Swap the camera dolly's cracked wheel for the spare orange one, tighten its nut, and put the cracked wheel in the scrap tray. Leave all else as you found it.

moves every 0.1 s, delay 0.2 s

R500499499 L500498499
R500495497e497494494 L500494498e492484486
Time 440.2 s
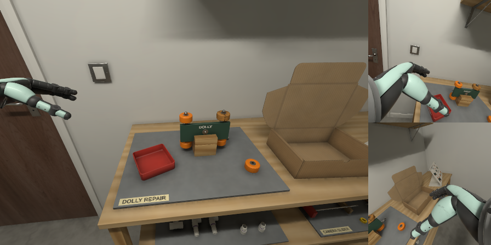C530 R573511288474565571596510526081t513490603i518589604m503590605e616509209 L443530323576552539542507409080t513510603i518411604m503411605e375565262 E501517

R500486496501500500500e491482482 L500486496501500500500e482456465
R500478494e487471475 L500477494e483438455
R501474494e485466476 L500473494e490434459
R501475497e485466480 L500475498e496442469
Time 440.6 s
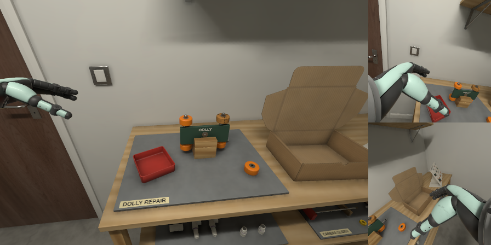C528 R573511291474564572596510526081t513490603i518589604m503590605e612509206 L443529325576551539542507409080t513510603i518411604m503411605e370554253 E501517

R501480502e486467485 L499480502e500454479
R501487505e490470489 L499487504e500466486
R501495504499500500500e493479492 L500495504499500500500e500478491
R500500501e496492496 L500500501
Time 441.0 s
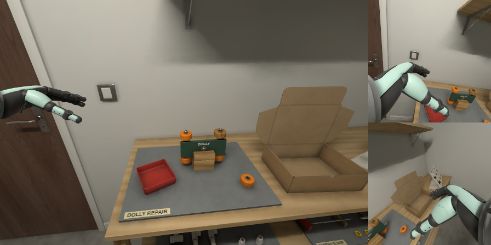C526 R574514297474564572596510526081t513490603i518589604m503590605e606505204 L443532332576551539542507409080t513510603i518411604m503411605e369543249 E501517

L500500499
hold
hold
hold
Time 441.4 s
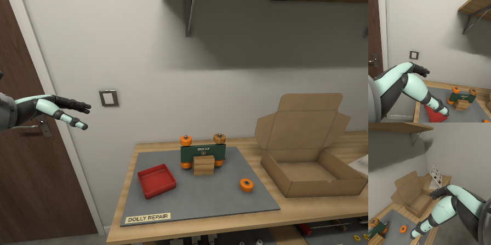C525 R574515299474565571596510526081t513490603i518589604m503590605e605504204 L443534333576552539542507409080t513510603i518411604m503411605e369543248 E501517

L500497499501500501500
L500495501505501503500
L501493503510503506500e499501499
L501490505514504509500e499502500
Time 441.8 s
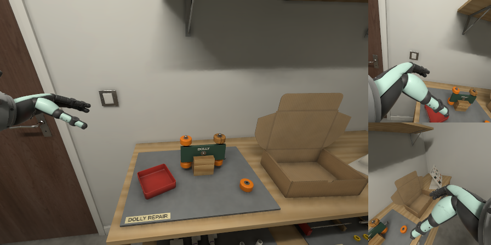C525 R574515299474565571596510526081t513490603i518589604m503590605e605504204 L443533334575552541540513409080t513510603i518411604m503411605e369543249 E501517

L501487506519505513500e500503502
L501484506525506517500e499504500
L503482505530507522500e500506503
L504482503534507526500e499509503
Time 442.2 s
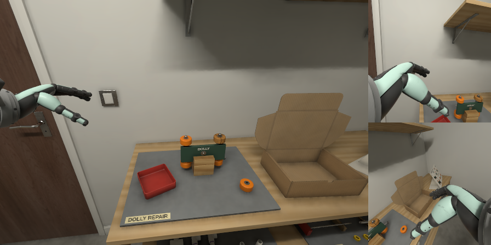C525 R574515299474565571596510526081t513490603i518589604m503590605e605504204 L443528337567553552525549417080t513510603i518411604m503410605e369544249 E501517

L506482500537507531500e498510502
L509484497541507535500e499510503
L511487494544507539500
L513492490546506542500
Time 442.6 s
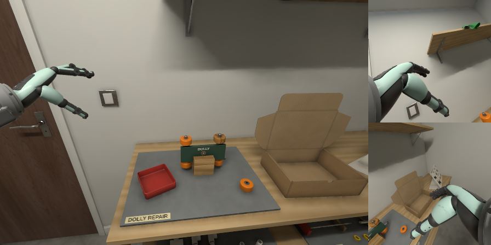C525 R574515299474565571596510526081t513490603i518589604m503590605e605504204 L445521339551547572489587452080t513510603i518411604m503410605e369547250 E501517

L515498486548506544500
L517506484549505547500
L517514483550505548500
L516522483549506548500
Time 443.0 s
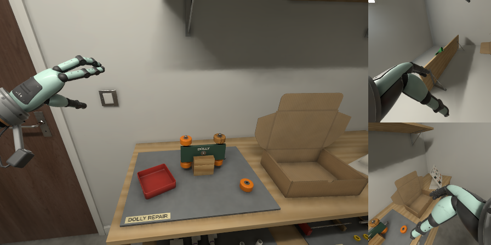C525 R574515299474565571596510526081t513490603i518589604m503590605e605504204 L451520334535514593429569517080t513510603i518411604m503410605e368551250 E501517

Re501500501 L513530484547506548500e499511501
L510536486545507547500e500511501
L506541489542508546500e501510502
L501542492538509544500e499509499
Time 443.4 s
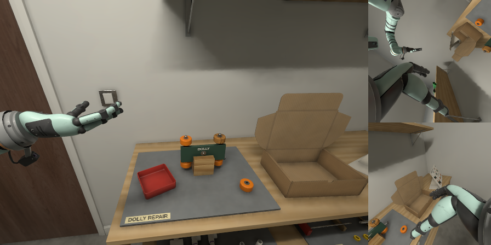C525 R574515298474565571596510526081t513490603i518589604m503590605e605504204 L457532327548476584413481544080t513510603i518411604m503410605e368556250 E501517

L496542495533509541500e500508500
L493541497529509538500e500506500
L490538499524509534500e500505500
L488531500519508530500e499503498
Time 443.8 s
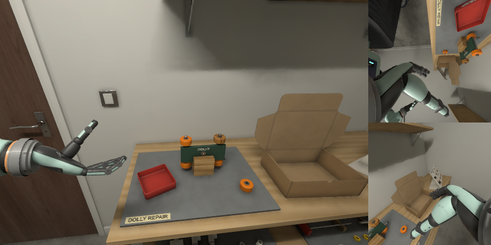C525 R574515298474565571596510526081t513490603i518589604m503590605e605504204 L456551324576475561452416525080t513510603i518411604m503410605e367561250 E501517

L488526500515506526500e499503498
L489521500512505521500e501503501
L492515500508504515500e499502499
L495509500504502510500e500501501
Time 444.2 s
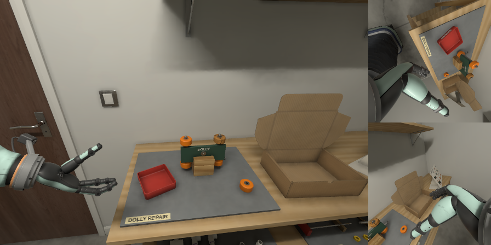C525 R574515299474565571596510526081t513490603i518589604m503590605e605504204 L451566325588496547494400503080t513510603i518411604m503410605e367563249 E501517

L497503500502501505500
hold
hold
L501498498
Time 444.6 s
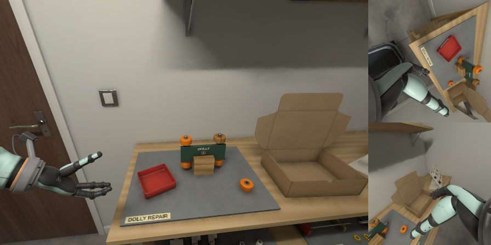C525 R574515299474565571596510526081t513490603i518589604m503590605e605504204 L450568325589500545500400500080t513510603i518411604m503410605e367563249 E501517

hold
hold
R498500500500498503500e501501500
R493503502501496508500e504503501
R488505503501495514500e508505503
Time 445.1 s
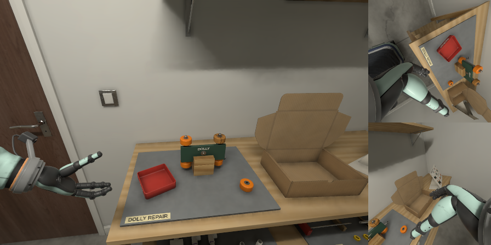C525 R573515299473565571596510526081t513490603i518589604m503590605e605504204 L450568325589500545500400500080t513510603i518411604m503410605e367563249 E501517

R483505503500493520500e511507505
R477505503500491527500e514510507
R470503503500490534500e516513509
R465498502499489541500e518516511
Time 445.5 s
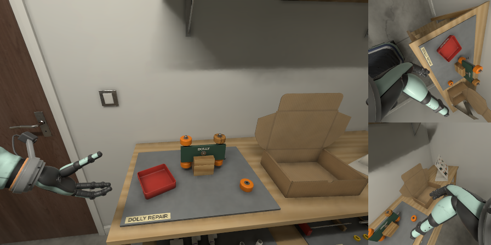C525 R564518301447552567585538537081t513490603i518589604m503590605e610507206 L450568325589500545500400500080t513510603i518411604m503410605e367563249 E501517

R462490499498489547500e520518514
R462481497495490554500e521520517
R466472496491490560500e521521520
R473463497486491565500e521523524
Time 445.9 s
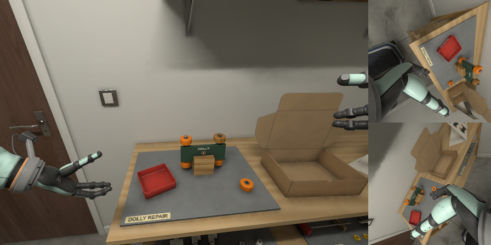C525 R549514301419512557543579544081t513490603i518589604m503590605e618514211 L450568325589500545500400500080t513510603i518411604m503410605e367563249 E501517

R484457501480493568500e519524527
R497458507474494570500e517526530
R509463516469495571500e515526533
R518474525464496570500
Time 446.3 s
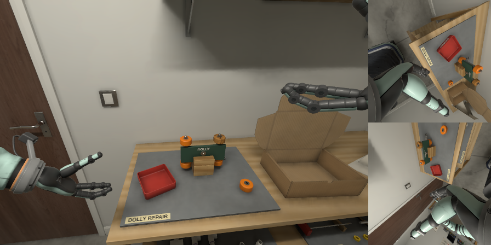C525 R539496301435448555451584521081t513490603i518589604m503590605e625524222 L450568325589500545500400500080t513510603i518411604m503410605e367563249 E501517

R523491534459497567500
R522510540454498563500
R516529541452500557500
R508546538450502550500
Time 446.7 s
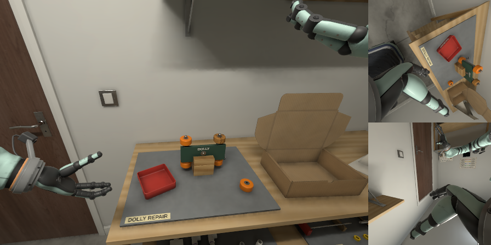C525 R549489315491452587401500490081t513490603i518589604m503590605e629534237 L450568325589500545500400500080t513510603i518411604m503410605e367563249 E501517

R498558530449503543500
R490565519450505535500
R484568508453506527500e490512534
R481566497456506520500e489512532
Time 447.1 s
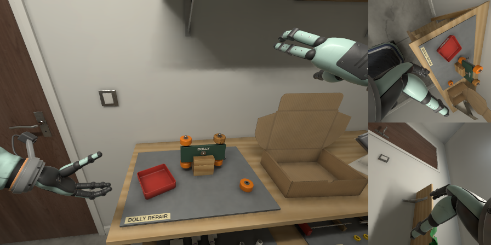C525 R551513331504527596426436520081t513490603i518589604m503590605e627540252 L450568325589500546500400500080t513510603i518411604m503410605e367563249 E501517

R481558489460505512500e488507528 Le500502501
R482550483465505507500e488504525
R485542480470505503500e489504522
R489533480476504500500e490503518
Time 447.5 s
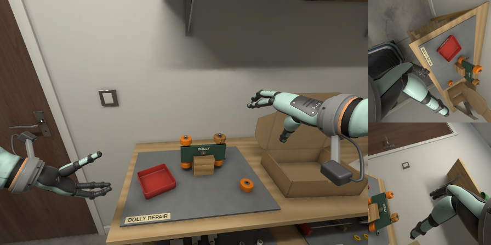C525 R542546327497583556448451570081t513490603i518589604m503590605e623544263 L450568324589500546500400500080t513510603i518411604m503410605e367563248 E501517

R492525483481503499500e492504515
R495517487486502498500e494502511
R497510491491501498500e495501508
R499503494
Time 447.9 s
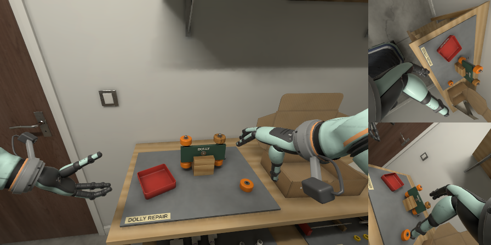C525 R538558320499595531451472583081t513490603i518589604m503590605e619545270 L450568324589500545500400500080t513510603i518411604m503410605e367563249 E501517

hold
R501498499
hold
hold
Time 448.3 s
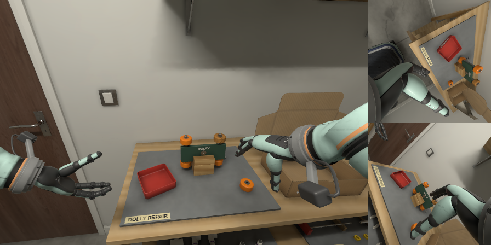C525 R538560318501597526451478584081t513490603i518589604m503590605e619545270 L450568324589500545500400500080t513510603i518411604m503410605e367563248 E501517

L500499499
hold
R500497498
hold
R501498498
hold
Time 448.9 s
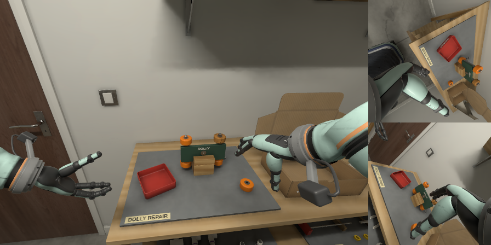C525 R538559318501597526451478584081t513490603i518589604m503590605e619545271 L450568324589500545500400500080t513510603i518411604m503410605e367563248 E501517

hold
hold
B505496502
B514488505
B524480508
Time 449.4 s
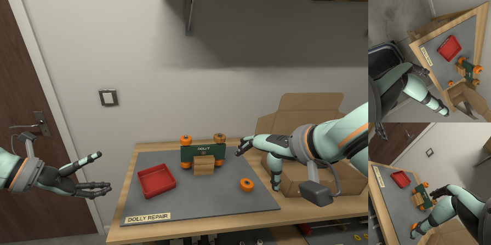C525 R538559318501597526451478584081t513490603i518589604m503590605e619545271 L450568324589500545500400500080t513510603i518411604m503410605e368563249 E501517

B533473511
B540467514
B545463516
B548461516
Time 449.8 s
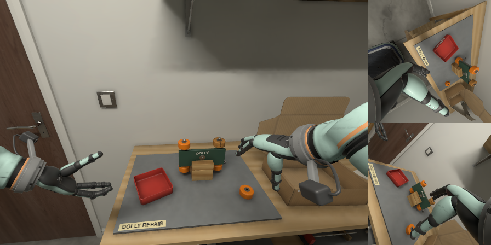C525 R538559318501597526451477584081t513490603i518589604m503590605e619545271 L450568325589500545500400500080t513510603i518411604m503410605e368563250 E501517

B548461516
B545463516
B541466514
B535471512
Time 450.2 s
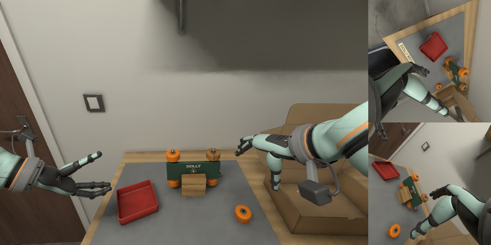C526 R538559318500597526451478584081t513490603i518589604m503590605e618545270 L450568324589500546500400500080t513510603i518411604m503410605e367563248 E501517

B527478509
B518486506
B508493503
hold
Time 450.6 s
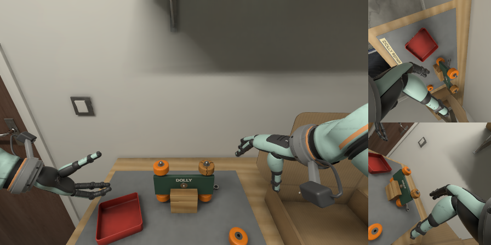C526 R538560317500597526451478584081t513490603i518589604m503590605e618544270 L449568324589501545500400500080t513510603i518411604m503410605e366562247 E501517

hold
hold
hold
hold
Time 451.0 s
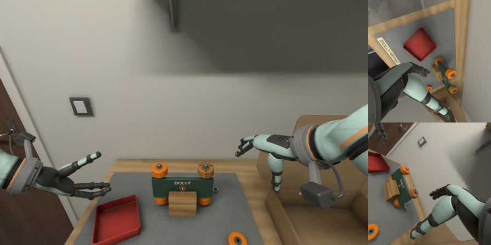C525 R538559318501596526451477584081t513490603i518589604m503590605e619545271 L450568324589500545500400500080t513510603i518411604m503410605e368563249 E501517

hold
hold
hold
E500507
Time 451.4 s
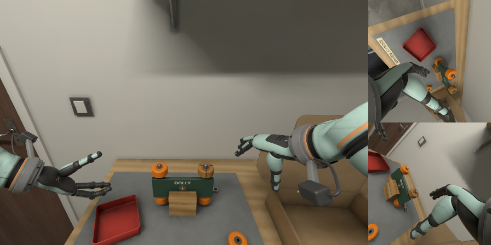C526 R538559318501597526451478584081t513490603i518589604m503590605e618545270 L450568324589500545500400500080t513510603i518411604m503410605e367563248 E501517

E499528
E497554
E496570
E497563
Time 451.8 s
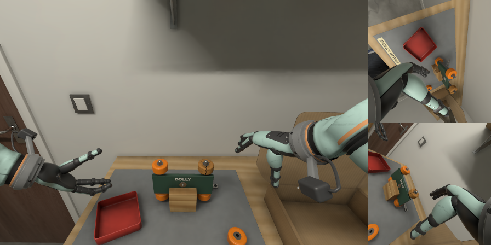C531 R537557319501597526451478584081t513490603i518589604m503590605e619542271 L449566325589500546500400500080t513510603i518411604m503410605e367561248 E501522

hold
hold
hold
hold
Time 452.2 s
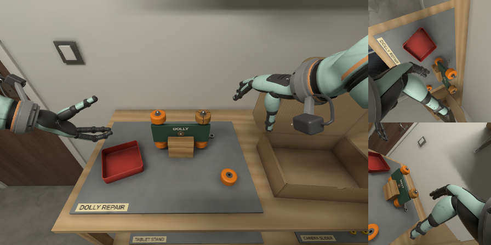C543 R537553321500597526450478584081t513490603i518589604m503590605e618538274 L448561326588500547500400500080t513510603i518411604m503410605e367556249 E500534

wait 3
Rt502501500i500501500
Rt523515502i501508496m500505499
Rt545540494i502516491m500516496
Rt547564477i504527481m500528490
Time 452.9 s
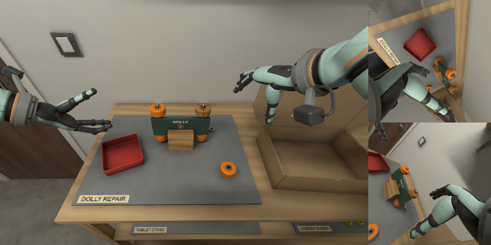C544 R536553321500597526450478584081t519493604i518590604m503591605e618538274 L448561326588500547500400500080t513510603i518411604m503410605e367556249 E500535

Rt521575463i504527479m500528487
Rt491562465m500517489
Ri501507492m500509492
Rt485514493i500500499m500505495
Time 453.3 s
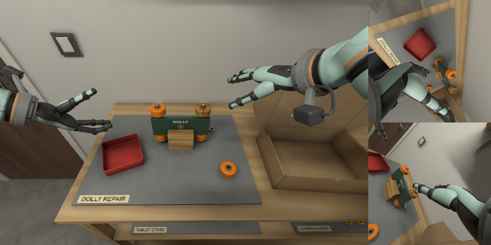C544 R536553321500597526450478584036t564571571i522618585m503622593e618538274 L448561326588500547500400500080t513510603i518411604m503410605e367556249 E500535

Rt494499503i496485513m500490507
Rt495486509i492461522m500451517
Rt489474510i493437518m501420496
Rt479465504i497442507m502429466
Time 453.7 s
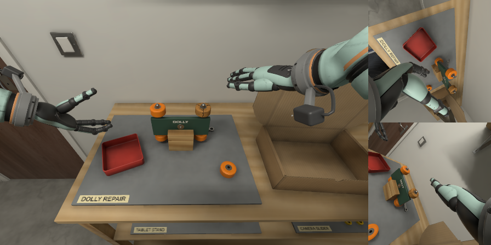C544 R536553321500597526450478584011t548581569i518601599m503608601e618538274 L448561326588500547500400500080t513510603i518411604m503410605e367556249 E500535

Rt475465495i500464498m501461461
Ri500488498
Rt491488496i500495499
Ri500497499m500500495
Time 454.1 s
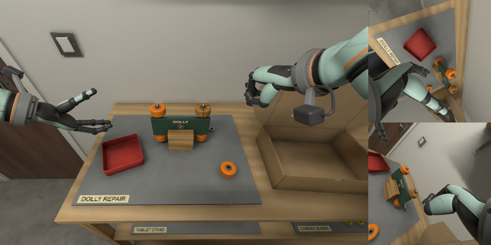C544 R536553321500597526450478584000t523542570i514544606m505537567e618538274 L448561326588500547500400500080t513510603i518411604m503410605e367556249 E500535

R500502502t497498499i500496499
R500509509499501501500
R500518518499501502500i500499500
R500528529499502502500
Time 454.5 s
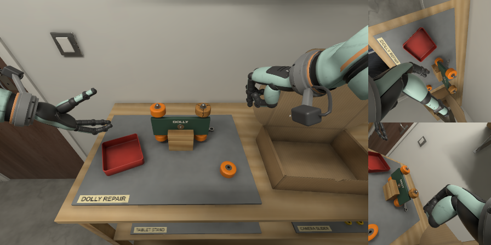C544 R536555323500597525451478584000t518538568i514541605m505537563e618540275 L448561326588500547500400500080t513510603i518411604m503410605e367556249 E500535

R501535536498503503500
R500537538498503503500
R500538538499503503500
R500539539499503504500
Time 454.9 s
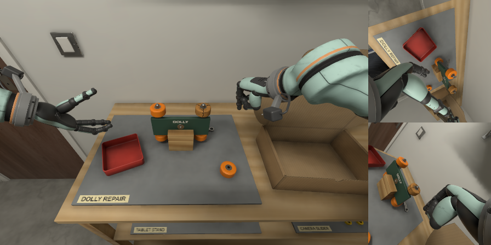C544 R536569338497598522454479587000t517537568i514541605m505537562e615552280 L448561326588500547500400500080t513510603i518411604m503410605e367556249 E500535

R499539538499503503500
R498539534499502502500
R496539529500502502500
R493537523500502502500
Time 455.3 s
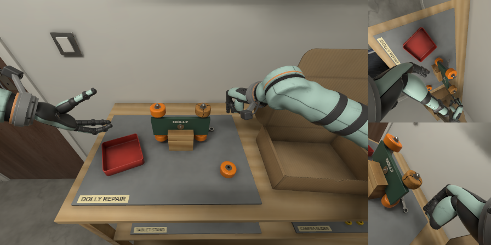C544 R535587355493598519459480589000t517537568i514541605m505537562e609565285 L448561326588500547500400500080t513510603i518411604m503410605e367556249 E500535

R490535518
R488535514
R488532511
R491526508
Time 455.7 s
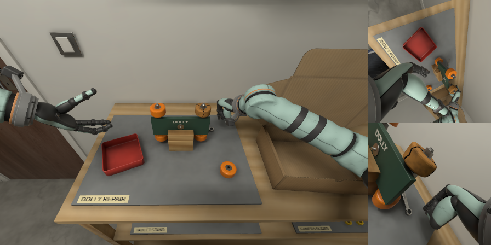C544 R530606364492598518460480590000t517537568i514541605m505537562e601575287 L448561326588500547500400500080t513510603i518411604m503410605e367556249 E500535

R494517505
R497507501
hold
hold
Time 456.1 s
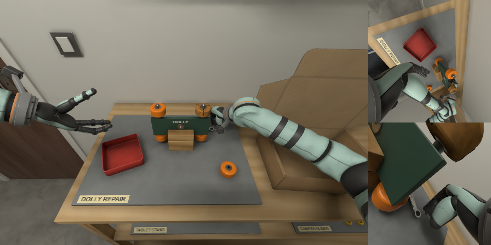C544 R528612366492598519460480590000t517537568i514541605m505537562e597580288 L448561326588500547500400500080t513510603i518411604m503410605e367556248 E500535

hold
hold
R501501500
R501503500
R501504499
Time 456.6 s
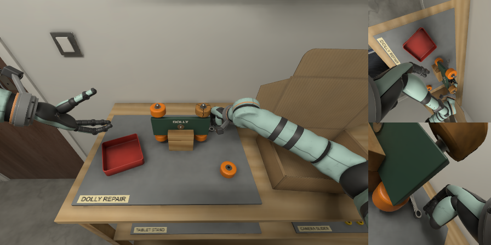C544 R528613367492598519460480590000t517537568i514541605m505537562e597580288 L448561326588500547500400500080t513510603i518411604m503410605e367556249 E500535

R501504499
R501504500
R501504500
R501504499
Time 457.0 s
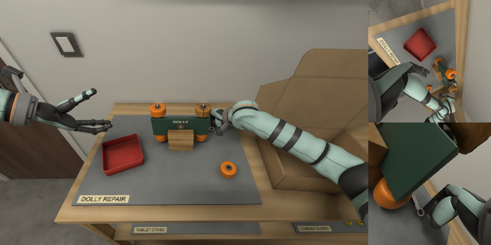C544 R528615367492598519460480590000t517537568i514541605m505537562e597581288 L448561326588500547500400500080t513510603i518411604m503410605e367556249 E500535

R501504499
R501504499
R501504499
R501504499
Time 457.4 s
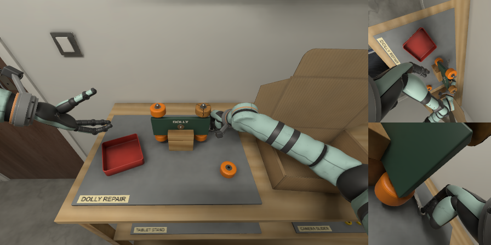C544 R528618367492598519460480590000t517537568i514541605m505537562e596583287 L448561326588500547500400500080t513510603i518411604m503410605e367556249 E500535

R501503499
R501501499
hold
hold
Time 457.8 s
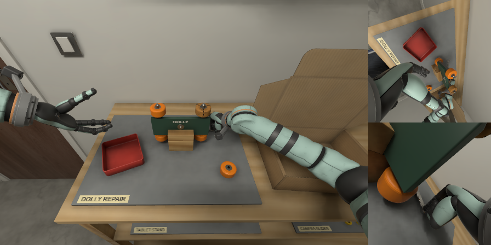C544 R528619367492598519460480590000t517537568i514540605m505537562e596584287 L448561326588500547500400500080t513510603i518411604m503410605e367556249 E500535

R506498493501501501500
R512498488501502500500
R516499485500502500500
R516498485500502500500
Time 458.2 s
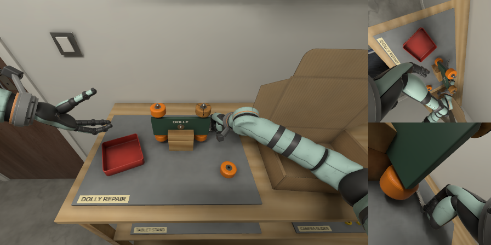C544 R531619364492598520462479590000t517537568i514541605m505537562e599584285 L448561326588500547500400500080t513510603i518411604m503410605e367556248 E500535

R516498485500503500500
R515499485
R513499484499501500500
R511499482
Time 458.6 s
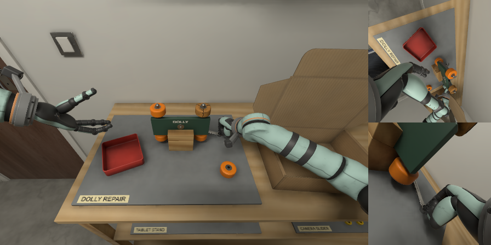C544 R538619357492598520465479591000t517537568i514541605m505537562e606584279 L448561326588500547500400500080t513510603i518411604m503410605e367556249 E500535

R506498480500499500500
R501499479500496500500
R496499480500494500500
R492499481500493500500
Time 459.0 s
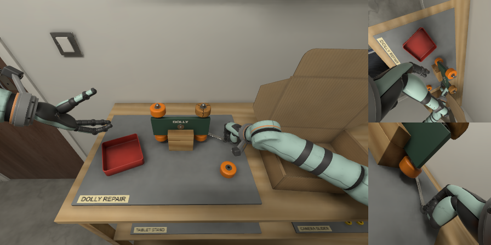C544 R540619349492598520462479590000t517537568i514541605m505537562e611584274 L448561326588500547500400500080t513510603i518411604m503410605e367556249 E500535

R489499483500492500500
R487499484499492500500
R486498484499492500500
R486498485500491500500
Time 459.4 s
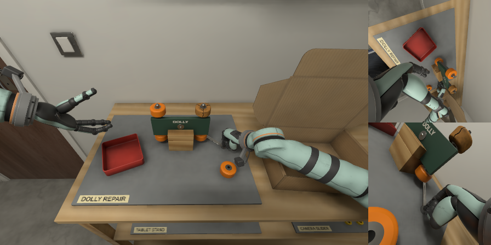C544 R534619342490598518452479585000t517537568i514541605m505537562e613584272 L448561326588500547500400500080t513510603i518411604m503410605e367556249 E500535

R486499485500491501500
R485499484500491501500
R486499484500491500500
R486498485500492500500
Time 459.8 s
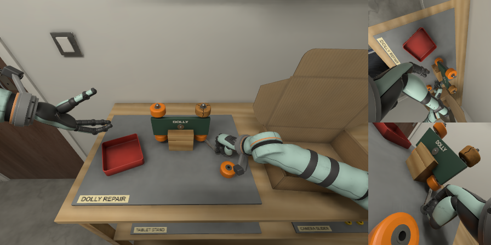C544 R529620336487598517442479579000t517537568i514541605m505537562e612584272 L448561326588500547500400500080t513510603i518411604m503410605e367556249 E500535

R487498484500491500500
R488499483499491500500
R489498482499492500500
R489498482500491500500
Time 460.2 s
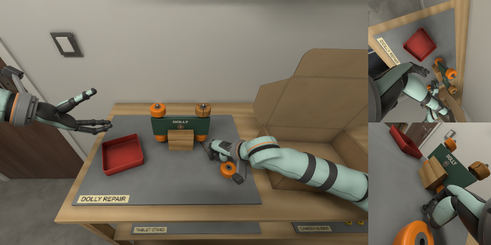C544 R523620329486598515432479570000t517537568i514541605m505537562e612584273 L448561326588500547500400500080t513510603i518411604m503410605e367556249 E500535

R490499482500491500500
R492499481499491500500
R493498480499491500500
R494498480500492500500
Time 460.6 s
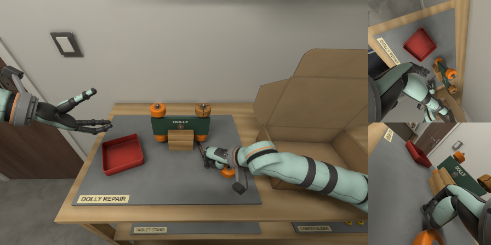C544 R518619320484598512422480559000t517537568i514541605m505537562e612583273 L448561326588500547500400500080t513510603i518411604m503410605e367556249 E500535

R494499479500492500500
R495499479499492499500
R495499479499491499500
R495499479499491500500
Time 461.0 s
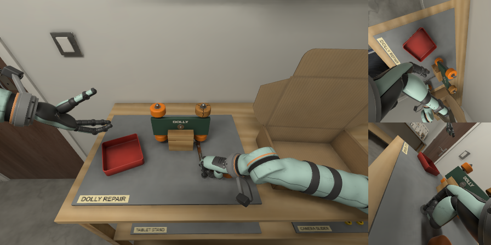C544 R516619312484598511416481551000t517537568i514541605m505537562e613582273 L448561326588500547500400500080t513510603i518411604m503410605e367556249 E500535

R496498479499492500500
R496498480499492499500
R496499481500492499500
R497498483500493500500
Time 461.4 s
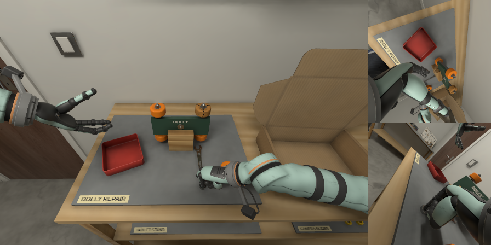C544 R513619303483598507410482540000t517537568i514541605m505537562e613581273 L448561326588500547500400500080t513510603i518411604m503410605e367556249 E500535

R498493489
R499487496
R500480501
R501476504
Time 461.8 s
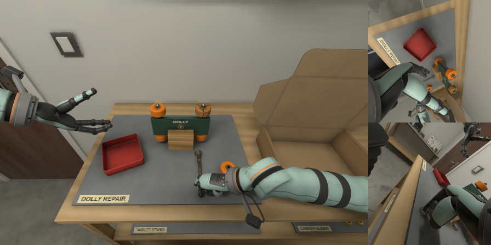C544 R512617299483598506408482534000t517537568i514541605m505537562e614580274 L448561326588500547500400500080t513510603i518411604m503410605e367556249 E500535

R501475505
R500476505
R500485502
R500494500
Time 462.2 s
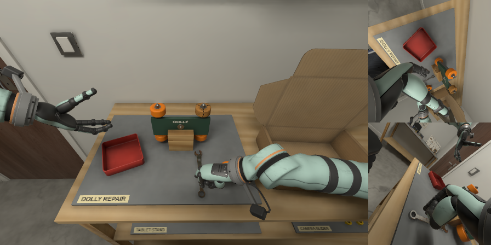C544 R512606301483598506408482534000t517537568i514541605m505537562e614572277 L448561326588500547500400500080t513510603i518411604m503410605e367556249 E500535

hold
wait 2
Rt500500506i499507502
Rt499493524i498523503
Rt496472535i498538501
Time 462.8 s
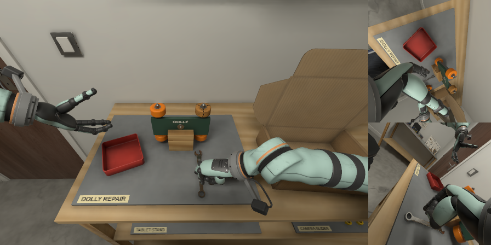C544 R512606301483598506408482534000t517537568i514541605m505537562e614571277 L448561326588500547500400500080t513510603i518411604m503410605e367556249 E500535

Rt496457528i500539498
R501499499t497461513i500529496
Rt499476501
Rt499489498
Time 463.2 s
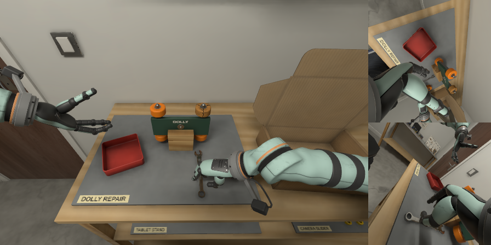C544 R512606301483598506408482534047t513500605i513582606m505537562e614571277 L448561326588500547500400500080t513510603i518411604m503410605e367556249 E500535

Rt500496499
R500499500500499499500t500505501i500498501 L502500498t500498501i500502501m500503500
R499502507500495497500t500509499i500492500 L509506494500503500500t500492501i500508501m500508500
R499504514499491496500t500511494i500489495 L518514488500506500500t500489501i500511501m500512500
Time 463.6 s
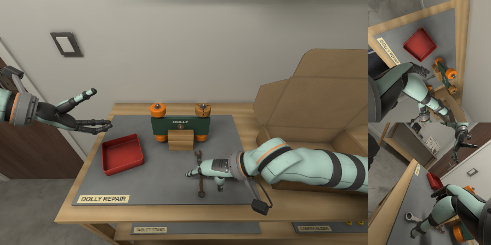C544 R512606301483598506408482534060t513490603i513588604m505537562e614571278 L448561326588500547500400500080t513510603i518411604m503411605e367556249 E500535

R499506519499488495500t500512488i500488490 L529523482500508500500t500487500i500512500m500512500
R498506521499487494500t500511488i500489487 L537530478500511500500t500489500i500511500m500512500
R498506521499487493500t500512492i500490492 L541533475500513500500t500488500i500511500m500512500
R498506520499487494500t501511496i501490496 L542534474500513500500t500486500i500511500m500512500
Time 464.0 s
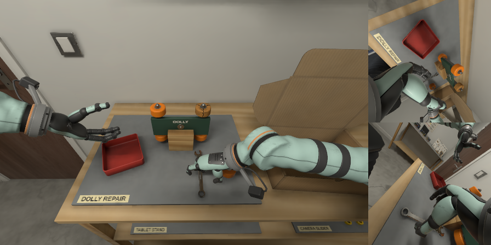C544 R512609309491600502402491517034t513507594i513571595m505537562e609569284 L461571319593500536500400500057t513496604i518426605m503426605e369563253 E500535

R499505518500489495500t501509498i501491499 L541533474500512501500t500487500i500511500m500512500
R499504514500491496500t501504499i501495499 L538531475500511501500t500497500i500502500m500501500
R500502507500495497500t500501500i501495500 L530524481500509500500t501486497i500510498m500505499
R500499501500498499500 L521515487500507500500t500498500i500504500m500504500
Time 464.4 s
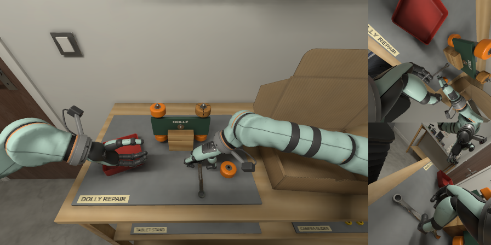C544 R511612317498600500400498502019t514518591i514561592m505537562e602568289 L477585308598500520500400500032t513483605i518438606m504438605e375574260 E500535

Rt500501500i500497500 L510507492t500493499i500506499m500504499
Rt500503500 L503501497t501483495i500513497m500508498
Rt500502500 Lt500498500i500502500m500501500
Rt500502499i501496499m500500499 Lt499507501i500495501m500499501
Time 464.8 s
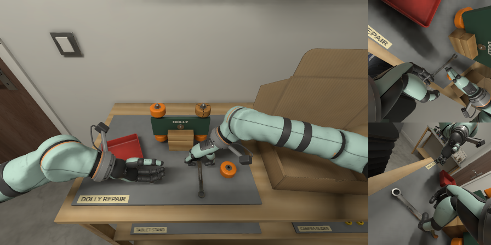C544 R511612318500600500400500498016t514519591i514557592m505537562e601568290 L484591304599500512500400500020t513476604i518444605m504442605e377579263 E500535

Rt500501500i500499500m501500500
Rt500502499i500497499
Rt500501500i499502500m500500501 Lt500503501
hold
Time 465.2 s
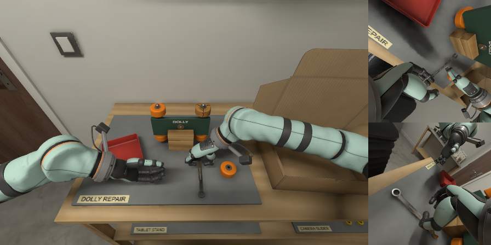C544 R511612318500600500400500498012t514521590i515555591m505537562e601568290 L484591304599500512500400500022t512478604i518443605m503442605e377578263 E500535

Ri500502501 L501498498
hold
hold
L500498499
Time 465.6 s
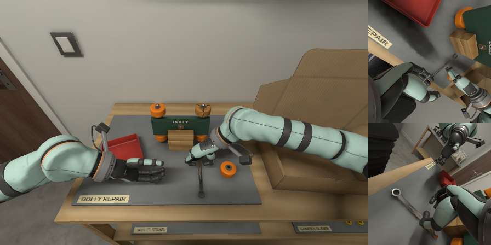C544 R511612318500600500400500498012t514522590i515557592m505537563e601568290 L484591304599500512500400500025t512480605i518442605m503442605e377578263 E500535

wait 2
R501509499501501500500
R501519499501502500500
R501520499500502500500
R501516499
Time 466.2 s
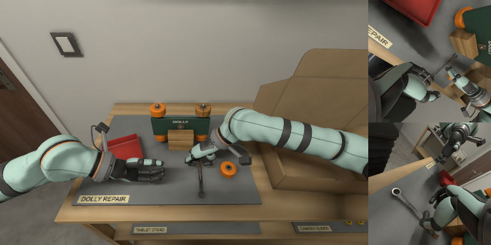C544 R511615318500600500400500499012t514522590i515557592m505537563e601571289 L484591304599500512500400500025t512480605i518442605m503442605e377578263 E500535

R501513498
R501509498
R501504499
hold
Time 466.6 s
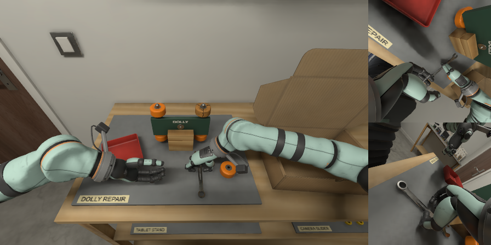C544 R511623318500600500400500501012t514522590i515557592m505537563e601574288 L484591304599500512500400500025t512480605i518442605m503442605e377578263 E500535

R500499499
hold
hold
R500500499
R500501499i499500500
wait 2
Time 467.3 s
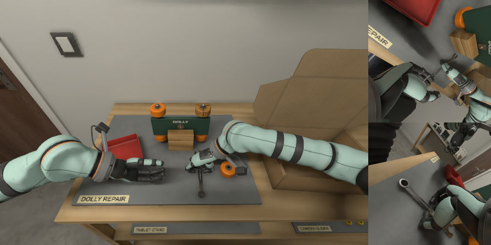C544 R511624318500600500400500501012t514522590i515556591m505537563e600575288 L484591304599500512500400500025t512480605i518442605m503442605e377578263 E500535

Rt501502501i500498501
R501501499t501505500i501496501
R501502499
Ri500496501
Ri500496501
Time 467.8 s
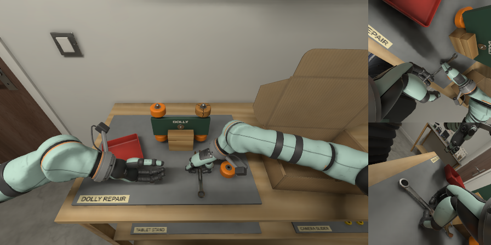C544 R511624318499600500400499501006t515526590i515553591m505537563e600575288 L484591304599500512500400500025t512480605i518442605m503442605e378578263 E500535

Ri500496501
Rt500498501i501496501
Rt500499500i500499500m500500499
R502503499t500502499i500498499m500500497
hold
R502502499t500504499i500497500m500500497
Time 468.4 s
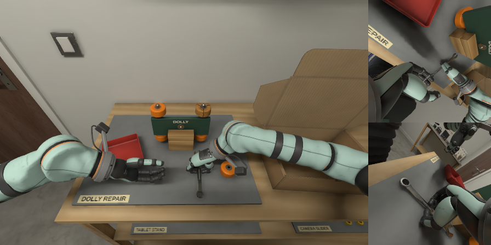C544 R511624318499600500400499501004t515526590i515550591m505537561e601575288 L484591304599500512500400500025t512480605i518442605m503442605e378578263 E500535

Rm500500497
hold
Rm500500497
hold
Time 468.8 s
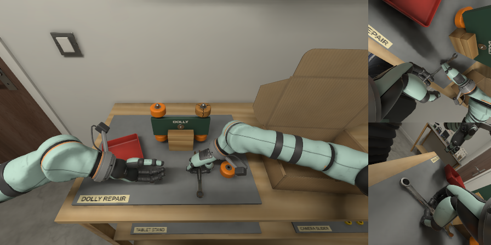C544 R511624318499600500400499501003t515527590i515549590m505537558e600575288 L484591304599500512500400500025t512480605i518442605m503442605e378578263 E500535

R502501499 L502499499
R502498499m500501498 L506499500
R501495499 L510499500500501500500
R501492499 L513498501
R501489499t501503499i501496498 L513498501500501500500
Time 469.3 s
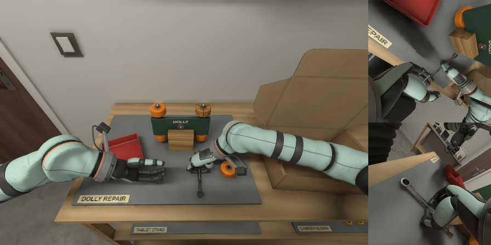C544 R511623318500600500400500501003t515528590i515549591m505537555e601574288 L486591304599500512500400500025t512480605i518442605m503442605e379579265 E500535

R500483499 L512499500
R500478499 L510499500
R500473499 L506499499500501500500
R499469498
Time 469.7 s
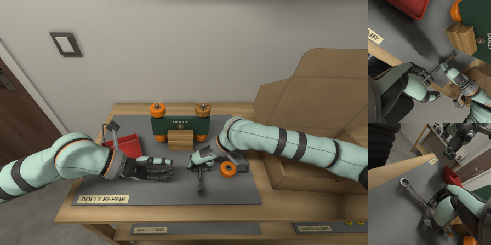C544 R511618318500600500400500501003t515528590i515549591m505538554e601571289 L491591305599500510500400500025t512480605i518442605m503442605e383581270 E500535

R499467496
R500466494
R500470494
R500477495
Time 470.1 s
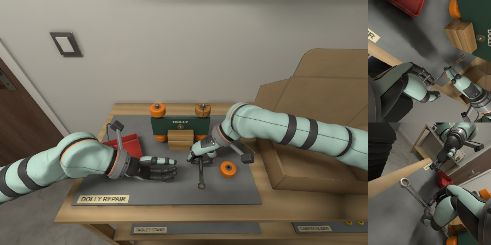C544 R511603317500600500400500501003t515527590i516549591m505538554e602562290 L492591305600500509500400500025t512480605i518442605m503442605e383581270 E500535

R500487497
hold
hold
hold
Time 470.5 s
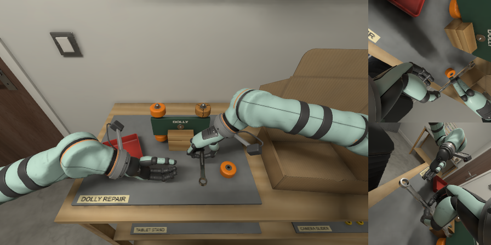C544 R511597316500600500400500501003t515527590i516549591m505538554e603558291 L492591305600500509500400500025t512480605i518442605m503442605e383581270 E500535

L510503500t500499500i500501500m500501500
L520507502
L524508503500500501500
L525507503
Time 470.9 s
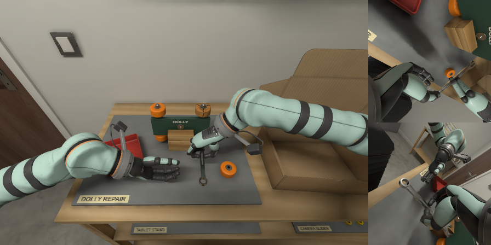C544 R511597316500600500400500501003t515527590i516549591m505538554e603558291 L498593306600500509500400500023t512479605i518443605m504443605e387584273 E500535

L522504501
L518501500
L516499500
L514499500
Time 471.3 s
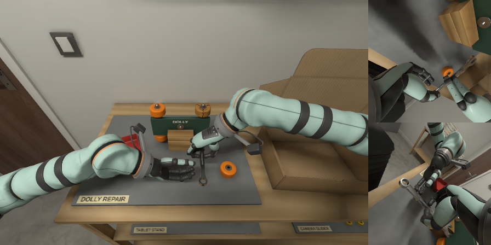C544 R511597316500600500400500501003t515527590i516549591m505538554e602558290 L506595307600500509500400500023t512479605i518443605m504443605e395587279 E500535

L508499500
hold
hold
hold
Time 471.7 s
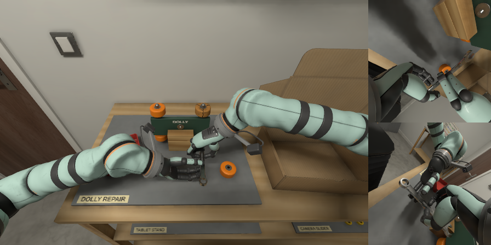C544 R511597316500600500400500501003t515527590i516549591m505538554e602558290 L510596307600500509500400500023t512479605i518443605m504443605e399588282 E500535

hold
L500499499500501500500t500497500i500502500m500503500
L500499500500502500500t500494500i500504500m500505500
Li500504500m500505500
Lt500495500i500504500m500505500
Lt500495500i500504500m500505500
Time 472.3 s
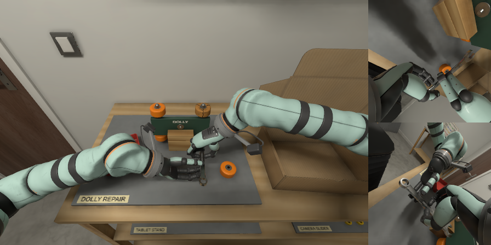C544 R511597316500600500400500501003t515527590i516549591m505538554e602558290 L510596307600500508500400500016t513475605i518445605m504447605e399588282 E500535

Lt500495500i500504500m500505500
Lt500495500i500504500m500505500
Lt500495500i500505500m500505500
Lt500495500i500505500m500505500
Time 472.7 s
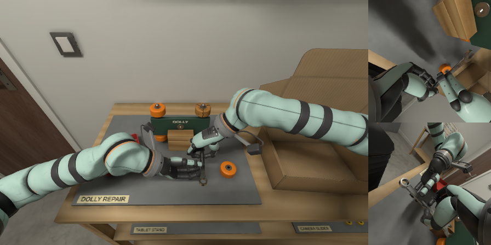C544 R511597316500600500400500501003t515527590i516549591m505538554e602558290 L510596307600500508500400500004t513469605i518451605m504453605e399588282 E500535

Lt500499499i500505500m500500499
Lt500496499i500503500m500502499
Lt502483493i499508496m500506497
Lt504470485i498517491m501511495
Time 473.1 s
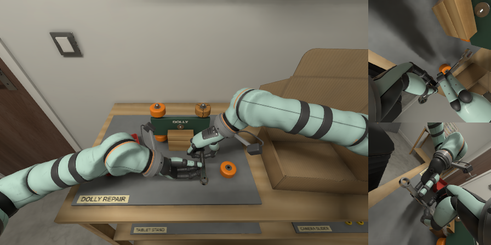C544 R511597316500600500400500501004t515527590i516549591m505538554e602558290 L510596307600500508500400500001t513469605i518454606m503454606e399588282 E500535

Lt505463477i498522486m501514492
Lt505464478i498522487
hold
hold
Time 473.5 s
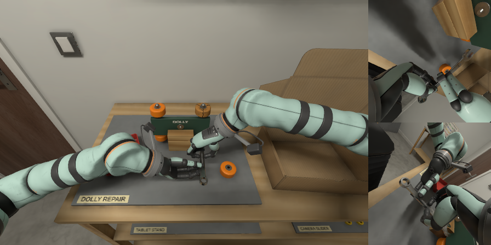C544 R511597316500600500400500501003t515527590i516549591m505538554e602558290 L510596307600500508500400500000t513466604i518455605m504455606e399588282 E500535

Rt500502500i500498499
Rt501500500i500499500
Rt500499500i500501500
Rt500498500i500502500
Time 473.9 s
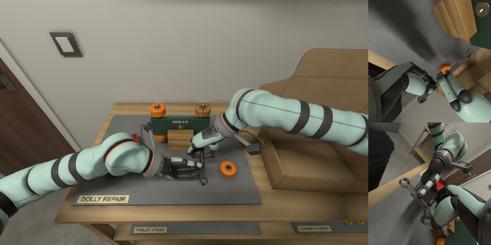C544 R511597316500600500400500501004t515527590i515549592m505538554e602558290 L510596307600500508500400500000t513466604i517455605m504456605e399588282 E500535

Rt500497500i500503500
Rt499495500i499506500m500500501
Ri499506500m500499504
Rt499498500m500500505
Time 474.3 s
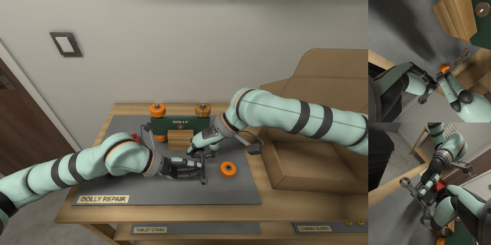C544 R511597316500600500400500501007t515525590i515551592m505538554e602558290 L510596307600500508500400500000t513466604i517455605m504456605e399588282 E500535

Rm500500505
Rm500499504
Rm500499503
hold
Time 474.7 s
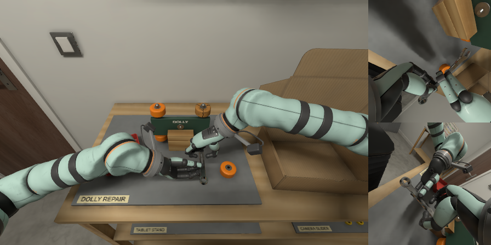C544 R511597316500600500400500501012t514522590i514557592m505537560e602558290 L510596307600500508500400500000t513466604i517455605m504456605e399588282 E500535

hold
hold
R500492499
R500481499
R500472501
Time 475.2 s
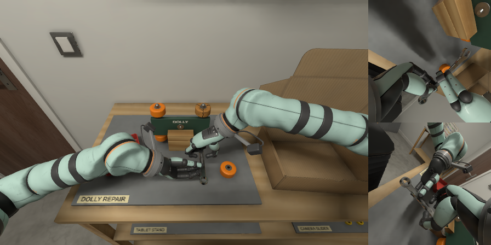C544 R511596316500600500400500501012t514522590i514557592m505536562e602558291 L510596307600500508500400500000t513466604i517455605m504456605e399588282 E500535

R500467506500498500500
R500461515500495500500
R501454524500492499500 L500499499
R502452532500490499500
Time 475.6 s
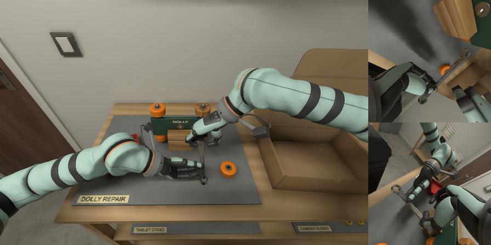C544 R511582319500600500400500497012t514522590i514557592m505536562e600550293 L510596307600500508500400500000t513466604i517455605m504456605e399588282 E500535

R502454537500490500500
R503468543500492500500 L499493498
R504491549 L499484498
R504507545501499499500 L499471497
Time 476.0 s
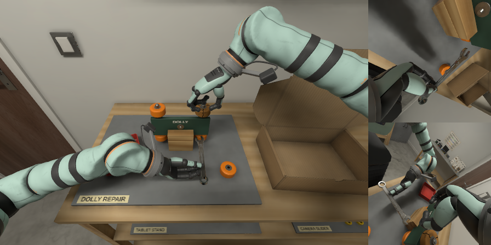C544 R513563339500600499402500482012t514522590i514557592m505536562e589541298 L509594307600500508500400500000t513466604i517455605m504456605e399587282 E500535

R503510533 L499458497t504465479
R503507519501500500500 L497455497502505500500
R502503506 L493458498504512499500
L492469504505515499500
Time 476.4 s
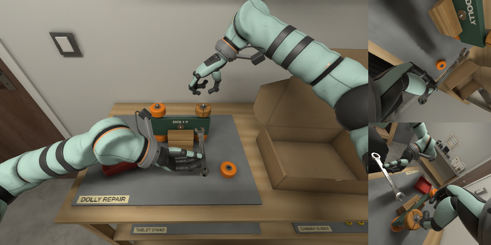C544 R514567351500600499402500481012t514522590i514557592m505536562e578542302 L508579306600501505501400499000t513465604i517455605m504456605e399578286 E500535

L494487514504515499500
L496500519503510499500
L498504519502504499500
L500503513
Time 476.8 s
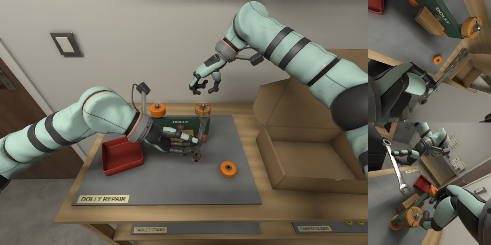C544 R514567352500600500402500481012t514522590i514557592m505536562e578542302 L506573311599500485499400494000t513465604i517455605m504456605e398573289 E500535

L500501505500500500500
hold
hold
R500499499
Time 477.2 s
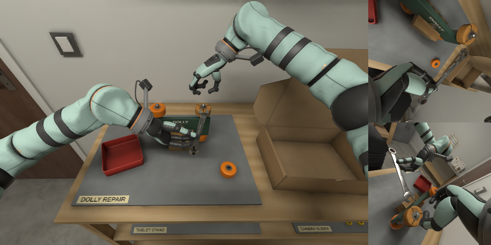C544 R514567352500600500402500481012t514522590i514557592m505536562e578542302 L505574315599499484498400494000t513465604i517455605m504456605e399573289 E500535

Rt500499501i500501501m500500501
Rt500494507i499507508m500501510
Rt500483513i500520513m499508527
Rt500475512i502526510m498532539
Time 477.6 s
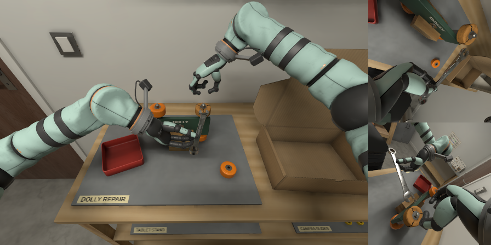C544 R514567352500600500402500481018t514519595i514562598m505536569e578542302 L505574315599499484498400494000t513465604i517455605m504456605e399573289 E500535

Rt499474506i504521504m499550531 Lt503466479m500513493
Rm500538515
Ri502505499m500522501
Rm500511499
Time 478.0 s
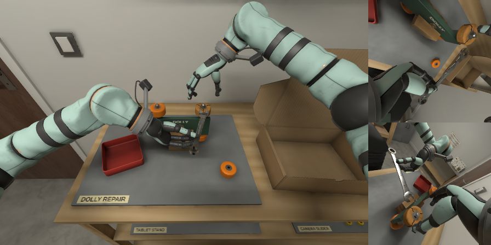C544 R514567352500600500402500481081t513491604i517587605m504581606e578542302 L505574315599499484498400494000t513465604i517455605m505456606e399573289 E500535

Rm500507500
hold
hold
hold
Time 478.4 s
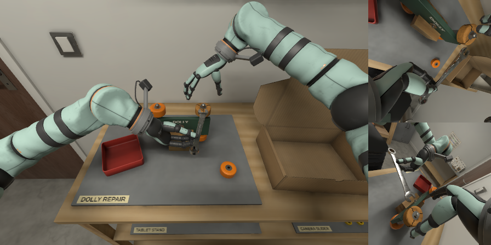C544 R514567352500600500402500481081t513490603i518589604m504590605e578542302 L505574315599499484498400494000t513465604i517455605m505456606e399573289 E500535

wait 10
R501508499t499504501i500497501m500499500
R502519500t499509501i500491501m500493500
R502523500i500491501m500488500
R502523499t500506500i500494500 Lt503466480m499514492
R501520499t500504500i500496500m500495500
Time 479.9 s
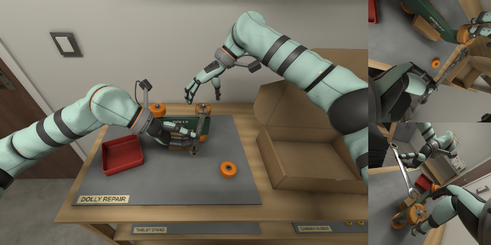C544 R514574352500600500402500481072t513497604i517581605m504583605e579547302 L505574315599500484498400494000t513465604i517455605m505456606e399573289 E500535

R500516498t500505501i500496501m500499500 L501498500
R500509498t501518500i500487501m500495500 L502499507503502500500
Rt500505500i500495500 L502501515504503501500i498523487m501512493
Rt500506499i500493499m500490500 L502506514503503501500
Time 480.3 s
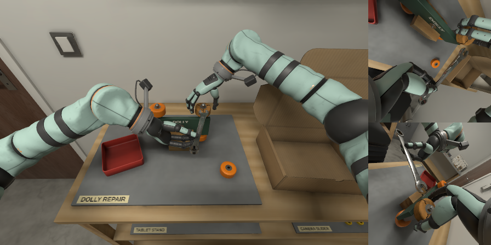C544 R514582352500600500402500481058t513505605i517574606m504577605e580551302 L506574316599500483498400492000t513465604i517455605m504456605e400573290 E500535

Rt500505500i500498500m500498500 L502510509
Rt501520497i500489499m500495499 L500510504502500500500m503510494
Rt503533492i500480497m500492498 L500508500
Rt503534490i499478496m500490498 L500504498
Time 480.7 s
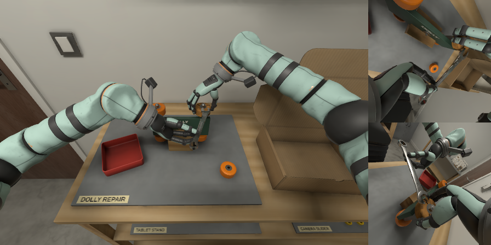C544 R514582352500600500402500481047t513511605i518570606m504571605e580551302 L506578321598501480499401489000t513466604i518455605m501457605e401574290 E500535

Rt503535489i499475494m500485497
Rt502531491i499477495m500487498
Rt501526493i499481496m501489498 Lt502466480m502512493
Rt501520496i499486498m501493499
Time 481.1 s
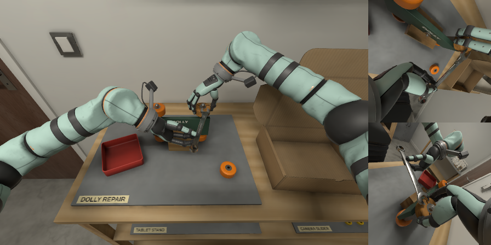C544 R514582352500600500402500481044t513512605i518568605m503570605e580551302 L506580321598501480499401488000t513465604i518455605m502456605e401574290 E500535

Rt500515498i499490499m501495500
Rt500511499i500493500m500496500 Li497522487m498514492
Rt500509499i500494500m500497500
Rt500508499i500495499
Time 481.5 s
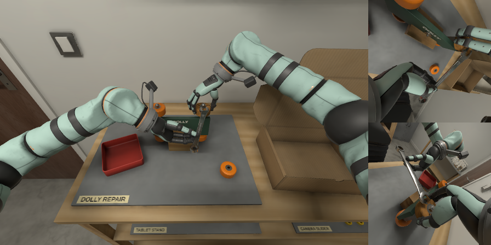C544 R514582352500600500402500481046t513511605i518569605m503570605e580551302 L506580321598501480499401488000t513466604i518455605m507456605e401574290 E500535

Rt501512498i499492499m501496499
Rt501518497i499488499m501494499 L500498500499500500500
Rt502522496i499486498m500492498 L500498501497501500500
Rt502523496 L500498503495501500500
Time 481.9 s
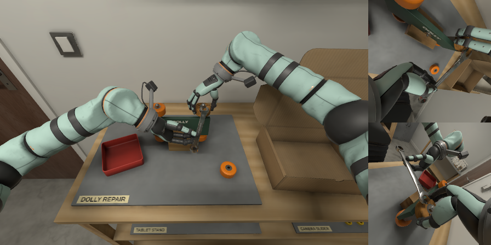C544 R514582352500600500402500481046t513511604i518568605m504570605e580551302 L506579321598501480499401489000t513466604i519455605m505456606e401574290 E500535

hold
Rt501522496m501493499
hold
Rt501520496i500488498
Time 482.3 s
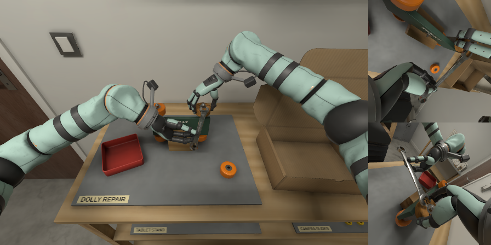C544 R514582352500600500402500481045t513511605i518568605m503569605e580551302 L506579322598500479499400494000t513466604i519455605m505456606e402574291 E500535

Rt501519497m501494499 L500498499t504466480i497521488
Rt501518497i499489499
Rm500494499
Rt501517497
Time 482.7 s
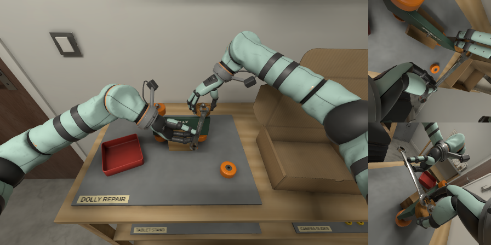C544 R514582352500600500402500481045t513511605i518568605m504570605e580551302 L506579322598500479499400494000t513466604i518455605m505456606e402574291 E500535

hold
L500498502499500501500
Rt501518497i500488498 L500497505499499501500
L501497507
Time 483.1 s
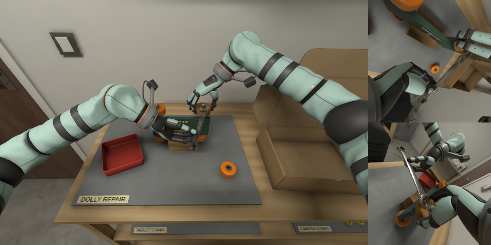C544 R514582352500600500402500481045t513511604i517568605m503570605e580551302 L506579323598501479500400494000t513466604i518455605m505456606e403574291 E500535

L501498507
L500499507
L500499506
L500498503
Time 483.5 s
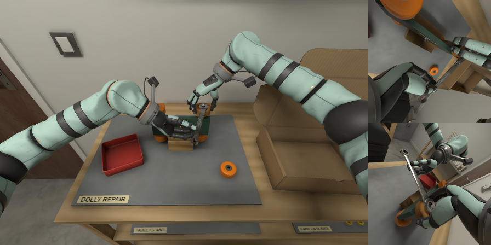C544 R514582352500600500402500481045t513511604i518568605m503570605e580551302 L506579326598501480500400495000t513466604i518455605m505456606e404573292 E500535

hold
hold
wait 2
L503499499500498500500
L505499498500495500500
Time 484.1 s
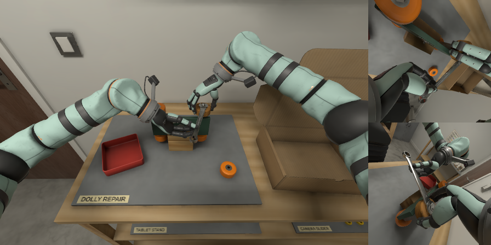C544 R514582352500600500402500481045t513511604i518568605m503570605e580551302 L506579327598501480500400495000t513466604i518455605m505456606e404573293 E500535

L507498497500492500500
L509498497500490500500e503507499
L511499497500489500500
L513498497500489500500
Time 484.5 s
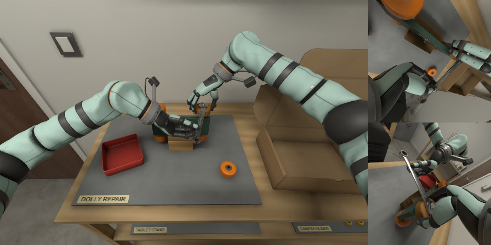C544 R514582353500600500402500481045t513511604i518568605m503569605e580551302 L508579327599501489501400495000t513466604i518455605m505456605e405574292 E500535

L514498497501489500500
L514498498501488500500
L514499499500488500500
L514498499500489500500t506466480
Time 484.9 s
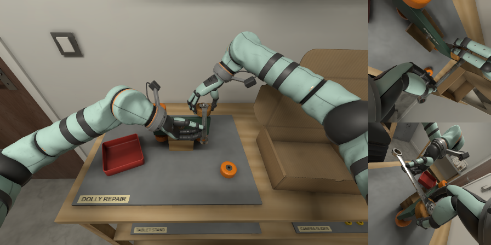C544 R515582353500600500402500481045t513510604i518567605m503569605e580552302 L513579326600501508502400495000t512466604i518455605m505456605e406576293 E500535

L513498500500489500500
L513499501500489500500
L512499501500489499500
L511498502501488500500
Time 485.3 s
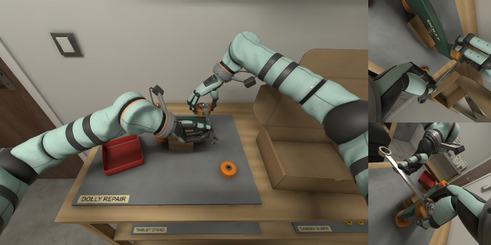C544 R514582353500600500402500481045t512510604i518567605m503569605e580552302 L517579326598501522502400496000t513466604i518455605m505456605e410576295 E500535

L511498502501488500500
L511498503500489500500
Rt503519497i499490499m501494499 L510499503500489500500
L508499503500489500500
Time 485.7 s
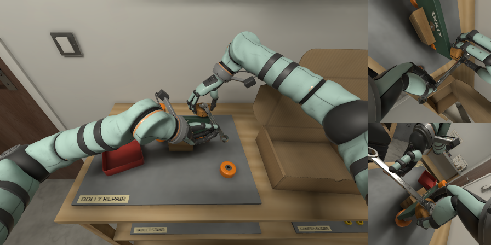C544 R514582353500600500402500481045t512510604i518567605m503569605e579552303 L522579327593501538503400496000t513466604i518455605m505456605e416576297 E500535

L506499503500490500500
L504498503500493500500
L500498502500498499500
L496499500500502499500
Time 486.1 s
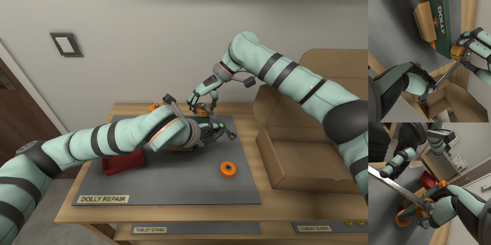C544 R514582353500600500402500481045t512511604i518568605m504569605e579551302 L525579328586501551504400496000t513466604i518455605m505456605e422576299 E500535

L498499496500502500500
Rt502514498i499491499m500495499 L504498493
Rt500505500i500497500m500498500 L509498489
Rt499500500i500501500m500501500 L512498485
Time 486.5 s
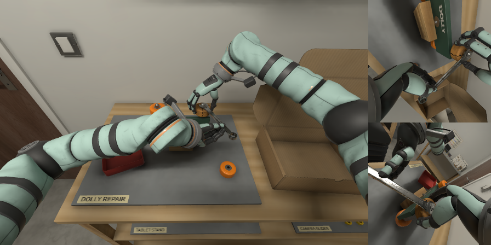C544 R514582353500600500402500481046t513511604i518568605m504569605e580551302 L526579327587501550503400497000t513466605i518455605m505456605e422576299 E500535

Rt499499500i500501500m500502500 L515498479
Rt499499500i500502500m500502500 L513497476
Rt499498500i500502500m500503500 L491495484500497500500
R499496499t500494500i500505500m500505500 L464491495499494499500
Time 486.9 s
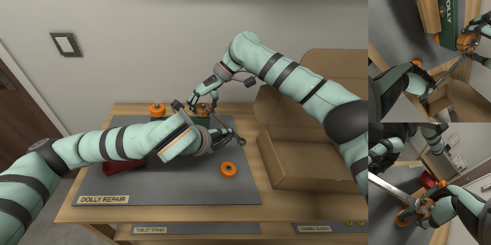C544 R514582352500600500402500481049t513509605i518570605m504571605e580551302 L531579320587501550503400497000t514466605i518455605m505456605e428575300 E500535

R498485499t500492500i500507500m500506500 L449489501499493498500
R498474499t500494500i500505500m500504500 L443488503499492499500
R499471499 L443488503499491499500
R500473499 L444488504500492499500
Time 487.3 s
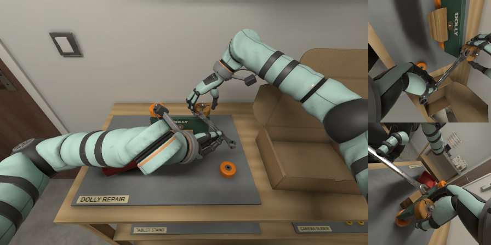C544 R514576352500600500402500481063t513502605i518577605m504577605e579548302 L512575319581501558502400498000t514466605i518455605m505456605e412574296 E500535

R500484499 L446488504500492499500
R500494499 L449489504499492499500
L461491503499494500500
L474493502500496500500
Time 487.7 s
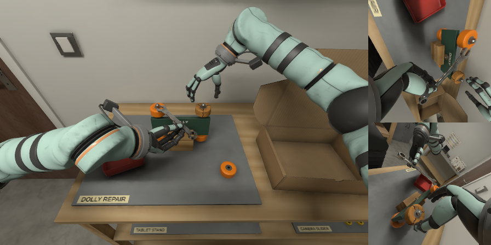C544 R514569353500600500402500481064t512501605i518577605m503578605e578544303 L489571321573500568500400500000t514466605i518455605m505456605e391571284 E500535

L488496500
L497498499
hold
hold
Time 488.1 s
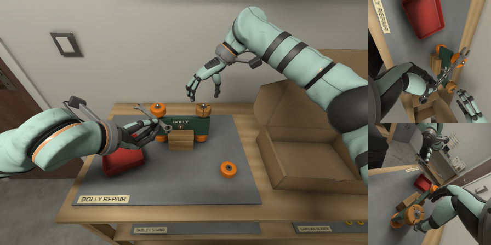C544 R514569353500600500402500481064t512501605i518577605m503578605e578544303 L481569322571500570500400500000t514466605i518455605m505456605e386569279 E500535

hold
Rt500499500i499502500m500495499
Rt500496500i498506500m500478492
Rt500492499i496509499m501466478
Rt500490499i496509499m501469465
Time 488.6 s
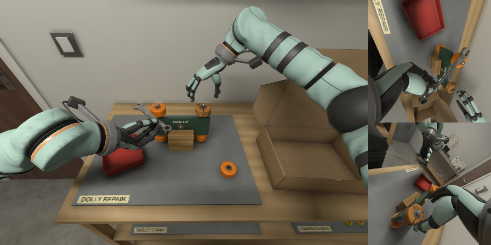C544 R514569353500600500402500481063t512499605i517580605m503569603e578544303 L481569322571500570500400500000t514466605i518455605m505456605e386569279 E500535

Ri498506499m500482468
Ri498503499m500493483
hold
Ri499500500m501499496
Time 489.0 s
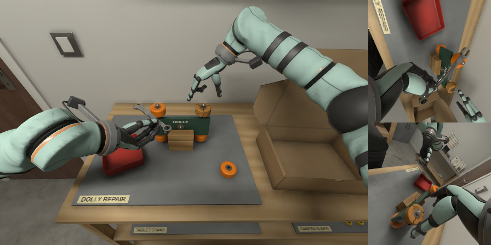C544 R514569353500600500402500481061t512490603i514589604m505537566e578544303 L481569322571500570500400500000t514466605i518455605m505456605e386569279 E500535

R501499499500501500500t500507501i499497501 L499498499
R501498499500507500500t500510498i499492501 L489499499500502500500
R500498498500515500500t501513494i500488496m500500499e513497496 L475499500500506500500
R500497498501523500500t500513488i500488491 L460500500500509500500
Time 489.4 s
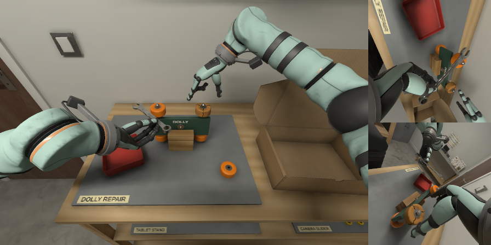C544 R514569353500600500401500486053t512496604i513585605m506537563e579544302 L479570322572500569500400500000t514466605i518455605m505456605e383569276 E500535

R500496498501530500500t500511489i500489487 L448501500501512500500
R500496498500534500500t500511492i500491490 L444502503501513500500e472490442
R501497498500535500500t501510496i501490495 L445504508501513500500e484496457
R501498499501534501500t501508499i501491499 L454510517501511500500
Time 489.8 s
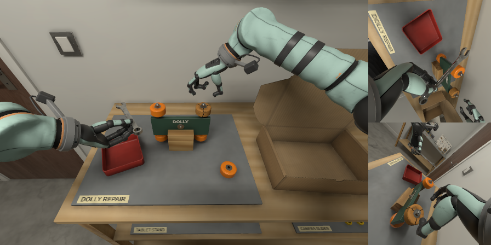C544 R514569353501600500404501529029t513511592i513568593m505537562e588540299 L459571323583500556500400500000t514466605i518455605m505456605e369565253 E500535

R501499500501534501500t501508500i501491500 L465516525500508500500
R501499500500535501500t500503499i500496499m500500499 L477520530500505500500
R501499499500535500500t499496500i500498500m500499500 L487523532500503500500
R501498498500535500500t500498500i500497500 L494523532
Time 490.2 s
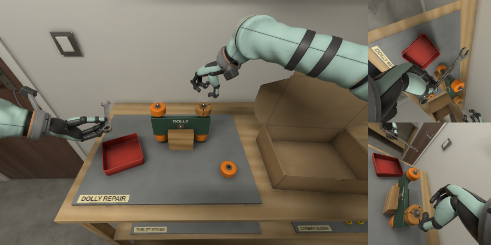C544 R514569353501600500438500578014t514521590i514558591m505537562e592532295 L442579334590500544499400500000t514466605i518455605m505456605e369568249 E500535

R501499498500535500500t501501500 L497523533
R501500498500535500500t501504500 L499524534
R501501498500535500500t501504500i500499500m500501500 L500524534
R500502498500535500500t500505499i501495498m500501499 L500523534
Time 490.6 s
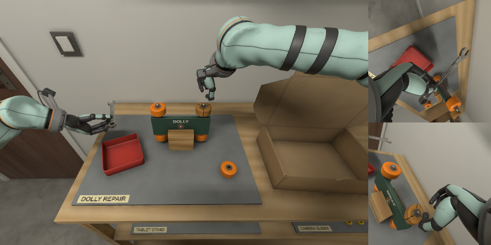C544 R515569353501600500479500598013t514520590i514556591m505536562e587524295 L440588348590499543499400500000t514466605i518455605m505456605e375575260 E500535

R501503499500535500500t501511496i502488495m500500498 L500522532
R501503499500535500500t500501500i500500501m500500501 L501519526
R501503498500535500500i499505502m500500501 L501513519
R501503497500534500500 L502506509
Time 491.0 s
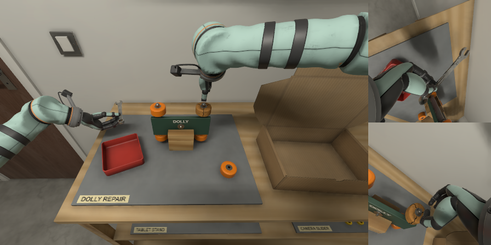C544 R515571353500600500533500595002t515528589i516548589m505536561e574516296 L439598361590499543499400500000t514466605i518455605m505456605e382579270 E500535

R501503497500532499500 L502501502
R501502497500525499500
R501501498500516500500
R501499499500508500500
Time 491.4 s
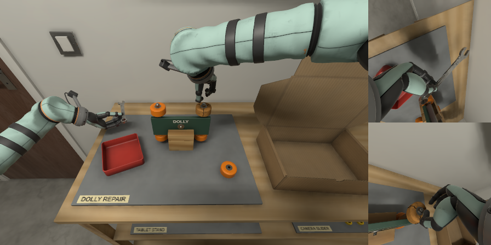C544 R515573353501600500573499568010t514524590i514555592m505537562e561512296 L439600364590500544500400500000t514466605i518455605m505456605e385580272 E500535

hold
hold
R501499498
hold
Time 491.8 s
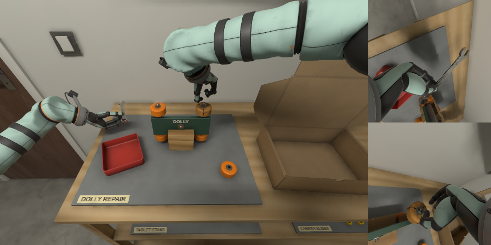C544 R515573353501600500576499565010t514524590i514555592m505537562e558512296 L439600364590500544500400500000t514466605i518455605m505456605e384580272 E500535

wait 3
L502497498
R502499499
hold
L501498499
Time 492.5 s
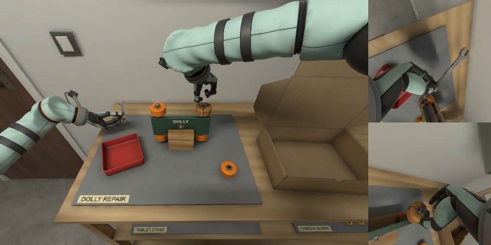C544 R515573353501600500576499565010t514524590i514555592m505537562e558512296 L439600364590500544500400500000t514466605i518455605m505456605e384580272 E500535

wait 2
R502506498i500499500
R502514498
R502515499
R501511500500501501500t500503500i500497500
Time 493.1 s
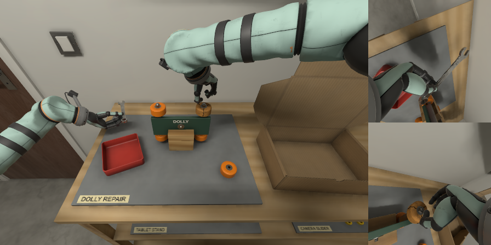C544 R516577353501600500576499565009t514524590i515555592m505537562e558513297 L439600364590500544500400500000t514466605i518455605m505456605e384580272 E500535

R501506499t500505500i500495500
hold
Ri500497500
Rt500497500i500499500
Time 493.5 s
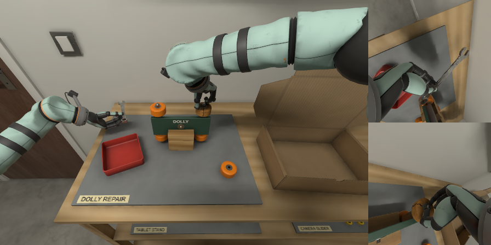C544 R516580353500600500577500564004t514527591i515551592m505537562e558515297 L439600364590500544500400500000t514466605i518455605m505456605e384580272 E500535

Rt501505497i502493496m500500499
Rt502512493i503487492m500500497
Rt502516491i503485490
R501498498500498500500t502513493i503486492m500500497
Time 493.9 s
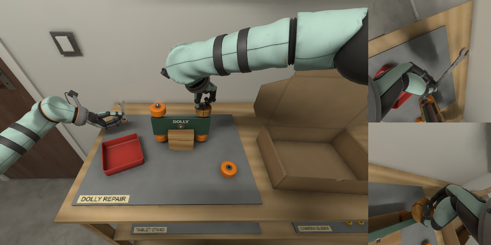C544 R516580353500600500577500564003t515528590i516549591m505537562e558515298 L439600364590500544500400500000t514466605i518455605m505456605e384580272 E500535

R501497499500491500500m500500497 Lt503466480
R501497499500484500500t501512494i502487493
R501497499500475500500t500510495i502489494m500500497
R501498499500468501500t500508496i501490495
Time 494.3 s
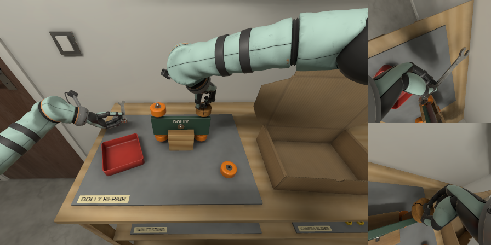C544 R516580353500600500568500574002t515528590i516549592m505537557e562516298 L439600364590500544500400500000t514466605i518455605m505456605e384580272 E500535

R502498499501465501500t501507497i500492496m500500498
R502497499501463501500t501505497i502493496m500500498
R501497499500462500500t500504498i501495497
R501498499500462500500t500503498i500496497m500501498
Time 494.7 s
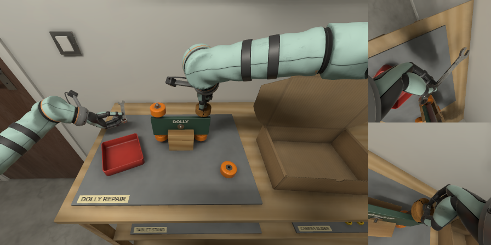C544 R516580353500600500521500598003t515528590i516549592m505537555e578521297 L439600364590500544500400500000t514466605i518455605m505456605e384580272 E500535

R501499500500461501500t500503499i500497498
R501499500500461501500m500501500
R501499499500462501500t500503498m500500501
R501499499500462501500t500504498i501496498
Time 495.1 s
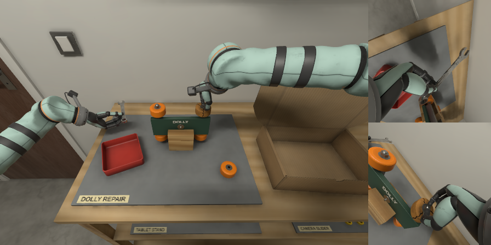C544 R515580353501600500463500593004t515527590i516549591m505538553e590530296 L439600364590500544500400500000t514466605i518455605m505456605e384580272 E500535

R501499499500462500500t500505498i501495498m500500499
R501499499499461500500i501494497m500500499
R501500499499461501500t500505498
R501500499499461501500
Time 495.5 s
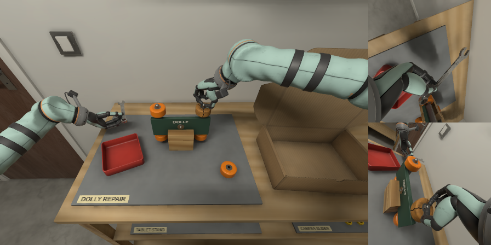C544 R515580353501600500418501557003t515528590i516549592m505538553e593539296 L439600364590500544500400500000t514466605i518455605m505456605e384580272 E500535

R501500498499461501500
R500500498499462501500
R500500498500463500500
R500500498500464500500
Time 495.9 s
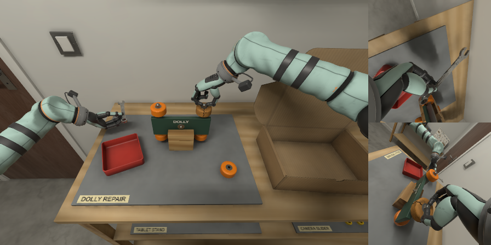C544 R515580353500600500400500501003t515528590i516549592m505538553e585547300 L439600364590500544500400500000t514466605i518455605m505456605e384580272 E500535

R500500498500468500500e459506510
R501500498500474500500t500503499i500495498
R501500497499485500500t500501500i500498500e475503504
R501500497500495499500t500499500i500501500
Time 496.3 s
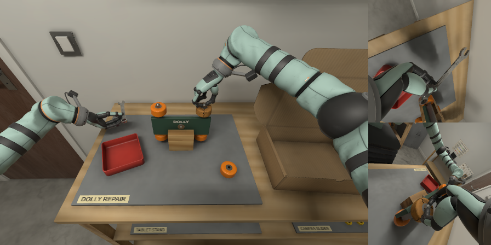C544 R515580354499600500411499454003t515528590i515549592m505538553e571549304 L439601365590500544500400500000t514466605i518455605m505456605e385580272 E500535

hold
Rt500498500i500502500
Rt500497500i500503500
Ri500503500
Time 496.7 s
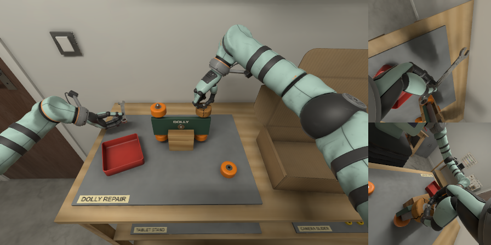C544 R514580353500600500413500450005t515526590i515551592m505538553e568549304 L439600364590500544500400500000t514466605i518455605m505456605e384580272 E500535

Rt500499500
R502498498500503500500t500498500i500504500
R502498499500516500500t500497500i499507500m500499504e513511498
R502497499500531500500m500500505
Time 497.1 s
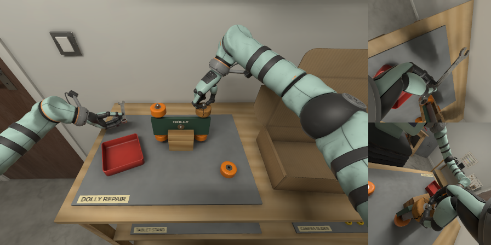C544 R515580353500600500412500452009t515524590i515554591m505538553e569550304 L439600364590500544500400500000t514466605i518455605m505456605e384580272 E500535

R503496499500543500500i499502500m500500506
R503497499500551500500m500500505
R502497499501556501500m500499504
R501497499501558501500i500499500
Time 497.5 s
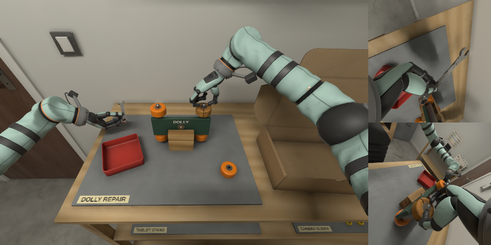C544 R515580353501600500400501501014t515522590i514559591m506537559e585553300 L439600364590500544500400500000t514466605i518455605m505456605e384580272 E500535

R501497498501558501500m500500502
R500497498501558501500
R500497498500558501500
R500497499500558500500
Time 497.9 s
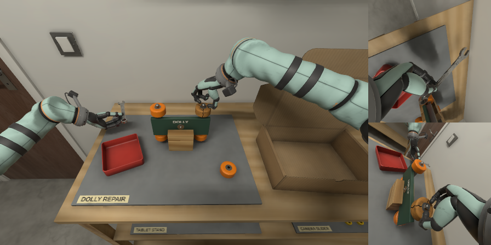C544 R515579353500600499446501584013t515521590i514558591m505536562e592544297 L439600364590500544500400500000t514466605i518455605m505456605e384580272 E500535

R501498499501558499500
R500498498501558499500
R500498497500557499500
R500498497500554499500t500502500i500498500
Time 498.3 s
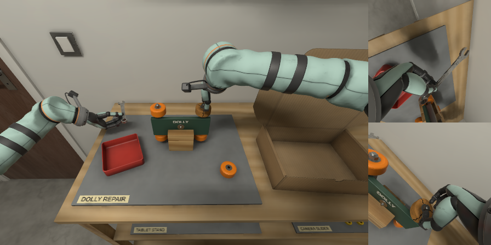C544 R515580353499600500531501595013t515521590i514558591m505537563e578531300 L439600364590500544500400500000t514466605i518455605m505456605e384580272 E500535

R501499498500545498500
R501500498500533498500t500507498i501493497m500500498
R501500498500518499500t500504500i501496500m499500500
Ri500496501
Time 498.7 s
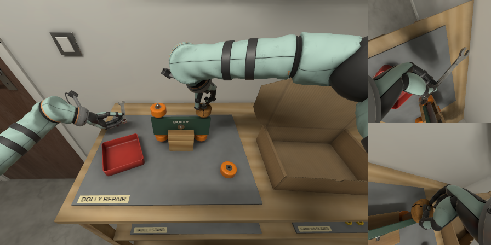C544 R516580353500600500584500554009t515524590i515555591m506537562e559522300 L440600364590500544500400500000t514466605i518455605m505456605e385580272 E500535

Rt500496502i500497502m500500501
Rt500501499i500497498
Rt501511495i502489494m500500498
Rt502520490i503484489m500500497
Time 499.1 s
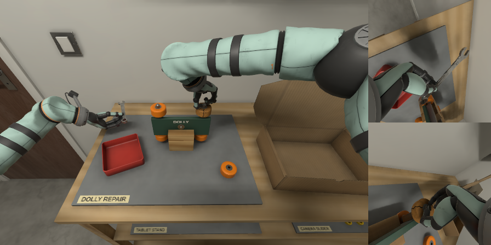C544 R516580353500600500587500549006t515525590i515550591m505536562e557522300 L440600364590500544500400500000t514466605i518455605m505456605e384580272 E500535

Rt502519490i503484490
R501498499500498500500i503484490m500500497
R501498499500491500500t502517491i502485491
R501498499500483501500t502515492i502486492m500500497
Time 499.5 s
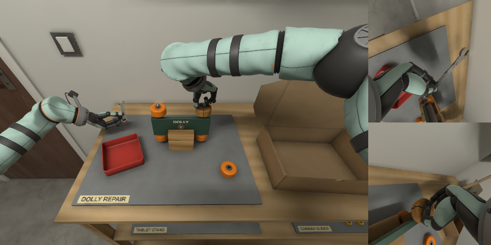C544 R516580353500600500587500550003t514528590i516549590m505536559e557522300 L439600364590500544500400500000t514466605i518455605m505456605e384580272 E500535

R502498499500474501500t502513493i501488493
R502498499500466500500t502510494i501490494m500500497
R502498499500462500500t502508495i500492495
R502498499500461500500t502506496i499494496m500500498
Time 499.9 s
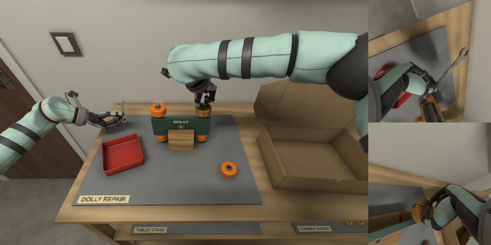C544 R516580353500600500567500575002t514528590i519549591m505536556e569525301 L439600364590500544500400500000t514466605i518455605m505456605e384580272 E500535

R502498499500459501500t501506497i501495497m500501498
R501499499500459501500
R501499499501459500500
R502499499500459501500
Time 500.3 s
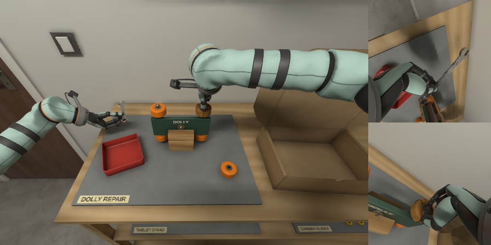C544 R515580353500600499504501600003t516527590i515549591m505537553e584535299 L439600364590500544500400500000t514466605i518455605m505456605e384580272 E500535

R502499500500460501500
R501500500500459501500
R501500499500459501500
R501500499500459500500
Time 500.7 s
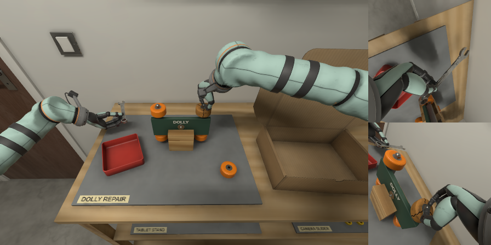C544 R515580353501600500444500583003t516527590i515549591m505537553e593544297 L439600364590500544500400500000t514466605i518455605m505456605e384580272 E500535

R501500499499459500500i501494497
R501500499499459501500t499507497
R501500499499459501500
R501501499499460500500i501493497
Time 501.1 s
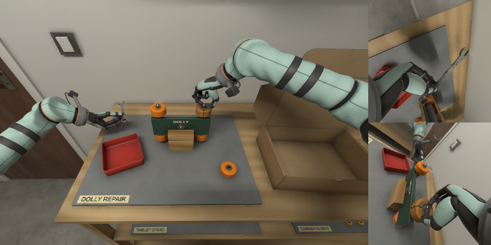C544 R515580353501600500409501542003t516528590i515549591m505537553e590551298 L439600364590500544500400500000t514466605i518455605m505456605e384580272 E500535

R500500498499460500500
R500500498500461500500
R500500498500466500500
R500500497499473500500t500505498i501495498
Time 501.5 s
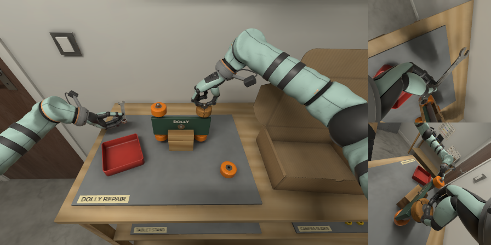C544 R515580353500600500402500482003t515528590i515549591m505537553e577552303 L439600364590500544500400500000t514466605i518455605m505456605e384580272 E500535

R501501498500484500500t500502499i500498499
R501501498t500499500i500501500
Rt500498500
Rt500498500i500502500
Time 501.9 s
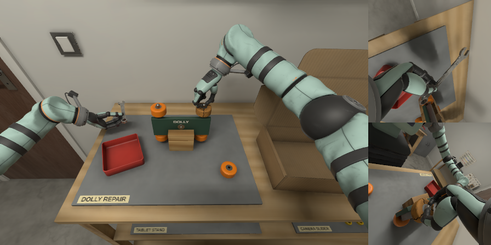C544 R515580353499600501413500450003t515528590i515550591m505537553e568550305 L440600364590500544500400500000t514466605i518455605m505456605e385580272 E500535

Rt500497500i500502500 Lt502466480m499513493
R501498498t500498500
hold
Ri499502500m500499503
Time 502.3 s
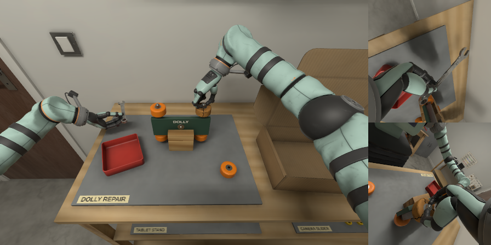C544 R514580353500600500413500450008t515525590i515552591m505537553e568550304 L439600364590500544500400500000t513466605i518455605m505456606e384580272 E500535

Rm500499506
Rm500499506
Rm500500505
Rm500500504
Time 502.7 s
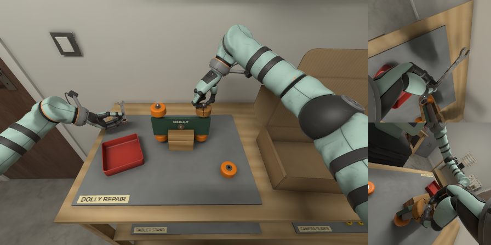C544 R515580353500600500413500450008t515524590i515554591m505536557e568550305 L439600364590500544500400500000t513466605i518455605m505456606e384580272 E500535

R501499498500503500500t500497501i500503500
R501498499500516500500
R502496499500531500500
R503496499500543500500
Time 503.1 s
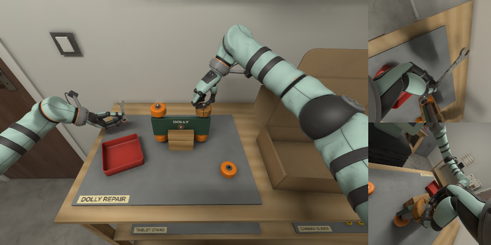C544 R515580353500600500408500460011t515523590i515557591m505536562e572551304 L439600364590500544500400500000t513466605i518455605m505456606e385580272 E500535

R503497499500551500500
R503498499501556500500e536498486
R502497499501558501500
R501497498501558501500
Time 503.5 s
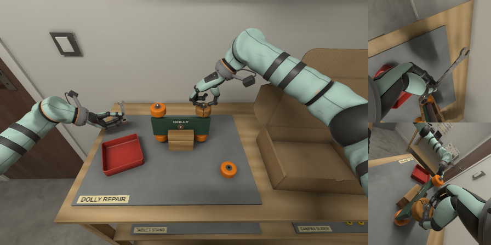C544 R515580354502600500402502522013t515522591i515557591m505536562e589552299 L439600364590500544500400500000t513466605i518455605m505456606e384580272 E500535

R500497498501558501500
R500497498501558501500
R500497498501559501500
R500497498500559500500
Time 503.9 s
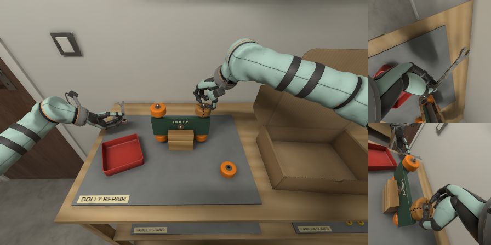C544 R515579353500600499466501594013t515522591i515557591m505536562e590541297 L439600365590500544500400500000t513466605i518455605m505456606e384580272 E500535

R500498498500558499500
R500498498500557498500
R500498497500554498500t500503500i500497500
R501499497500544499500t500503499i500498499
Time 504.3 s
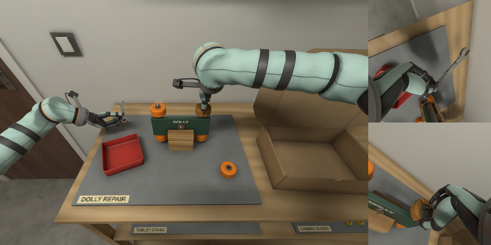C544 R515580353499600499542501591013t515522591i515557591m505536562e572527301 L439601365590500544500400500000t513466605i518455605m505456606e384580272 E500535

R501500498500532499500t500507498i501494498m500500498
R501500498500518499500t500503500i500496501m500500501
Ri500496501m500500501
Rt500497501
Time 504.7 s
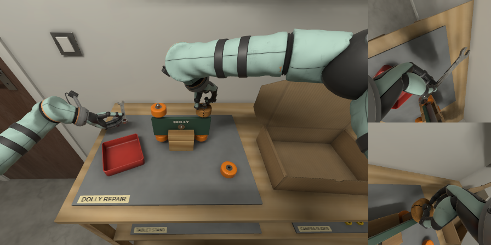C544 R516580353500600500587500550005t515527590i515553591m505536561e558522300 L440601364590500544500400500000t513466605i518455605m505456606e385580272 E500535

Rt500504497i501494496m500501499
Rt502515493i503486492m500500497
R501499499500499500500t503520489i504483489
R501498499500491500500t502518490m500500497
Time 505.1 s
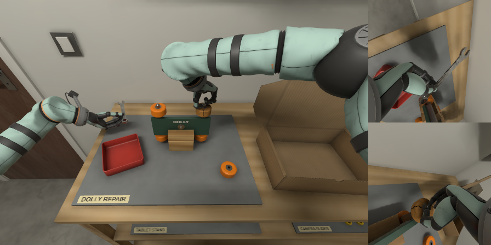C544 R516580353500600500587500550003t515527589i515549590m505536561e557522300 L440600364590500544500400500000t513466605i518455605m505456606e384580272 E500535

R501498499500482500500i503484490m500500497 L501498499
R501498499500474500500t502515491i503485491
R502498499500467500500t502513493i503487493m500500497
R502498499500462501500t502511494i502489494
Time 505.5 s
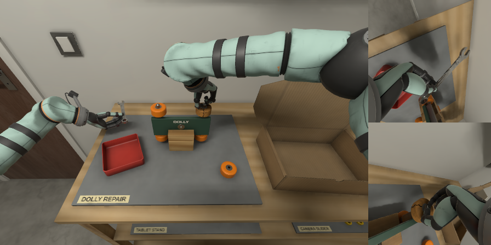C544 R516580353500600500576500565002t515528590i516550591m505536558e564524301 L440600365590500544500400500000t513466605i518455605m505456606e385580272 E500535

R502498499501460501500t501509495i502491495m500500497
R501498499501459501500t501507496i501492496
R501499499500459500500t501505497i498494496m500501498
R501499500500459500500t501505498i500495497
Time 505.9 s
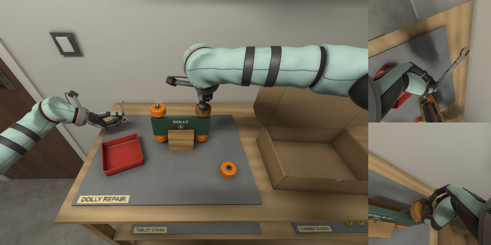C544 R515580353500600500527500596002t515528590i517549592m505536554e581532300 L439600364590500544500400500000t513466605i518455605m505456606e384580272 E500535

R501499500500460501500t500504498m500501499 Lt504466480
R501499499500460501500
R501499499500459500500i500496498
R501500499500459500500
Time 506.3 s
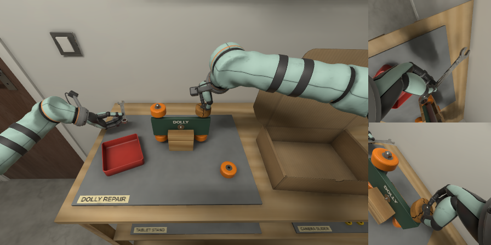C544 R515580353501600500458500591003t515528590i516549591m505538553e591542297 L439600364590500544500400500000t514466605i518455605m505456606e384580272 E500535

R501500499499459501500t501507497i501494497
R501500499499459501500
R501500499499460501500i501493497
R500501499499459500500
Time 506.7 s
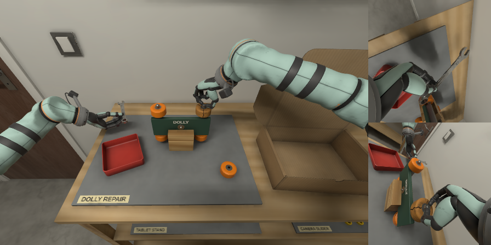C544 R515580353501600501417500555003t515528590i515549591m505538553e592549297 L439600365590500544500400500000t514466605i518455605m505456606e384580272 E500535

R500501498499459500500
R500501498499460500500
R500500498499462500500
R500500498499466500500
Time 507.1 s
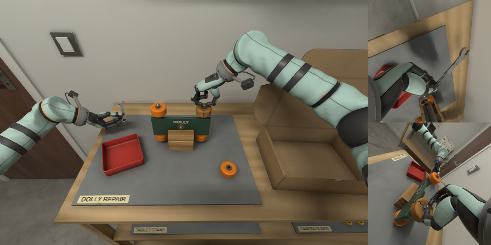C544 R515580354500600501401500489003t515528590i515549591m505538553e581553302 L439600365590500544500400500000t514466605i518455605m505456606e384580272 E500535

R500500497500472500500t500505498i501494497
R501500497500484500500t500502499i500498499
Rt500499500i500501500e487502502
Rt500498500i500501500
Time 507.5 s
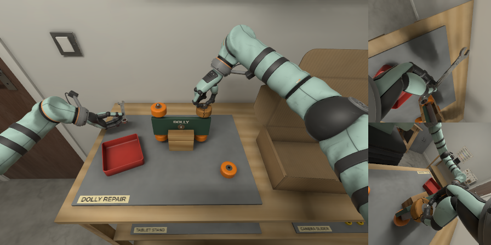C544 R515580353499600500413500451003t515528590i515550591m505538553e569550304 L440601364590500544500400500000t514466605i518455605m505456606e385580272 E500535

Rt500497500i500502500
Rt500497500i500502500
Rt500498500
R500499498500499500500
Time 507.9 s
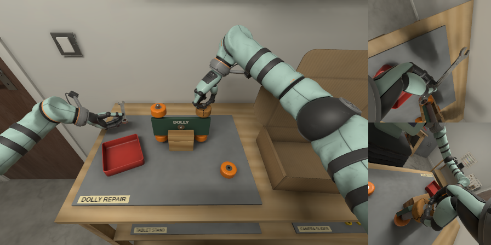C544 R515580353500600500413500451007t515525590i515552592m505538553e568552305 L439601365590500544500400500000t514466605i518455605m505456606e384580272 E500535

R500498498500502500500t500498501i499503500m500499502
R501497498500516500500t499497501i499505500m500499506
R503497499500531500500m500499507
R504497499500543500500i500502500
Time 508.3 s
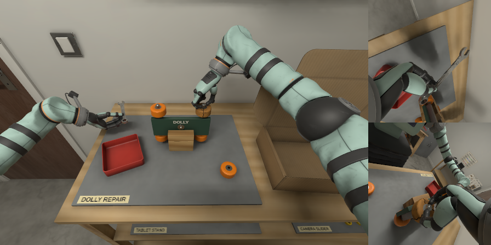C544 R514580353500600500409500460010t515523590i514556592m505537555e571552304 L439601364590500544500400500000t514466605i518455605m505456606e385580272 E500535

R503497499501551500500t500499500m500500504
R502498499501556500500
R501497499501558501500
R501497498501559501500m500500501
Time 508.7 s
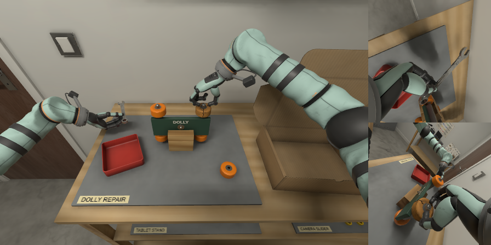C544 R515580354502600500402502522013t514522591i514558592m505536561e588553299 L439601364590500544500400500000t514466605i518455605m505456606e384580272 E500535

R501497498501558501500
R500497498501558501500
R500497498500558501500
R500497498501558500500
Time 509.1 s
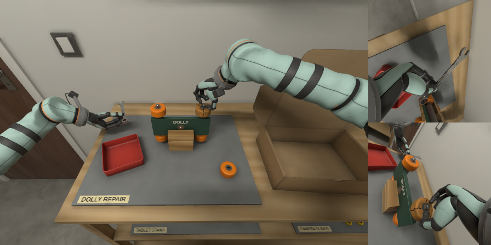C544 R515580354501600499456501590013t514521591i514558592m505536562e590542298 L439601365590500544500400500000t514466605i518455605m505456606e384580272 E500535

R500498498501559499500
R500498498500557499500
R500498497500554499500t500503500i500497500
R501499497500544499500t500504499i500496499
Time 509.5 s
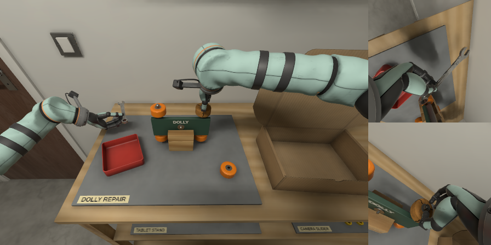C544 R515580353499600500542501591013t514521591i514558592m505536562e573529301 L439601365590500544500400500000t514466605i518455605m505456606e384580272 E500535

R501500498500533499500t500502500i500498500
R501500498500518499500t500503500i500495500
hold
Rt500503500i500495500
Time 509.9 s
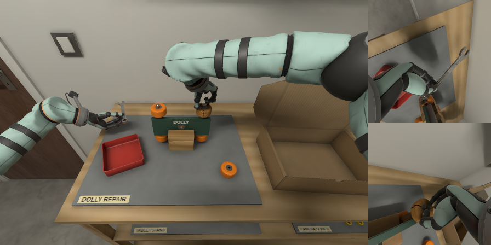C544 R516580353500600500586500551009t514524590i514555592m505536562e558523301 L440601365590500544500400500000t514466605i518455605m505456606e385580272 E500535

Ri500497500
Rt500501500
Rt501505497i502493496m500500499 Lm499514492
Rt502512493i503486491m500500497
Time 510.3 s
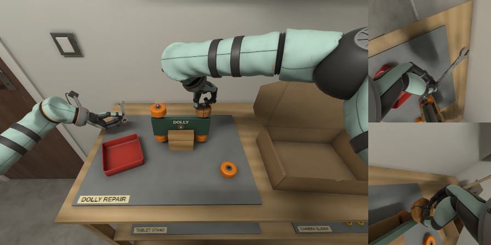C544 R516580353500600500587500550004t514527591i515550592m505536562e558523301 L440601365590500544500400500000t514466605i518455605m505456606e385580272 E500535

Rt502514492i503485490
Rt501511494i502487492m500500497
Ri502487493m500500497
Rt502510495i502488494
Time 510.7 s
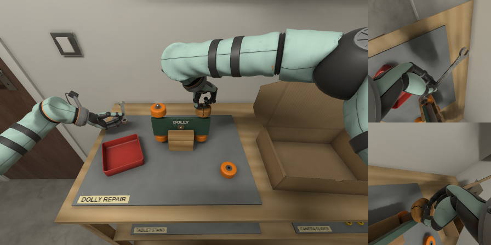C544 R516580353500600500587500550003t514528590i516549591m505536559e557523301 L439601365590500544500400500000t514466605i518455605m505456606e384580272 E500535

Rt501509496i501490495m500500497
Rt502508496i502491495
R501499499500499500500t501506497i501493496m500500497
R501498499500492500500t501505498i501494497
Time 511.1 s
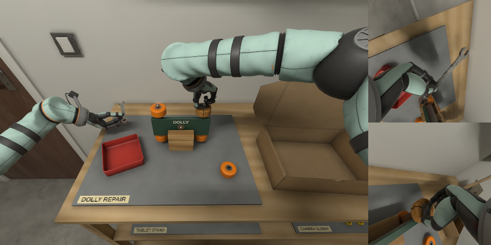C544 R516580353500600500587500550003t514527590i515549592m505536556e557523301 L439601365590500544500400500000t514466605i518455605m505456606e384580272 E500535

R501498499500483500500t501504498m500501498
R501498499500473500500i501495497
R501498499500466500500m500501499
R502498499500463501500t500504499i501495498
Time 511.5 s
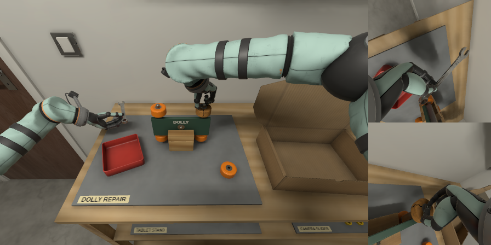C544 R516580353500600500571500570003t515527590i515549592m505537553e565525301 L439601365590500544500400500000t514466605i518455605m505456606e385580272 E500535

R502498499500461501500
R501498499501459500500t500504498
R501498499501459500500
R501498499500460501500t501503499i501496498
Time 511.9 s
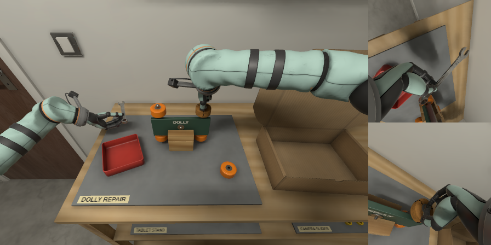C544 R515580353501600500511500599004t515527590i515549592m505538553e581534300 L439601365590500544500400500000t514466605i518455605m505456606e384580272 E500535

R501499499499459501500t500502499i500497498m500500501
R501499499500459500500m500500502
R501499500500460501500
R501500500499459501500m500500502
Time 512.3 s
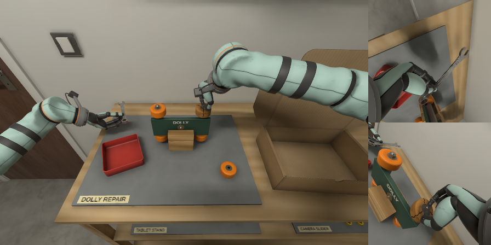C544 R515580353501600500458500591004t515527590i515549592m505538553e591543297 L439601365590500544500400500000t514466605i518455605m505456606e384580272 E500535

R501500499499459501500t500503499
R501499499500459501500i501496498e491521505
R501500499499459501500t500504498i501495497m500500499
R500500498499459500500i501494497m500500498
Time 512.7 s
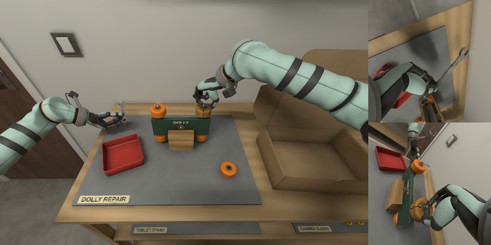C544 R515580354500600501413500549004t515527590i515549592m505537555e592551297 L439601365590500544500400500000t514466605i518455605m505456606e384580272 E500535

R499499498500459500500t500503499
R500499497500460500500
R501499496500462500500
R501499496500466500500t500501500
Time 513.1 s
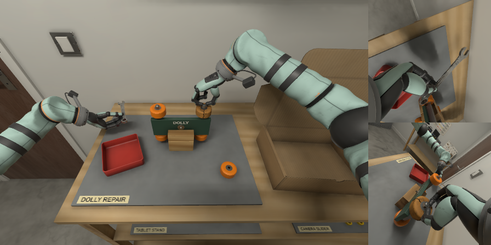C544 R515580353500600500402500482000t515530589i515548591m505537553e580553301 L439601364590500544500400500000t514466605i518455605m505456606e385580271 E500535

R502499496500472500500t500500501i500497499
R503499497501484500500t501500500i500499500
Rt500500499i500500499
Rt500499499i500501499
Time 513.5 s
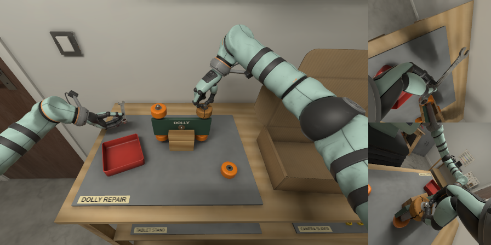C544 R515580353499600500413499450001t514529590i515548592m505537553e569551304 L440601364590500544500400500000t514466605i518455605m505456606e385580271 E500535

Rt500498500i500501500
Rt500497500i500502500
Rt500497500i500503499
Ri500502499
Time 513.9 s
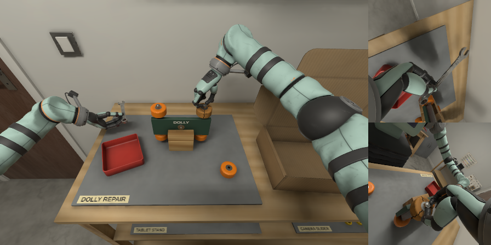C544 R514580353499600500413499450004t514528589i515551592m505537553e568551305 L439600364590500544500400500000t514466605i518455605m505456606e384580272 E500535

hold
Ri499501500m500500501
R501499498500503500500t500497501i499504501m500499503
R501498498500516499500t500496501m500500505
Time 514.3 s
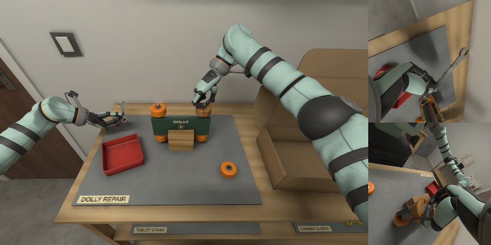C544 R514580353500600500413500451008t514526589i515554591m505537554e568551305 L439600364590500544500400500000t514466605i518455605m505456606e384580272 E500535

R502496499500531499500m500499506
R503496499500543500500t500498501m500500505
R503497499501551501500i500501500m500500504
R503497499501556501500
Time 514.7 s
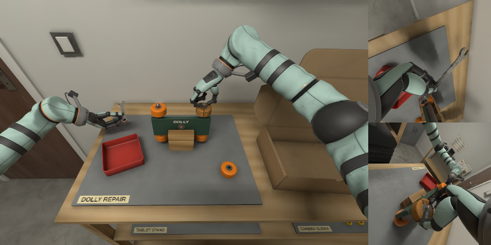C544 R515579353502600500400502501013t514522590i514557592m505536561e580553302 L439600364590500544500400500000t514466605i518455605m505456606e384580272 E500535

R502497499501558501500
R501497498501558501500
R500497498500558501500
R500497498500558501500
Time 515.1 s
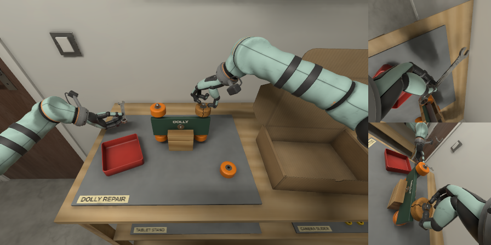C544 R515579353501600500429501570013t514522590i514558592m505537562e593547297 L439600364590500544500400500000t514466605i518455605m505456606e384580272 E500535

R500497499501558500500
R501497499501559499500
R501497498501559499500
R500498497501557499500
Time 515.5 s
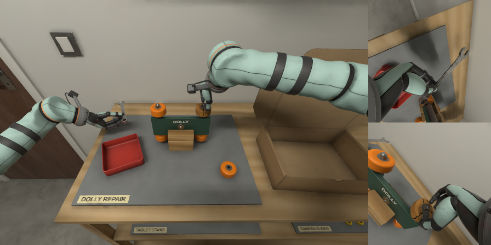C544 R515579353499600499510501599013t514522590i514558592m505537562e583534299 L439600365590500544500400500000t514466605i518455605m505456606e384580272 E500535

R500499497500553499500t500503500i500497500
R500499498500544498500t500504499i500496499
R500500498500533498500t500502500i500498500
R501500498500518499500t500503500i500495500
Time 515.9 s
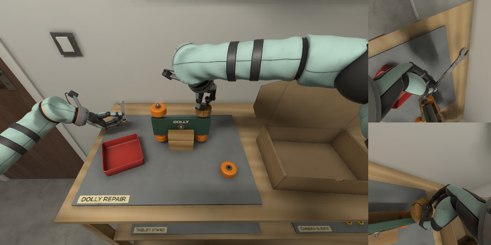C544 R516580353500600500578500563010t514524590i514556592m505537562e562523301 L440600365590500544500400500000t514466605i518455605m505456606e385580272 E500535

hold
Ri500495500
R501498498t500502500i500497500
Rt500498500i500499500
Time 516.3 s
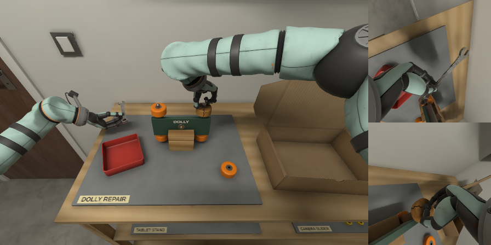C544 R516580353500600500587500550005t514526590i515551592m505537562e557522300 L440600364590500544500400500000t514466605i518455605m505456606e384580272 E500535

Rt501506496i502492495m500500499
Rt502514493i503486491m500500497
R501498499500499501500t502512494i503488492
R501498499500492500500t501510496i502489494m500500497
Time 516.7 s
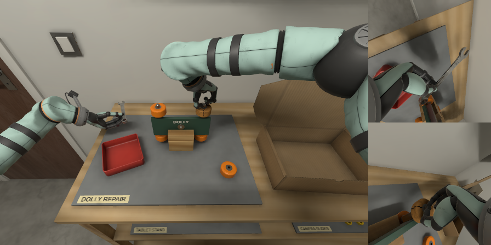C544 R516580353500600500587500550003t515528589i516549591m505537561e557522300 L439600364590500544500400500000t514466605i518455605m505456606e384580272 E500535

R502497499500482500500t501509497i502490495m500500497
R502497498500473500500t500508497i502491495
R502497499501467500500t500507496i500491495m500500497
R502497499501462501500t500506497i501492496
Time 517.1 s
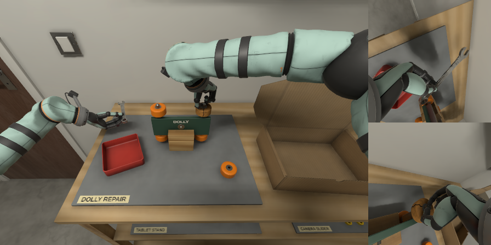C544 R516580353500600500571500570002t515528590i516549592m505537557e564524301 L440600364590500544500400500000t514466605i518455605m505456606e385580272 E500535

R503497499500460501500i501493496m500500498
R502498500500460500500t500505498i501494497m500500498 Lt503467481m500513492
R502498500500459500500t500504498i501495497
R501498499500459501500t500503499i501496498m500501498 Lm500512493
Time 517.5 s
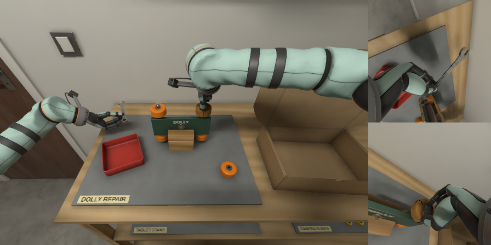C544 R515580353501600500512500599003t515528590i515549592m506537554e580532300 L439600364590500544500400500000t513466605i518455605m503456605e384580272 E500535

R501498499500459501500t500502499i501497498m500501499 Lm501509496
R501498499500459501500
R501498499500459501500t499501499m500500501 Lm500512493
R501499500500459501500i500497498m500500502 Lm501510494
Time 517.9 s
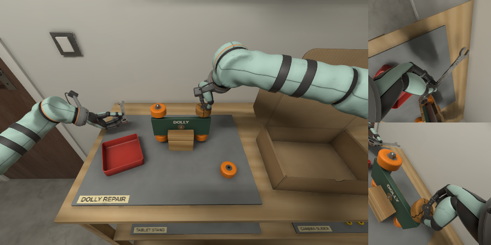C544 R515580353501600500451501587004t515527590i516549592m505538553e591542297 L439600364590500544500400500000t513466605i518455605m503456606e384580272 E500535

R500499499500459501500 Lm501511493
R500500499500459500500t500503499i501496498 Lm500512493
R501500499499459500500t500504499m500500499 Lm502506497
R500499498499459501500i501495497 Lm502508496
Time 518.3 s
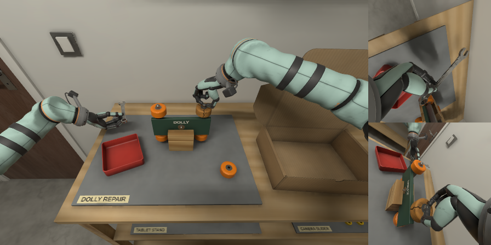C544 R515580353501600500413501549004t515527589i515549592m505538555e592549297 L439600364590500544500400500000t513466605i518455605m502457605e384580272 E500535

R500500498500459501500t500505499i501494497 Lm501512493
R501500498500460500500m500500499
R500500498500462500500 Lt502467481m502510495
R500500498500467500500i501493497 Lm503506498
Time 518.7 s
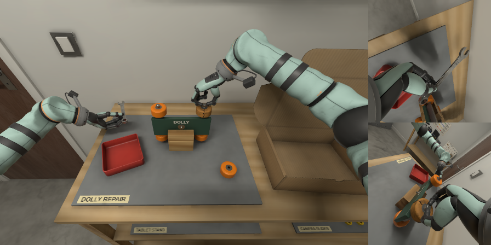C544 R515580353500600500401500488003t515527590i516549592m506538553e581553302 L439600364590500544500400500000t514466605i518455605m501457605e384580272 E500535

R501500498500473500500t500504499i500495498 Lm502508496
R501500498500484499500t500501499i500498499 Lt502468481m500513492
Rt500499500i500501500
Rt500499500i500502500
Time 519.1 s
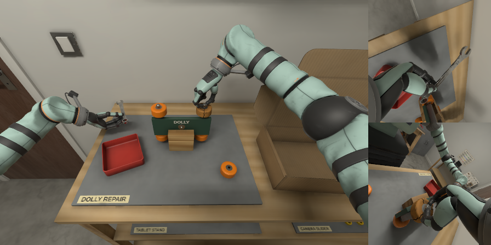C544 R515580353499600499413499451004t514527590i515549592m506538553e568550305 L439601364590500544500400500000t513465604i518455605m503456606e385580272 E500535

R502499498501500500500t500498500i500502500 Lm500514492
Rt500497500i500502500
Ri500503500
Rt500499500i500502500 Lm501510494
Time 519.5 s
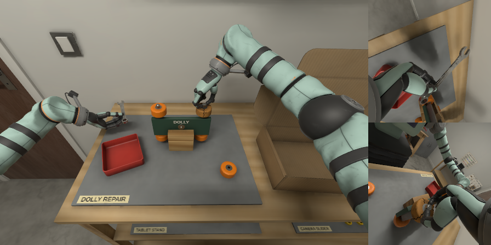C544 R515580353500600500413500450008t514524590i515552592m506538553e568550305 L439600364590500544500400500000t513465604i518455605m502456606e384580272 E500535

Rt500501500i499502500m500499504
Rm500500505 Lm502508496
Rm500500505
Rt500500501m500500505
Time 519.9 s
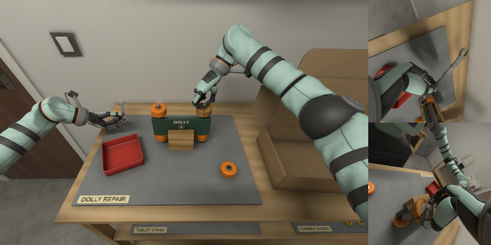C544 R515580353500600500413500450009t514524590i515554592m506537556e568550305 L439600364590500544500400500000t513465604i518455605m501456605e384580272 E500535

Rm500499504
R501498499500503500500t500497501i500503500m500499503 Li497522487m502510494
R501497499500516500500t500497500e513508498
R502497499500531500500
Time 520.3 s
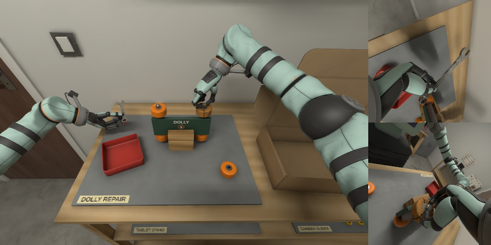C544 R515580353500600500412500452009t514524591i514555592m506536561e569550304 L439600364590500544500400500000t513465604i518455605m502456606e384580272 E500535

R503497499500543500500
R503497499500551500500
R502497499501556500500
R501497498501558501500
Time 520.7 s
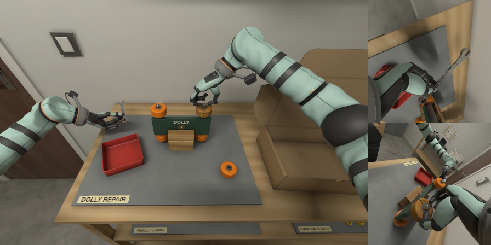C544 R515579354501600500401501511013t514522591i515557592m506536562e585554300 L439600364590500544500400500000t513465604i518455605m502456605e384580272 E500535

R501497498501558501500
R501497498501558501500
R500497498500559501500
R500497499500559500500 Lt501468482
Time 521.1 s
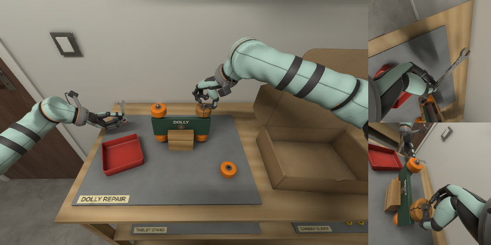C544 R515579353501600500446501584013t514522591i515557592m506536562e592544297 L439600365590500544500400500000t513465604i518455605m502456605e384580272 E500535

R500497499501558499500
R501498498501558499500
R501498497500557499500
R500499497500554499500t501503500i500497500
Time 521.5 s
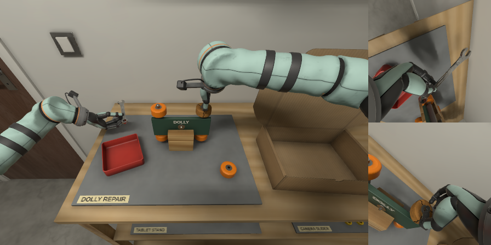C544 R516579353499600499532501595013t514522591i515557592m506536562e578531300 L439600365590500544500400500000t512465604i518455605m502456605e384580272 E500535

R500500497500545498500t500503499i500496498
R501500498500533498500t500502500i500498500
R501499498500517499500t500503500i500495500
R501498498500505500500i500496501
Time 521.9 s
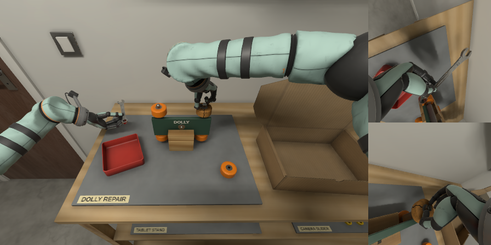C544 R516580353500600500586500551009t514524590i515554591m506536562e559522301 L440601364590500544500400500000t512466605i518455605m502456605e385580272 E500535

R501498498500501500500t500503500i500496500
Rt500503500i500498500
Rt500503500i500499500
R501499499t500500499i500497498
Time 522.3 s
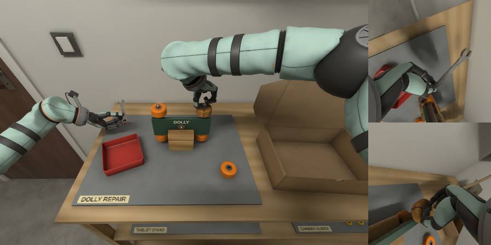C544 R515580353500600500587500549004t514527591i515551592m506536562e557522300 L439600364590500544500400500000t512466605i518455605m502456605e384580272 E500535

Rt501506496i502490495m500500498
R501499499500498500500t502512493i503486491m500500497
R501498498500491500500i503487493 Li497522487m503511494
R501497498500483500500t501511495m500500497
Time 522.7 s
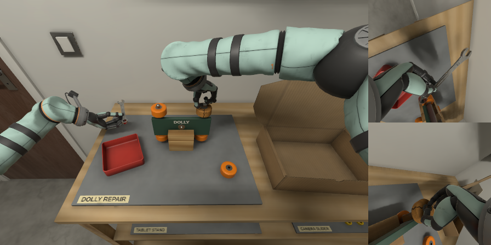C544 R516580353500600500586500551003t515528590i515549591m506536560e557522300 L439600364590500544500400500000t512466605i518455605m502456605e384580272 E500535

R501497499500474500500t501510495i502488494 Lm501513493
R502498499500467501500t501509496i502490495m500500497 Lm497516490
R502498499500462501500t500507496i500492495
R502498500500460500500t501505497i497494496m500500497 Lt505467482m501514493
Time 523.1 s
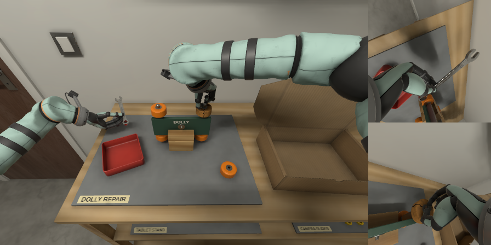C544 R516580353500600500561500579002t514528590i519548592m506536557e569525301 L439600364590500544500400500000t511466604i518456604m504455606e385580272 E500535

R502498500500460500500t501504498i500495497
R502498499500460501500i501496498
R502498499500459501500t500503499i501497499m500501499 Lt506466481i498520489m502512493
R502499499500459501500 Lt507473482i499512493m502512493
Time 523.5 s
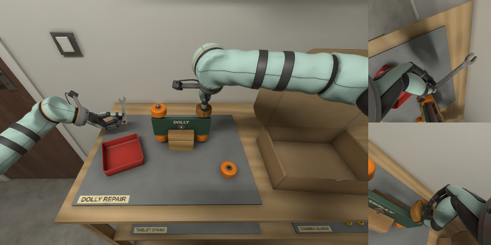C544 R515579353501600499504501600003t515527590i515548592m506536554e584535299 L439600364590500544500400500000t510458602i517464601m502458605e384580272 E500535

R501499500500459501500i500498498m500501500
R501499500500459501500t499502499m500500501 Lt507474482
R502500500500459501500m500500502
R502500499499459501500t500503499i501496498e498523502
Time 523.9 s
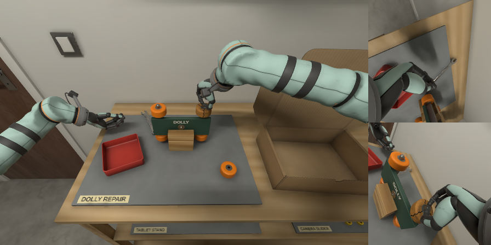C544 R515579353501600500438500578004t515527590i515549592m506537554e593544297 L439600365590500544500400500000t510457602i517464601m504456605e384580272 E500535

R501500499499459501500t500505498i501494497
R500500499499459501500t500506498i501493497m500500499 Lt505479487i500508495m500511494
R500500499499459500500m500501498 Lt504486492i501504498m499508496
R500500498500460500500 Lt502494496i502499501m499505498
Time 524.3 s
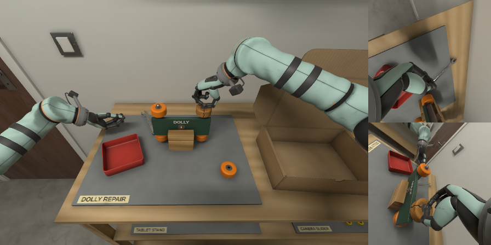C544 R515579354501600500404501527003t515527590i515549592m506537555e590552298 L439601365590500544500400500000t510457602i517464601m504456606e384580272 E500535

R500500498500460501500 Lt501502500i502494504m499502500
R500500498499461501500m500500499 Lt499506502i500493504
R500500498499466500500
R500500498500473499500t500504499i501495498
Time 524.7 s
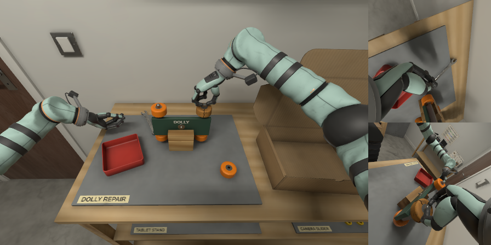C544 R515579353499600500403500475004t515527590i515549592m506538553e577553303 L439601365590500544500400500000t512457601i520459604m502457606e384580272 E500535

R501500498500484499500t500501499i500498499 Lt499504501
Rt500499500i500501500m500500501
Rt500499500 Li501497501
Rt500498500i500502500
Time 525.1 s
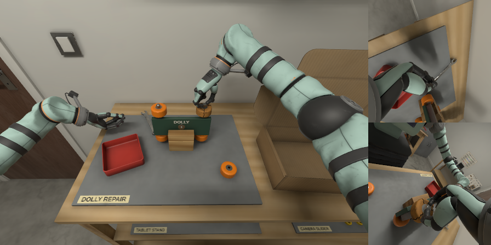C544 R515579353500600500413500450005t514527590i515550592m506538553e568551305 L440601365590500544500400500000t511457601i520459605m502457606e385580272 E500535

R501499498t500497501i500502500 Lt498504501
Rt500497500i500502500 Lm501500500
Rt500499500
R501498498500503500500t500499500i499504500m500499503 Lt498504501
R501497498500516500500t500498500i499505499m500499506
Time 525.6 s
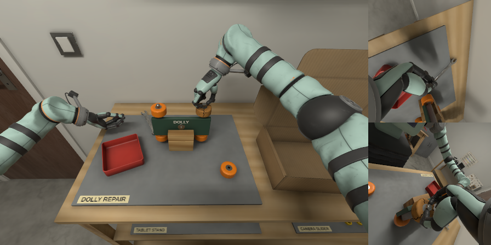C544 R515580353500600500413500451009t514524590i515553592m506538554e567551305 L439600364590500544500400500000t512458601i520458605m503457606e384580272 E500535

R502497499500531500500m500499506 Lt498504501
R503497499501543500500t500498500i500502500m500500505 Li501497502
R503497499501551500500 Lt497504501
R503497499501556501500
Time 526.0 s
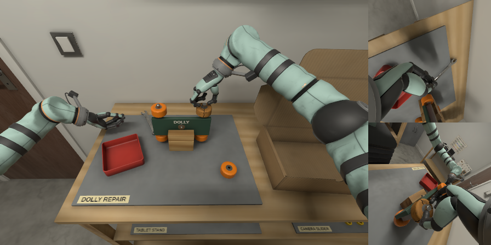C544 R515579353502600500400502491013t514522590i514557591m506537560e580553302 L439600364590500544500400500000t512458601i520457605m503458606e384580272 E500535

R502497499501558501500m500500501
R501496499501558501500 Lt497503500
R500497499501558501500
R500497498501558501500
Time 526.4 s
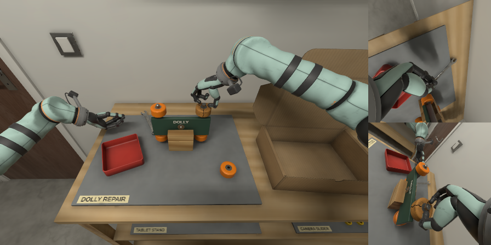C544 R515579354501600499429502570014t514521590i514558592m506537562e592547297 L439600365590500544500400500000t512459601i521455606m503458605e384580272 E500535

R500497498501558501500 Li500501500
R500497498501559500500
R500497498500559499500
R500498498500557499500
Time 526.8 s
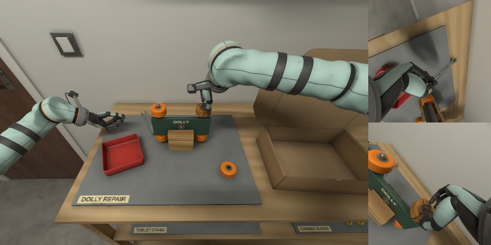C544 R515579353499600499510501599014t514521590i514558592m506537562e583534299 L439600365590500544500400500000t512460600i521455606m503458605e384580272 E500535

R500499498500553498500t500502500i500497500
R500499498500544498500i500497499 Li499501499m500500499
R501500498500533499500t500507498i501493497m500500498
R501500498500518499500t500504500i500496500m499500500
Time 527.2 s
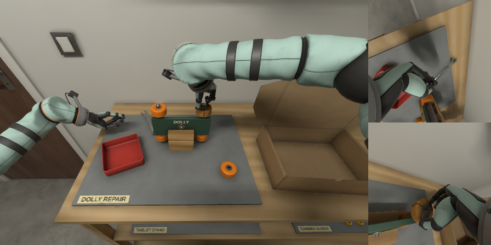C544 R516579353500600500578500563011t514522590i514556592m506537562e562523301 L440601365590500544500400500000t512460600i521456606m503459605e385580272 E500535

R501498498i500496501 Lt497502501
Rt500501501m500500501 Lm500500501
Ri500497500 Li499501500
Rt500502500i500499500
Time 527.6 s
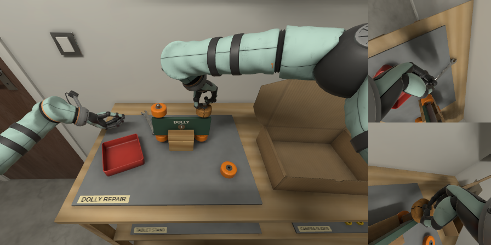C544 R516580353500600500587500550005t514527590i515551592m505537562e557521300 L440600365590500544500400500000t512460601i520456606m503458605e384580272 E500535

Rt501505497i501493496
Rt502512493i503487492m500500497 Li500502499
Rt502514492i503485490
Rt502512494i503487492
Ri503486493m500500497
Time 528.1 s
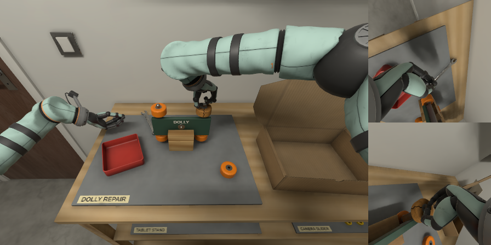C544 R516580353500600500587500550003t515528590i515550591m505537560e557521300 L439601365590500544500400500000t512461601i520456606m503459605e384580272 E500535

Ri502487493 Li499501500
Rt501510495i502488494m500500497
R501499499500499500500t501508496i501490495m500500497 Li499502499m500500499
R500499499500491500500t501507497i498492496
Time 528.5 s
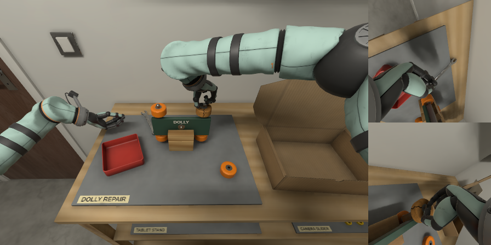C544 R516580353500600500587500550002t515528590i517549592m505537557e557521300 L439600365590500544500400500000t512461601i520456606m503459605e384580272 E500535

R501498499500482500500t502505497i498493496m500500498
R502498499500474501500t502504498i500494497m500501498
R502498499500467501500
R502498499501462500500t501503499i501496498
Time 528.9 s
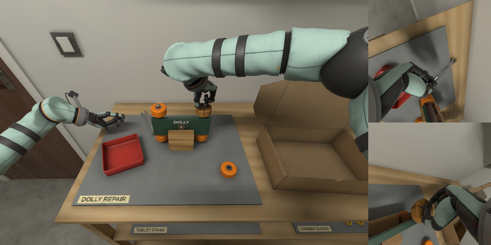C544 R516579353500600500576500565003t514528590i516549592m505537554e565523301 L440601365590500544500400500000t512461601i520457605m503458605e385580272 E500535

R502498499501460500500i501496498
R501498499500460500500
R501499500500460501500
R501499500500459501500
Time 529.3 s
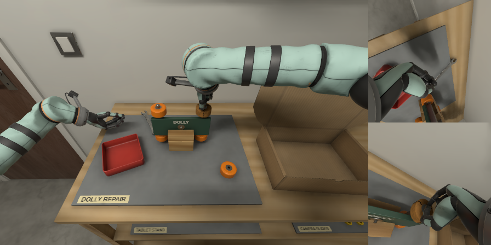C544 R515579353501600500519500598004t515527590i516549592m505538553e580532300 L439600365590500544500400500000t512461601i520457605m503458605e384580272 E500535

R502499499500459500500
R501499499500459500500
R501500499500459501500
R501500500499459501500
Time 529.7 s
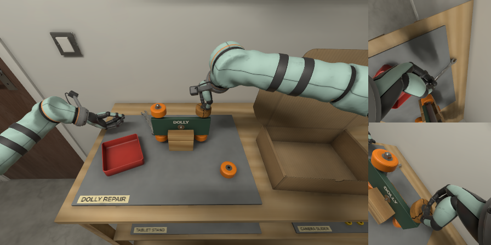C544 R515579353501600500465500594004t516527590i515549592m505538553e591541297 L439600365590500544500400500000t512461601i520457605m503458605e384580272 E500535

R501500500499460501500
R501500499499460501500
R501500499499459501500
R500500499499459501500
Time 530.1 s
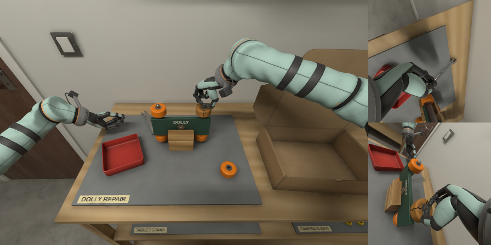C544 R515579354501600500413501549004t516527590i515549592m505538553e592549297 L439601365590500544500400500000t512461601i520457605m503458605e384580272 E500535

R500500498500459501500
R500500498500460500500i501495497
R500500498500461500500
R500499498500466500500t500504498
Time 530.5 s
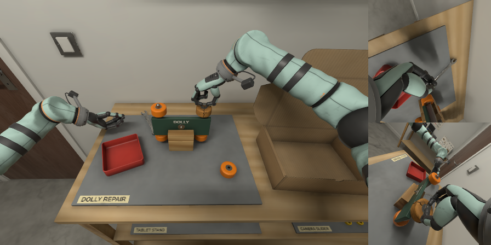C544 R515579353500600500401500489004t516527590i515549592m505538553e581552302 L439600365590500544500400500000t512461601i520457605m503458605e384580272 E500535

R501499498500473500500
R501499498500484499500t500501500i500499500
Rt500499500i500501500
Rt500498500
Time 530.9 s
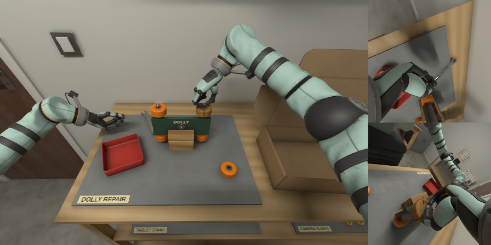C544 R515579353500600500413500450004t515527590i516549591m505538553e568550305 L440601364590500544500400500000t512461601i520457605m503458605e385580272 E500535

Rt500498500i500502500
R501499498t500497500i500502500
Rt500498500i499502500 Lm500500501
Rt500499500i499503500m500499502 Lt497502500
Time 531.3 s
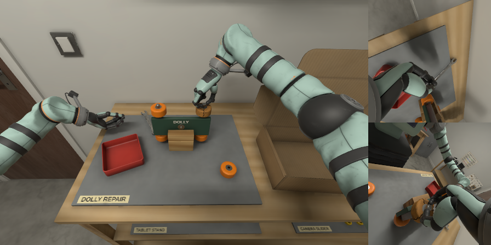C544 R515580353500600500413500450007t515525590i515552592m505538553e568550305 L439600364590500544500400500000t512461601i520457605m503458605e384580272 E500535

R501498498500503500500t499498501i499504500m500499505
R502498499500516500500t499497501i499504500e515509498
R502497499500531500500m500500505 Lm500499500
R503497499500543500500i500502500m500500505
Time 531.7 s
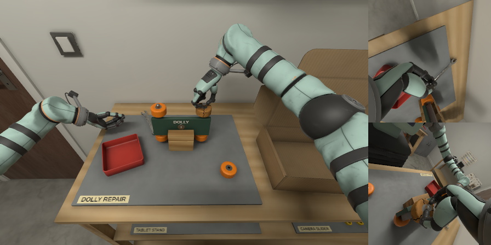C544 R515579353501600500406501466012t514522591i514556592m505537557e571551304 L440600364590500544500400500000t512461601i520457605m503459605e385580272 E500535

R503497499501552501500
R502497499501556501500
R502497499501557501500m500500501
R501497499501558501500
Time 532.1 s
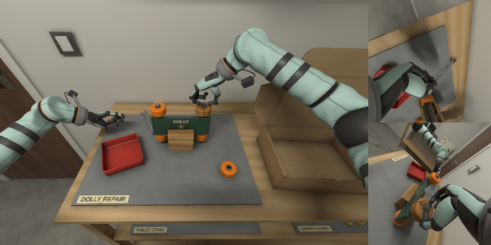C544 R515579353501600500405501533013t514521591i514558592m505537562e589552299 L439600364590500544500400500000t512461600i520457605m503458605e384580272 E500535

R500497498500558501500
R500497498500558501500
R501497498501558500500 Lt497501501
R501497498501559499500
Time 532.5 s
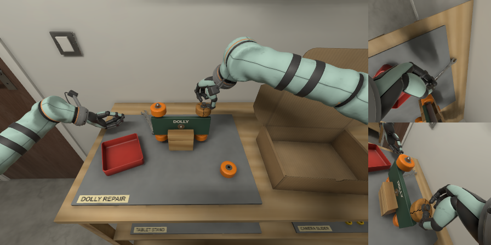C544 R515578353500600499466501594014t514521591i514558592m505536562e590540297 L439600364590500544500400500000t512461600i520457605m503458605e384580272 E500535

R500498498500559499500 Lm501500500
R500498498500557499500
R500498498500553498500t500503500i500497500
R500500498500544498500t500503499i500497499
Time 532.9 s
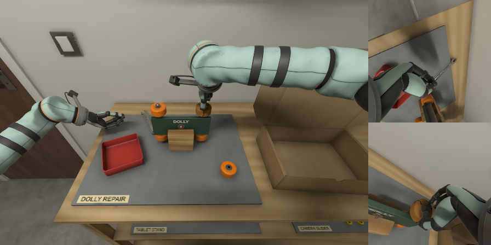C544 R516579353499600499560501580013t514521591i514558592m505536562e573527301 L439600364590500544500400500000t512461601i520457605m504458605e384580272 E500535

R501500498500533499500t501507497i501493497m500500498
R501499498500518499500t500503500i500496500m500500501 Lt497502500
Rt500502501i500496501m500500501 Lm499500500
Ri500497501
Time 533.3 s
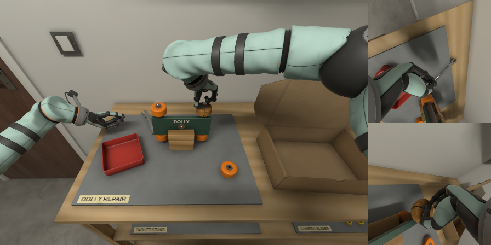C544 R516579353500600500587500550005t515526590i515552591m505536562e558521300 L440600364590500544500400500000t512461601i520457605m504458605e385580272 E500535

R501499498500500500500t500502500
Rt500503500i500501500
Rt501504498i501495498m500500499
Rt501510494i502488493m500500497
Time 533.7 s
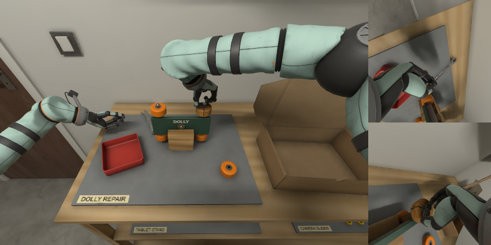C544 R516579353500600500587500550004t515527591i515551592m505536562e557521300 L439600364590500544500400500000t511461601i520457605m503458605e384580272 E500535

R501498499500499500500t502514491i504484490
R501498499500491500500t501512493i503486492m500500497
R501498499501482500500t501512494i503487493m500500497
R502497499501474501500t501510495i503488494
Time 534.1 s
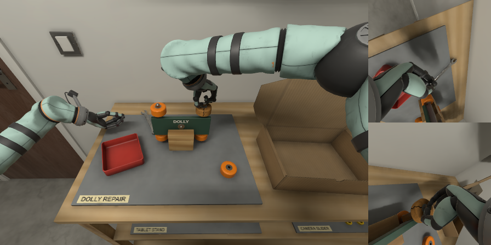C544 R516579353501600500582500558002t515529590i515549591m506536559e558521300 L439600364590500544500400500000t511461601i520457605m503458605e384580272 E500535

R502497499500467501500t500509496i502489495m500500497e534519503
R502497499500463500500t500508496i502491495
R502498499500461500500t500506497i502492496m500500497
R502498499500460501500t500505498i501494497 Lm501500500
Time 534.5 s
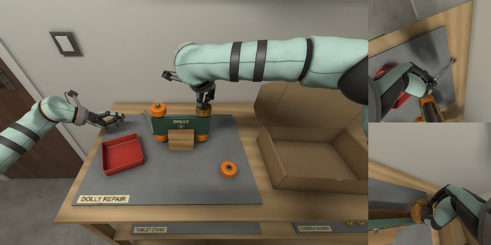C544 R516579353501600500549500587002t515528590i515549592m506537556e573528301 L439600364590500544500400500000t511461601i520457605m503458605e384580272 E500535

R502498499500460501500t500503498i501495497
R501498499500460501500t500503498i500496498m500501499
R501498500500460501500t500502498i501497498
R501498500500459500500m500501500
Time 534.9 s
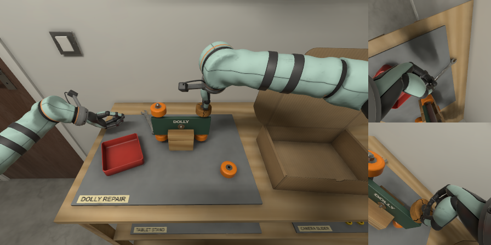C544 R515579353501600500482500598003t515527591i515549592m506537553e587538298 L439600364590500544500400500000t511461601i520457605m504458605e384580272 E500535

R501499499500459500500m500500501
R501499499499460501500t500504498i500496498
R501499499499460501500t500505498i500495498
R501500499499460501500t500506498i501494497m500500499
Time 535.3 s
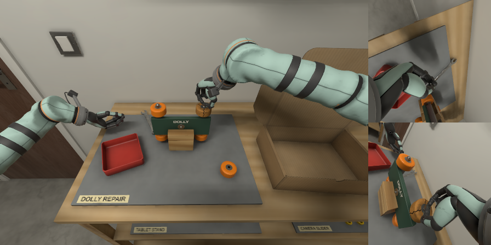C544 R515579353501600500434501575004t515527590i516549591m506537554e593546297 L439600364590500544500400500000t511462601i520457605m504458605e384580272 E500535

R501500499499460501500
R500500499499459501500
R500500499499459501500t500505498
R500500498500461500500 Lm499500500
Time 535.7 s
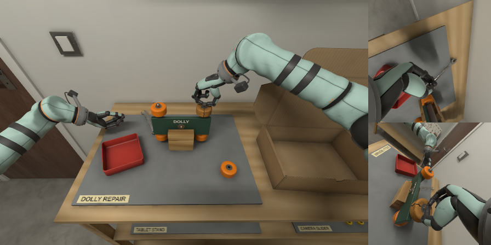C544 R515579353501600500402500522003t515528590i516549592m506537553e588552299 L439600364590500544500400500000t511462601i520457605m504458605e384580272 E500535

R500500498500462500500
R500500498500467500500
R500500498500473500500
R501500498500484500500
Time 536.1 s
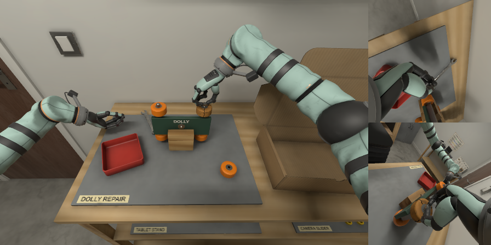C544 R515579353500600500406500466003t514528590i516549592m506537553e574552303 L439600364590500544500400500000t511461601i520457605m503458605e384580272 E500535

hold
hold
R502496498
R502492498
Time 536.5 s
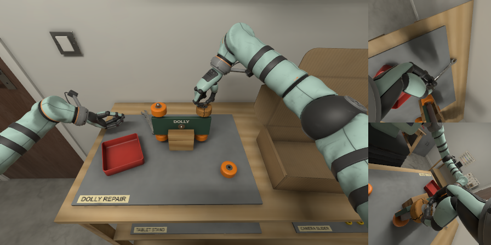C544 R515579353499600500412499453003t514527590i516549592m506537553e569551304 L440600364590500544500400500000t511461601i520457605m503458605e384580272 E500535

R501487498
R501484498e490495502 Lm501500500
R502488498t500500502i499504502m500499509
Rt500498502
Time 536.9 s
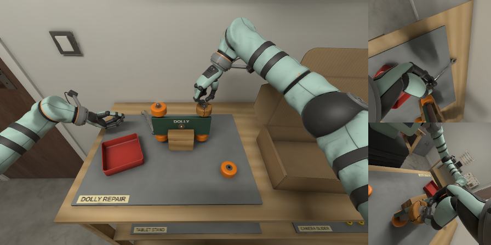C544 R515574353500600500411500454000t515532588i517544589m506537553e568549304 L439600364590500544500400500000t511461601i520457605m503458605e384580272 E500535

hold
hold
hold
R501498498500507500500t500496500i500503500
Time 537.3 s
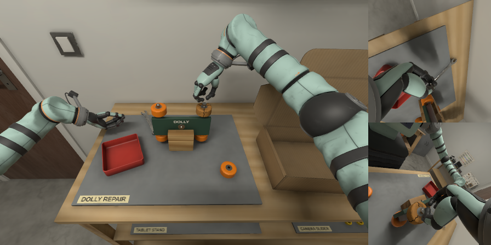C544 R515574353500600500411500454000t515530590i515550592m506536562e568549305 L439600364590500544500400500000t511462601i520457605m504458605e384580272 E500535

R502498498500516500500t499494500i499505499
R503498498500525500500
R503498498500533500500t500497500
R502498498500536500500i500501500
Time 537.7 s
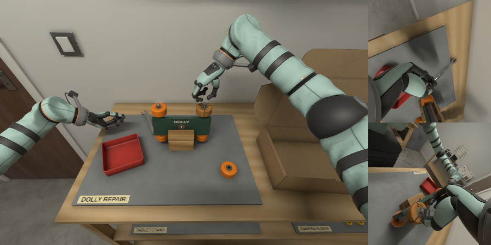C544 R515574353501600500402501481008t514525590i515554591m506536562e575551303 L439600364590500544500400500000t511462601i520457605m504458605e384580272 E500535

R502498499500536501500
R502498499501536501500
R501498498501536501500
R501498498500536501500 Lm499500500
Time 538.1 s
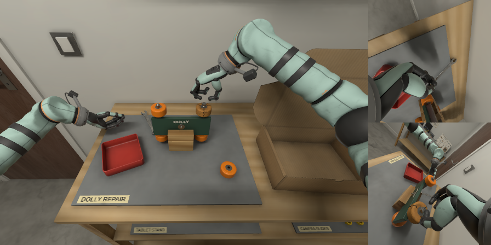C544 R515574353501600500407500536009t515524590i515555591m506536562e588552299 L439600364590500544500400500000t511462601i520457605m504458605e384580272 E500535

R501498499500536500500 Lt498502500
R501498499500536500500
R500497498500537501500
R500497498500537501500 Lt498501500
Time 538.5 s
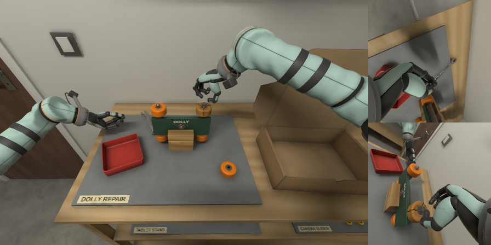C544 R515574353500600500435500576009t515524590i515555591m506536562e592546297 L439600365590500544500400500000t511462601i520457605m503458605e384580272 E500535

R501498498500536500500 Lm501500500
R500498499500536500500 Lt498508502i500502500m501499500
R500498499500536500500
R500498499500537500500
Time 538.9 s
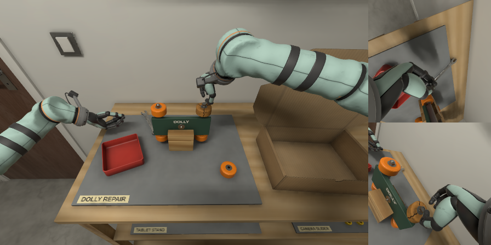C544 R516573353500600500485500599009t515524590i515555591m506536562e588537298 L439600365590500544500400500000t511463601i520458605m503458605e384580272 E500535

R500498498500537500500 Li499501500
R500498498500536500500 Lt501501501i499500500m500501500
R500499498499533500500 Lt501505501m499500500
R500499498499526500500 Lt503491497i498508497m500504498
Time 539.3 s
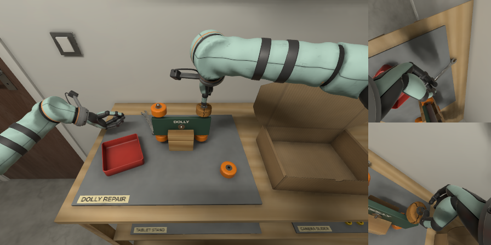C544 R516573353499600500545500589009t515524590i515555591m506536562e576527300 L439600365590500544500400500000t510470603i519459605m504458605e384580272 E500535

R501498499500518499500 Lt504477490i498516492m501509495
R501498499500509499500 Lt506469483i497521487m501511493
Lt505476487i498517490m500509495
Lt504485492i500510494m499507496
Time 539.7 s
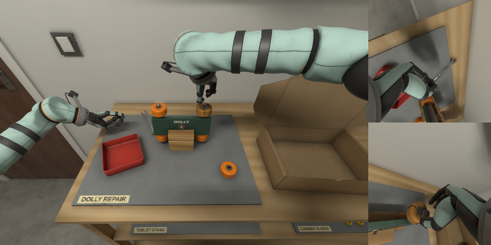C544 R516573353500600500564500577009t515524590i515555591m506536562e568523300 L440600365590500544500400500000t510464601i517465603m505460604e385580272 E500535

Lt503493497i501503499m499504498
Lt502501500i502498501m499501500
Lt501505502i502495502m499499501
Lm500499501
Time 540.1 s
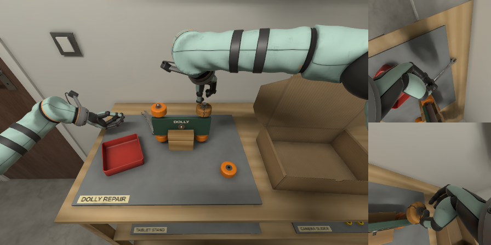C544 R516573353500600500564500577009t515524590i515555591m506536562e567522300 L439600365590500544500400500000t510464601i520465603m503459605e384580272 E500535

hold
R501499498500501501500
R501502498500508501500 Li500497501m500501499
R502505498500515500500
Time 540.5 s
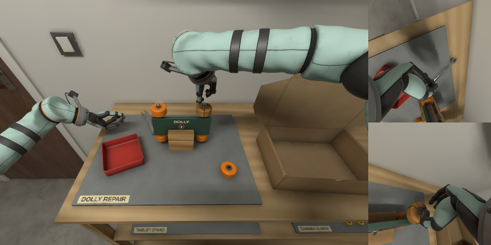C544 R516574353500600500566500575009t515524590i515555591m506536562e567522300 L439600365590500544500400500000t509468602i519463604m503458606e384580272 E500535

R501508498500520500500
R500509498500523500500
R501508499500517500500 Lt502500500
R502506499501508500500t500502500i500498500 Li500498501m501501500
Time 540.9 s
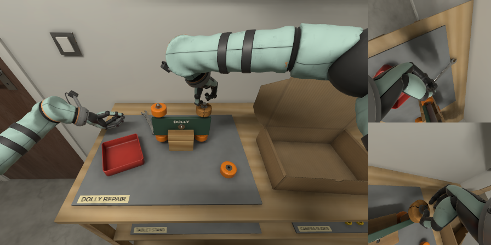C544 R516578353500600500584501554009t515524590i515555591m506536562e559521300 L439600365590500544500400500000t509468602i518463604m503459605e384580272 E500535

R502504498t500505500i500496500
R501500498500500500500i500496500
Ri500496500
Rt500497500i500499500 Li500501500
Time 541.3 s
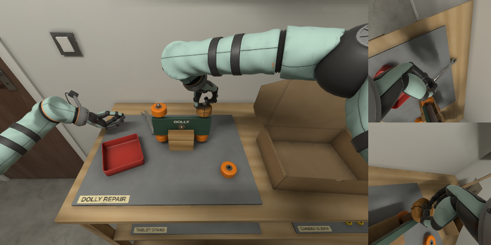C544 R516580353500600500588500548004t515528590i515551591m506536562e557521300 L440600364590500544500400500000t510468602i518461605m504459605e384580272 E500535

Rt501505496i502493496m500500499 Lt502487496i499509496m500505497
Rt502513492i503487491m500500497 Lt504475488i498517491m500509494
R501499498t502517490i503484489 Lt503481492i497511494m500507496
R501498498500498500500t502514493i503486492m500500497 Lt502493497i498503499m499504498
R501497499500491500500t501513495i502487494m500500497 Lt502502500i501498501m499501499
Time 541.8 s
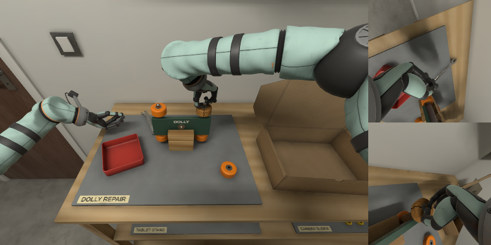C544 R516580353500600500588500548001t515529588i516549590m506536560e557522300 L439600364590500544500400500000t510462601i517466603m505459605e384580272 E500535

R501497499500483500500t501510495i502489495 Lt502505501i502496502m501500500
R502498499500476500500t501509496i502490495m500500497e524514503 Lt501504501
R502498499500471500500t501508496i500491495 Lt501503501
R502498499501469501500t501503498i499495497m500500497
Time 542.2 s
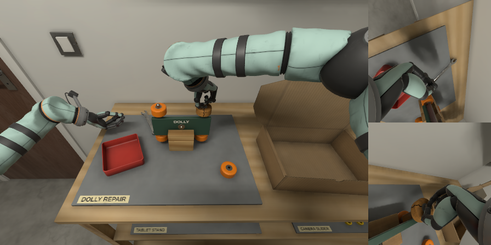C544 R516580353500600500577500564001t515530589i517549591m506536557e564524301 L439600365590500544500400500000t510465601i519462604m503459605e385580272 E500535

R501498499501468501500t501502499i500497499
R501498499500467500500m500501498
R501498499500467500500i501496498
R501499499500467501500t500504498 Lm500501500
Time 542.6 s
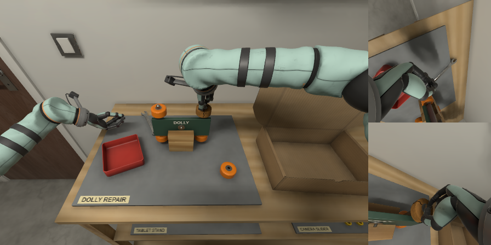C544 R516580353500600500533500595003t515528590i516550592m506537553e578532301 L439601365590500544500400500000t510466602i519461604m503459605e384580272 E500535

R501499499500467501500t500506498i500494497
R501499499500467500500 Lt501500501
R501499500500467500500t501506498i501493497
R501499500500468500500 Lm500501499
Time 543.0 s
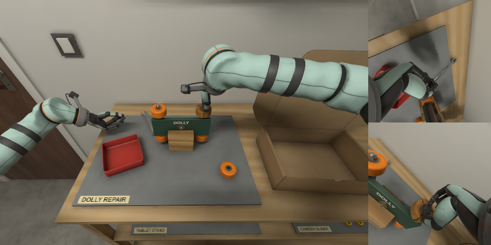C544 R515580353500600500482500598002t514529590i515549591m506537553e588540298 L439601365590500544500400500000t511467602i519461605m503459605e384580272 E500535

R501499499501469500500 Li499501499
R501499499501471501500i501494497
R501499499500475501500t501505498 Lt501500500
R501499499500485500500 Li500501500
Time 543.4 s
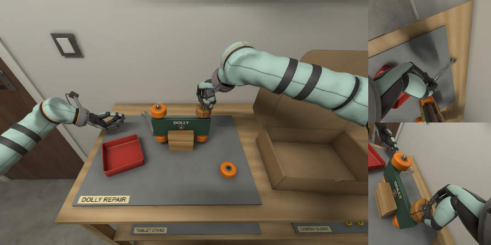C544 R515580354500600500439499579002t515528590i515549591m506537553e593547297 L439601365590500544500400500000t511466602i519461604m503459605e384580272 E500535

Ri501495498
hold
Rt500504499
R501498499
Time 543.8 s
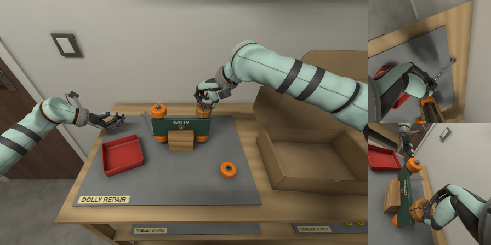C544 R515580354500600500429500571002t515528590i515549592m506537553e593549297 L439601365590500544500400500000t511466602i519460605m503459605e385580272 E500535

R501495499 Lt501499500
R501491499i501496498
R501487498t501504498
R501485498m500500501
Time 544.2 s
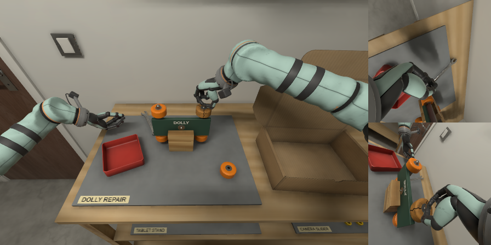C544 R515579354500600500429500571003t515528590i515549592m506537553e593548297 L439601365590500544500400500000t511466602i519461605m503459605e385580272 E500535

R501489499t501503498
hold
Rt500504499
hold
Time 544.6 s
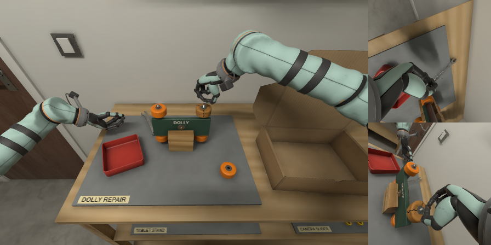C544 R516575354500600500429500571003t515528590i516549592m506537554e593545297 L439601365590500544500400500000t511466602i519461605m503459605e384580272 E500535

R500499497500499500500t500505498i500495497
R497499489500493500500m500500499
R493500479500486500500t501505498i501496498
R488501468500477500500
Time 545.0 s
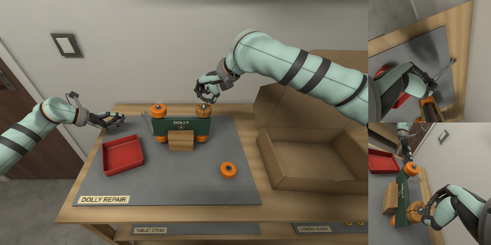C544 R515575352500600500426500567003t515528590i515549591m506537554e593546297 L439601365590500544500400500000t511466602i519461605m503459605e384580272 E500535

R484504459500470500500
R482511455500468500500
R483521457499469500500
R488536468499477500500
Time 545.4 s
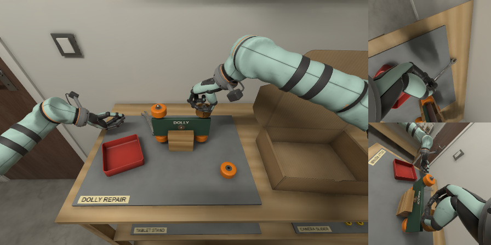C544 R509577338500600501408500538003t515528590i516549591m506537553e594551296 L439601365590500544500400500000t511466602i519461605m503459605e384580272 E500535

R493549481499486500500
R497554491
R500555496
R501553498
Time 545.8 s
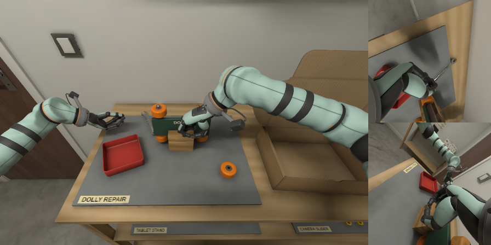C544 R504598327500600500400500509003t515528590i516549591m506537553e593565295 L439601365590500544500400500000t511466602i519461605m503459605e385580272 E500535

R501549499
R501536498
R501523498
R500514499
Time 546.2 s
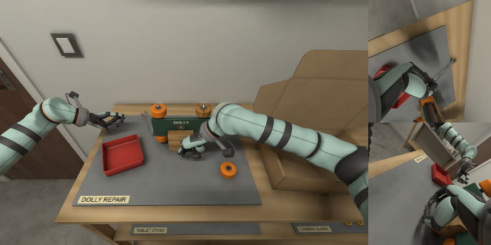C544 R504619327500600500400500509003t515528590i516549591m506537553e592578292 L439601365590500544500400500000t511466602i519461605m503459605e384580272 E500535

R500509499
R501504499
hold
hold
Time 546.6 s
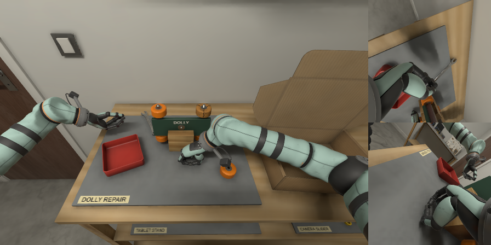C544 R504624326500600500400500510003t515528590i516549591m506537553e592581291 L439601365590500544500400500000t511466602i519461605m503459605e385580272 E500535

R501499499500499500500t501503499i500497499
Rt500499500i500499500
Ri500501500
Rt500498500i500502500
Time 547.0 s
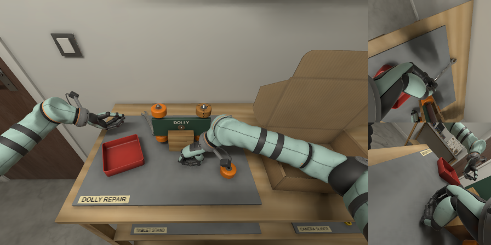C544 R504624327500600500400500509004t515527590i516549591m506537553e592581291 L439601365590500544500400500000t511466602i519461605m503459605e385580272 E500535

Rt500498500i500503500
Rt500497500i500503500
Rt499495501i499507500m500499503
Rt499495501i498507501m500499506
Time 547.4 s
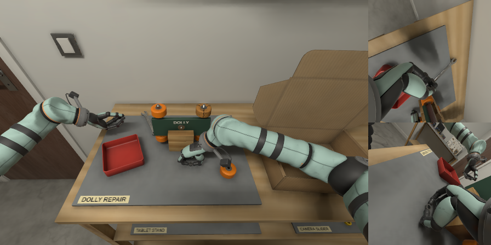C544 R504624327500600500400500509007t515525590i516551591m506537553e592581291 L439601365590500544500400500000t511466602i519461605m503459605e385580272 E500535

Rt499496500m500499506
Ri499504501m500500505
Rt500501500i499501501m499500504
Rt500503499i500498499
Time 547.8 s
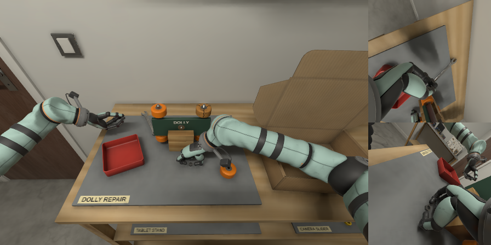C544 R504624327500600500400500509014t514520590i514557591m506536559e592581291 L439601365590500544500400500000t511466602i519461605m503459605e385580272 E500535

R501494499t501508498i501493498m500500499
R501486499t501511496i502490496m500500497
R500475499503499500500t501508497
R501466498506497501500t500495502i499505502m500500502
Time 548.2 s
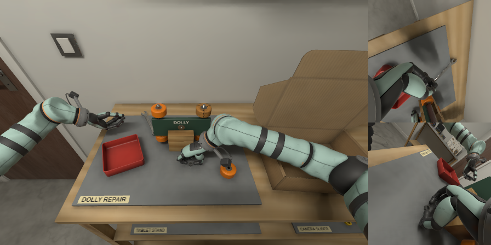C544 R504620326500600500400500508002t515529588i516550588m505536559e592579291 L439601365590500544500400500000t511466602i519461605m503459605e385580272 E500535

R501456498509494501500m500501503e505483505
R501449498512493500500m500500502
R500445497514492500500m500500501
R501443497514492501500t500499500m500500501
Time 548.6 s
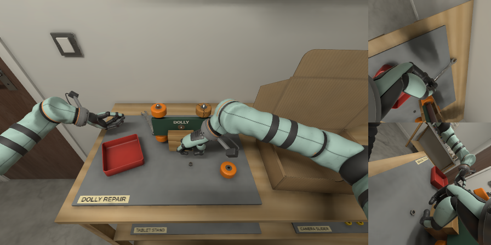C544 R504603326499599514400499501010t514523590i515556591m505537561e595570293 L439600365590500544500400500000t511466602i519461605m503459605e384580272 E500535

R502444500513492501500
R504445504513492500500
R508451515511493500500
R514461529508495501500
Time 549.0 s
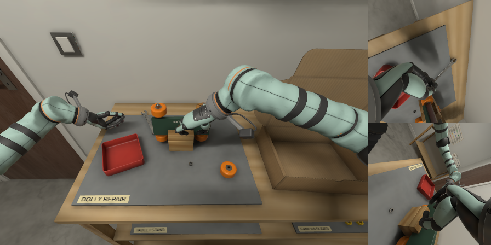C544 R505578327495594534401499488012t514522590i514556591m505536562e597556295 L439600365590500544500400500000t511466602i519461605m503459605e384580272 E500535

R518474539505497501500
R521487544
R518494539501500500500
R513497528
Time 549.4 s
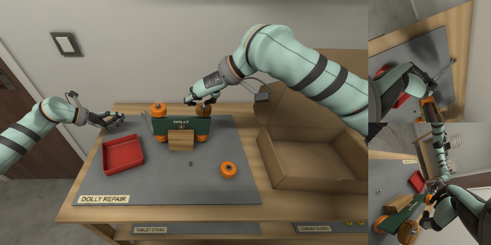C544 R513566346492591541402499483012t514522590i514556591m505536562e595552296 L439600365590500544500400500000t511466602i519461605m503459605e384580272 E500535

R508498515
R504498505
hold
hold
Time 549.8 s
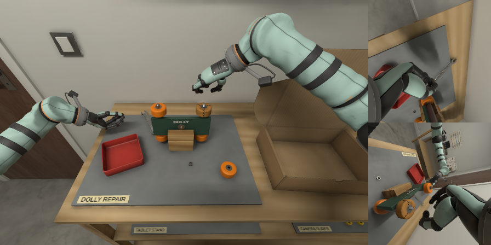C544 R515565352492591541402499483012t514522590i514556591m505536562e593552297 L439600364590500544500400500000t511466602i519461605m503459605e384580272 E500535

hold
Rt500500501i500501502m500500501
Rt500495507i499508509m500500508
Rt500483513i500519513m499511528
Rt501475512i502526510m498535539
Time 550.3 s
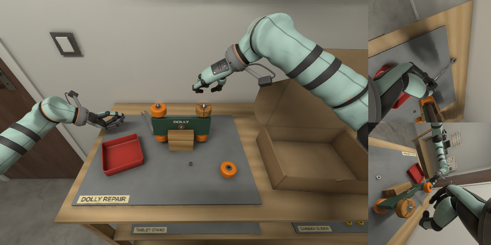C544 R515565352492591542401500483017t514519595i514562598m505536568e593552297 L439600365590500544500400500000t511466602i519461605m503459605e384580272 E500535

Rt499474506i504521504m499546532
Ri502512499m500538514
Rt498492499i502505499m500524502
Rt499497499
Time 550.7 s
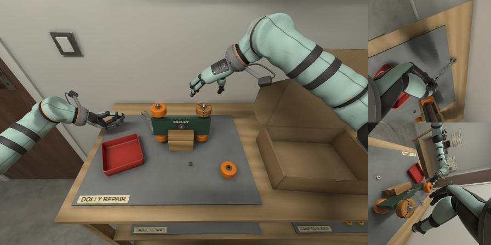C544 R515565352492591542401500483080t514492604i516587605m504581606e593552297 L439600365590500544500400500000t511466602i519461605m503459605e384580272 E500535

hold
Rm500502500
R501504499t500509501i500495501m500495500
R501515498i500490501
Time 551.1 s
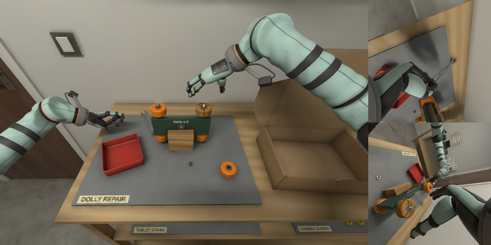C544 R515566352492591542401500483081t513490603i517589604m504589605e593552297 L439600365590500544500400500000t511466602i519461605m503459605e384580272 E500535

R500523498t500508501i500494501m500495500
R500526499i500496500m500495500
R501525498i501500500m500499500
R501521498t500506500i500497500m500498500
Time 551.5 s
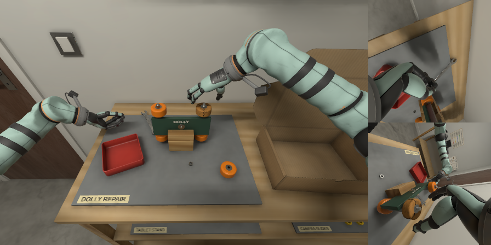C544 R515575352492591542401499483070t513499605i517581606m504583605e594558296 L439600365590500544500400500000t511466602i519461605m503459605e384580272 E500535

R500513498t499500500i500501500
R500505498500500499500t500505500i500497500m500497500
R501500499t500497500i500500499
hold
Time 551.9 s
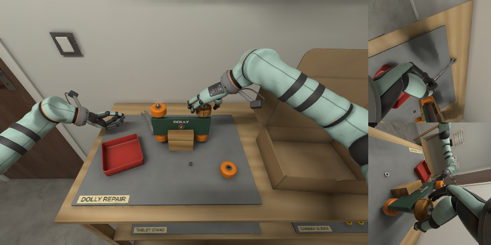C544 R515582352493591542401500483064t513503605i518578606m504580605e595562295 L439600365590500544500400500000t511466602i519461605m503459605e384580272 E500535

Rt500503500i500497500m500495500
Rt500510499i500491500m500490500
Ri500486500m500488500
Rt500510500i500493500m500489500
Rt500501500i500499500m500501500
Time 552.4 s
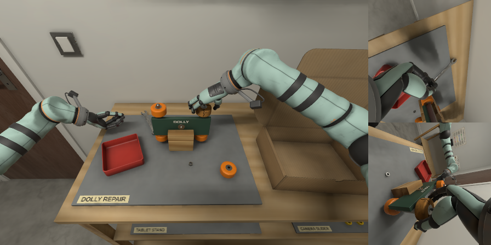C544 R515582352493591542401500483053t513507604i518572605m504573605e595562295 L439600365590500544500400500000t511466602i519461605m503459605e384580272 E500535

Rt500506500i500496500m500501499
Rt501512499i500493500m500498499
hold
Rt501513498i500489499m500493499
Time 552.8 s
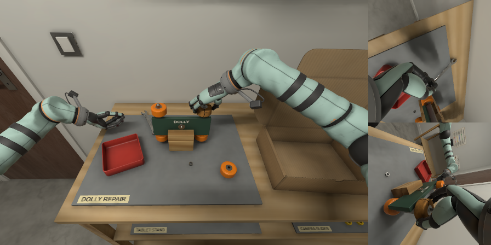C544 R515582352493591542401500483048t513510604i518570605m504571605e595562295 L439600365590500544500400500000t511466602i519461605m503459605e384580272 E500535

hold
Ri499489499
hold
hold
hold
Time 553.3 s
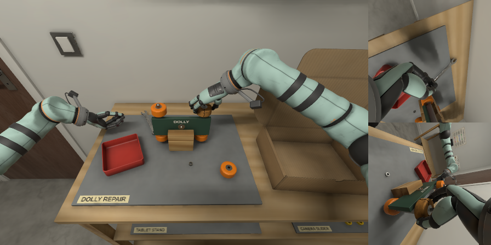C544 R515582352493591542401500483046t513510604i518569605m503569605e595562295 L439600365590500544500400500000t511466602i519461605m503459605e384580272 E500535

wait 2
R501489499
R501478499
R499473498
R494473496
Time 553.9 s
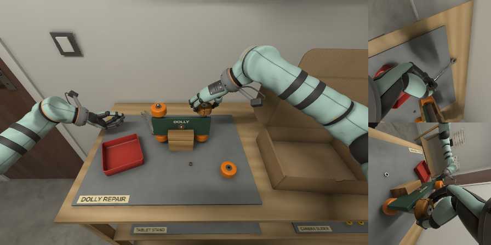C544 R515577352493591542401500483046t513510604i518569605m503569605e594559295 L439600364590500544500400500000t511466602i519461605m503459605e384580272 E500535

R478476492
R460481488
R450490486
R445499484
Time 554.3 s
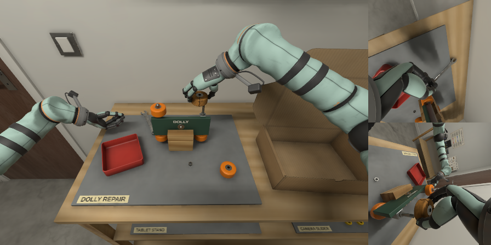C544 R505568349493591541401501483046t513510604i517568605m503569605e587552299 L439600365590500544500400500000t511466602i519461605m503459605e384580272 E500535

R444503483
R445505483
R444506483
R444506483
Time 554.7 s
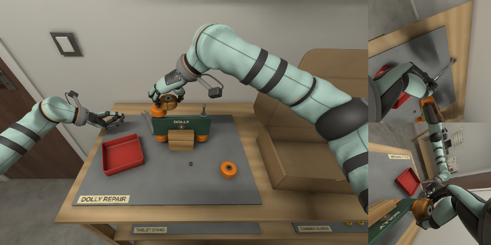C544 R478570342494591541401501483046t513510604i517568605m503569605e571550304 L439600364590500544500400500000t511466602i519461605m503459605e384580272 E500535

R444506483501500502500
R446509483t500515499i500491499m500496500
R452520484
R460532487
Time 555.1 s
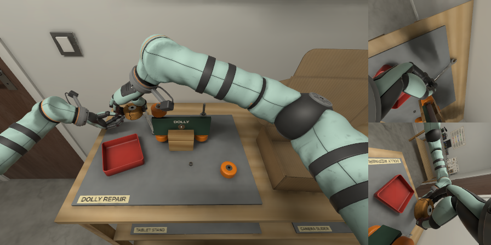C544 R456573336493591541401501483046t513510604i518568605m503569605e550550305 L440600365590500544500400500000t511466602i519461605m503459605e385580272 E500535

R476545492
R490554496
R499557498
R502555498
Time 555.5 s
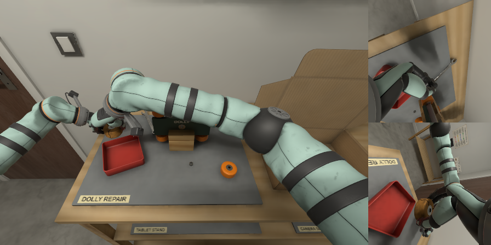C544 R444593333493591542401500483046t512510605i518569605m503569605e541560302 L440600365590500544500400500000t511466602i519461605m503459605e385580272 E500535

R502544498500500500500
R501531498
R501520498
R501512498
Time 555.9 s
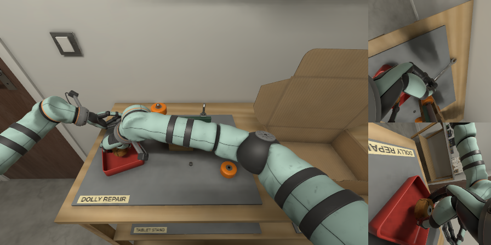C544 R444613333493591542401500483046t512510605i518569605m503569605e540572299 L440600364590500544500400500000t511466602i519461605m503459605e385580272 E500535

R501506498
hold
hold
hold
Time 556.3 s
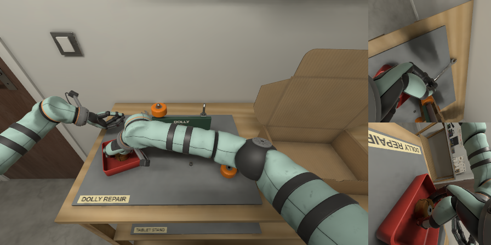C544 R444617332493591542401500483048t512509605i518570606m503570606e540575299 L440600365590500544500400500000t511466602i519461605m503459605e385580272 E500535

Rt501507500i500495500m500498500
Rt500501500i500500501m500500501
Rt500499500i500501500m500501500
Rt500499500i500501500m500502500
Rt500498500i500502499m500502499
Rt500497500i500503500m500503500
Rt500493500i500507500m500506500
Rt501494500
hold
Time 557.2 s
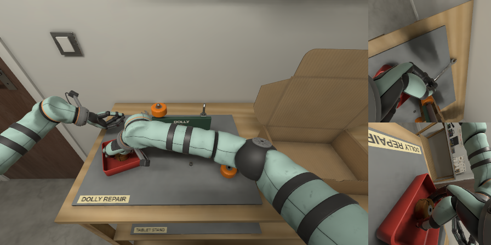C544 R444617332493591542401500483056t512505605i518574606m503574606e540575299 L440600365590500544500400500000t511466602i519461605m503459605e385580272 E500535

Ri500501500
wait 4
R501492499t500498500i500501500m500502500
R501481499
R504468498
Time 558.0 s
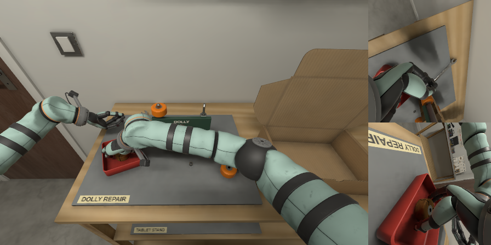C544 R444616332493591542401500483064t513501605i518578606m503577606e540574299 L440600365590500544500400500000t511466602i519461605m503459605e385580272 E500535

R508456498
R521459496
R540474493
R553488491
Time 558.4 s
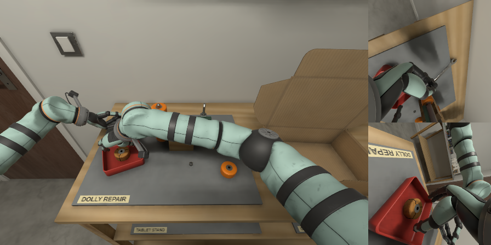C544 R446602332493590542401500483067t512499605i518578606m503579606e545566302 L440600365590500544500400500000t511466602i519461605m503459605e385580272 E500535

R557496490
R558498490
R557498490
R557499490
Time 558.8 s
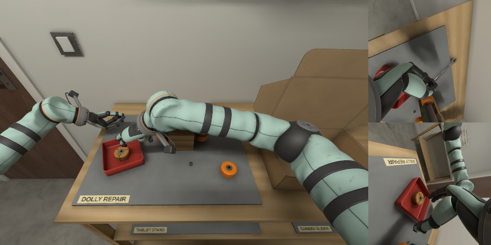C544 R471597328492590542401499483067t512499605i518578606m503579606e569566303 L440600365590500544500400500000t511466602i519461605m503459605e384580272 E500535

R558499490
R558499490
R558499490
R558499490
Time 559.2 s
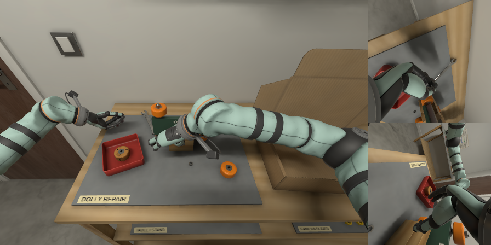C544 R496597324492590542401499483067t512499605i518578606m503579606e593566295 L439600365590500544500400500000t511466602i519461605m503459605e384580272 E500535

R557500490
R555506490500500499500
R552513490
R543515491
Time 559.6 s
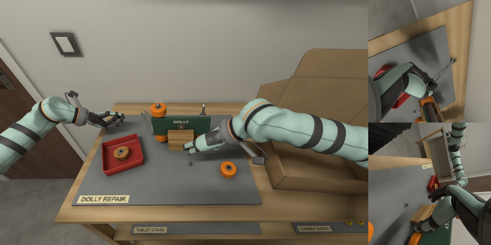C544 R521598320492590542401499483067t512499605i518578606m503579606e614563279 L439600365590500544500400500000t511466602i519461605m503459605e384580272 E500535

R529514494499500499500
R516510496
R507504498
hold
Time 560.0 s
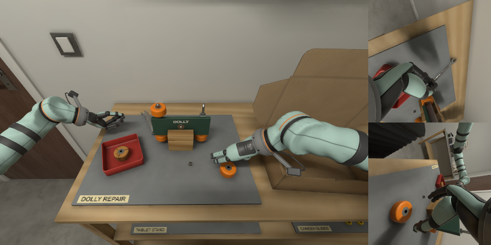C544 R534604318492590542401500483067t512499605i518578606m503579606e622562268 L439600365590500544500400500000t511466602i519461605m503459605e384580272 E500535

R500499499
hold
hold
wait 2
R499499499
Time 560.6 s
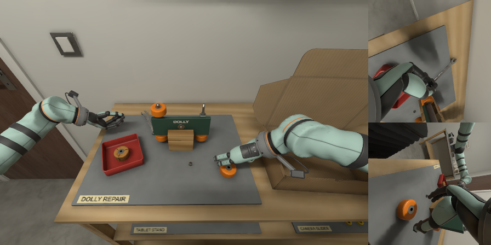C544 R535604318493591542401500483067t512499605i518578606m503579606e623562268 L439600365590500544500400500000t511466602i519461605m503459605e384580272 E500535

hold
hold
R500498499
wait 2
R501508499
R503517499
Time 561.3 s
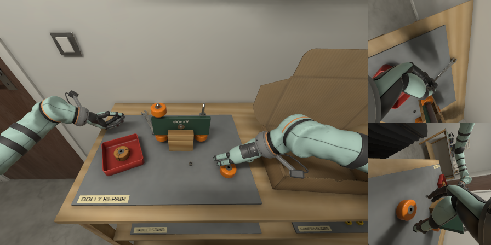C544 R534604318493591542401500483067t512499605i518578606m503579606e623562268 L439600365590500544500400500000t511466602i519461605m503459605e384580272 E500535

R504521499500499500500
R503522499
R501520498
R501515498
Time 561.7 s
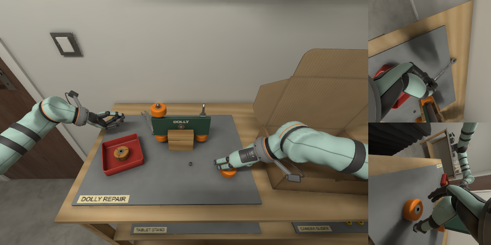C544 R535613318492591541402500482067t512499605i518578606m503579606e623567267 L439600365590500544500400500000t511466602i519461605m503459605e384580272 E500535

R501507499
R500501499
hold
Rt500502500i500498500m500498500
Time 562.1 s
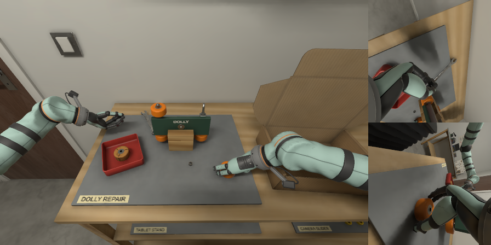C544 R536618318493591541402500482067t512499605i518578606m503579606e622570266 L439600365590500544500400500000t511466602i519461605m503459605e384580272 E500535

Rt500508500i500493500m500492500
Rt500511500i500489500m500488500
Rt500511500i500489500m500488500
Rt500509500i500496500m500495500
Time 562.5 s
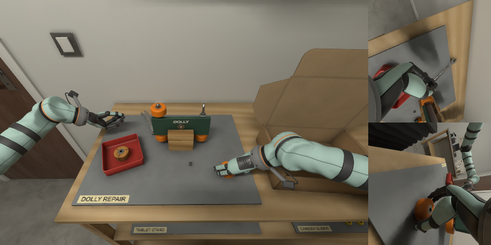C544 R536618318493591541402500482053t513506605i518572606m503572606e622570266 L439600365590500544500400500000t511466602i519461605m503459605e384580272 E500535

Rt500501500i499500500m500500499
Rt500506499i499497499m501498499
Rt501511499i500493499m501496499
Rt501513499i500492499m500495499
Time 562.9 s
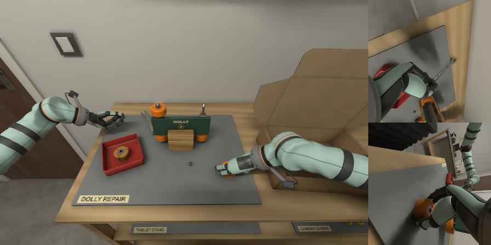C544 R536618318493591541402500482048t513508605i517569606m503569605e622570266 L439600365590500544500400500000t511466602i519461605m503459605e384580272 E500535

Rt501514499i500490499m500493499
hold
hold
Rt500515498
hold
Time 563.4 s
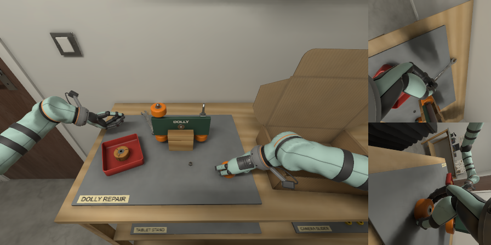C544 R536618318493591541402500482046t513509605i518567605m503568605e622570266 L439600365590500544500400500000t511466602i519461605m503459605e384580272 E500535

hold
hold
R500486497
R499471494
R497457494
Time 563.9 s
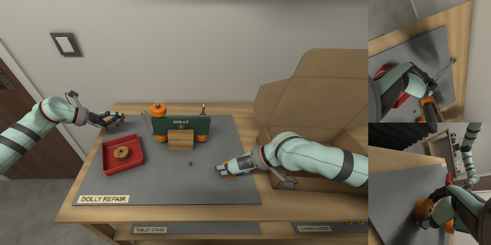C544 R536617318493591541402500482046t513509605i518567605m503568605e623568266 L439600365590500544500400500000t511466602i519461605m503459605e384580272 E500535

R494446496
R490440500
R487440505
R484443513
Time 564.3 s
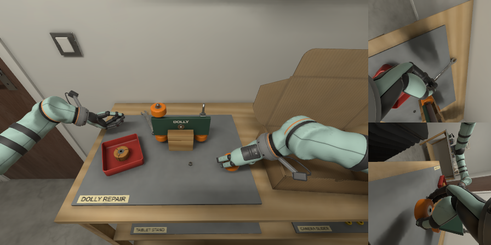C544 R534597316493591542402500482046t513509605i518567605m503568605e623556269 L439600365590500544500400500000t511466602i519461605m503459605e384580272 E500535

R481448522500500501500
R479459534
R477470544
R477479548
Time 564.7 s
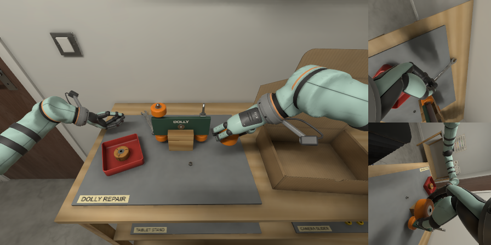C544 R525572326493591541402500482046t513509605i518567605m503568605e613548281 L439600365590500544500400500000t511466602i519461605m503459605e384580272 E500535

R479486546
R486494536
R493502526
R498508518
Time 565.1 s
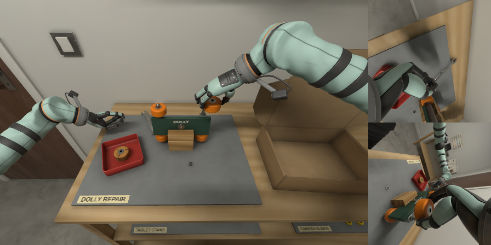C544 R516566345492591541402500482046t513509605i518567605m503568605e599547293 L439601364590500544500400500000t511466602i519461605m503459605e384580272 E500535

R501510513
R502507507
R501502501
hold
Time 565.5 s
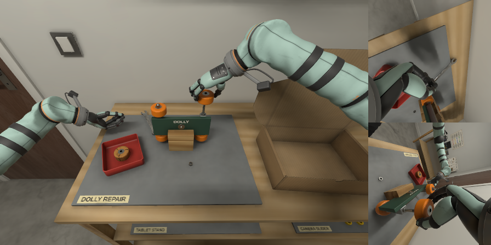C544 R515569352492591541402500482046t513509605i518567605m503568605e595549296 L439600364590500544500400500000t511466602i519461605m503459605e384580272 E500535

hold
hold
hold
hold
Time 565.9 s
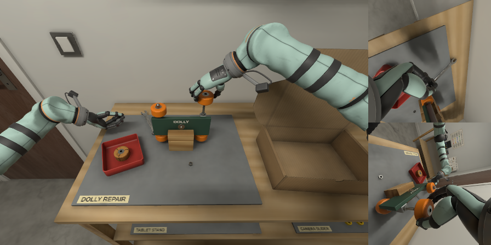C544 R515570352492591542402500482046t513509605i518567605m503568605e595549296 L439600365590500544500400500000t511466602i519461605m503459605e384580272 E500535

hold
R501499498
R500500498
R500501499
R500503499
R501504499
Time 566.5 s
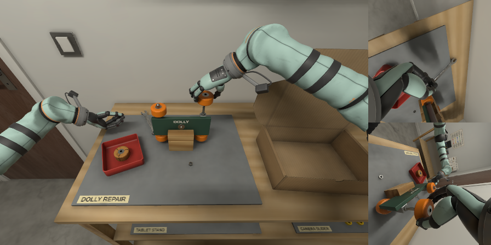C544 R515571352492591542402500482046t513509605i518567605m503568605e595550296 L439600365590500544500400500000t511466602i519461605m503459605e384580272 E500535

R501503498
R501503498
R501503499
R500502499
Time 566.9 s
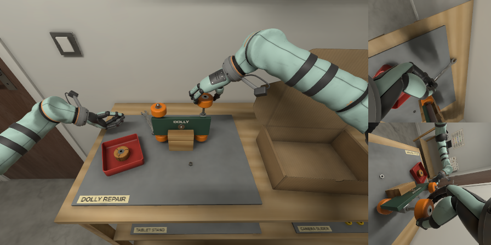C544 R515573352492591542402500482046t512509605i518567605m503568605e595551295 L439600364590500544500400500000t511466602i519461605m503459605e384580272 E500535

hold
hold
hold
R501506498t502515498
R501514499
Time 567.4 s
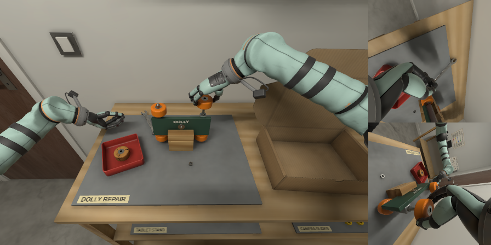C544 R515574352492591542402500482046t513509605i518567605m503568605e595552295 L439600364590500544500400500000t511466602i519461605m503459605e384580272 E500535

R501517499
R501514498
R501508498
hold
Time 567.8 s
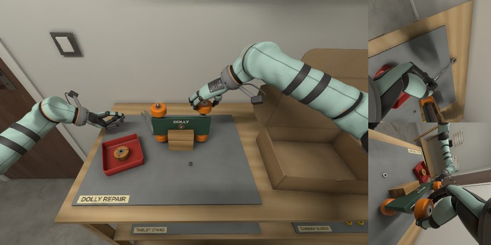C544 R515580352492591542402500482046t514509604i518567605m503568605e596556295 L439600364590500544500400500000t511466602i519461605m503459605e384580272 E500535

hold
hold
Rt500507500i500495500m500497500
Rt500499500i500499500m500499500
Ri500501500m500501500
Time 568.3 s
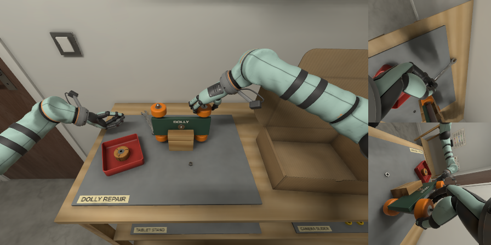C544 R515582352492591542402500482046t513509605i518568605m503568605e596556295 L439600364590500544500400500000t511466602i519461605m503459605e384580272 E500535

Rt500499500i500502500m500502500
Rt500499500i500502500m500502500
Rt500498500i500503500m500503500
Rt500493500i500508500m500508500
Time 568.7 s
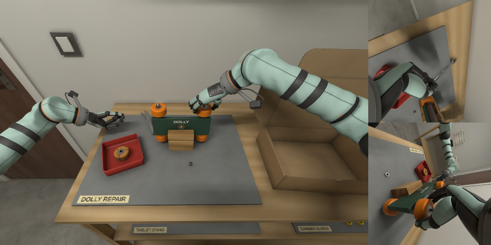C544 R515581352492591542402500482051t513507605i518570605m503570606e596556295 L439600365590500544500400500000t511466602i519461605m503459605e384580272 E500535

hold
hold
Rt499499500
hold
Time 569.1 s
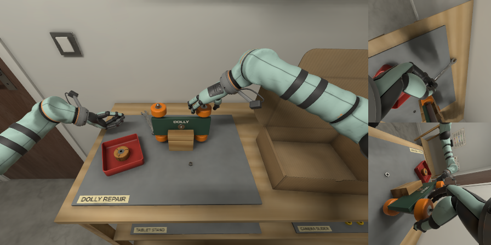C544 R515581352492591542402500482065t513500605i518578605m503578606e596556295 L439600365590500544500400500000t511466602i519461605m503459605e384580272 E500535

Ri499501500
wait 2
R501492499499500500500
R501479499497500499500
R500472501488500498500
R500473503475500496500
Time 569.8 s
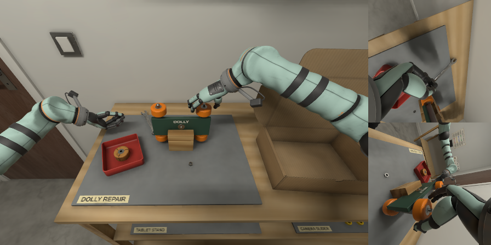C544 R515576352493593537402500482065t513501605i517579605m503578606e595554295 L439600365590500544500400500000t511466602i519461605m503459605e384580272 E500535

R500479503472499495500
R500485502478498496500
R500491501487499497500
hold
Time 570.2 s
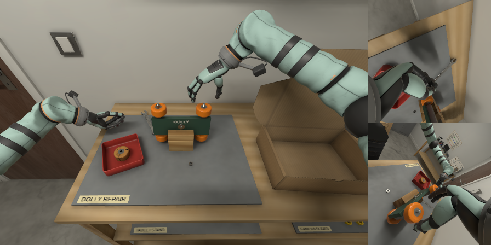C544 R515569353499600504402500481065t512501605i517579605m503578606e581543301 L439601365590500544500400500000t511466602i519461605m503459605e385580272 E500535

hold
hold
R501498498500500500500
hold
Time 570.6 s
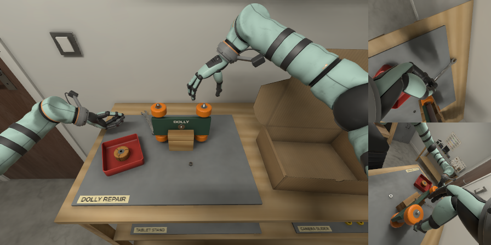C544 R515568353500600500402500481065t512501605i517579605m503578606e579542302 L439600364590500544500400500000t511466602i519461605m503459605e384580272 E500535

hold
Rt500499500
Rt500497500i499503500m500490498
Rt500493500i497507500m501470485
Rt500491499i496509499m501464469
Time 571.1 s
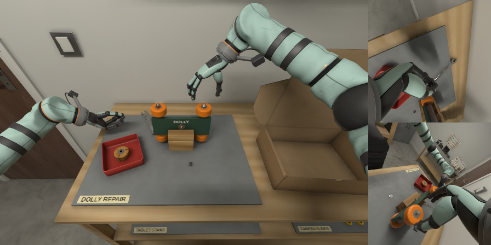C544 R515568353500600500402500481065t512500605i517579605m503577606e579542302 L439600364590500544500400500000t511466602i519461605m503459605e384580272 E500535

R501499499t501492498i497506498m501472465
Ri498503499m501488475
Rt500498499m501497489
Rt500499500m501499494
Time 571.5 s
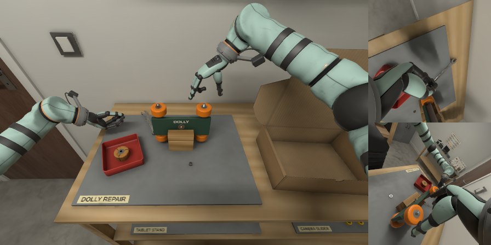C544 R515568353500600500402500481059t513491604i514587605m504538572e579542302 L439600364590500544500400500000t511466602i519461605m503459605e384580272 E500535

Rm500500496
hold
R500499496500501500500t500508502i500497501m500500499
R496500486500505500500t500511499i500492501
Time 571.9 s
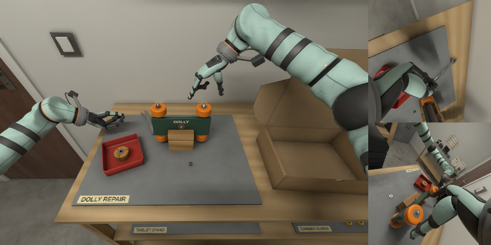C544 R515568353500600500402500481061t513489603i513589604m505537563e579542302 L439600364590500544500400500000t511466602i519461605m503459605e384580272 E500535

R491501474500510500500t500512495i500489496
R485503459500516500500t500512488i500488490
R481508449500520501500t500510488i500489487
R482524453500518501500t500511492i500490491e522503490
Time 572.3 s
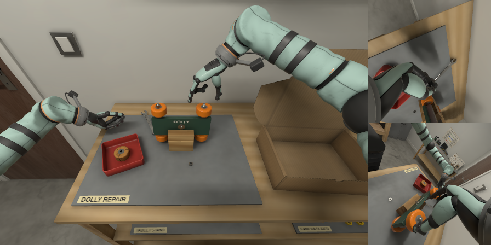C544 R511569342501600500400501496040t513504599i513575601m505537563e588542299 L439600364590500544500400500000t511466602i519461605m503459605e384580272 E500535

R486541463500513501500t501511496i501490496e514511494
R492553479499508501500t501509498i501490499
R497559492t501504499i501495499
R500560497t500501500i501495500
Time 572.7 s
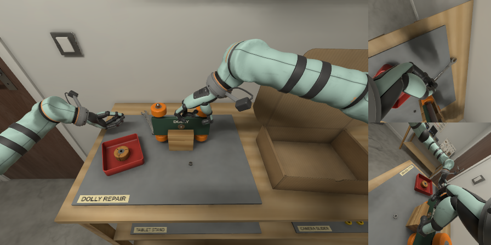C544 R504586327501600501401500517020t514517591i514562592m505537563e595547296 L439600365590500544500400500000t511466602i519461605m503459605e384580272 E500535

R501557497
R501544497t500501500
R501529498t500503500i500499500
R501514499t500501499i500498499
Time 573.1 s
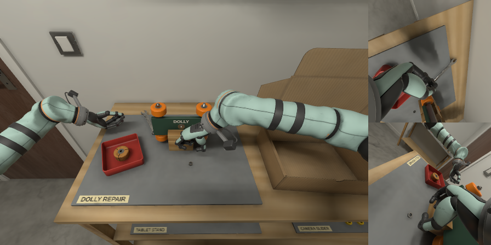C544 R504610326500600500401500517016t514518591i515558592m505537563e595562295 L439600364590500544500400500000t511466602i519461605m503459605e384580272 E500535

Rt500503499i500496498m500500498
Rt500500499i500499500m500499500
Rt500501500i500502500m500500501
Rm500500501
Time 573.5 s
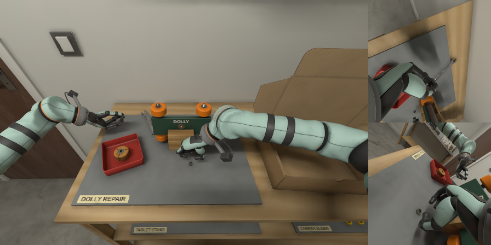C544 R504615326500600500401500517013t514521590i515555591m505537562e595564294 L439600364590500544500400500000t511466602i519461605m503459605e384580272 E500535

hold
R501500499t500501500i500499500
R501507499500497500500t500502500i500498500m500500499
R501514498500494500500t500501500i500499500m500500499
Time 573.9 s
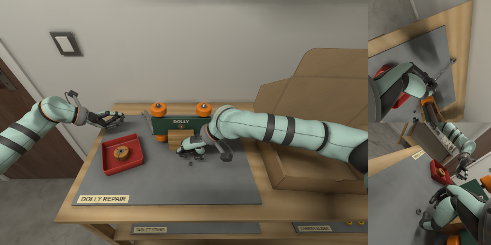C544 R504615326500600500401500517013t514522590i515557591m505537563e595564294 L439600364590500544500400500000t511466602i519461605m503459605e384580272 E500535

R501515498500495500500t500503500i500498500
R501512499500497500500t500500501i500500501m500500501
R501509499t500499500m500500501
R501507498t500499500
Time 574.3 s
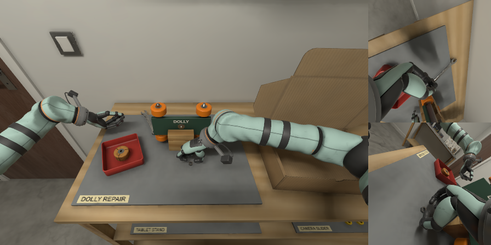C544 R504621326500600500401500511010t514523590i515555591m505537562e594569294 L439600364590500544500400500000t511466602i519461605m503459605e384580272 E500535

hold
R501500499
hold
hold
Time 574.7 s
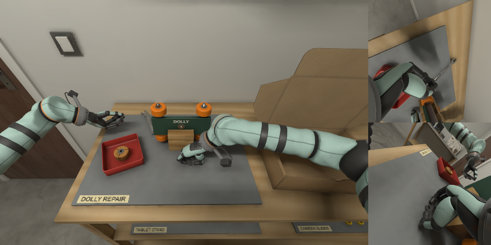C544 R504623326500600500400500510011t514523590i514556591m505536563e593570294 L439600365590500544500400500000t511466602i519461605m503459605e384580272 E500535

Ri499501500
R501500499
Rt500505500i500495500
R501500499t501505500i501496501
Ri501496501
Ri500497501
R501501499
Rt500498500i499500500
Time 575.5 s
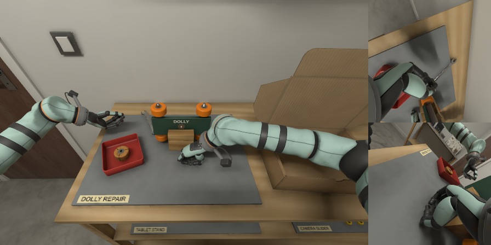C544 R504623326500600500401500510005t515527590i515552591m505536563e593570294 L439600365590500544500400500000t511466602i519461605m503459605e384580272 E500535

Rt500505497i501494497m500500499
Rt501513493i502487493m500500497
Rt502517490i503484490
Rt502515492i501486492m500500497
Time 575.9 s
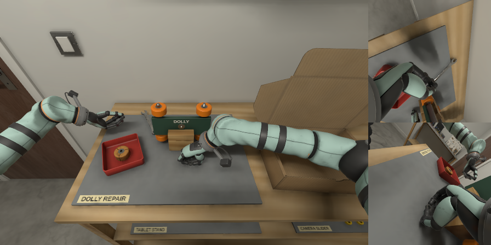C544 R504624326500600500400500510003t515528589i518549590m505537561e593570294 L439600365590500544500400500000t511466602i519461605m503459605e384580272 E500535

Rt503514493m500500497
Rt503509497i500489495
R501501500t502508498i502490496m500500497
Rt501507498i502491496
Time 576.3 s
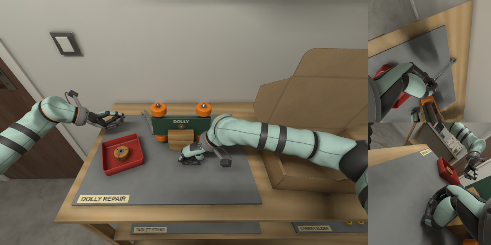C544 R504623326500600500400500510001t515529588i515549591m505537558e593570294 L439600365590500544500400500000t511466602i519461605m503459605e384580272 E500535

Ri501492496m500500497
Rt501506497i501493496
Ri501494497m500500498
R501495499t500505498m500501498
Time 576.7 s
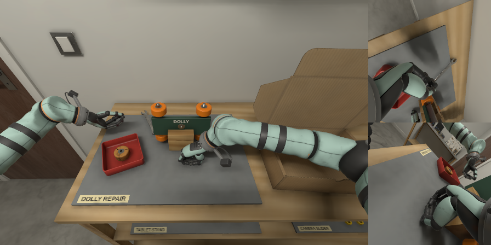C544 R504623326500600500400500510002t515528590i515549591m505537555e593570294 L439600365590500544500400500000t511466602i519461605m503459605e384580272 E500535

R501490499t500506498
R501480499501499500500
R500470498501497500500
R500459498500496500500
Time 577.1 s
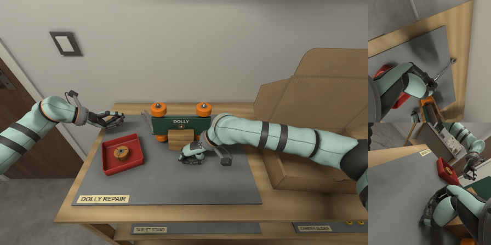C544 R505621326500600500400500510003t515528590i516549591m505538553e594568294 L439600364590500544500400500000t511466602i519461605m503459605e384580272 E500535

R500448499500495500500
R500441500500495500500
R501440500500494500500
R504443507499494500500
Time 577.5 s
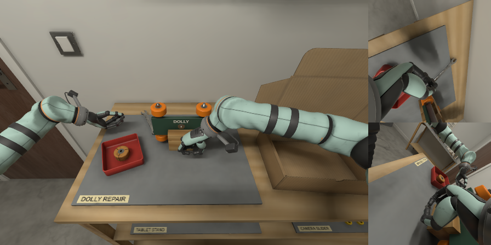C544 R504601326500600501400500503003t515528590i516549591m505538553e594556296 L439600364590500544500400500000t511466602i519461605m503459605e384580272 E500535

R509448519499495500500
R515461532500497500500
R520478544t500505498i500495497
R520491545
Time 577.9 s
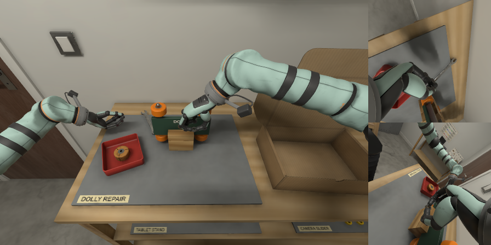C544 R508577334500600501400500495003t515528590i516549591m505538553e591545298 L439600365590500544500400500000t511466602i519461605m503459605e384580272 E500535

R516497536500500500500
R511502525
R506507515
R502507508
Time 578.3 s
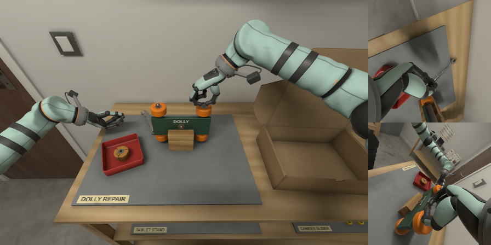C544 R514574349500600500400500494003t515528590i515549591m505538553e585545300 L439600364590500544500400500000t511466602i519461605m503459605e384580272 E500535

R501503503
hold
hold
hold
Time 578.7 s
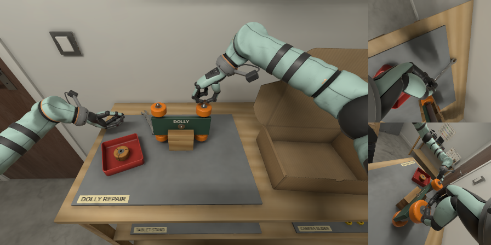C544 R515577353500600500400500495003t515528590i515549591m505538553e583546301 L439600364590500544500400500000t511466602i519461605m503459605e384580272 E500535

R501500498
R501501499
R501501499
R501501499
R501501498
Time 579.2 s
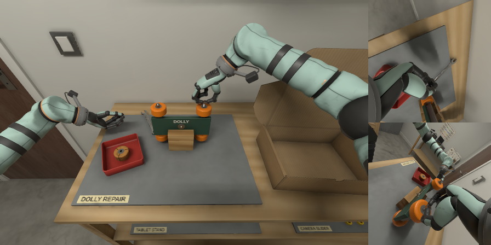C544 R515577353500600500400500495003t515528590i515549591m505538553e583547301 L439600364590500544500400500000t511466602i519461605m503459605e384580272 E500535

R501502498i501494497
R501502499i501493497
R501502499t501506498
hold
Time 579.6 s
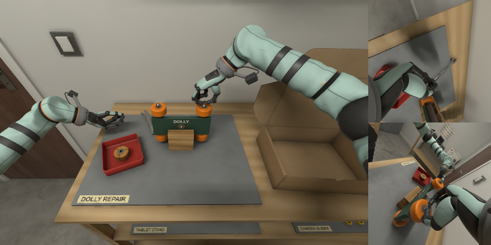C544 R515579353500600500400500495003t515528590i515549591m505538553e583547301 L439600364590500544500400500000t511466602i519461605m503459605e384580272 E500535

R502499499
hold
Rt501505498i501494497
Rt500504498
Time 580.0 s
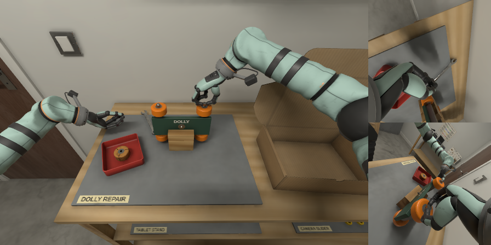C544 R515579353500600500400500495003t515528590i515549591m505538553e584548301 L439600364590500544500400500000t511466602i519461605m503459605e384580272 E500535

Ri501495497
R502498499500502500500t501503499
R502499499500511500500
R502499499501522500500
R503498499501530500500t501504498e519489491
R503498498500535501500t500505498i501494497
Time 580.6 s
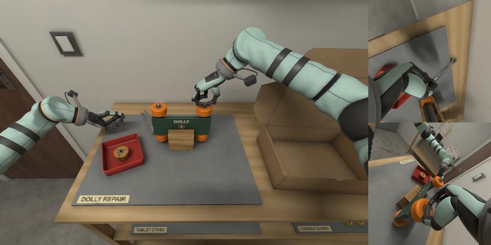C544 R515579354501600501401501512003t515528590i515549591m505538553e587547299 L439600364590500544500400500000t511466602i519461605m503459605e384580272 E500535

R502498498500537501500
R502498498500538501500
R502498498501538501500t501505498
R501498498501539501500
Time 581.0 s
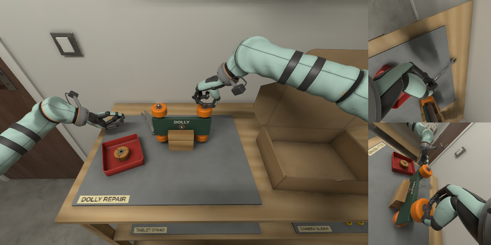C544 R516580354501600500422501562003t515528590i515549591m505538553e594539296 L439601365590500544500400500000t511466602i519461605m503459605e384580272 E500535

R501498498500539500500
R501497498500538500500
R501498498501538500500
R500498498501538500500
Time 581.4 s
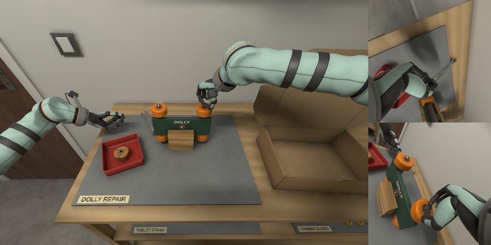C544 R516580353500600500463500593003t515528590i515549591m505538553e590530296 L439601365590500544500400500000t511466602i519461605m503459605e384580272 E500535

R500498498500538500500
R500498497500539500500e464480504
R500498497500539500500
R500498498500538500500
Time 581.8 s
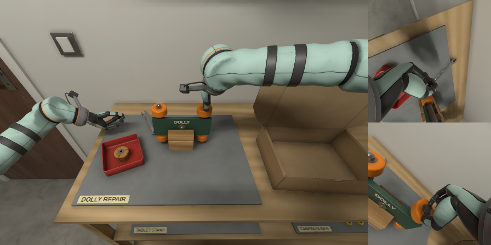C544 R516580353500600500520500598003t515528590i515549591m505538553e577521297 L439600365590500544500400500000t511466602i519461605m503459605e384580272 E500535

R500498498500537500500
R500499497499534499500
R500499497499529499500
R500499498500522500500t501504499i501496498
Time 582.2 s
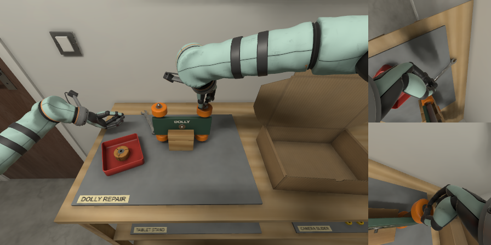C544 R516579353500600501570499571003t515528590i515549591m505538553e561515297 L439600364590500544500400500000t511466602i519461605m503459605e384580272 E500535

R500499498500512500500t500501500i500498500
Rt500499500i500501500
Rt500499500i500501500
Rt500498500i500502500
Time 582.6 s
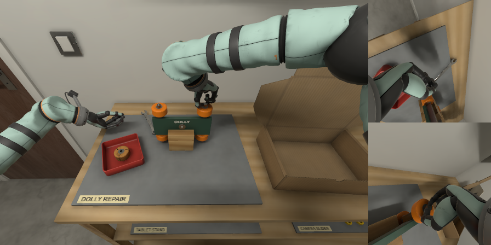C544 R516579353500600501587499550004t515528590i515549591m505538553e554514297 L440600364590500544500400500000t511466602i519461605m503459605e384580272 E500535

Rt500497500i499502500
Ri499502500
Rt500499500
R501499498500498500500t500498500i500502500
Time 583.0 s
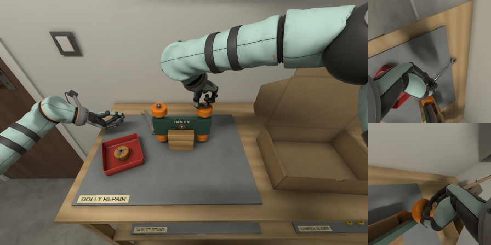C544 R516580353501600501586499550008t514524590i515553591m505538553e554515297 L440600364590500544500400500000t511466602i519461605m503459605e384580272 E500535

R501497499500488500500t500497500i500504500m500499504
R502495500500475500500i500504500m500500505
R502496500500461501500m500500505
R502497500500450501500m500500505
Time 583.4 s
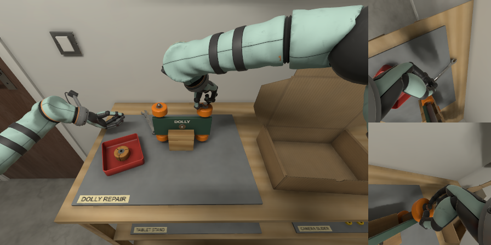C544 R516579353501600500575499566012t514522590i515556591m505537556e560515297 L440600364590500544500400500000t511466602i519461605m503459605e385580272 E500535

R502498500500445500500m500500504
R502499500500442500500m500500504
R502499500500441501500
R501499500500442501500
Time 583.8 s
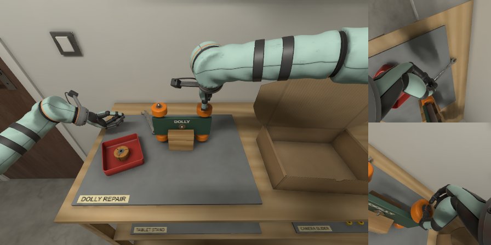C544 R516579353501600500492500600013t514522590i515557591m505537562e582524297 L439600364590500544500400500000t511466602i519461605m503459605e384580272 E500535

R501500500500442501500
R501500501500441501500
R501500501499441501500
R500500500499442501500
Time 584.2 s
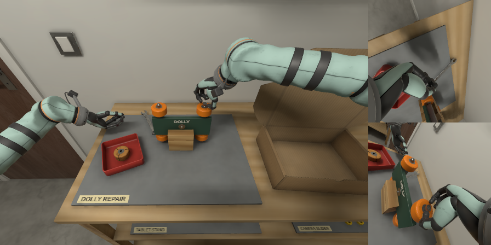C544 R516579354502600501417501556013t514521590i515557591m505537562e593538296 L439600364590500544500400500000t511466602i519461605m503459605e384580272 E500535

R499500499499443501500
R498500498499446501500t500502500i500497500
R498500497499452501500i500498499
R499501497499462500500t501507498i501493497m500500498e450509511
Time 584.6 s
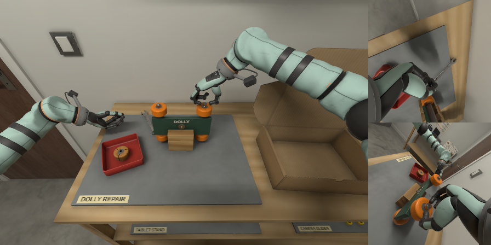C544 R515579354500600501403501476012t514522590i515556591m505537562e581547301 L439600364590500544500400500000t511466602i519461605m503459605e384580272 E500535

R500501497499478500500t500504500i500496500m500499500
R500501497
Rt500501501i500502502m500500501
Rt500500499i500498499
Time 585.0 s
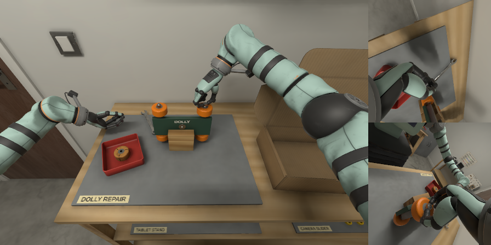C544 R515580353500600500413500450005t515526590i515552591m506536562e569549304 L439600364590500544500400500000t511466602i519461605m503459605e384580272 E500535

Rt501508496i502490495m500500498
Rt502516491i504482490m500500497
Rt502518490i503483490
R501498498501502500500i503485492m500500497
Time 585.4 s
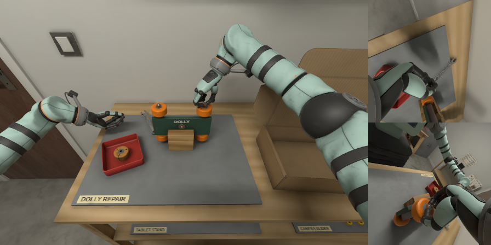C544 R515580353500600500413500450002t515528589i516548590m506536561e568549304 L439600364590500544500400500000t511466602i519461605m503459605e384580272 E500535

R502498498501511500500t502513494i502489495e509510499
R502498498500522500500t502511495i501491496m500500497
R502498499500531500500t502509496i501492496
R502498499500537500500t502507496i501493496m500500497
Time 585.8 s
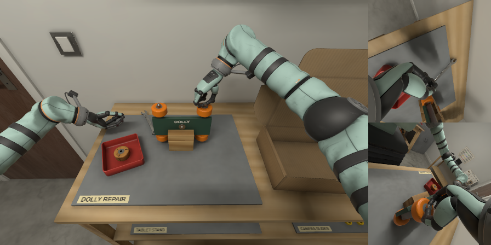C544 R515580353500600501406501466001t514529590i515548591m506536557e574553303 L439600364590500544500400500000t511466602i519461605m503459605e384580272 E500535

R502498498500540501500t501506497i501494497
R502498498501541501500t501505498i501495498m500500498
R502498499501541501500t501502499i501498499m500501498
R502498499500541501500t501503499
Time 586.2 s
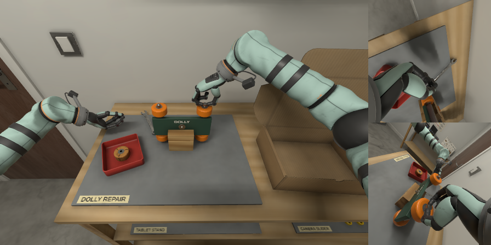C544 R515580354501600501405501532002t514528590i515549591m506537554e588553299 L439600364590500544500400500000t511466602i519461605m503459605e384580272 E500535

R502498498500540501500i500497498
R501498498500540501500t501504498i500496498
R501498498500541500500t501505498i501495498e495484502
R501497498500541500500
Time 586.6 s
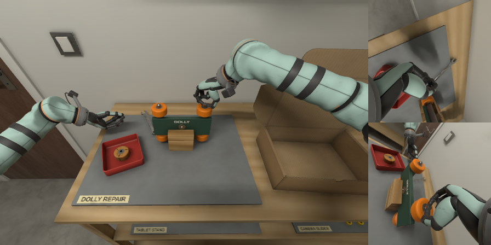C544 R516580353500600500442500581003t515528590i515549591m506538553e593547296 L439600364590500544500400500000t511466602i519461605m503459605e384580272 E500535

R501497498501541500500t501506497i501494497
R501498498501541500500
R500498497500541500500t501507497i501493497
R500497497500541500500t501506498
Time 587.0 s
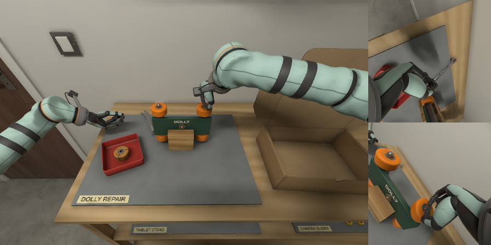C544 R516580353500600500500500600003t515528590i515549591m506538553e587539298 L439600364590500544500400500000t511466602i519461605m503459605e384580272 E500535

R500497498500541500500
R500498498500541500500e459475504
R500498497500539500500t501505498i500495498
R500498497499536500500t501504498i500496498
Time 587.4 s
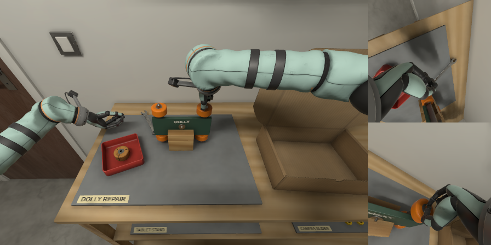C544 R516580353500600501553500585003t514528590i516549592m506538553e573528301 L439600365590500544500400500000t511466602i519461605m503459605e384580272 E500535

R500499498499530499500
R499499498500523499500t501503499i500497499
R500499498500513500500t500501500i500499500
Rt500499500i501500500
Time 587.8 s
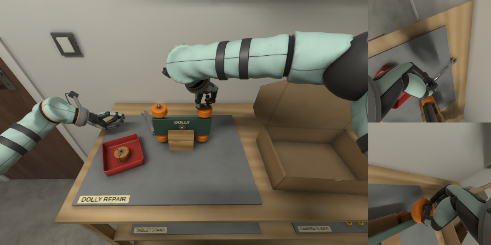C544 R516580353501600501585499553003t514528590i515549592m506538553e559522301 L439601365590500544500400500000t511466602i519461605m503459605e385580272 E500535

Rt500499500i500501500
Rt500498500i500502500
R500499498t500497500
Rt500496500i500503499
Rt500499500
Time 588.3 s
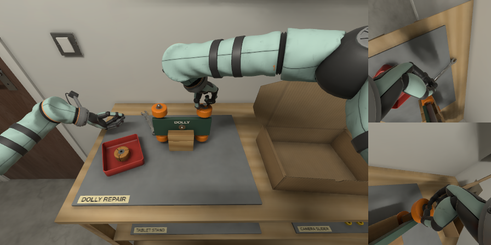C544 R516580353500600501587499550007t514525590i515552592m506538553e558522301 L439601365590500544500400500000t511466602i519461605m503459605e385580272 E500535

hold
Ri499502500m500500501
Ri499501500m500499504
Rm500500505
Rm500500505
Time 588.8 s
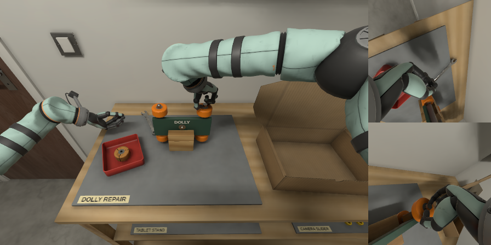C544 R516580353500600501587499550009t514524590i515554591m506537554e558522301 L440601365590500544500400500000t511466602i519461605m503459605e385580272 E500535

R501498499500498500500t500497500i500503500m500500505
R501497499500487500500
R502496499500474500500m500500503
R503496499500461500500
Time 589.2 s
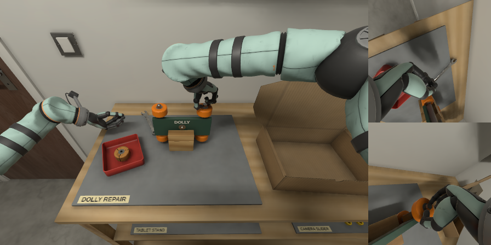C544 R516580353501600501582499557012t514522590i514557591m506537561e560522301 L440601365590500544500400500000t511466602i519461605m503459605e385580272 E500535

R502497500500451501500
R502497501500445501500
R502498501500442500500
R502499500500442500500
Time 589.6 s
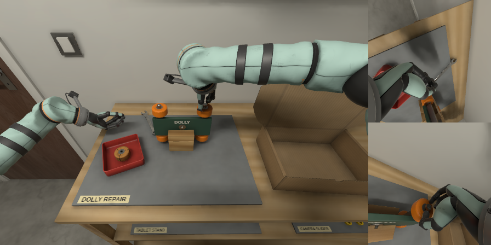C544 R516579353500600500525500597013t514521590i515558591m506537562e580532300 L439601365590500544500400500000t511466602i519461605m503459605e384580272 E500535

R501500500500441501500
R501500500500441501500
R501500501500442501500
R500500500499442501500e489528507
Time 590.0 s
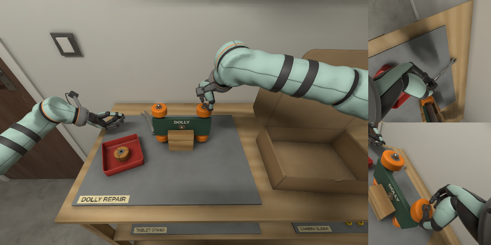C544 R516579353502600500449501586013t514521590i515558591m506537562e593545297 L439601365590500544500400500000t511466602i519461605m503459605e384580272 E500535

R499500500499442501500
R499500499499443501500
R498499498499446501500t501503500i500497500
R498500497499452501500t500502499i500498499
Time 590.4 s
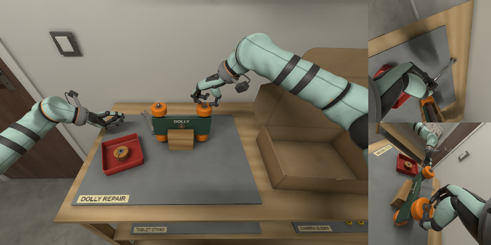C544 R516579354501600501401501515013t514521590i515558591m506537562e584553300 L439600364590500544500400500000t511466602i519461605m503459605e384580272 E500535

R499501497500462500500t501507498i501493498m500500498
R500500497500478499500t500503500i500496500m499500500
Rt500502501i500496501
Rt500501501i500497501m500500501
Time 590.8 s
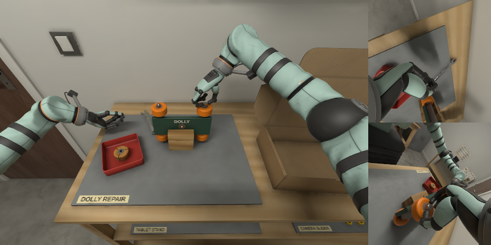C544 R515580353499600501412500452007t515526589i515553590m506537561e569551304 L439600364590500544500400500000t511466602i519461605m503459605e384580272 E500535

R501499498500500500500t500502500
Rt500502500i500499500
Rt500502498i501496498
Rt501509495i502489494m500500498
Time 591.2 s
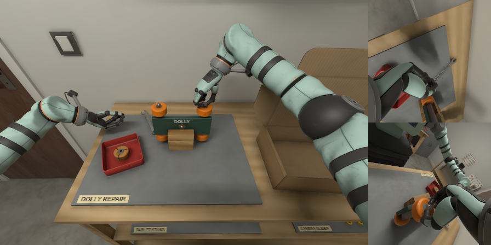C544 R515580353500600501413500450004t515527591i515551592m505537562e568550305 L439600364590500544500400500000t511466602i519461605m503459605e384580272 E500535

R501498498500502500500t502515491i503485490m500500497
R501498498500512500500t502513493i503488492
R502498498500523500500t501512494i502489494m500500497
R503497498500531500500t501508497i501493498
R502497498500536500500m500500497
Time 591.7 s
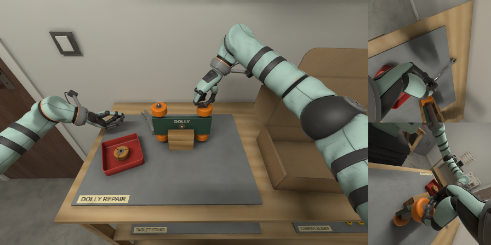C544 R515580353501600500408501461002t515528589i516548590m505537559e574552303 L439600364590500544500400500000t511466602i519461605m503459605e384580271 E500535

R502498499501539501500t502505498i500494498
R502498499501541501500t502504498i501495498m500500497
R502498499500541501500t501503499i501496498
R502498498500541501500t500503499i500497498m500500498
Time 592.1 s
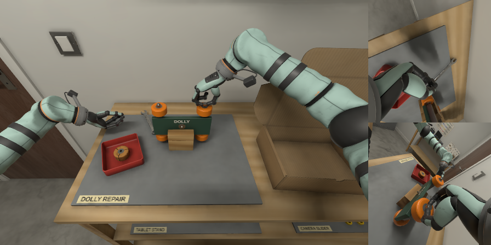C544 R515580353501600500403501524003t515528590i515549592m505537556e588553299 L439600364590500544500400500000t511466602i519461605m503459605e384580272 E500535

R502497498501541501500t500502499m500501499
R502498498501541501500
R501497498500541500500t501503498m500500501
R501497498500541500500t501504498i501496498
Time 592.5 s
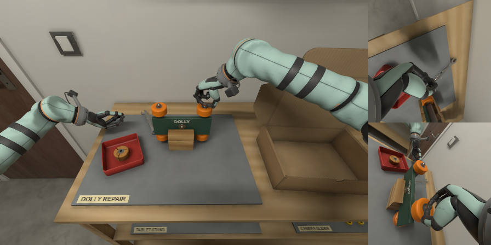C544 R516580353500600500436500577004t515527590i515549592m505538554e594546296 L439600364590500544500400500000t511466602i519461605m503459605e384580272 E500535

R501497498501541501500t501505498m500500499
R501497498501541501500i501495498
R501497498500541500500
R500497498500541500500t501506498i501494498
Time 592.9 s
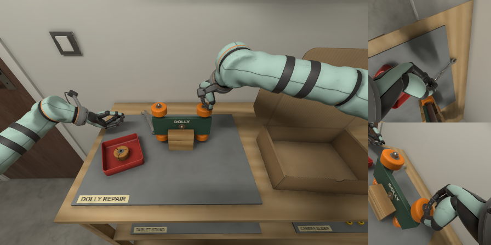C544 R516580353500600501493499600003t515528590i515549592m505538553e588537298 L439600364590500544500400500000t511466602i519461605m503459605e384580272 E500535

R500498498500541500500
R500498498499541500500t501505498i501495497
R500498497499539500500t501504499i501496498
R499498497500536499500t501503499i500497498m500500501
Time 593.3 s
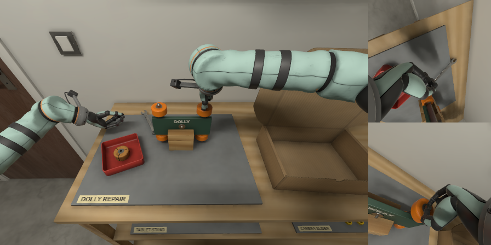C544 R516580353500600501546500589003t515528590i516549592m505538553e573527301 L439600364590500544500400500000t511466602i519461605m503459605e384580272 E500535

R499498498500530499500m500500502
R500499498499522500500t501502499i500498499
R500499497499512501500t500501500i500499500m500500499
R500498498500504500500t500499500i501500500
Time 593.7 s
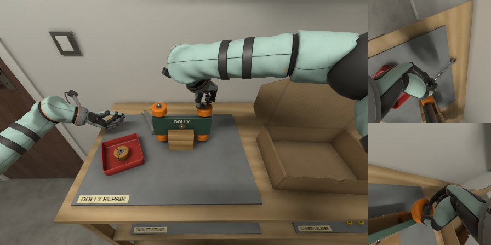C544 R517580353500600501585499553004t515527591i515549592m505538555e559522300 L439600364590500544500400500000t511466602i519461605m503459605e384580272 E500535

Rt500498500i501501500
R500499498t500498500
Rt500497500i500502500
Rt500497500i500503499
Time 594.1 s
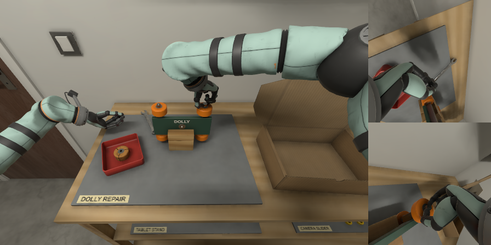C544 R516580352501600501587499550006t515526591i516551593m506538553e558521300 L439600364590500544500400500000t511466602i519461605m503459605e384580272 E500535

Rt500499500i499503499
R501498499500498500500t500499500i499503499
R502497499500487500500t500497500i499504500m500499504
R502496499500475501500m500500505
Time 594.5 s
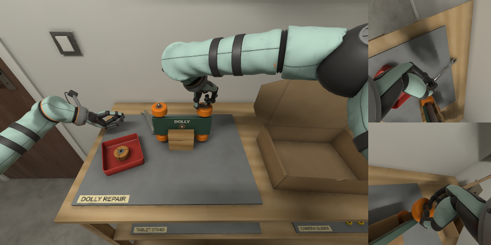C544 R516580352501600501586499551010t515524591i515555592m506538553e558521300 L440600364590500544500400500000t511466602i519461605m503459605e384580272 E500535

R502496500500461501500m500500505
R502497500500450500500m500500505
R503498500500445500500m500500504
R502498500500443500500m500500503
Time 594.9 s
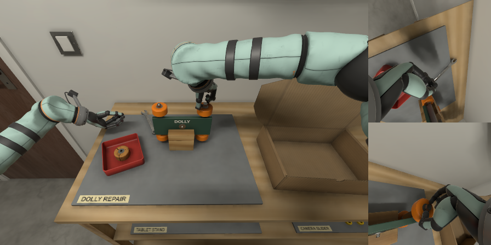C544 R516579353500600500554500584014t514521591i515557592m506537558e575528300 L440600364590500544500400500000t511466602i519461605m503459605e385580272 E500535

R501499500500442500500
R501500501500441501500
R501500501500441501500
R501500501500441501500
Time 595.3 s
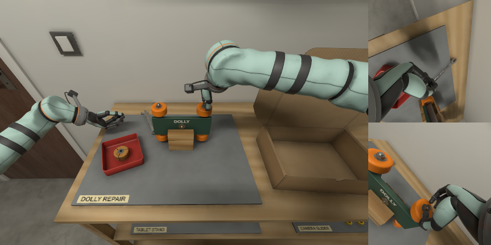C544 R516579353502600500470501595014t515521591i515558592m505537562e591542297 L439600364590500544500400500000t511466602i519461605m503459605e384580272 E500535

R500500500499442501500
R500500499499442501500
R499500499499443501500
R498500498499446501500t500503500i500497500
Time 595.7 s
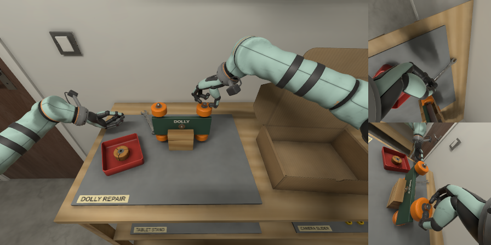C544 R516579354502600500407502536014t515521591i515558592m505537562e589551299 L439600364590500544500400500000t511466602i519461605m503459605e384580272 E500535

R498500497499452501500t500503499i500497499
R499500497500462500500t500507497i501493497m500500498
R500499497500478499500t500503500i500496500m500500501
Rt500502501i500496501
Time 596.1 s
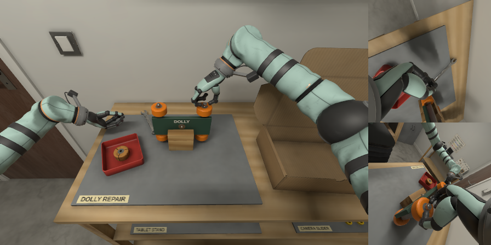C544 R515580353499600500408500461010t515523590i515555591m505537562e571551304 L439600364590500544500400500000t511466602i519461605m503459605e384580271 E500535

R501499498t500501501
R502499499500500500500t500502500
Rt500503500
Rt501505497i502493496m500500499
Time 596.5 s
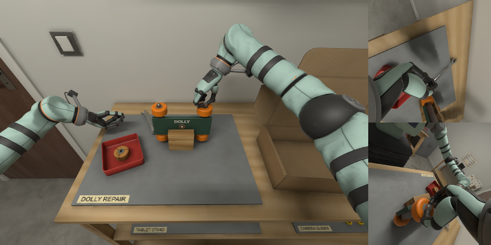C544 R515580353500600500414500450005t514527590i515551592m506537563e568550305 L439600364590500544500400500000t511466602i519461605m503459605e384580272 E500535

Rt502511494i503487492m500500497
Rt502514492i503485491
Rt501512494i502488493m500500497
Rt501510495i502489495m500500497
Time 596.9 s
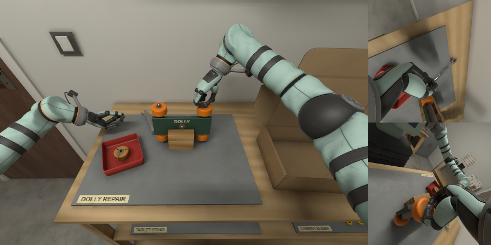C544 R515580353500600500414500450002t515528589i515548590m506537561e568550304 L439600364590500544500400500000t511466602i519461605m503459605e384580272 E500535

Rt501507497i501492497
Rm500500497
Rt502504498i499494497
Rt501502499i499496498m500500497
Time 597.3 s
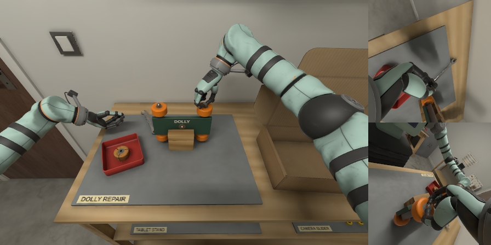C544 R515580353500600500414500450002t514528590i517549591m506537557e568550305 L439600364590500544500400500000t511466602i519461605m503459605e384580272 E500535

R501499498500506500500i500497499
R502499498500518500500e517510497
R503498498500528500500m500501499
R503498499501534500500
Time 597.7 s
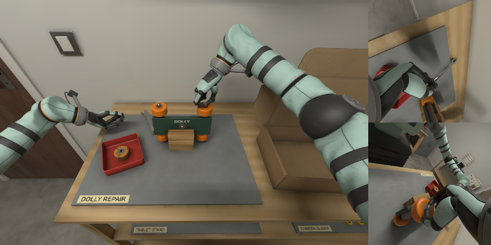C544 R515580353501600500408501461003t514527590i515549592m506537554e572552304 L440600364590500544500400500000t511466602i519461605m503459605e384580272 E500535

R502499499501538500500
R502499498500540501500
R503498498500541501500
R502498499501541501500
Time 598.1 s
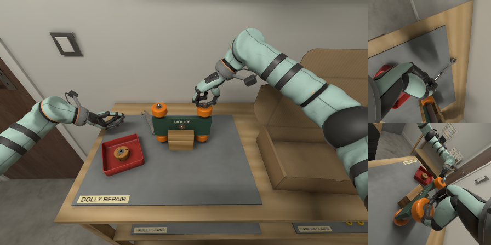C544 R515580354502600500400501508004t514527590i515549592m506538554e586554300 L439600364590500544500400500000t511466602i519461605m503459605e384580272 E500535

R502498499501541501500
R502498498501541501500
R502497498500541501500
R502497498500541501500
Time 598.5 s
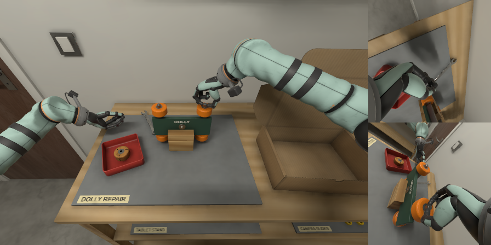C544 R516580353501600500429500571004t515527590i515549592m506538554e593549297 L439600364590500544500400500000t511466602i519461605m503459605e384580272 E500535

R501498498501541500500
R501497498501541500500
R501497498500541501500
R501498497500541501500
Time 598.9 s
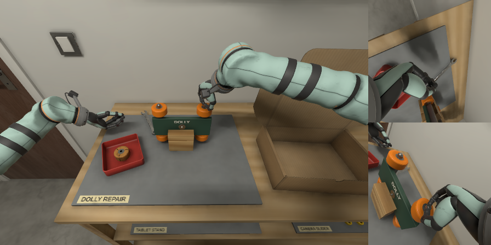C544 R516580353501600500477500597004t515527590i515549592m506538554e589540298 L439600364590500544500400500000t511466602i519461605m503459605e384580272 E500535

R500498497500541500500t501504499i500495498
R500498498500541499500
R500498498500540500500
R500498497500538500500i501496498
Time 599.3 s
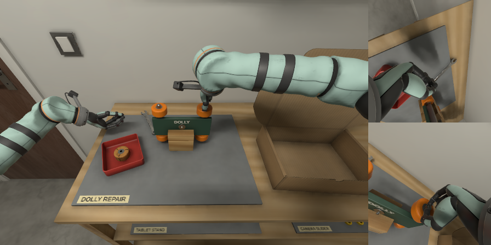C544 R516580353500600500539500592004t515527590i515549592m506538554e575530301 L439600364590500544500400500000t511466602i519461605m503459605e384580272 E500535

R500498497499533500500t501503499m500499501
R500499498499526500500i501497498m500499502
R500499498500517500500t500501499i500498499m500500501
R500498498500508500500t500501500i499500500m500501499
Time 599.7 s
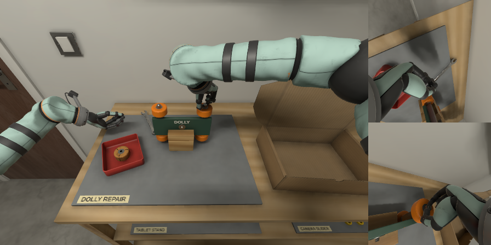C544 R517580353500600500583499556003t515527591i516549592m506537554e561523301 L439600364590500544500400500000t511466602i519461605m503459605e384580272 E500535

Rt500499500i500501500
R500499498t500498500i500501500
Rt500497500i500502500
Rt500497500i499502500
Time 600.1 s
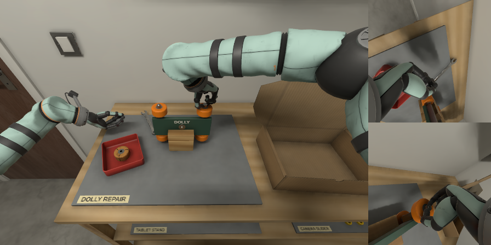C544 R516580353501600501587499550006t514526591i515551592m506538554e558522301 L439600364590500544500400500000t511466602i519461605m503459605e384580272 E500535

Ri499503499
Rt500499500
R501498499500493500500t500497500i499506499m500499503
R502496499500481500500t500498500m500499505
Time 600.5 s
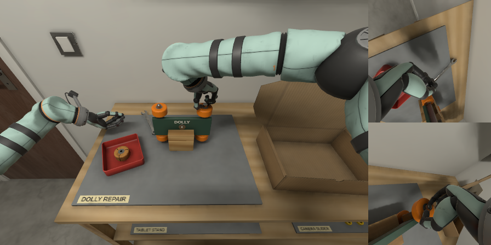C544 R516580352500600500587499550010t514523591i515553592m506538554e558523301 L439600364590500544500400500000t511466602i519461605m503459605e384580272 E500535

R503496500500468501500i500503500m500500505
R502496500500455501500m500500505
R502497500500447500500m500499504
R502498500500443500500
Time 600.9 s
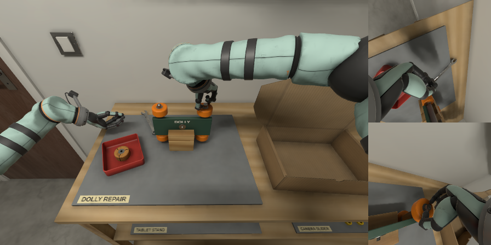C544 R516579353500600500554500584014t514521591i514558591m506537559e572528301 L440600364590500544500400500000t511466602i519461605m503459605e385580272 E500535

R502499501500442501500
R501499501500442501500
R501500500500441501500
R501500500500441501500
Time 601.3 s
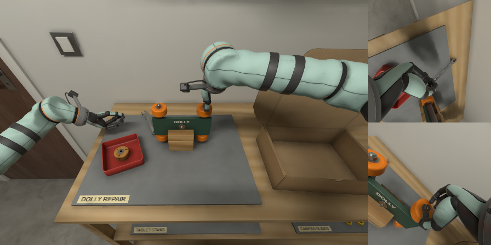C544 R516579353501600499481501598013t514521591i514558591m506536562e590542298 L439600365590500544500400500000t511466602i519461605m503459605e384580272 E500535

R501500501500442501500e496530503
R500500500500442501500
R499501499499442501500
R498500498499444501500
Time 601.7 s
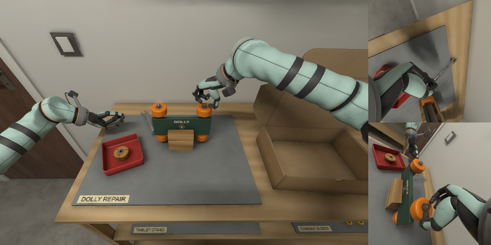C544 R516579354501600501407501536013t514521591i514558591m506536562e590553298 L439600364590500544500400500000t511466602i519461605m503459605e384580272 E500535

R498500498500449501500t500501500i500499500
R499500498500456500500t500505498i500495498
R500500497500470499500t500502500i500498500
R500499497500487499500t500504500i500496500
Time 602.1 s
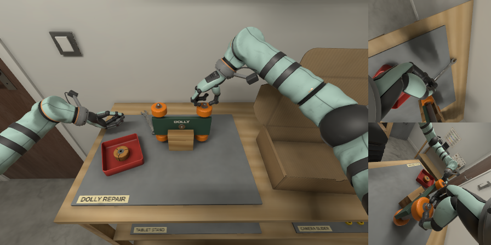C544 R515580354499600500408499461011t514523590i514556591m506536562e572553304 L439600364590500544500400500000t511466602i519461605m503459605e384580272 E500535

R501498498500497499500i500496501
hold
R501499498t500502500i500496500
Rt500502500
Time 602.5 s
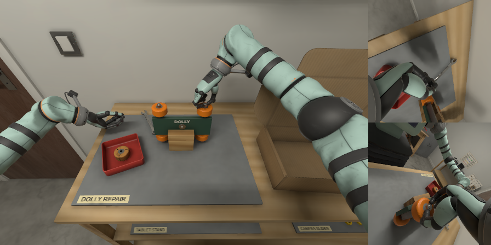C544 R515580353500600500413500450006t514526590i515552591m506536562e568551305 L439600364590500544500400500000t511466602i519461605m503459605e384580272 E500535

Rt500499499
Rt501507496i502492496m500500499
Rt502515492i503486491m500500497
Rt502516492i503486491
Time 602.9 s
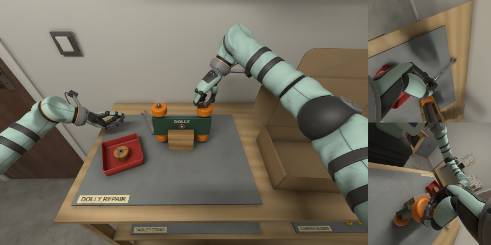C544 R515580353500600500413500450004t514526590i515550591m506536562e568551305 L439600364590500544500400500000t511466602i519461605m503459605e384580272 E500535

R502498498500506500500i502487493m500500497
R502498498500517500500t502512495i502489495m500500497
R502498499501527500500t502508497i501493497
R502498499501534500500t502507497m500500497
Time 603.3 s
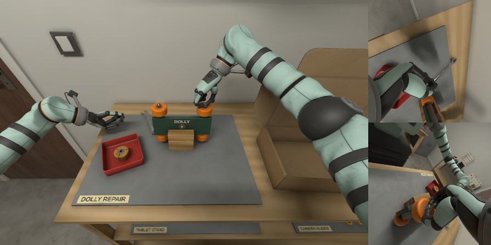C544 R515580353501600500410501457001t514528589i516548590m506536558e572552304 L439600364590500544500400500000t511466602i519461605m503459605e384580272 E500535

R502498498500539501500t502505498i501495498
R502498498500541501500t501501499i501498499m500500497
R503498499501541501500i500498499m500501498
R502498499501541501500t500502499m500501500
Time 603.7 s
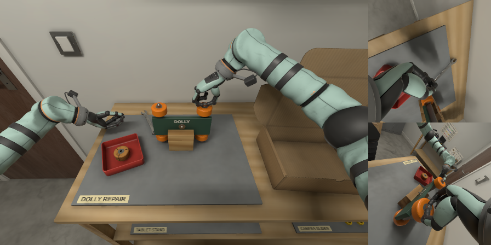C544 R515580353501600500400501509002t515528590i515549591m506536555e587554299 L439600364590500544500400500000t511466602i519461605m503459605e384580272 E500535

R502498498500541501500t500504499i500496498
R502498498500541501500t501505498i501495497m500501500
R502497498501540500500t501505498
R502497498501540500500t501505498i501494497m500500499
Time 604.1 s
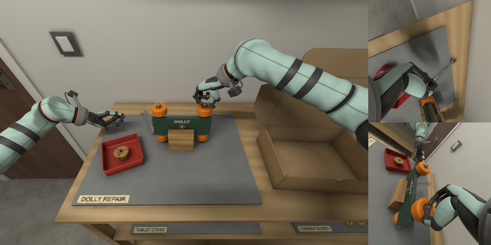C544 R516580353500600500430500571003t515528590i515549591m506537554e594548296 L439600364590500544500400500000t511466602i519461605m503459605e384580272 E500535

R501497498500541501500t500506498m500500499
R501497498500541501500i501493497
R501497498500541500500
R501497498500541500500
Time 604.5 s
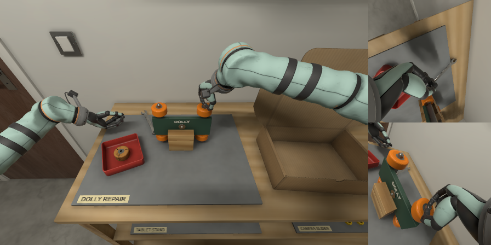C544 R516580353500600500485500599003t515528590i515549591m506538553e589540298 L439600364590500544500400500000t511466602i519461605m503459605e384580272 E500535

R501498498501541500500t501505498i501495498
R500498498501541500500t501504498
R500498498500540500500i501496498
R500498497500539500500t501503498i501497498m500500501
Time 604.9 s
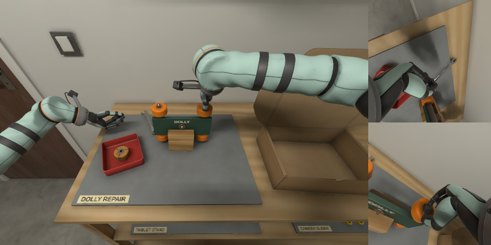C544 R516580353500600500538499592003t514528590i515549592m506538553e575530301 L439600364590500544500400500000t511466602i519461605m503459605e384580272 E500535

R500499497500533500500t501503499
R500499498500526500500m500499502
R500499498500517501500t500501500i500498500m500500501
R500498498500508501500t499500500i500499500m500500499
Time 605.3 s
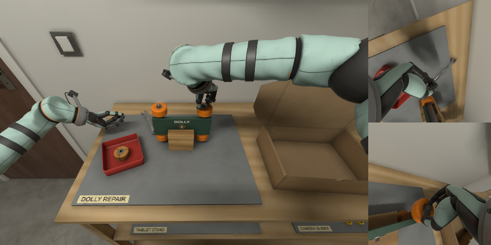C544 R516580352501600501580499559004t515527590i516549592m506538554e561523301 L439600364590500544500400500000t511466602i519461605m503459605e384580272 E500535

Rt500499500i500501500
Rt501498500
Rt501498500i500502500
R501499499t500497500i499503500
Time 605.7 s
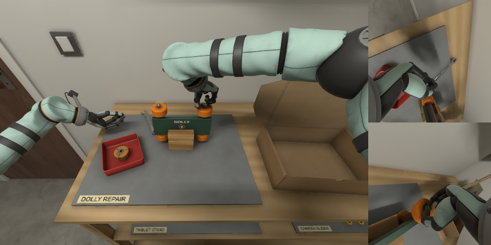C544 R516580352500600501587500550005t514526591i516550592m506538553e558522301 L439600364590500544500400500000t511466602i519461605m503459605e384580272 E500535

hold
Rt500499500i500503500
hold
Ri500500499
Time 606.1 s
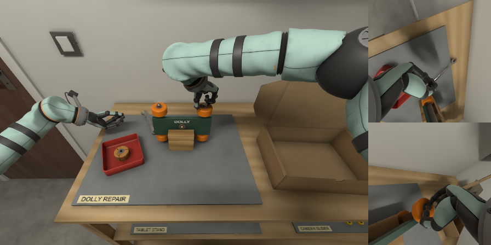C544 R516580352500600501587500550010t514523591i515554592m506537553e558522301 L440600364590500544500400500000t511466602i519461605m503459605e384580272 E500535

Ri500499500
Ri500501500m500500502
Ri500501500m500500505
R501498499500493500500t500497500i499504500
R501496499500481500500m500500505
R502496499500468500500m500499504
R503496500500455500500m500499504
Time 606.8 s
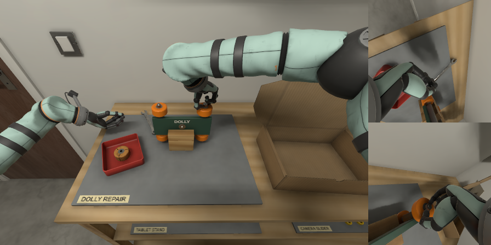C544 R516580353500600500579500561013t514522591i514557592m506537558e563523301 L440600364590500544500400500000t511466602i519461605m503459605e385580272 E500535

R502497500500447500500
R502498500500443501500
R502499500500442501500
R501499501500442500500
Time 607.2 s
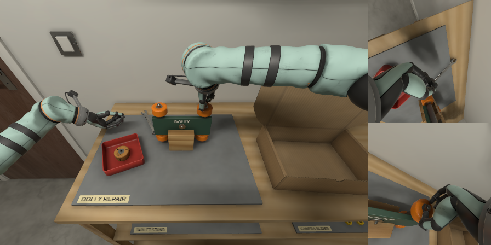C544 R516579353501600500514500599014t514521591i514558592m506536562e583534300 L439600364590500544500400500000t511466602i519461605m503459605e384580272 E500535

R500500501500441500500
R500501500500441501500
R501500500499442502500
R500500500499442501500
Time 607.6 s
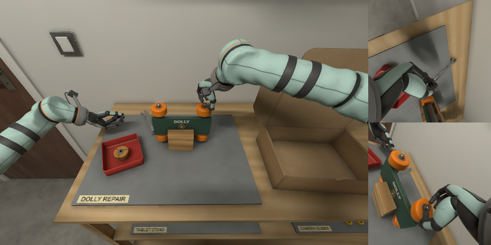C544 R516579353502600500431501573014t514521591i514558592m506536562e593547297 L439600364590500544500400500000t511466602i519461605m503459605e384580272 E500535

R499500499499442501500
R498500498499444501500
R498500498499449501500t500501500i500499500
R499500498500456500500t500505499i501495498m500500499
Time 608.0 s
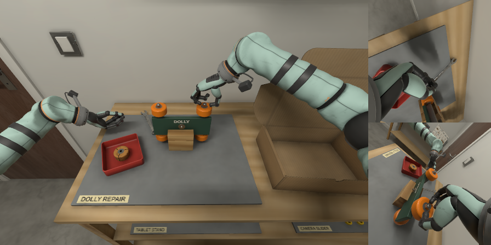C544 R516580353501600500400501494014t514521591i514558592m506536562e582553301 L439600364590500544500400500000t511466602i519461605m503459605e384580272 E500535

R499500497500469500500t501511496i502490495m500500497
R500499497500486500500t502517493i503485492
Rt502518491i503484491m500500497
Ri503486493m500500497
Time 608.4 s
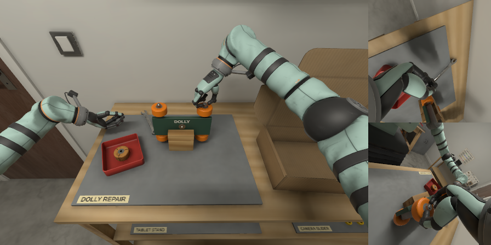C544 R515580353499600500413499450004t515527589i516551589m506536560e569551304 L439600364590500544500400500000t511466602i519461605m503459605e384580272 E500535

R502498498500507499500t502515492i503485492
R502499499500518499500t501515491i503484491m500500497
R502499499500528499500t501516490i504483490
R502499499500535500500i503483491m500500497
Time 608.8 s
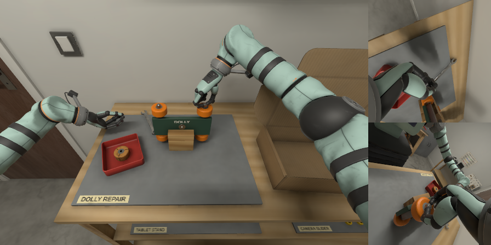C544 R515580353500600500410500457001t516530589i515551590m506536557e572552304 L439600364590500544500400500000t511466602i519461605m503459605e384580272 E500535

R502499499500538500500t500514491i503485491
R502499498501540500500t500513492i503486492m500501498
R501498498501541501500t500510495i502489494m500501498
R501497498500541501500t500505498i501493497
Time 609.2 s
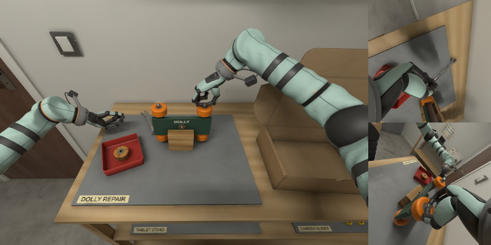C544 R516580353501600500401501516000t515530589i515550590m506537554e587553299 L439600364590500544500400500000t511466602i519461605m503459605e384580272 E500535

R501497498500541501500m500501499
R501497498501541501500
R501497498501541500500t501505498i501494497
R501497498500541500500
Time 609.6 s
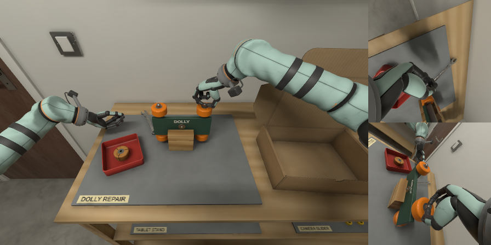C544 R516580353500600500430500571002t514529589i515550591m506538552e594547296 L439600364590500544500400500000t511466602i519461605m503459605e384580272 E500535

R501497498500540501500
R501497498500540501500t501505498
R501497498500541501500
R500497498501541500500
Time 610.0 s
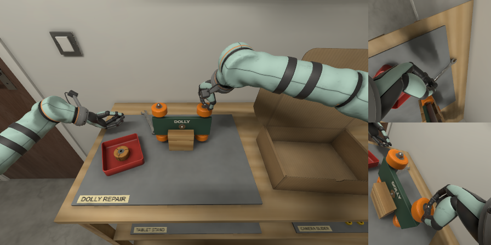C544 R516580353500600500477500597002t514529590i515550591m506538552e589538298 L439600364590500544500400500000t511466602i519461605m503459605e384580272 E500535

R500497497500541500500t501507498i502492496
R500498497500542500500
R500498498500540500500
R500498498500538500500
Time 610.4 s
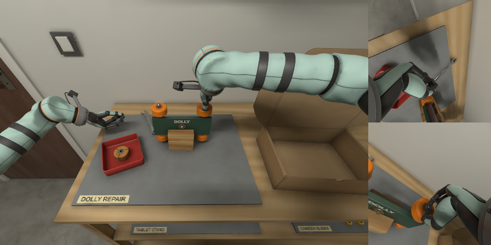C544 R516580353500600500539500592002t515529590i516550591m506538552e575529300 L439600364590500544500400500000t511466602i519461605m503459605e384580272 E500535

R500498497499534500500t501506497i500493496
R500499497499526500500
R501499498500517500500t500503499i500497498
R501499498500508500500t500500501i501500500
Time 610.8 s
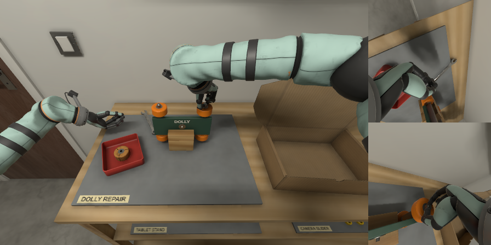C544 R517580352500600501581500559002t514529590i516549591m506538552e561522300 L440600364590500544500400500000t511466602i519461605m503459605e385580272 E500535

Rt500499500i500501500
Rt500498500i500501500
Ri500502500
Rt500497500i500503500
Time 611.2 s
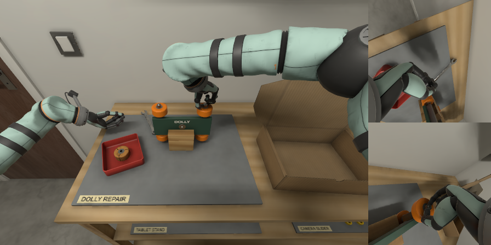C544 R516580352500600501587499550005t514527591i515551591m506538552e558522300 L440600364590500544500400500000t511466602i519461605m503459605e384580272 E500535

hold
Rt500497500i501501500
R501497499500493500500t500494501i500504500m500499502
R501496499500481500500i499504500m500498506e519510503 Le502500503
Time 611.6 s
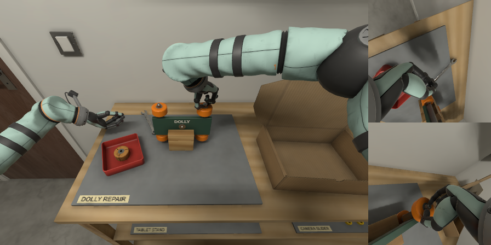C544 R516580352500600501587500550009t514525590i516554591m506538552e558522300 L440600364590500544500400500000t511466602i519461605m503459605e384580272 E500535

R502496500500467500500t500498500m500499507
R503497500500455500500m500499506
R503497500500448501500m499500505
R502498500500444501500
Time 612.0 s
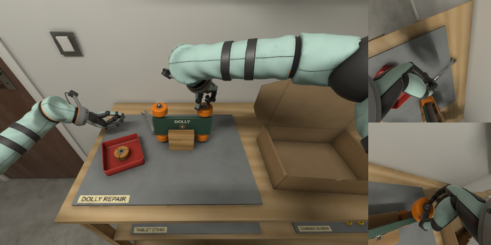C544 R516579353501600500562500578014t514521591i515557591m506536558e572527301 L440600364590500544500400500000t511466602i519461605m503459605e385580272 E500535

R501499501500442500500
R501499501500441500500
R501500500500441501500i499500500
R501500500500441501500
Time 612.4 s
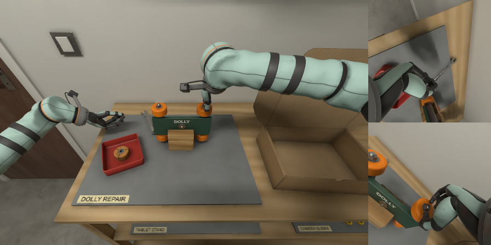C544 R516579353502600499470501595013t514521591i515558591m505536562e590541298 L439600364590500544500400500000t511466602i519461605m503459605e384580272 E500535

R501500501500442501500
R500500500499442501500
R498500499499442501500
R498500498499443501500
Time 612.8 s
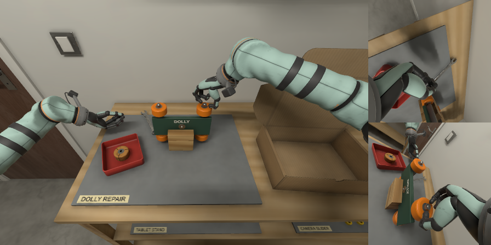C544 R516580354502600500407502536013t514521591i514558591m505536562e590552298 L439600364590500544500400500000t511466602i519461605m503459605e384580272 E500535

R498500498499449501500t500501500
R499500497499457501500t501505498i501495498m500500499
R499500497500469500500t500502500i500498500m501500500
R500499498501486499500t500504500i500496501
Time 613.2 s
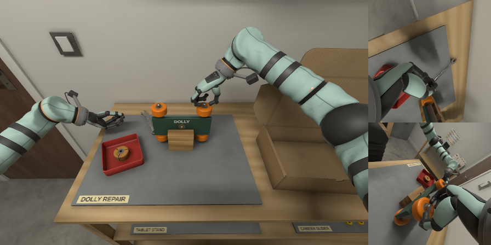C544 R515580353500600500405500468013t514522591i514558591m505536562e573552304 L439600364590500544500400500000t511466602i519461605m503459605e384580272 E500535

Rt500502501i500496501m500500501
Rt500502500
Rt500502500i500496500
R501500498t500503500
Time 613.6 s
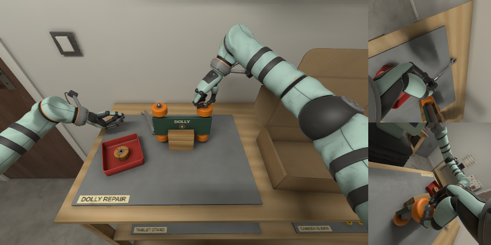C544 R515580353500600501414500450006t514526591i515552591m505536562e568551305 L439600364590500544500400500000t511466602i519461605m503459605e384580272 E500535

hold
Rt501505497i501494497m500501499
Rt502513493i503488493m500500498
Rt502511493m500500497
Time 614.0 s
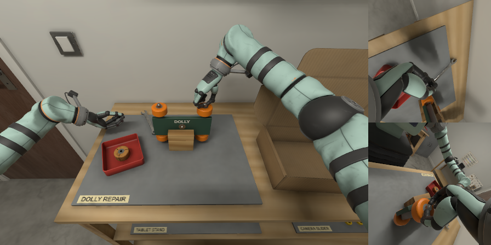C544 R515580353500600501413501450004t514527591i515550591m505536562e568551305 L439600364590500544500400500000t511466602i519461605m503459605e384580272 E500535

Rt501508497i499492497
Rt501503499i495496499m500500497
Rt502502500i495497500
Rt503503499m500500497
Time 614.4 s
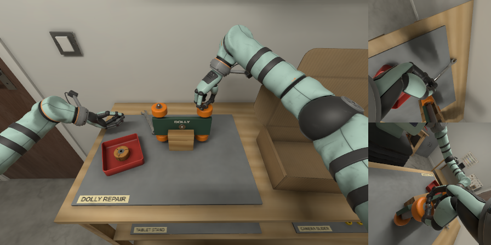C544 R515580353500600501413501450002t513528590i516548591m505536559e568551305 L439600364590500544500400500000t511466602i519461605m503459605e384580272 E500535

Ri500497499
Rm500500497
hold
Rt501504498
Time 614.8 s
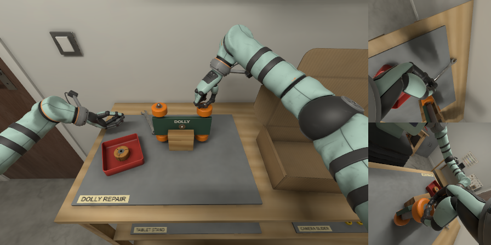C544 R515580353500600501413501450003t515527590i515549591m505536556e568551305 L439600364590500544500400500000t511466602i519461605m503459605e384580272 E500535

R502499499500506500500t501505498i501496498m500501499
R502499499500517500500m500501499
R502499499500528500500m500501499
R503499499500535501500t501506498i501495498
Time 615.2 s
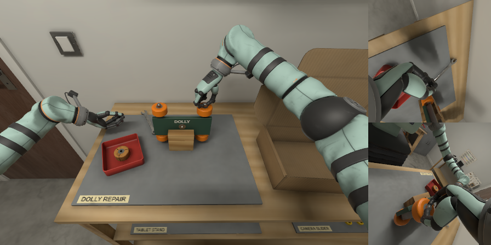C544 R515580353501600501408501461003t515527590i516548591m505537554e572552304 L440600364590500544500400500000t511466602i519461605m503459605e385580272 E500535

R503498498500538501500
R502498498501540500500
R502498499501541501500t501504498i500495498m500500499
R502498499501541501500
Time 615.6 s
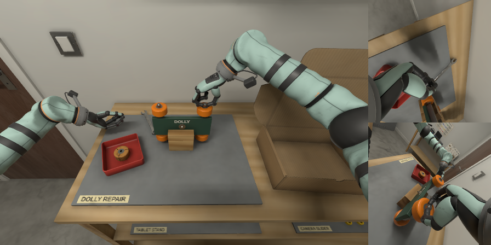C544 R515580353501600500401501516003t515528590i516549591m505538553e587553299 L439600364590500544500400500000t511466602i519461605m503459605e384580272 E500535

R502498499500541501500
R502498498500541501500i501496498
R502498498501541501500
R502497498501541501500
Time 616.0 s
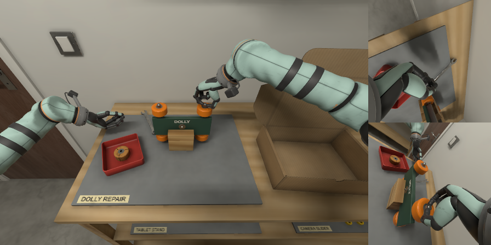C544 R516580353501600500429501571003t515528590i515549591m505538552e594547296 L439600364590500544500400500000t511466602i519461605m503459605e384580272 E500535

R501497498501541500500
R501497498500541500500
R501497498500541501500t500506498i501494497
R501497498501542500500
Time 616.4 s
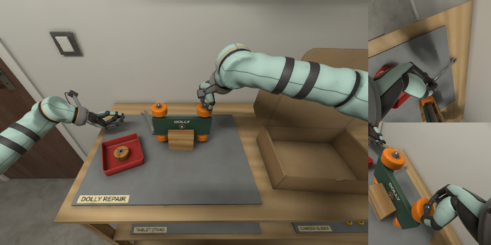C544 R516580353500600500484500599003t515528590i516549591m505538552e589539298 L439600364590500544500400500000t511466602i519461605m503459605e384580272 E500535

R501498498500541500500
R500498498500541500500
R500498497500540500500t501504498
R500498497500538500500
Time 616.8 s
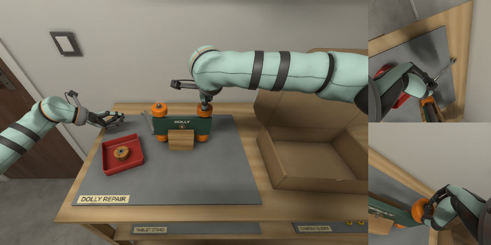C544 R516580353500600500553500585003t514528590i516549591m505538552e575529301 L439600364590500544500400500000t511466602i519461605m503459605e384580272 E500535

R500498498500533500500i500495498
R500499498500526500500
R500499498500517500500t500502499i500498499
R501499498500507500500t499500500i501500500
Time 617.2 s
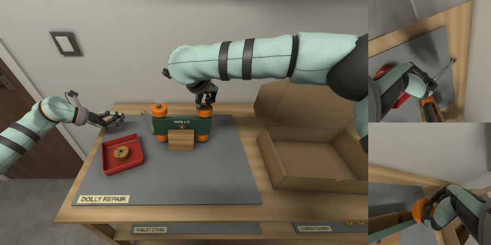C544 R516580353500600501583500556003t515527590i515548591m505538552e560522301 L440600364590500544500400500000t511466602i519461605m503459605e384580272 E500535

R501499498500502500500t500499500i500501500
Rt500498500i500502500
Rt501498500i500502500
Rt500497500i500503500
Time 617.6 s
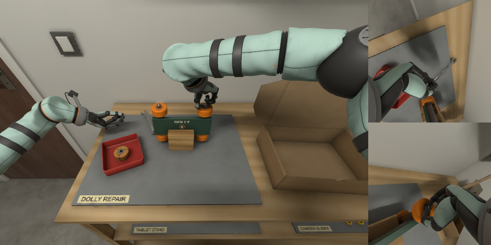C544 R516580352500600501587499550005t514526590i516550591m505538552e558522300 L439600364590500544500400500000t511466602i519461605m503459605e384580272 E500535

hold
Rt500498500i500502500
R501498499500493500500t500495500i499506500m500499503
R501496499500481500500i499507500m500499505
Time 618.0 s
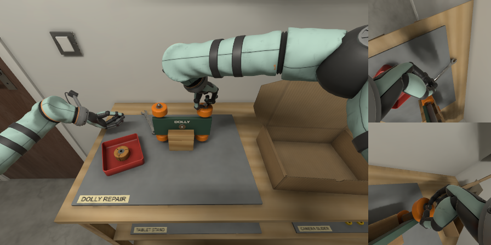C544 R516580352500600500587499550009t514523590i516553591m505538552e558522300 L440600364590500544500400500000t511466602i519461605m503459605e384580272 E500535

R503495500500468500500t500498500i499504500m500500505
R503497500500455501500t500501500m500500505
R502498500500447501500m500500505
R502498501500443500500i500499500m500500504
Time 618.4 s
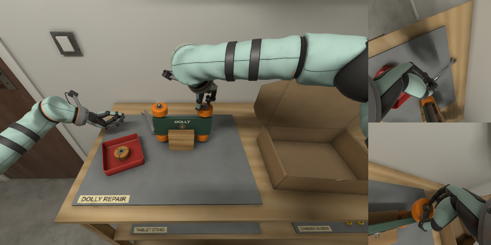C544 R516580353500600500554500584015t514520590i514558591m505537558e572527301 L440600364590500544500400500000t511466602i519461605m503459605e385580272 E500535

R502499501500442500500
R501499500500442501500
R501499500500442501500
R501500500500441501500
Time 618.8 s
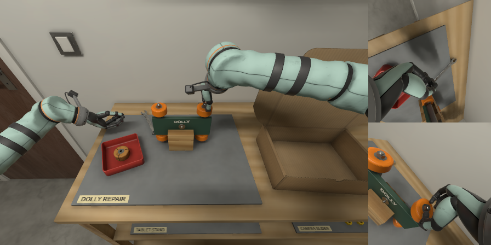C544 R516579353501600499470501595014t514521590i514558591m505537562e590540297 L439600364590500544500400500000t511466602i519461605m503459605e384580272 E500535

R501500501500441501500
R500500500499442501500e482527509
R499501499499443501500
R498501499499444501500
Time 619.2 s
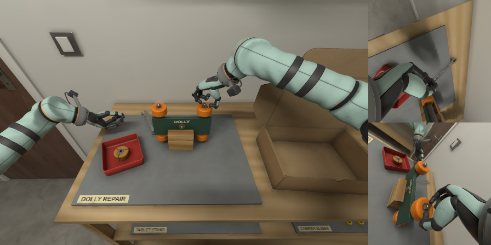C544 R516579354502600500407501536014t514521590i514557591m505537562e590552298 L439600364590500544500400500000t511466602i519461605m503459605e384580272 E500535

R498499498499448501500t500501500
R499500497500456500500t500505499i500495499
R499500497500470500500t501510497i502490496m500500497
R500500497500487499500t502516493i503485493
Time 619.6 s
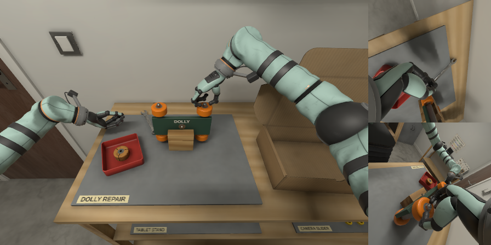C544 R516580353500600501408500461012t514522590i514556591m505537562e573552304 L439600364590500544500400500000t511466602i519461605m503459605e384580272 E500535

R501499497500497499500t502518491i503484491
Rt502516492i502486493m500500497
R502499499500506500500t501516492i502485492
R501499499500517500500t501516491i502483491m500500497
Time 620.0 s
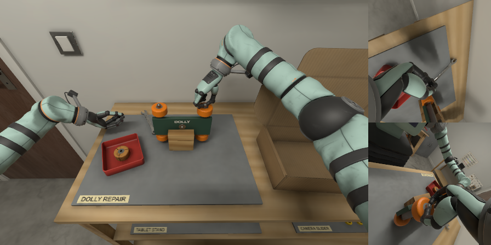C544 R515580353500600501413500451002t516529589i516551590m505537558e568551305 L439600364590500544500400500000t511466602i519461605m503459605e384580272 E500535

R502499499500528500500t501517490i502482490m500500497
R502500499500535500500i502483490
R502500499500539500500t501515491i502485491m500500498
R502500498500540500500t501514492i502487492m500501498
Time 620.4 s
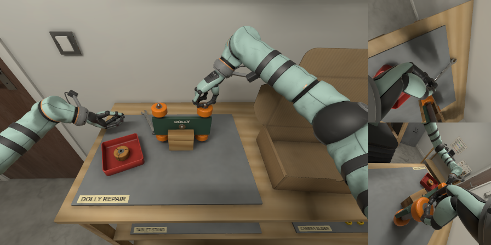C544 R515580353501600500401501485002t516529590i516550591m505537555e580554302 L439600364590500544500400500000t511466602i519461605m503459605e384580272 E500535

R502499498501541500500t500512493i501489493
R502499499501541501500t500510494i502490494
R502499498500541501500t500509495i502491495
R501498498500541501500t500508496
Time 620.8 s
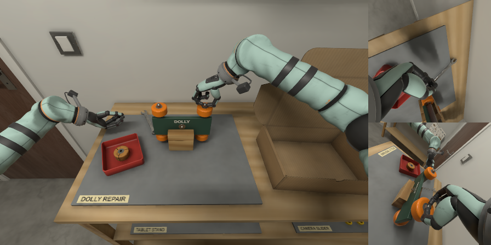C544 R516580353501600500415501552002t516529590i515550590m505538553e592552297 L439600364590500544500400500000t511466602i519461605m503459605e384580272 E500535

R501498498501541501500
R501498498501541501500
R501498498500541500500
R500497497500541500500
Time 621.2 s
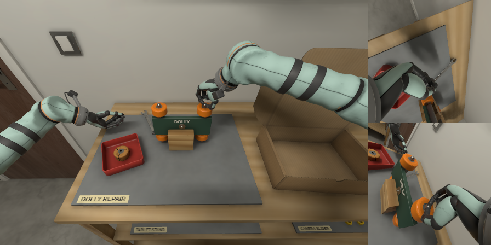C544 R516580353500600501454500589003t515529590i516550590m505538553e593544296 L439600364590500544500400500000t511466602i519461605m503459605e384580272 E500535

R500497497500541500500
R500498498500541500500
R500498498500541500500
R500498498501541500500t500507496i501492496
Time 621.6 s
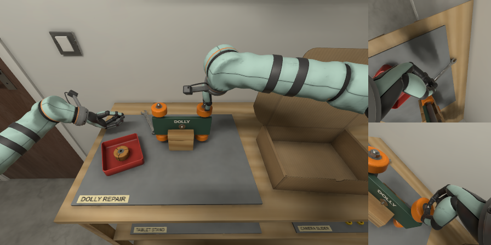C544 R516580353500600500522500597003t515529590i516550590m505538553e583535299 L439600364590500544500400500000t511466602i519461605m503459605e384580272 E500535

R500498498501540500500
R500498497500538500500
R500498498500533500500t500510495i502490495
R500499498500527500500
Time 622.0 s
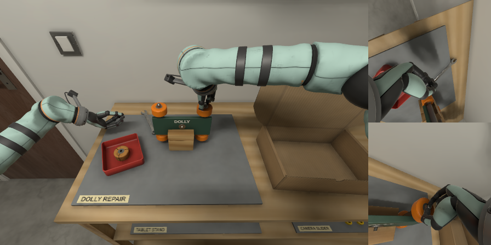C544 R517580352500600501573500569003t515529590i515550590m505538553e568525301 L439600364590500544500400500000t511466602i519461605m503459605e384580272 E500535

R500499498500518500500
hold
hold
hold
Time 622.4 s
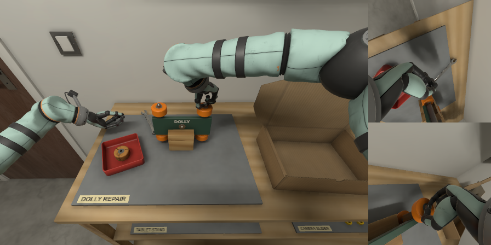C544 R516580352500600501585500552003t514529590i515550591m505538553e559522301 L440600364590500544500400500000t511466602i519461605m503459605e384580272 E500535

Rt500505498i501495498
Rt499500500i500499500
Rt500499500i500501500
Rt500498500i500502500
Rt500497500i500502500
hold
Ri499502500
hold
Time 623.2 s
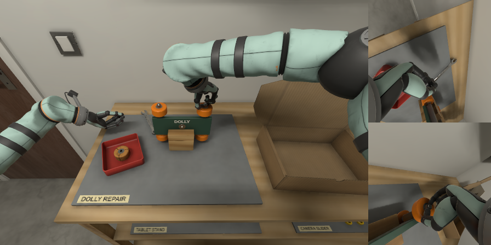C544 R516580352500600501585500552007t514526590i515553591m505538553e559522301 L439600364590500544500400500000t511466602i519461605m503459605e384580272 E500535

R502498499500494500500t500495500i499505500m500499502
R502496499500482500500t500494501i499506501m500499506
R502496499500468500500t500496501i500503501m500498506
R502496500500455500500m500500506
R502497500500447500500m500500504
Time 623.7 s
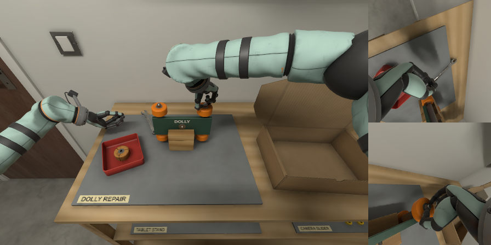C544 R517580352500600500574500568014t514521590i514558591m505537557e567525301 L440600364590500544500400500000t511466602i519461605m503459605e385580272 E500535

R502498500500444500500
R501499500500442500500t500501500
R501499500500442501500m500500501
R501500501500442501500
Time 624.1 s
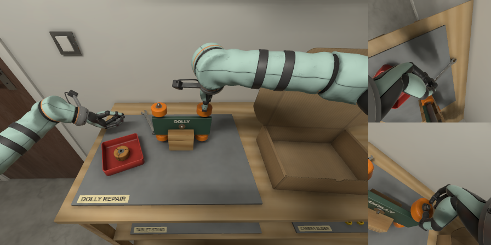C544 R516579353501600500491501600014t514521591i515558592m505536562e587538298 L439600364590500544500400500000t511466602i519461605m503459605e384580272 E500535

R501500501500442501500
R500500500500442501500
R499500500499441501500
R499500499499442501500
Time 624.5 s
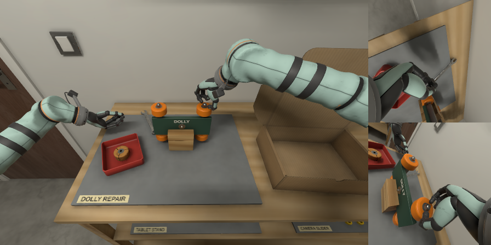C544 R516580353502600501417501556013t514521591i515558592m505536562e593549297 L439600364590500544500400500000t511466602i519461605m503459605e384580272 E500535

R499500498499444501500
R498500498499449501500i500499500
R498501497499457500500t500505498i500495498m500500499
R499501497500470500500t501510496i501490496m500500497
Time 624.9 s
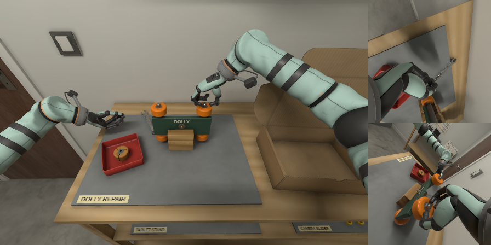C544 R516580353500600501403500475013t514521591i515557591m505536562e577553303 L439600364590500544500400500000t511466602i519461605m503459605e384580272 E500535

R500500498500486499500t502517493i503485493
Rt502518491i503484491m500500497
Rt502516492i503486492m500500497
R502499498500505500500t502516491i502485491
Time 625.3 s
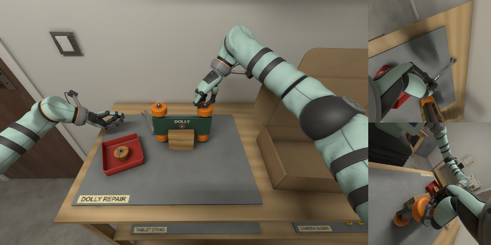C544 R515580353500600500414500450003t515528589i516551589m505536560e568551304 L439600364590500544500400500000t511466602i519461605m503459605e384580272 E500535

R501499498500512500500t502517490i503483490m500500497
R501499498500518500500
R501499499500520500500m500500497
R502499499500520500500t503516490i503485491
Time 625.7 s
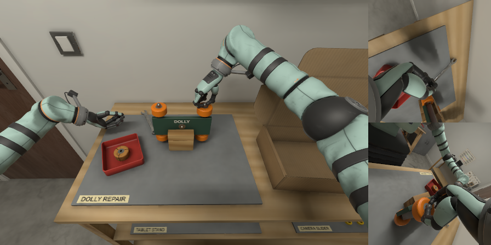C544 R515580353500600500408500460002t514529589i515551590m505536556e574552304 L439600364590500544500400500000t511466602i519461605m503459605e384580272 E500535

R501500499501519500500t504515491i503486492m500501498
R501500499501514500500t504513492i502487493
R502499499500507501500t505513493i502488494m500501499
Rt505512494i501489495
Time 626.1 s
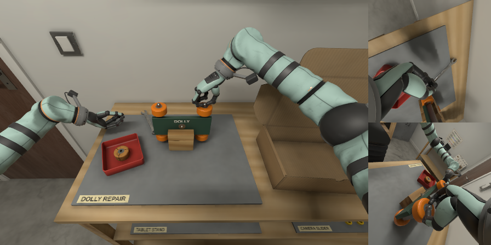C544 R515580353501600501401501489003t512529590i516550590m505537553e581554302 L439600364590500544500400500000t511466602i519461605m503459605e384580272 E500535

Rt504511494i499491495
R501499499t504510494
Rt505509495i501492496
Rt504509495
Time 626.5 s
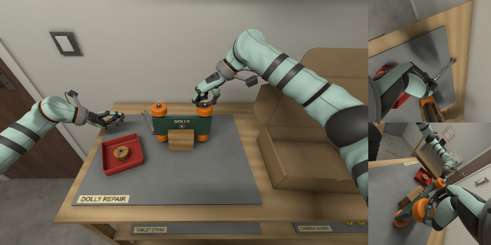C544 R515580353500600500400500491004t513528590i516551591m505538553e582554301 L439600364590500544500400500000t511466602i519461605m503459605e384580272 E500535

Rt501505498i500496498 L501493496t501501500i500499500m500499500
Rt497499500i500501500 L501484491t501505501i501493502m500493501
R502493500500502499500t496498500 L502472483t501510502i500486502m500486501
R502483500500505499500t497497500i500502500 L504461475t501511501i501484502m500488500
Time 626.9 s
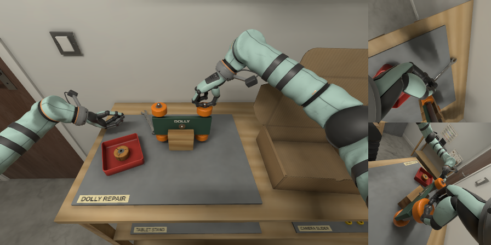C544 R515580353500600501400500491003t516529590i515550590m505538553e582554301 L439598363590500544500400500000t511467602i519461605m503458605e383579271 E500535

R501478499500513500500t498497500i500502500 L509458467500502500500i500486500m500490499
R500480498500525500500t500495500i500504500m500499503 L518463459500503500500i499491499m500494500
R501484498500534500500t501496501i499504501m500500505 L525469455500504499500i499495499
R502486498501537501500m500500505 L530474454500505499500t501502501i499498499
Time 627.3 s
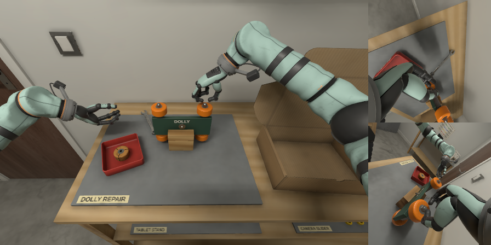C544 R516574353501600500400501506008t513525590i515553591m505538553e586549300 L442583351590500543500400500020t512477604i519446606m503444605e375571263 E500535

R501488498501537501500m500500505 L531477456500505500500t501501501
R500489499500537501500m500500504 L530479457500505500500e497495495
R500488499500537501500m500499504 L525482463500505499500
R500488499500537500500 L518486473
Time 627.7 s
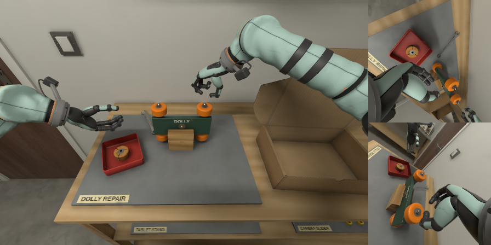C544 R515568354500600500423500564012t514522591i515556591m505537560e592541297 L456571330593500538500400500024t513479605i518443605m503442606e371567258 E500535

R500490499500532500500 L511491483499502500500
R500492499501523501500 L505496492500502500500
R501495499501514500500
R501497499500506500500
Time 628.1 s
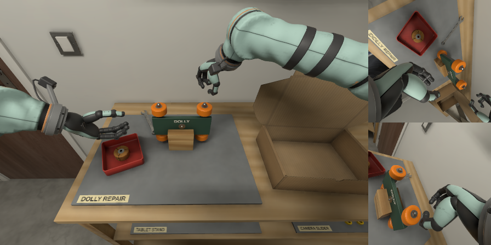C544 R515565354500600500458500591012t514522591i515556592m505536562e590532296 L461567322594500535500400500024t513479605i518442605m503442606e371565257 E500535

hold
L501498499
hold
B500502500
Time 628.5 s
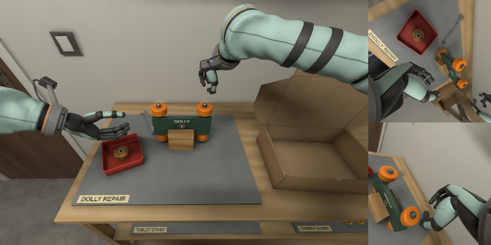C544 R515564354500600501466499594012t514522591i515556592m505536562e590531296 L461567322594500534500400500024t513479605i518442605m503442606e371565257 E500535

B500510500
B500520500
B500530500
B500539501
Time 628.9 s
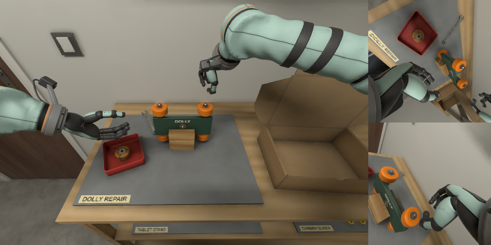C544 R515564354499600501466499594012t514522591i515556592m505536562e587531296 L461567322594501534501400500024t513479605i518442605m503442606e369565257 E500535

B500548501
B499555500
B499560500
B500563501
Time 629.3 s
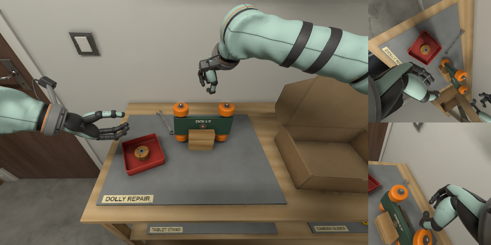C544 R515564353500600501466499594012t514522591i515556592m505536562e592531296 L461567322594500534500400500024t513479605i518442605m503442606e374565257 E500535

B500565501
B500566501
B500565501
B499562501
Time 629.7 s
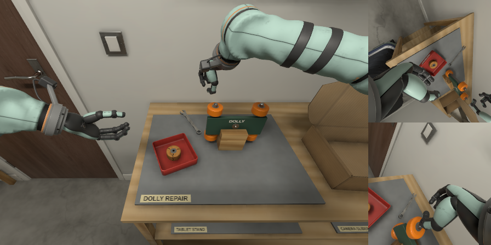C544 R515564354500600501466499594012t514522591i515556592m505536562e590531296 L461567322594500534500400500024t513479605i518442605m503442606e371565257 E500535

B499557501
B500550500
B500543500
B500534501
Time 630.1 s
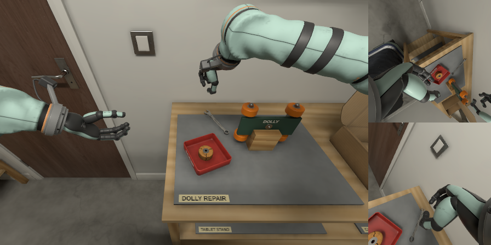C544 R516564354501600501466499594012t514522591i515556592m505536562e591531296 L462567322594500534500400500024t513479605i518442605m503442606e373565258 E500535

B500524501
B500514500
hold
hold
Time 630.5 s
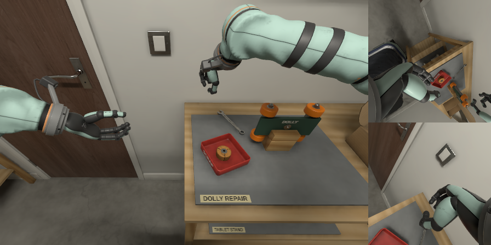C544 R516564354500600501466500594012t514522591i515556592m505536562e592531296 L462568322594500534500400500024t513479605i518442605m503442606e373565258 E500535

hold
hold
hold
hold
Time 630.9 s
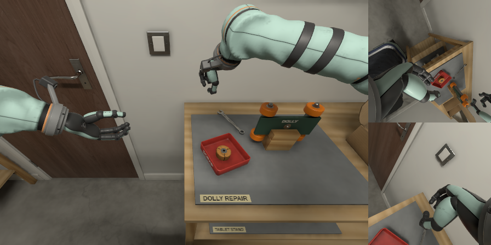C544 R515564354500600501466499594012t514522591i515556592m505536562e589531296 L461567322594500534500400500024t513479605i518442605m503442606e370565257 E500535

hold
hold
R506500501500508500500 L515501500500499500500
R511502504500517500500 L529504502500497500500
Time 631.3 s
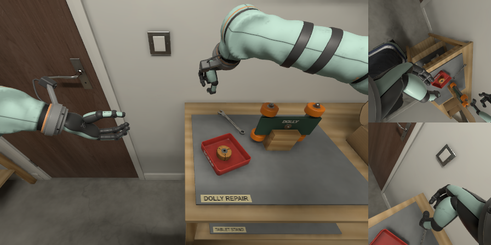C544 R516564354500600501468500595012t514522591i515556592m505536562e590531296 L462568322594500534500400500024t513479605i518442605m503442606e371565257 E500535

R516504507500526500500 L542508504500496500500
R520505509500533500500 L554510505500495500500
R521505510500536500500 L560511505500494500500
R521505510500537500500 L561511504500493501500e547516547
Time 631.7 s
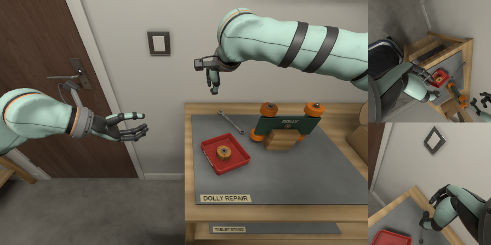C544 R522567357500600500503500600012t514522591i515556592m505536562e587527296 L479571325592500539500400500024t513479605i518442605m503442606e380570271 E500535

R522505510500537500500 L560511504500493501500
R522505509500537499500 L557510504500494500500
R522508510500538499500 L545508503500495500500
R522512512500537499500 L530505501
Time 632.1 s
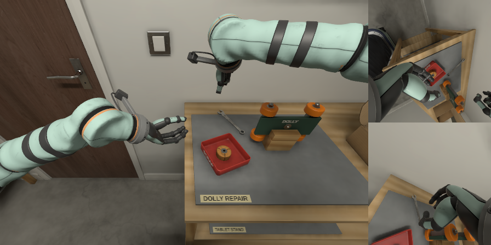C544 R532570362499600500562501579012t514522591i515556592m505536562e579522297 L507577328588500548500400500024t513479605i518442605m503442606e401576289 E500535

R522524515500532499500 L514502500500498500500
R523537519500526499500 L504499499
R520547520501515499500
R517554519
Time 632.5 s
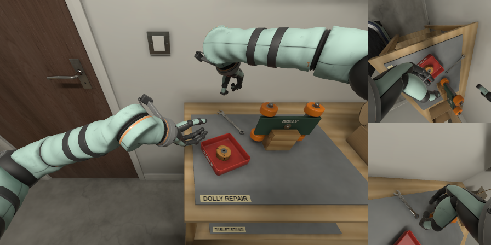C544 R541580369500600499588501547012t514522591i515556592m505536562e569527301 L512578328587500550500400500024t513479605i518442605m503442606e409577293 E500535

R516556518
R515552517
R511541513
R507528508
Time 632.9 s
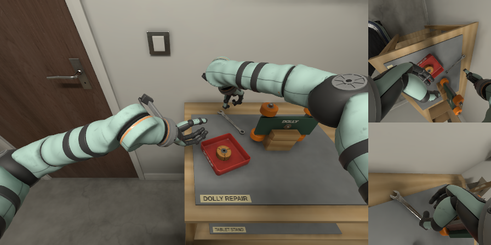C544 R548604378500600499590500543012t514522591i515556592m505536562e565544305 L512578328586500550500400500024t513479605i518442605m503442606e409577293 E500535

R503514503
hold
R501499498
R501498498500500500500
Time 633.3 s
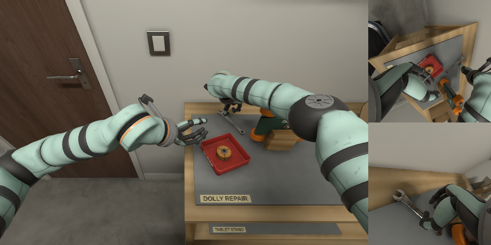C544 R550612381500600500590500543012t514522591i515556592m505536562e563550305 L512578328587500550500400500024t513479605i518442605m503442606e409577293 E500535

L500499499
hold
hold
hold
R500498498 L500499499
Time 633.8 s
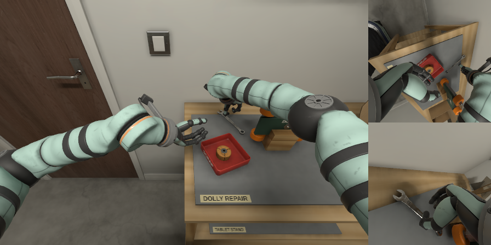C544 R550612381500600500590500543012t514522591i515556592m505536562e562551305 L512578328587500550500400500024t513479605i518442605m503442606e409577293 E500535

L499499499
hold
R500498498
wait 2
R501508498
R501518498
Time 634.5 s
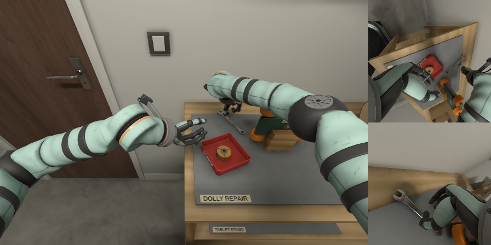C544 R550612381500600500590500543012t514522591i515556592m505536562e562551305 L512579328587500550500400500024t513479605i518442605m503442606e408577293 E500535

R501519499
R501516499
R501511498
R500508497
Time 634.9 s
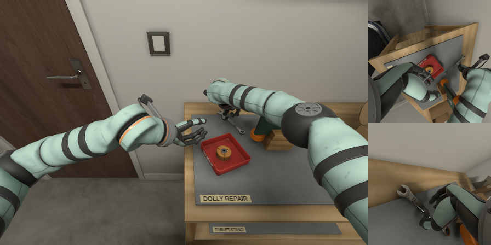C544 R550621381500600500590500543012t514522591i515556592m505536562e560556305 L512579328587500550500400500024t513479605i518442605m503442606e408577293 E500535

R500503498
R501500498
hold
Ri499501501
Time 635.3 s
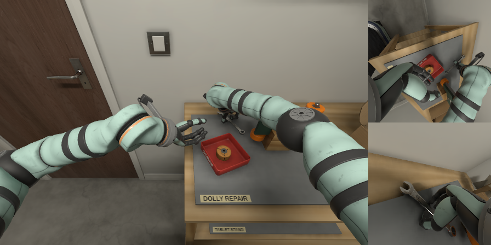C544 R550623382500600500590500543012t514522591i515556591m505536562e559558305 L512579328587500550500400500024t513479605i518442605m503442606e408577293 E500535

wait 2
R500500498t501500500
Ri500502501
hold
R501501498
hold
Rt500503500i499499501
Rt500505500i500496501
L501499499
R500501498i500496501
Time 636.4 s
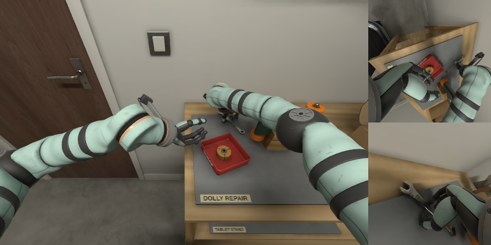C544 R550623382500600500590500543009t515524590i515555591m505536562e559558305 L512579328587500550500400500024t513479605i518442605m503442606e409577293 E500535

Ri500496501
Ri500496501
R499502497t500502500i500496501
Rt500499500i500500501
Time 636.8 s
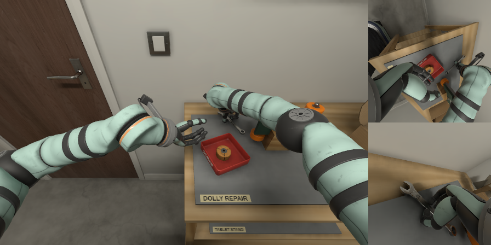C544 R550623382500600500590500543004t515527590i515551591m505536562e559558305 L512579328587500550500400500024t513479605i518442605m503442606e408577293 E500535

Rt500501499i500498499m500500498
Rm500500497
R500501498t500503499i500497499
Rm500500497
Rm500500497
hold
Rm500500497
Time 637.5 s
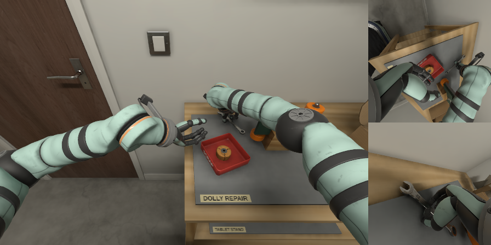C544 R550623382500600500590500543003t514527589i515550590m505536558e559558305 L512579328587500550500400500024t513479605i518442605m503442606e408577293 E500535

L501499500
R500497498 L505498502
R500493498 L509498504
R500490498t501503499m500501499 L511498504
R500487498i501497499 L512498503
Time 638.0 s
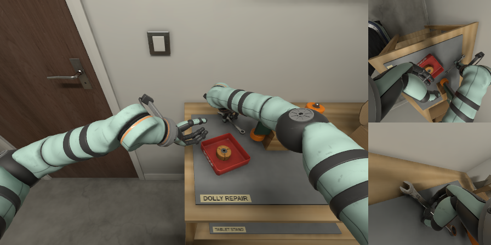C544 R550623382500600500590500543003t514528590i515550591m505536555e560558305 L514578329587500550500400500024t513479605i518442605m503442606e411577294 E500535

R500479497 L511498504
R500472496 L509498503
R497468492i500497500 L505498502
R493468487 L502498500
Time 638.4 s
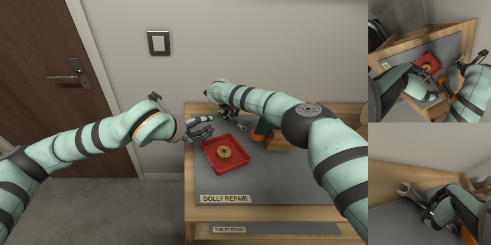C544 R550616381500600500590500543003t515528590i516549591m505537554e562552305 L518578331587500550500400500024t513479605i518442605m503442606e415577296 E500535

R489471480t500504499i500497499
R486474475
R484475473499501500500e505477497
R484476472e502475496
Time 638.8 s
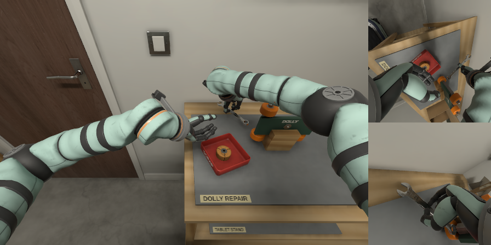C544 R546604375500600501590500543003t515527590i515549591m505537554e569542304 L519578332587500550500400500024t513479605i518442605m503442606e416576296 E500535

R484476472499501500500e501477496
R484476473
R484475473499501501500
R484476473
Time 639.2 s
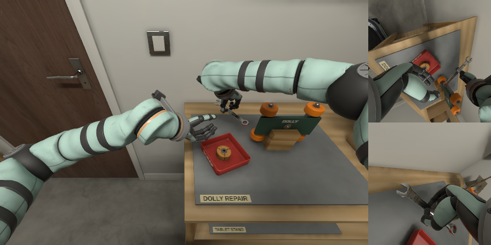C544 R539593363500600501591500542003t514528591i515548591m505537554e571530302 L519578332587500550500400500024t513479605i518442605m503442606e416576297 E500535

R486479476499501500500
R489484481
R494491489499501500500
L500499499
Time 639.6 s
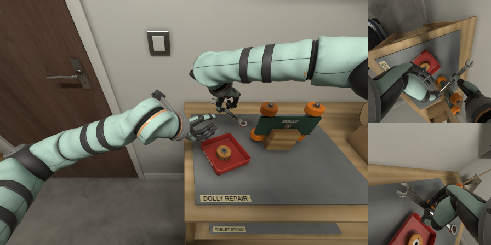C544 R533584353500600501591500541003t514528591i515548591m505537554e570521299 L519578332587500550500400500024t513479605i518442605m503442606e416576297 E500535

hold
hold
Rt501505497
hold
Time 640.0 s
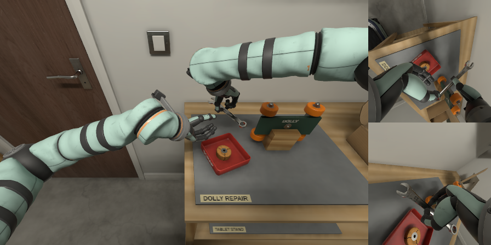C544 R532583351500600500591500541003t514528591i515548591m505537554e570520299 L519578332587500550500400500024t513479605i518442605m503442606e416576296 E500535

L502499499t500499500i500501500m500501500
L510502503501498500500
R500498499 L518505508501497500500
L523507510500496500500
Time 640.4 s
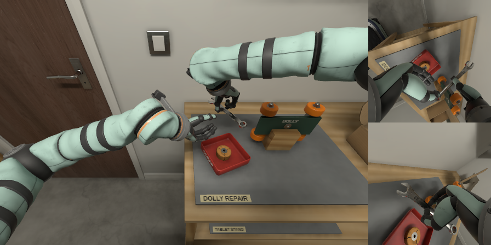C544 R532583351500600500591500541002t515528591i515548591m505537554e570521299 L520578332586500551500400500023t513479605i518443605m503442606e418577297 E500535

L524506511500496500500
L520504510500497500500
L516501508
L513499507
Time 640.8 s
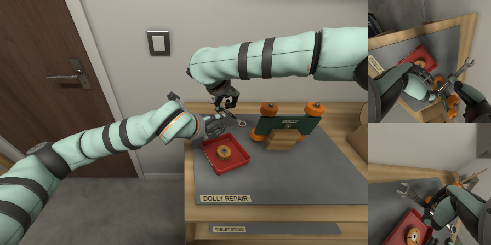C544 R532583351500600500591500541002t515528591i515548591m505537554e569520299 L531582338583500555500400500022t513478605i518443605m503443606e428578299 E500535

L511499507
L507499504
hold
L500498498
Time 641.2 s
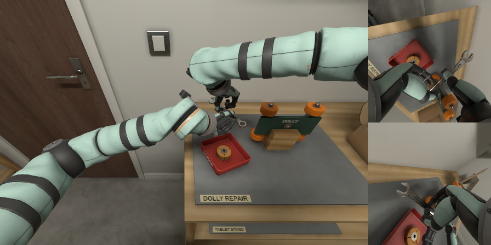C544 R532583351500600500591500541002t515528591i515548591m505537554e569520299 L536582341583500556500400500022t513478605i518443605m503443606e433577300 E500535

hold
hold
hold
L500499500500499500500t500495500i500505500m500505500
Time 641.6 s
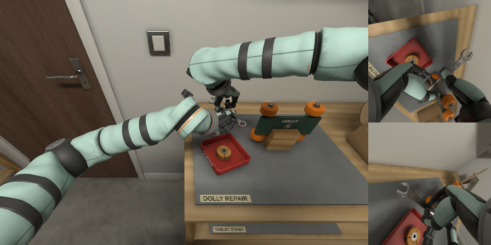C544 R532583351500600500591500541002t515528591i515548591m505537554e570520299 L536582341583500556500400500022t513478605i518443605m503443606e433577300 E500535

L501499501t500492498i500504499m500503499
Lt500498500i500501500m500502500
Lt500496500i500504500m500505500
Lt500498501i500503501
Lt500497500i500504500m500506500
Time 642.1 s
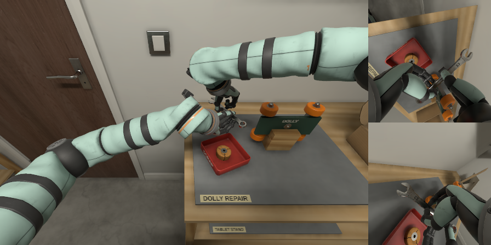C544 R532583351500600500591500541002t515528591i515548591m505537554e569520299 L536582342583500556500400500014t513473604i518446605m503446605e434577300 E500535

Lt500496500i500505500m500506500
Lt500495500i500506500m500506500
Li500505500m500506500
Lt500499499i500506499m500503499
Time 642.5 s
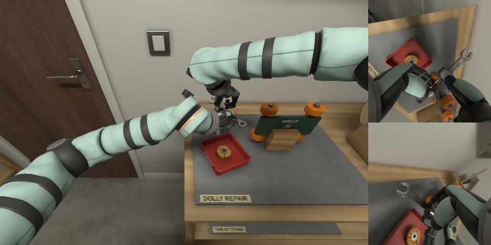C544 R532583351500600500591500541002t515528591i515548591m505537554e570520299 L536582342583500556500400500004t513470604i518452606m503453606e434577300 E500535

Lt501485494i499510496m501505497
Lt503471485i498517491m501509494
Lt505465479i498521487m501511493
hold
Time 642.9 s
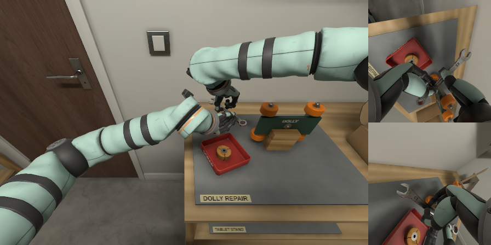C544 R532583351500600500591500541002t515528590i515549591m505537554e570520299 L536582342583500556500400500000t513467604i518456605m504457605e434577300 E500535

Rt501503498i500498499 Lt504467480i498522487m501512493
Rt500501500i500499500 Lt504468481
Rt500499500i500501500
Rt500499500
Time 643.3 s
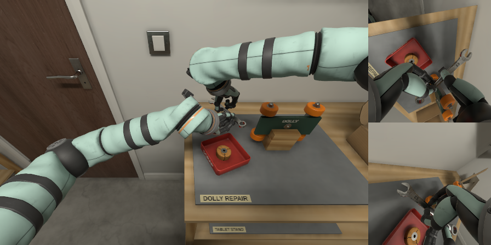C544 R532583351500600500591500541003t515528591i515549591m505537554e570520299 L536582342583500556500400500000t513466604i517455605m503456605e434577300 E500535

Rt500498500i500502500
Rt500497500i499504500
Rt500495500i499507500m500499504
Rm500500505
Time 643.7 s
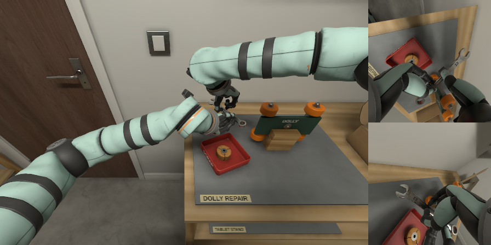C544 R532583351500600500591500541005t515526591i515550591m505537554e570520299 L536582342583500556500400500000t513466604i517455605m504456605e434577300 E500535

Rm500500505
Rm500500504
Rm500500503
Rm500500502
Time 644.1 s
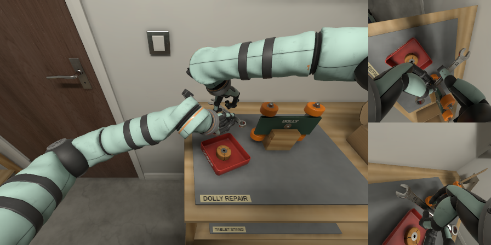C544 R532583351500600500591500541012t515522591i514557591m505537559e570520299 L536582342583500556500400500000t513466604i517455605m504456605e434577300 E500535

hold
Rm500500501
R500497499
R498491502
R496483505
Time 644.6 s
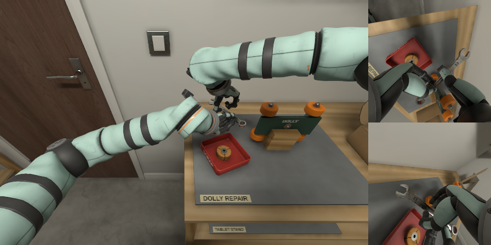C544 R532583351500600500591500541012t515522591i514557591m505537562e570520299 L536582342583500556500400500000t513466604i517455605m504456605e434577300 E500535

R494474508500498500500
R493469509500494500500
R492473507501482500500
R493479503501471500500e521508500
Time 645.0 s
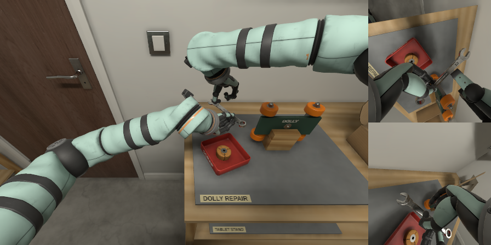C544 R530573355500600499590501545012t515522591i514557591m505537562e567517298 L536582341583500556500400500000t513466604i517455605m504456605e434577300 E500535

R494483500501466500500
R495486498501464500500 L501499499
R495489497500464500500
R495490498500464501500
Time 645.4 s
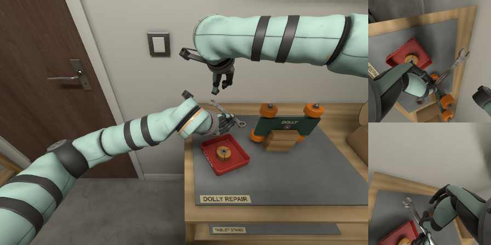C544 R526566356500600500551500586012t515522591i514557591m505537562e578521297 L536583342583500556500400500000t513466604i517455605m504456605e434578300 E500535

R494491498500464501500
R494492497500464501500
R495493497500464500500
R495494497500464500500
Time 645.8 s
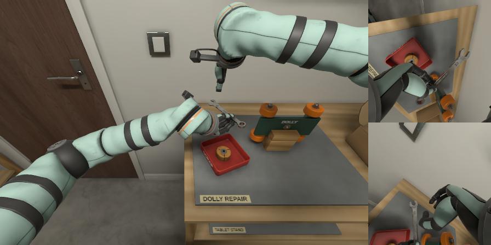C544 R524563356500600500506500600012t515522591i514557591m505537562e589529295 L536583342583500556500400500000t513466604i517455605m504456605e434578300 E500535

R494497497500464501500
R494499497500464501500 L499498497
R494500498500465501500 L498495489
R493501497500464500500 L497492478
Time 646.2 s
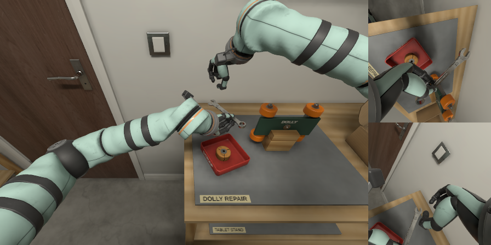C544 R522562355500600500452500588012t515522591i514557591m505537562e594537295 L536583342583500556500400500000t513466604i517455605m504456605e433578300 E500535

R493503497500464500500 L496488465
R493504497500464500500 L495485455e495489505
R493505496500464500500 L495484450e496480507
R493506497500464500500 L494483449501502500500e496472507
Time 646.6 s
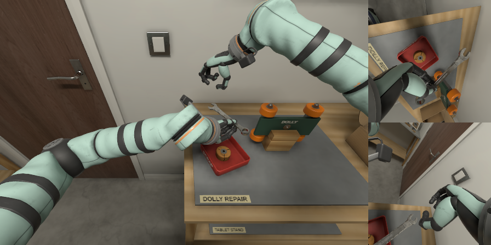C544 R519563354500600500413500550012t515522591i514557591m505537562e591544297 L534578328582500557500400500000t513466604i517455605m504456605e431575301 E500535

R494505497500465500500 L486483458502510501500e484477502
R494505497500467500500 L480487470504517502500
R494504498500474500500 L481493493504518502500
R495502498500483499500 L485499513503515502500
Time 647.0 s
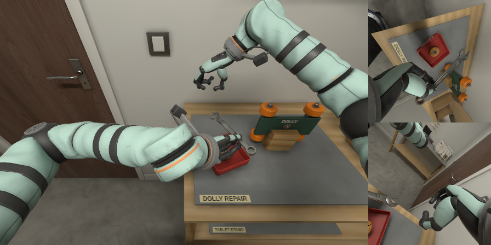C544 R517566353499600499400499493012t515522591i514557591m505537562e581547302 L528572309591499542501400495000t513466604i517455605m504456605e424566302 E500535

R498500498501492499500 L492503519502509501500
L498503517
R501498498500500500500 L501502509
hold
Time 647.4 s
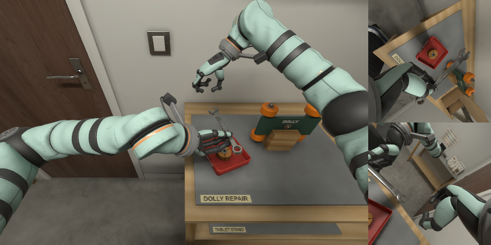C544 R516566353500600500402500482012t515522591i514557591m505537562e577547303 L526573316595500532502400493000t513466604i517455605m504456605e416567299 E500535

R500499499 L500498499
hold
Ri500500501
Rt500498503i500503505m500500503
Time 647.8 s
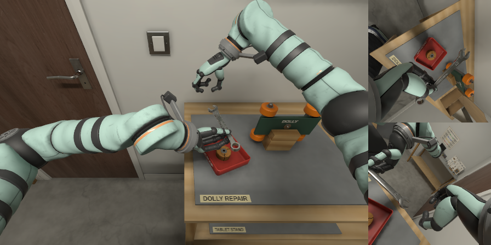C544 R516567353500600500402500482012t515522591i514557591m505537562e576547303 L526574317595500532502400493000t513466604i517455605m504456605e416567300 E500535

R500498498t500490510i500513512m499501517
Rt501477513i501525512m498519535
Rt500473509i503524507m498546537
Rt499479503i504518501m499545524
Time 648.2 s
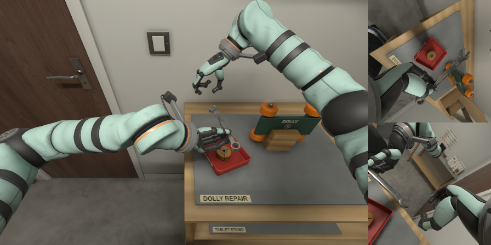C544 R516566353500600500402500482031t515511601i514572604m504539582e576547303 L526574317595500532502400493000t513466604i517455605m504456605e416567300 E500535

Rt498489499m500534507
Rt498495499m500516500
hold
Rm500503500
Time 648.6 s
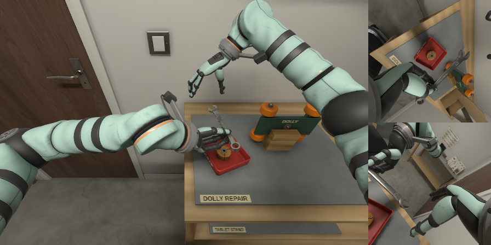C544 R516566353500600500402500482081t513490603i518588605m503588605e576547303 L526574317595500532502400493000t513466604i517455605m504456605e416567300 E500535

Lt503469482i498523487
B500496500
B500488500
L502499499 B500477500
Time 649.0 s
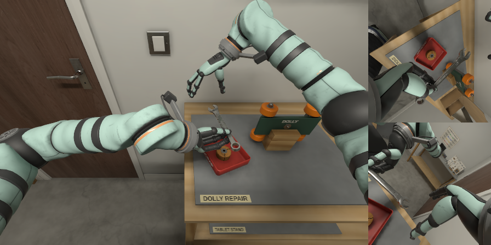C544 R516566353500600500402500482081t513489603i518588605m503590605e577547303 L526573317595499532502400493000t513466604i518455605m504456605e417567300 E500535

B500467500
B500458500
B500451500
B500444500
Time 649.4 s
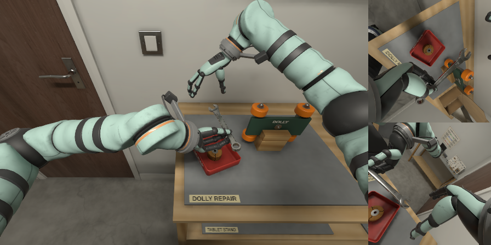C544 R517566353500600500402500482081t513489603i518588605m503590605e578547303 L526574317595499532502400493000t513466604i518455605m504456605e418567300 E500535

B500439500
B500436499
B499434499
B499434500
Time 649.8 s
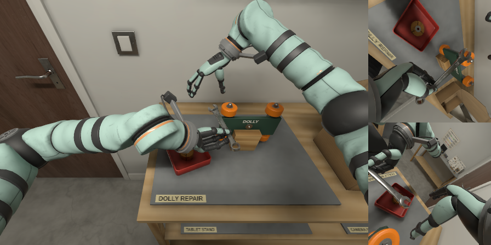C544 R516566353500600500402500482081t513489603i518588605m503590605e573547303 L526574317595499532502400493000t513466604i518455605m504456605e413567299 E500535

B500435500
B500438500
B500444500
B500449499
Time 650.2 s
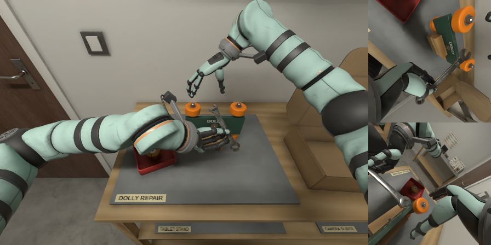C544 R516566353499600500402499482081t513489603i518588605m503590605e576547303 L525574317595500532502400493000t513466604i518455605m504456605e415567300 E500535

B500457499
B500466500
B500475500
B500485500
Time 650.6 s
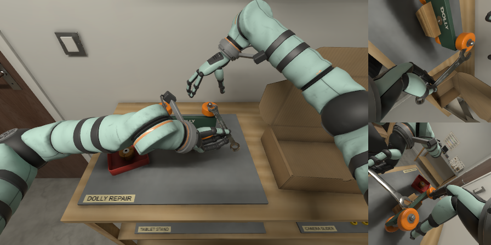C544 R515566353499600500402499482081t513489603i518588605m503590605e575547303 L525574317595500532502400493000t513466604i518455605m504456605e414567299 E500535

hold
hold
R495508498t500501501i500499501m500499500 B500500500
R496519498t500507502i500493501m500493500
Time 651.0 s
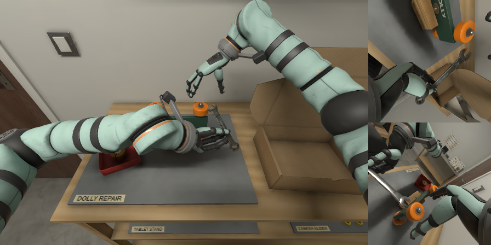C544 R515567353500600500402500482081t513489603i518588605m503590605e576547303 L525574317595499532502400493000t513466604i518455605m504456605e416567299 E500535

R499524498500499500500t500512502i500490501m500488500
R499524498t500510501i500495500
R499521498t500503500i500497500m500495500
R499516498t500503499i500496500m500495500 L498498499500500501500
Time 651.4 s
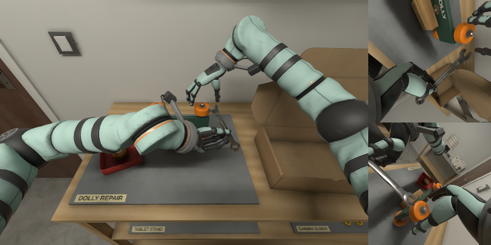C544 R514577353500600500402500481067t513500605i518579606m503579605e576554303 L526574317595500532502400493000t513466604i518455605m504456605e416567299 E500535

R499508499t500508500i500490500m500491500 L496498502499500505500
Rt500510500i500490500m500489500 L495498507498501510500
R500499498t500510500i500492500m500495500 L494500510497501512500
Rt500501500i500500499m500500499 L494502509497501512500
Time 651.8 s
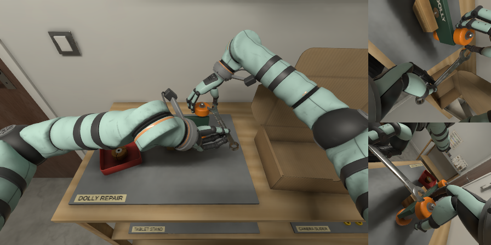C544 R514581353500600500402500481050t513508605i518571606m503571606e577557302 L524574319594510531512401495000t513466604i518455605m504456605e417563301 E500535

Rt501510499i500494499m500496499 L496505505498501508500
Rt502524496i499484498m500491498 L498508502
Rt503533491i499477496m500487497 L499508500500499501500
Rt502529493i499479497m501488498 L500506499
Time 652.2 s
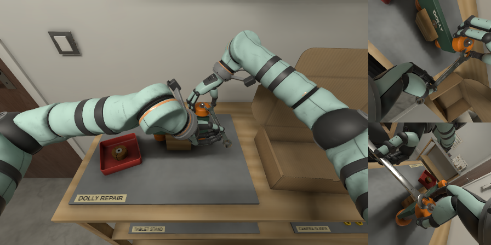C544 R514582353500600500402500481046t513512605i518570605m503571605e577557302 L523577321593519530521402498000t513466604i518455605m504456605e417558301 E500535

Rt502530491i500476495m501484497
Rt501526493i500479496m501485498 L500500499
Rt500521495i499483497m500488498
Rt500517496i499486498m500490498
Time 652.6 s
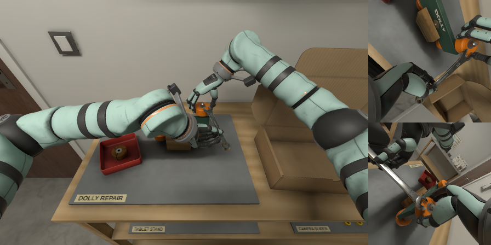C544 R514582353500600500402500481044t513512605i519569605m503569605e577557302 L522579322593520531521402498000t513466604i518455605m504456605e417559301 E500535

Rt500513498i499489499m500491499 Lt504469482i497522487m501513492
Rt500510499i499492499m501493499
Rt500508499
Ri500493500
Rt500511499i500491500
Rt500515498i500489499m500491499
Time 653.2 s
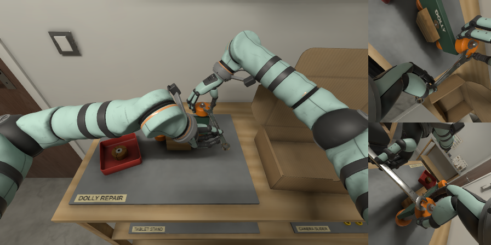C544 R514582353500600500402500481046t513511604i518569606m503569605e577557302 L522579322593520531521402498000t513466604i518456605m502456605e417559301 E500535

Rt501518497i499487498m500490498 L501499498
L502499498
hold
Rt501516498i499488499
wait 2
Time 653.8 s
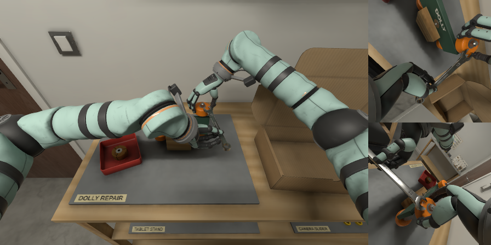C544 R514582353500600500402500481045t513511604i518569605m503569605e577557302 L523579321593520531521402498000t513466604i518456605m502456605e418559301 E500535

L498498501499501500500
L495498503499502500500
Rt500515498i500489499m501491499 L494498505499502500500
L495498506
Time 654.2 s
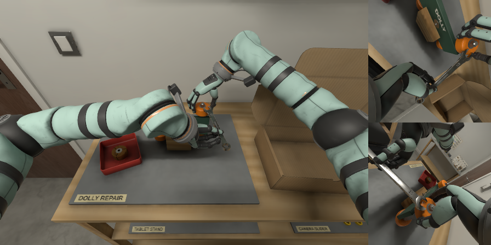C544 R514582353500600500402500481045t513511605i518569606m503569605e577557302 L522579322594520529521402499000t513466604i518456605m502456605e416559301 E500535

L497498506
L497498506
L497498507
Rt501514498m500491498 L498498506
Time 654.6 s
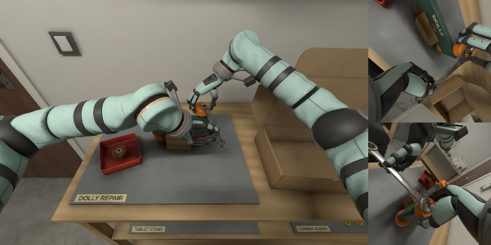C544 R514582353500600500402500481045t513511605i518569606m504569606e577557302 L520579325594520528521402499000t513466604i518456605m502456605e415559300 E500535

L498499504
L499499502
hold
hold
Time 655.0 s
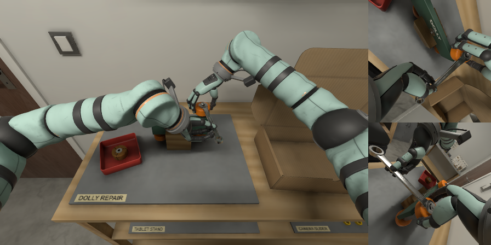C544 R514582353500600500402500481045t512511604i518569606m503569606e577557303 L519579327594520528521402499000t512466604i518456605m502456605e414559300 E500535

hold
L498499501501502500500
L496498501501505500500
L493498501500507500500
L490499500500509500500
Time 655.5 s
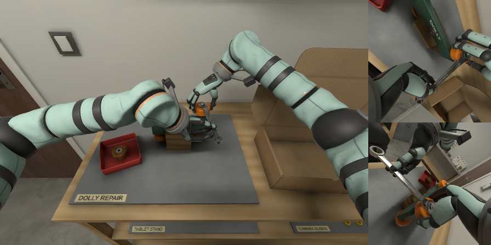C544 R514582353500600500402500481045t512511604i518569606m503569606e577557303 L518579327595520526521402498000t512466604i518456605m502456605e413560300 E500535

L489499500500510500500
L489499501500510500500
L490498501500510500500
L489498502501510500500
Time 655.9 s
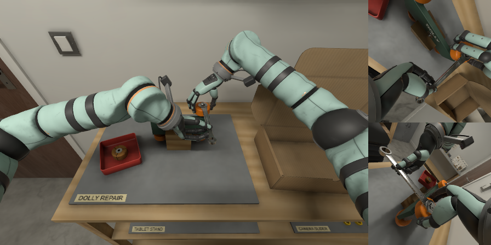C544 R514582353500600500402500481045t513511605i518569606m503569606e577557303 L515579326597520512521402496000t513467604i518456605m502456605e409560298 E500535

L489499502500510500500
L489499502500510500500
L489499503500510500500
L489499503500510500500
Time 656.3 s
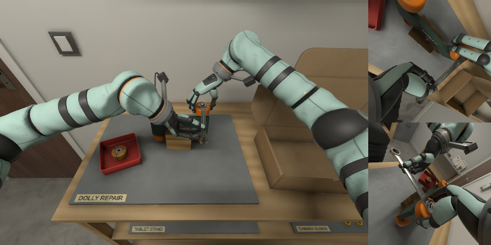C544 R514582353500600500402500481045t513511604i518569606m503569606e577557303 L511579327598520497520402492000t513467604i518456605m502456605e406560297 E500535

Rt502515498i499488498 L490499502501508500500
L492498502501506500500
L493498502500505500500
L494499501500504500500
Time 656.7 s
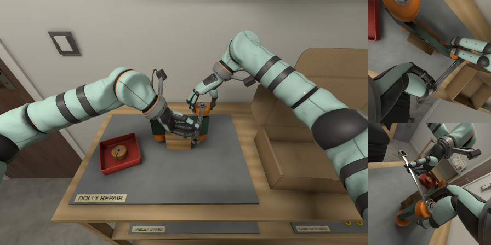C544 R514582353500600500402500481045t513511605i518569605m503569606e577557302 L507579327597520483518402489000t513467604i518456605m502456605e405559296 E500535

L493499502500504500500
L492499502500504500500
L492499502
L493499502500501501500
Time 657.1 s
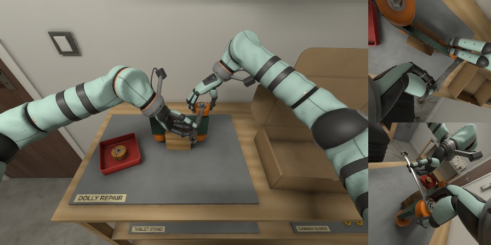C544 R514582353499600500402499481045t513512605i518570605m503570606e577557303 L506579328595520477517402488000t513467604i518456605m502457605e405559297 E500535

Rt501514498m501489498
hold
hold
hold
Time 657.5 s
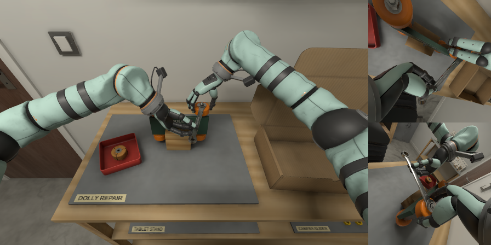C544 R514582353499600500402499481045t513512605i518570605m503570606e577557303 L506579328595520476518402488000t513467604i518456605m502457605e406559297 E500535

hold
L493499501500500500500
L492499502500501500500
L492499502500501500500
L493499502500501500500
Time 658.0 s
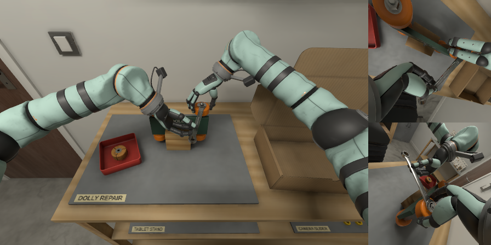C544 R514582353499600500402499481045t513512605i518570605m503570606e576557303 L505579328595520475518402488000t513467604i518456605m502457605e405559297 E500535

L493499502
hold
Lt506474484m501508496
Li498517490
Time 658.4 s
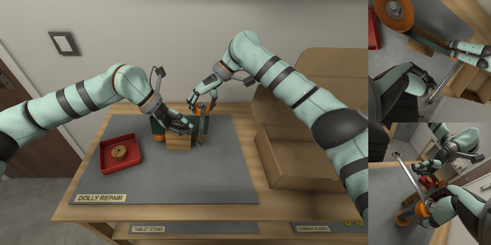C544 R514582353500600500402500481045t513511605i518569605m503569605e577557302 L504579328594520474517402488000t512458601i518461603m503461603e405558296 E500535

hold
Lt505476484m500509495
hold
Li498517490
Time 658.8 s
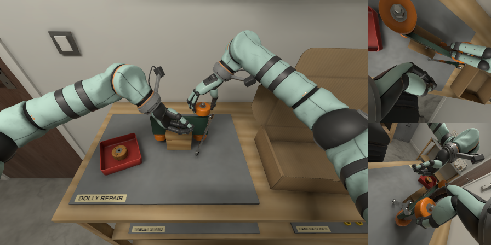C544 R514582353500600500402500481045t514511605i518568605m503568605e577557302 L504579328594520474517402488000t512458601i518461603m504460603e405558296 E500535

Lt505478486i498516491m500508496
Lt503485491i499510495m499505498
Rt500512499i499492500m500494499 Lt502492495i500505498m499502499
Rt500504500i500497500m500498500 Lt501500499i501500501m500500501
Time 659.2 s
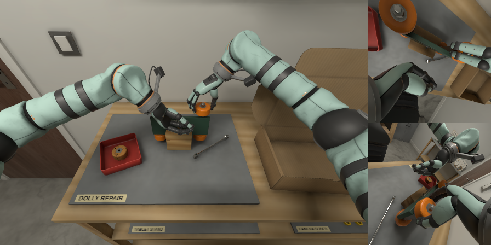C544 R514582353500600500402500481045t514511605i518568605m503568605e577557302 L504579328594520474517402488000t511458601i517461603m502460603e405558296 E500535

Rt500499500i500501500m500501500 Lt500506501i502496502m500498502
Rt500499500i500501500m500501500
Rt500498500i500502500m500502500
Rt500498500i500502500m500502500 Lm500498501
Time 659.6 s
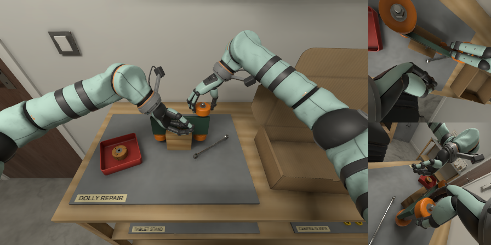C544 R514582353500600500402500481049t514509605i518570605m503570606e577557302 L504579328594520474518402488000t512462601i520457605m502460605e405558296 E500535

Rt500494500i500505500m500505500
Rt500489500i500510500m500510500 Li500501500
Rt499491500i500508500m500508500
Li499501500
Lt500495498i499505498m501502498
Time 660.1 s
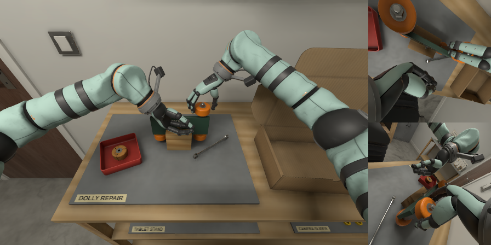C544 R514582353500600500402500481068t513499605i518580606m503579606e577557302 L504579328594520474518402488000t511464602i520457606m502458605e405558296 E500535

Lt501482492i498514493m501507496
Lt502479489i498515491m501508495
Lt501488494i501509495m501505497
R500497499 Lt502496498i504502500m502502499
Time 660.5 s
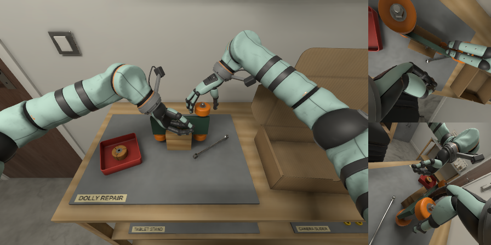C544 R514582353500600500402500481070t513498605i518581605m503581606e577557302 L504579328594520474518402488000t509462601i514459604m502459605e405558296 E500535

R500490499 Lt500504501i502495503m501500501
R499482499 Lt499505501
R498472499 Lm500501500
R498468499
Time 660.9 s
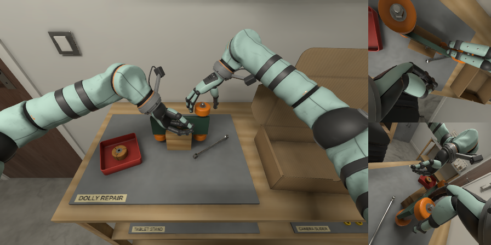C544 R514578353500600500402500481070t513498605i518581605m503581606e577554303 L504579328594520474518402488000t510463601i519458606m502458606e405558296 E500535

R498472498
R498480498 Li500501499
R500490499 Lt499500501m501501499
R500496499
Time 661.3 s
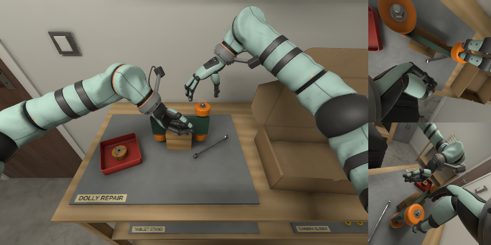C544 R513567353500600500402500481070t513498605i518581605m503581606e574547303 L504579328594520474518402488000t510464601i519457606m503458606e405558296 E500535

Li499500500
Li499501500
hold
hold
R508494492 Lt499501500i500500499m500500499
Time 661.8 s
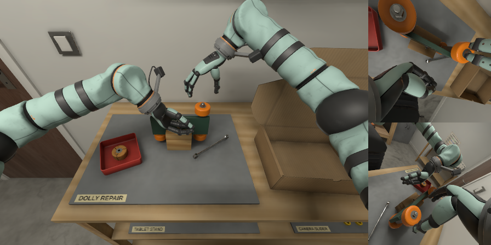C544 R513566353500600500402500481070t513498605i518581605m503581606e574547303 L504579328594520474518402488000t510464602i518458605m503458605e405558296 E500535

R517488485 Lt499506501i500496500m500495500
R527481477501501500500 Lt499511501i501488501m500491500
R531479471501502500500 Lt499512501i500489500m500491500
R521486479 L501498498501501500500t500508501m500492500e505513501
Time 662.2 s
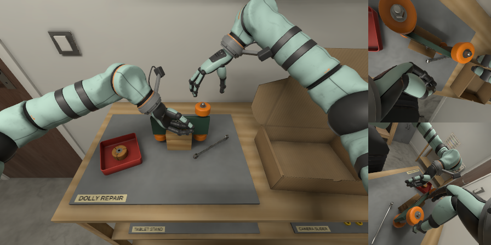C544 R522560346500600501402500483070t513498605i518581605m503581606e583546300 L504579328594520474517402488007t509471603i519451606m503452605e405558296 E500535

R507494492 Lt501504501i499497500e509526500
L499499500500500500500e512530500
R499498499 Lt502500500e513528499
R512492486502504499500 L503498497503501504500e513511504
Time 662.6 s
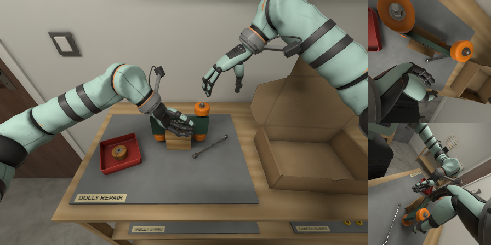C544 R525558343500600501401500483070t513498605i518581605m503581606e590545298 L504579328594521473518402487018t510477604i518446605m503446605e408567296 E500535

R528484468506511499500 L509495494507504510500
R536482457508517499500 L518492490511508518500t501500501
R537482454510520498500 L524490488516511524500
R535485454510522498500 L525494492518512526500
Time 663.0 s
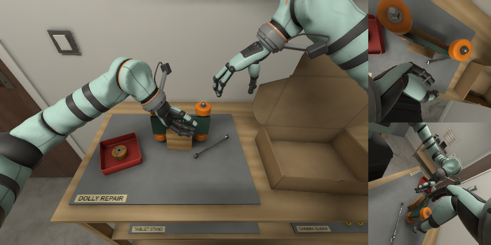C544 R537552329503599511400503503070t513498605i518581605m503581606e605543288 L509578325585542469535410472018t511477604i518446606m503446605e415563300 E500535

R532486454510523498500 L525499498518512527500t501499500
R530486456510522498500 L526507505518512527500
R529486458510521498500 L528514512519512527500
R522489466508517498500 L529521519519512527500
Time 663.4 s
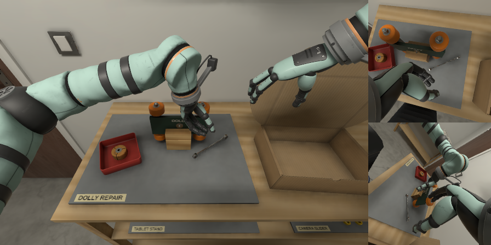C544 R549547313510597524406502533070t513498605i518581605m503581606e624535263 L518580326559576471555437446018t512476604i518446606m503446605e434541305 E500535

R515492476505512498500 L529527524519512527500e572491489
R508496488502506499500 L527529526518512526500
R501498496500502500500 L524529525517511523500
L515526521513508516500
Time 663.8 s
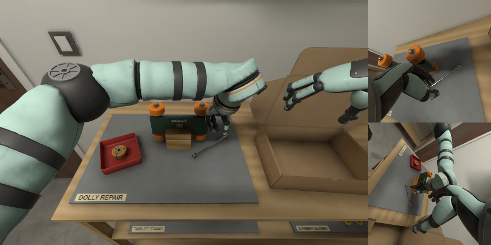C544 R557545303518594530414500550070t513498605i518581605m503581606e628527244 L529592337518598488561479423017t512476604i518446606m503446605e465535301 E500535

R498498499 L505522515508505509500
L498519511504502504500
L494517508
L495511504
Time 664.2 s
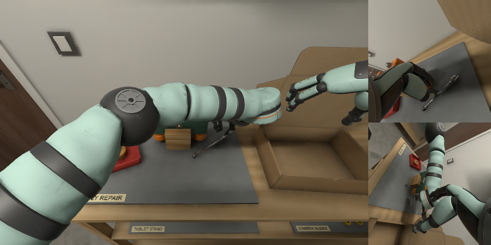C544 R557544303518594529414500551070t513498605i518581605m503581606e628527243 L533602345500600499556500417017t512476604i518446606m503446605e478542295 E500535

L498504501
hold
hold
hold
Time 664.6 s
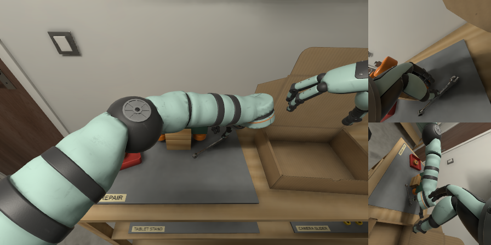C544 R557544303517594529414500551070t513498605i518581605m503581606e628527243 L532606347500600500556500417017t512476604i518446606m503446605e479545295 E500535

hold
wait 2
R498499499 L497498499
hold
R498498500
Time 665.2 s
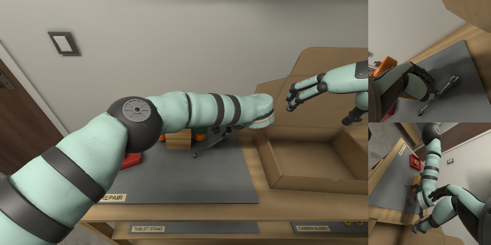C544 R557545303517594529414500551070t513498605i518581605m503581606e628527243 L532606347500600500556500417017t512476604i518446606m503446605e478545296 E500535

L498498498
hold
hold
L499504499
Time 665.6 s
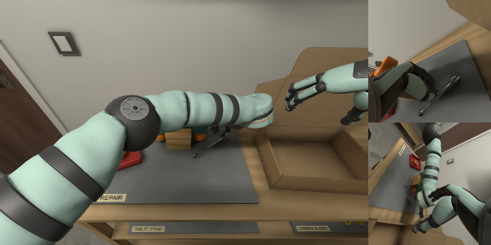C544 R557544303517594529414500551070t513498605i518581605m503581606e628527244 L531605347500600500556500417017t512476604i518446606m503446605e478544296 E500535

L500512500
L500515501
L499515501
L499513500501501500500
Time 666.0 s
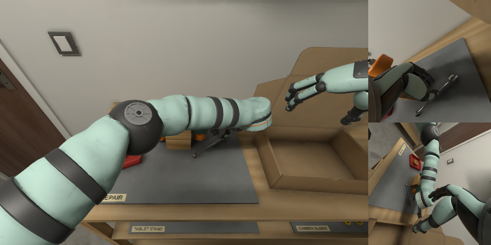C544 R557544303517594529414500551070t513498605i518581605m503581606e628527244 L532611347500600500556500417017t512476604i518446606m503446605e479548295 E500535

L498511499
L499509499
L499509499
L499506499
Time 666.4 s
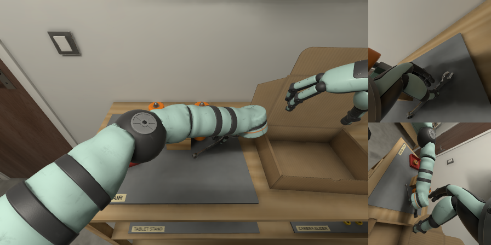C544 R557544303517594529414500551070t513498605i518581605m503581606e628527244 L532617348500600500555500417017t512476604i518446606m503446605e480552295 E500535

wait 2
Li500501500
Lt501494499i500505499m500502500
Lt500499500i500501500m500501500
Lt501493498i500505498m500503499
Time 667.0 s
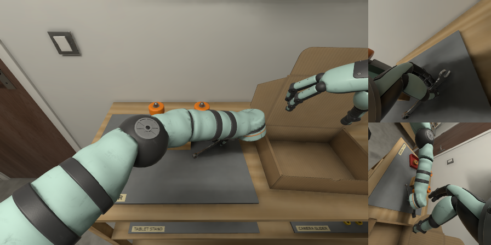C544 R557544303517594529414500551070t513498605i518581605m503581606e628527244 L532618348500600500555500417015t512475604i518447605m503446605e480553294 E500535

Lt500499500i500502500m500503500
Lt500498500i500503500m500505500
Lt500499501i500502501
Lt500498501i500503500m500505500
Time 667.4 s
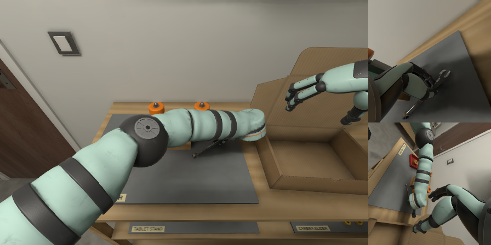C544 R557544303517594529414500551070t513498605i518581605m503581606e628527244 L532618348500600500555500417008t513471604i518451605m503450605e480553294 E500535

Lt500497500i500504500m500505500
Lt500496500i500505500m500505500
Lt500495500m500501500
Lt501491497i500505498m500503498
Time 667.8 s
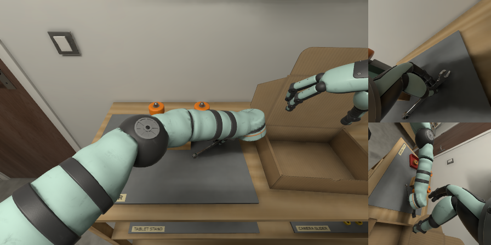C544 R557544303517594529414500551070t513498605i518581605m503581606e628527244 L532618348500600500555500417002t513469605i518454606m503455606e480553294 E500535

Lt502478490i499513493m501507496
Lt504467480i498521487m501512493
Li498521487m501512493
Lt504468480i497523487m501514492
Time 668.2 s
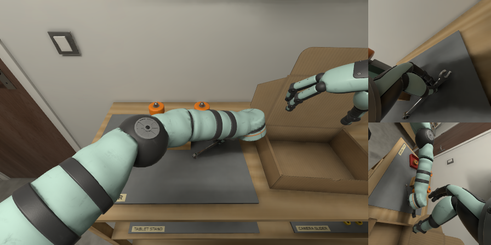C544 R557544303517594529414500551070t513498605i518581605m503581606e628527244 L532618348500600500555500417000t513467604i518455605m504455605e480553294 E500535

Lt505469481m501514493
hold
hold
L500490496
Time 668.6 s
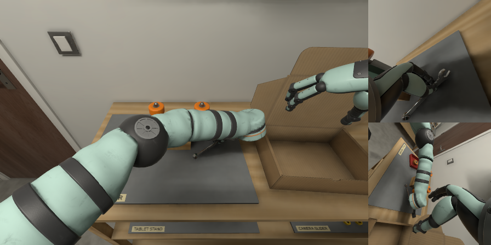C544 R557544303517594529414500551070t513498605i518581605m503581606e628527244 L532618348500600500555500417000t513466604i518455605m504455605e480553294 E500535

L501482492500499499500
L497481483500496499500
L492481474499492500500e490484505
L485476466498484499500
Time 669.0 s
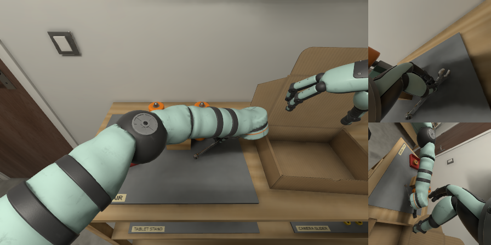C544 R557544303517594529414500551070t513498605i518581605m503581606e628527244 L532614345501600500556500417000t514466604i518456605m505455606e478548296 E500535

L477469462497477498500
L469462469497471497500
L465457481497466496500
L466455489496464495500
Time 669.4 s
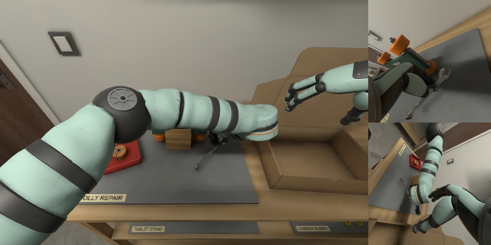C544 R557545303517594529414500551070t513498605i518581605m503581606e628527244 L525602331504600499576497436000t514466604i518456605m505455606e470536299 E500535

L469456495496464495500
L475457501498465494500e481483500
L480458506499465492500
L483460509500465491500
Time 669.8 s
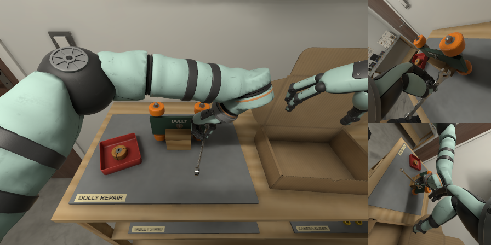C544 R557545303517594529414500551070t513498605i518581605m503581606e628527244 L512584328513599501598487484000t514466604i518456605m505455606e459525300 E500535

L485463512501465491500
L488468515503466490500m499514491
L491474518505467490500
L494482520508468489500
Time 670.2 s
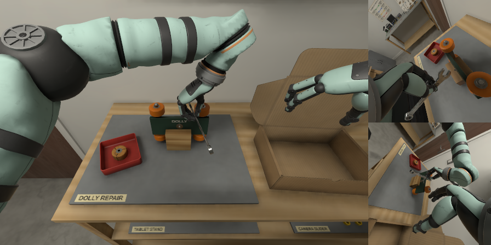C544 R557545304517594529414500551070t513498605i518581605m503581606e628527244 L505567334524596512590473535000t514466604i518456605m505455606e453521300 E500535

L497489523511468488500
L499496525512470488500
L500500524512473489500
L501501518510479492500
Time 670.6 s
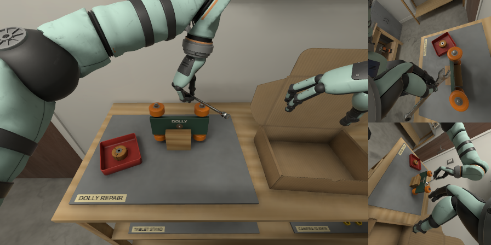C544 R557545304517594529414500551070t513498605i518581605m503581606e628527243 L504561345528588538557453567000t514466604i518456605m504456605e449526302 E500535

L501500512508486494500
L500499505504492497500
hold
L499499498501500500500
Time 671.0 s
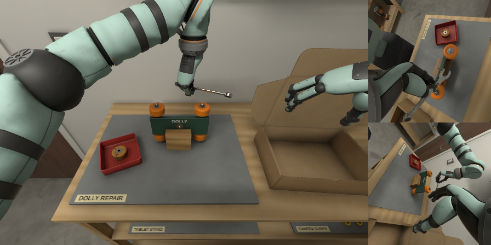C544 R557545303517594529414500551070t513498605i518581605m503581606e628527243 L504561353524579556531439573000t514466604i518456605m504456605e448531303 E500535

hold
hold
hold
L498498499
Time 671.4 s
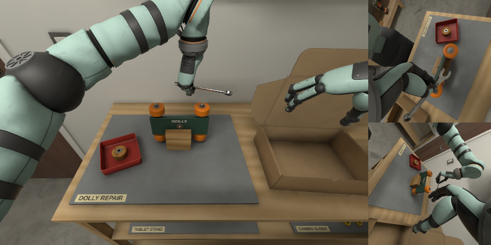C544 R557545304517594529414500551070t513498605i518581605m503581606e628527243 L505561353523579557530438573000t514466604i518456605m504456605e448531303 E500535

L497498499 B500498500
L495498498 B500496500
L495499498 B500495500
L494499499 B500494500
L491498499 B500493500
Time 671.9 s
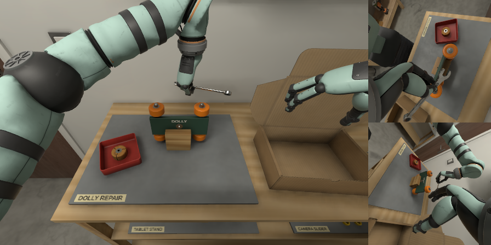C544 R557545304518594529414500551070t513498605i518581605m503581606e629527243 L504561353524579557530438573000t514466604i518456605m504456605e447531304 E500535

L490498498 B500492500
L489498498 B500490500
L488498499 B500489500
R500499498 L489499499 B500489499
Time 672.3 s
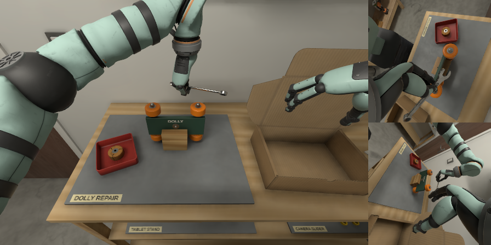C544 R557545304517594529414500551070t513498605i518581605m503581606e629527243 L500561353524579557530438573000t514466604i518456605m504456605e443531304 E500535

L487499499 B500488499
L485498498 B500486500
L484498498 B500485500
L485498499 B500485500
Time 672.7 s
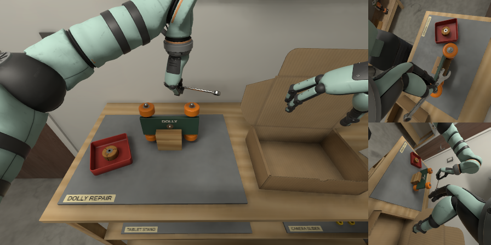C544 R557545303517594529414500551070t513498605i518581605m503581606e629527243 L495561353524578557530438573000t514466604i518456605m504456605e438531304 E500535

L485498499 B500485500
L483499498 B500484500
L482499498 B500484499
L482498499 B500484499
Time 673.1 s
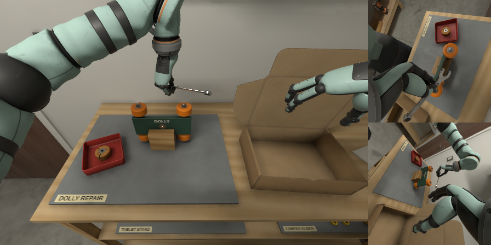C544 R557545303517594529414500551070t513498605i518581605m503581606e628527243 L487561353524578557530438572000t514466604i518456605m504456605e431531303 E500535

L483498499 B500484500
L483499499 B500483500
L483499499 B500483500
L484498498 B500484500
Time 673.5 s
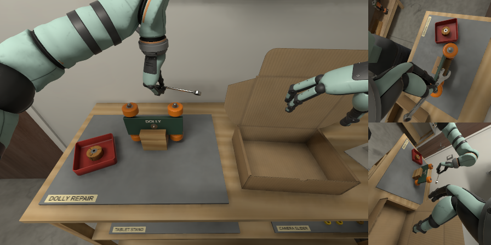C544 R557545303517594529414500551070t513498605i518581605m503581606e629527243 L481561353524578557530438572000t514466604i518456605m504456605e426532302 E500535

L484498498 B500485499
L483499499 B500485499
L483499499 B500485500
L485498499 B500486500
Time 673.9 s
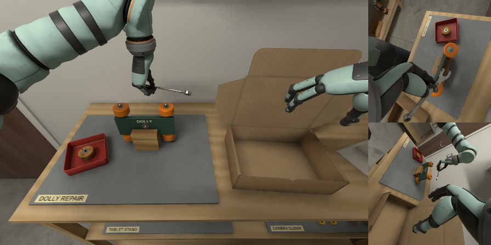C544 R557545303517594529414500551070t513498605i518581605m503581606e629527243 L474561353524579557530438573000t514466604i518456605m504456605e419532301 E500535

L486498498 B500486500
L487498498 B500487500
L488498499 B500488500
L489499499 B500490500
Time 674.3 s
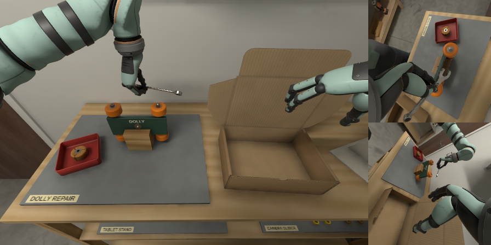C544 R557545303517594529414500551070t513498605i518581605m503581606e629527243 L468561353524578557530438572000t514466604i518456605m504456605e415531299 E500535

L489499499 B501491500
L489499498 B501492499
L492499499 B500493499
L494498499t504469482 B500494500
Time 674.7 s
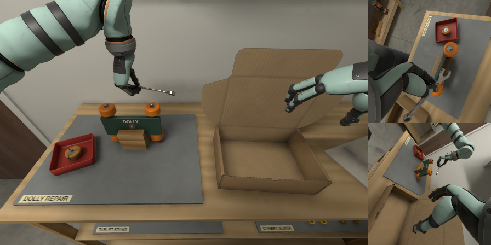C544 R557545303517594529414500551070t513498605i518581605m503581606e629527243 L463561354524579557530438573000t514466604i518456605m504456605e411531298 E500535

L495497498 B500495500
L496498498 B500496500
L497499499
L498499499
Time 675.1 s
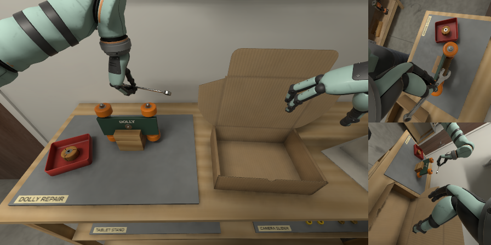C544 R557545303517594529414500551070t513498605i518581605m503581606e628527243 L461561353523579557530438573000t514466604i518456605m504456605e410531297 E500535

hold
hold
hold
hold
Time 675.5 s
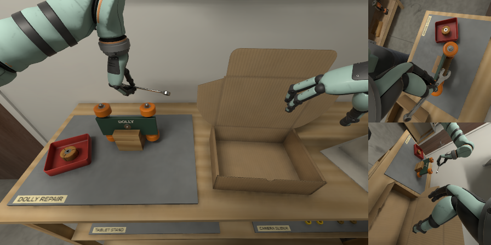C544 R557545303518594529414500551070t513498605i518581605m503581606e628527243 L461561353524579557530438573000t514466604i518456605m504456605e410531297 E500535

L497499511500501500500
L494501527
L491503542500502500500
L489506552500503500500
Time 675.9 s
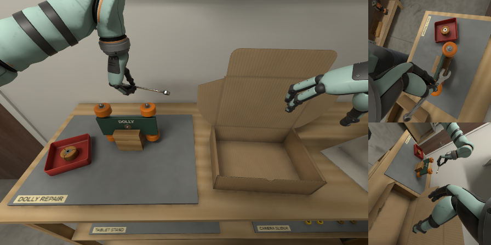C544 R557545303518594529414500551070t513498605i518581605m503581606e628527243 L460561358524579557531438573000t514466604i518456605m504456605e413531299 E500535

L490517547501503500500
L492530534502502500500
L494541518
L496547505
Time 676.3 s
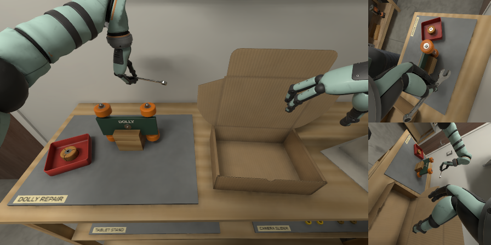C544 R557545303518594529414500551070t513498605i518581605m503581606e628527243 L456570379527579554534439572000t514466604i518456605m504456605e431533303 E500535

L498549499
L498549498
L499549498
L500548498
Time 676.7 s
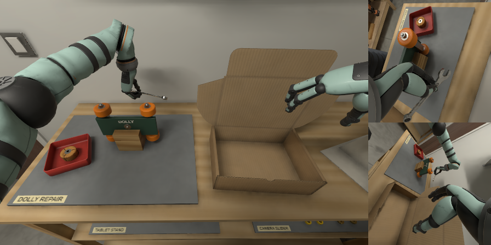C544 R557545303518594529414500551070t513498605i518581605m503581606e628527243 L456589381527579555534439571000t514466604i518456605m504456605e428546305 E500535

L500540498
L499531498
L499522498
L499515498
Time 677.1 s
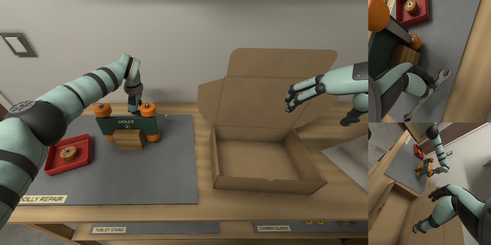C544 R557545303517594529414500551070t513498605i518581605m503581606e628527243 L456609381527579555534439571000t514466604i518456605m504456605e429556305 E500535

L499511498
L499509498
L499505498
hold
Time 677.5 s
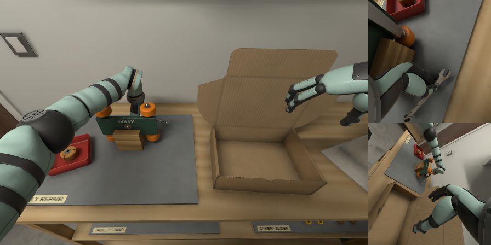C544 R557545303517594529414500551070t513498605i518581605m503581606e628527243 L456617381527579556534438571000t514466604i518456605m504456605e430560305 E500535

hold
hold
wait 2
L500498497e503505500
hold
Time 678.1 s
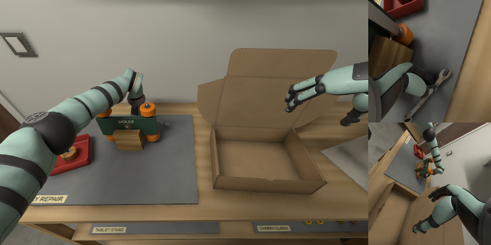C544 R557545303517594529414500551070t513498605i518581605m503581606e628527243 L455618381527579556534438571000t514466604i518456605m504456605e430560304 E500535

Lt503470482i497523486
hold
hold
Lt501483493i498512494m500507496
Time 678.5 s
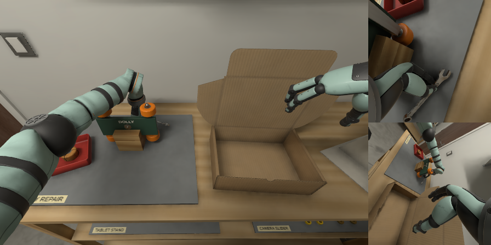C544 R557545303517594529414500551070t513498605i518581605m503581606e628527243 L456618381527579556534438571000t514466604i518456605m504456605e430562304 E500535

L499497498t500499500i500499500m500500501
L499495498t500501500m500499500
Lt500501500i502499500m500498500
L499496498t500501499i501499500m500498499
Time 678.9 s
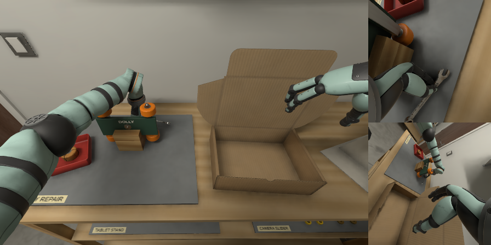C544 R557545303517594529414500551070t513498605i518581605m503581606e628527243 L456617381527579556534438571001t514468604i517454605m504454606e430561304 E500535

L499496498t500502500i500498500m500498500
L498494496t500507500i500492500m500492500
L497490494
L498484495i500495500
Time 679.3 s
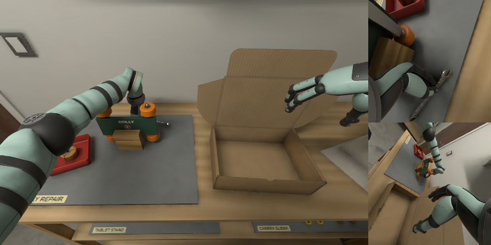C544 R557545303517594529414500551070t513498605i518581605m503581606e628527243 L455616380527579556534438571008t513471604i518451605m504451606e428561304 E500535

L498479498t499502500
L499473500
L499468500
L499461499
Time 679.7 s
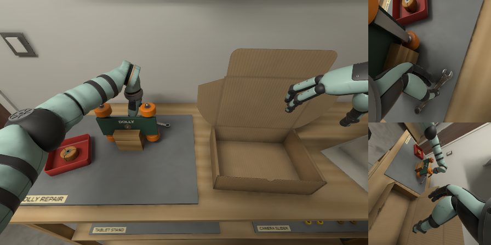C544 R557545303517594529414500551070t513498605i518581605m503581606e628527243 L455606380527579556534438571017t513476604i518446605m504445606e426556304 E500535

L500455498
L500448498
L499444497
L499442496
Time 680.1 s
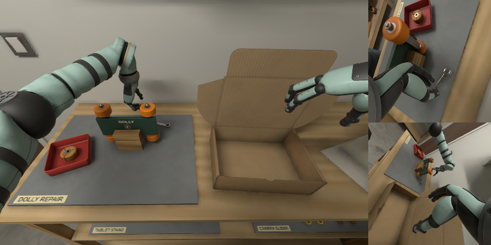C544 R557545303517594529414500551070t513498605i518581605m503581606e628527243 L455588380527579556534438571017t513476604i518446605m504445606e426544304 E500535

L499443494
L497449482
L494458468
L490473455e454491484
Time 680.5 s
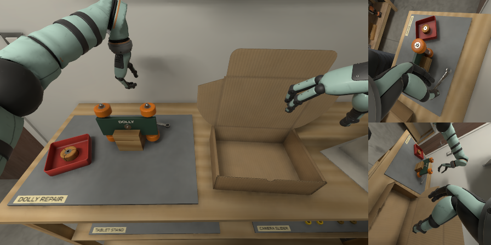C544 R557545303517594529414500551070t513498605i518581605m503581606e628527243 L454564376527579556534438571017t513476604i518446605m504445606e426530302 E500535

L488487446
L488494443
L489496442
L490497443
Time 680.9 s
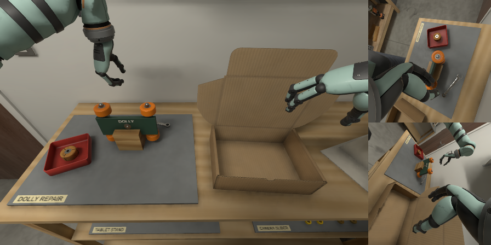C544 R557545303517594529414500551070t513498605i518581605m503581606e629527243 L450556352526578557534437570017t513476604i518446605m504445606e405527293 E500535

L490497447
L492497459
L495498473
L498500487
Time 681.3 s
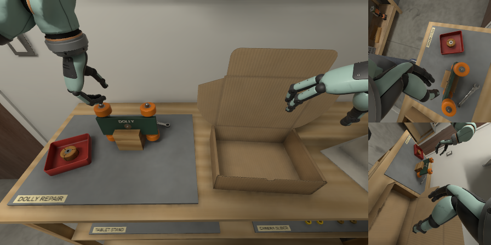C544 R557545303517594529414500551070t513498605i518581605m503581606e629527244 L446554332526578557534437570017t513476604i518446605m504445606e391528283 E500535

L499500496
hold
hold
hold
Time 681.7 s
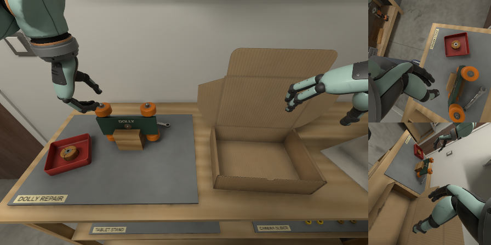C544 R557545304518594529414500551070t513498605i518581605m503581606e628527243 L446555330527579556534438571017t513476604i518446605m504445606e389528281 E500535

hold
hold
hold
hold
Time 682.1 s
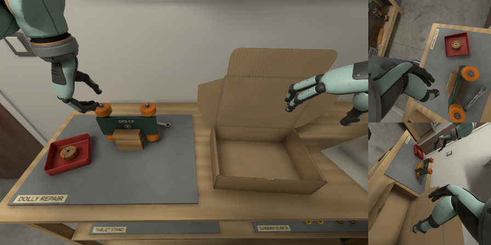C544 R557545303518594529414500551070t513498605i518581605m503581606e628527243 L446555330527579556534438571017t513476604i518446605m504445606e389528282 E500535

hold
hold
hold
hold
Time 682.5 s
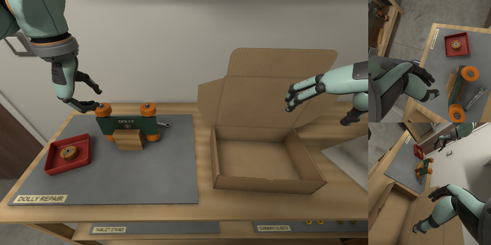C544 R557545303518594529414500551070t513498605i518581605m503581606e628527243 L446555330527579556534438571017t513476604i518446605m504445606e389528282 E500535

hold
hold
hold
hold
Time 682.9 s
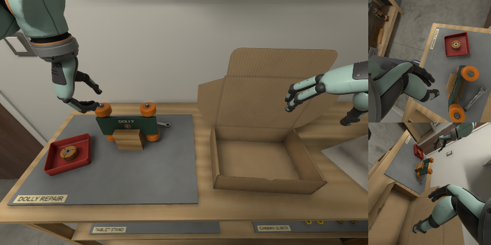C544 R557545303518594529414500551070t513498605i518581605m503581606e628527243 L446555330527579556534438571017t513476604i518446605m504445606e389528282 E500535

done
